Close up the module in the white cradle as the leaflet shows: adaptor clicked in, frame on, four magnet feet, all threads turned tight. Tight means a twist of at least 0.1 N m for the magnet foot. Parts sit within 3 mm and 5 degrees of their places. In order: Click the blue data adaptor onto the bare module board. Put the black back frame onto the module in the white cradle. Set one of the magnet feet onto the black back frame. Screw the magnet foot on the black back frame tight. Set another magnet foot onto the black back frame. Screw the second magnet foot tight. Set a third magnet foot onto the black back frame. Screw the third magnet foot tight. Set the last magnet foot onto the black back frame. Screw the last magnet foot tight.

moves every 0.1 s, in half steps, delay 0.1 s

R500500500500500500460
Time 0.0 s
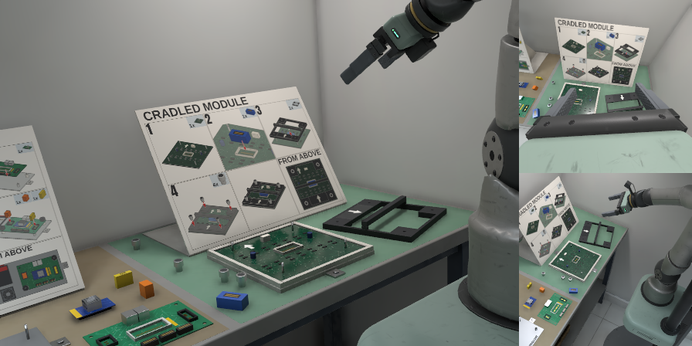C513 R546514491444556560567488574110e574436378

R491508493499496494460
R478520483498488485461
R460540468496474474500
R442558453493462465500
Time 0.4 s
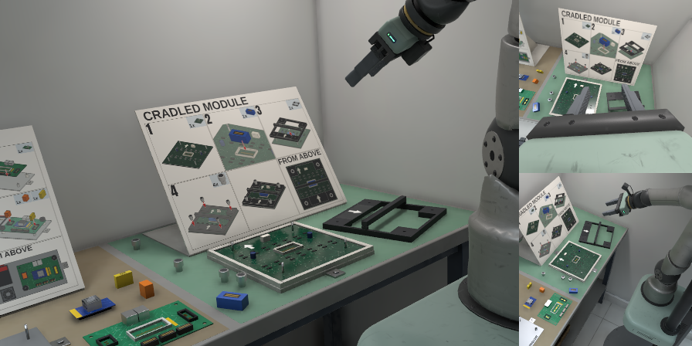C513 R542517488444561556560483578057e574436377

R430568444491454461500
R428570441492448463500
R429570440490446467500
R429568440487442470500
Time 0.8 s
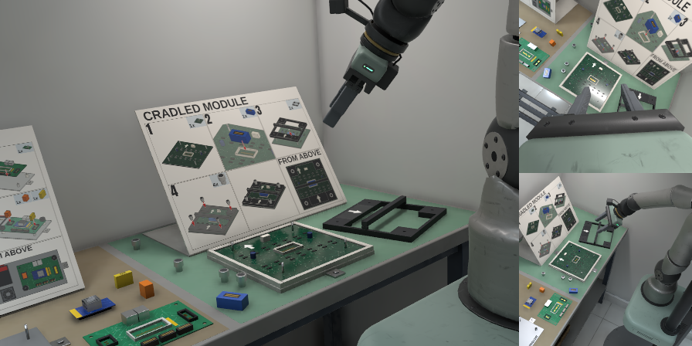C513 R527532476448579532522476595057e572435382

R429566440487442475500
R428568438488440479500
R428566438486438485500
R429564440482438490500
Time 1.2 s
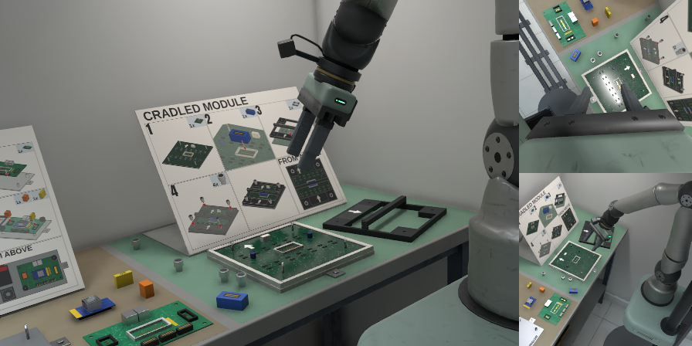C513 R512547462456590502475485596057e568436397

R429562440481438495500
R431562439481438500500
R432564440480440505500
R433566442479442508500
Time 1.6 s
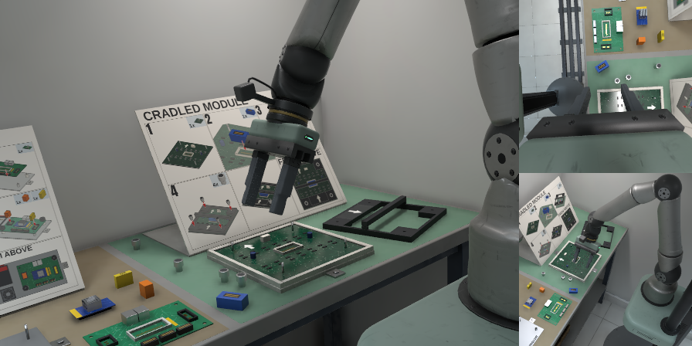C513 R496561449466589471433499574057e559441418

R444570452479448512500e452566607
R462576464480454514500e462574604
R482566481486468511500e472566582
R492546491491482508500e483544550
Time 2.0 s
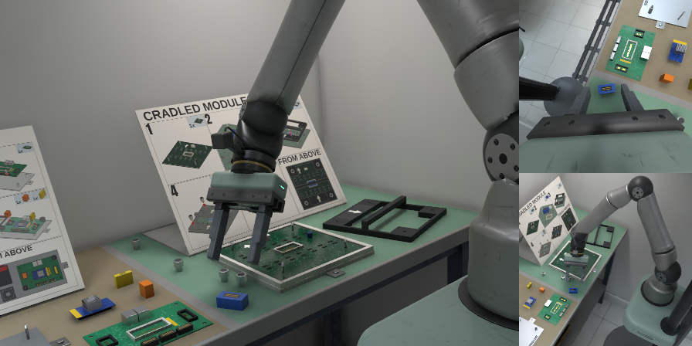C513 R486577439475580446410501543057e548456441

R501522497496492505500e494522525
R501508502e500508507
Re501502502
hold
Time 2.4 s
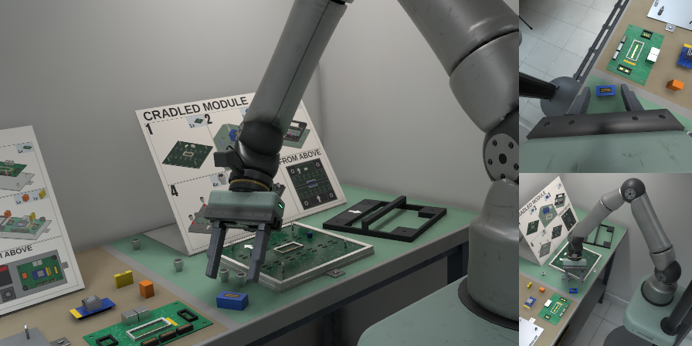C513 R485582439476578442408500538057e545462448

hold
R499502498
R499516494
R497528490500502500500
R497530490
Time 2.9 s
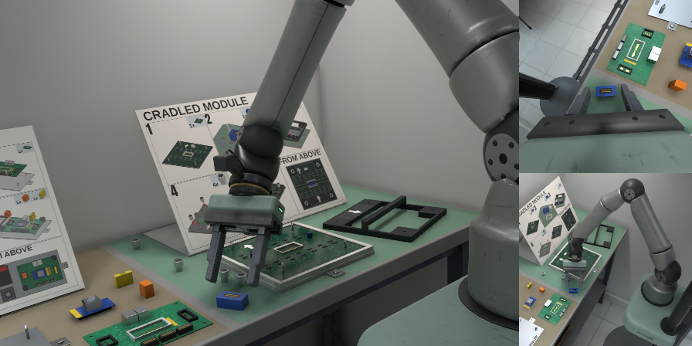C513 R485584438476578442408500538057e545463449

R497526490500502500500
R497516495
hold
R500500500
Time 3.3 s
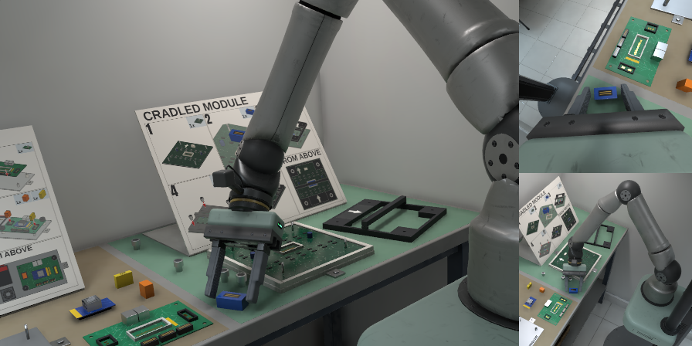C513 R485589436475578442408500540057e543466451

R500500500500500500460
R500500500500500500460
R500500500500500500460
R500500500500500500490
R500500500500500500490
R500500500500500500490
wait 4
R500482500500504500500
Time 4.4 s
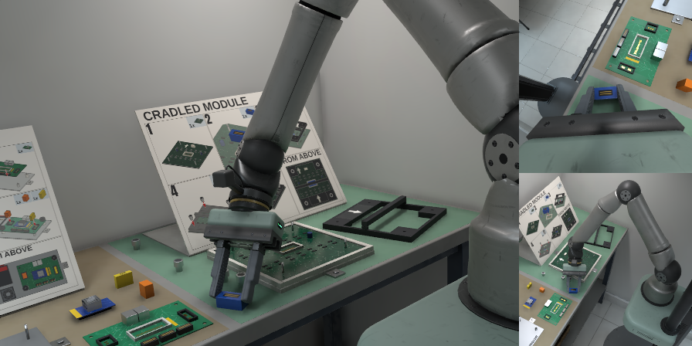C513 R485589436475578443408500540041e543466451

R501462502500508500500
R502444508500520500500
R504438519500534500500
R510456533500546500500
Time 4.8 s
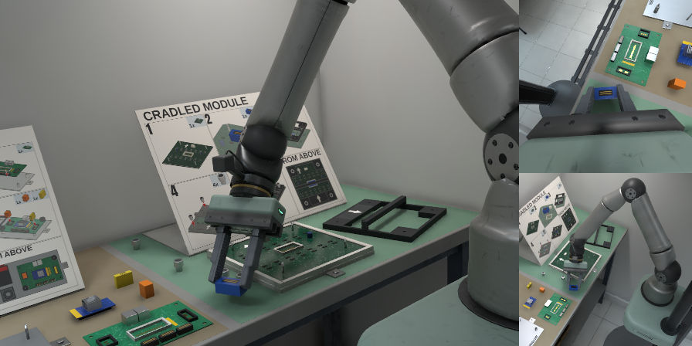C513 R485581437471578445412500547041e547460447

R515484540500554500500
R518498545500556500500
R518498545500556500500
R518500545500556500500
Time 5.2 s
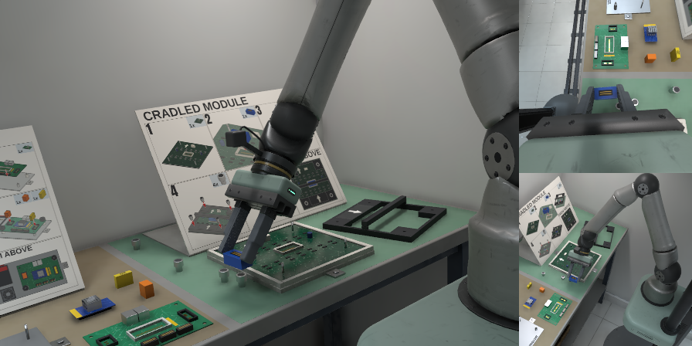C513 R487576445452578460436500577041e556454441

R520500546500554500500
R523500547500554500500
R521500548501554502500
R521500548501556502500
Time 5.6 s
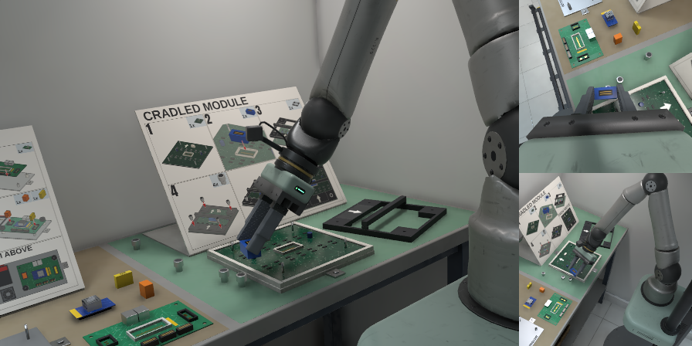C513 R492576456440578483473500596041e564451440

R523500547500556500500
R525500546500554500500e488486477
R526500547500556500500
R524498548502556499500
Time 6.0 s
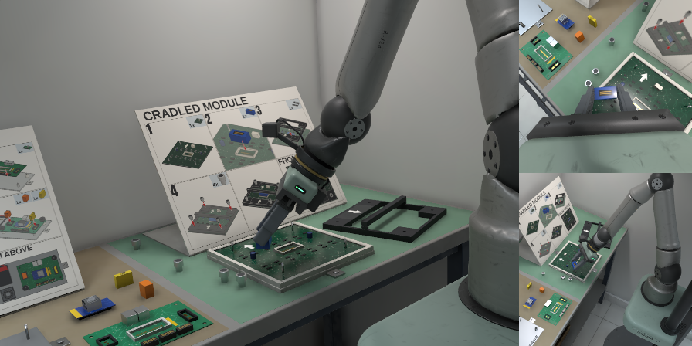C513 R497576466438578509515500599041e568450438

R527498549502556499500
R526498547500556500500
R527502545500556500500e442494469
R521510536502546499500e437502477
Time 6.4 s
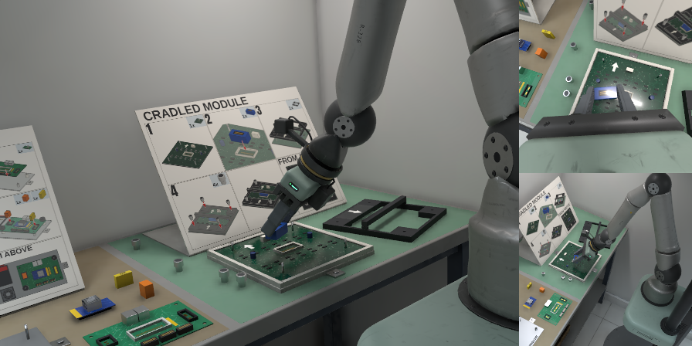C513 R503576476447578533554500584041e559447431

R514518524502534499500e439508487
R512522521500528500500e427514487
R507524512500520500500e426518486
R501524506502512499500e438520490
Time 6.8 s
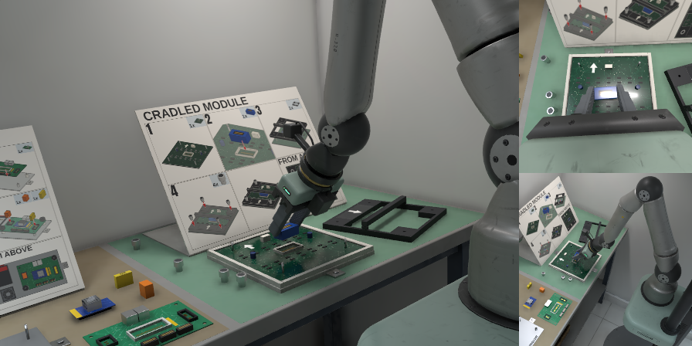C513 R507579482459578547576500566041e545448427

R501516502e462514495
R500504500500502500500
R500500500
hold
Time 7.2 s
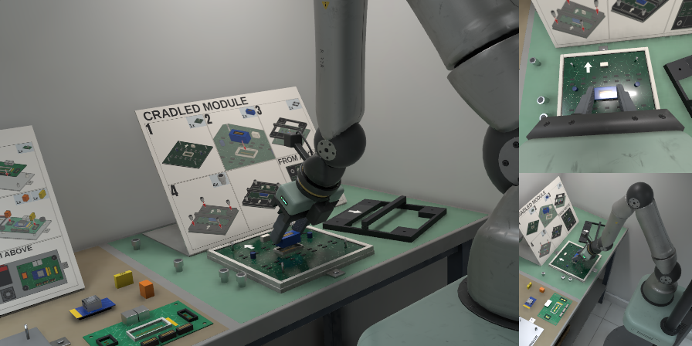C513 R507583483462578550579500561041e537451426

hold
hold
R500506500
R500514500501500502500
R500516500
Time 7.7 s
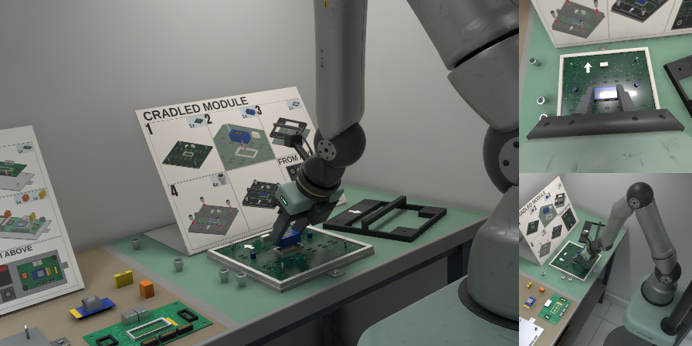C513 R507583483462578549579500561041e536451426

R500512500e481510504
R500512500
R500514500
R500520500
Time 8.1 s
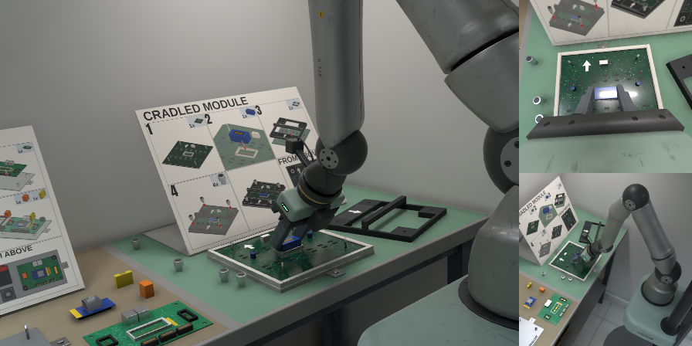C513 R507585483461577550579500561041e533453428

R500522500
R500522500
hold
R500522500
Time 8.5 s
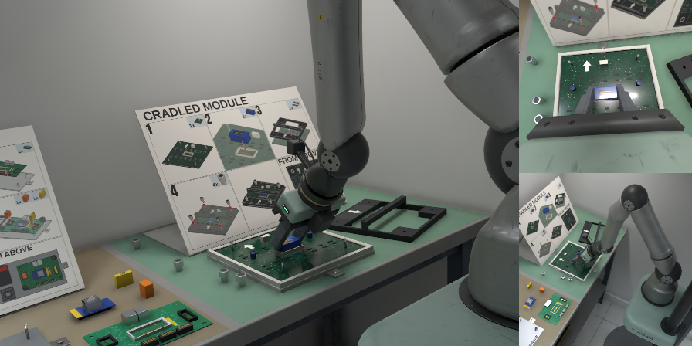C513 R507586483460576551579500561041e532454428

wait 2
R500516500e486508499
R500508500e489504493
R500502500e495498491
R500496500e498494489
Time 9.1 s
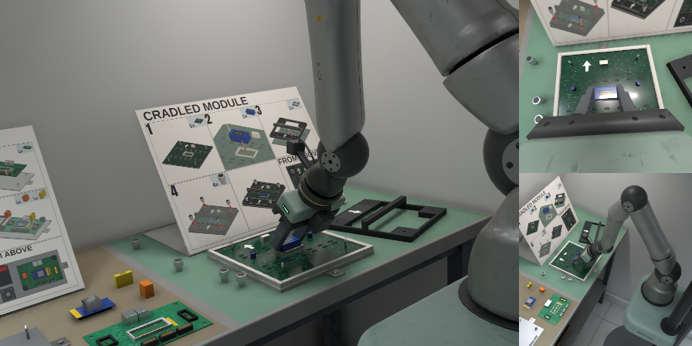C513 R507586483460576551579500561041e531454427

Re500494493
R500496500
hold
hold
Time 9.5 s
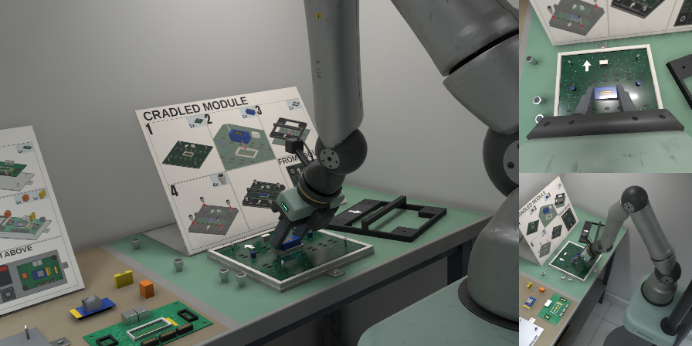C513 R507585483461578550579500561041e531454425

hold
R500502500
R500506500
Re486506496
R499504498499500498513
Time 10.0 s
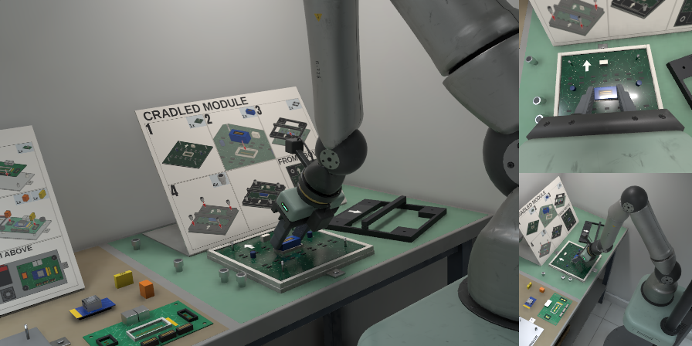C513 R507585483461577550579500561041e531454426

hold
hold
hold
hold
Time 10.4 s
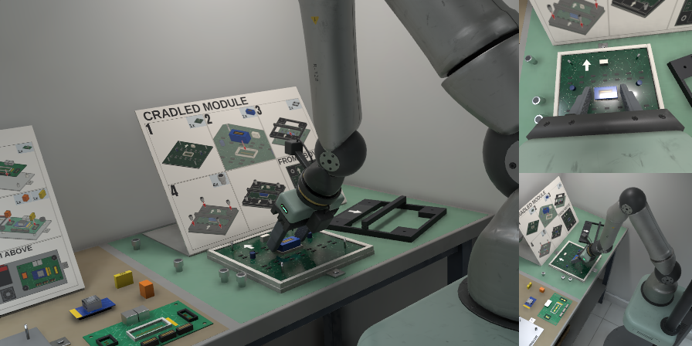C513 R507586483462578550579500561054e529455425

hold
R504482495
R512460493501496495500e518472459
R529446502509484481500e514466438
R545446517518472464480e511472436
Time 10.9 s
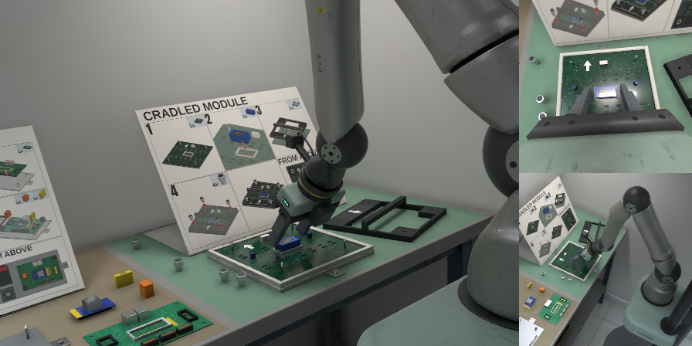C513 R508582482462578550578498562054e531451421

R559466537524464451500e488492456
R566490552528458442500
R568502560528456437500
R570500559524456435500
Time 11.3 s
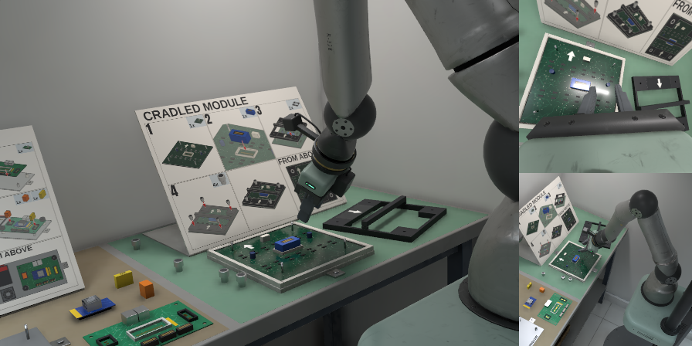C513 R520574490476580555553463576034e529449412

R571500558518456431500
R570502556508456428500
R571502553496456426500
R570504552488458428500
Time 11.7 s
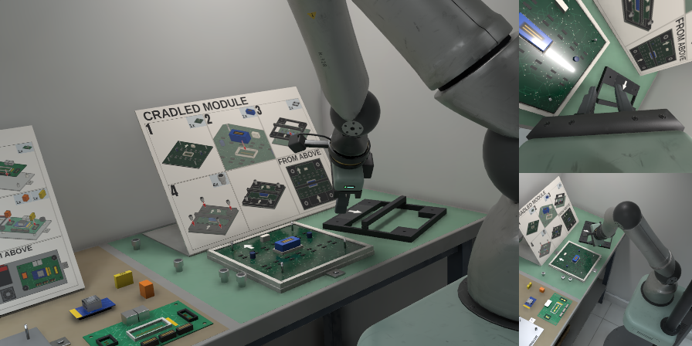C513 R536574502497579561498439579034e515459412

R561504545482462439500
R552504537481468448500
R549498536484470454500e604468566
R548500539480464451500e574492558
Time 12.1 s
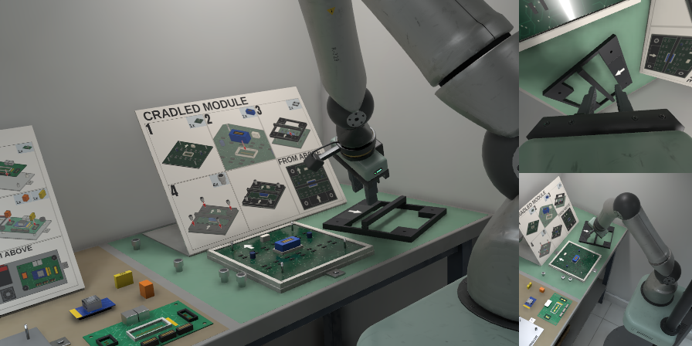C513 R549575512519582553450462577034e526456425

R549508536477462449500e542510554
R536518525483470459500e510522541
R516524511489480474500e485524525
R504516502496490489500e483516510
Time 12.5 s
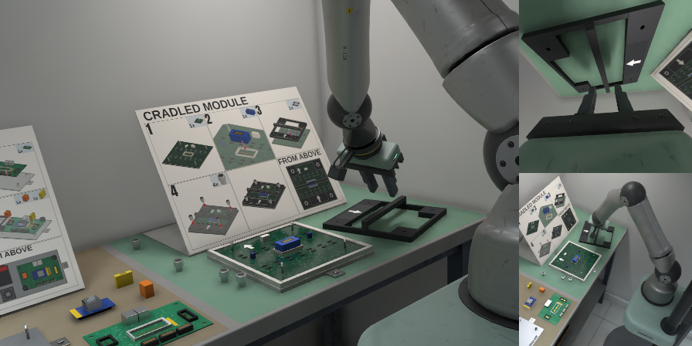C513 R559577520535580549423494564034e536458437

hold
hold
hold
hold
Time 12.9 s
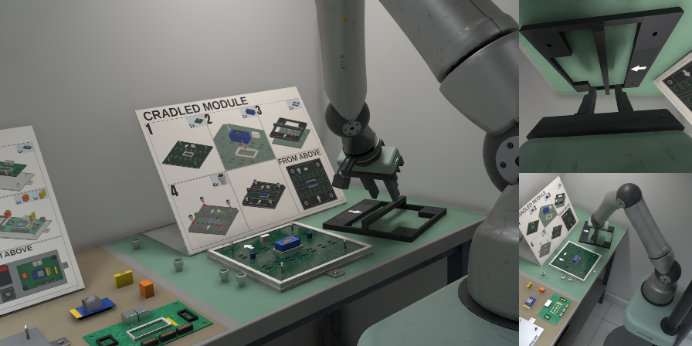C513 R560579520537579549420500561034e534460438

R501516502500500500496
R502530503
R500532504
R501524502500498500500
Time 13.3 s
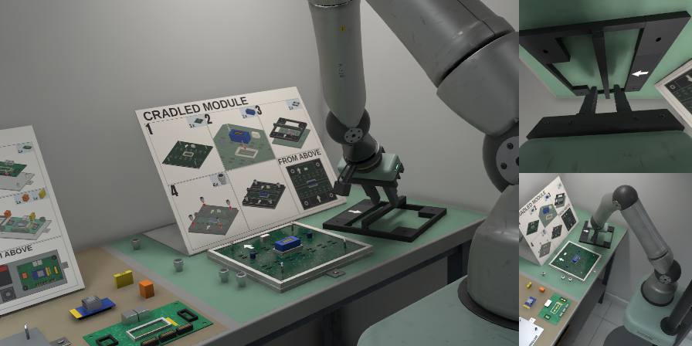C513 R560583521537579549420500561030e531462440

R501514502
hold
hold
R500500500500500500470
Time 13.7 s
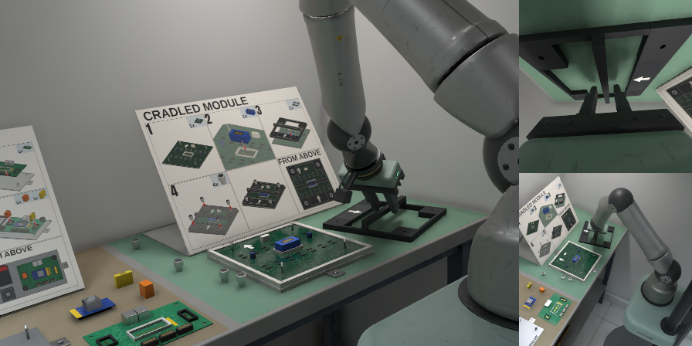C513 R560586521536579549420500560030e528465441

hold
hold
hold
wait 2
R500480500
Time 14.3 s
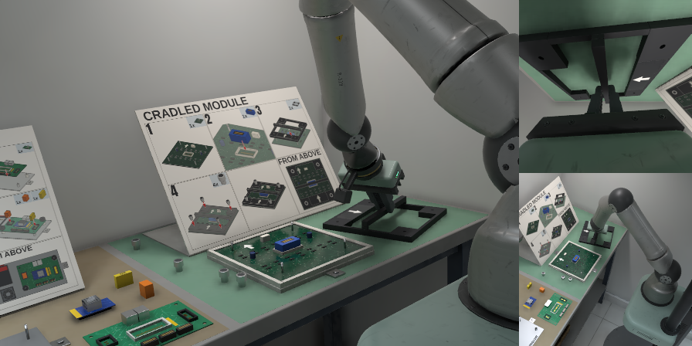C513 R560586521536579549420500560011e528465441

R499458498500498500500
R492438495500488500500
R483432494500476500500
R479452492502472499500
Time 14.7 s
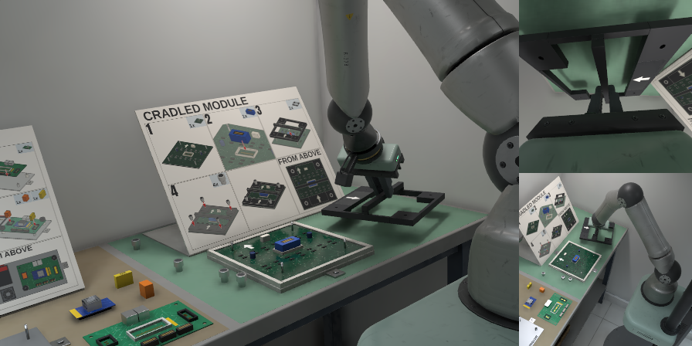C513 R559576520533579551416500554011e535458437

R482484492502474499500
R479500492500474500500
R482502490498474501500
R480502486498470501500
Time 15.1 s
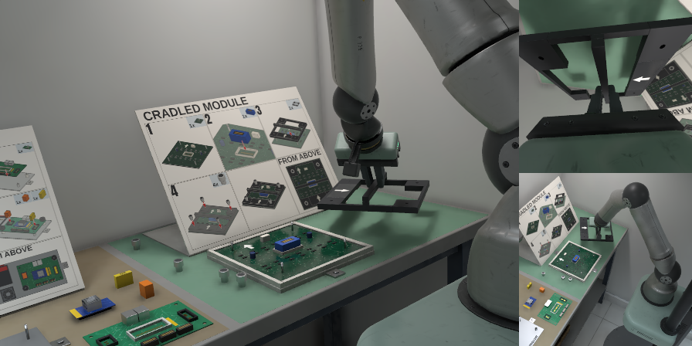C513 R554572518522579557407500536011e535454430

R473500486500460500500
R465498484500452500500
R458496481500446500500
R456498477501442502500
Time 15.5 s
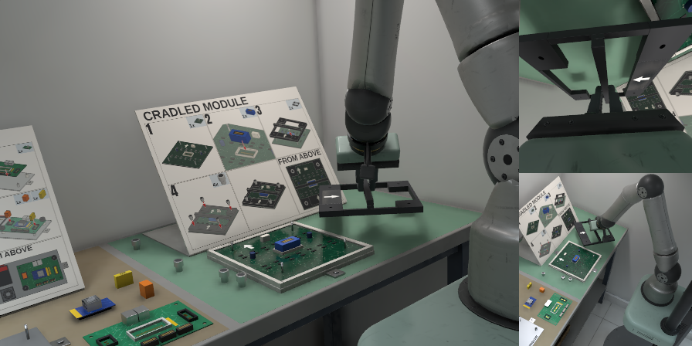C513 R548572515503579561400500505011e552449432

R457498474501440502500
R456498473500438500500
R454498474500438500500
R458500472498438501500
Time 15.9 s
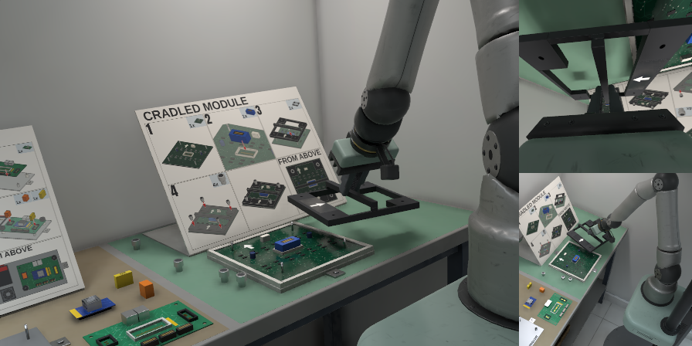C513 R538572509476579556408500460011e571448434

R457502470498440501500
R458500469501440502500
R459500471501438502500
R462498471501440502500
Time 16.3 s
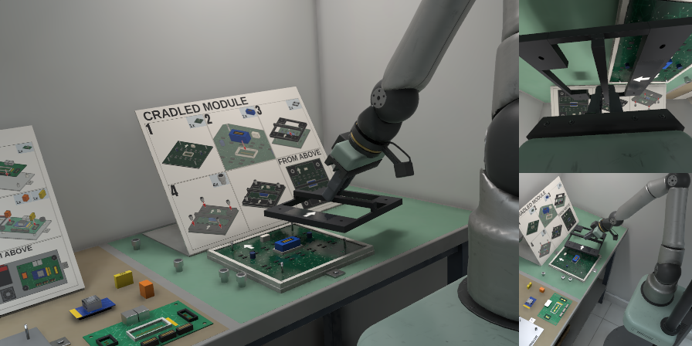C513 R529572502454579540435500424011e592453439

R461498470501440502500
R460500468500438500500e594594542
R463500469498440501500e575596544
R465500468499442503500
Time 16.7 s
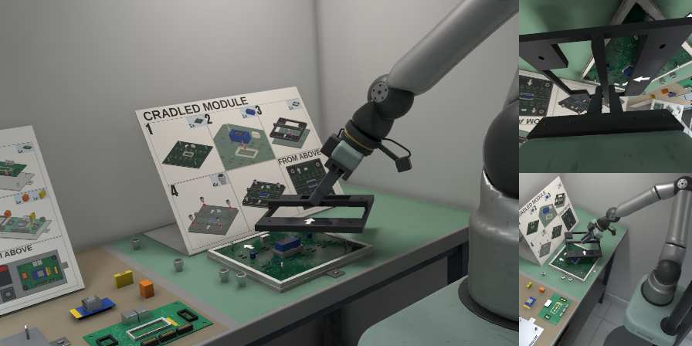C513 R520572495441579515476500403011e615469447

R466500467499442503500
R466500467500440500500
R466500467500440500500
R467500468500442500500
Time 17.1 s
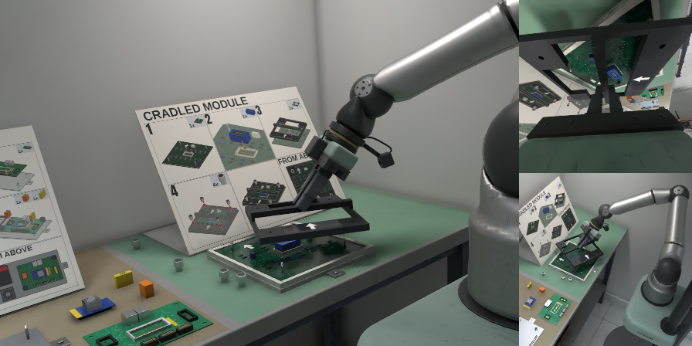C513 R513572488440579487522500402011e623489457

R470504469500446500500
R475508473500452500500
R485518483498468501500
R493524492498484501500
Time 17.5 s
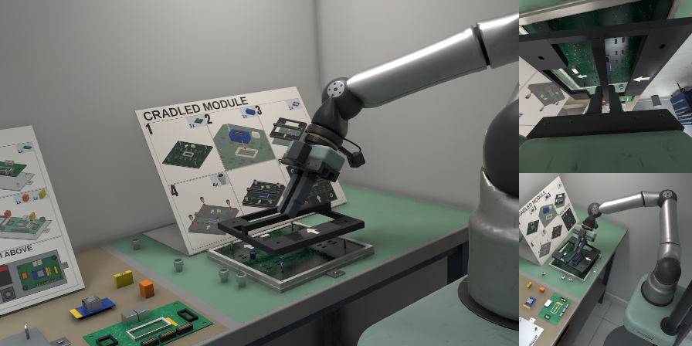C513 R507573482450579465557500418011e617501466

R499518498500494500500
R500506500
hold
hold
hold
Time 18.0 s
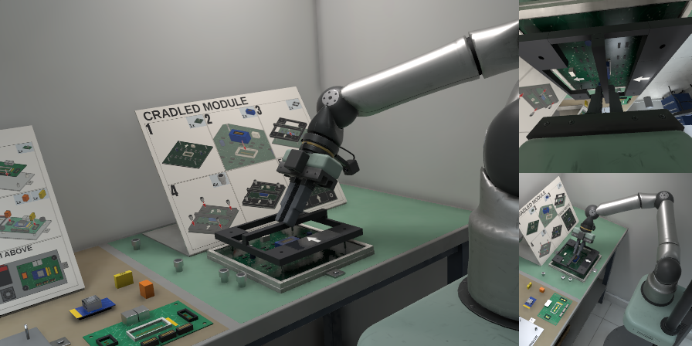C513 R507576481451579463561500421011e615504469

R500500500
R500504500
R500508500
R500510500
R500510500
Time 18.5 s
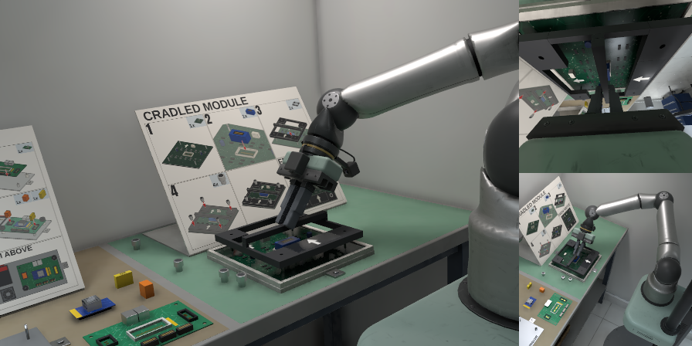C513 R507578481451579463561500421011e615505469

R500510500
R500510500500498500500
R500510500
R500510500
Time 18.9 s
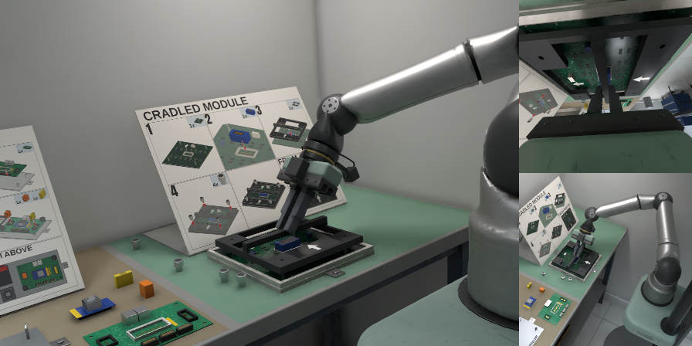C513 R507580481451579462561500421011e614506469

R500508500
R501508502
R501508502
R500506500
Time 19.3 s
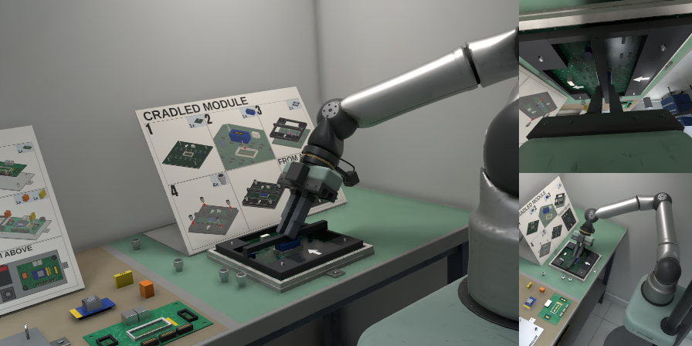C513 R507582481452579462561500421011e614507470

R500504500
hold
hold
R500500500
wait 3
R500500500500500500517
hold
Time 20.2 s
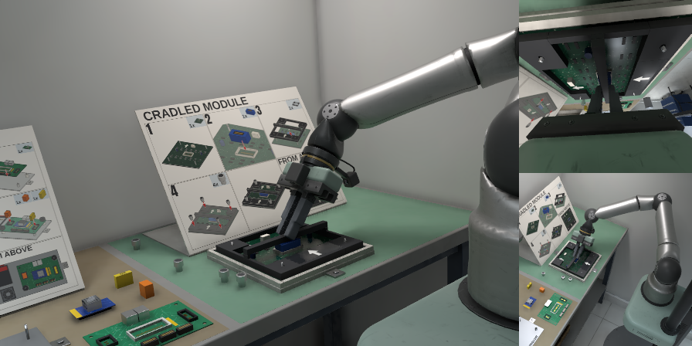C513 R507582481452579462561500421026e614507470

hold
hold
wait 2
R504484502502500499500
R502468503506498499500
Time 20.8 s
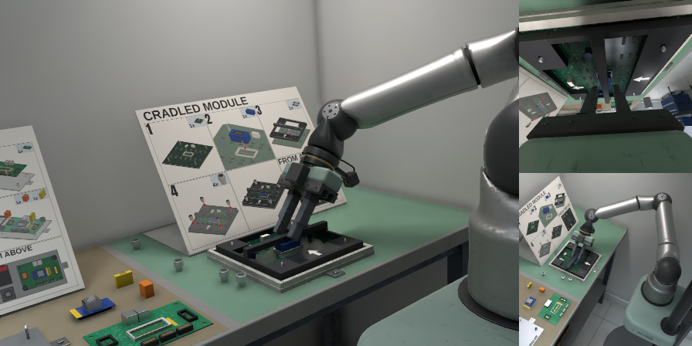C513 R507582481452579462561500421028e614507470

R485458502521492497500
R462458499535486493504
R440472493545480490500
R428492489548478488500
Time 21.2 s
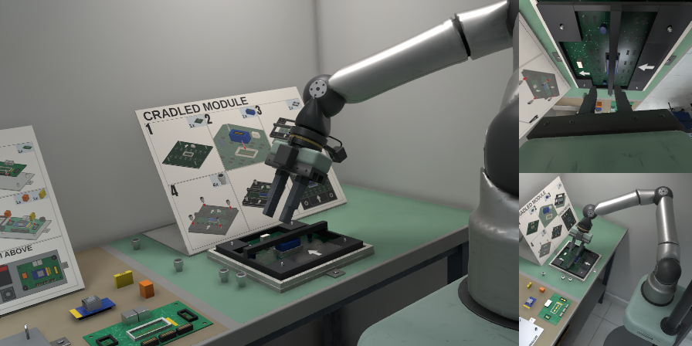C513 R501573482457587475568513427032e610496468

R423502488549478485500e387418490
R424500485550476482500e376422483
R423498488549476480500
R423498488548476479500
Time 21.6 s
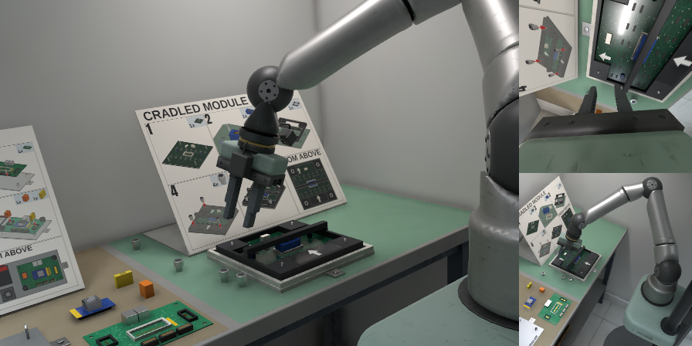C513 R485573479470595503582527449032e586478466

R422500490547476477500
R419500497546476475500
R415502509543476475500e373512478
R411506522541478471500e375534486
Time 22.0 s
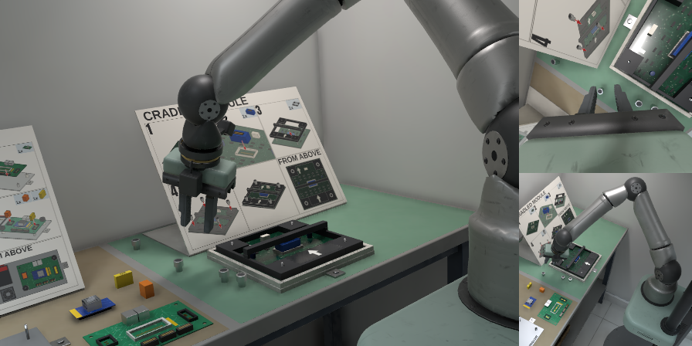C513 R467573477484593532594525475032e556469458

R412512540538482470500e382550489
R416518554533484473500e393560492
R423522566524488479500e412566496
R431526576519490484500e427568499
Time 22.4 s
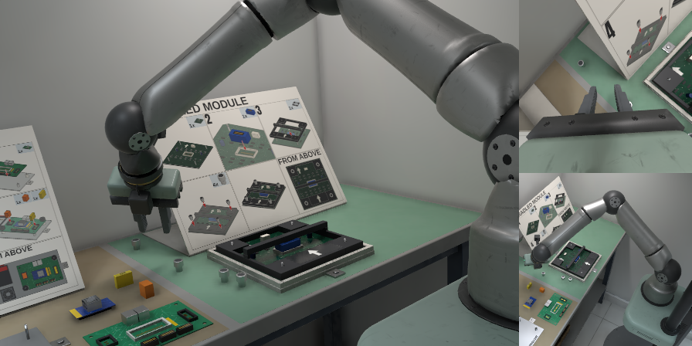C513 R447576486496584554599509494032e530479456

R444528575513494487500e444570503
R455526569511496491500
R471520552508498493500
R483514534502498496500
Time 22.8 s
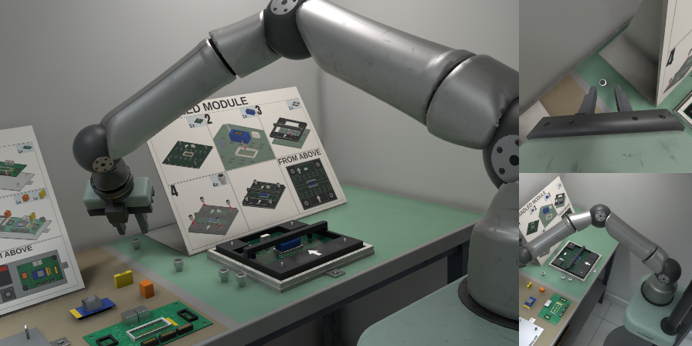C513 R435581501500578562600501499032e517493455

R494508517
hold
hold
hold
hold
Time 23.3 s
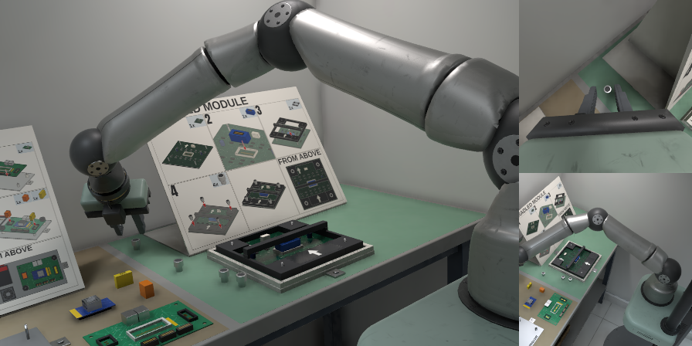C513 R433582504500578562600500499032e514497455

hold
R502510503500500500497
R502518508
R503526510
R503528510
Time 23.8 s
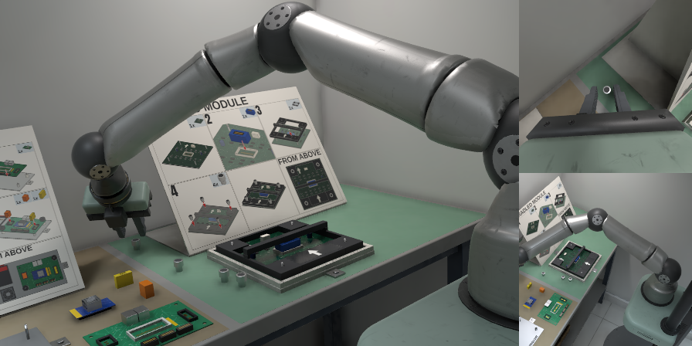C513 R434584505500578562600500499029e514498456

R503522510
R502516508
hold
hold
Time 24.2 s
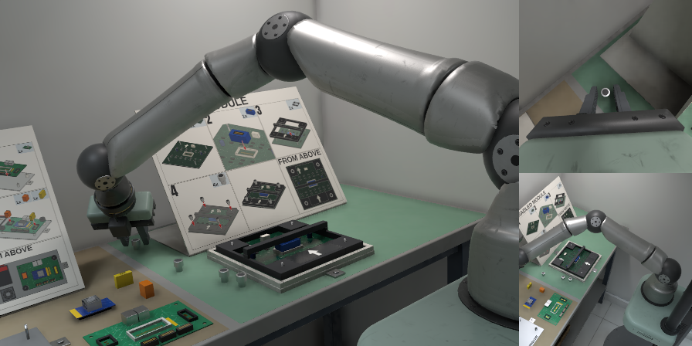C513 R435589507500578563600500499029e513501457

R500500500502500499471
hold
hold
hold
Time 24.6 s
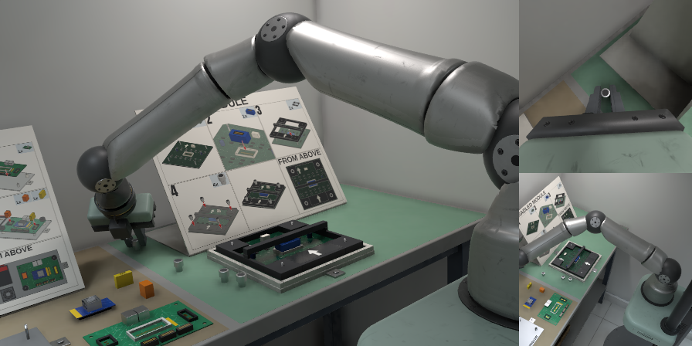C513 R435589507501578563600500499015e513501456

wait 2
R503482489
R509466476e518468499
R525458452500498500500e530448499
R545462431500498500500e538432494
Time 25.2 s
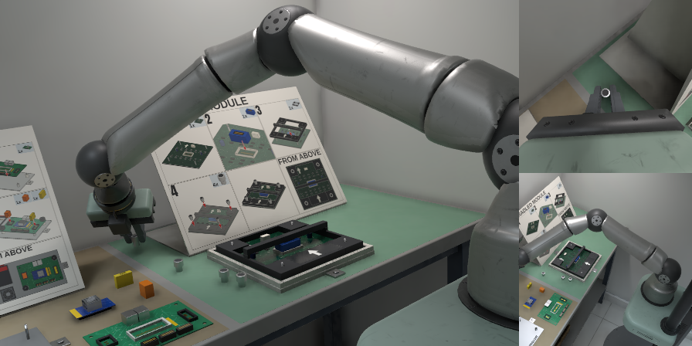C513 R435585505500578563600500500015e515498456

R559470419500496500500
R569482420500494500500
R578488428499492498500
R588490441497490499500e557438490
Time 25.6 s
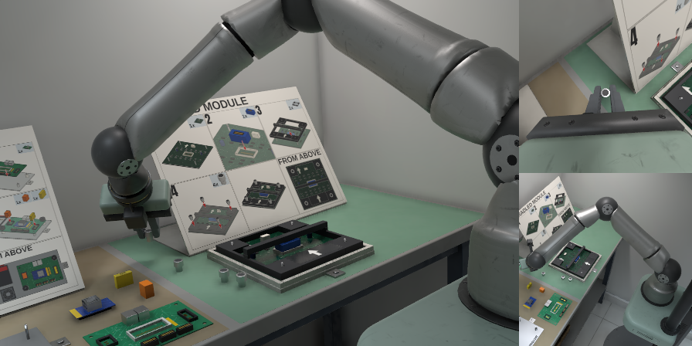C513 R448579488497577564600501503015e523482454

R600496464497488499500e570442496
R604500487499486498500e574448496
R600502504500484500500e574456496
R589504513500484500500
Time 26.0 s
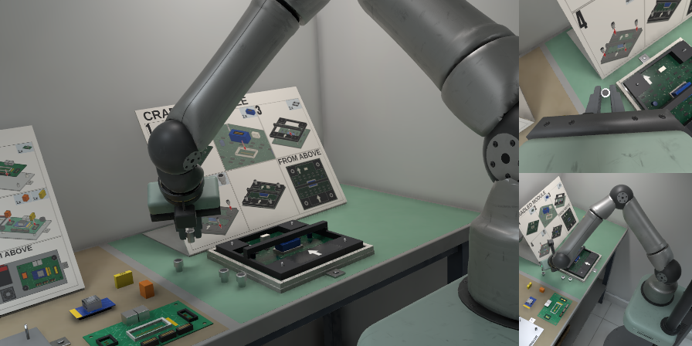C513 R468578480492577563599500513015e538469452

R564504511499490498500
R539504507499494498500
R516502504
hold
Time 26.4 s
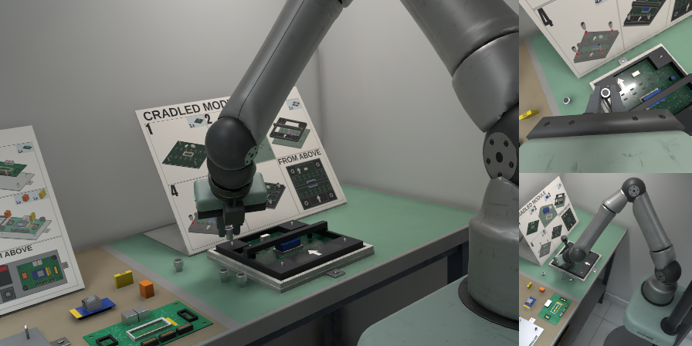C513 R483578482487578562598500522015e549463451

hold
hold
hold
R499504510
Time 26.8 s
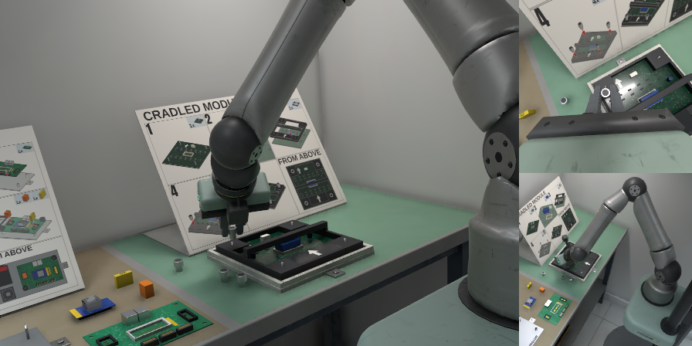C513 R484578482487578561598500522015e549463451

R496508521
R494510522
R496510516
R499510510
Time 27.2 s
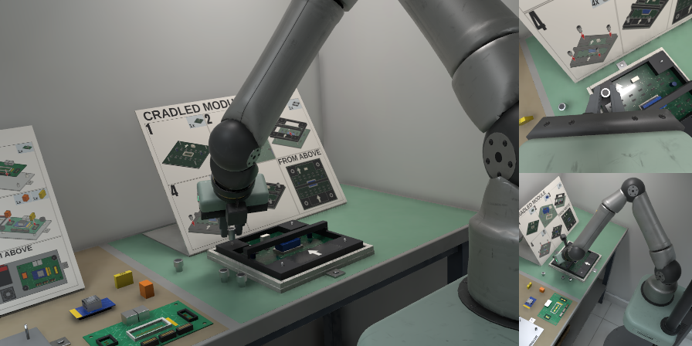C513 R483580486487578561598500522015e549465452

R500510504
R500508500
R500506500
R500504500
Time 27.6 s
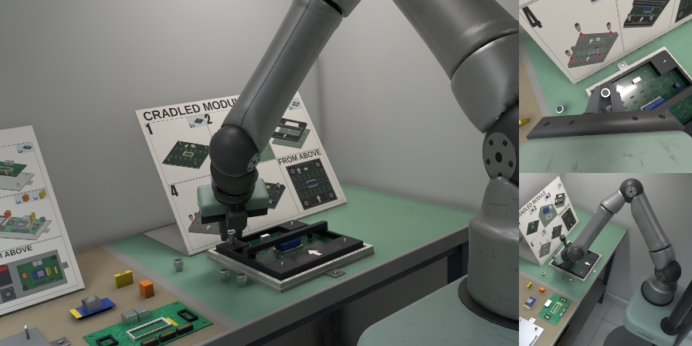C513 R483582487486578561598500522015e548467454

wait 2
R500502500500504500500
R500502500500512500500
R501502502500520500500
R501502502500526500500e483514507
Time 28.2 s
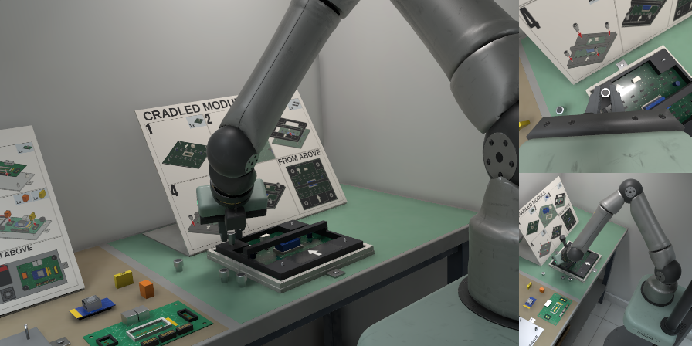C513 R483582487489578562598500518015e547467454

R501502502500530500500
R503502501500534500500
R502502499500536500500
R502502499500536500500
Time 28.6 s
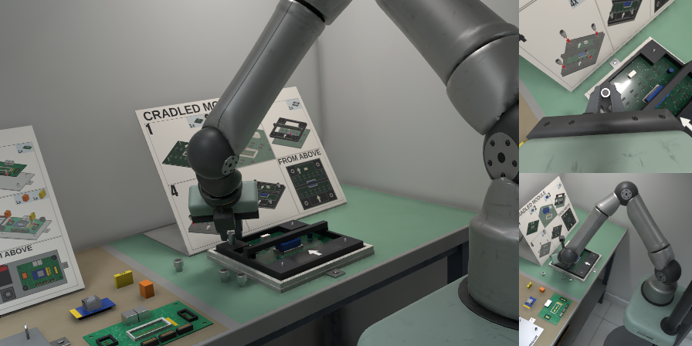C513 R483582487503578563600500495015e542470455

R502502499500536500500
R502502499500534500500
R500502500501534502500e479522508
R500502500501536502500
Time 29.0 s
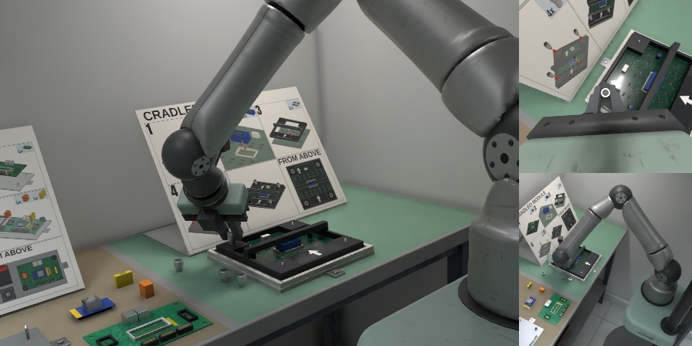C513 R484582487520578560595500469015e536473455

R500502500500536500500
R500502500500534500500
R501502497500534500500
R501502497500536500500
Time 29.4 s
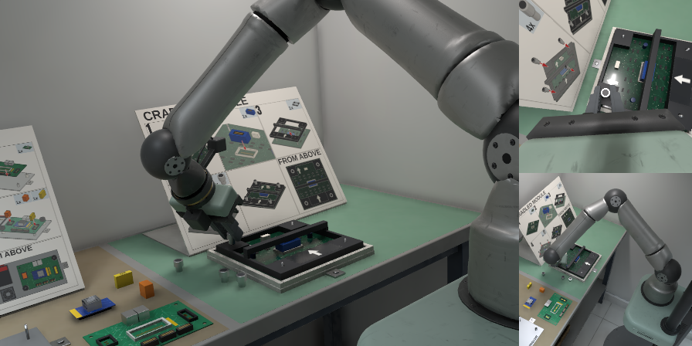C513 R484582487535577552583500444015e532478456

R501502497499536503500
R500502500499536503500e490526511
R500502500500536500500
R500502500500534500500
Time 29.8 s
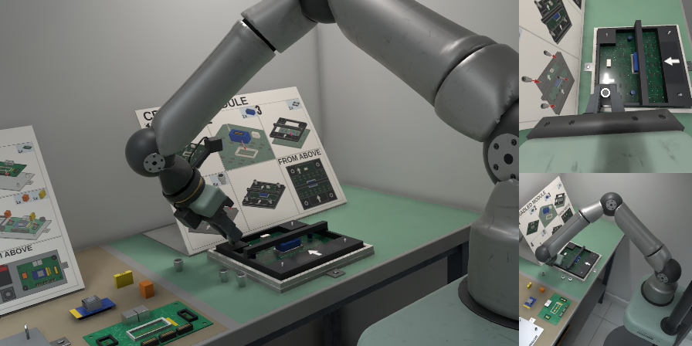C513 R484582486548578541565500424015e528482457

R502502499500534500500
R502502499500536500500
R500502500500532500500
R500502500500528500500
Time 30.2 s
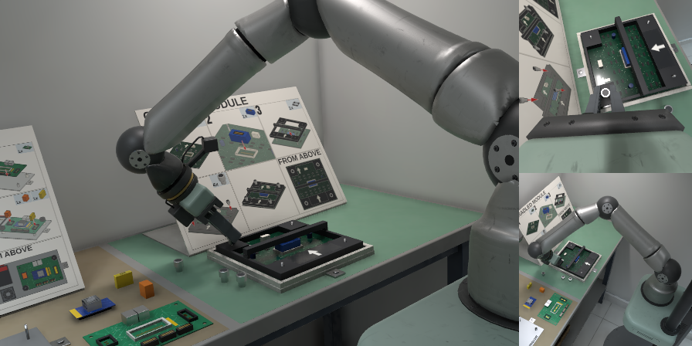C513 R484582486557578526542500409015e526487458

R500502500501522502500
R500502500501514502513
R500502500500506500500
R500502500500502500500
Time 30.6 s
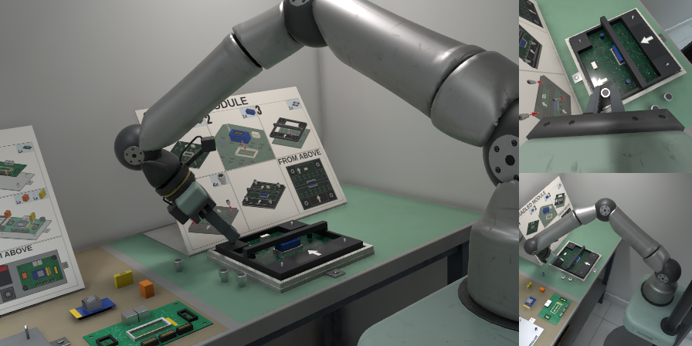C513 R484582486561578516526500404020e524490459

hold
R500500500499500503500
R500500500498500508500
R500502500497500518500e536484514
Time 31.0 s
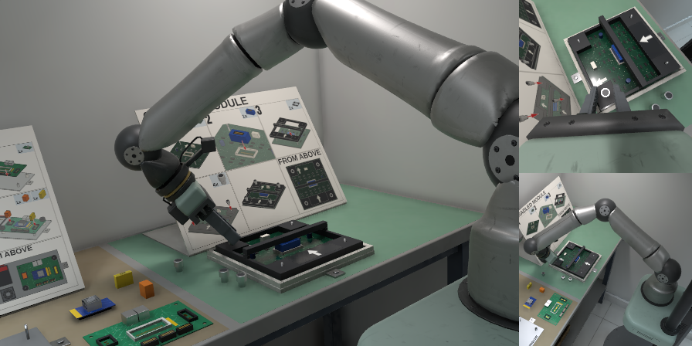C513 R484583486560578516525500403028e524490459

R498502501492500533500
R498504501489500544500
R497502499487500549500
R495500499487500549500
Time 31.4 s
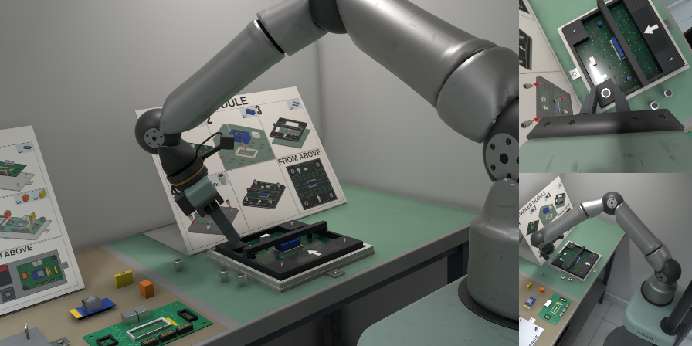C513 R484583486541590511525500403028e536484463

R495500499488500547500
R495500499489500541500e582492517
R498498501492500530500
R498498501494500517500
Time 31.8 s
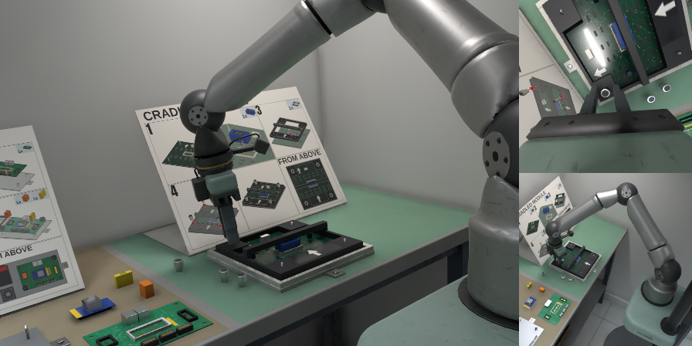C513 R483583485508600503525501403028e554480466

R497500499496500509500
hold
hold
hold
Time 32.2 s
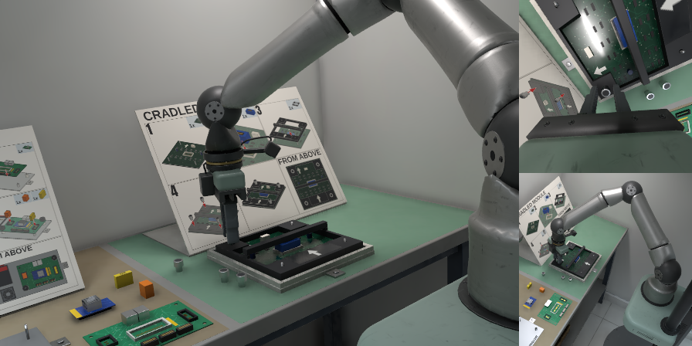C513 R483583486500600500525500403028e560480467

hold
R500500500500500500472
hold
R500500500
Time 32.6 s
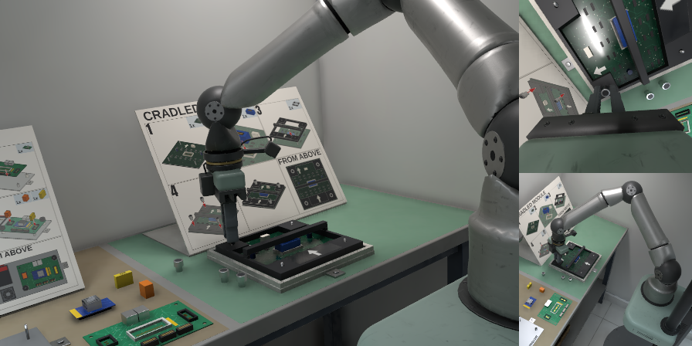C513 R483583485500600500525500403016e560480467

hold
R500500500500504500500
R500500500500522500500
R500502500500544500500
R502502499500570500500
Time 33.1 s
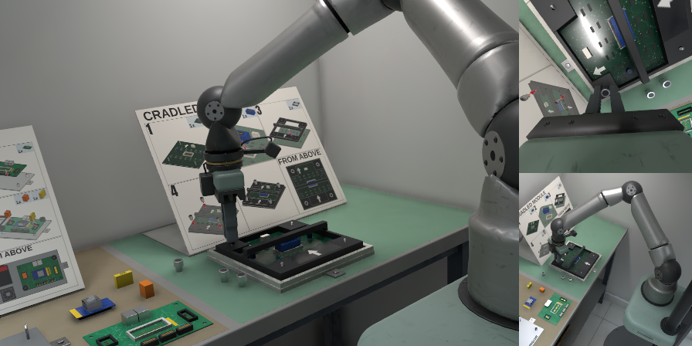C513 R483583485499600500518500402015e559479467

R502502499499590498500e481480483
R502502499499600498500
R500502500500602500500
R500502500500600500500e475480478
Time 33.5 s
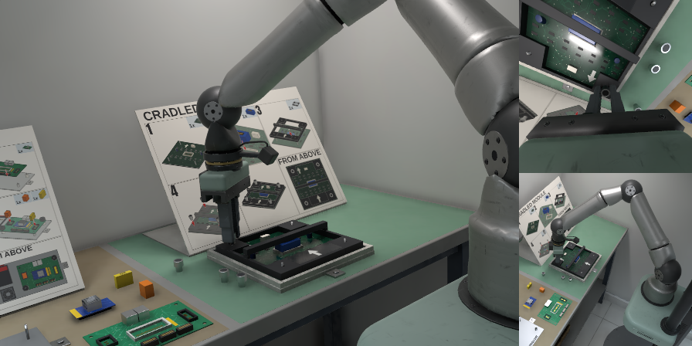C513 R483583485500600500456500410015e555474463

R500502500500600500500
R500502500500602500500
R500502500500602500500e475484478
R500502500500602500500
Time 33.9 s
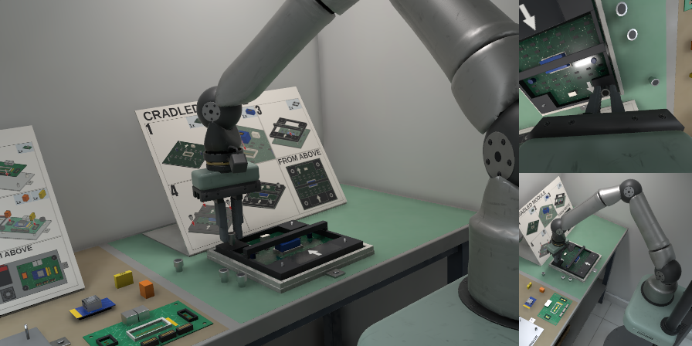C513 R483583485500600500406500466015e549469457

R500502500500600500500
R500502500500600500500
R500502500500602500500e476490479
R500502500500602500500
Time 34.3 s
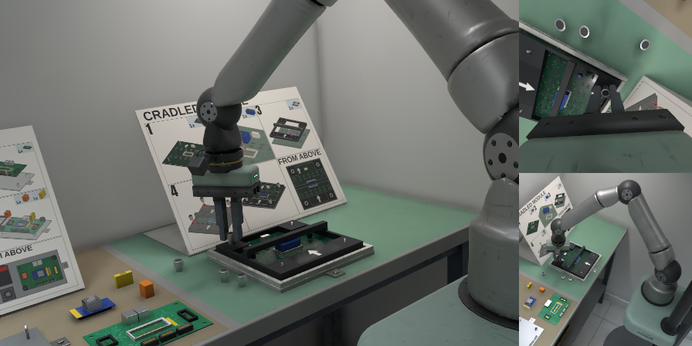C513 R483583485500600500409500542015e543466451

R500502500498600501500
R500502500500600500500
R500502500500598500500
R500502500500580500500
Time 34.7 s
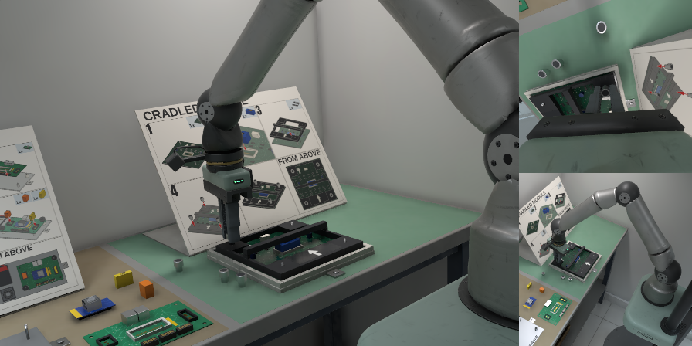C513 R483583485500600500473500596015e536463445

R500502500500558500500e488498491
R500502500500530500500
hold
hold
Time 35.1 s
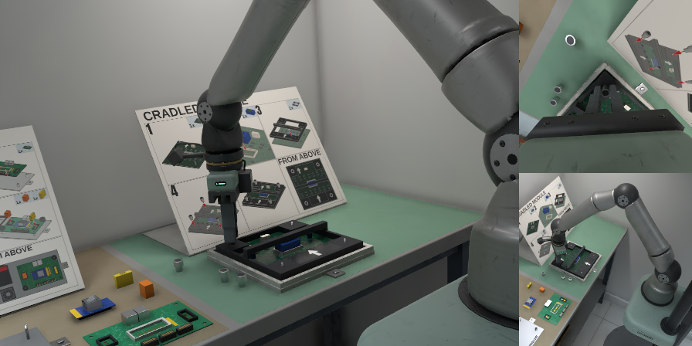C513 R483583485499600500509500600015e534463443

R500502500500476500510
R500502500500450500500
R500502500500422500500
R500500500500400500500
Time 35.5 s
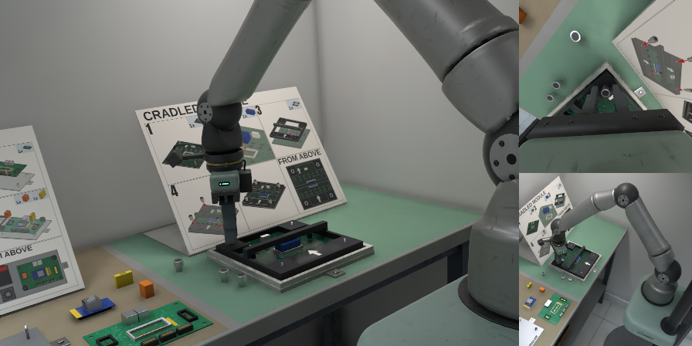C513 R483583485500600500492500600025e535463444

R500500500500392500500e532512530
R500500500500392500500
R501500502500392500500
R500500500500390500500
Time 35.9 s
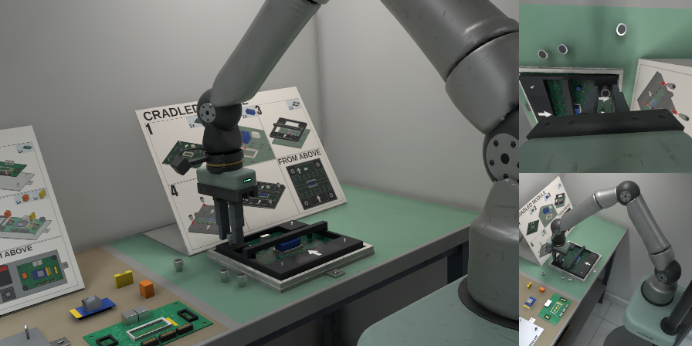C513 R483584485500600500424500564025e542465450

R500500500500390500500e532518530
R500500500500392500500
R500500500500392500500
R500500500500392500500e528522528
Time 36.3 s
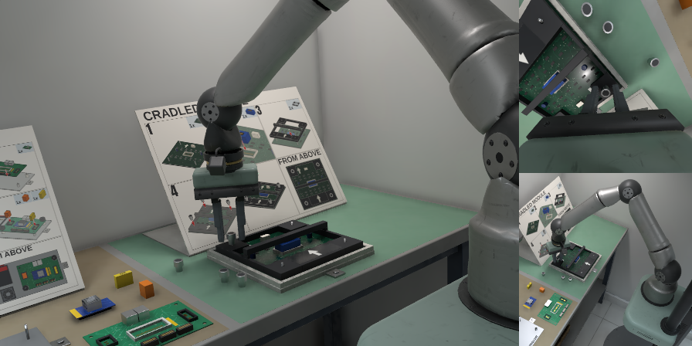C513 R483583485500600500403500476025e549470457

R500500500500392500500
R500500500500392500500
R499500498500392500500e528526528
R500500500500392500500
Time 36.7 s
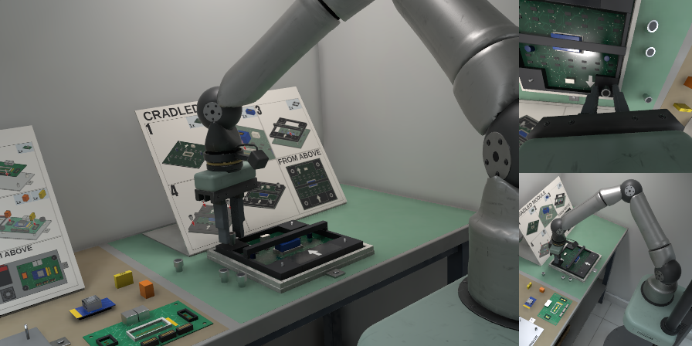C513 R483583485500600500443500418025e554473461

R501502502500392500500
R500500500500390500500e523530523
R500500500500392500500
R501500502500392500500e522532522
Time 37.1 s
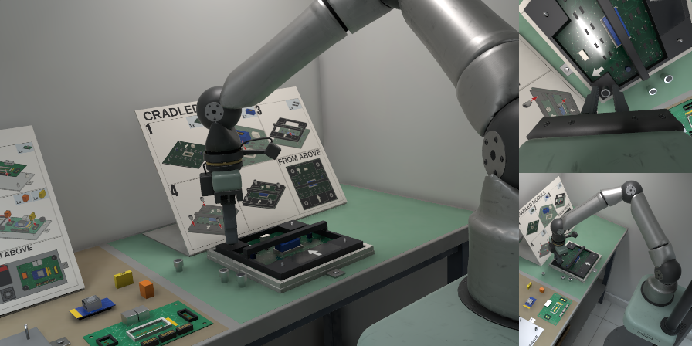C513 R483583485500600500523500403025e559480467

R500500500500390500500
R500500500500392500500e518532519
R499500498500392500500
R500502500501390502500
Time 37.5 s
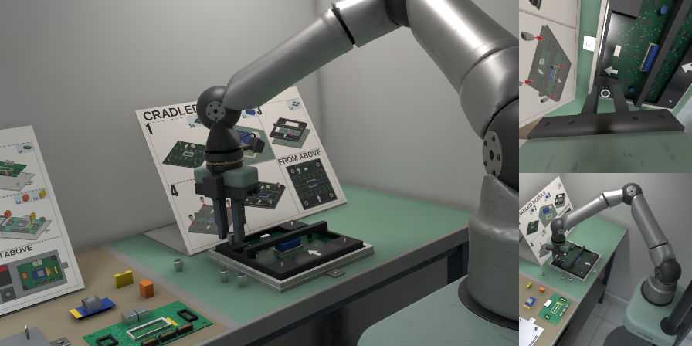C513 R483583485500600500587500451025e564486472

R500502500501392502500e516532516
R500500500500396500500
R500500500500414500500
R500500500500442500475e507516508
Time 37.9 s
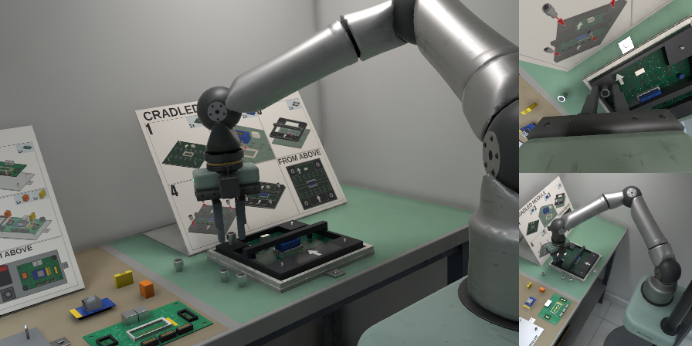C513 R483583485500600500595500531025e567493475

R500500500500490500500
R500500500500538500500
R500500500500576500500e493482492
R500502500500598500500
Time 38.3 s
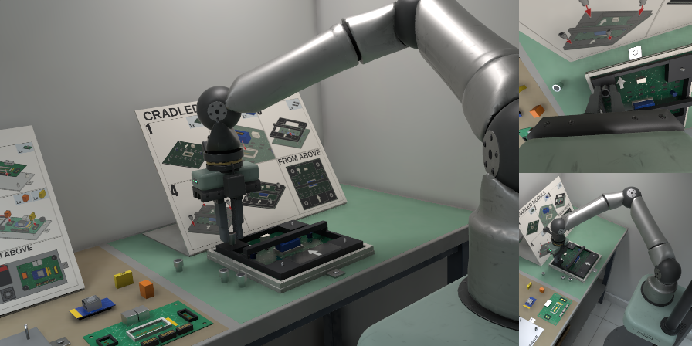C513 R483583485500600500591500541015e567493475

R500502500500608500500
R500502500500610500500e485472486
R500502500500608500500
R500502500500608500500
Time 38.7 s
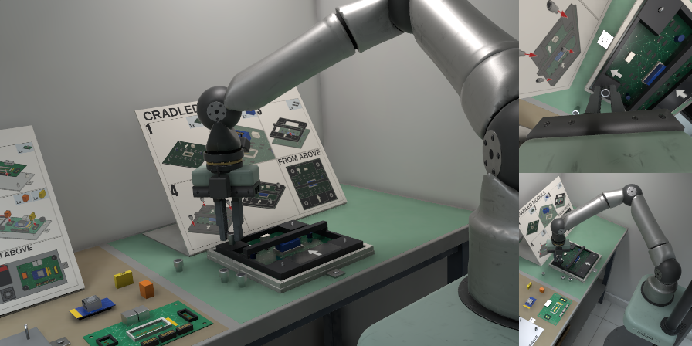C513 R483583485500600500593500464015e565488472

R500502500500610500500e480472482
R500502500500610500500
R500502500499608498500
R500502500499608498500e476476479
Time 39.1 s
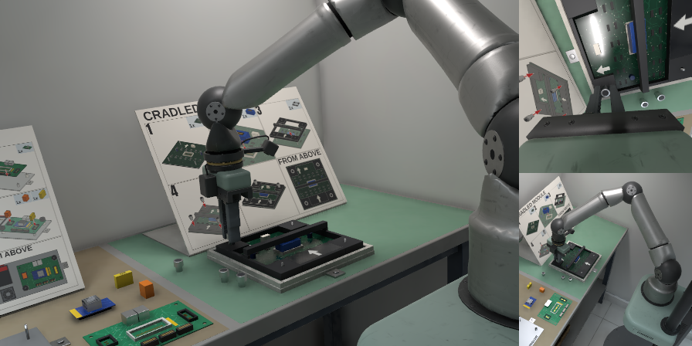C513 R483583485499600500536500407015e560481468

R500502500500608500500
R500502500500610500500
R500502500500610500500e475476478
R500502500500608500500
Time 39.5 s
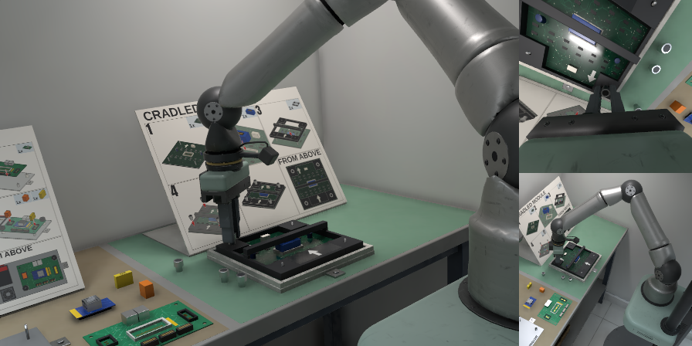C513 R483583485500600500456500410015e555474463

R500502500500608500500
R500502500500608500500e471480475
R500502500499610498500
R500502500499608498500
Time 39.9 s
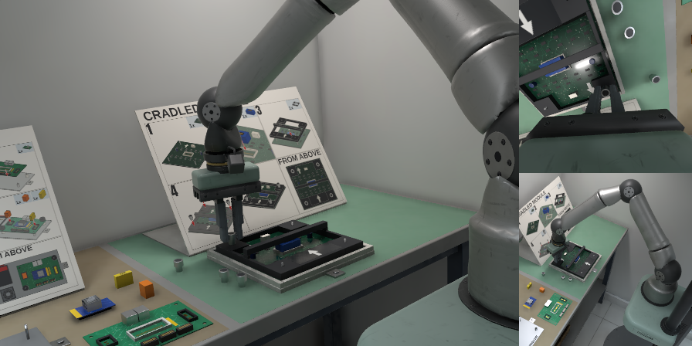C513 R483583485500600500404500472015e549470457

R500502500500608500500e473486474
R500502500500608500500
R500502500500608500500
R500502500500610500500e471488475
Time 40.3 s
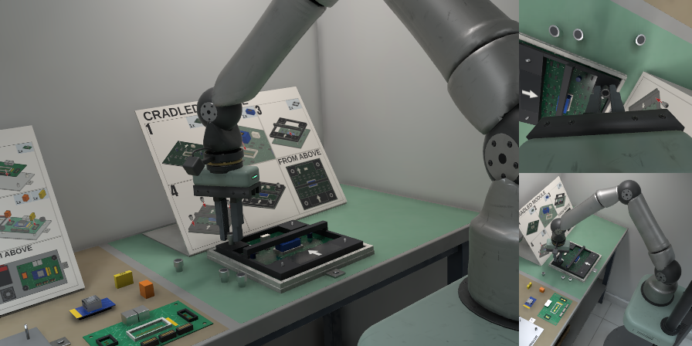C513 R483583485500600500415500552015e543466451

R500502500500610500500
R500502500499604498500
R500502500499584498500
R500502500502562499500e486498488
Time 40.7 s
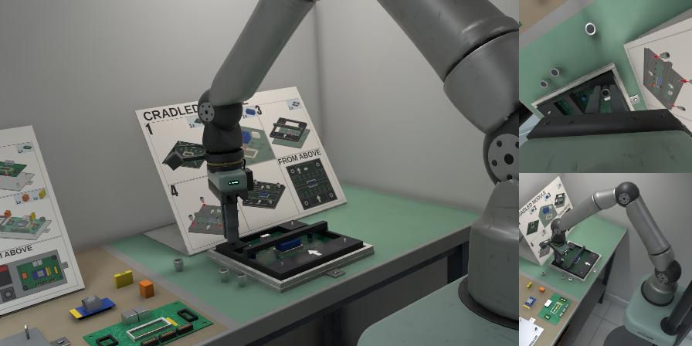C513 R483583485499600500480500598015e537464445

R500502500502534499500
hold
hold
R500502500500474500510
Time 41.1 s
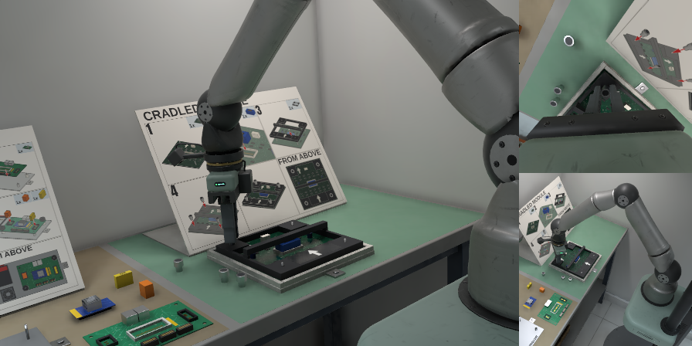C513 R483583485500600500510500599015e535463444

R500502500500448500500
R500500500500422500500
R500498500500400500500
R500500500500392500500e529510529
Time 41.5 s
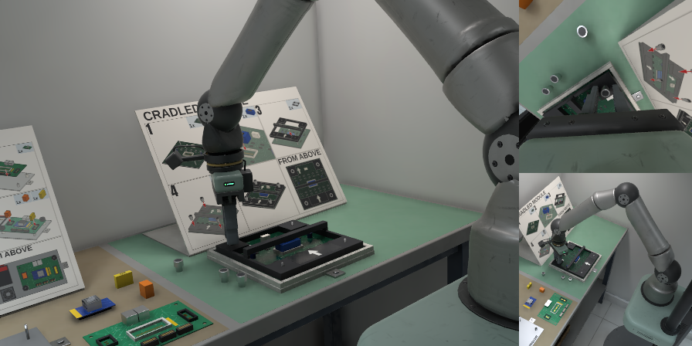C513 R483584485500600500475500597025e537464446

R500502500500392500500
R500500500500392500500
R500500500500390500500e531516528
R500500500500390500500
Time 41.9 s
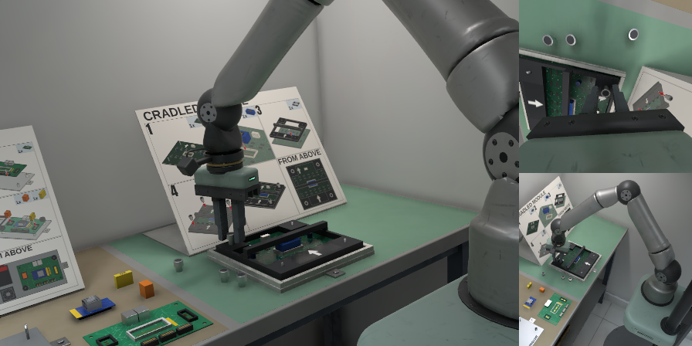C513 R483584485500600500412500547025e543466452

R500500500500392500500
R500500500500392500500e530520527
R500500500500392500500
R500500500500392500500e529524529
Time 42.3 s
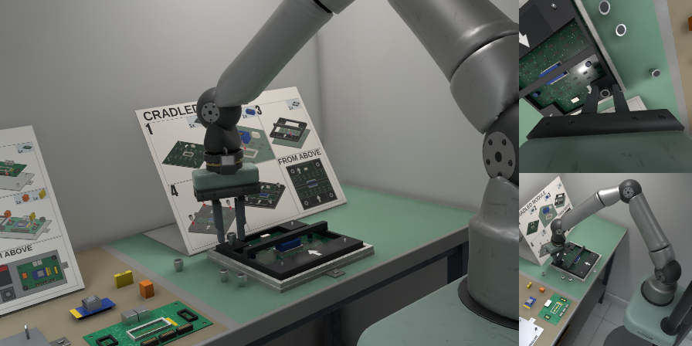C513 R483583485500600500406500466025e550470458

R500500500500392500500
R501502502500392500500
R500500500500392500500e526530524
R500500500500392500500
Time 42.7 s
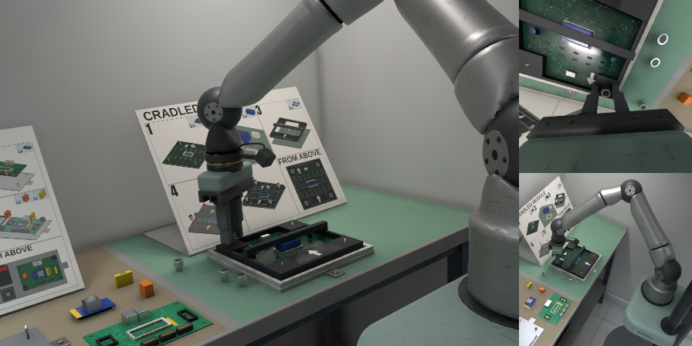C513 R483584485500600500462500408025e556475464

R500500500500392500500
R499500498500390500500e521530524
R500500500500390500500
R500502500500392500500
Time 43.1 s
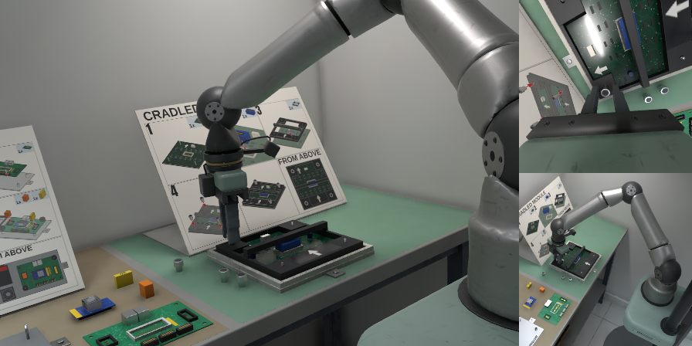C513 R483583485500600500543500410025e561482469

R499500498500392500500e520532518
R500500500500392500500
R501500502500392500500
R497500499500390500500e516532516
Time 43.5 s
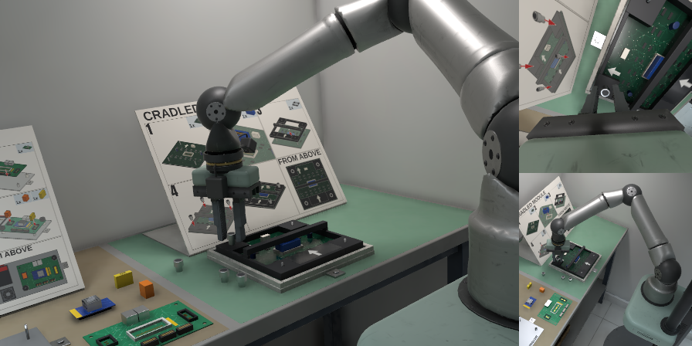C513 R483583485500600500595500470025e565489473

R500502500500394500500
R501502502500414500500
R500500500500442500475
R500500500500490500500e504506502
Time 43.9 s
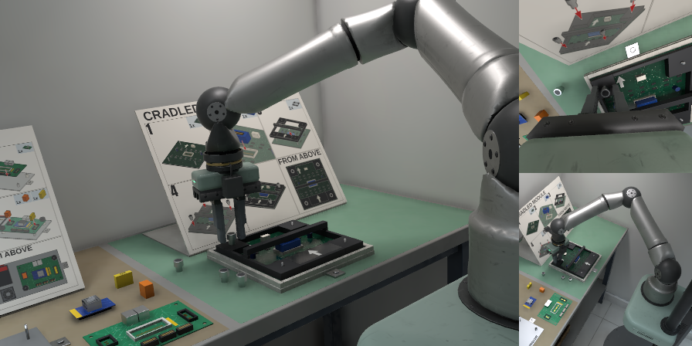C513 R483583485500600500590500544025e567494476

R500500500500538500500e499496498
R500500500500576500500
R500500500500598500500
R500500500500608500500e489472486
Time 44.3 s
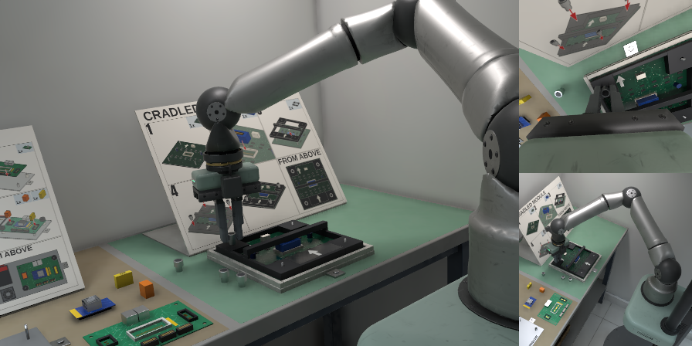C513 R483583485500600500597500525015e567493475

R500500500500608500500
R500500500500608500500e486472485
R500500500500610500500
R500500500500610500500
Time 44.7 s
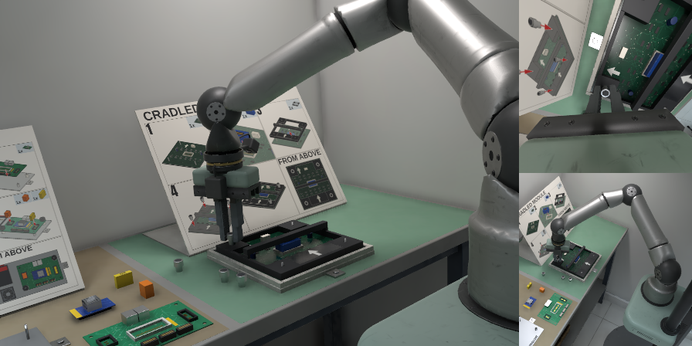C513 R483583485500600500584500446015e564487472

R500500500500608500500e480472482
R500500500500608500500
R500500500500608500500e476472479
R500500500499610498500
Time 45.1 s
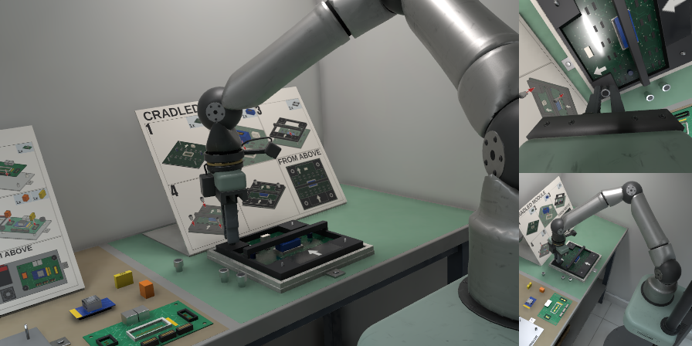C513 R483584485499600500517500401015e560480467

R500500500499610498500e475476478
R500500500500608500500
R500500500500608500500
R500500500500608500500e471478475
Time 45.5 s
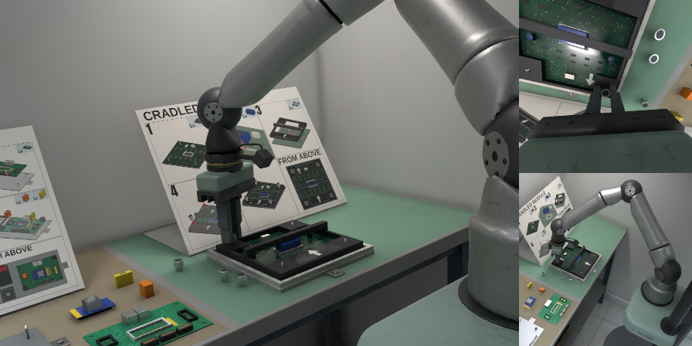C513 R483584485500600500438500421015e554474462

R500500500500608500500
R500500500499608498500
R500500500499608498500e471484475
R500500500500610500500
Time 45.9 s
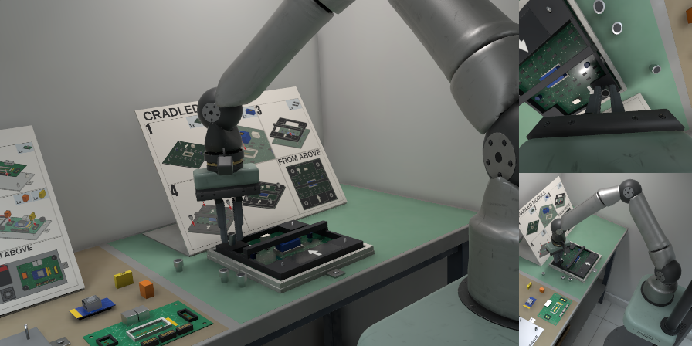C513 R483584485500600500400500493015e548469456

R500500500502610499500e471486475
R500500500502608499500
R500500500500608500500
R500500500500608500500
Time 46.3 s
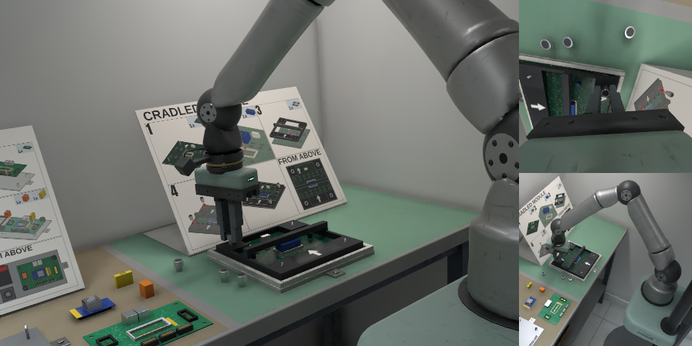C513 R483584485500600500428500569015e542466450

R500500500500604500500e474492476
R500500500500586500500
R500500500500562500500
R500500500500532500500
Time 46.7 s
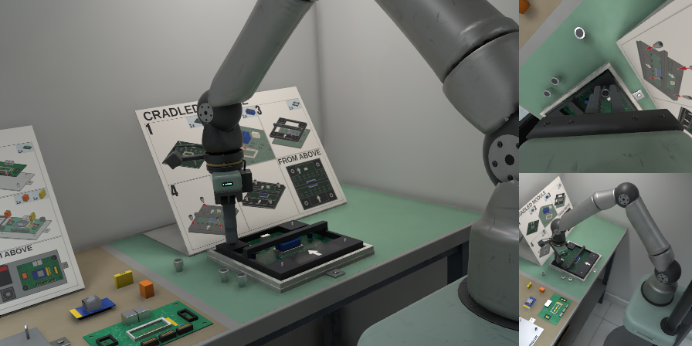C513 R483584485500600500495500600015e536464445

hold
hold
R500500500500478500510
R500500500500450500500
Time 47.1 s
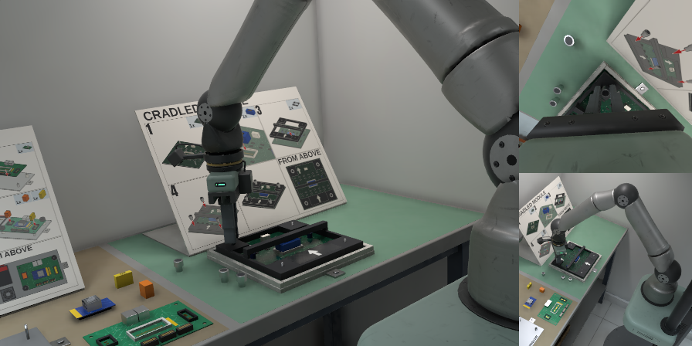C513 R483584485500600500509500600015e535463444

R500500500500422500500e522506522
R500500500500402500500
R500502500500394500500
R500502500500392500500e531514528
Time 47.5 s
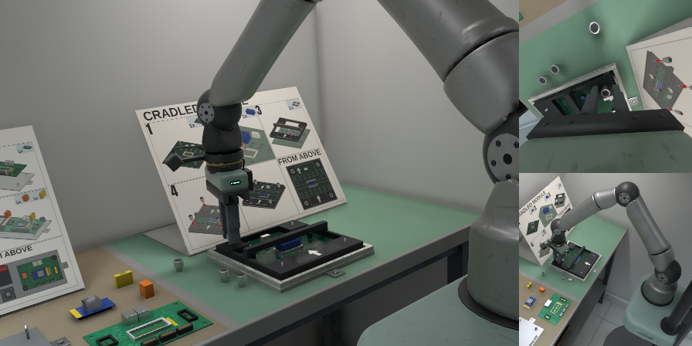C513 R483584485500600500456500590025e539464448

R500500500500390500500
R500500500500390500500
R499500498500392500500e531516528
R500500500500392500500
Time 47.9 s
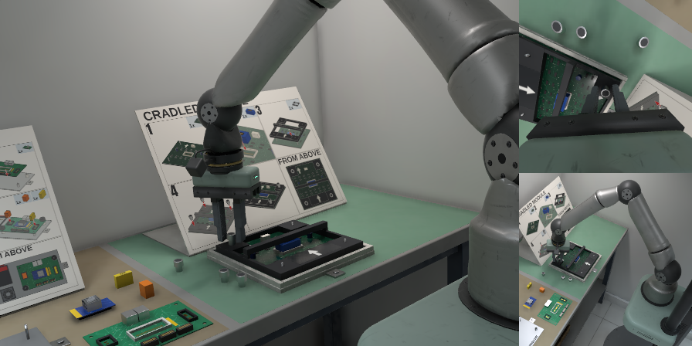C513 R483584485500600500404500527025e545467453

R501500502500392500500
R500500500500392500500e531522528
R500500500500392500500
R500500500500390500500
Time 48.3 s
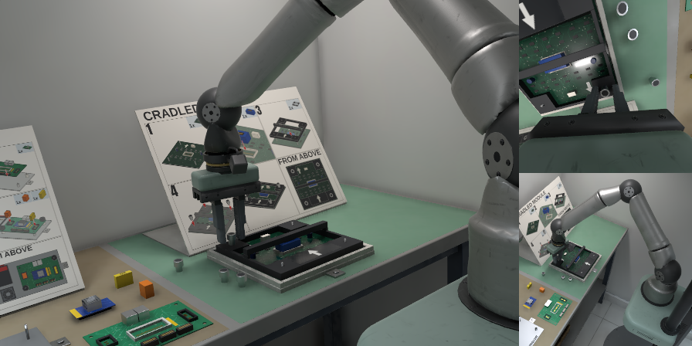C513 R483584485500600500415500448025e552472460

R500500500500392500500e527528526
R500502500500392500500
R500500500500392500500
R499500498500390500500e523530523
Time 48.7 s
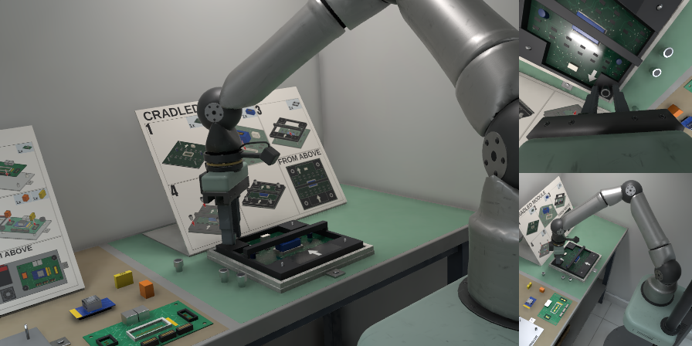C513 R483584485500600500481500402025e558477465

R500500500500390500500
R501500502500392500500e522532522
R500500500500392500500
R500502500500392500500
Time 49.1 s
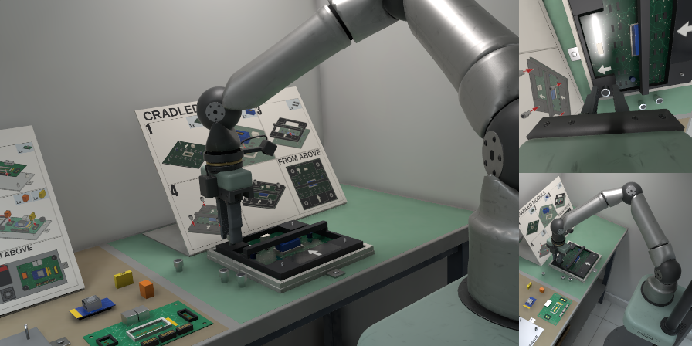C513 R483583485500600500560500420025e562484470

R500500500500390500500e517532518
R500500500500392500500
R500500500501392502500e516532516
R499500498501394502500
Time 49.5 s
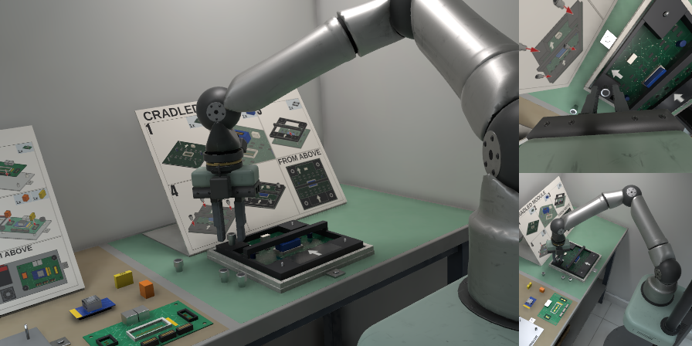C513 R483584485500600500600500491025e566491474

R500502500500414500500
R500500500500442500475
R500500500500490500500e502506503
R500500500500538500500e497498499
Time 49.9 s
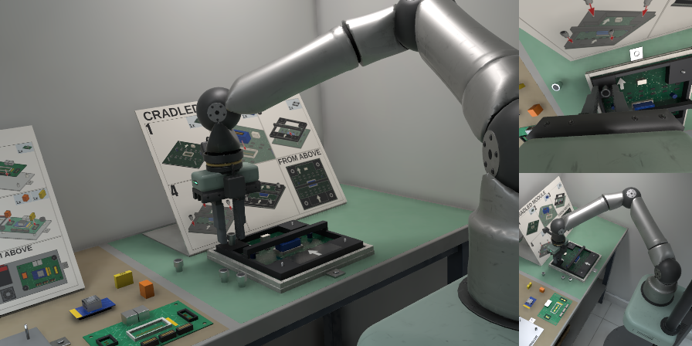C513 R483584485500600500585500552016e568495476

R500500500500576500500
R500500500500598500500
R500500500500606500500e487472487
R500500500500608500500
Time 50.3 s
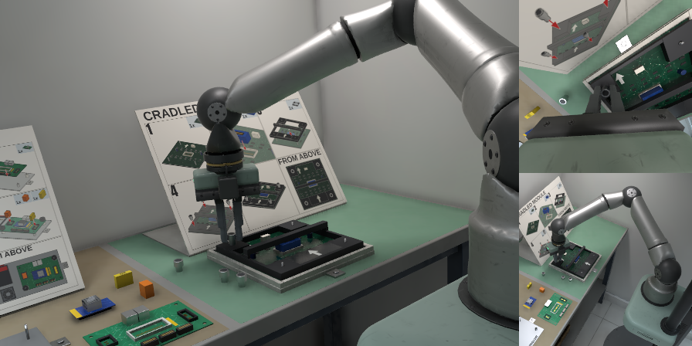C513 R483584485500600500600500505015e567492474

R500500500500610500500
R500500500500610500500e484472484
R500500500500610500500
R500500500500608500500
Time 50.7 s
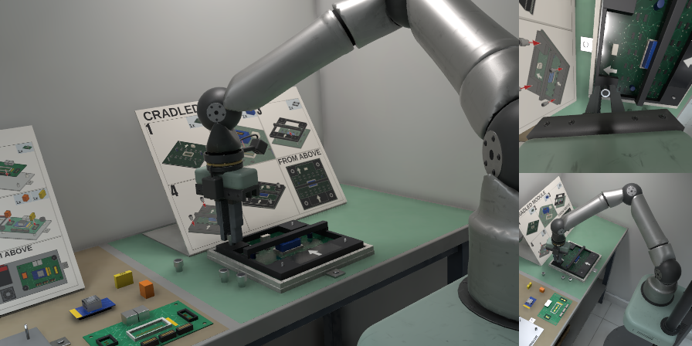C513 R483584485500600500571500430015e563485471

R500500500500608500500e479472480
R500500500500610500500
R500500500500608500500
R500502500499608498500e476476479
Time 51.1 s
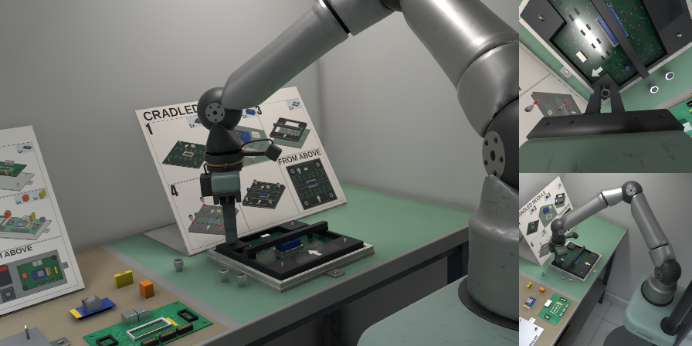C513 R483584485500600500496500400015e559479466

R500500500499610498500
R500500500500610500500
R500502500500608500500e474478476
R500502500500608500500
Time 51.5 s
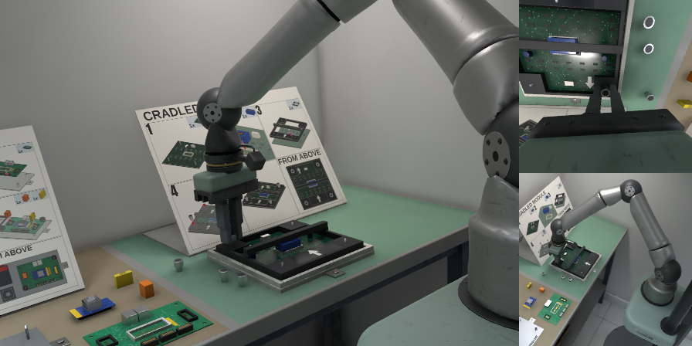C513 R483584485500600500423500436015e553473461

R500500500500608500500
R500500500500608500500e474482476
R500502500500608500500
R500502500500610500500
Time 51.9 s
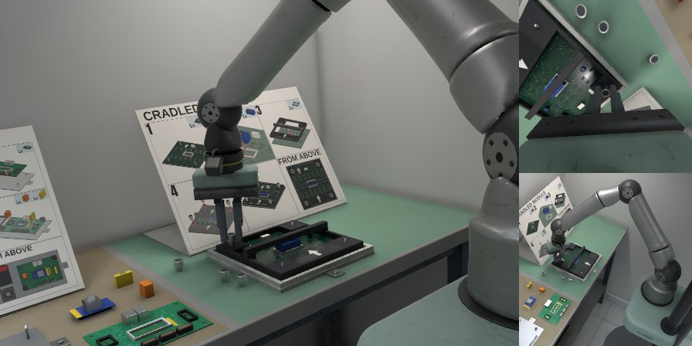C513 R483584485500600500401500513015e547468455

R500502500500608500500e471488475
R500500500500608500500
R500502500499608498500
R500502500499604498500e472492477
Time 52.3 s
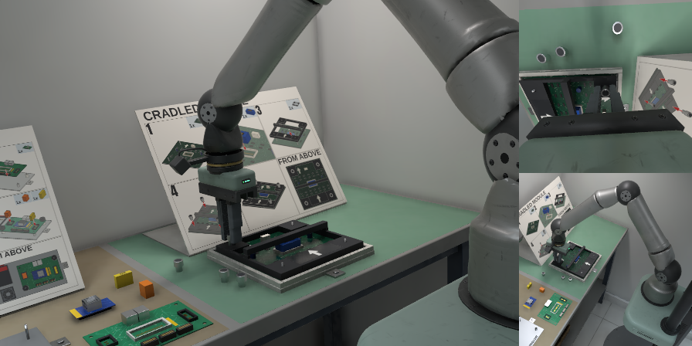C513 R483584485499600500443500582015e541465449

R500500500500586500500
R500500500500562500500
R500500500500532500500
hold
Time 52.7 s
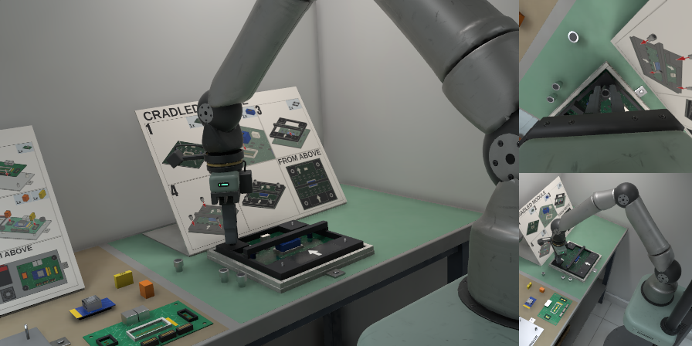C513 R483584485500600500505500600015e536464445

hold
R500500500500478500510
R500500500500450500500
R500500500500422500500e522508522
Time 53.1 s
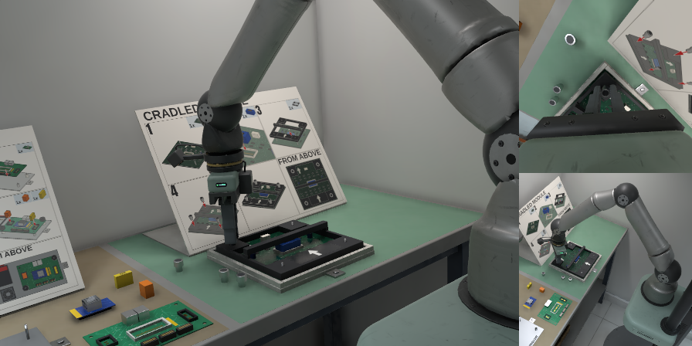C513 R483584485500600500503500600026e536464445

R500500500500402500500
R501502502500394500500
R500500500500392500500e531514528
R500500500500390500500
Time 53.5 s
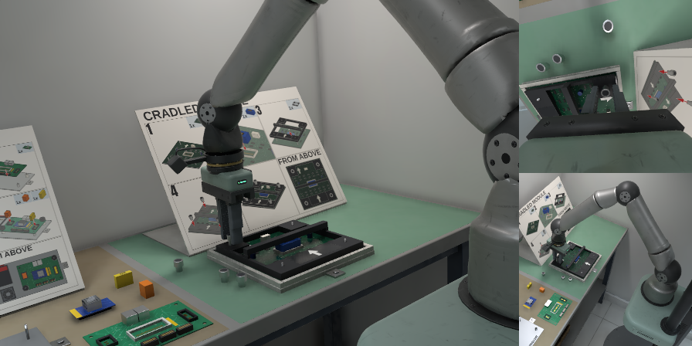C513 R483584485500600500438500579025e541465450

R500500500500392500500
R499500498500392500500e531518528
R500500500500392500500
R501500502500392500500
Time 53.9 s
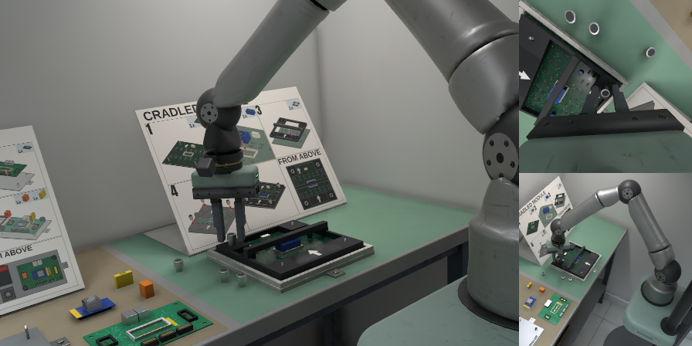C513 R483584485500600500400500507025e547469456

R497500499500392500500e528522528
R500502500500392500500
R501502502500392500500
R500500500500390500500e527528526
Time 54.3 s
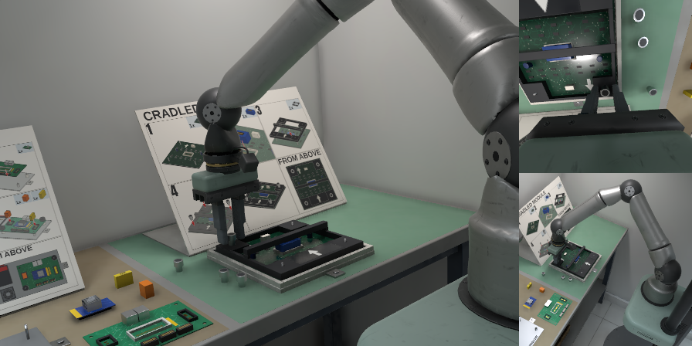C513 R483584485500600500435500424025e555475463

R500500500500390500500
R500500500500392500500
R499500498500392500500e523530523
R500500500500392500500
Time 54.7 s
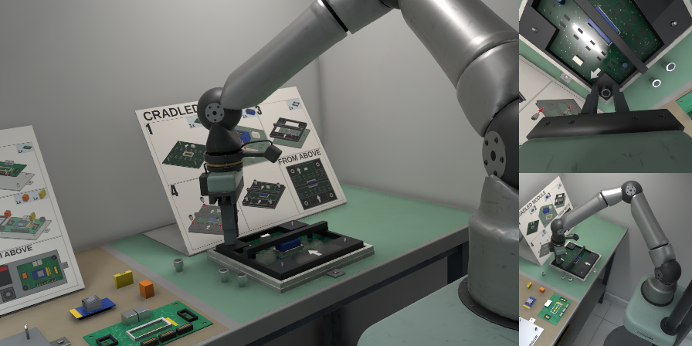C513 R483584485500600500502500400025e559479467

R501502502500392500500
R500500500500392500500e518532519
R500500500500390500500
R500500500500390500500e517532518
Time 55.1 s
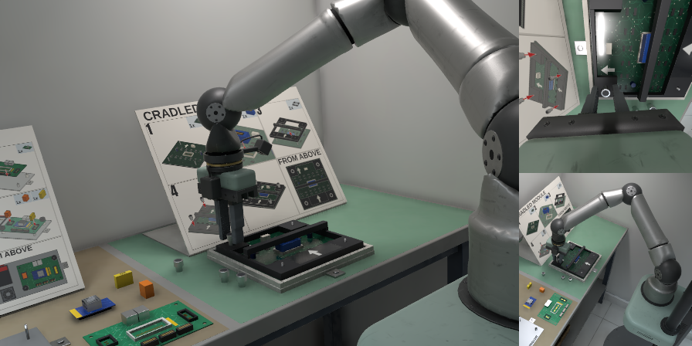C513 R483584485500600500575500434025e564486471

R499500498500390500500
R500500500500392500500e515530514
R500500500501396502500
R500502500500416500500
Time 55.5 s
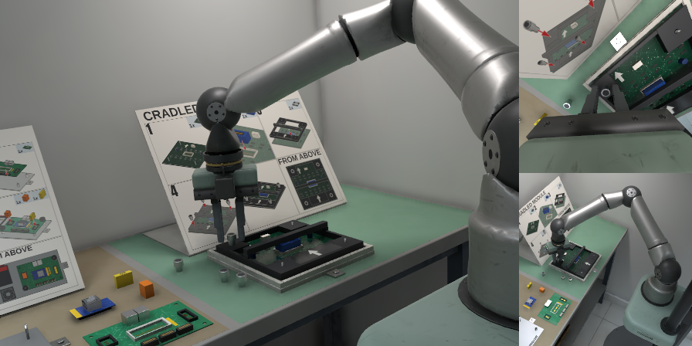C513 R483584485500600500599500512025e567493475

R500500500500444500475e507518508
R500500500500490500500
R501500502500536500500
R500502500500574500500
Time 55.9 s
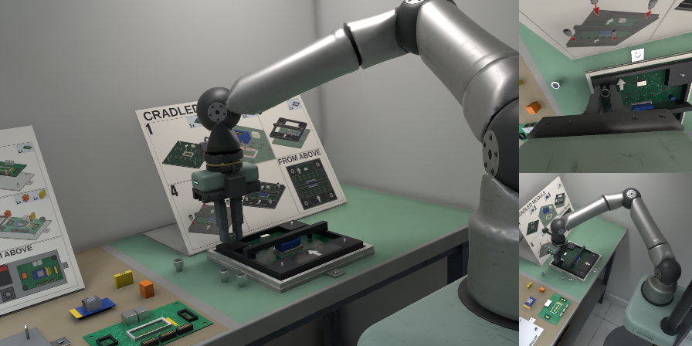C513 R483584485500600500587500550015e568496476

R500502500500600500500e489476490
R500502500500608500500
R500502500500608500500e485472486
R500502500500608500500
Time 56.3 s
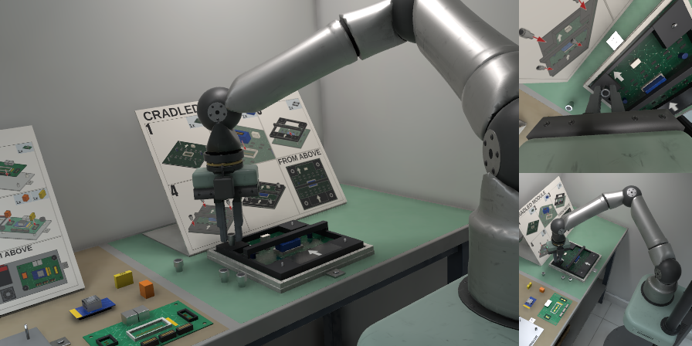C513 R483584485500600500599500484015e566491474

R500502500500610500500e481472483
R500502500499610498500
R500502500499608498500e478472483
R500502500500608500500
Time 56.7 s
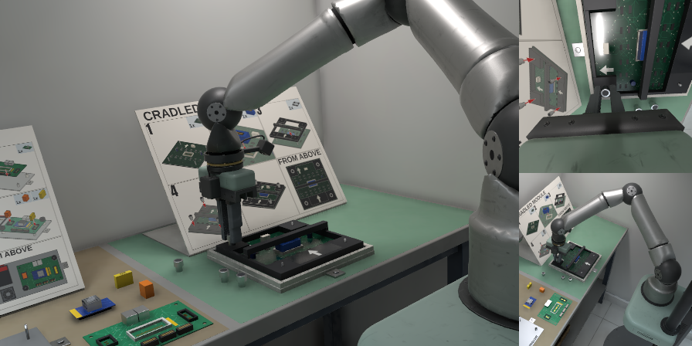C513 R483584485500600500555500416015e562484470

R500502500500608500500e478472478
R500502500500610500500
R500502500499610498500e475476478
R500502500499608498500
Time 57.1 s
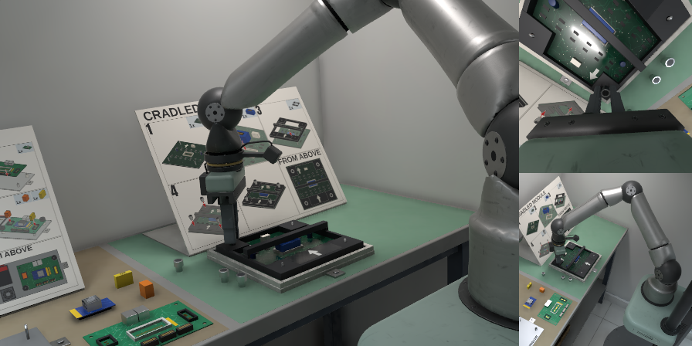C513 R483584485499600500475500403015e558477465

R500502500500608500500
R500502500500608500500e472478477
R500502500500608500500
R500502500500610500500e472482477
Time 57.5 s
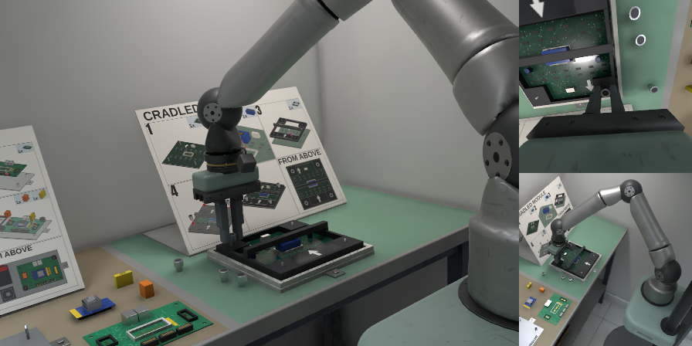C513 R483584485500600500412500453015e552472460

R500502500500608500500
R500502500499608498500
R500502500499608498500e469486474
R500502500500608500500
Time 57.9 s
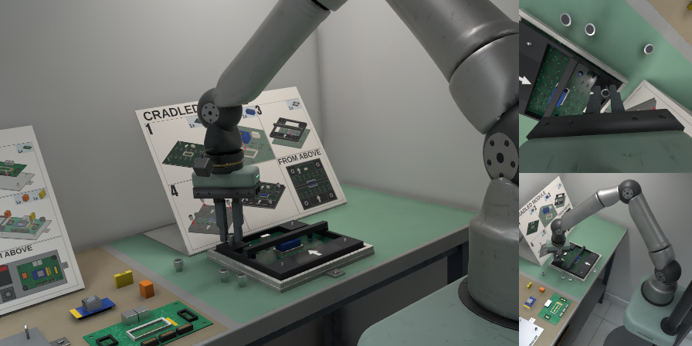C513 R483584485500600500406500534015e546468454

R500502500502608499500
R500502500502610499500e471490475
R500502500500606500500
R500502500500586500500
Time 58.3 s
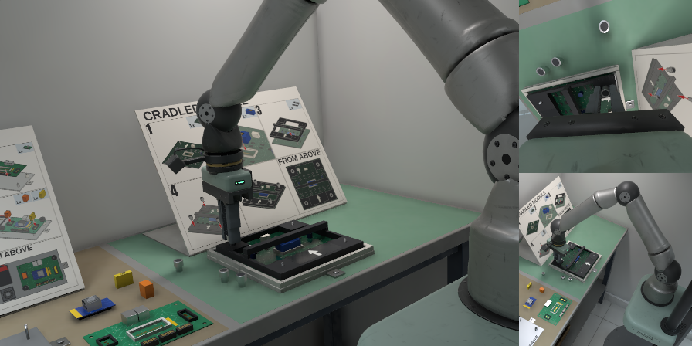C513 R483584485500600500461500592016e539465448

R500502500500562500500
R500502500500534500500
hold
hold
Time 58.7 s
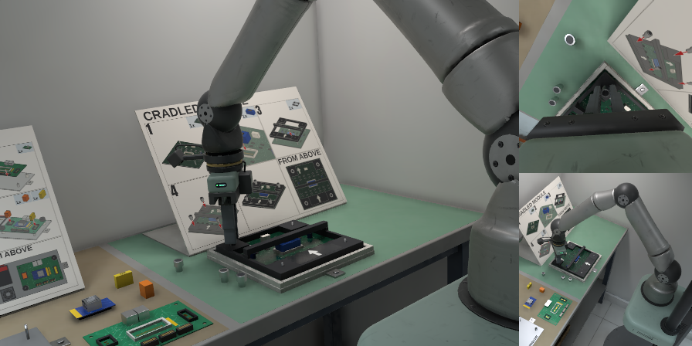C513 R483584485500600500509500600016e536464445

R500502500500478500510
R500500500500454500500
R500500500500428500500e521506520
R500500500500410500500
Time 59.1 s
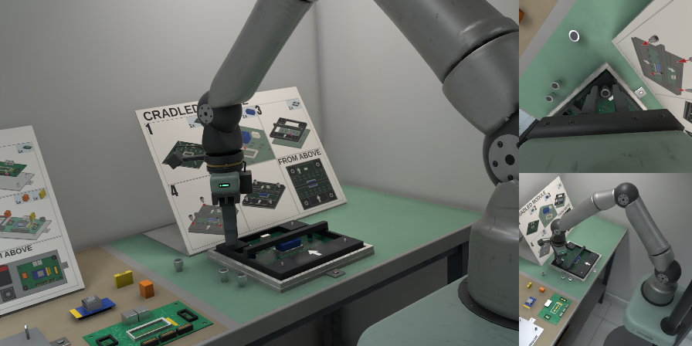C513 R483584485500600500493500600026e537464446

R500500500500402500500
R500500500500400500500e530512527
R500500500500400500500
R500500500500400500500
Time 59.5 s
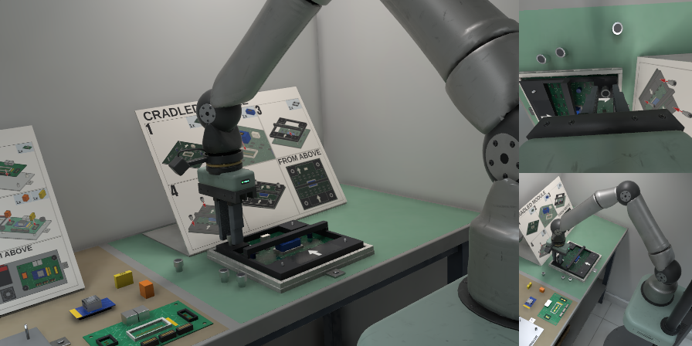C513 R483584485500600500428500570026e542466451

R500500500500400500500e528516528
R500500500500404500500
R501500502500422500500
R500500500500446500474
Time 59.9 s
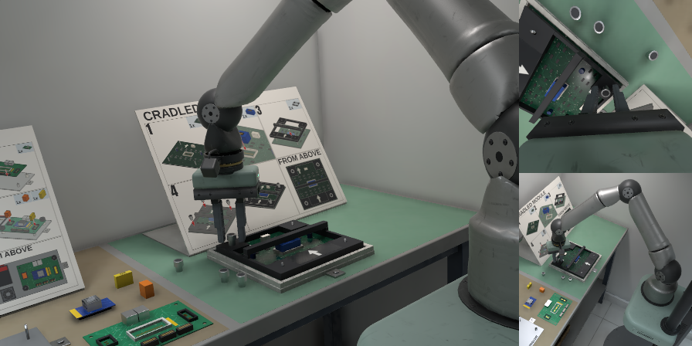C513 R483584485500600500400500502026e548469457

R500500500500488500500
R500500500500530500500
R499502498500564500500e486494488
R499502498500584500500
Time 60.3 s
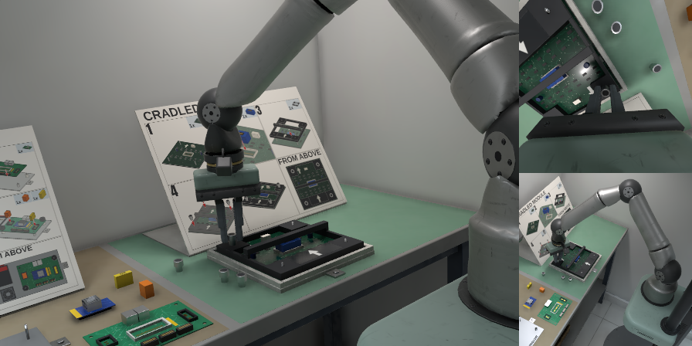C513 R483584485500600500400500495016e548469456

R500502500500592500500
R500502500500590500500
R500500500500572500500
R500500500500552500500e490496492
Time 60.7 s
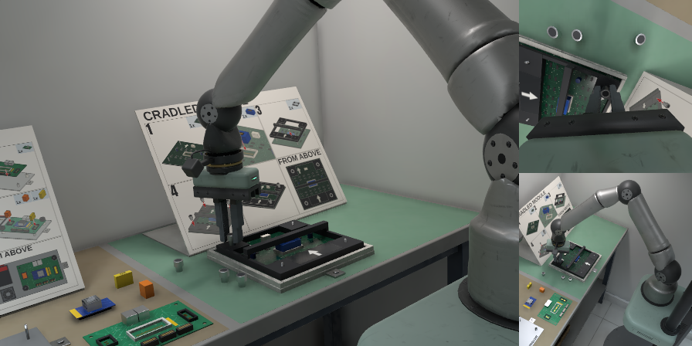C513 R483584485500600500414500552016e544467452

R500500500500528500500
hold
R501500502500502500500
hold
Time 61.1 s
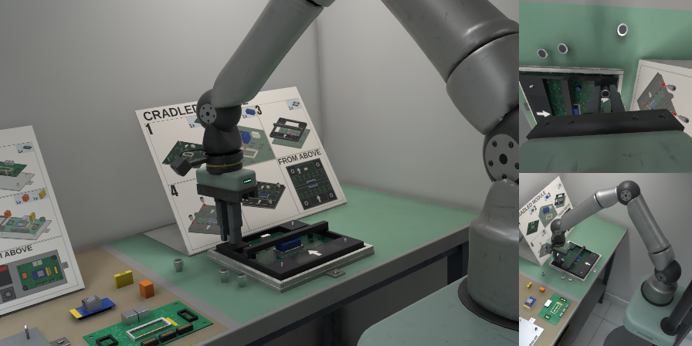C513 R483584485500600500429500571015e542466451

R501500502500504500500
R500500500500524500500
R500500500500546500500
R500500500500546500500
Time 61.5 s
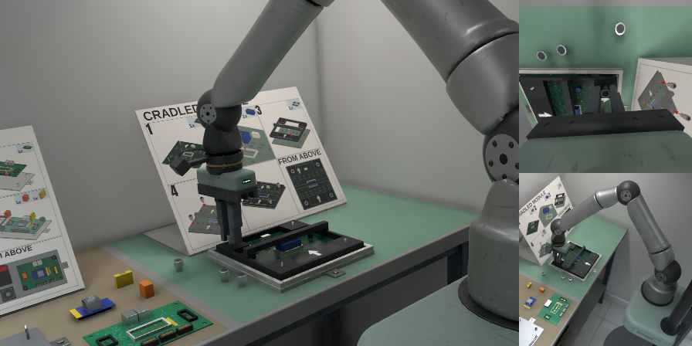C513 R483584485500600500435500576016e542466451

R500500500500534500500
R500500500500518500500
hold
hold
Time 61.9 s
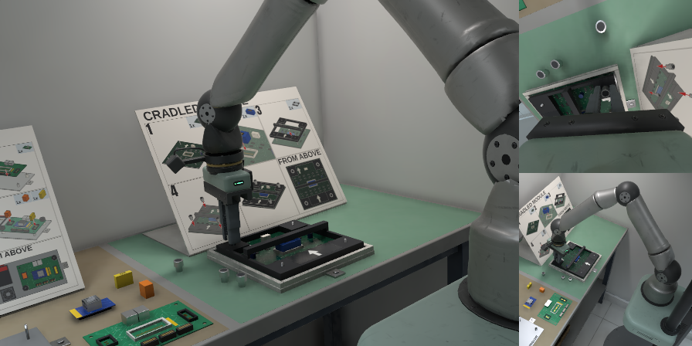C513 R483584485500600500456500590016e540465449

R500500500500524500500
R500500500500548500500
R500500500500546500500
R500500500500534500500
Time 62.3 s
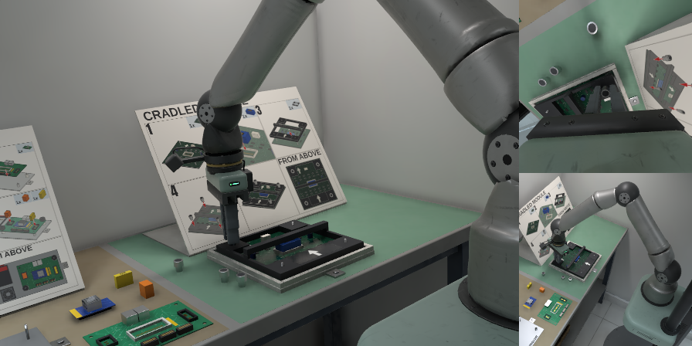C513 R483584485500600500473500596016e538465447

R500500500500518500500
hold
hold
R500500500500502500510
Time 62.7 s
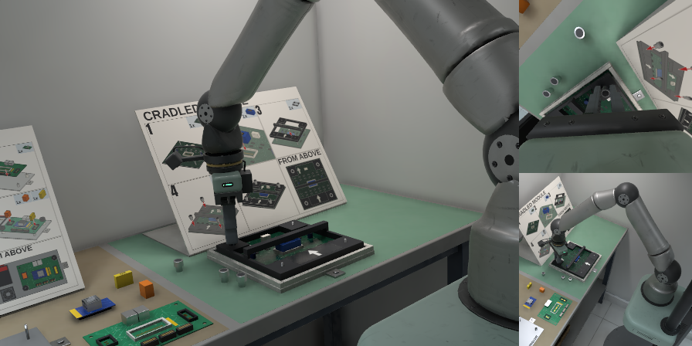C513 R483584485500600500488500599015e537464446

Re505500504
R500500500500500500500
hold
hold
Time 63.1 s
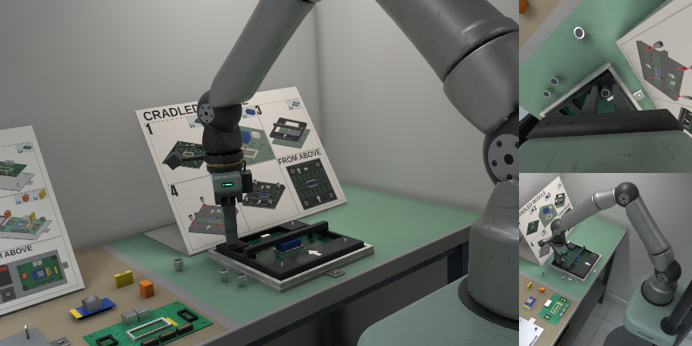C513 R483584485500600500488500599025e537464446

hold
R500478500500472500500
R496456498500442500500
R479454489500416500500
R456466480500400500507e512504512
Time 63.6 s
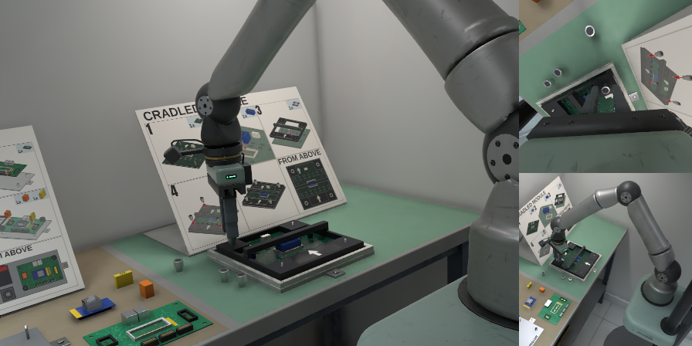C513 R483579485500600500467500595025e540462446

R436484470500392500500e495520519
R426500465500390500500e478532522
R423514464500390500500e469542526
R433524470500398500500e470546527
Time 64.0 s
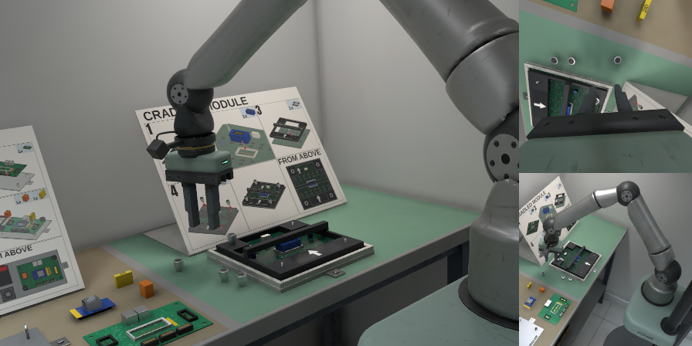C513 R470575479500600500409500542032e539466449

R458534481500420500500e479540527
R481536491500448500500e487530522
R496524498500474500500
hold
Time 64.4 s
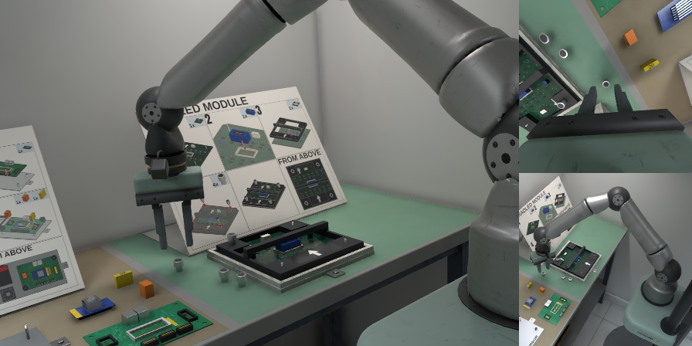C513 R460581475500600500402500482032e534475455

hold
hold
hold
R500516500500500500497
R500532500
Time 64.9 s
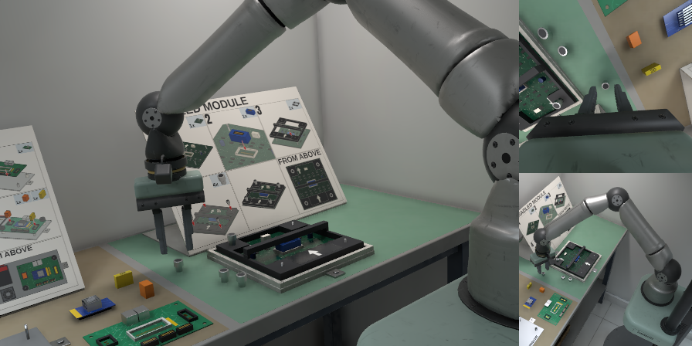C513 R460583474500600500402500479032e534475455

R500536500
R500530500
R500516500
R500504500
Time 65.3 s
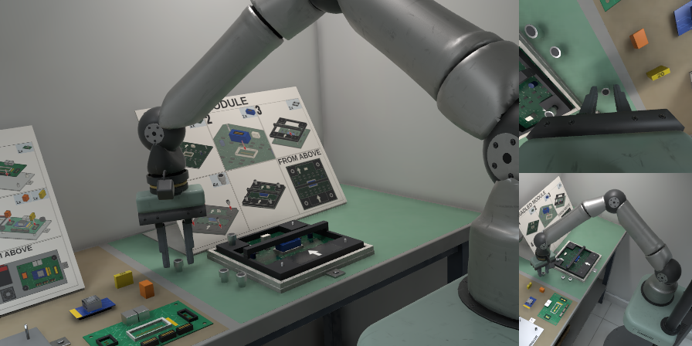C513 R460589474500600500402500479029e532479457

hold
R500500500500500500471
hold
R500500500
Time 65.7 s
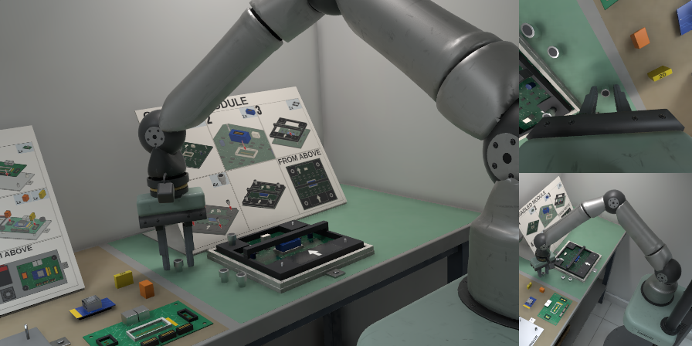C513 R460590474500600500402500479018e531479457

hold
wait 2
R500474500500476500500
R501448502500448500500
R511434507500424500500e545484508
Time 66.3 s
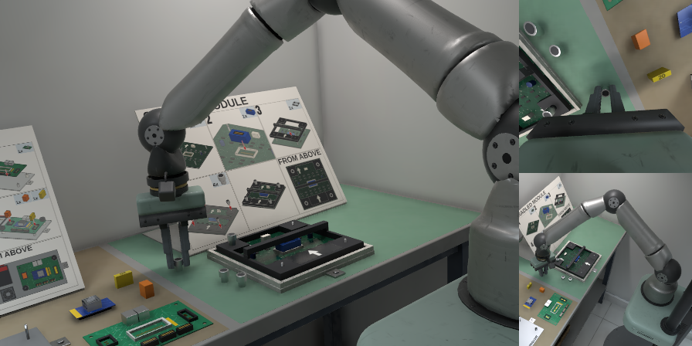C513 R460588474500600500404500471015e532478457

R522434513500406500500e556488516
R541456527500398500500e563496523
R559482537500396500500e569504531
R568498544498396501500e573512533
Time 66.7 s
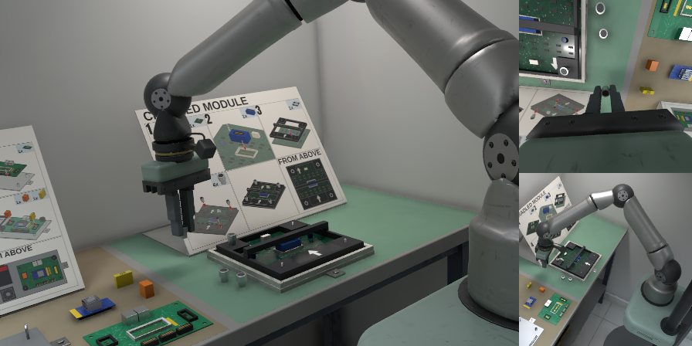C513 R465575478500600501443500418015e544475460

R573500545500396500500e574516531
R573500545500396500500e575520528
R571500546500396500500e575524525
R571500546502396499500e574526523
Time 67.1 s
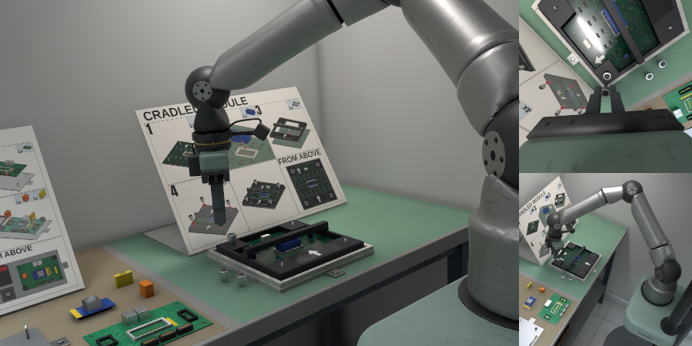C513 R481574488499600500519500402015e561478467

R572500543502396499500e572528520
R570502544500396500500e572528515
R571502546500396500500e570532512
R570500544500398500500e568532509
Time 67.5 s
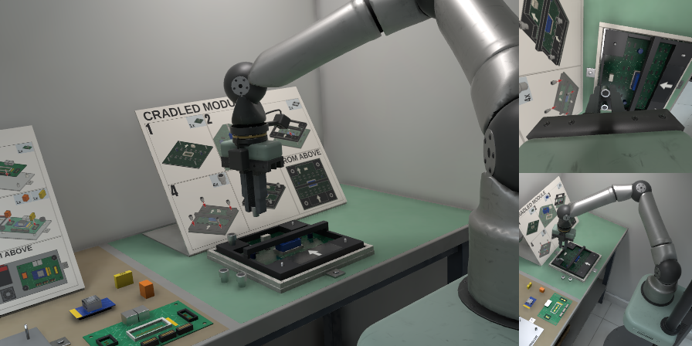C513 R496575498499600500583500445015e577484471

R566502540500404500500e561532505
R548512530502428499500e543528505
R526520517502454499500
R509514507500478500500
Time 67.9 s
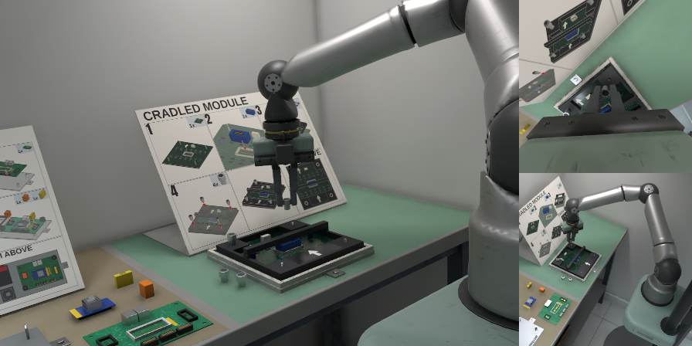C513 R510576506500600500600500509015e590491473

hold
hold
hold
hold
R500510500
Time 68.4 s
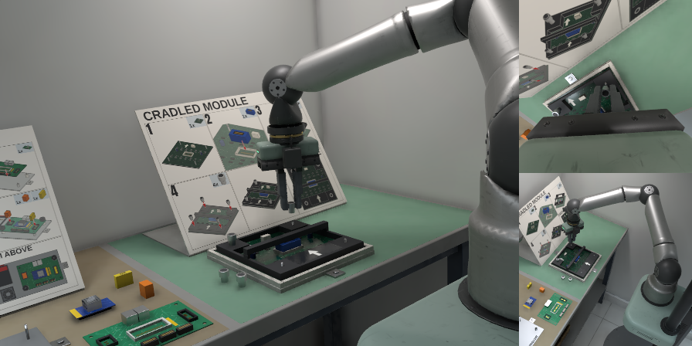C513 R511577507500600500598500519015e591493473

R502522499
R502524499
R500520500
R500514500
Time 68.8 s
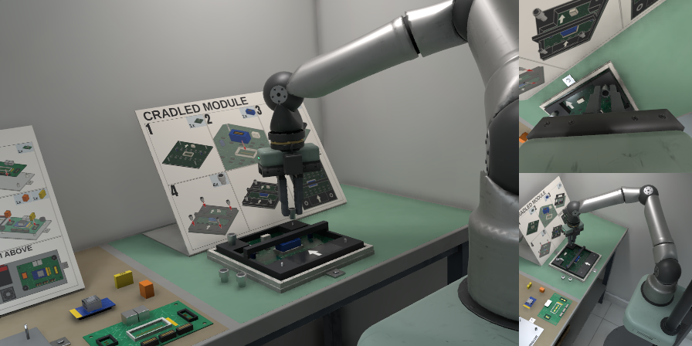C513 R511581507500600500598500519015e591494474

R500510500500504500500
R500506500500522500500
R500504500500548500500e496492498
R500504500500576500500
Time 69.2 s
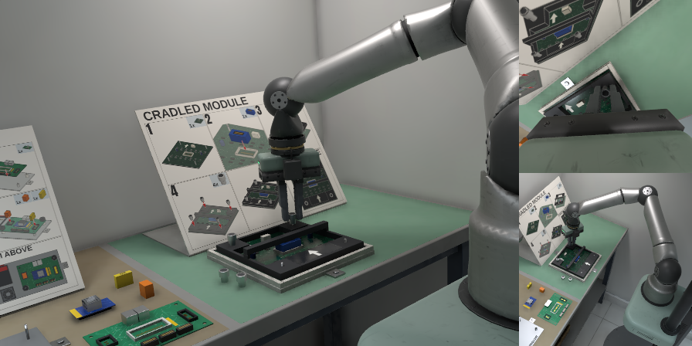C513 R511583507500600500599500512015e590495474

R502504499500598500500
R502504499500608500500e483472491
R502504499500610500500
R502504499499610498500e479474489
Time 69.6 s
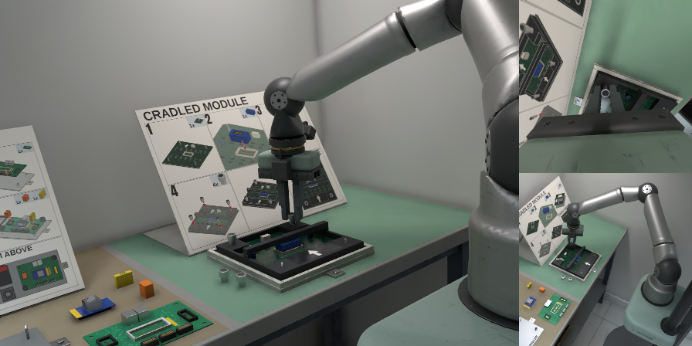C513 R511583507500600500579501439015e587488472

R502504499499612498500
R502504499500612500500e477472488
R500504500500610500500
R500504500500610500500
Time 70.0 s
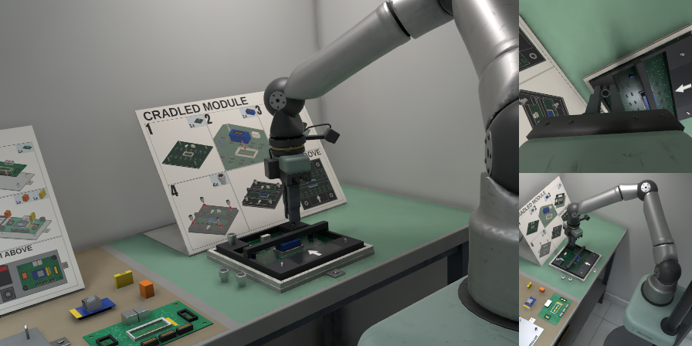C513 R511583507500600500517500402015e583483469

R499502498500610500500e473474486
R499502498500610500500
R500502500498610501500
R500502500498610501500
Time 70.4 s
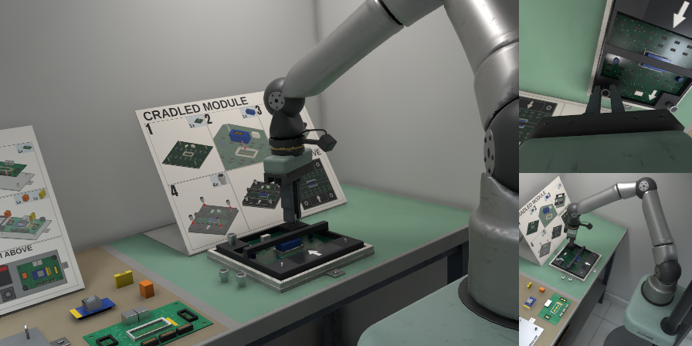C513 R511583507500600501439500421015e577477466

R500502500500608500500e468478484
R500502500499608498500
R500502500500610500500
R500502500500608500500e468482484
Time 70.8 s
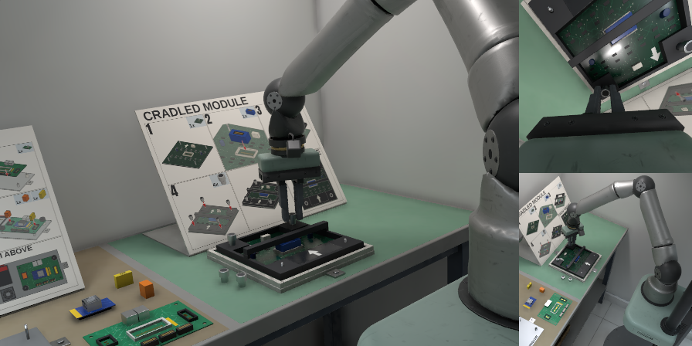C513 R511583507500600500400500492015e569471462

R500502500500608500500
R500502500500610500500
R500502500500610500500e468488484
R500502500500608500500
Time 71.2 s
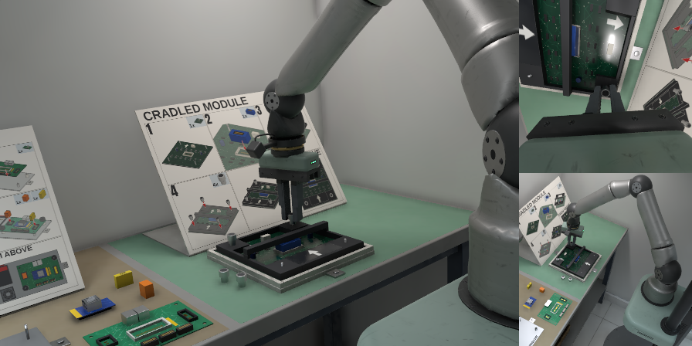C513 R511583507500600500427500569015e562467458

R500502500500608500500
R500502500500608500500
R500502500500604500500e470494485
R500502500500586500500
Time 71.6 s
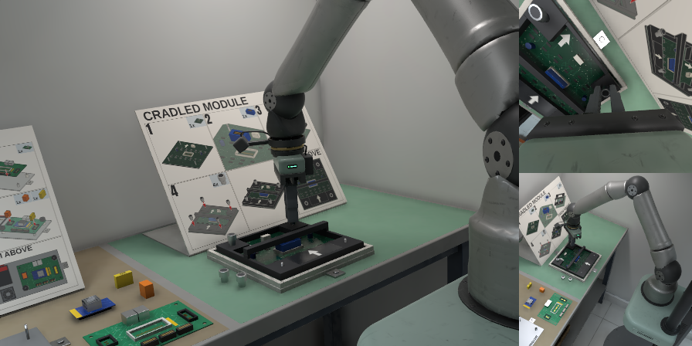C513 R511583507500600500502500600015e554465454

R500502500500562500500
R500502500500532500500
R500502500500510500500
hold
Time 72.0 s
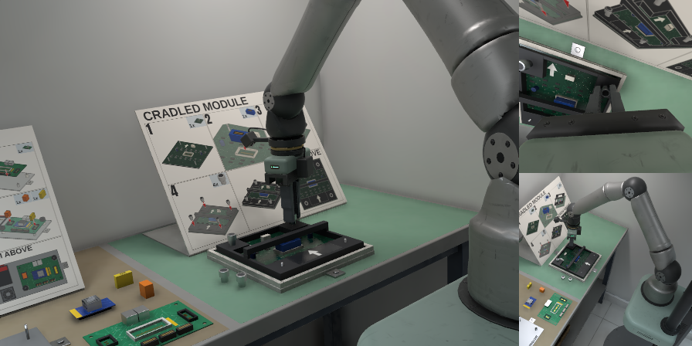C513 R511583507500600500548500588015e550464452

hold
R500502500500476500510
R500502500500448500500
R500500500500422500500e528508516
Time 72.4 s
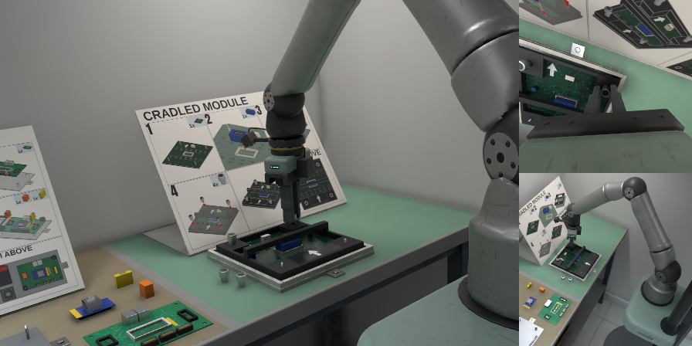C513 R511583507500600500543500590026e550464452

R500500500500402500500
R500500500500392500500
R499500498500390500500e537512520
R500500500500390500500
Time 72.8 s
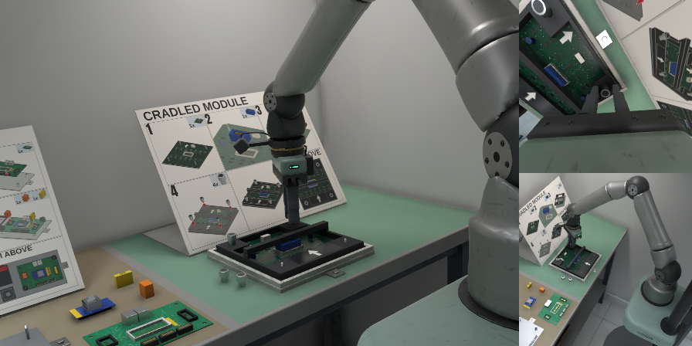C513 R511583507500600500475500597025e557466455

R501500502500392500500
R500500500500392500500e535516519
R500500500500392500500
R502500499500392500500e537520520
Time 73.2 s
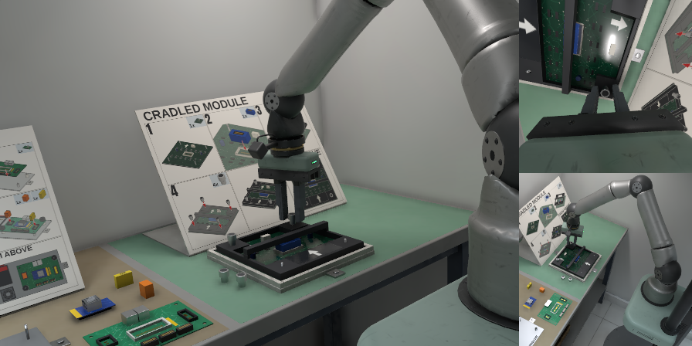C513 R511583507500600500411500546025e565469460

R499500498500392500500
R500500500500392500500
R498500501500392500500e533526520
R500500500500390500500
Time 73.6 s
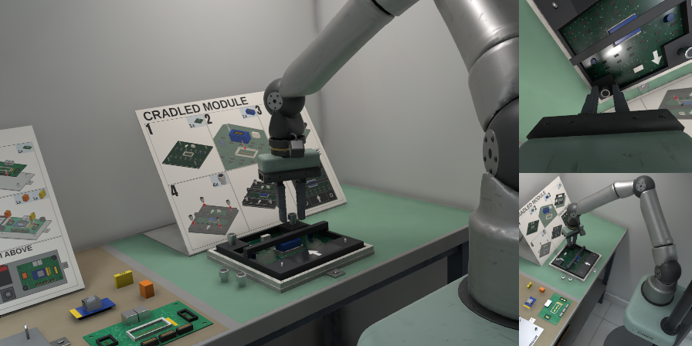C513 R511583507500600500406500466025e572473463

R503502501500390500500
R500500500500392500500e531530517
R500500500500392500500
R500500500500392500500
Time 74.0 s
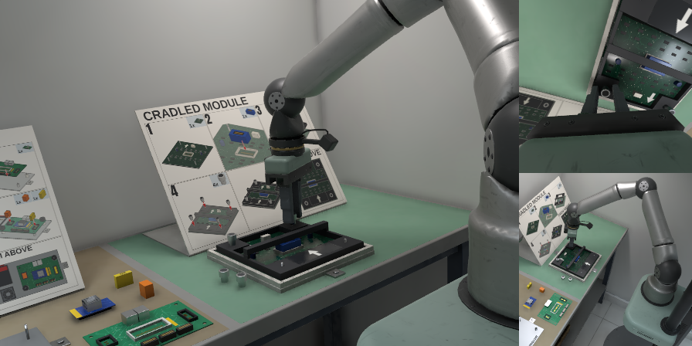C513 R511583507500600500462500407025e579479468

R499500498500390500500e525532515
R500500500500392500500
R501502502500392500500e524532514
R500500500501392502500
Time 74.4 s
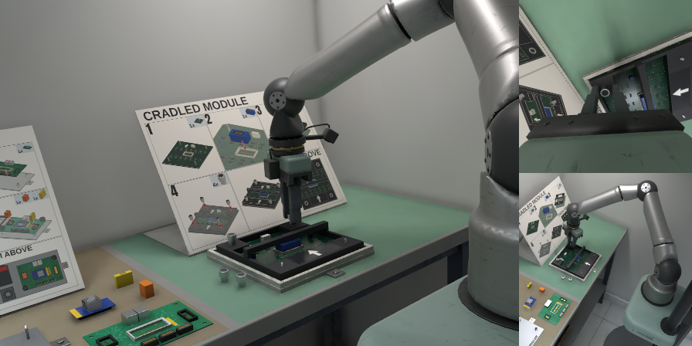C513 R511583507500600499543500410025e585486471

R500500500501390502500e521530511
R500500500502390499500
R500502500502396499500e515530510
R499500498500414500500
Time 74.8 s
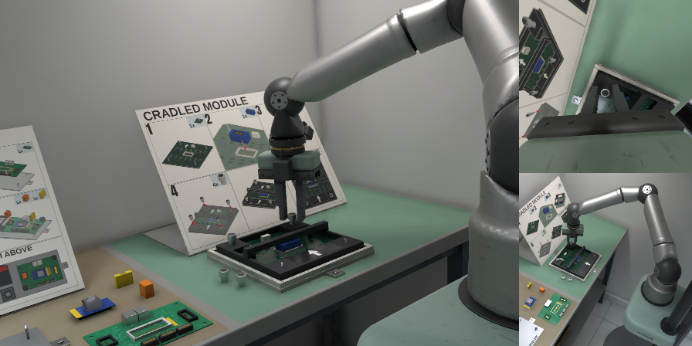C513 R511583507500600500596500471025e589492473

R500500500500442500475
R500500500500490500500
R500500500500538500500
R500502500500576500500e492484495
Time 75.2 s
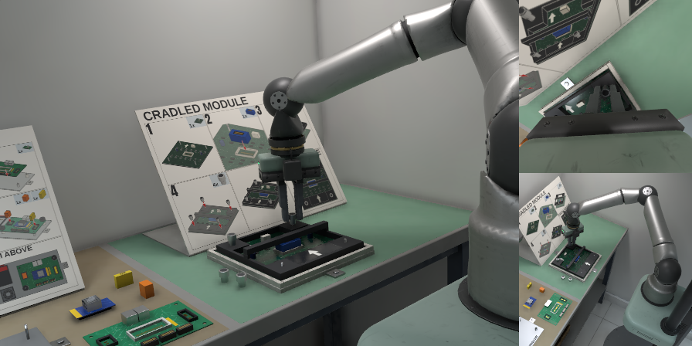C513 R511583507500600500599500512016e590495474

R500502500500598500500
R500502500500608500500e485474490
R500502500500610500500
R500502500500608500500
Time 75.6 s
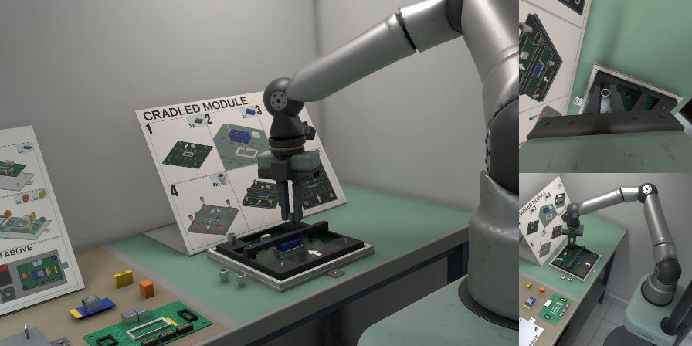C513 R511583507500600500584500446015e588490472

R500502500500608500500e479472489
R500502500500610500500
R500502500500610500500
R502502499500608500500e477474488
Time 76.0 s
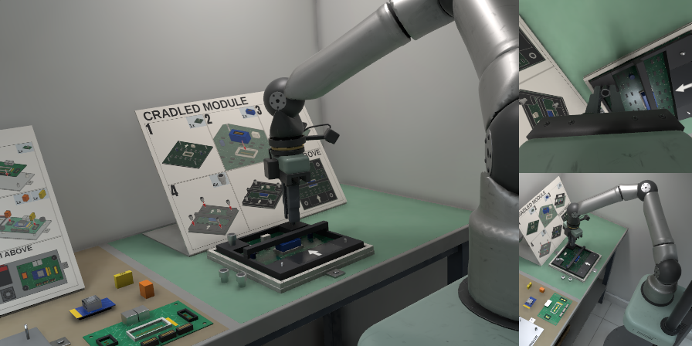C513 R511583507500600500517500401015e583483470

R502502499498608501500
R502502499498610501500
R502502499499610498500e468476484
R502502499499608498500
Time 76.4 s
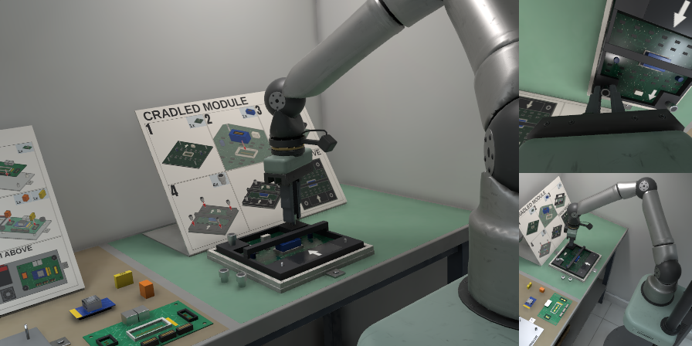C513 R511583507499600500439500421015e577477466

R502502499497608499500
R502502499497610499500e468478484
R499502498500610500500
R499502498500608500500e468482484
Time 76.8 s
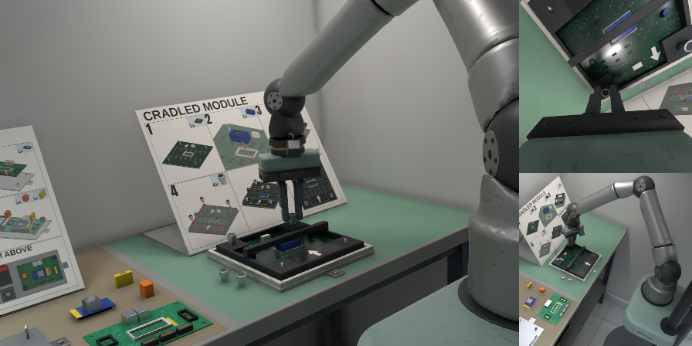C513 R511583507499600500400499493015e570472463

R499502498499608498500
R500502500499608498500
R500502500500608500500e466486483
R500502500500608500500
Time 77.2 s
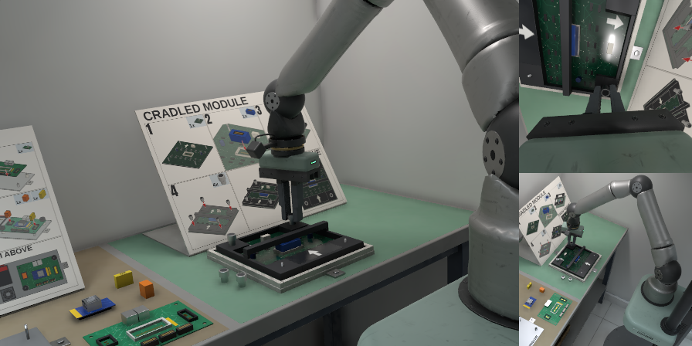C513 R511583507500600500427500569015e562468458

R500502500500608500500
R500502500500610500500e468490484
R500502500500604500500
R500502500500584500500
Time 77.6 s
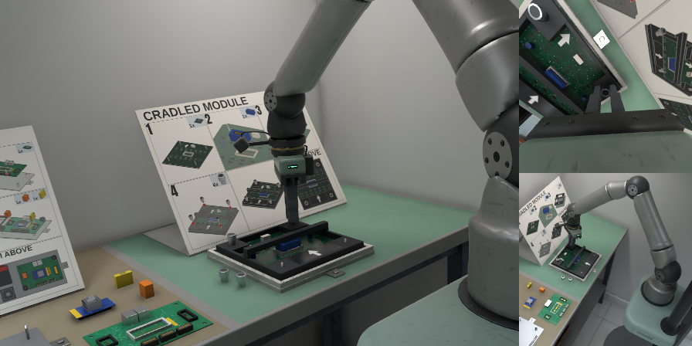C513 R511583507499600500502500600015e555465455

R500502500499562498500
R500502500499534498500
R500502500500510500500
hold
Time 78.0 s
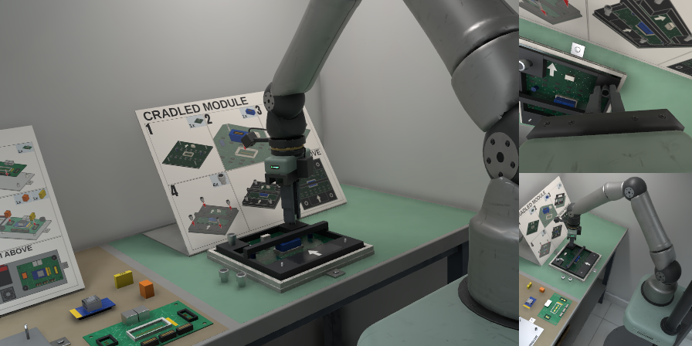C513 R511583507500600500548500588015e550464452

hold
R500502500500476500510
R500502500500448500500e521506511
R500500500500422500500
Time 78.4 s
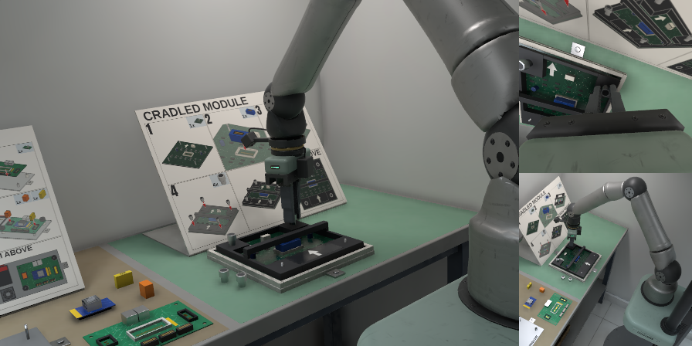C513 R511583507500600500543500590026e551464452

R500500500500402500500
R500500500500392500500e537510520
R500500500500390500500
R500500500500392500500
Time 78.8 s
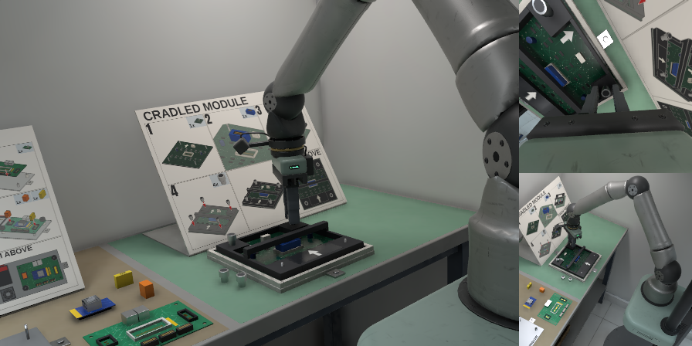C513 R511584507500600500475500597025e557466456

R500500500500392500500e537516520
R501500502500392500500
R500500500500392500500
R497500499500392500500e536522518
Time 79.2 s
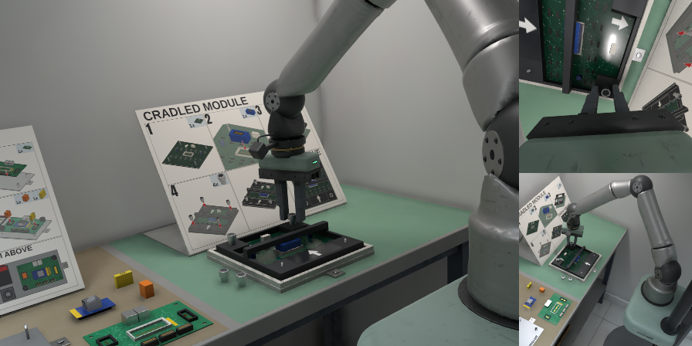C513 R512583507500600500411500547025e565469460

R500500500498392501500
R503500501498392501500
R500500500500392500500
R500500500500390500500e532526518
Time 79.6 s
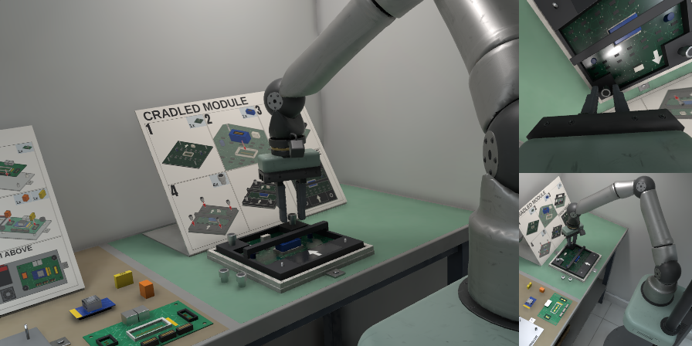C513 R511583507500600500406500466025e573474464

R500502500500390500500
R500502500500392500500e532530518
R499500498500392500500
R500500500501392502500
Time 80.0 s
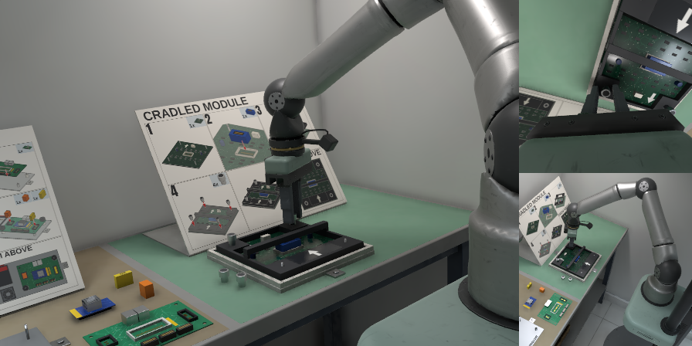C513 R511583507500600500462500407025e579480468

R500500500501390502500e527530514
R500500500500390500500
R500500500500392500500e522532513
R500500500500392500500
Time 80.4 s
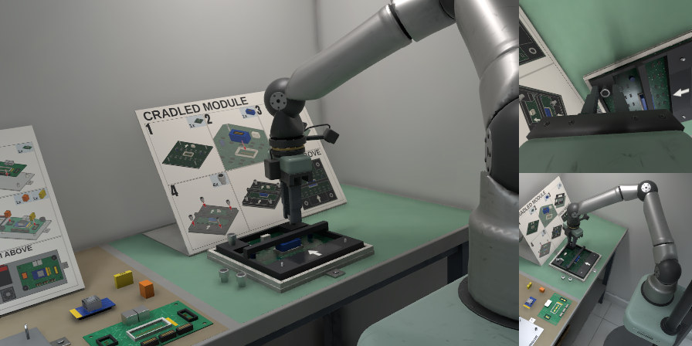C513 R511583507500600500543500410025e585486471

R500500500500392500500e519532512
R498500501502392499500
R500502500501396502500e517528509
R500502500500414500500
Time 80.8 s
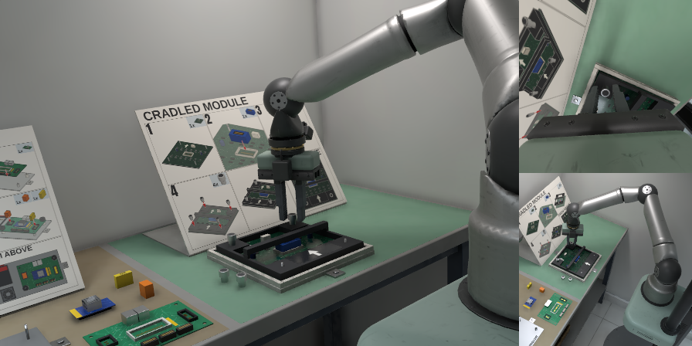C513 R511583507500600500596500471025e589492473

R500500500500442500475
R499500498500490500500e504506502
R500500500500538500500e499496498
R500500500500574500500
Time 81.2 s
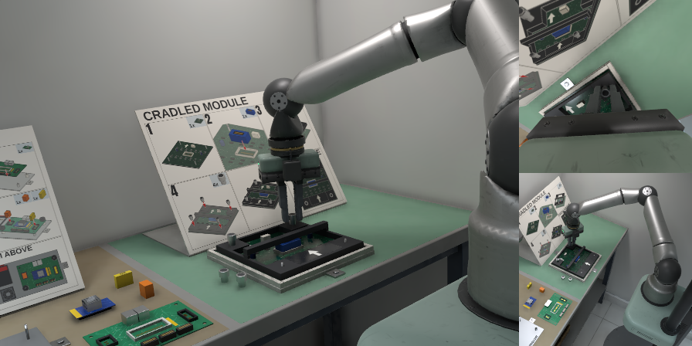C513 R511583507500600500599500511015e591496474

R500500500500598500500e488474491
R500500500500608500500
R500500500500608500500e482470490
R500500500500608500500
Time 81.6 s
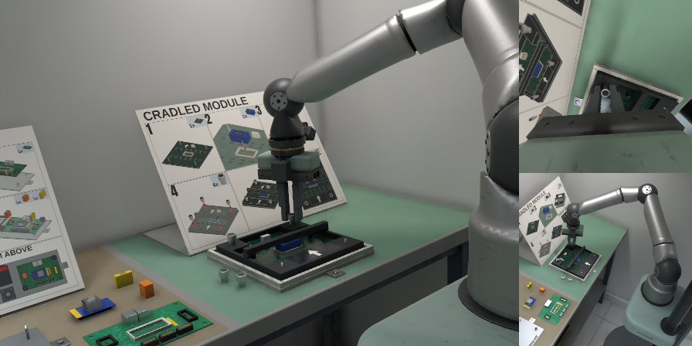C513 R511583507500600500584500446015e588491473

R500500500500608500500e479470489
R500502500500610500500
R500502500500610500500e476472486
R500502500500608500500
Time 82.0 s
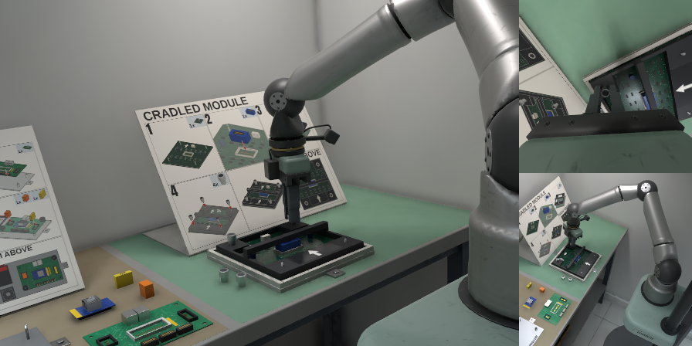C513 R511583507500600500517500401015e583484470

R500502500500608500500e473474486
R500502500499608498500
R500502500499610498500
R500502500500608500500e473476486
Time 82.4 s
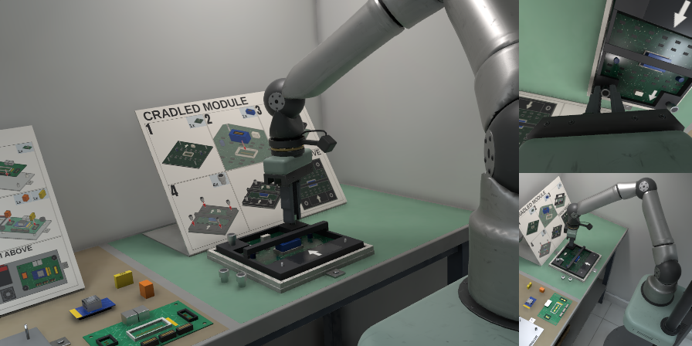C513 R511583507500600500439500421015e577478467

R500502500500608500500
R500502500500610500500
R500502500500610500500e469480483
R500502500500608500500
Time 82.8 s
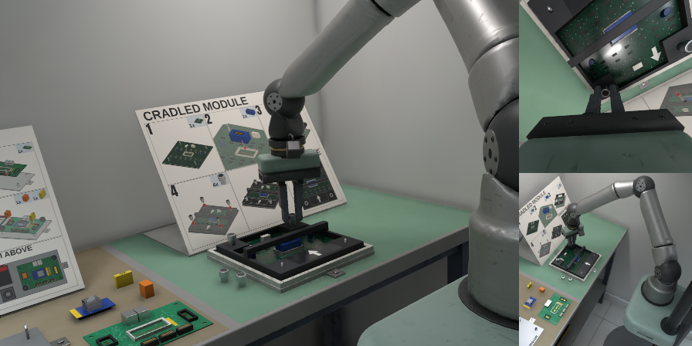C513 R511583507500600500400500492015e570472463

R500502500500608500500
R500502500500608500500
R500502500500608500500e469486483
R500502500500608500500
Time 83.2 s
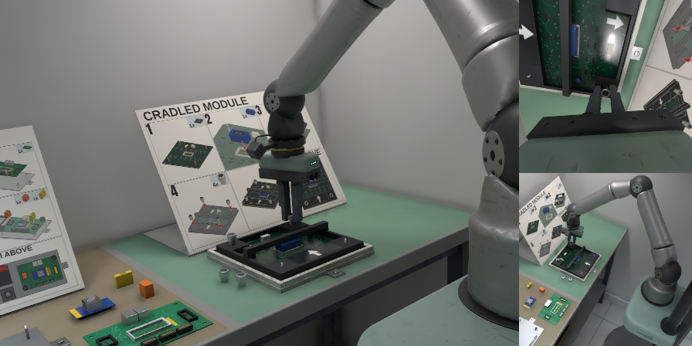C513 R511584507500600500427500569015e563468459

R500502500500608500500
R500502500500608500500
R500502500500604500500e470492485
R500500500499586498500
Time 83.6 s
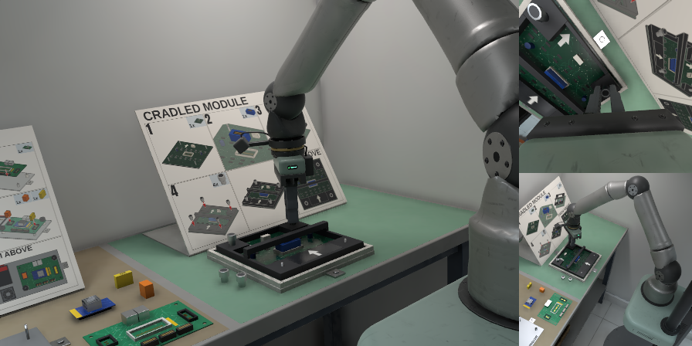C513 R511584507500600500502500600015e555465455

R500500500500562500500
R500500500500532500500
R500500500500510500500
hold
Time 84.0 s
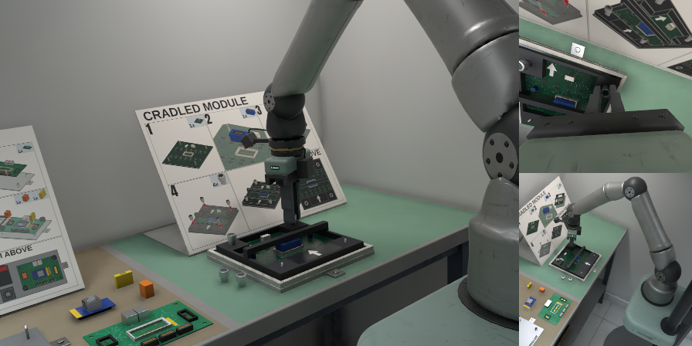C513 R511584507500600500548500588015e551464453

hold
R500500500500476500510
R500500500500450500500
R500502500500424500500e528508516
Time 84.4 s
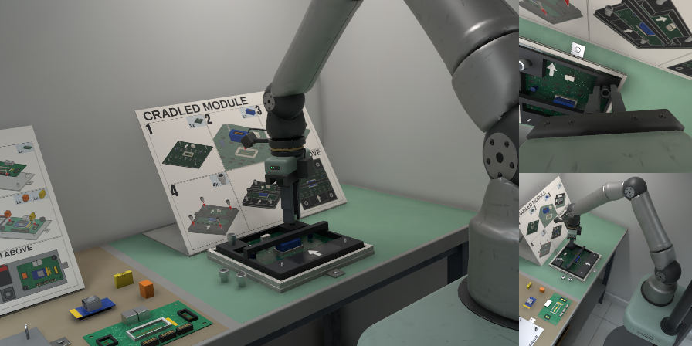C513 R511584507500600500542500591026e551464453

R502502499500402500500
R502500499500392500500
R500498500500390500500e536512518
R498500501500392500500
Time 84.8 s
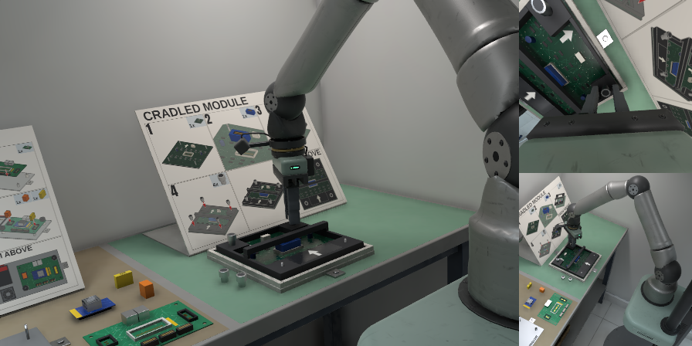C513 R511584507500600500474500597025e558466456

R501500502500392500500
R500500500500392500500e537518520
R500500500500392500500
R500500500500392500500
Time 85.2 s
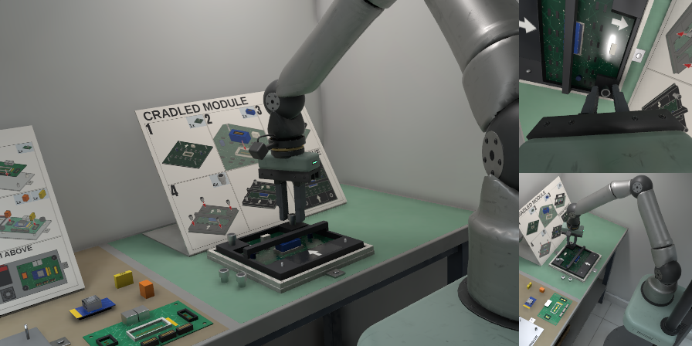C513 R511584507500600500411500546025e566469460

R499500498500392500500e536524521
R500500500500392500500
R501502502500392500500
R500500500500390500500e532528518
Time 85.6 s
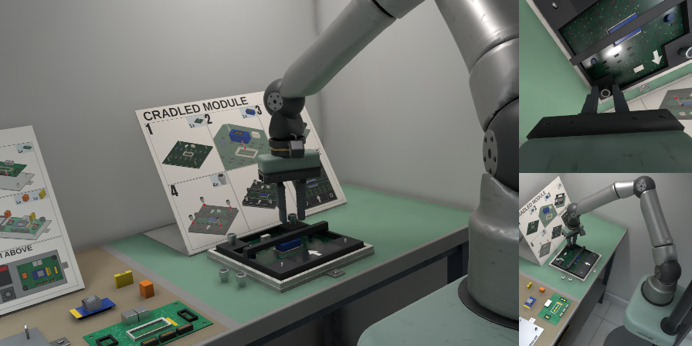C513 R511583507500600500406500466025e573474464

R502500499500390500500
R500500500500392500500
R497500499500392500500e526530517
R500500500500392500500
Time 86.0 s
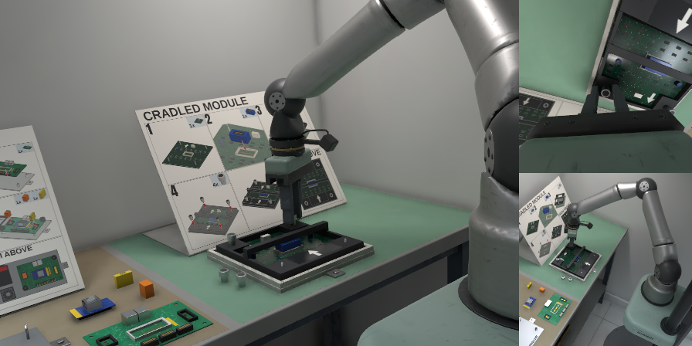C513 R511583507500600500462500407025e580480468

R502502499500392500500e527532514
R500502500500392500500
R500500500500390500500e522532513
R500500500501390502500
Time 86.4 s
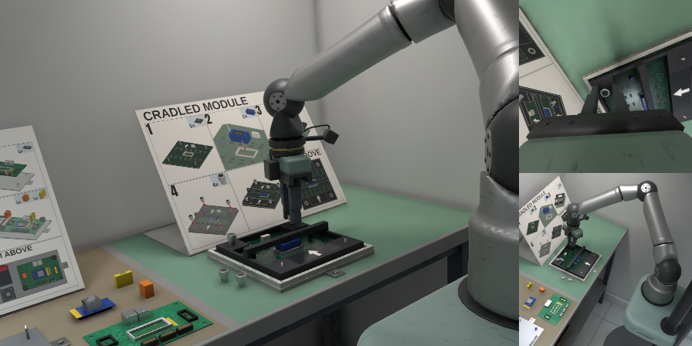C513 R511584507500600499543500410025e585487471

R500500500501392502500e519528509
R500500500502392499500
R500500500502394499500e515530510
R500502500500414500500
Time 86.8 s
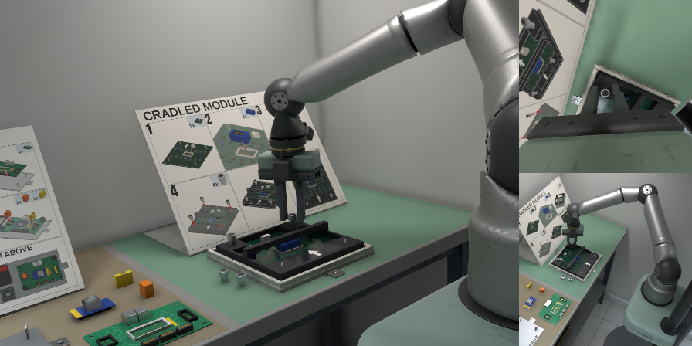C513 R511583507500600500596500471025e589493473

R500502500500442500475
R497500499500490500500
R500500500500538500500
R500500500500576500500e492484495
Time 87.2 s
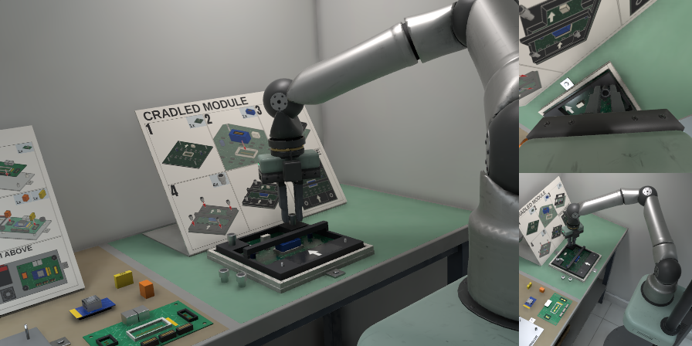C513 R511584507500600500599500512015e591496474

R500500500500598500500
R500500500500608500500
R500500500500610500500e485472490
R500500500500608500500
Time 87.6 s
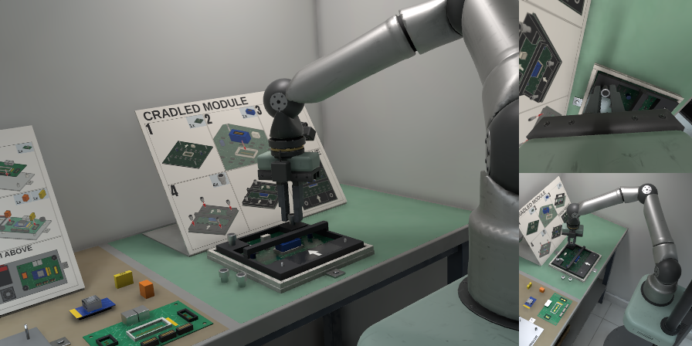C513 R511584507500600500584500446015e588491473

R500500500500608500500
R500500500500608500500e478472487
R500500500500608500500
R502500499500610500500
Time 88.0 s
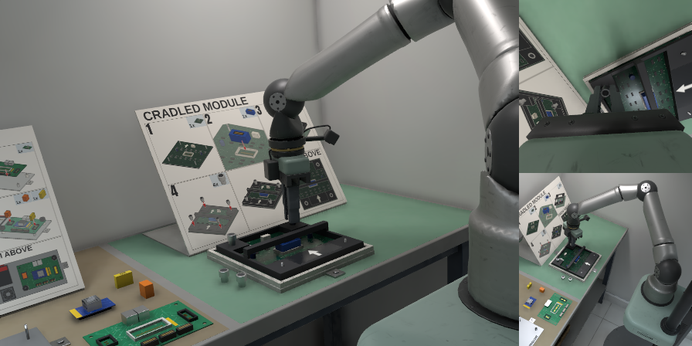C513 R511584507500600500517500401015e584484470

R502500499500610500500e476474486
R502500499500608500500
R502500499498608501500
R500500500497608499500e470476485
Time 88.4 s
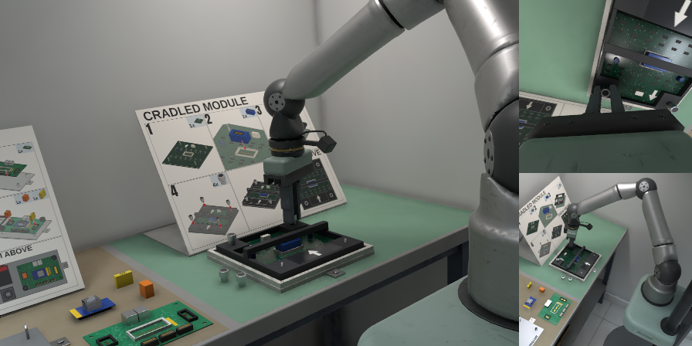C513 R511584507500600501439500421015e578478467

R502500499499610498500
R500500500500608500500e469476483
R500500500500608500500
R500500500500610500500
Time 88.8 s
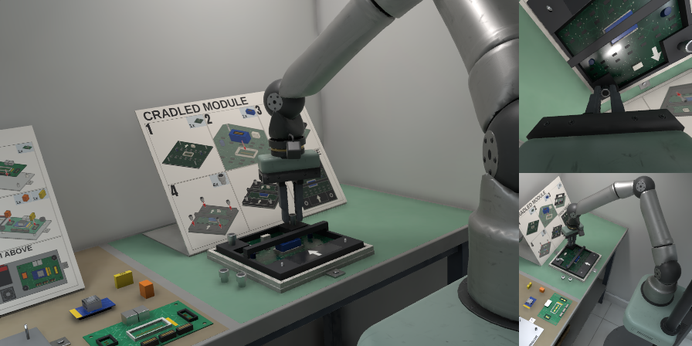C513 R511584507500600500400500492015e571473463

R500500500500608500500e469482483
R500500500500608500500
R500500500500610500500
R500500500500610500500e466486483
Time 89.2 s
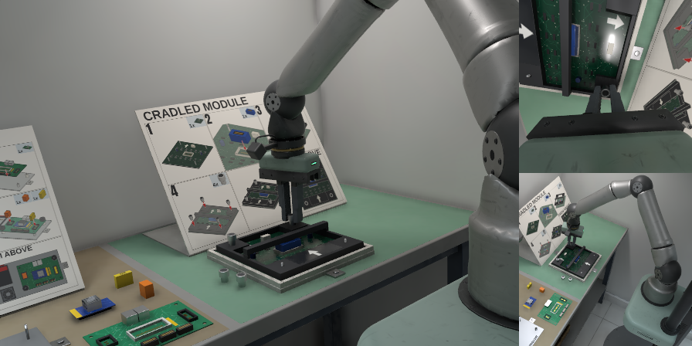C513 R511584507500600500435500576015e561467458

R500500500500608500500
R500500500500608500500
R500500500500604500500e468492484
R500500500500586500500
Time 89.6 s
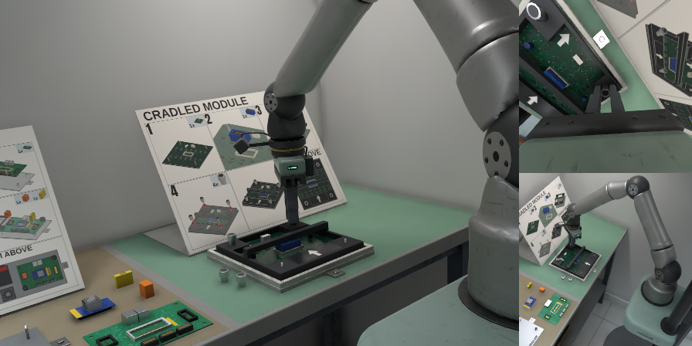C513 R511584507500600500502500600015e556465455

R500500500500562500500
R500500500500532500500
hold
hold
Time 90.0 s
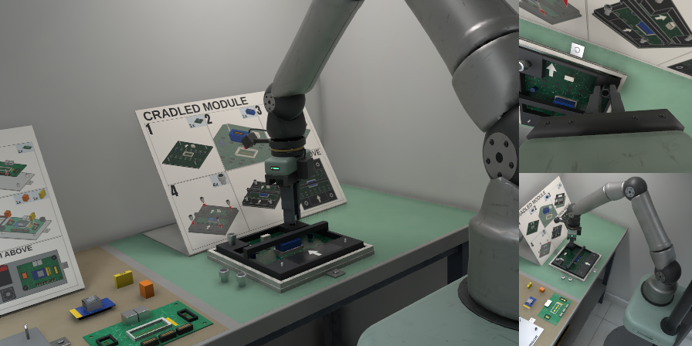C513 R511584507500600500548500588015e551464453

R500500500500476500510
R500500500500450500500
R500500500500424500500e528508516
R500500500500404500500
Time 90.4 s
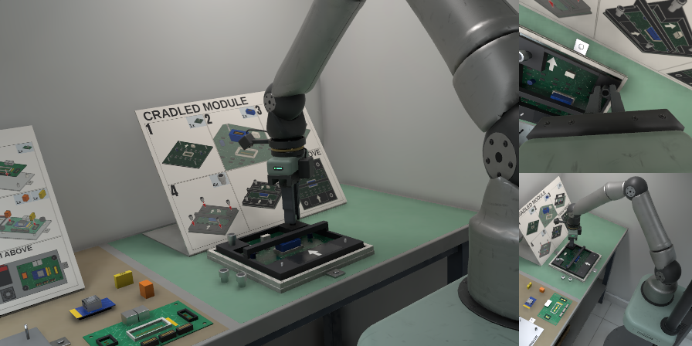C513 R511584507500600500525500597015e555465454

R500500500500394500500
R499500498500392500500e535514519
R500500500500392500500
R503500501500394500500
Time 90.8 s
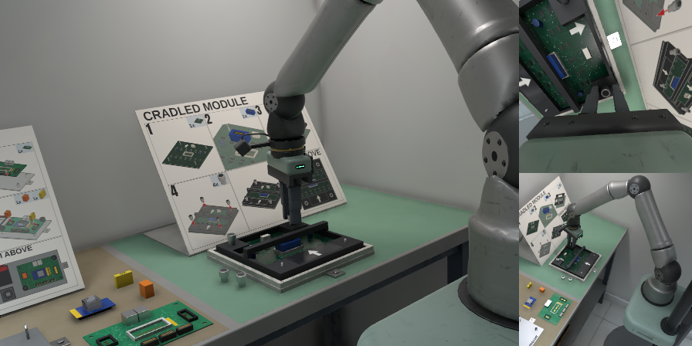C513 R511584507500600500456500590025e560467457

R500500500500392500500e536518521
R500502500500392500500
R500500500500394500500e535522519
R499500498500394500500
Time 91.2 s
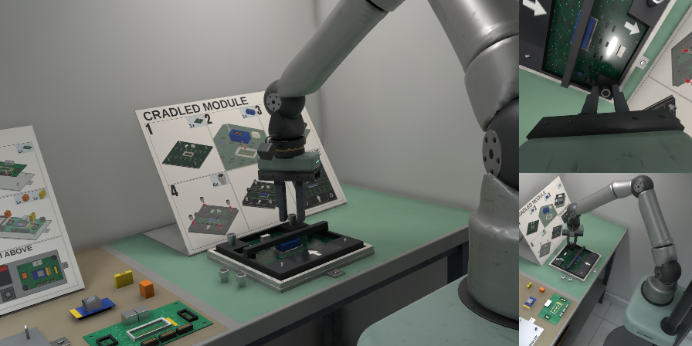C513 R512584507500600500404500529025e568470461

R500500500500392500500e535524519
R500500500500392500500
R500500500500392500500
R500500500500394500500e531528517
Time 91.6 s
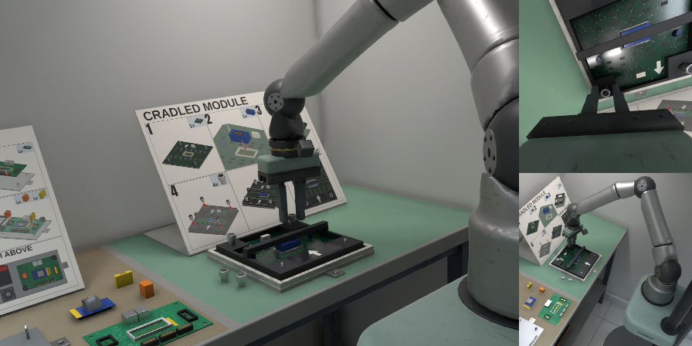C513 R511584507500600500414500449025e575476465

R500502500500394500500
R501502502500394500500e528530516
R500500500500392500500
R500500500500392500500e526530512
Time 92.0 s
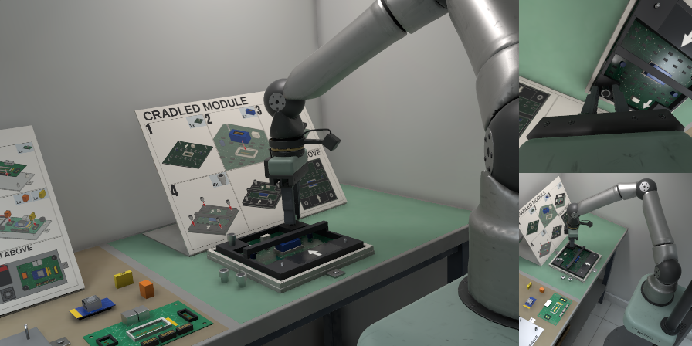C513 R511584507500600500478500403025e581482469

R500500500500392500500
R500500500500392500500e523530512
R500500500501394502500
R500502500501394502500e519528509
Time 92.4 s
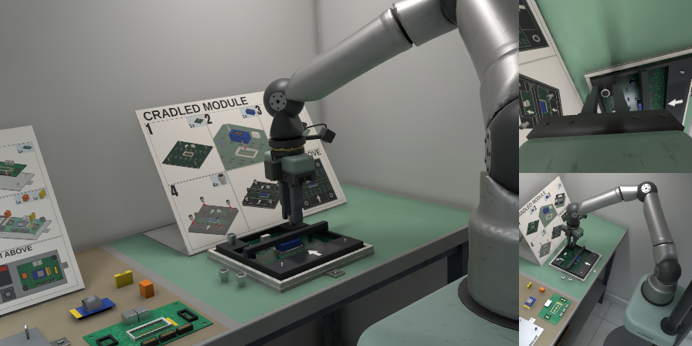C513 R511584507500600500557500418025e586488472

R500500500500392500500
R499500498500396500500e515530510
R500500500502416499500
R500500500500444500475
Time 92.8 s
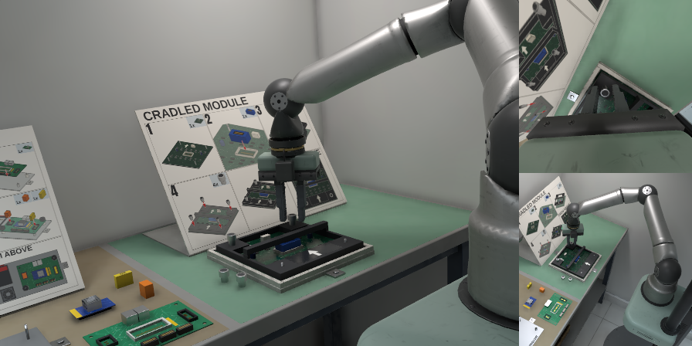C513 R511584507500600500599500484025e590495474

R500500500500490500500
R500500500500536500500e499494498
R500500500500574500500
R500502500500596500500e489478493
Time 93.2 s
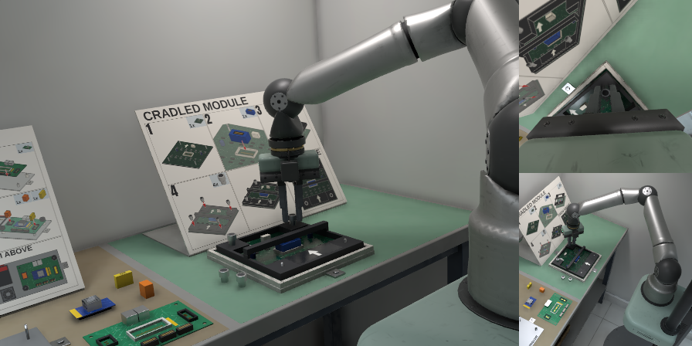C513 R511584507500600500600500495015e591495474

R500502500500606500500
R500502500500608500500
R500502500500606500500e482472490
R500502500500606500500
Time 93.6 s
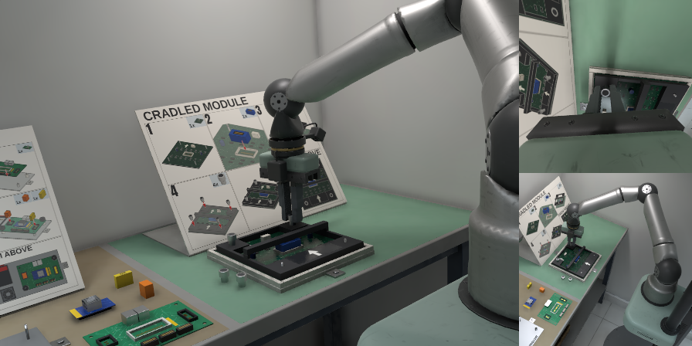C513 R511584507500600500568500427015e587489472

R500502500500606500500e479474489
R500502500499606498500
R502502499499606498500
R502502499500606500500e476474486
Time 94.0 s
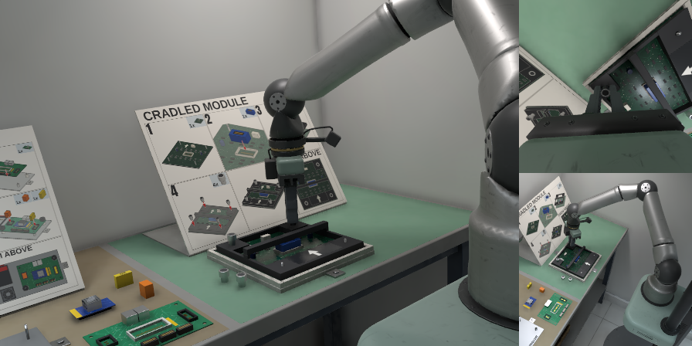C513 R511584507500600500494500400015e582483470

R502502499500606500500
R502502499500606500500
R502502499499606498500e471476487
R502502499499606498500
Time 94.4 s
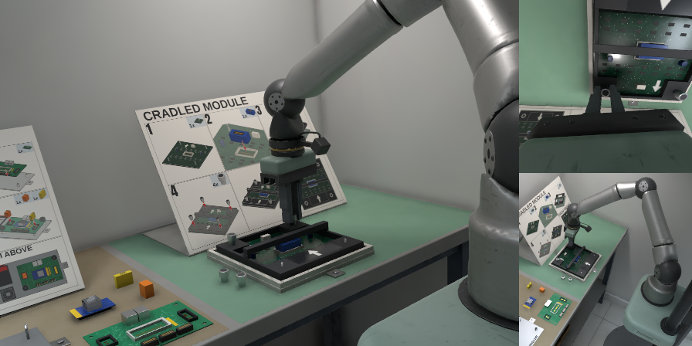C513 R511584507499600500423500436015e576477466

R500502500500606500500
R499502498500606500500e469480483
R499502498500606500500
R499502498498608501500
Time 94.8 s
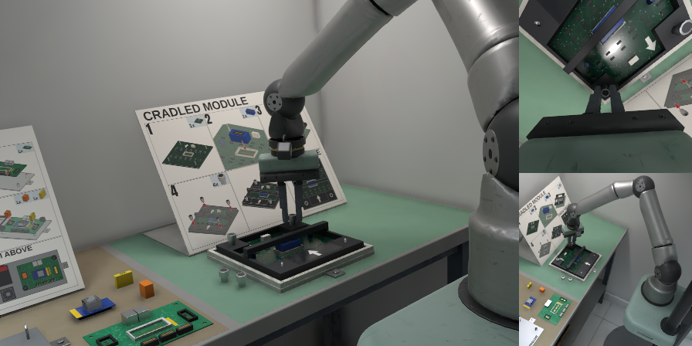C513 R511584507500600500401500511015e570472463

R500502500498606501500e468484484
R500502500500602500500
R500502500500584500500e474490488
R500502500500560500500
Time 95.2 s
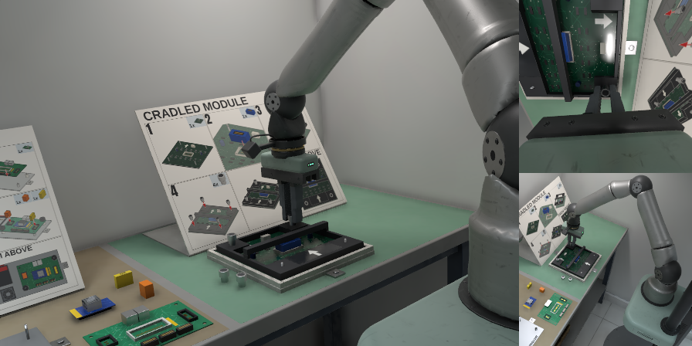C513 R511584507499600500439500579015e562468459

R500502500500532500500
hold
hold
R500502500500524500500
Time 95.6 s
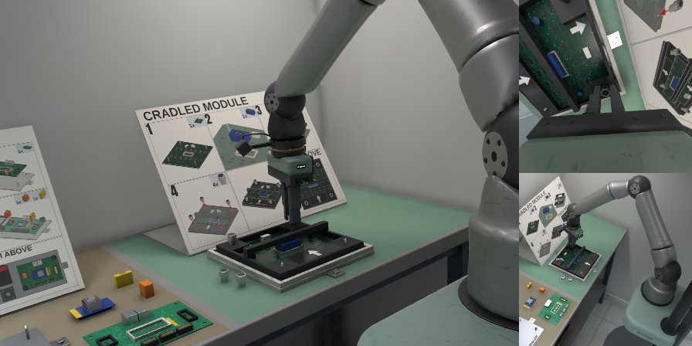C513 R511584507499600500464500593015e560467457

R500502500500546500500
R499502498499544498500
R500502500499532498500e492498498
R500502500500518500500
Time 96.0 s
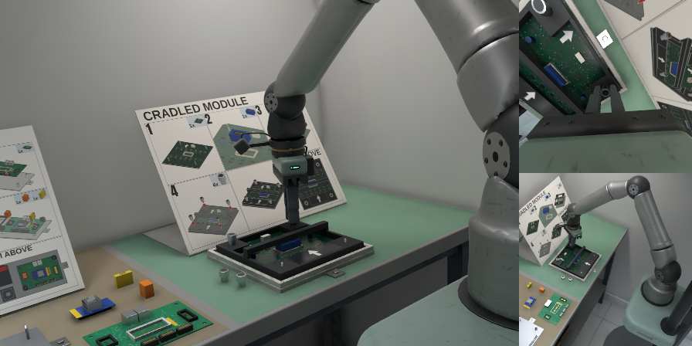C513 R511584507500600500488500599016e557466456

hold
R500502500500502500500
hold
R500502500500500500511
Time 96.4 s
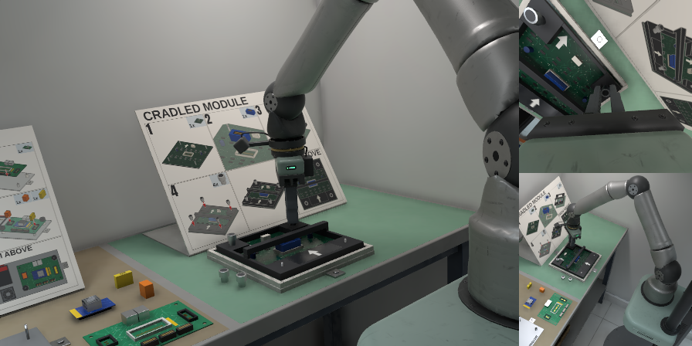C513 R511584507500600500496500600015e557466456

hold
hold
hold
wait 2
R500476500500472500500
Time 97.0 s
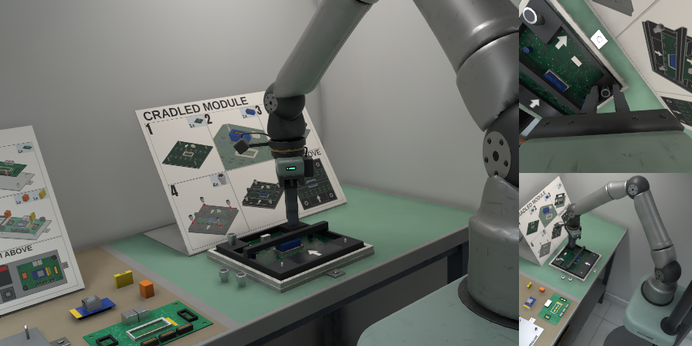C513 R511584507500600500497500600026e557466456

R498454497500440500500
R488452479500416500500e531484489
R474466460500398500506e527488491
R461482442500390500500e514490492
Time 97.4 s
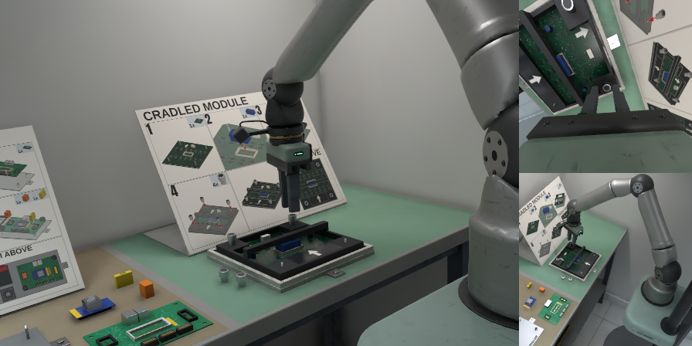C513 R510577505500600500458500591026e561463454

R451494429500390500500e504496495
R448502424500390500500
R450504423500390500500
R450502423500390500500e496508509
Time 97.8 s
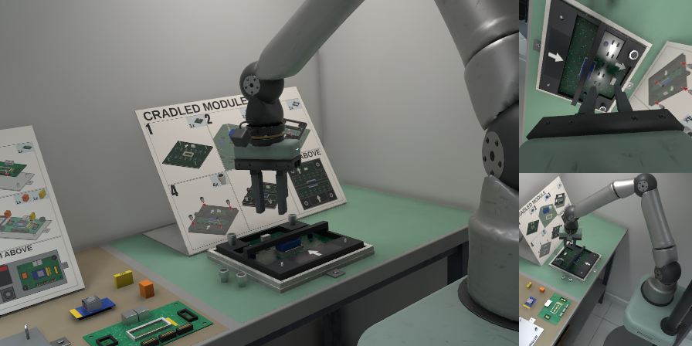C513 R499575488500600501402500518032e562462452

R448502424500390500500e496514516
R449502426500390500500e489518516
R450504423499390498500e482522517
R454512430499392498500e479528524
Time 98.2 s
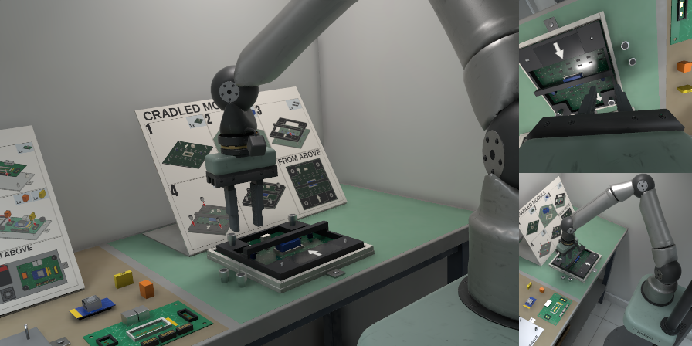C513 R489575473500600501415500447032e561464455

R460522440498396501500e479534527
R475532461498420501500e483536526
R487536482500448500500e488532523
R497524495500474500500
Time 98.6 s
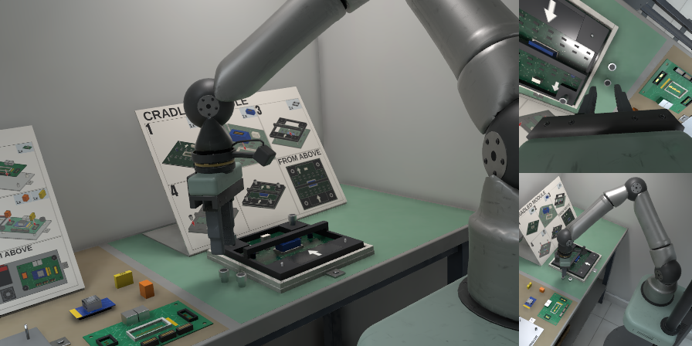C513 R481579461500600500474500404032e557471460

hold
hold
hold
R500500500500500500500
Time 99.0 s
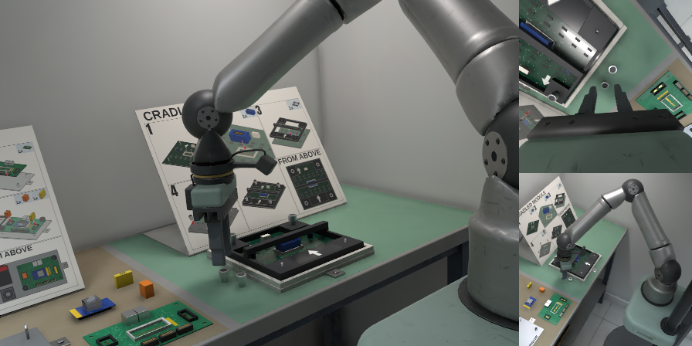C513 R481582460500600500485500401032e556473462

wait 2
R501516502500500500497
R499532503
R498536501
R500530500
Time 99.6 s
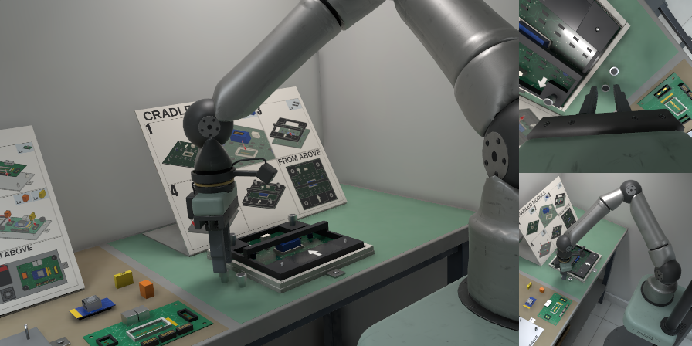C513 R481587460500600500485500401029e555475463

R500516500
hold
R500500500
R500500500500500500471
hold
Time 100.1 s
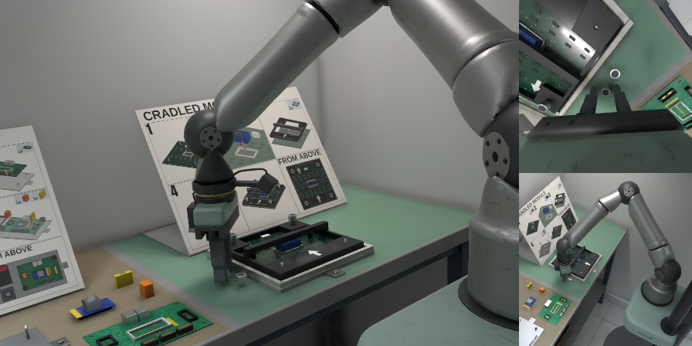C513 R481590460500600500485500401029e553477464

hold
hold
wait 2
R500484500500478500500
R500464500500450500500e524498505
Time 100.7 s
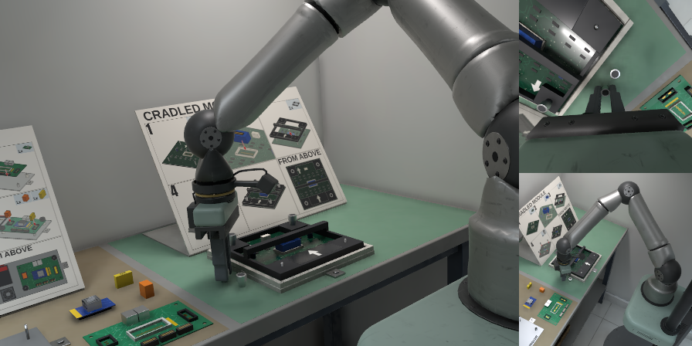C513 R481590460500600500485500401015e553477464

R503446501500428500500e536498506
R504438500500410500500e541498506
R517448497500402500500e546502507
R530468496500402500500e551508512
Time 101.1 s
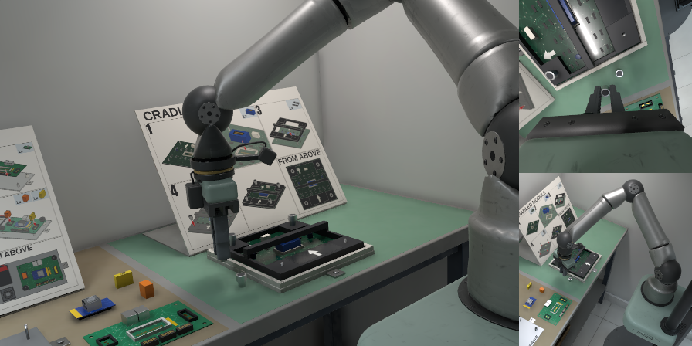C513 R481579460500600500537500407015e560476465

R544486495500402500500e558514515
R554496493500400500500e562518514
R556500492500402500500e564520513
R558500491500402500500e564522511
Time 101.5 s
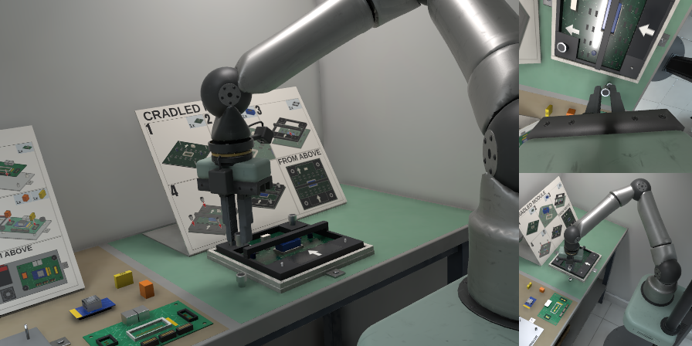C513 R492575459500600500594500466015e576480468

R556500492500402500500e562524507
R554502493500408500500e557526506
R536512495500432500500e539526507
R520520498500458500500e518522508
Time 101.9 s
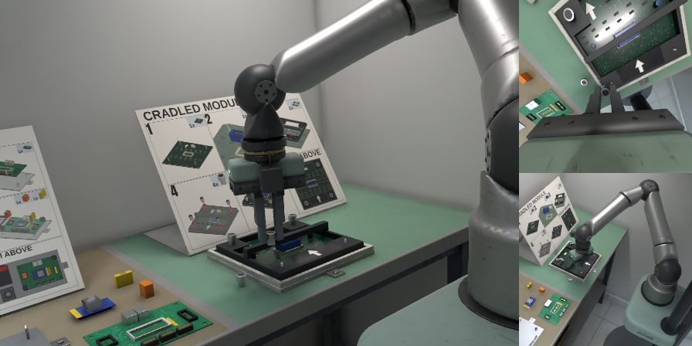C513 R502575457499600500596501529015e587484470

R506514499499480498500
hold
hold
hold
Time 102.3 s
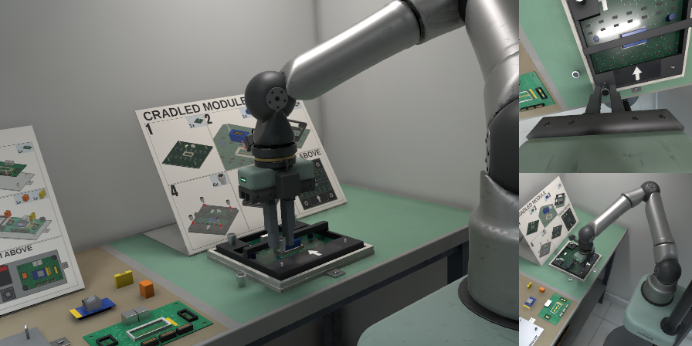C513 R505577457500600500588500547015e589487471

hold
R498512501
R498524501
R497524499
R499518498
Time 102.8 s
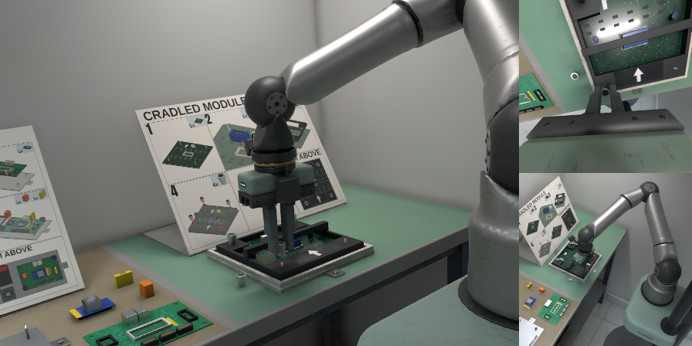C513 R505580457500600500588500547015e588488472

R500514500
R500510500501504502500
R500506500501524502500
R498504501500548500500e494492497
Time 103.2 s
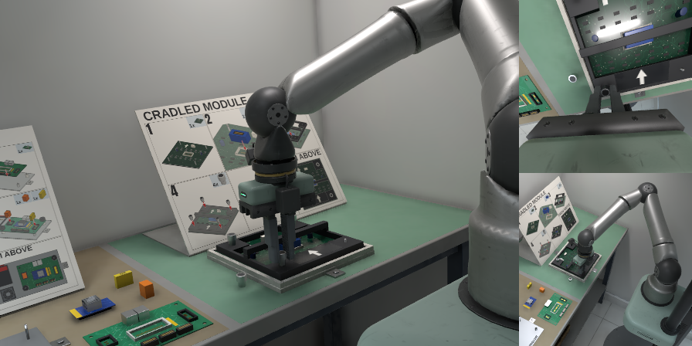C513 R505583457500600500589500546016e587489472

R498504501500576500500
R498504501500598500500e488474488
R498504501500608500500
R498504501500612500500e484468484
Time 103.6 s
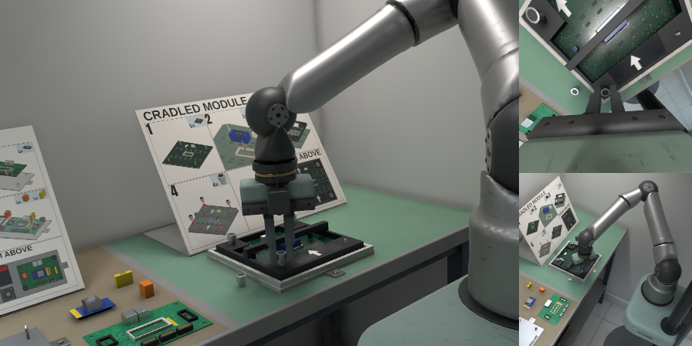C513 R505583457500600500600500494015e585485470

R498504501500610500500
R498504501500610500500e480466482
R498504501500610500500
R498502501500610500500
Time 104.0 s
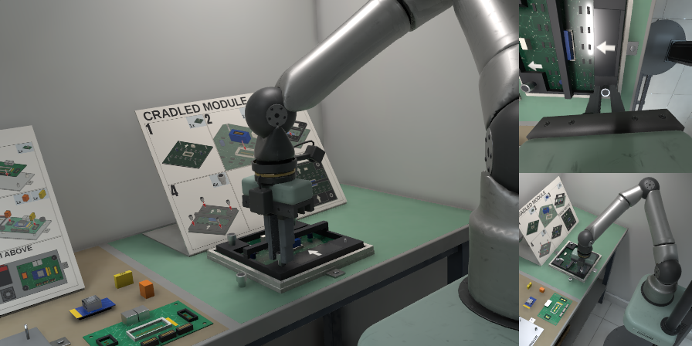C513 R504583457500600500554500416015e580475465

R498502501500610500500e477466477
R499502503500610500500
R501502502498610501500
R500502500500610500500e473468470
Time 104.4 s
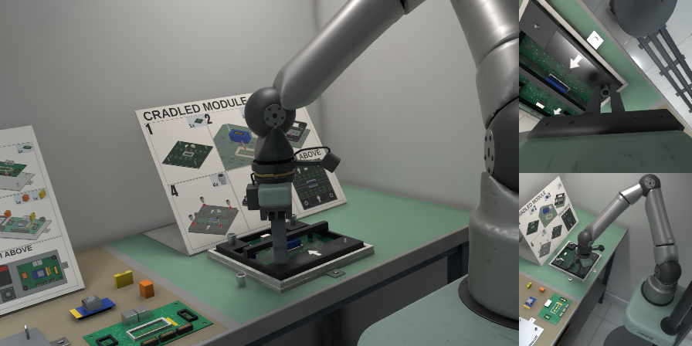C513 R504583457500600500485500401015e576469460

R500502500500610500500
R500502500500610500500
R500502500500610500500e468472470
R500502500500610500500
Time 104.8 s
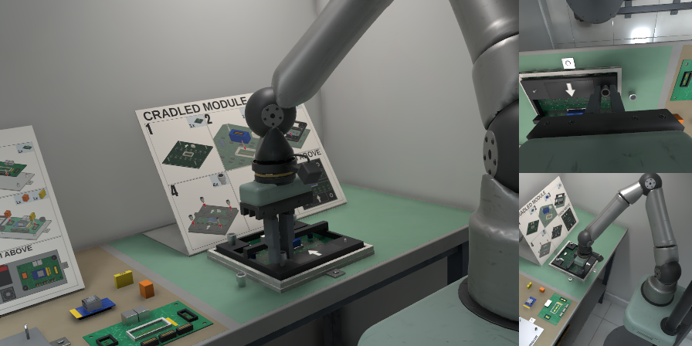C513 R504583457500600500416500445015e569461453

R500502500500608500500
R500502500500608500500e468478470
R500502500500610500500
R500502500500610500500
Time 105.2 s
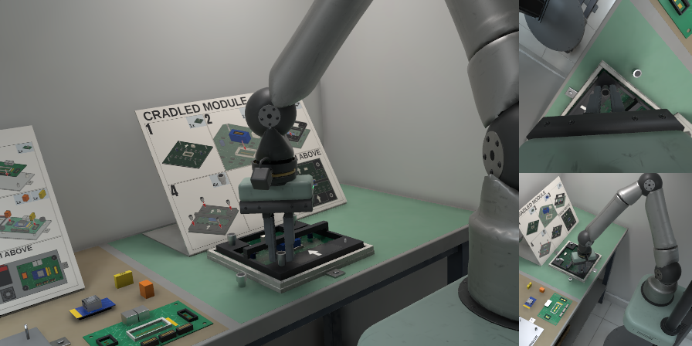C513 R505583457500600500403500525015e563456446

R500502500500608500500e472486472
R500502500500608500500
R500502500500608500500
R500502500500604500500
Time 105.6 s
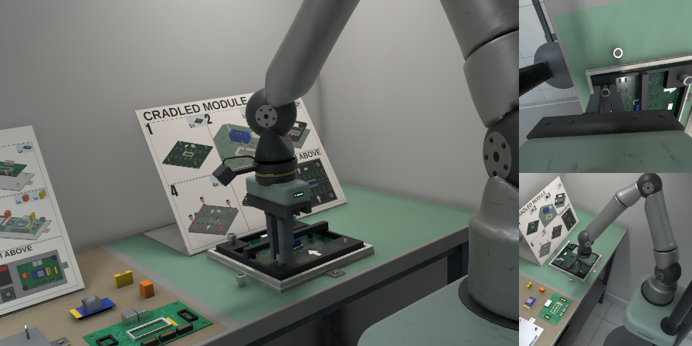C513 R505583457500600500454500589015e556452439

R500502500500586500500e460488463
R500502500500562500500e461490465
R498502501500534500500
hold
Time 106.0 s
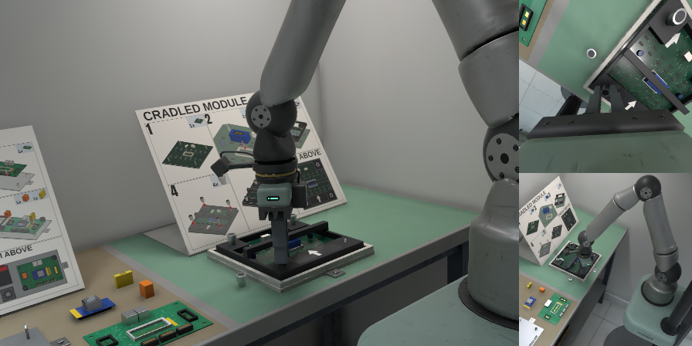C513 R505583457500600500517500599015e548449432

hold
R500500500500500500500
hold
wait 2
R500500500500474500510e497500499
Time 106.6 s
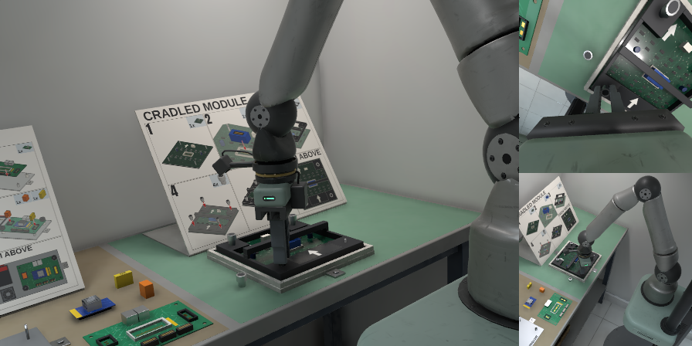C513 R505583457500600500522500597015e548449431

R498502501500448500500
R498502501500422500500
R500500500500402500500
R502500499500392500500
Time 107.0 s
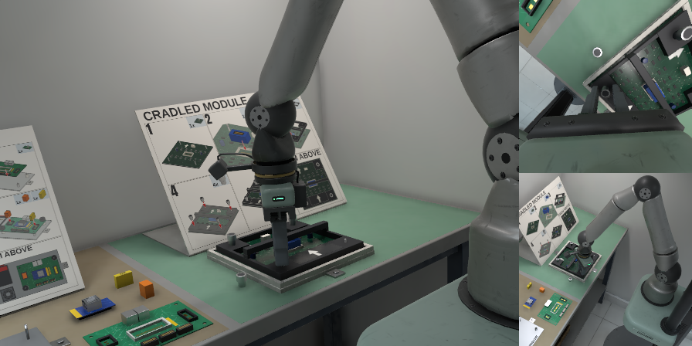C513 R504583457500600500486500599025e548450432

R502500499500392500500
R500500500500392500500e531512528
R500500500500392500500
R499500503500392500500
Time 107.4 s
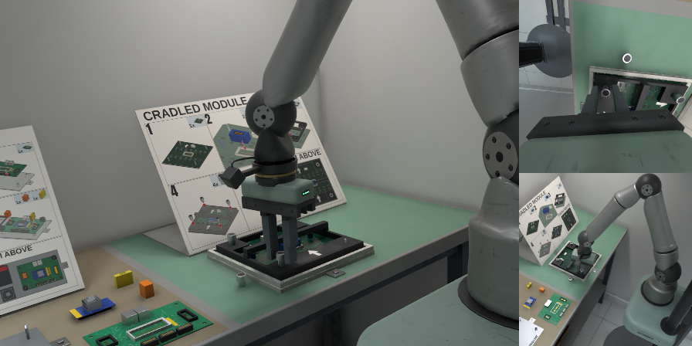C513 R505583457500600500418500557025e554451437

R498500501500392500500e529516534
R500500500500392500500
R502502499500392500500
R499502498500392500500e534524533
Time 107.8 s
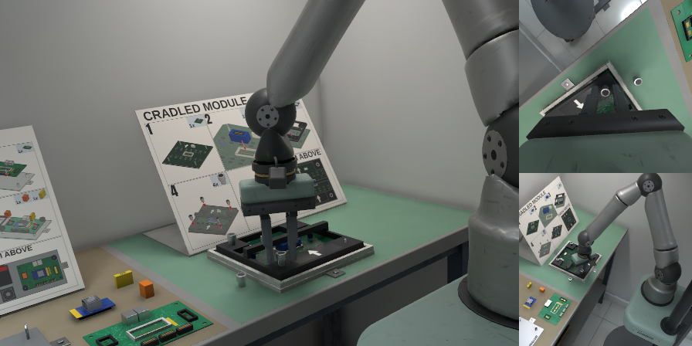C513 R505583457500600500403500478025e561455444

R500500500500392500500
R501500502500392500500
R499500498500392500500e533530536
R498500501500392500500
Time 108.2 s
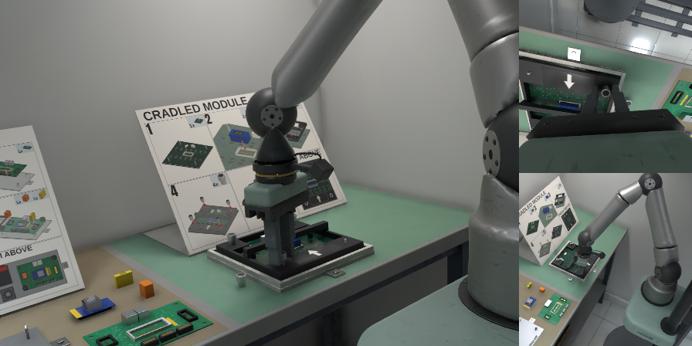C513 R505583457500600500451500413025e568460451

R500500500500390500500
R499500498500390500500e528534532
R500500500500392500500
R501500502500392500500e527538530
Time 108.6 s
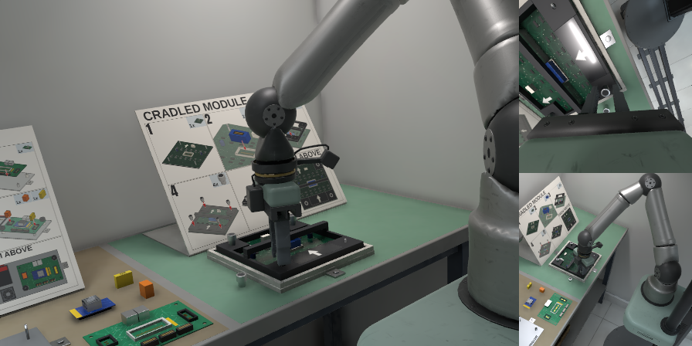C513 R504583457500600500532500405025e575467459

R500500500500392500500
R500502500501392502500e524538525
R499502498501392502500
R500500500502392499500e520538523
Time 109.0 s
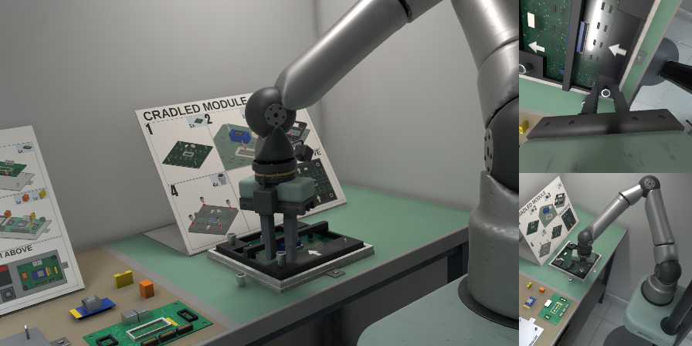C513 R504583457500600500591500459025e580475465

R500500500502394499500
R500500500500414500500
R500500500500442500475
R500500500500490500500e502506503
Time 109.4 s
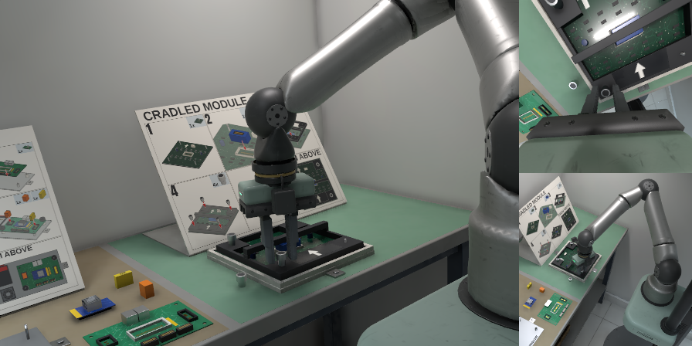C513 R504583457500600500594500533025e584482469

R500500500500538500500e498494497
R500500500500576500500
R500500500500598500500
R500502500500608500500e482466481
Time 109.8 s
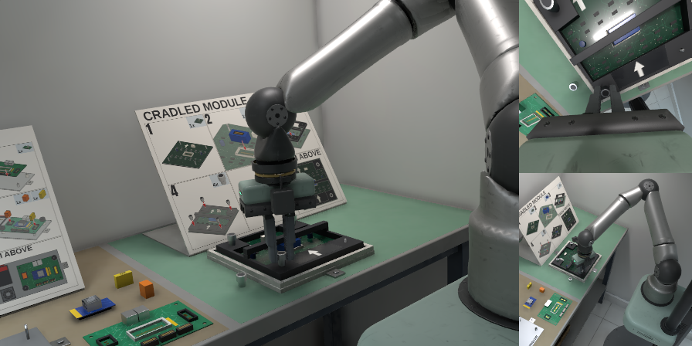C513 R505583457500600500600500504015e582478467

R500502500500610500500
R500502500500608500500
R500502500500608500500e477466477
R500502500500608500500
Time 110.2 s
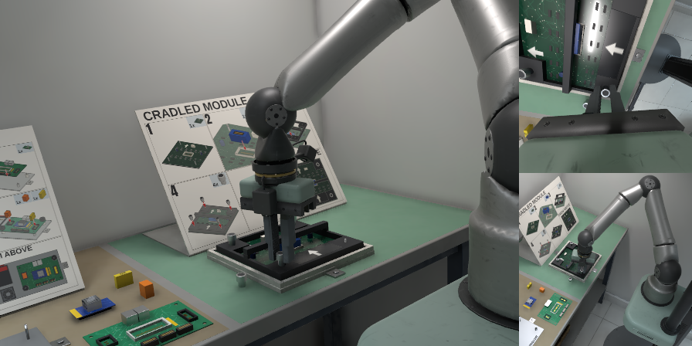C513 R505583457500600500577500436015e578472463

R498502501500608500500
R498502501500610500500e471468471
R498502501500610500500
R498502501500608500500
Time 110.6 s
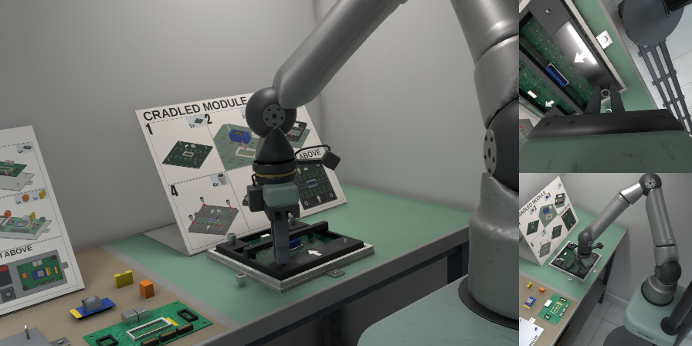C513 R505583457500600500505500400015e573465457

R498502501500608500500e468472470
R498502501500608500500
R498502501500608500500
R498502501500610500500e468478470
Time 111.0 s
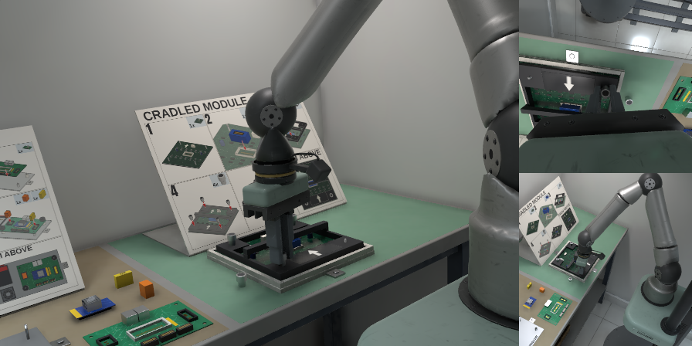C513 R505583457500600500429500429015e566458450

R498502501500610500500
R498502501500608500500
R498502501500608500500e471484471
R498502501500608500500
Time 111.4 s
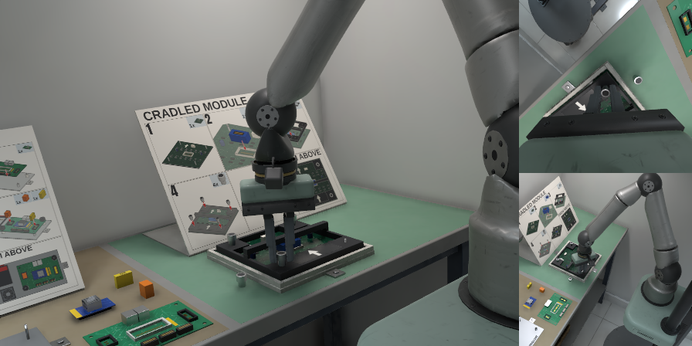C513 R505583457500600500400500505015e559454442

R500502500500610500500
R500502500500610500500e471490475
R500502500500608500500
R500502500500608500500
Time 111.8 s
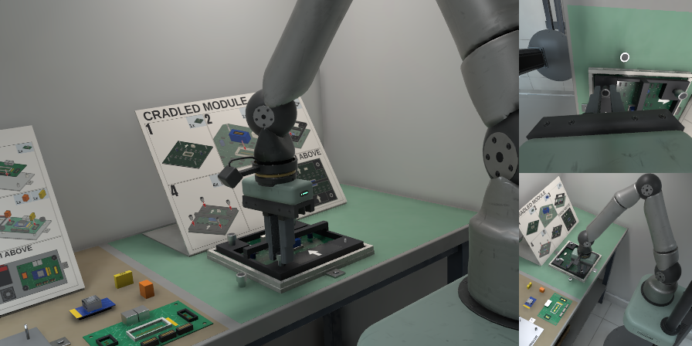C513 R504583457499600500437500577015e553451436

R500502500499604498500
R500502500499584498500
R500502500500562500500
R500502500500534500500
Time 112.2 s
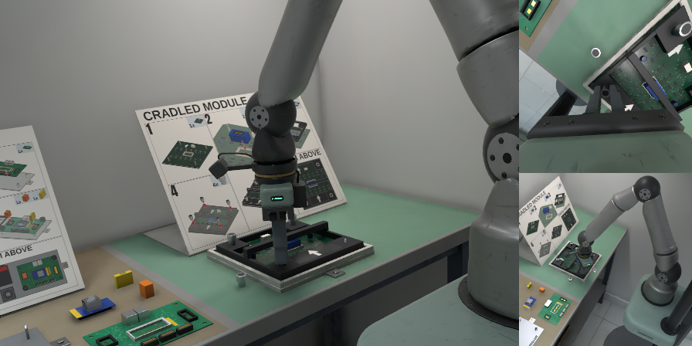C513 R504583457500600500507500600015e547449431

hold
hold
R500502500500476500510
R500502500500448500500
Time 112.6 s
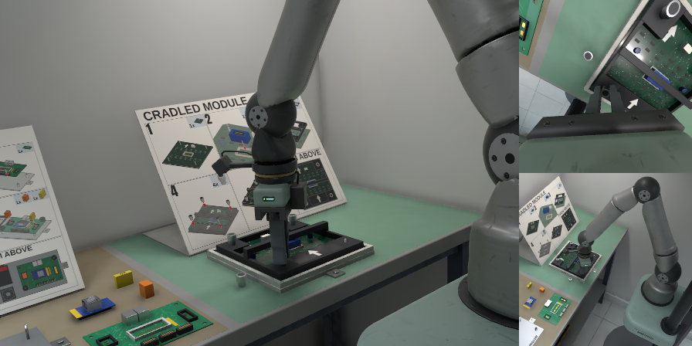C513 R504583457500600500522500598015e546449429

R500500500500422500500
R500500500500402500500
R500500500500392500500
R500500500500390500500
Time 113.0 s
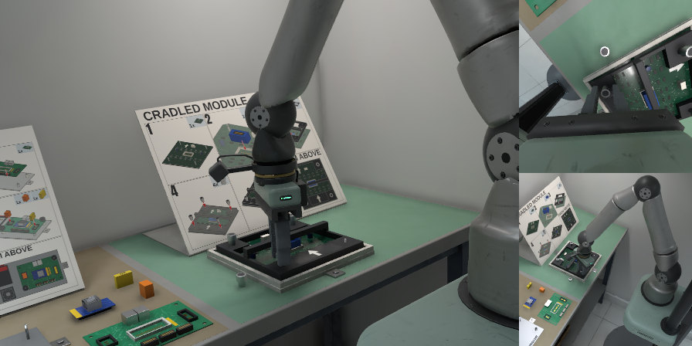C513 R504584457500600500467500594025e548450433

R500500500500392500500e530510527
R500500500500392500500
R501500502500392500500
R500500500500392500500e531514533
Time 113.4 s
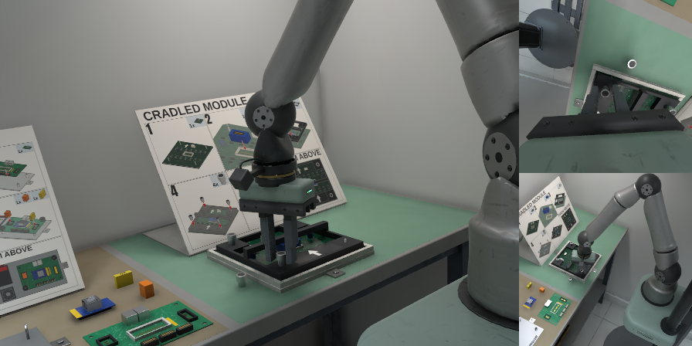C513 R504583457500600500408500539025e554452438

R500500500500390500500
R500500500500392500500
R500500500500392500500e531522533
R500502500500392500500
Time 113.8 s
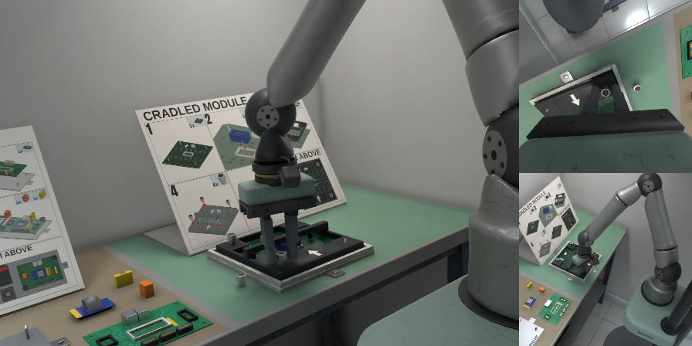C513 R504583457500600500409500458025e561455444

R500500500500392500500
R499500498500392500500e535528535
R500500500500392500500
R501502502500392500500
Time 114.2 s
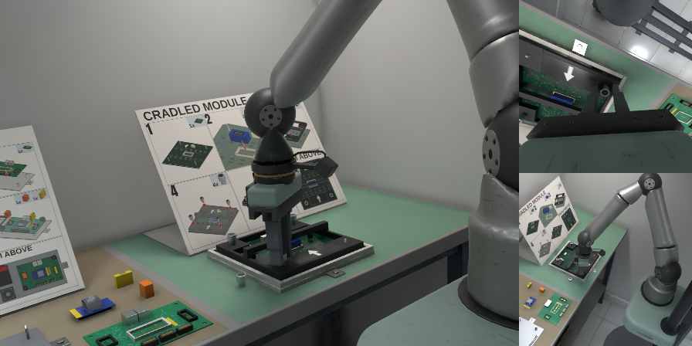C513 R504583457500600500480500402025e570462454

R499500498500392500500e531534533
R500500500500392500500
R500500500500392500500
R500500500500392500500e527538530
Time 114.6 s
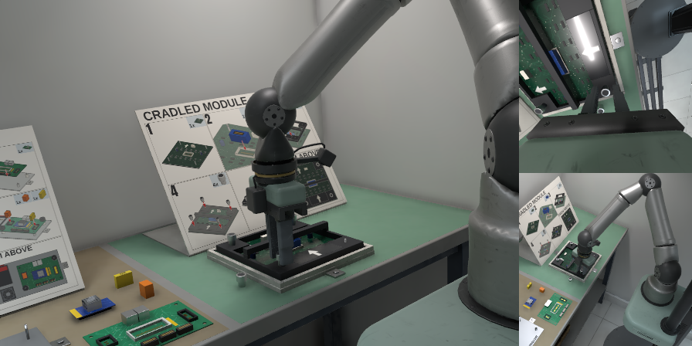C513 R505583457500600500559500419025e576469461

R500502500500392500500
R500502500500390500500e525540527
R499500498500390500500
R500500500500396500500
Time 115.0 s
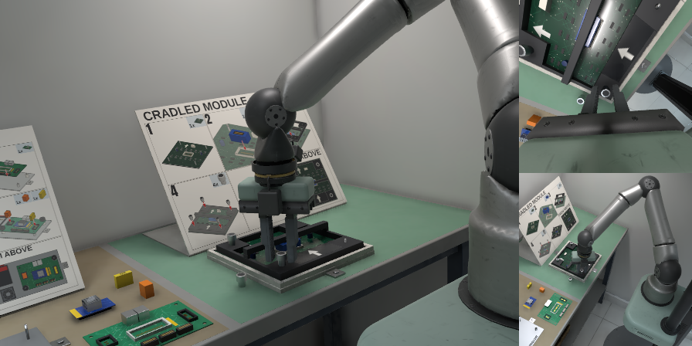C513 R504583457500600500598500479025e580476465

R500500500501414502500e515528517
R500500500501442502475
R500500500500490500500
R500500500500538500500
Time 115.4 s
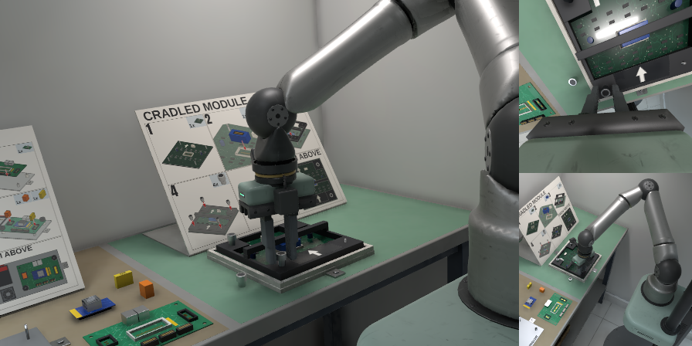C513 R505583457499600500591500542016e584482469

R500500500500576500500e490480487
R500502500500598500500
R500502500500608500500
R500502500500610500500e477464477
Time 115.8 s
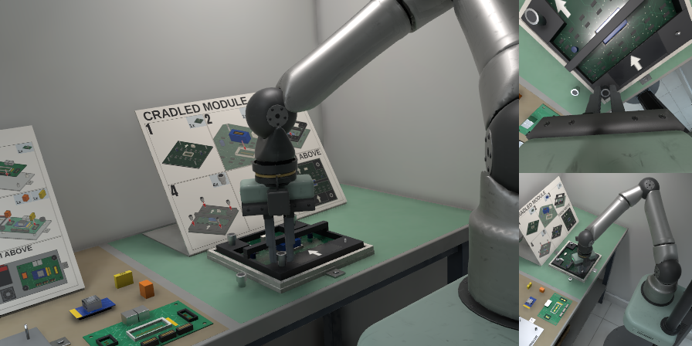C513 R505583457500600500600500493015e581477466

R500502500500610500500
R500502500500608500500
R500502500500608500500e473468474
R500502500500608500500
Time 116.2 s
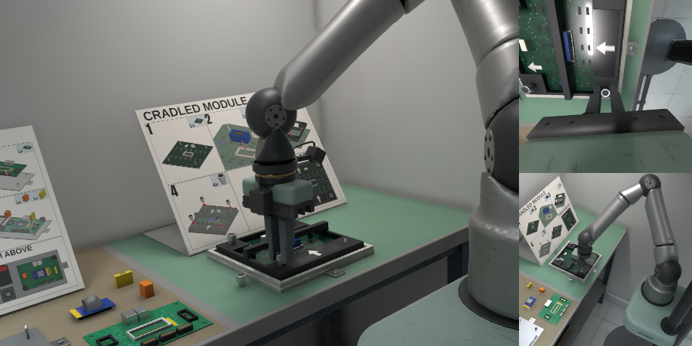C513 R505583457500600500562501422015e576469460

R500502500498608501500
R500502500500608500500
R500502500499610498500e468472470
R500502500499610498500
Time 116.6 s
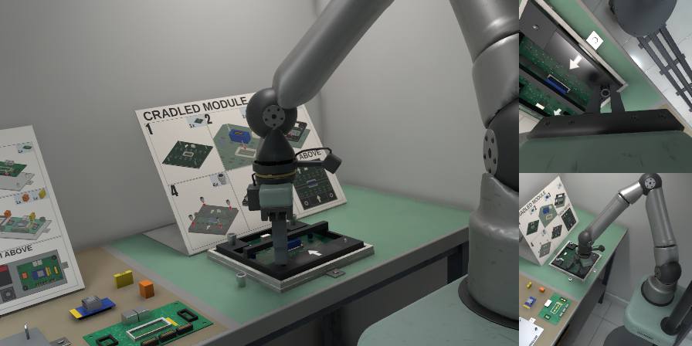C513 R505583457499600500484500401015e569461453

R500502500500608500500
R500502500500608500500e468478470
R500502500500608500500
R500502500500610500500
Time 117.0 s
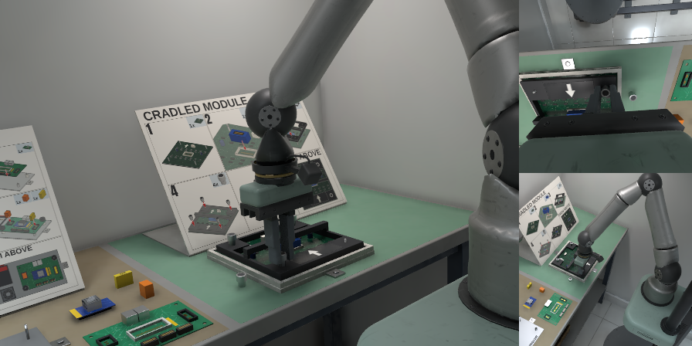C513 R505583457500600500416500445015e562456446

R500502500500608500500e472486472
R500502500500608500500
R500502500500608500500
R500502500500608500500
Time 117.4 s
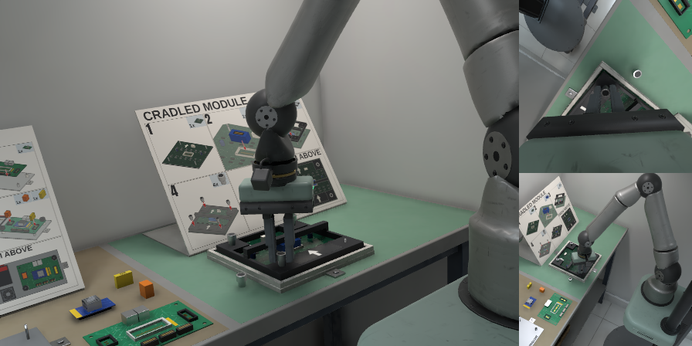C513 R505583457500600500403500525015e556452440

R500502500500610500500e472492477
R500502500500610500500
R500502500500608500500
R500502500500604500500
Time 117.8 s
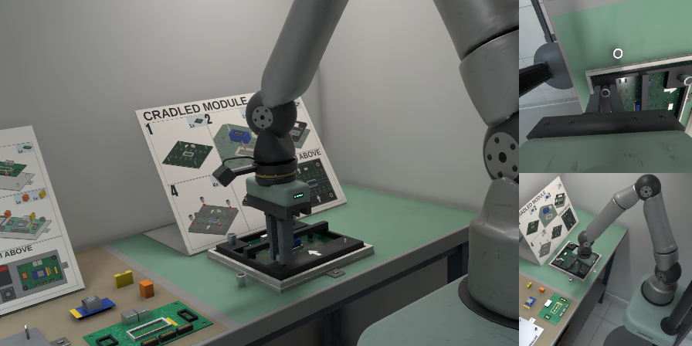C513 R505583457500600500454500589015e550450433

R500502500500586500500
R500502500500560500500
R498502501500532500500
hold
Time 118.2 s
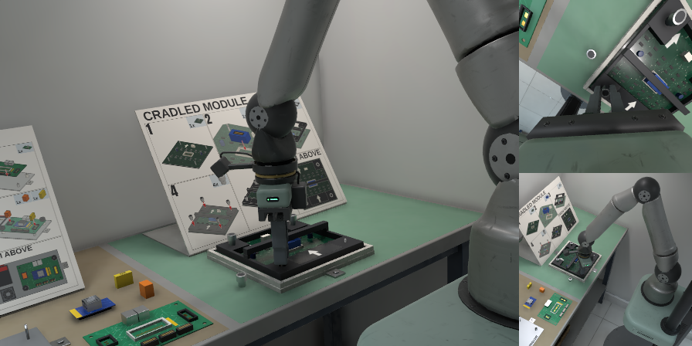C513 R505584457500600500520500598015e544449428

hold
R500500500500500500500
hold
hold
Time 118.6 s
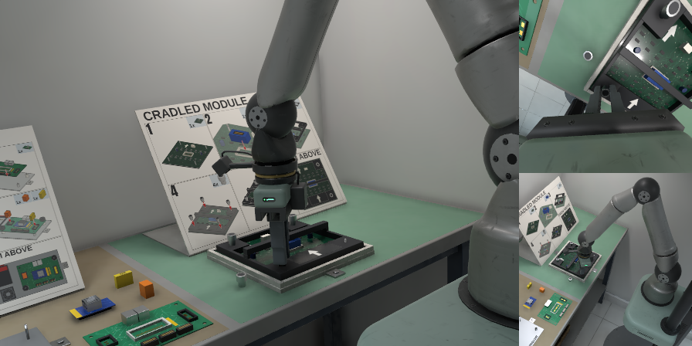C513 R505584457500600500522500597015e544449428

hold
R500500500500474500510
R500502500500448500500
R500502500500422500500
R500500500500402500500
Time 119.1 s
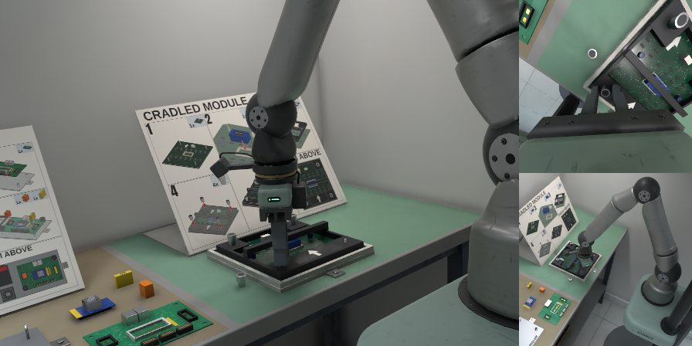C513 R505584457499600500503500600025e545449429

R500500500500394500500e528508528
R498500501500392500500
R498500501500392500500
R500500500500390500500e527510530
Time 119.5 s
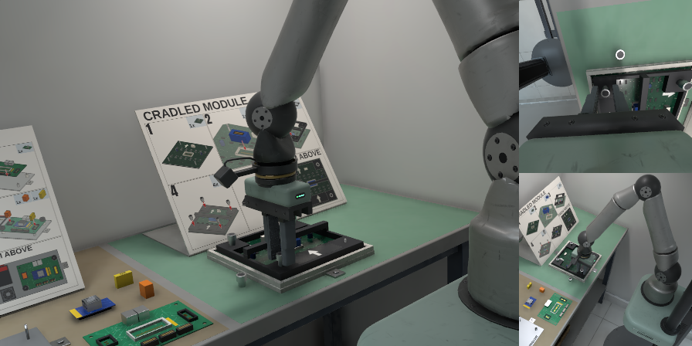C513 R504584457499600500432500573025e551450435

R500500500500392500500
R502500499500392500500e530514531
R500500500500392500500
R501500502500392500500
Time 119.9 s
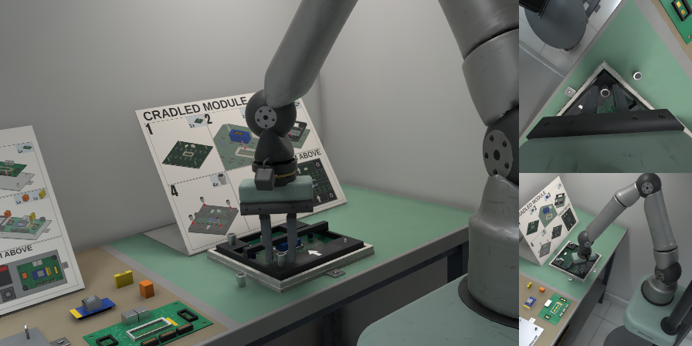C513 R504584457500600500400500498025e557453441

R500502500500392500500e533522532
R500502500500392500500
R500500500500392500500e534524533
R499500498500390500500
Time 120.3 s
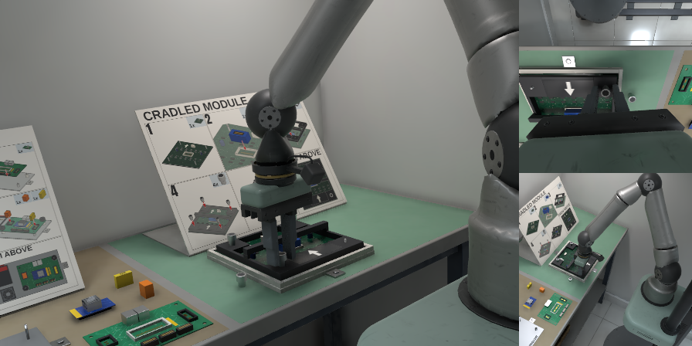C513 R504584457500600500442500419025e566459450

R500500500500390500500e532528534
R500500500500392500500
R500500500500392500500e531534533
R500500500501392502500
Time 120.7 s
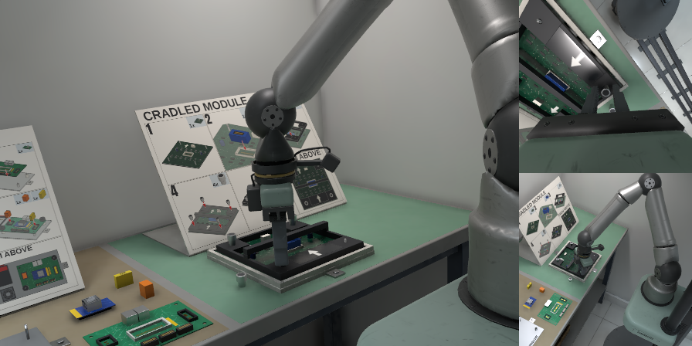C513 R504584457500600500511500401025e571463455

R500500500501392502500e530536531
R500500500502392499500
R500502500502390499500e524538528
R500500500500390500500
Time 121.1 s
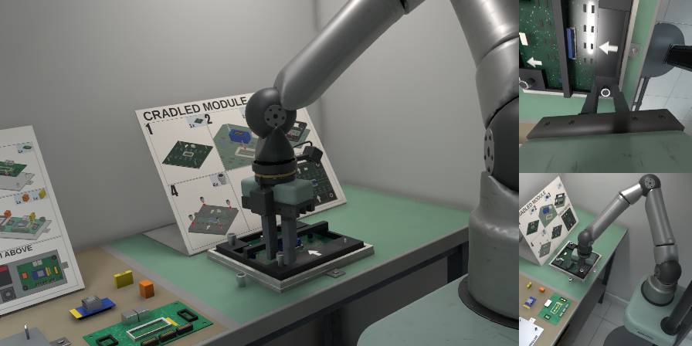C513 R504583457500600500581500441025e577471462

R500500500500392500500
R500500500500396500500e520536523
R502502499500414500500
R501500502500442500475
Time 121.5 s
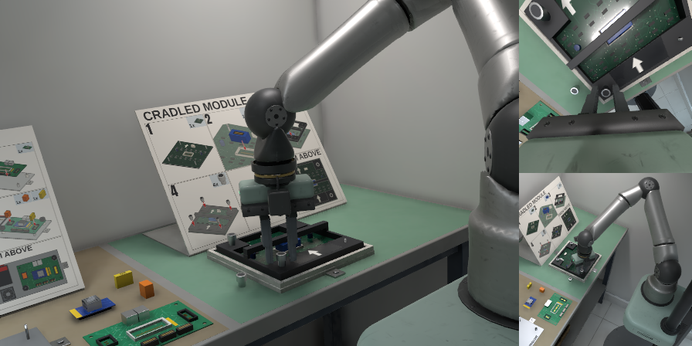C513 R504583457500600500598500519025e582479467

R500500500500492500500
R500500500500538500500
R500500500500574500500e488478488
R500500500500598500500
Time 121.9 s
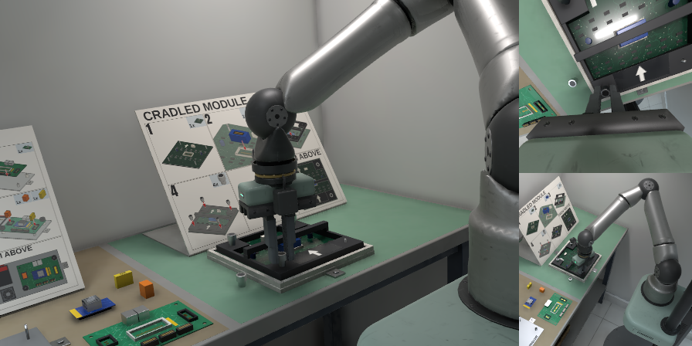C513 R504584457500600500595500530016e582480468

R500500500500608500500e480466477
R500502500500610500500
R500502500500610500500e476466475
R500502500500608500500
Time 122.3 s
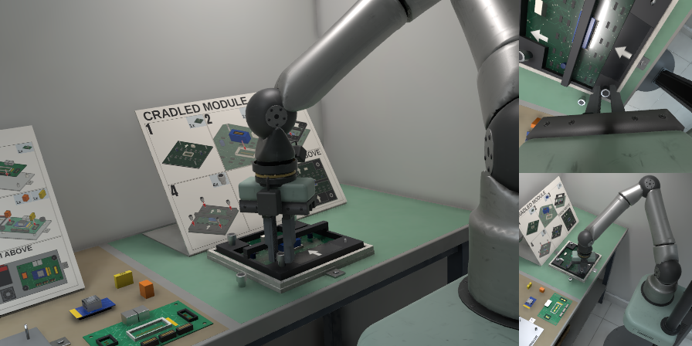C513 R505584457500600500589500454015e578472463

R498502501500608500500
R498502501500610500500e469468472
R498502501500608500500
R498502501500608500500
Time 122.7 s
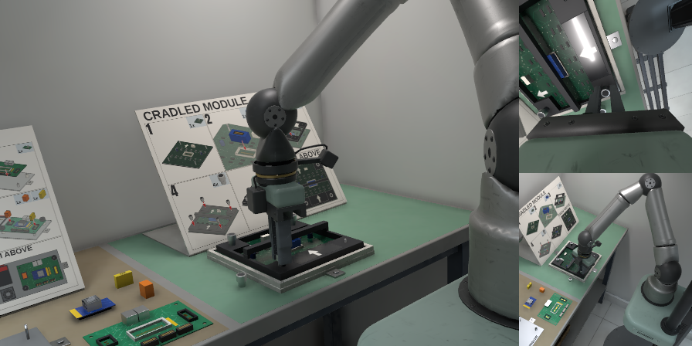C513 R505584457499600500525500403015e572465457

R498502501500608500500e468474470
R498502501500610500500
R498502501500610500500
R498502501500608500500
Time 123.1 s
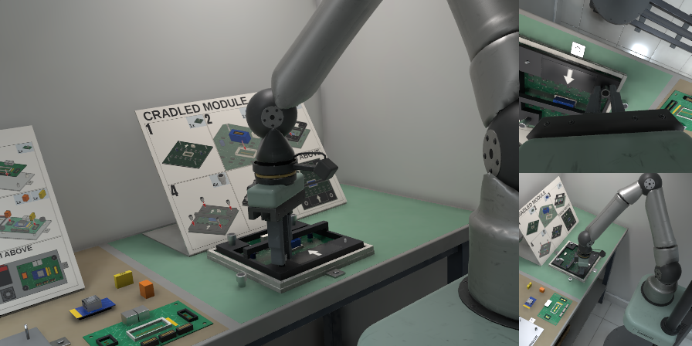C513 R505584457500600500445500416015e565458449

R498502501500608500500e469482472
R498502501500608500500
R498502501500608500500
R498502501500610500500
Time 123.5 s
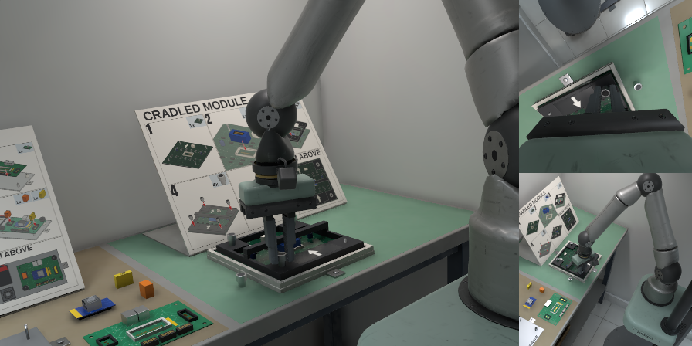C513 R505584457500600500401500484015e558454442

R498502501500610500500e474490476
R498502501500608500500
R500502500500608500500
R500502500500608500500
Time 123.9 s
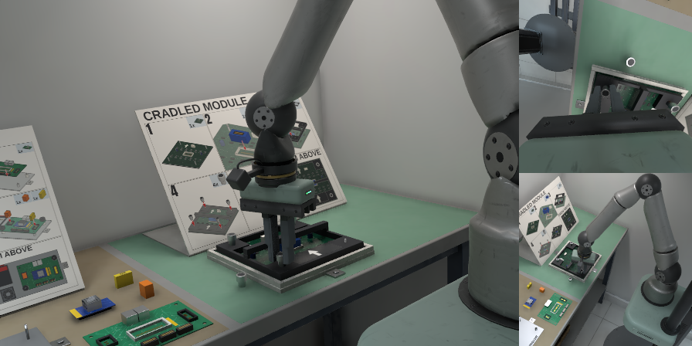C513 R504584457500600500422500562015e552451436

R500502500500608500500
R500502500500604500500e477496481
R500502500500586500500
R500502500500562500500
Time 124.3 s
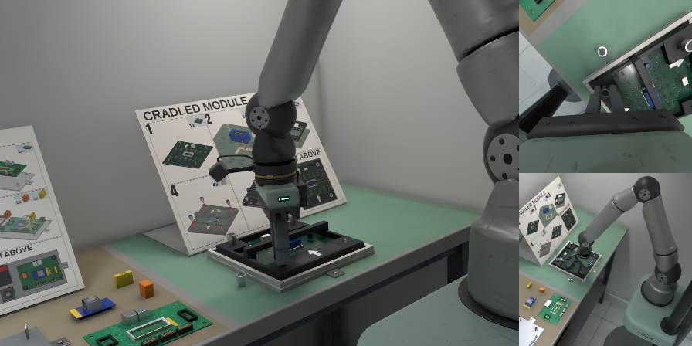C513 R504584457500600500492500600015e546449430

R500502500500532500500
hold
hold
R500502500500478500510
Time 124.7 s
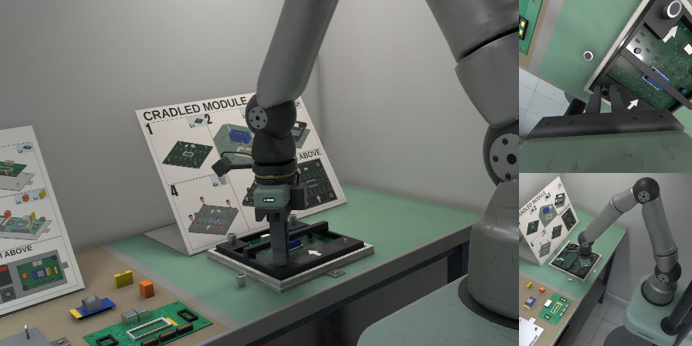C513 R504584457500600500521500598015e544449429

R500502500500450500500
R500502500500422500500
R500500500500402500500
R500500500500394500500
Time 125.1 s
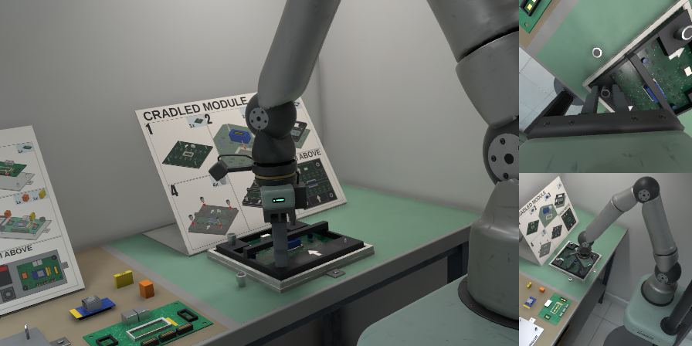C513 R504584457500600500487500599025e546449431

R500500500500394500500
R500500500500394500500
R500500500500392500500e530510531
R500500500500392500500
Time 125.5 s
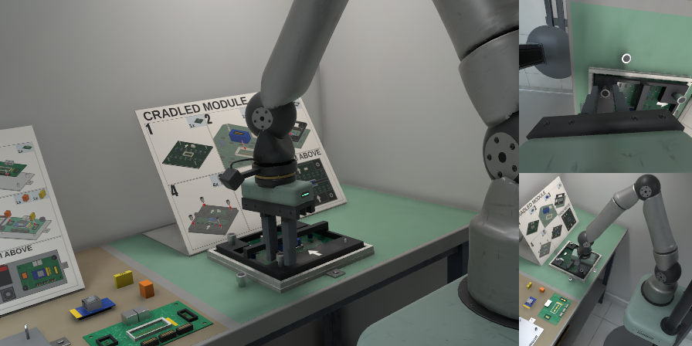C513 R504584457500600500419500559025e551451435

R501500502500394500500
R500500500500394500500e532516530
R500500500500394500500
R500500500500394500500
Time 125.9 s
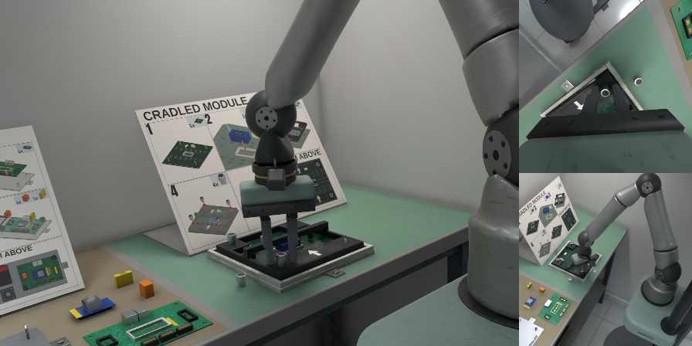C513 R504584457500600500402500480025e558453442

R500500500500394500500e531520533
R500500500500394500500
R500500500500394500500e532526534
R499500498500392500500
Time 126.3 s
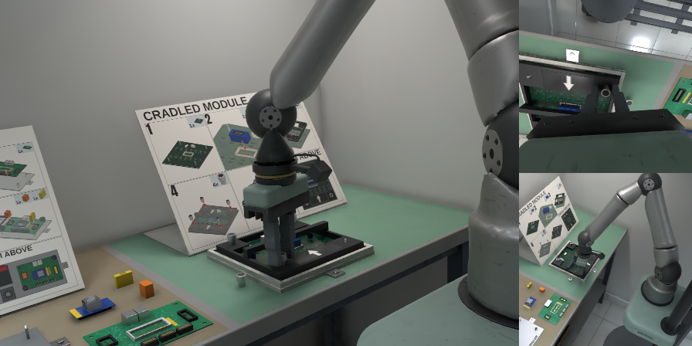C513 R505584457500600500447500415025e565458449

R500500500500392500500e532530534
R500500500500394500500
R500502500500394500500e530534531
R500502500500392500500
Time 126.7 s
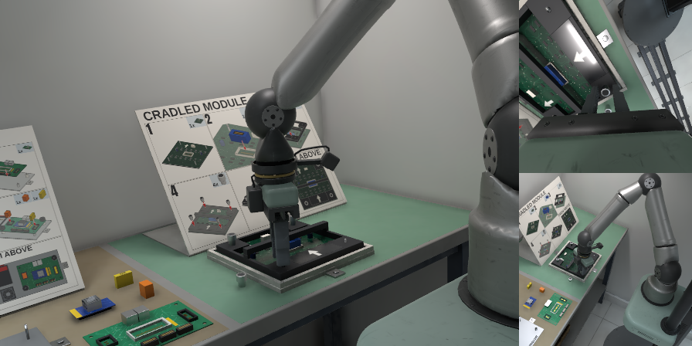C513 R504584457500600500526500403025e572464456

R500500500501392502500e529536529
R500500500501394502500
R500500500500394500500e522536526
R500500500500394500500
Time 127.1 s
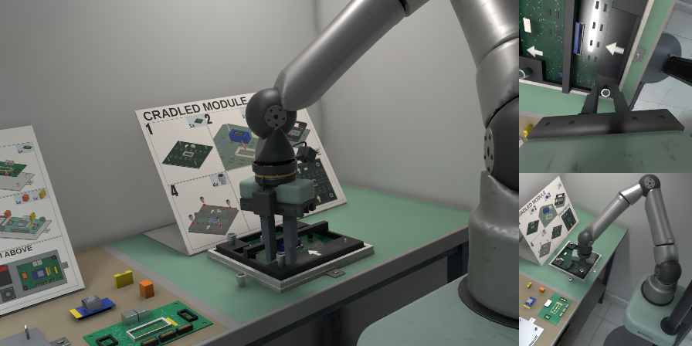C513 R504584457499600500588500453025e578472463

R500500500500396500500e520536523
R500500500500414500500
R500502500500444500475
R500500500503490501500
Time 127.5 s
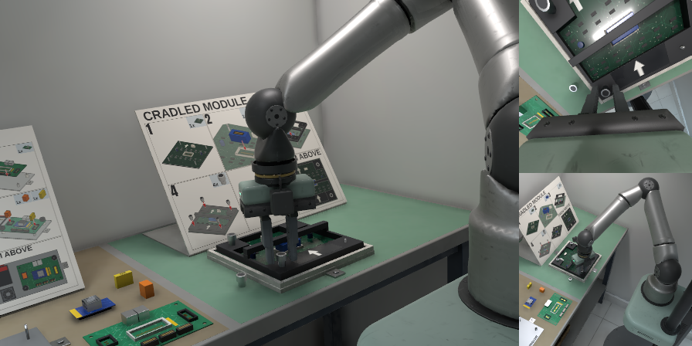C513 R504584457500600499597500526025e582479468

R500500500500536500500e496490493
R500500500500574500500
R500500500500596500500e483470482
R499500498500604500500
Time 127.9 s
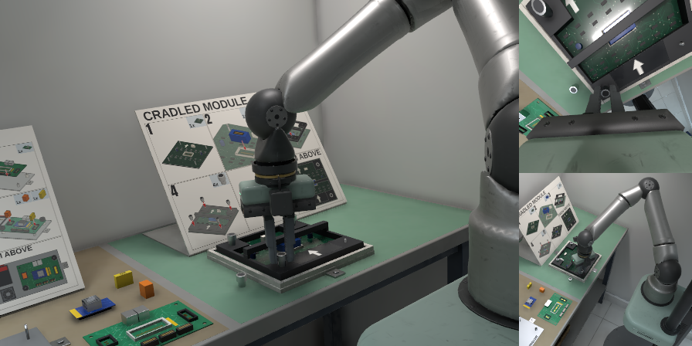C513 R505584457500600500600500506015e581477466

R499500498500606500500
R499500498500606500500e476468475
R499502498500606500500
R497502499500606500500
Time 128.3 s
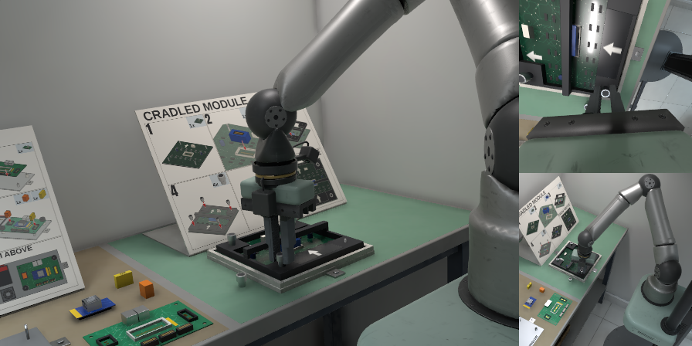C513 R505584457500600500574500432015e576469461

R497502499500606500500e472470472
R498502501500606500500
R498502501498606501500
R498502501500606500500
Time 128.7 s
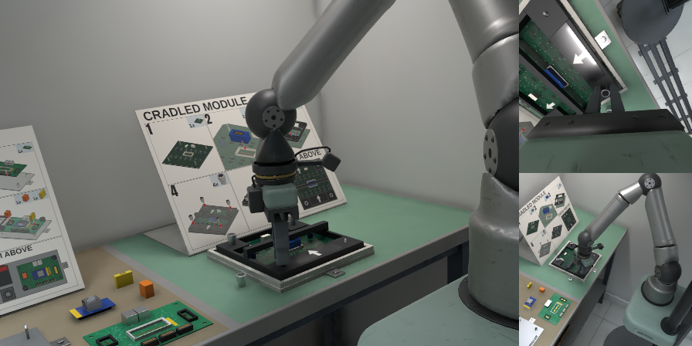C513 R505584457500600500502500400015e570462454

R498502501500606500500e468476470
R498502501500606500500
R498502501500606500500
R498502501500606500500e471482471
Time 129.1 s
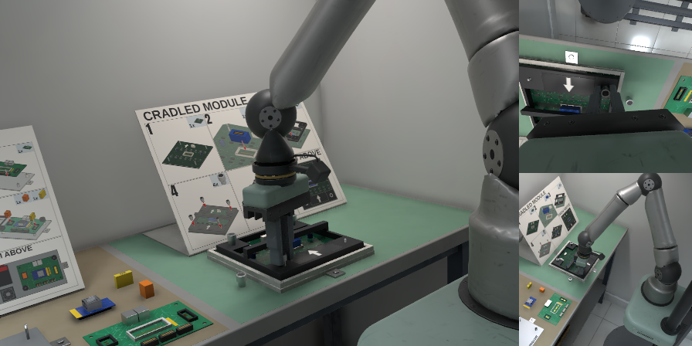C513 R505584457500600500429500430015e563457447

R498502501500606500500
R498502501500606500500
R499502503500604500500e471486475
R499502503500606500500
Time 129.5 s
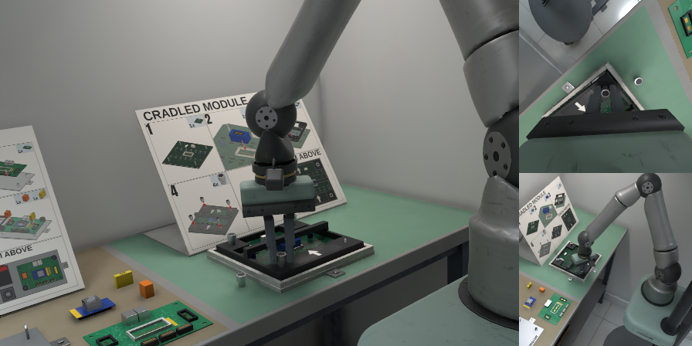C513 R505584457500600500400500504015e556453440

R499502503500602500500
R499502503502584499500e479494480
R500502500502560499500
R498502501500532500500
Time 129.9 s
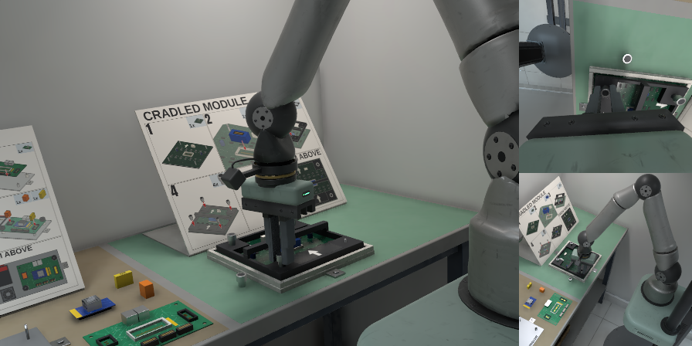C513 R505584457500600500428500569016e551451435

hold
hold
R498502501500526500500
R498502501500548500500
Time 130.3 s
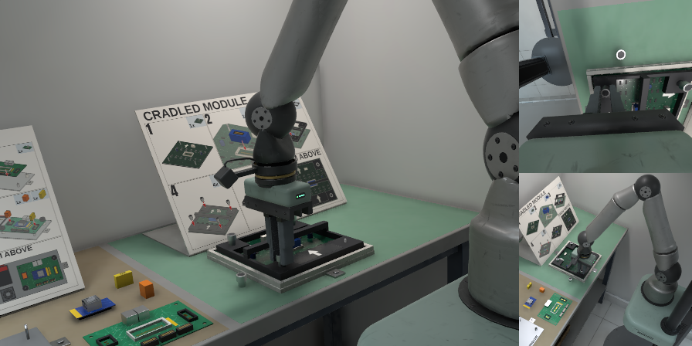C513 R505584457500600500441500581015e549450434

R498500501500544500500
R500500500500532500500
R500500500500518500500
hold
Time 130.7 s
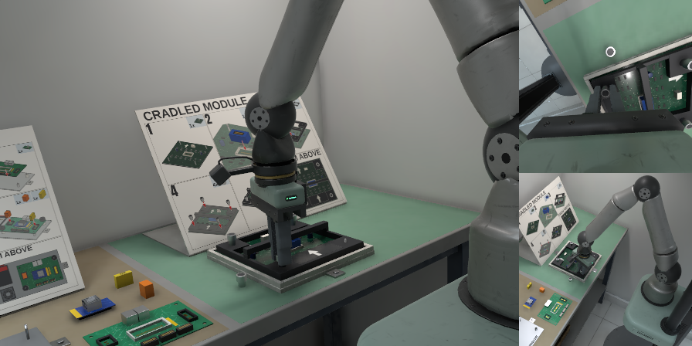C513 R504584457500600500465500594016e548450432

hold
R500500500500500500511
hold
hold
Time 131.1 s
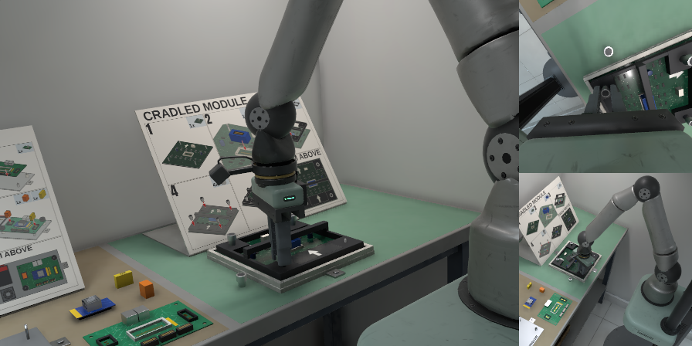C513 R504584457500600500468500595027e547450432

hold
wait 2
R500488500500496500500
R498472501500490500500
R487458498500480500500
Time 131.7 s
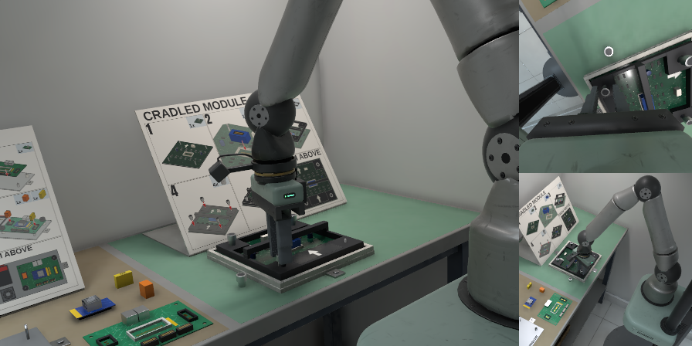C513 R504582457500600500465500594026e548449431

R472456496500472500506
R448474491500470500500e497502502
R430498488500470500500
R438522490500472500500
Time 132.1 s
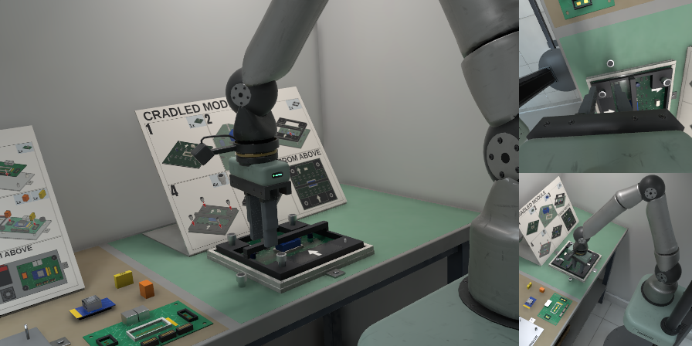C513 R496575456500600500447500585032e550447429

R458536492500476500500
R479534496500484500500
R492524498501492502500
R497512499501496502500
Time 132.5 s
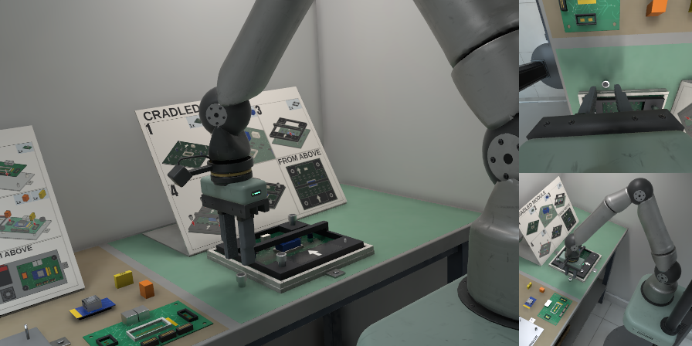C513 R488582454500600500435500576032e542453434

R500504500
hold
hold
hold
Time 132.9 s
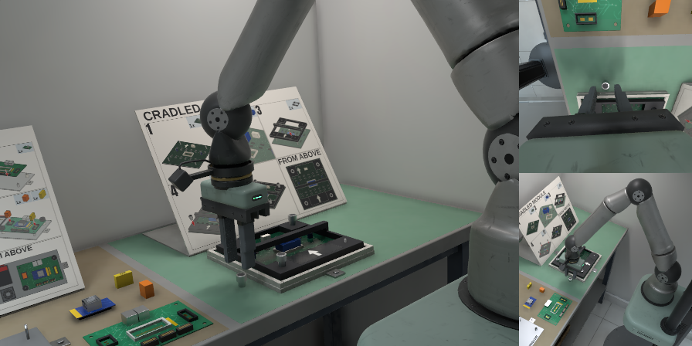C513 R488582454500600500434500575032e542453435

R500516500500500500497
R500532500
R501536502
R501528502
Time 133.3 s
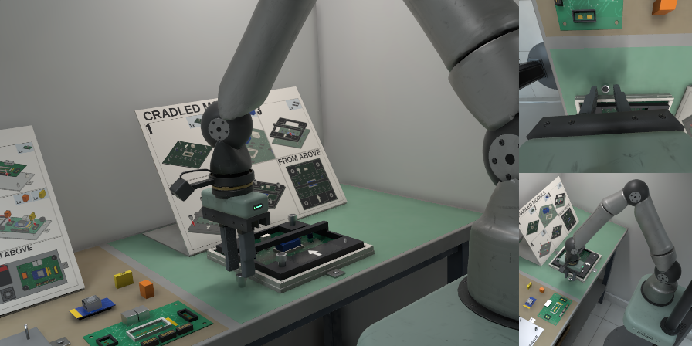C513 R488587454500600500434500575029e540455436

R500516500
R500506500
hold
R500500500500500500471
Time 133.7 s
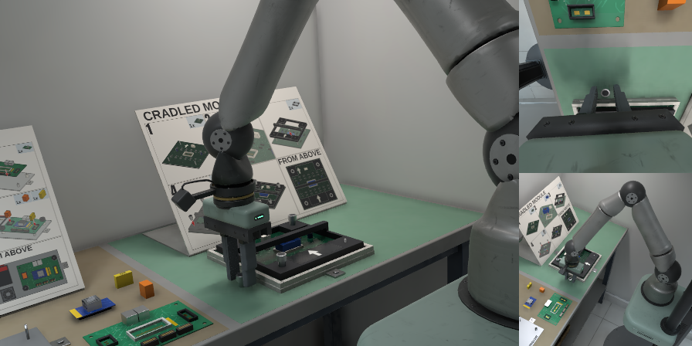C513 R488590454500600500434500575029e537457438

hold
hold
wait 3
R500482500500474500500
R500462500500444500500e539488507
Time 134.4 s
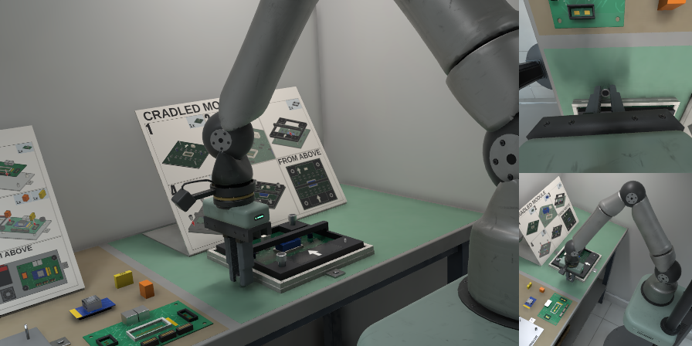C513 R488590455500600500434500575015e537457438

R503444501500418500500e554484510
R504438502500400500500e560482507
R515450510500394500500e560490511
R528468516499392498500e558498519
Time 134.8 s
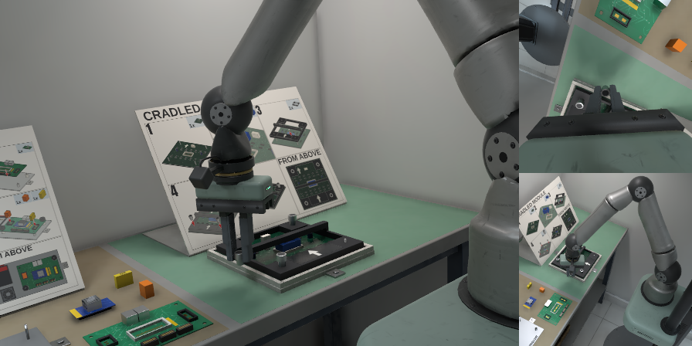C513 R488579455499600501403499526015e548454439

R541486522499392498500e560506527
R548496525500392500500e562510531
R551500528500392500500e565514531
R551502528500392500500e567518530
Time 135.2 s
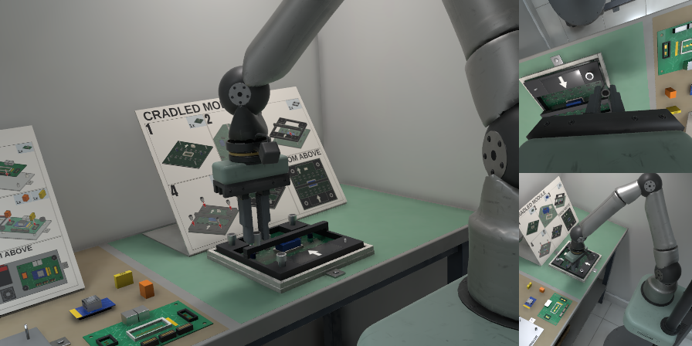C513 R497575459500600500415500447015e561454444

R551502528500392500500e568522529
R551500528500392500500e570526528
R551500528500392500500e574528526
R551500528500392500500e574532523
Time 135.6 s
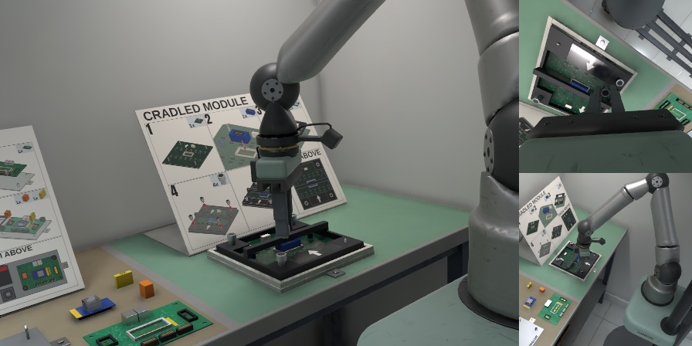C513 R508575465499600500482500402015e577459450

R551500528502392499500e575536521
R551502528502390499500e574540519
R551502528500392500500e574542514
R551500528500392500500e573544510
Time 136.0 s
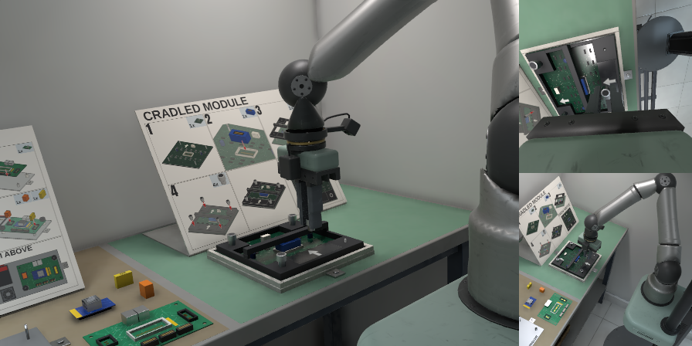C513 R519575472500600500561500421015e594467455

R550500526500392500500e570544508
R547502524500398500500e563542504
R535512519502422499500e544538507
R518520510502450499500
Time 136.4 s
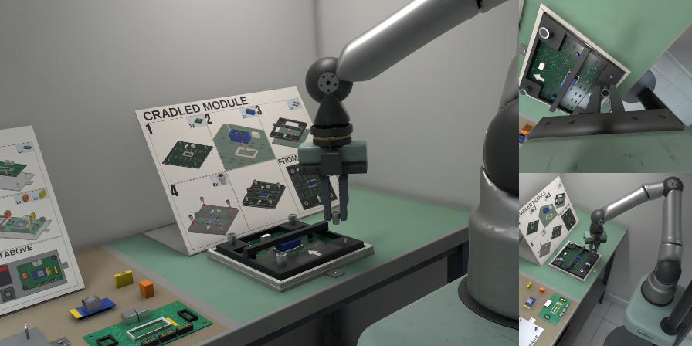C513 R530575478500600499599500489015e609477457

R506514503500476500500
R503504501
hold
R500500500500500500500
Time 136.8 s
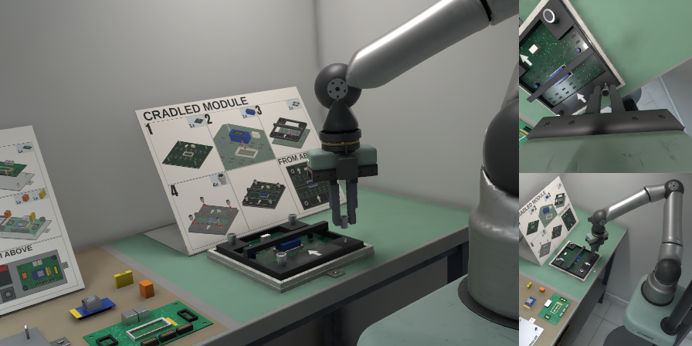C513 R533578479500600500599500512015e612481458

hold
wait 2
R499512498
R500524496
R501524497
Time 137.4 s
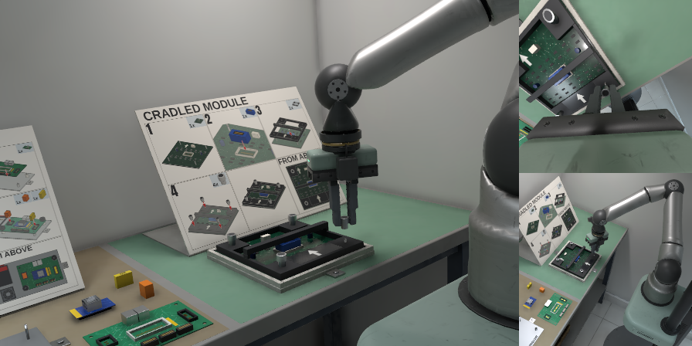C513 R533579479500600500599500512015e612481459

R502518499
R500514500
R500512500500502500500
R500506500500522500500
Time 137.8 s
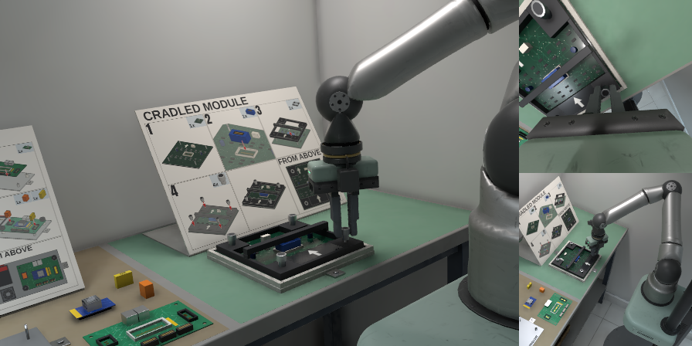C513 R533583478500600500599500512015e611483460

R500504500500548500500e492490498
R500504500500576500500
R500504500500598500500
R500504500500608500500e473468490
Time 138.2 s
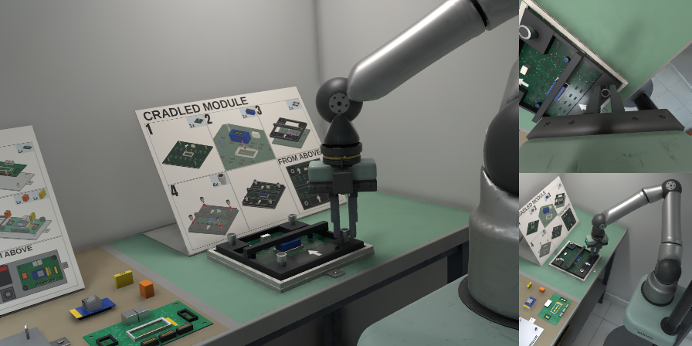C513 R533583479500600500598500478015e609480459

R500504500500612500500
R500504500500612500500
R500504500500610500500e468468484
R500504500498610501500
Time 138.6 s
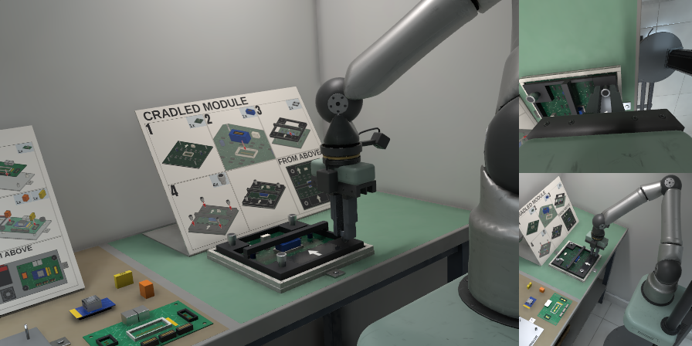C513 R533583479500600500550501413015e603471456

R502504499498610501500
R502504499499610498500e460468484
R501504497499610498500
R501504497500610500500e459472485
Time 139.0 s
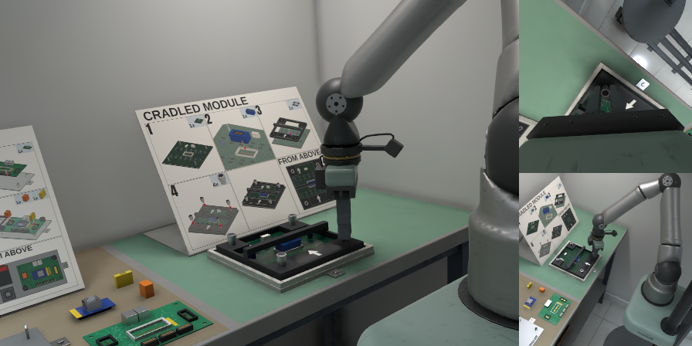C513 R533583479500600500470500405015e595464452

R501504497500610500500
R501504497498610501500
R501504497497612499500e458480483
R501504497497610499500
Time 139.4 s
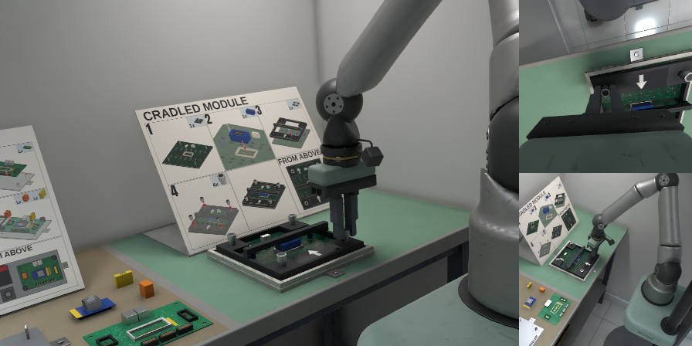C513 R533583479500600501409500458015e586458448

R501504497500610500500
R501504497500612500500e461484486
R499504498498612501500
R499502498498610501500
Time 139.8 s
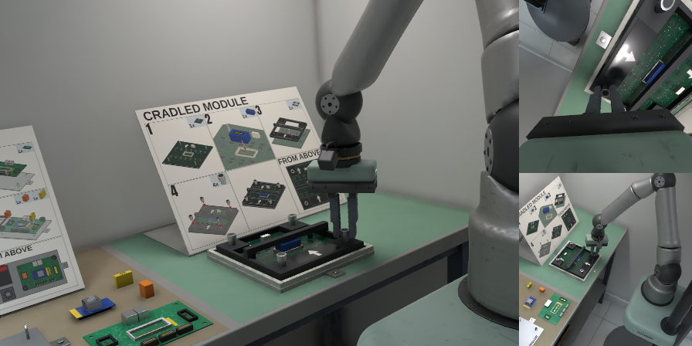C513 R533583479500600501408500539015e577454444

R499502498500610500500
R499502498500610500500e466492485
R499502498500610500500
R499502498500610500500
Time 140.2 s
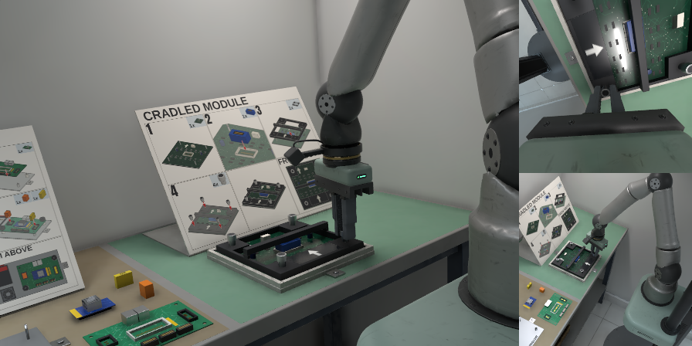C513 R533583479500600500467500595015e569451440

R499502498498606501500
R499502498498586501500e479498492
R499502498500562500500
R499502498500534500500
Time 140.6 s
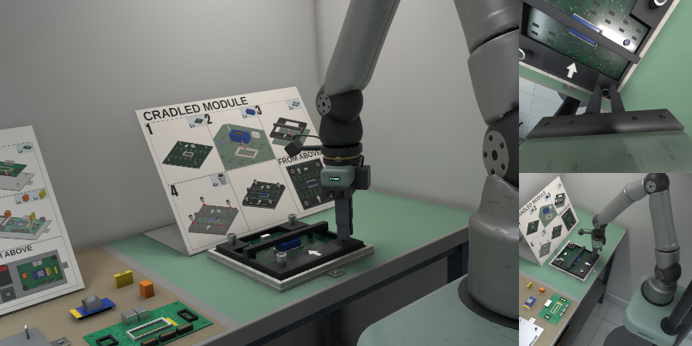C513 R533583479500600500541500591015e562450437

hold
hold
R500502500500476500510
R500502500500450500500
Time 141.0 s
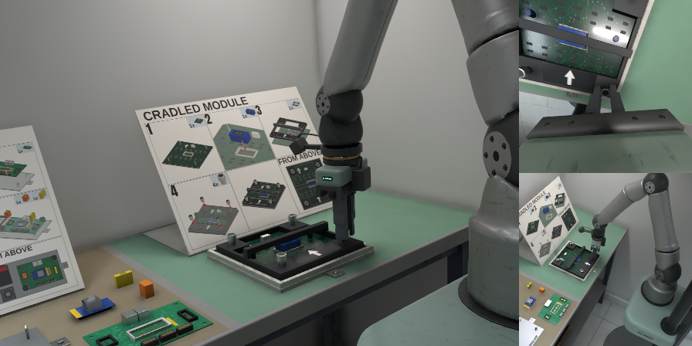C513 R533583479500600500555500584015e561449437

R500502500500422500500
R499500498500400500500
R500500500500392500500
R500500500500392500500e536508518
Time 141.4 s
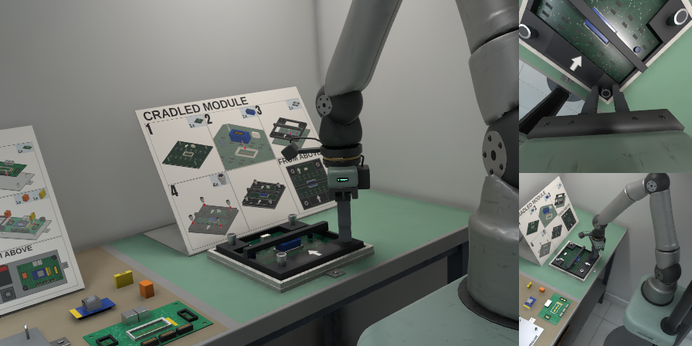C513 R533584478500600500502500600025e565450438

R500500500500392500500
R501500502500392500500
R500500500500392500500e538514517
R500500500500392500500
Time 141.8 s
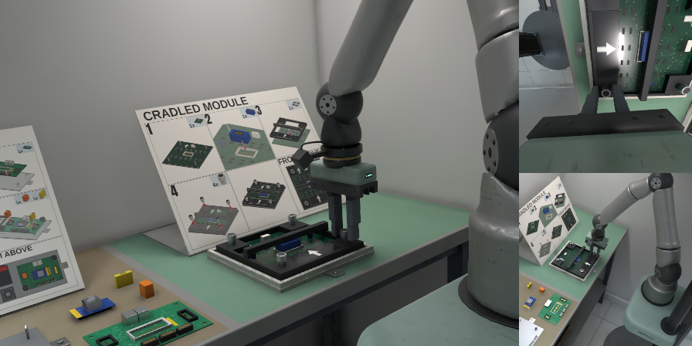C513 R533584478500600500427500569025e572452442

R500500500500392500500
R498500501500392500500e543520521
R500500500500392500500
R503500501500392500500
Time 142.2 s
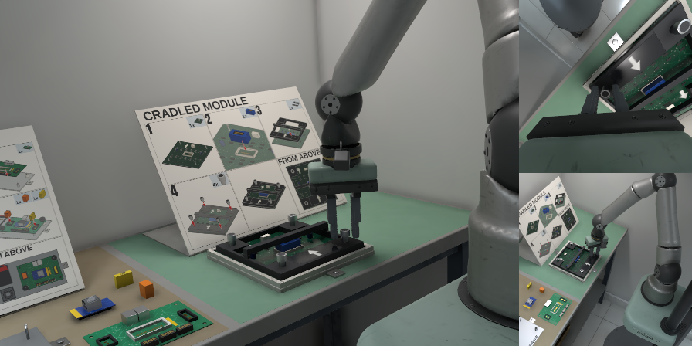C513 R533583478500600500400500493025e581455446

R500502500500392500500e542526519
R500502500500390500500
R500500500500390500500e543530521
R499500498500392500500
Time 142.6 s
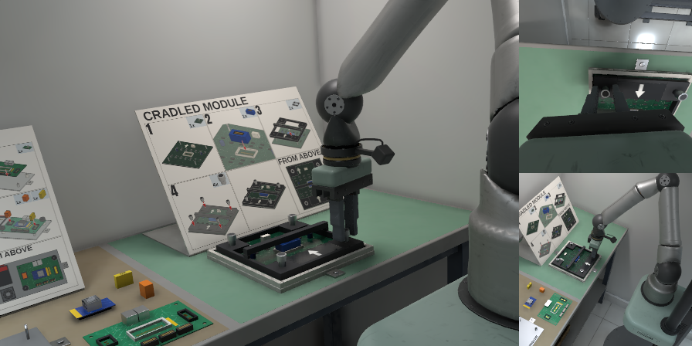C513 R533584479500600500438500421025e590461450

R500500500500392500500e540534520
R498500501500392500500
R500500500500392500500e536536518
R500500500500392500500
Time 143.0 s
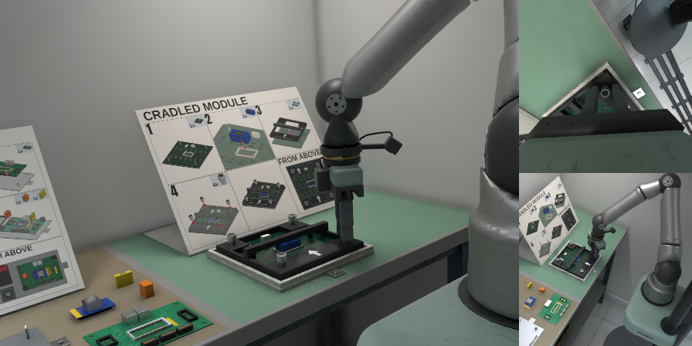C513 R533583478500600500517500401025e599468455

R500500500500392500500e532536516
R500500500501390502500
R500502500501390502500e530538515
R500502500500396500500
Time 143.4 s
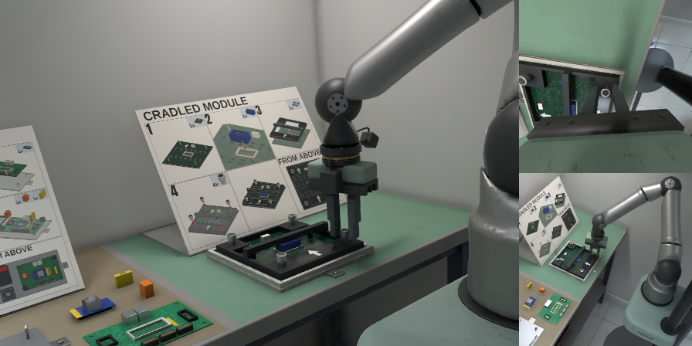C513 R533583478500600500584500446025e606476458

R500500500500414500500e519532512
R500500500500442500475
R500500500500490500500
R500500500500538500500
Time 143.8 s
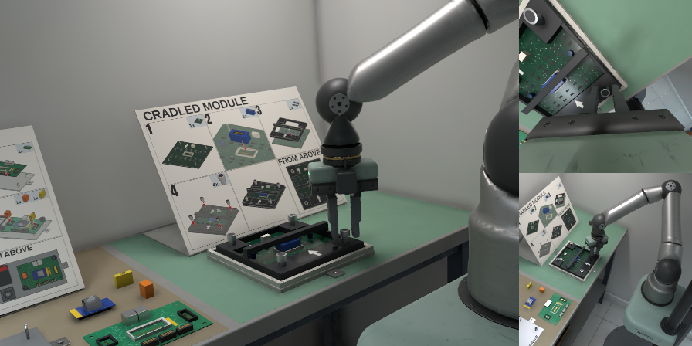C513 R533583478500600500600500507016e611483461

R500500500500576500500e483476491
R500500500500598500500
R500500500500608500500e473464486
R500502500500610500500
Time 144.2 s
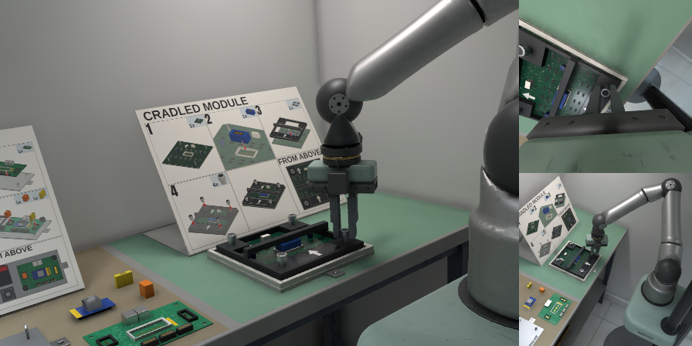C513 R533583479500600500591500459015e608477459

R500502500500608500500e469466486
R500502500499608498500
R499502498499610498500e463466485
R501502497499610498500
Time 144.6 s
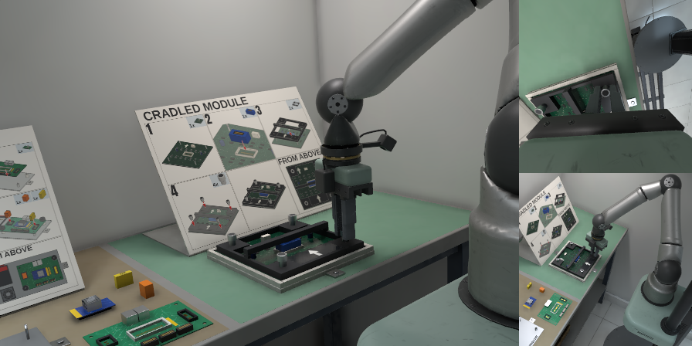C513 R533583479500600500531500405015e601469455

R502502499500608500500e462468483
R501502497500608500500
R501502497499608498500
R501502497499608498500e462476483
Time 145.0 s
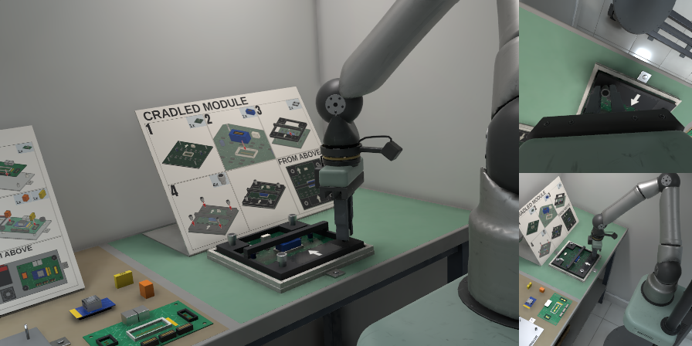C513 R533584479499600500450500413015e592462451

R501502497500608500500
R501502497498610501500
R501502497498608501500
R501502497499608498500e461484486
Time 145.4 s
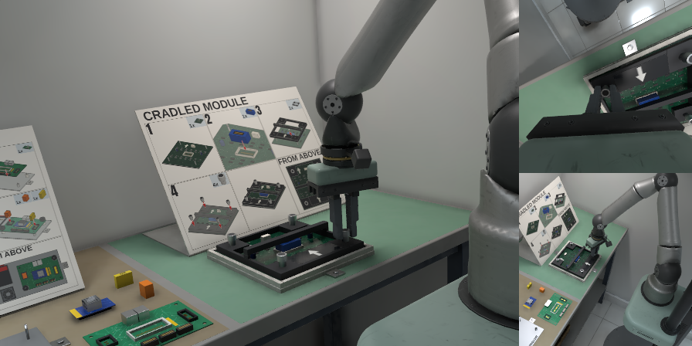C513 R533584479500600500402500479016e583456447

R499502498499608498500
R499502498498608501500
R499502498500608500500
R499502498500608500500e466490485
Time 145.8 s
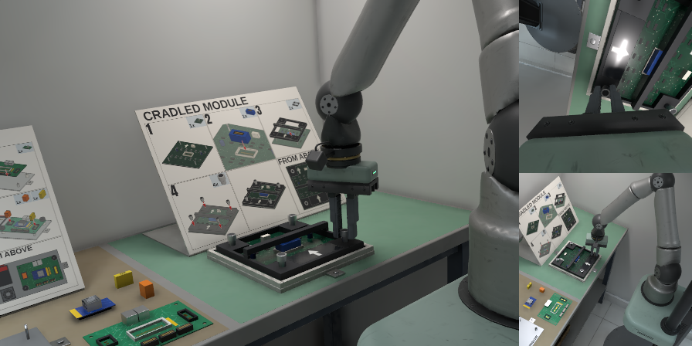C513 R533584479500600500418500558015e574453443

R499502498500610500500
R499502498500608500500
R499502498500608500500
R499502498500604500500e472496489
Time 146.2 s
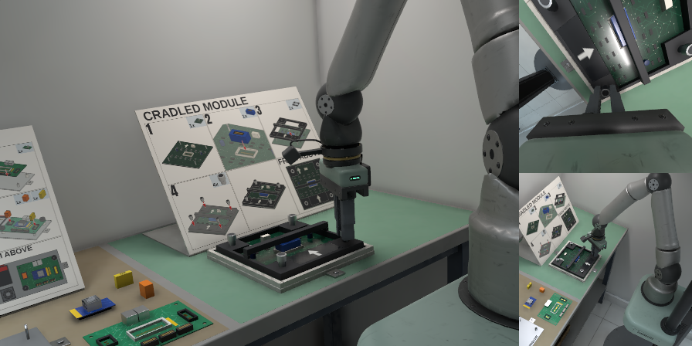C513 R533584479500600500488500599015e566451439

R499502498500584500500
R497502499500562500500
R498502501500534500500
hold
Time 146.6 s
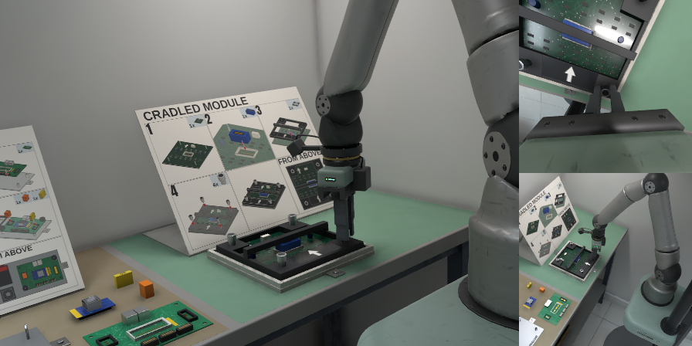C513 R533584479500600500551500586015e561450437

hold
R500502500500474500510
R500502500500448500500
R499500498500422500500
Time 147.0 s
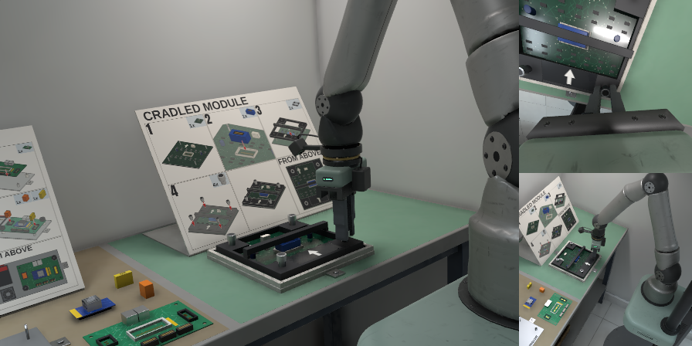C513 R533584479500600500548500587026e561450437

R500500500500402500500
R500500500500394500500
R500500500500392500500
R500500500500390500500e539510519
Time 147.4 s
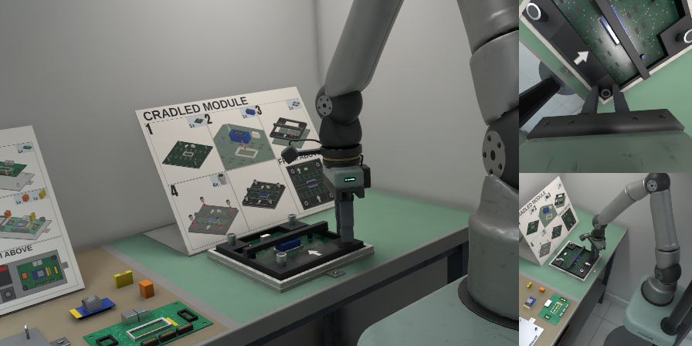C513 R533584478500600500482500598025e566451439

R500500500500390500500
R501500502500392500500
R500500500500392500500e539514519
R500500500500392500500
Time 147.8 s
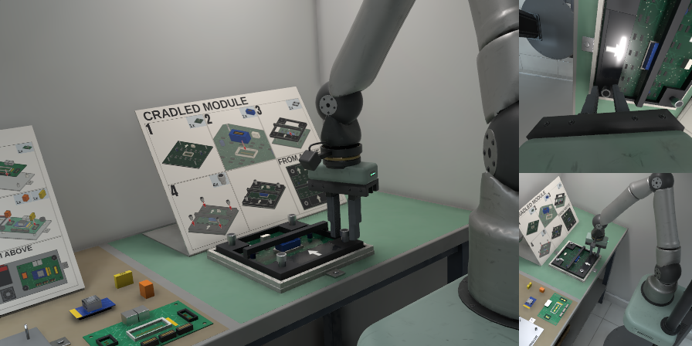C513 R533584478500600500415500552025e574453443

R500500500500392500500
R500500500500392500500e543522521
R500500500500392500500
R500500500500392500500
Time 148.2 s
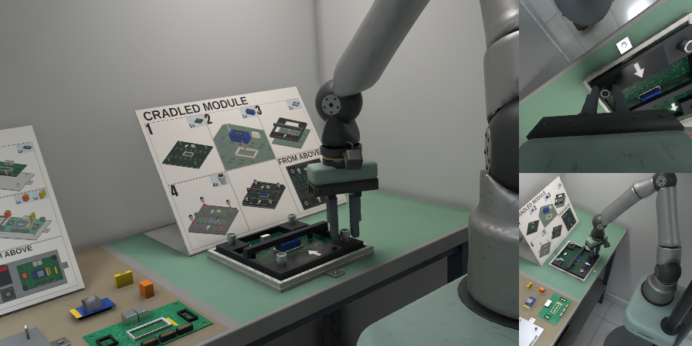C513 R533584478500600500404500472025e583456447

R500502500500392500500e543528521
R500502500500392500500
R500500500500390500500e542532519
R499500498500392500500
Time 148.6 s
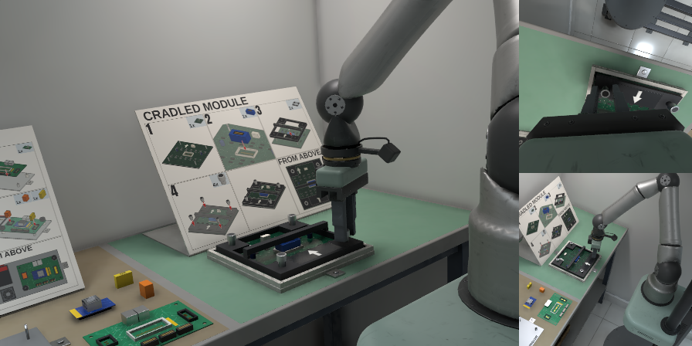C513 R533584479499600500456500410025e592462451

R501500502500392500500e539536519
R500500500502392499500
R500500500500392500500e536538518
R500500500500390500500
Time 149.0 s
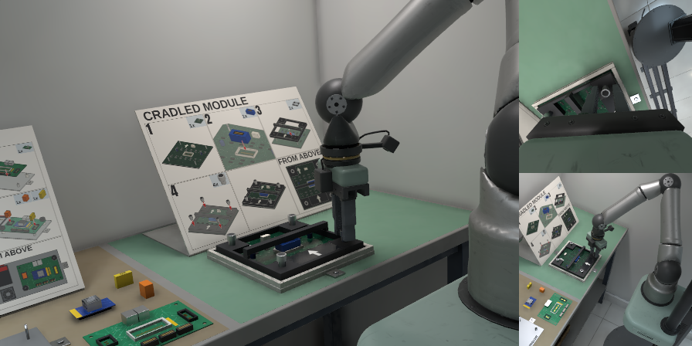C513 R533584478500600500546500411025e602472456

R501502502500392500500e534538517
R499502498500392500500
R500500500500396500500
R500500500500414500500e522528510
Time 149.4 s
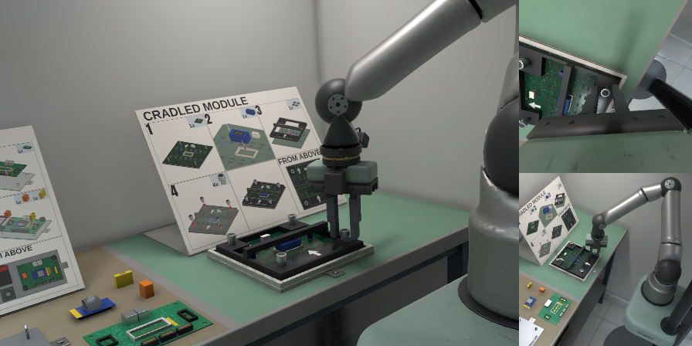C513 R533584479500600500593500464025e607478459

R500500500500442500475
R500500500500490500500
R500500500500538500500
R500500500500576500500e486478492
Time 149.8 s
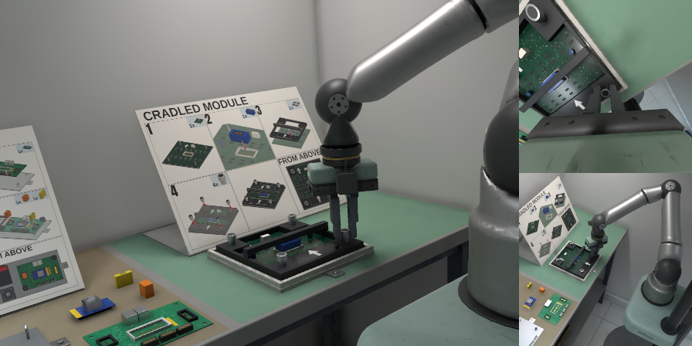C513 R533584479500600500600500505016e610481460

R500500500500598500500
R500500500500608500500e473464486
R500500500500608500500
R500500500500608500500e469464483
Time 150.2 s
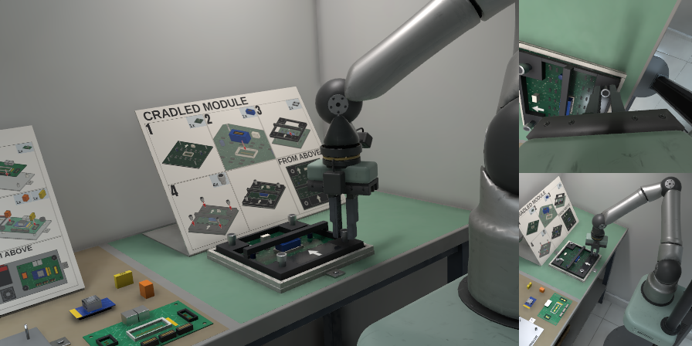C513 R533584479500600500574500432015e604473457

R500502500500610500500
R500502500500610500500e465466484
R500502500499608498500
R499502498499608498500e460470484
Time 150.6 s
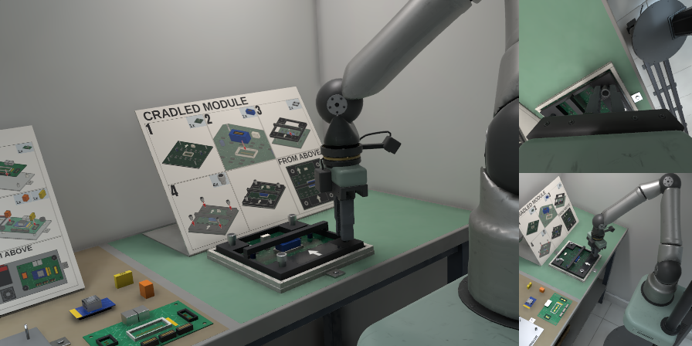C513 R533584479499600500510500401015e598467454

R499502498500608500500
R502502499500610500500
R502502499500608500500e460474484
R500502500499608498500
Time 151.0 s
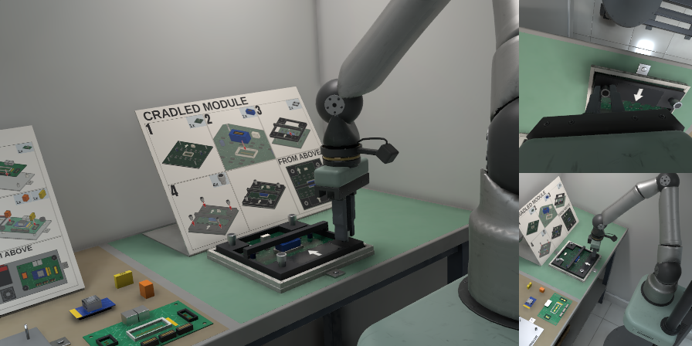C513 R533584479500600500433500426015e589460450

R499502498499608498500
R499502498500610500500e461482481
R499502498500610500500
R499502498500608500500
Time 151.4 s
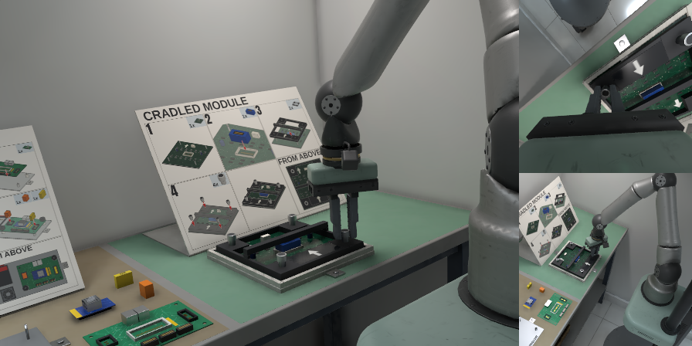C513 R533584479500600500400500499015e580455446

R499502498500608500500
R499502498500608500500e467490487
R499502498500608500500
R499502498500608500500
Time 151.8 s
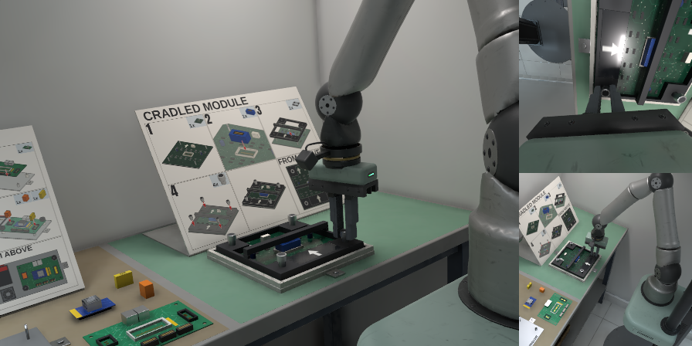C513 R533584479500600500432500574015e572452442

R499502498500608500500
R499502498500608500500e470494488
R499502498500604500500
R499502498500586500500
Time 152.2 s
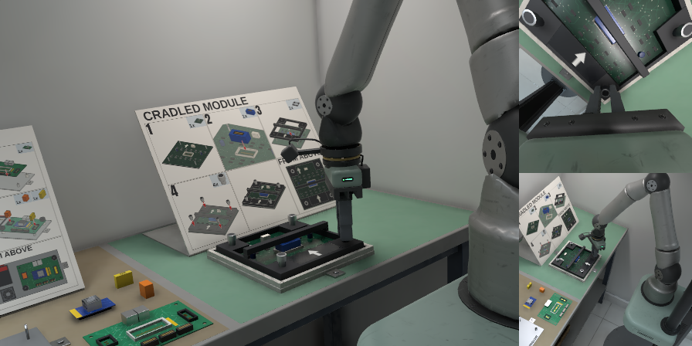C513 R533584479500600500509500600015e564450439

R500502500500562500500
R500502500500532500500
hold
hold
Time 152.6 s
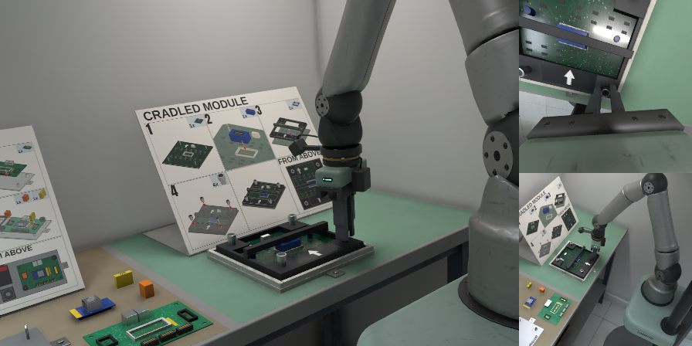C513 R533584479500600500554500584015e560450437

R500502500500476500510
R500502500500450500500
R500502500500422500500
R499500498500400500500
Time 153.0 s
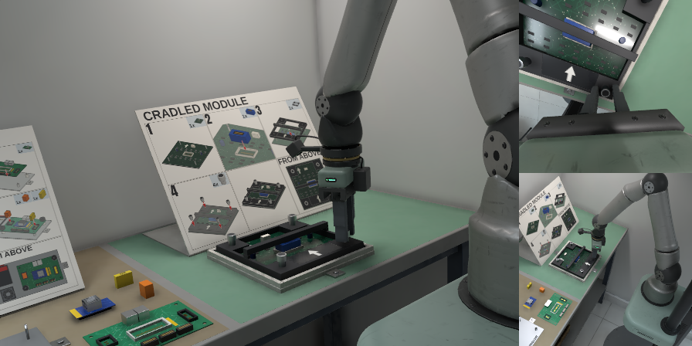C513 R533584479500600500539500592025e561450437

R500498500500392500500
R500500500500392500500e538508517
R500500500500392500500
R500500500498392501500
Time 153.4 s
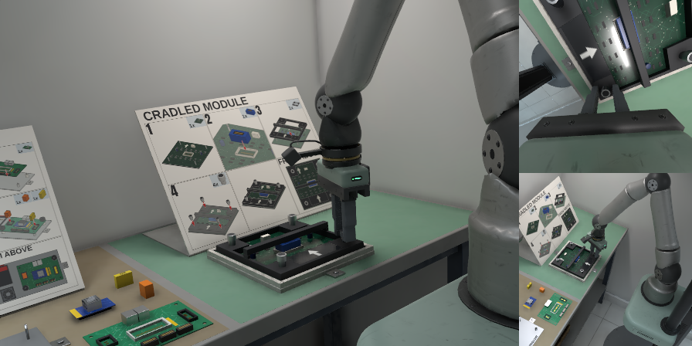C513 R533584478500600500462500592025e567451440

R500500500500390500500
R500502500500392500500e541514518
R500500500500392500500
R501500502500392500500
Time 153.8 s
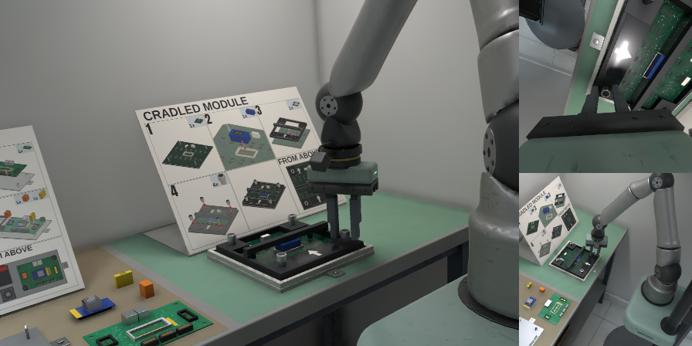C513 R533584478500600500406500533025e576453444

R500500500500392500500e542520519
R500500500500392500500
R500500500500392500500
R499500498500392500500e540526520
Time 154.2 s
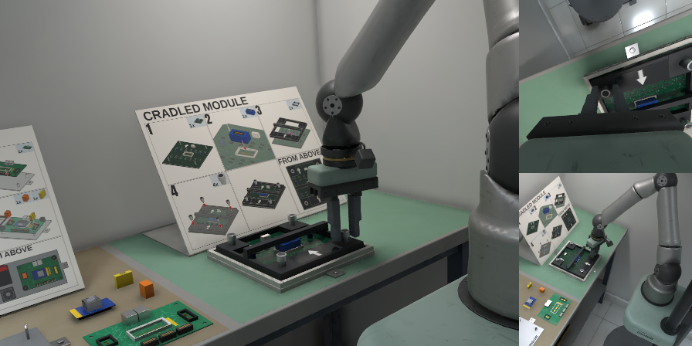C513 R533584479500600500412500453025e585457448

R500500500500392500500
R501500502500392500500e543532521
R500502500500392500500
R500502500500392500500e540534520
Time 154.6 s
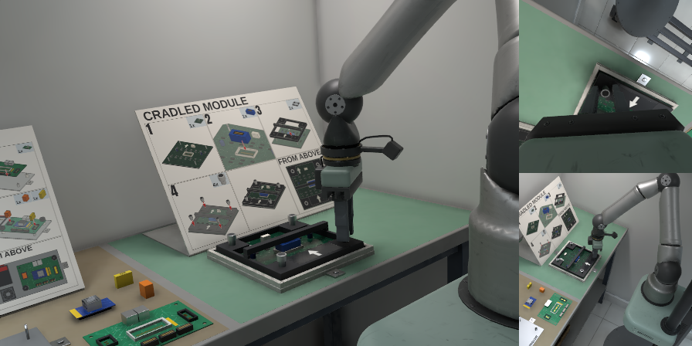C513 R533584478500600500475500403025e594463452

R500500500500392500500
R500500500500390500500e535536516
R500500500500390500500
R500500500500392500500e532538516
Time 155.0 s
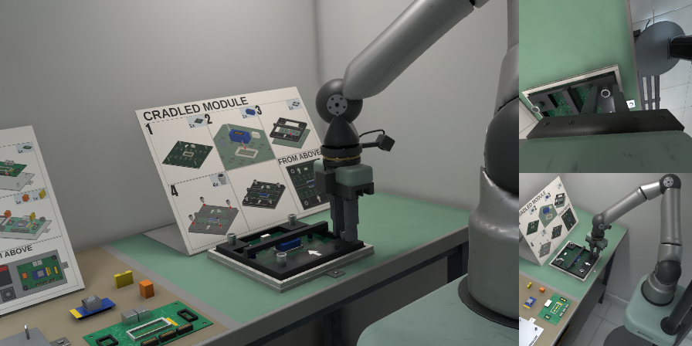C513 R533584479500600500555500417025e602471456

R500500500500392500500
R500500500500396500500e527536514
R500500500501414502500
R500502500501442502475
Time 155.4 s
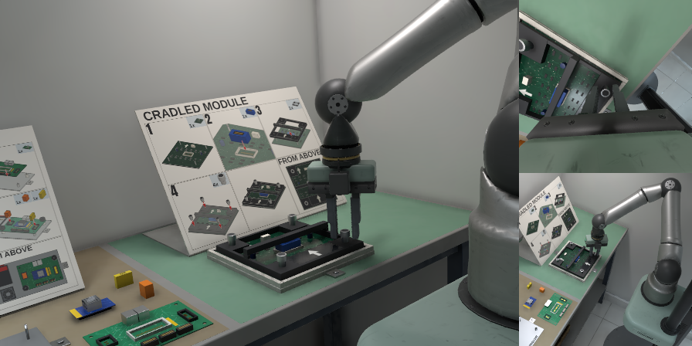C513 R533584479500600500599500483025e608479459

R500502500500490500500
R500500500500538500500e491488496
R500500500500576500500
R500500500500598500500e475468489
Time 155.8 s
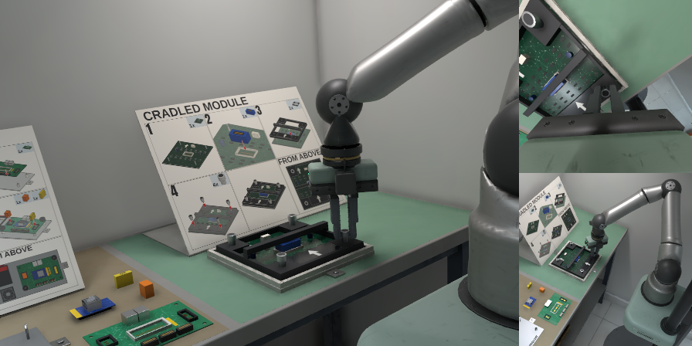C513 R533584479500600500600500495015e609480460

R499500498499608498500
R499502498499610498500e470466488
R500502500500610500500
R500502500500608500500
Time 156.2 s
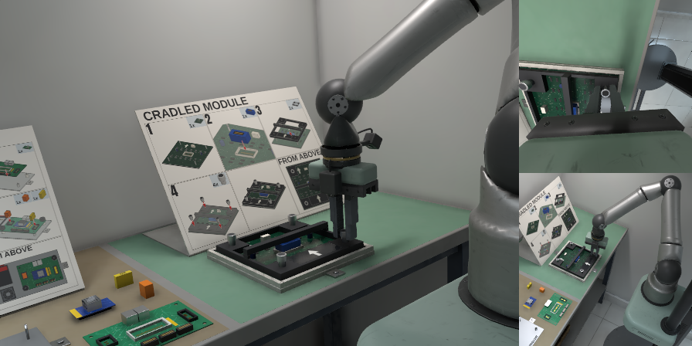C513 R533584479500600500566500425015e603473457

R500502500500608500500e465468484
R500502500500608500500
R499502498499608498500
R499502498499610498500e460472484
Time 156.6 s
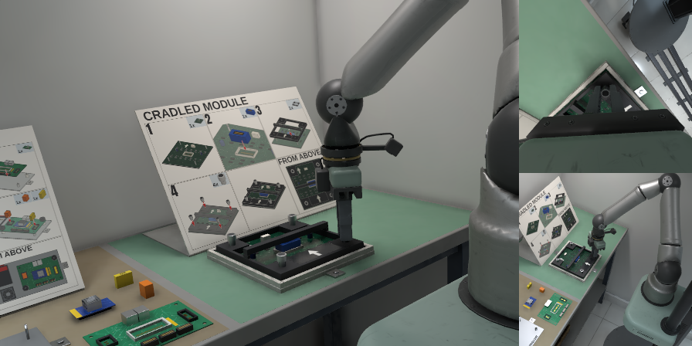C513 R533584479500600500490500401015e595465453

R500502500500610500500
R500502500500608500500
R500502500500608500500e460476484
R500502500500608500500
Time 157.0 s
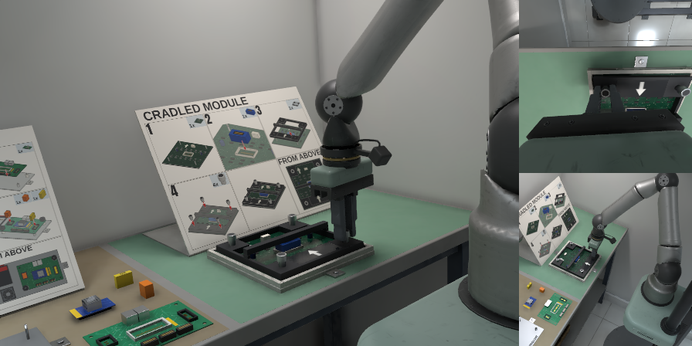C513 R533584479500600500419500441015e586458449

R500502500500608500500
R500502500500608500500e462484483
R500502500500608500500
R500502500500610500500
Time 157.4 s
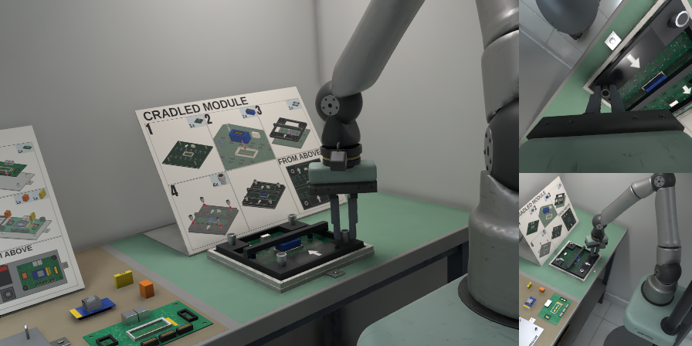C513 R533584479500600500402500520015e578454445

R500502500500610500500e465490484
R500502500500608500500
R500502500500608500500
R500502500500608500500
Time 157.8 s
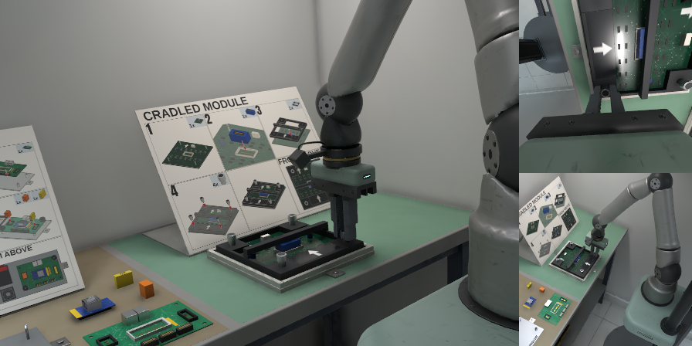C513 R533584479500600500449500586015e570452441

R500502500500608500500e469494491
R500502500500604500500
R500502500500586500500
R500502500500560500500
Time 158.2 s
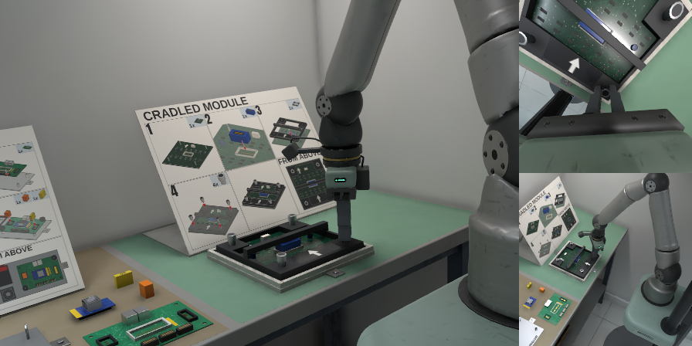C513 R533584479500600500528500596015e562450438

R500502500500532500500
hold
hold
R500502500500476500510
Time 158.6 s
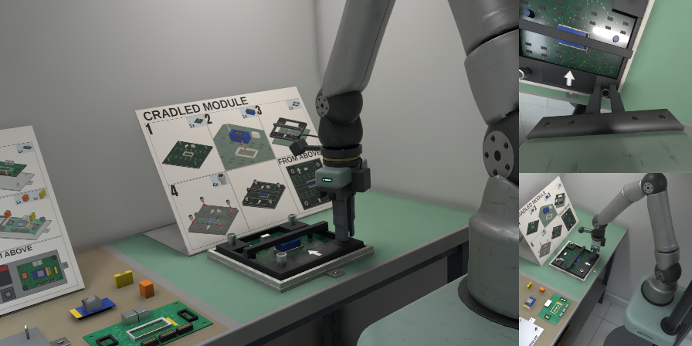C513 R533584479500600500555500584015e559449436

R500502500500448500500
R500502500500420500500
R500500500500400500500
R500500500500392500500
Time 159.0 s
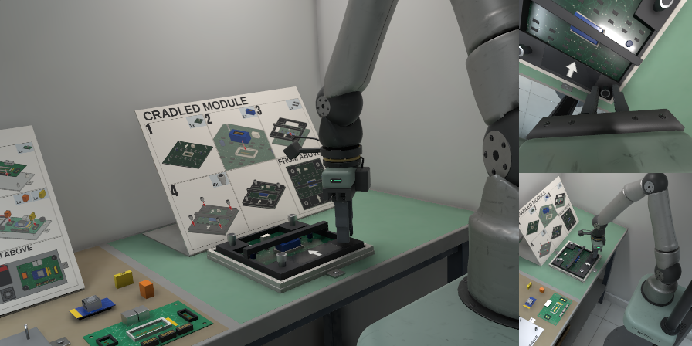C513 R533584479500600500522500598025e562450438

R500500500500392500500e537508515
R500500500500392500500
R502500499500392500500
R500500500500392500500e538512517
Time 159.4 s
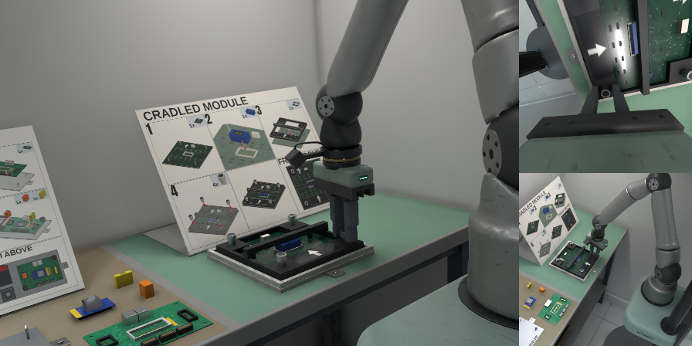C513 R533584479500600500443500582025e569451441

R500500500500392500500
R500500500500392500500
R499500498500392500500e540518520
R500500500500392500500
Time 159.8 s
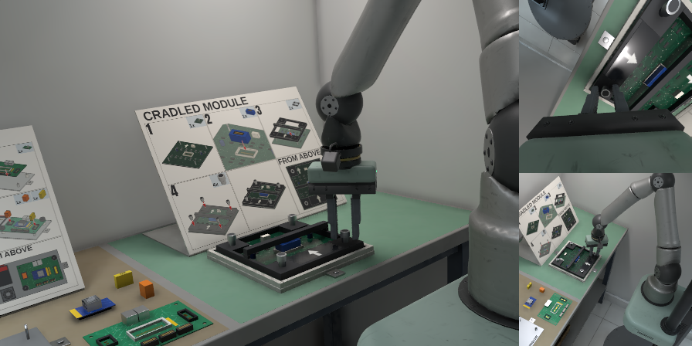C513 R533584478500600500401500513025e577454444

R501500502500392500500
R500500500500392500500e543524521
R500500500500390500500
R500502500500390500500
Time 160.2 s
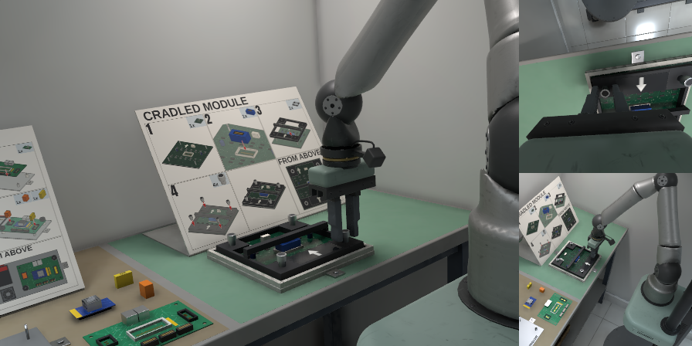C513 R533584478500600500423500436025e586458449

R499502498500392500500e542532519
R500500500500392500500
R501500502500392500500e541534518
R498500501500392500500
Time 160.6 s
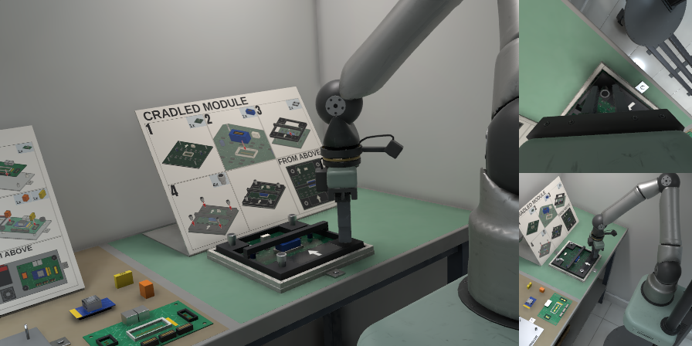C513 R533584478500600500496500400025e595465453

R500500500500392500500e536536518
R500500500500392500500
R500500500500392500500e532536516
R500500500501390502500
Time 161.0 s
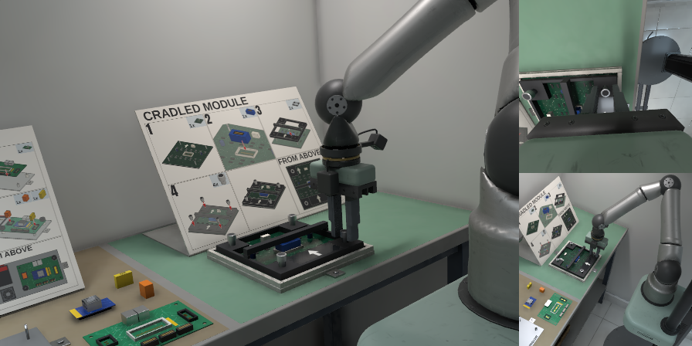C513 R533584479500600500571500430025e603473457

R502500499501394502500e529536513
R500500500500416500500
R499502498500444500475
R500502500500490500500
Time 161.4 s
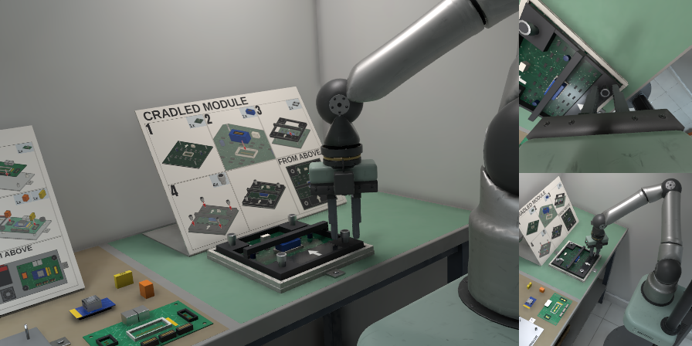C513 R533584479500600500600500498025e609480460

R500500500500536500500e494492497
R500500500500574500500
R500500500500598500500e475468489
R500500500500608500500
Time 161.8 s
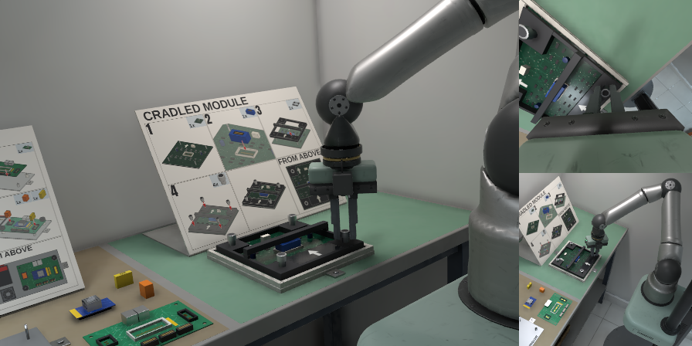C513 R533584479500600500598500478015e608478459

R500500500500610500500e468464484
R500500500499610498500
R500502500499608498500e465466484
R500502500500608500500
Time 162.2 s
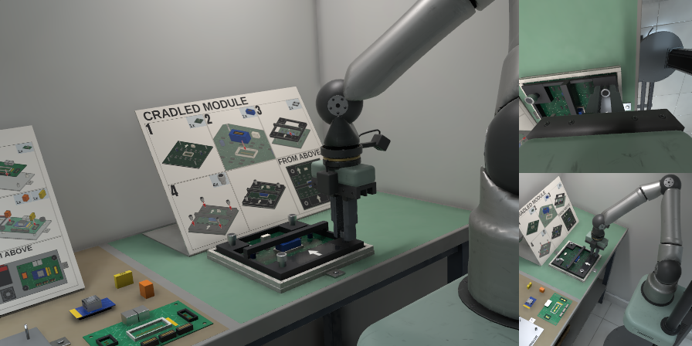C513 R533584479500600500549500413015e601470456

R500502500500608500500e463468485
R500502500499610498500
R502502499499610498500e459472482
R501502497500608500500
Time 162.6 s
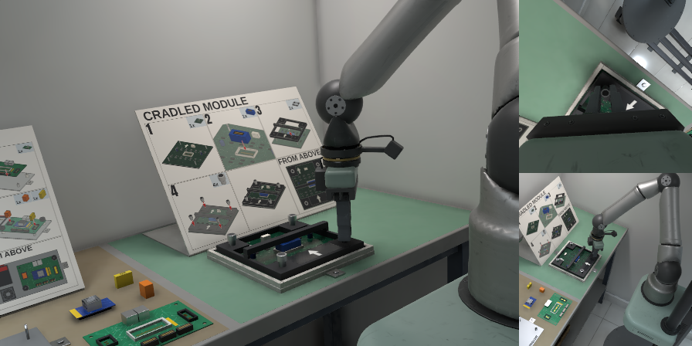C513 R533584479500600500469500405015e592463452

R501502497500608500500
R501502497499608498500e460478484
R501502497499608498500
R501502497498610501500
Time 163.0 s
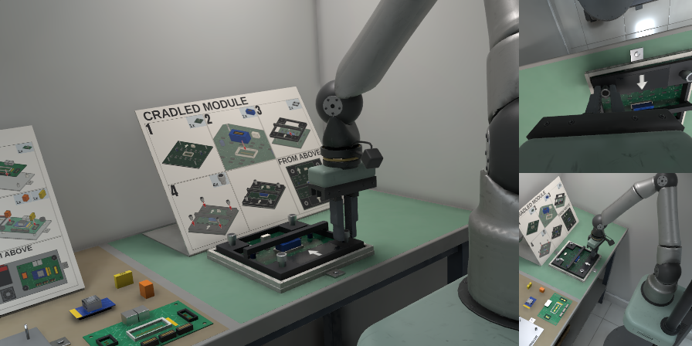C513 R533584479500600500409500458015e584457447

R499502498498610501500e463484485
R499502498500608500500
R499502498499608498500
R499502498500608500500e467490487
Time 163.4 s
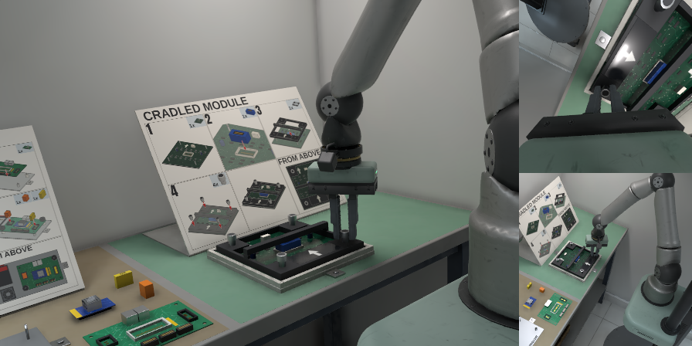C513 R533584479500600500408500540015e575453443

R499502498500604500500
R499502498498586501500
R499502498500562500500
R500500500500534500500
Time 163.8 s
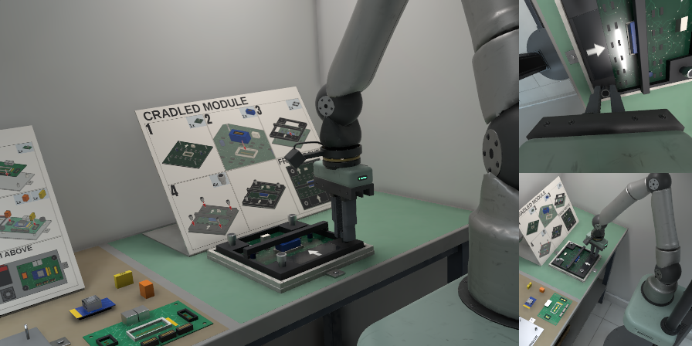C513 R533584479500600500460500592016e568451440

hold
hold
R502502499500524500500
R502502499500546500500
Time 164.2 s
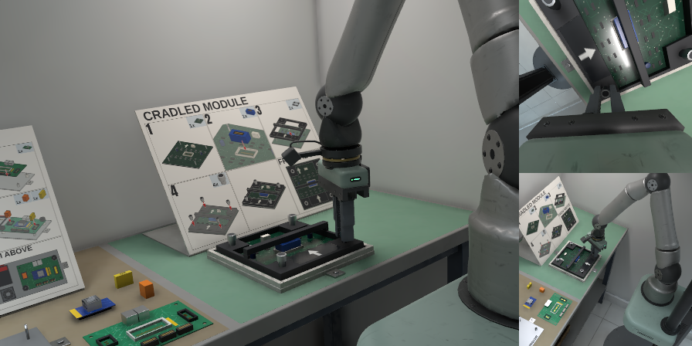C513 R533584479500600500474500597015e566451440

R502500499499546498500
R500500500499534498500
R500500500500518500500
hold
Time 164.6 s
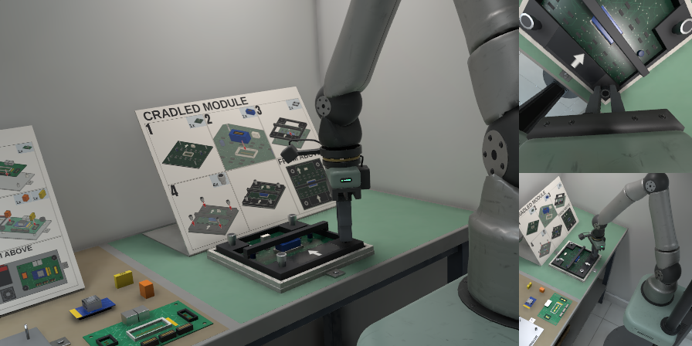C513 R533584479500600500504500600016e563450438

hold
R500500500500500500510
hold
hold
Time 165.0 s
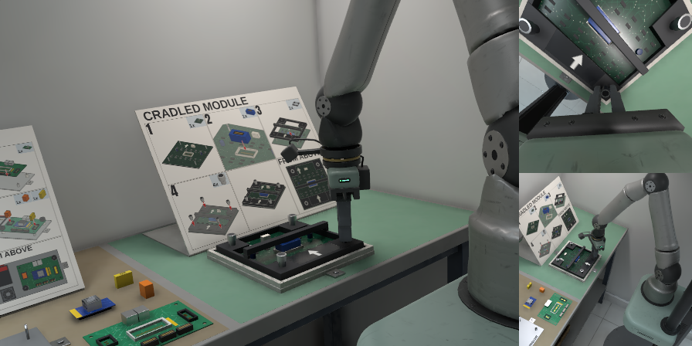C513 R533584479500600500507500600026e563450438

hold
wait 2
R500484500e511494491
R497462499e517484474
R492436502505500504500e517470450
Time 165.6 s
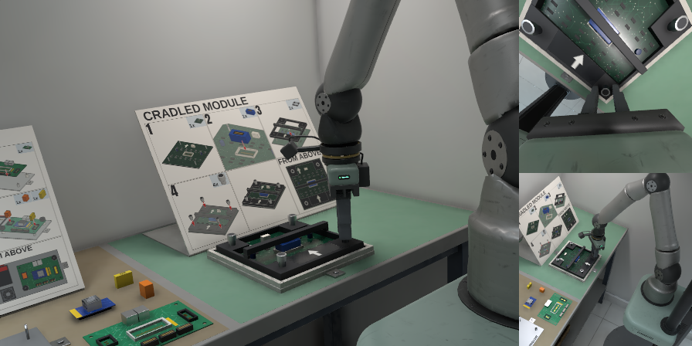C513 R533582479500600500507500600025e564450438

R480418505512500509500e515462428
R460416507524500516500e509462418
R442428511534500522540e503468419
R432436515539502526540
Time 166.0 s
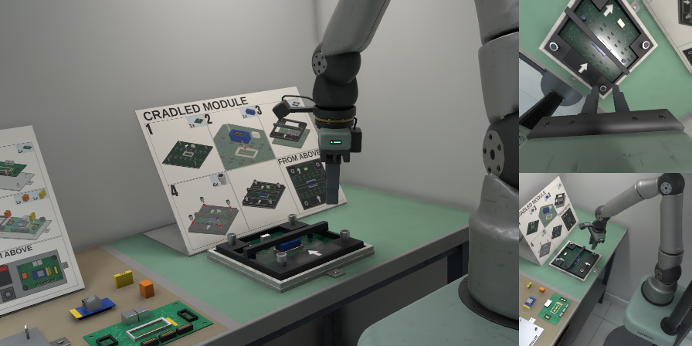C513 R526565480491599513507487599025e567442423

R430440516540500528533
R434446514539500526500
R444454512534500522500
R460468507524500516500
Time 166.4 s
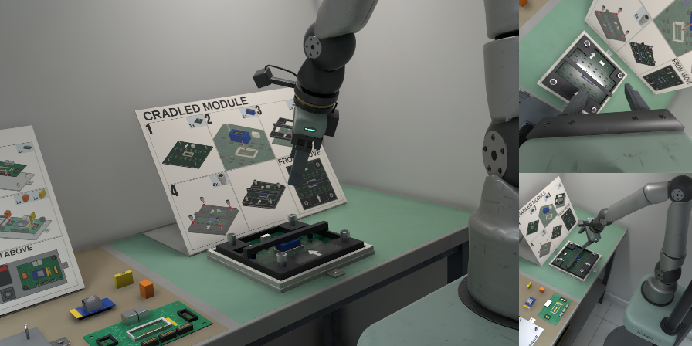C513 R512552483473587541513461591070e566438408

R475480505513500511500
R488490503
R496496500503500501500
hold
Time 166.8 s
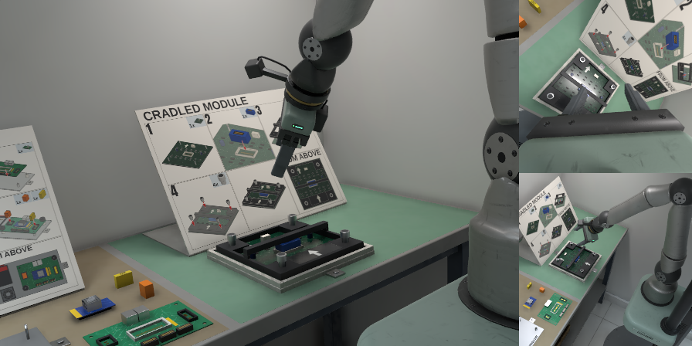C513 R507548484467581548516454587070e564437404

hold
hold
hold
hold
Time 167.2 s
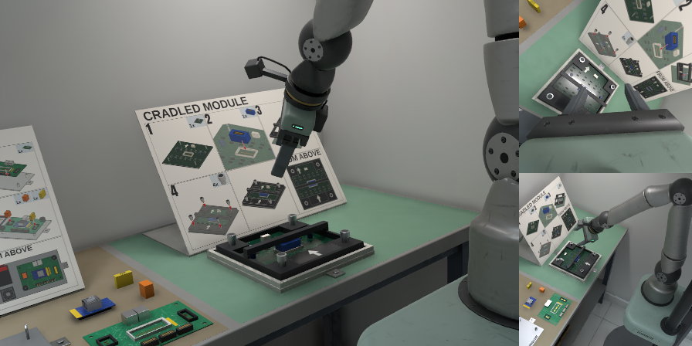C513 R507548484467581549515454587070e564437403

hold
hold
hold
hold
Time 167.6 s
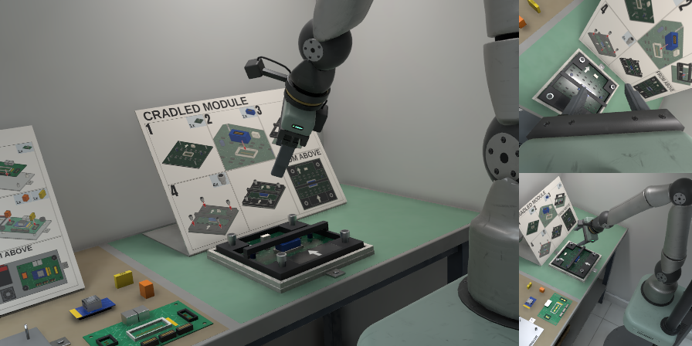C513 R507548484467581549515454587070e564437403

hold
hold
hold
hold
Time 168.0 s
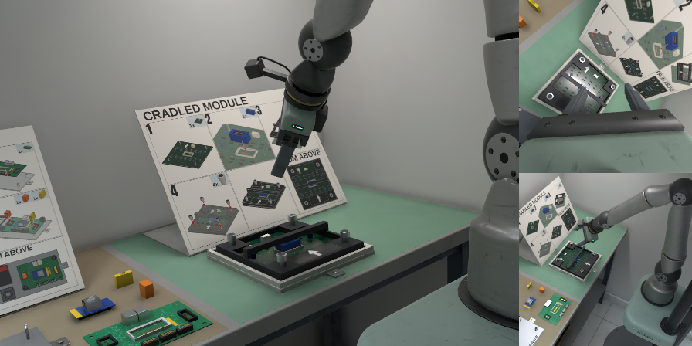C513 R507548484467581549515454587070e564437403

done
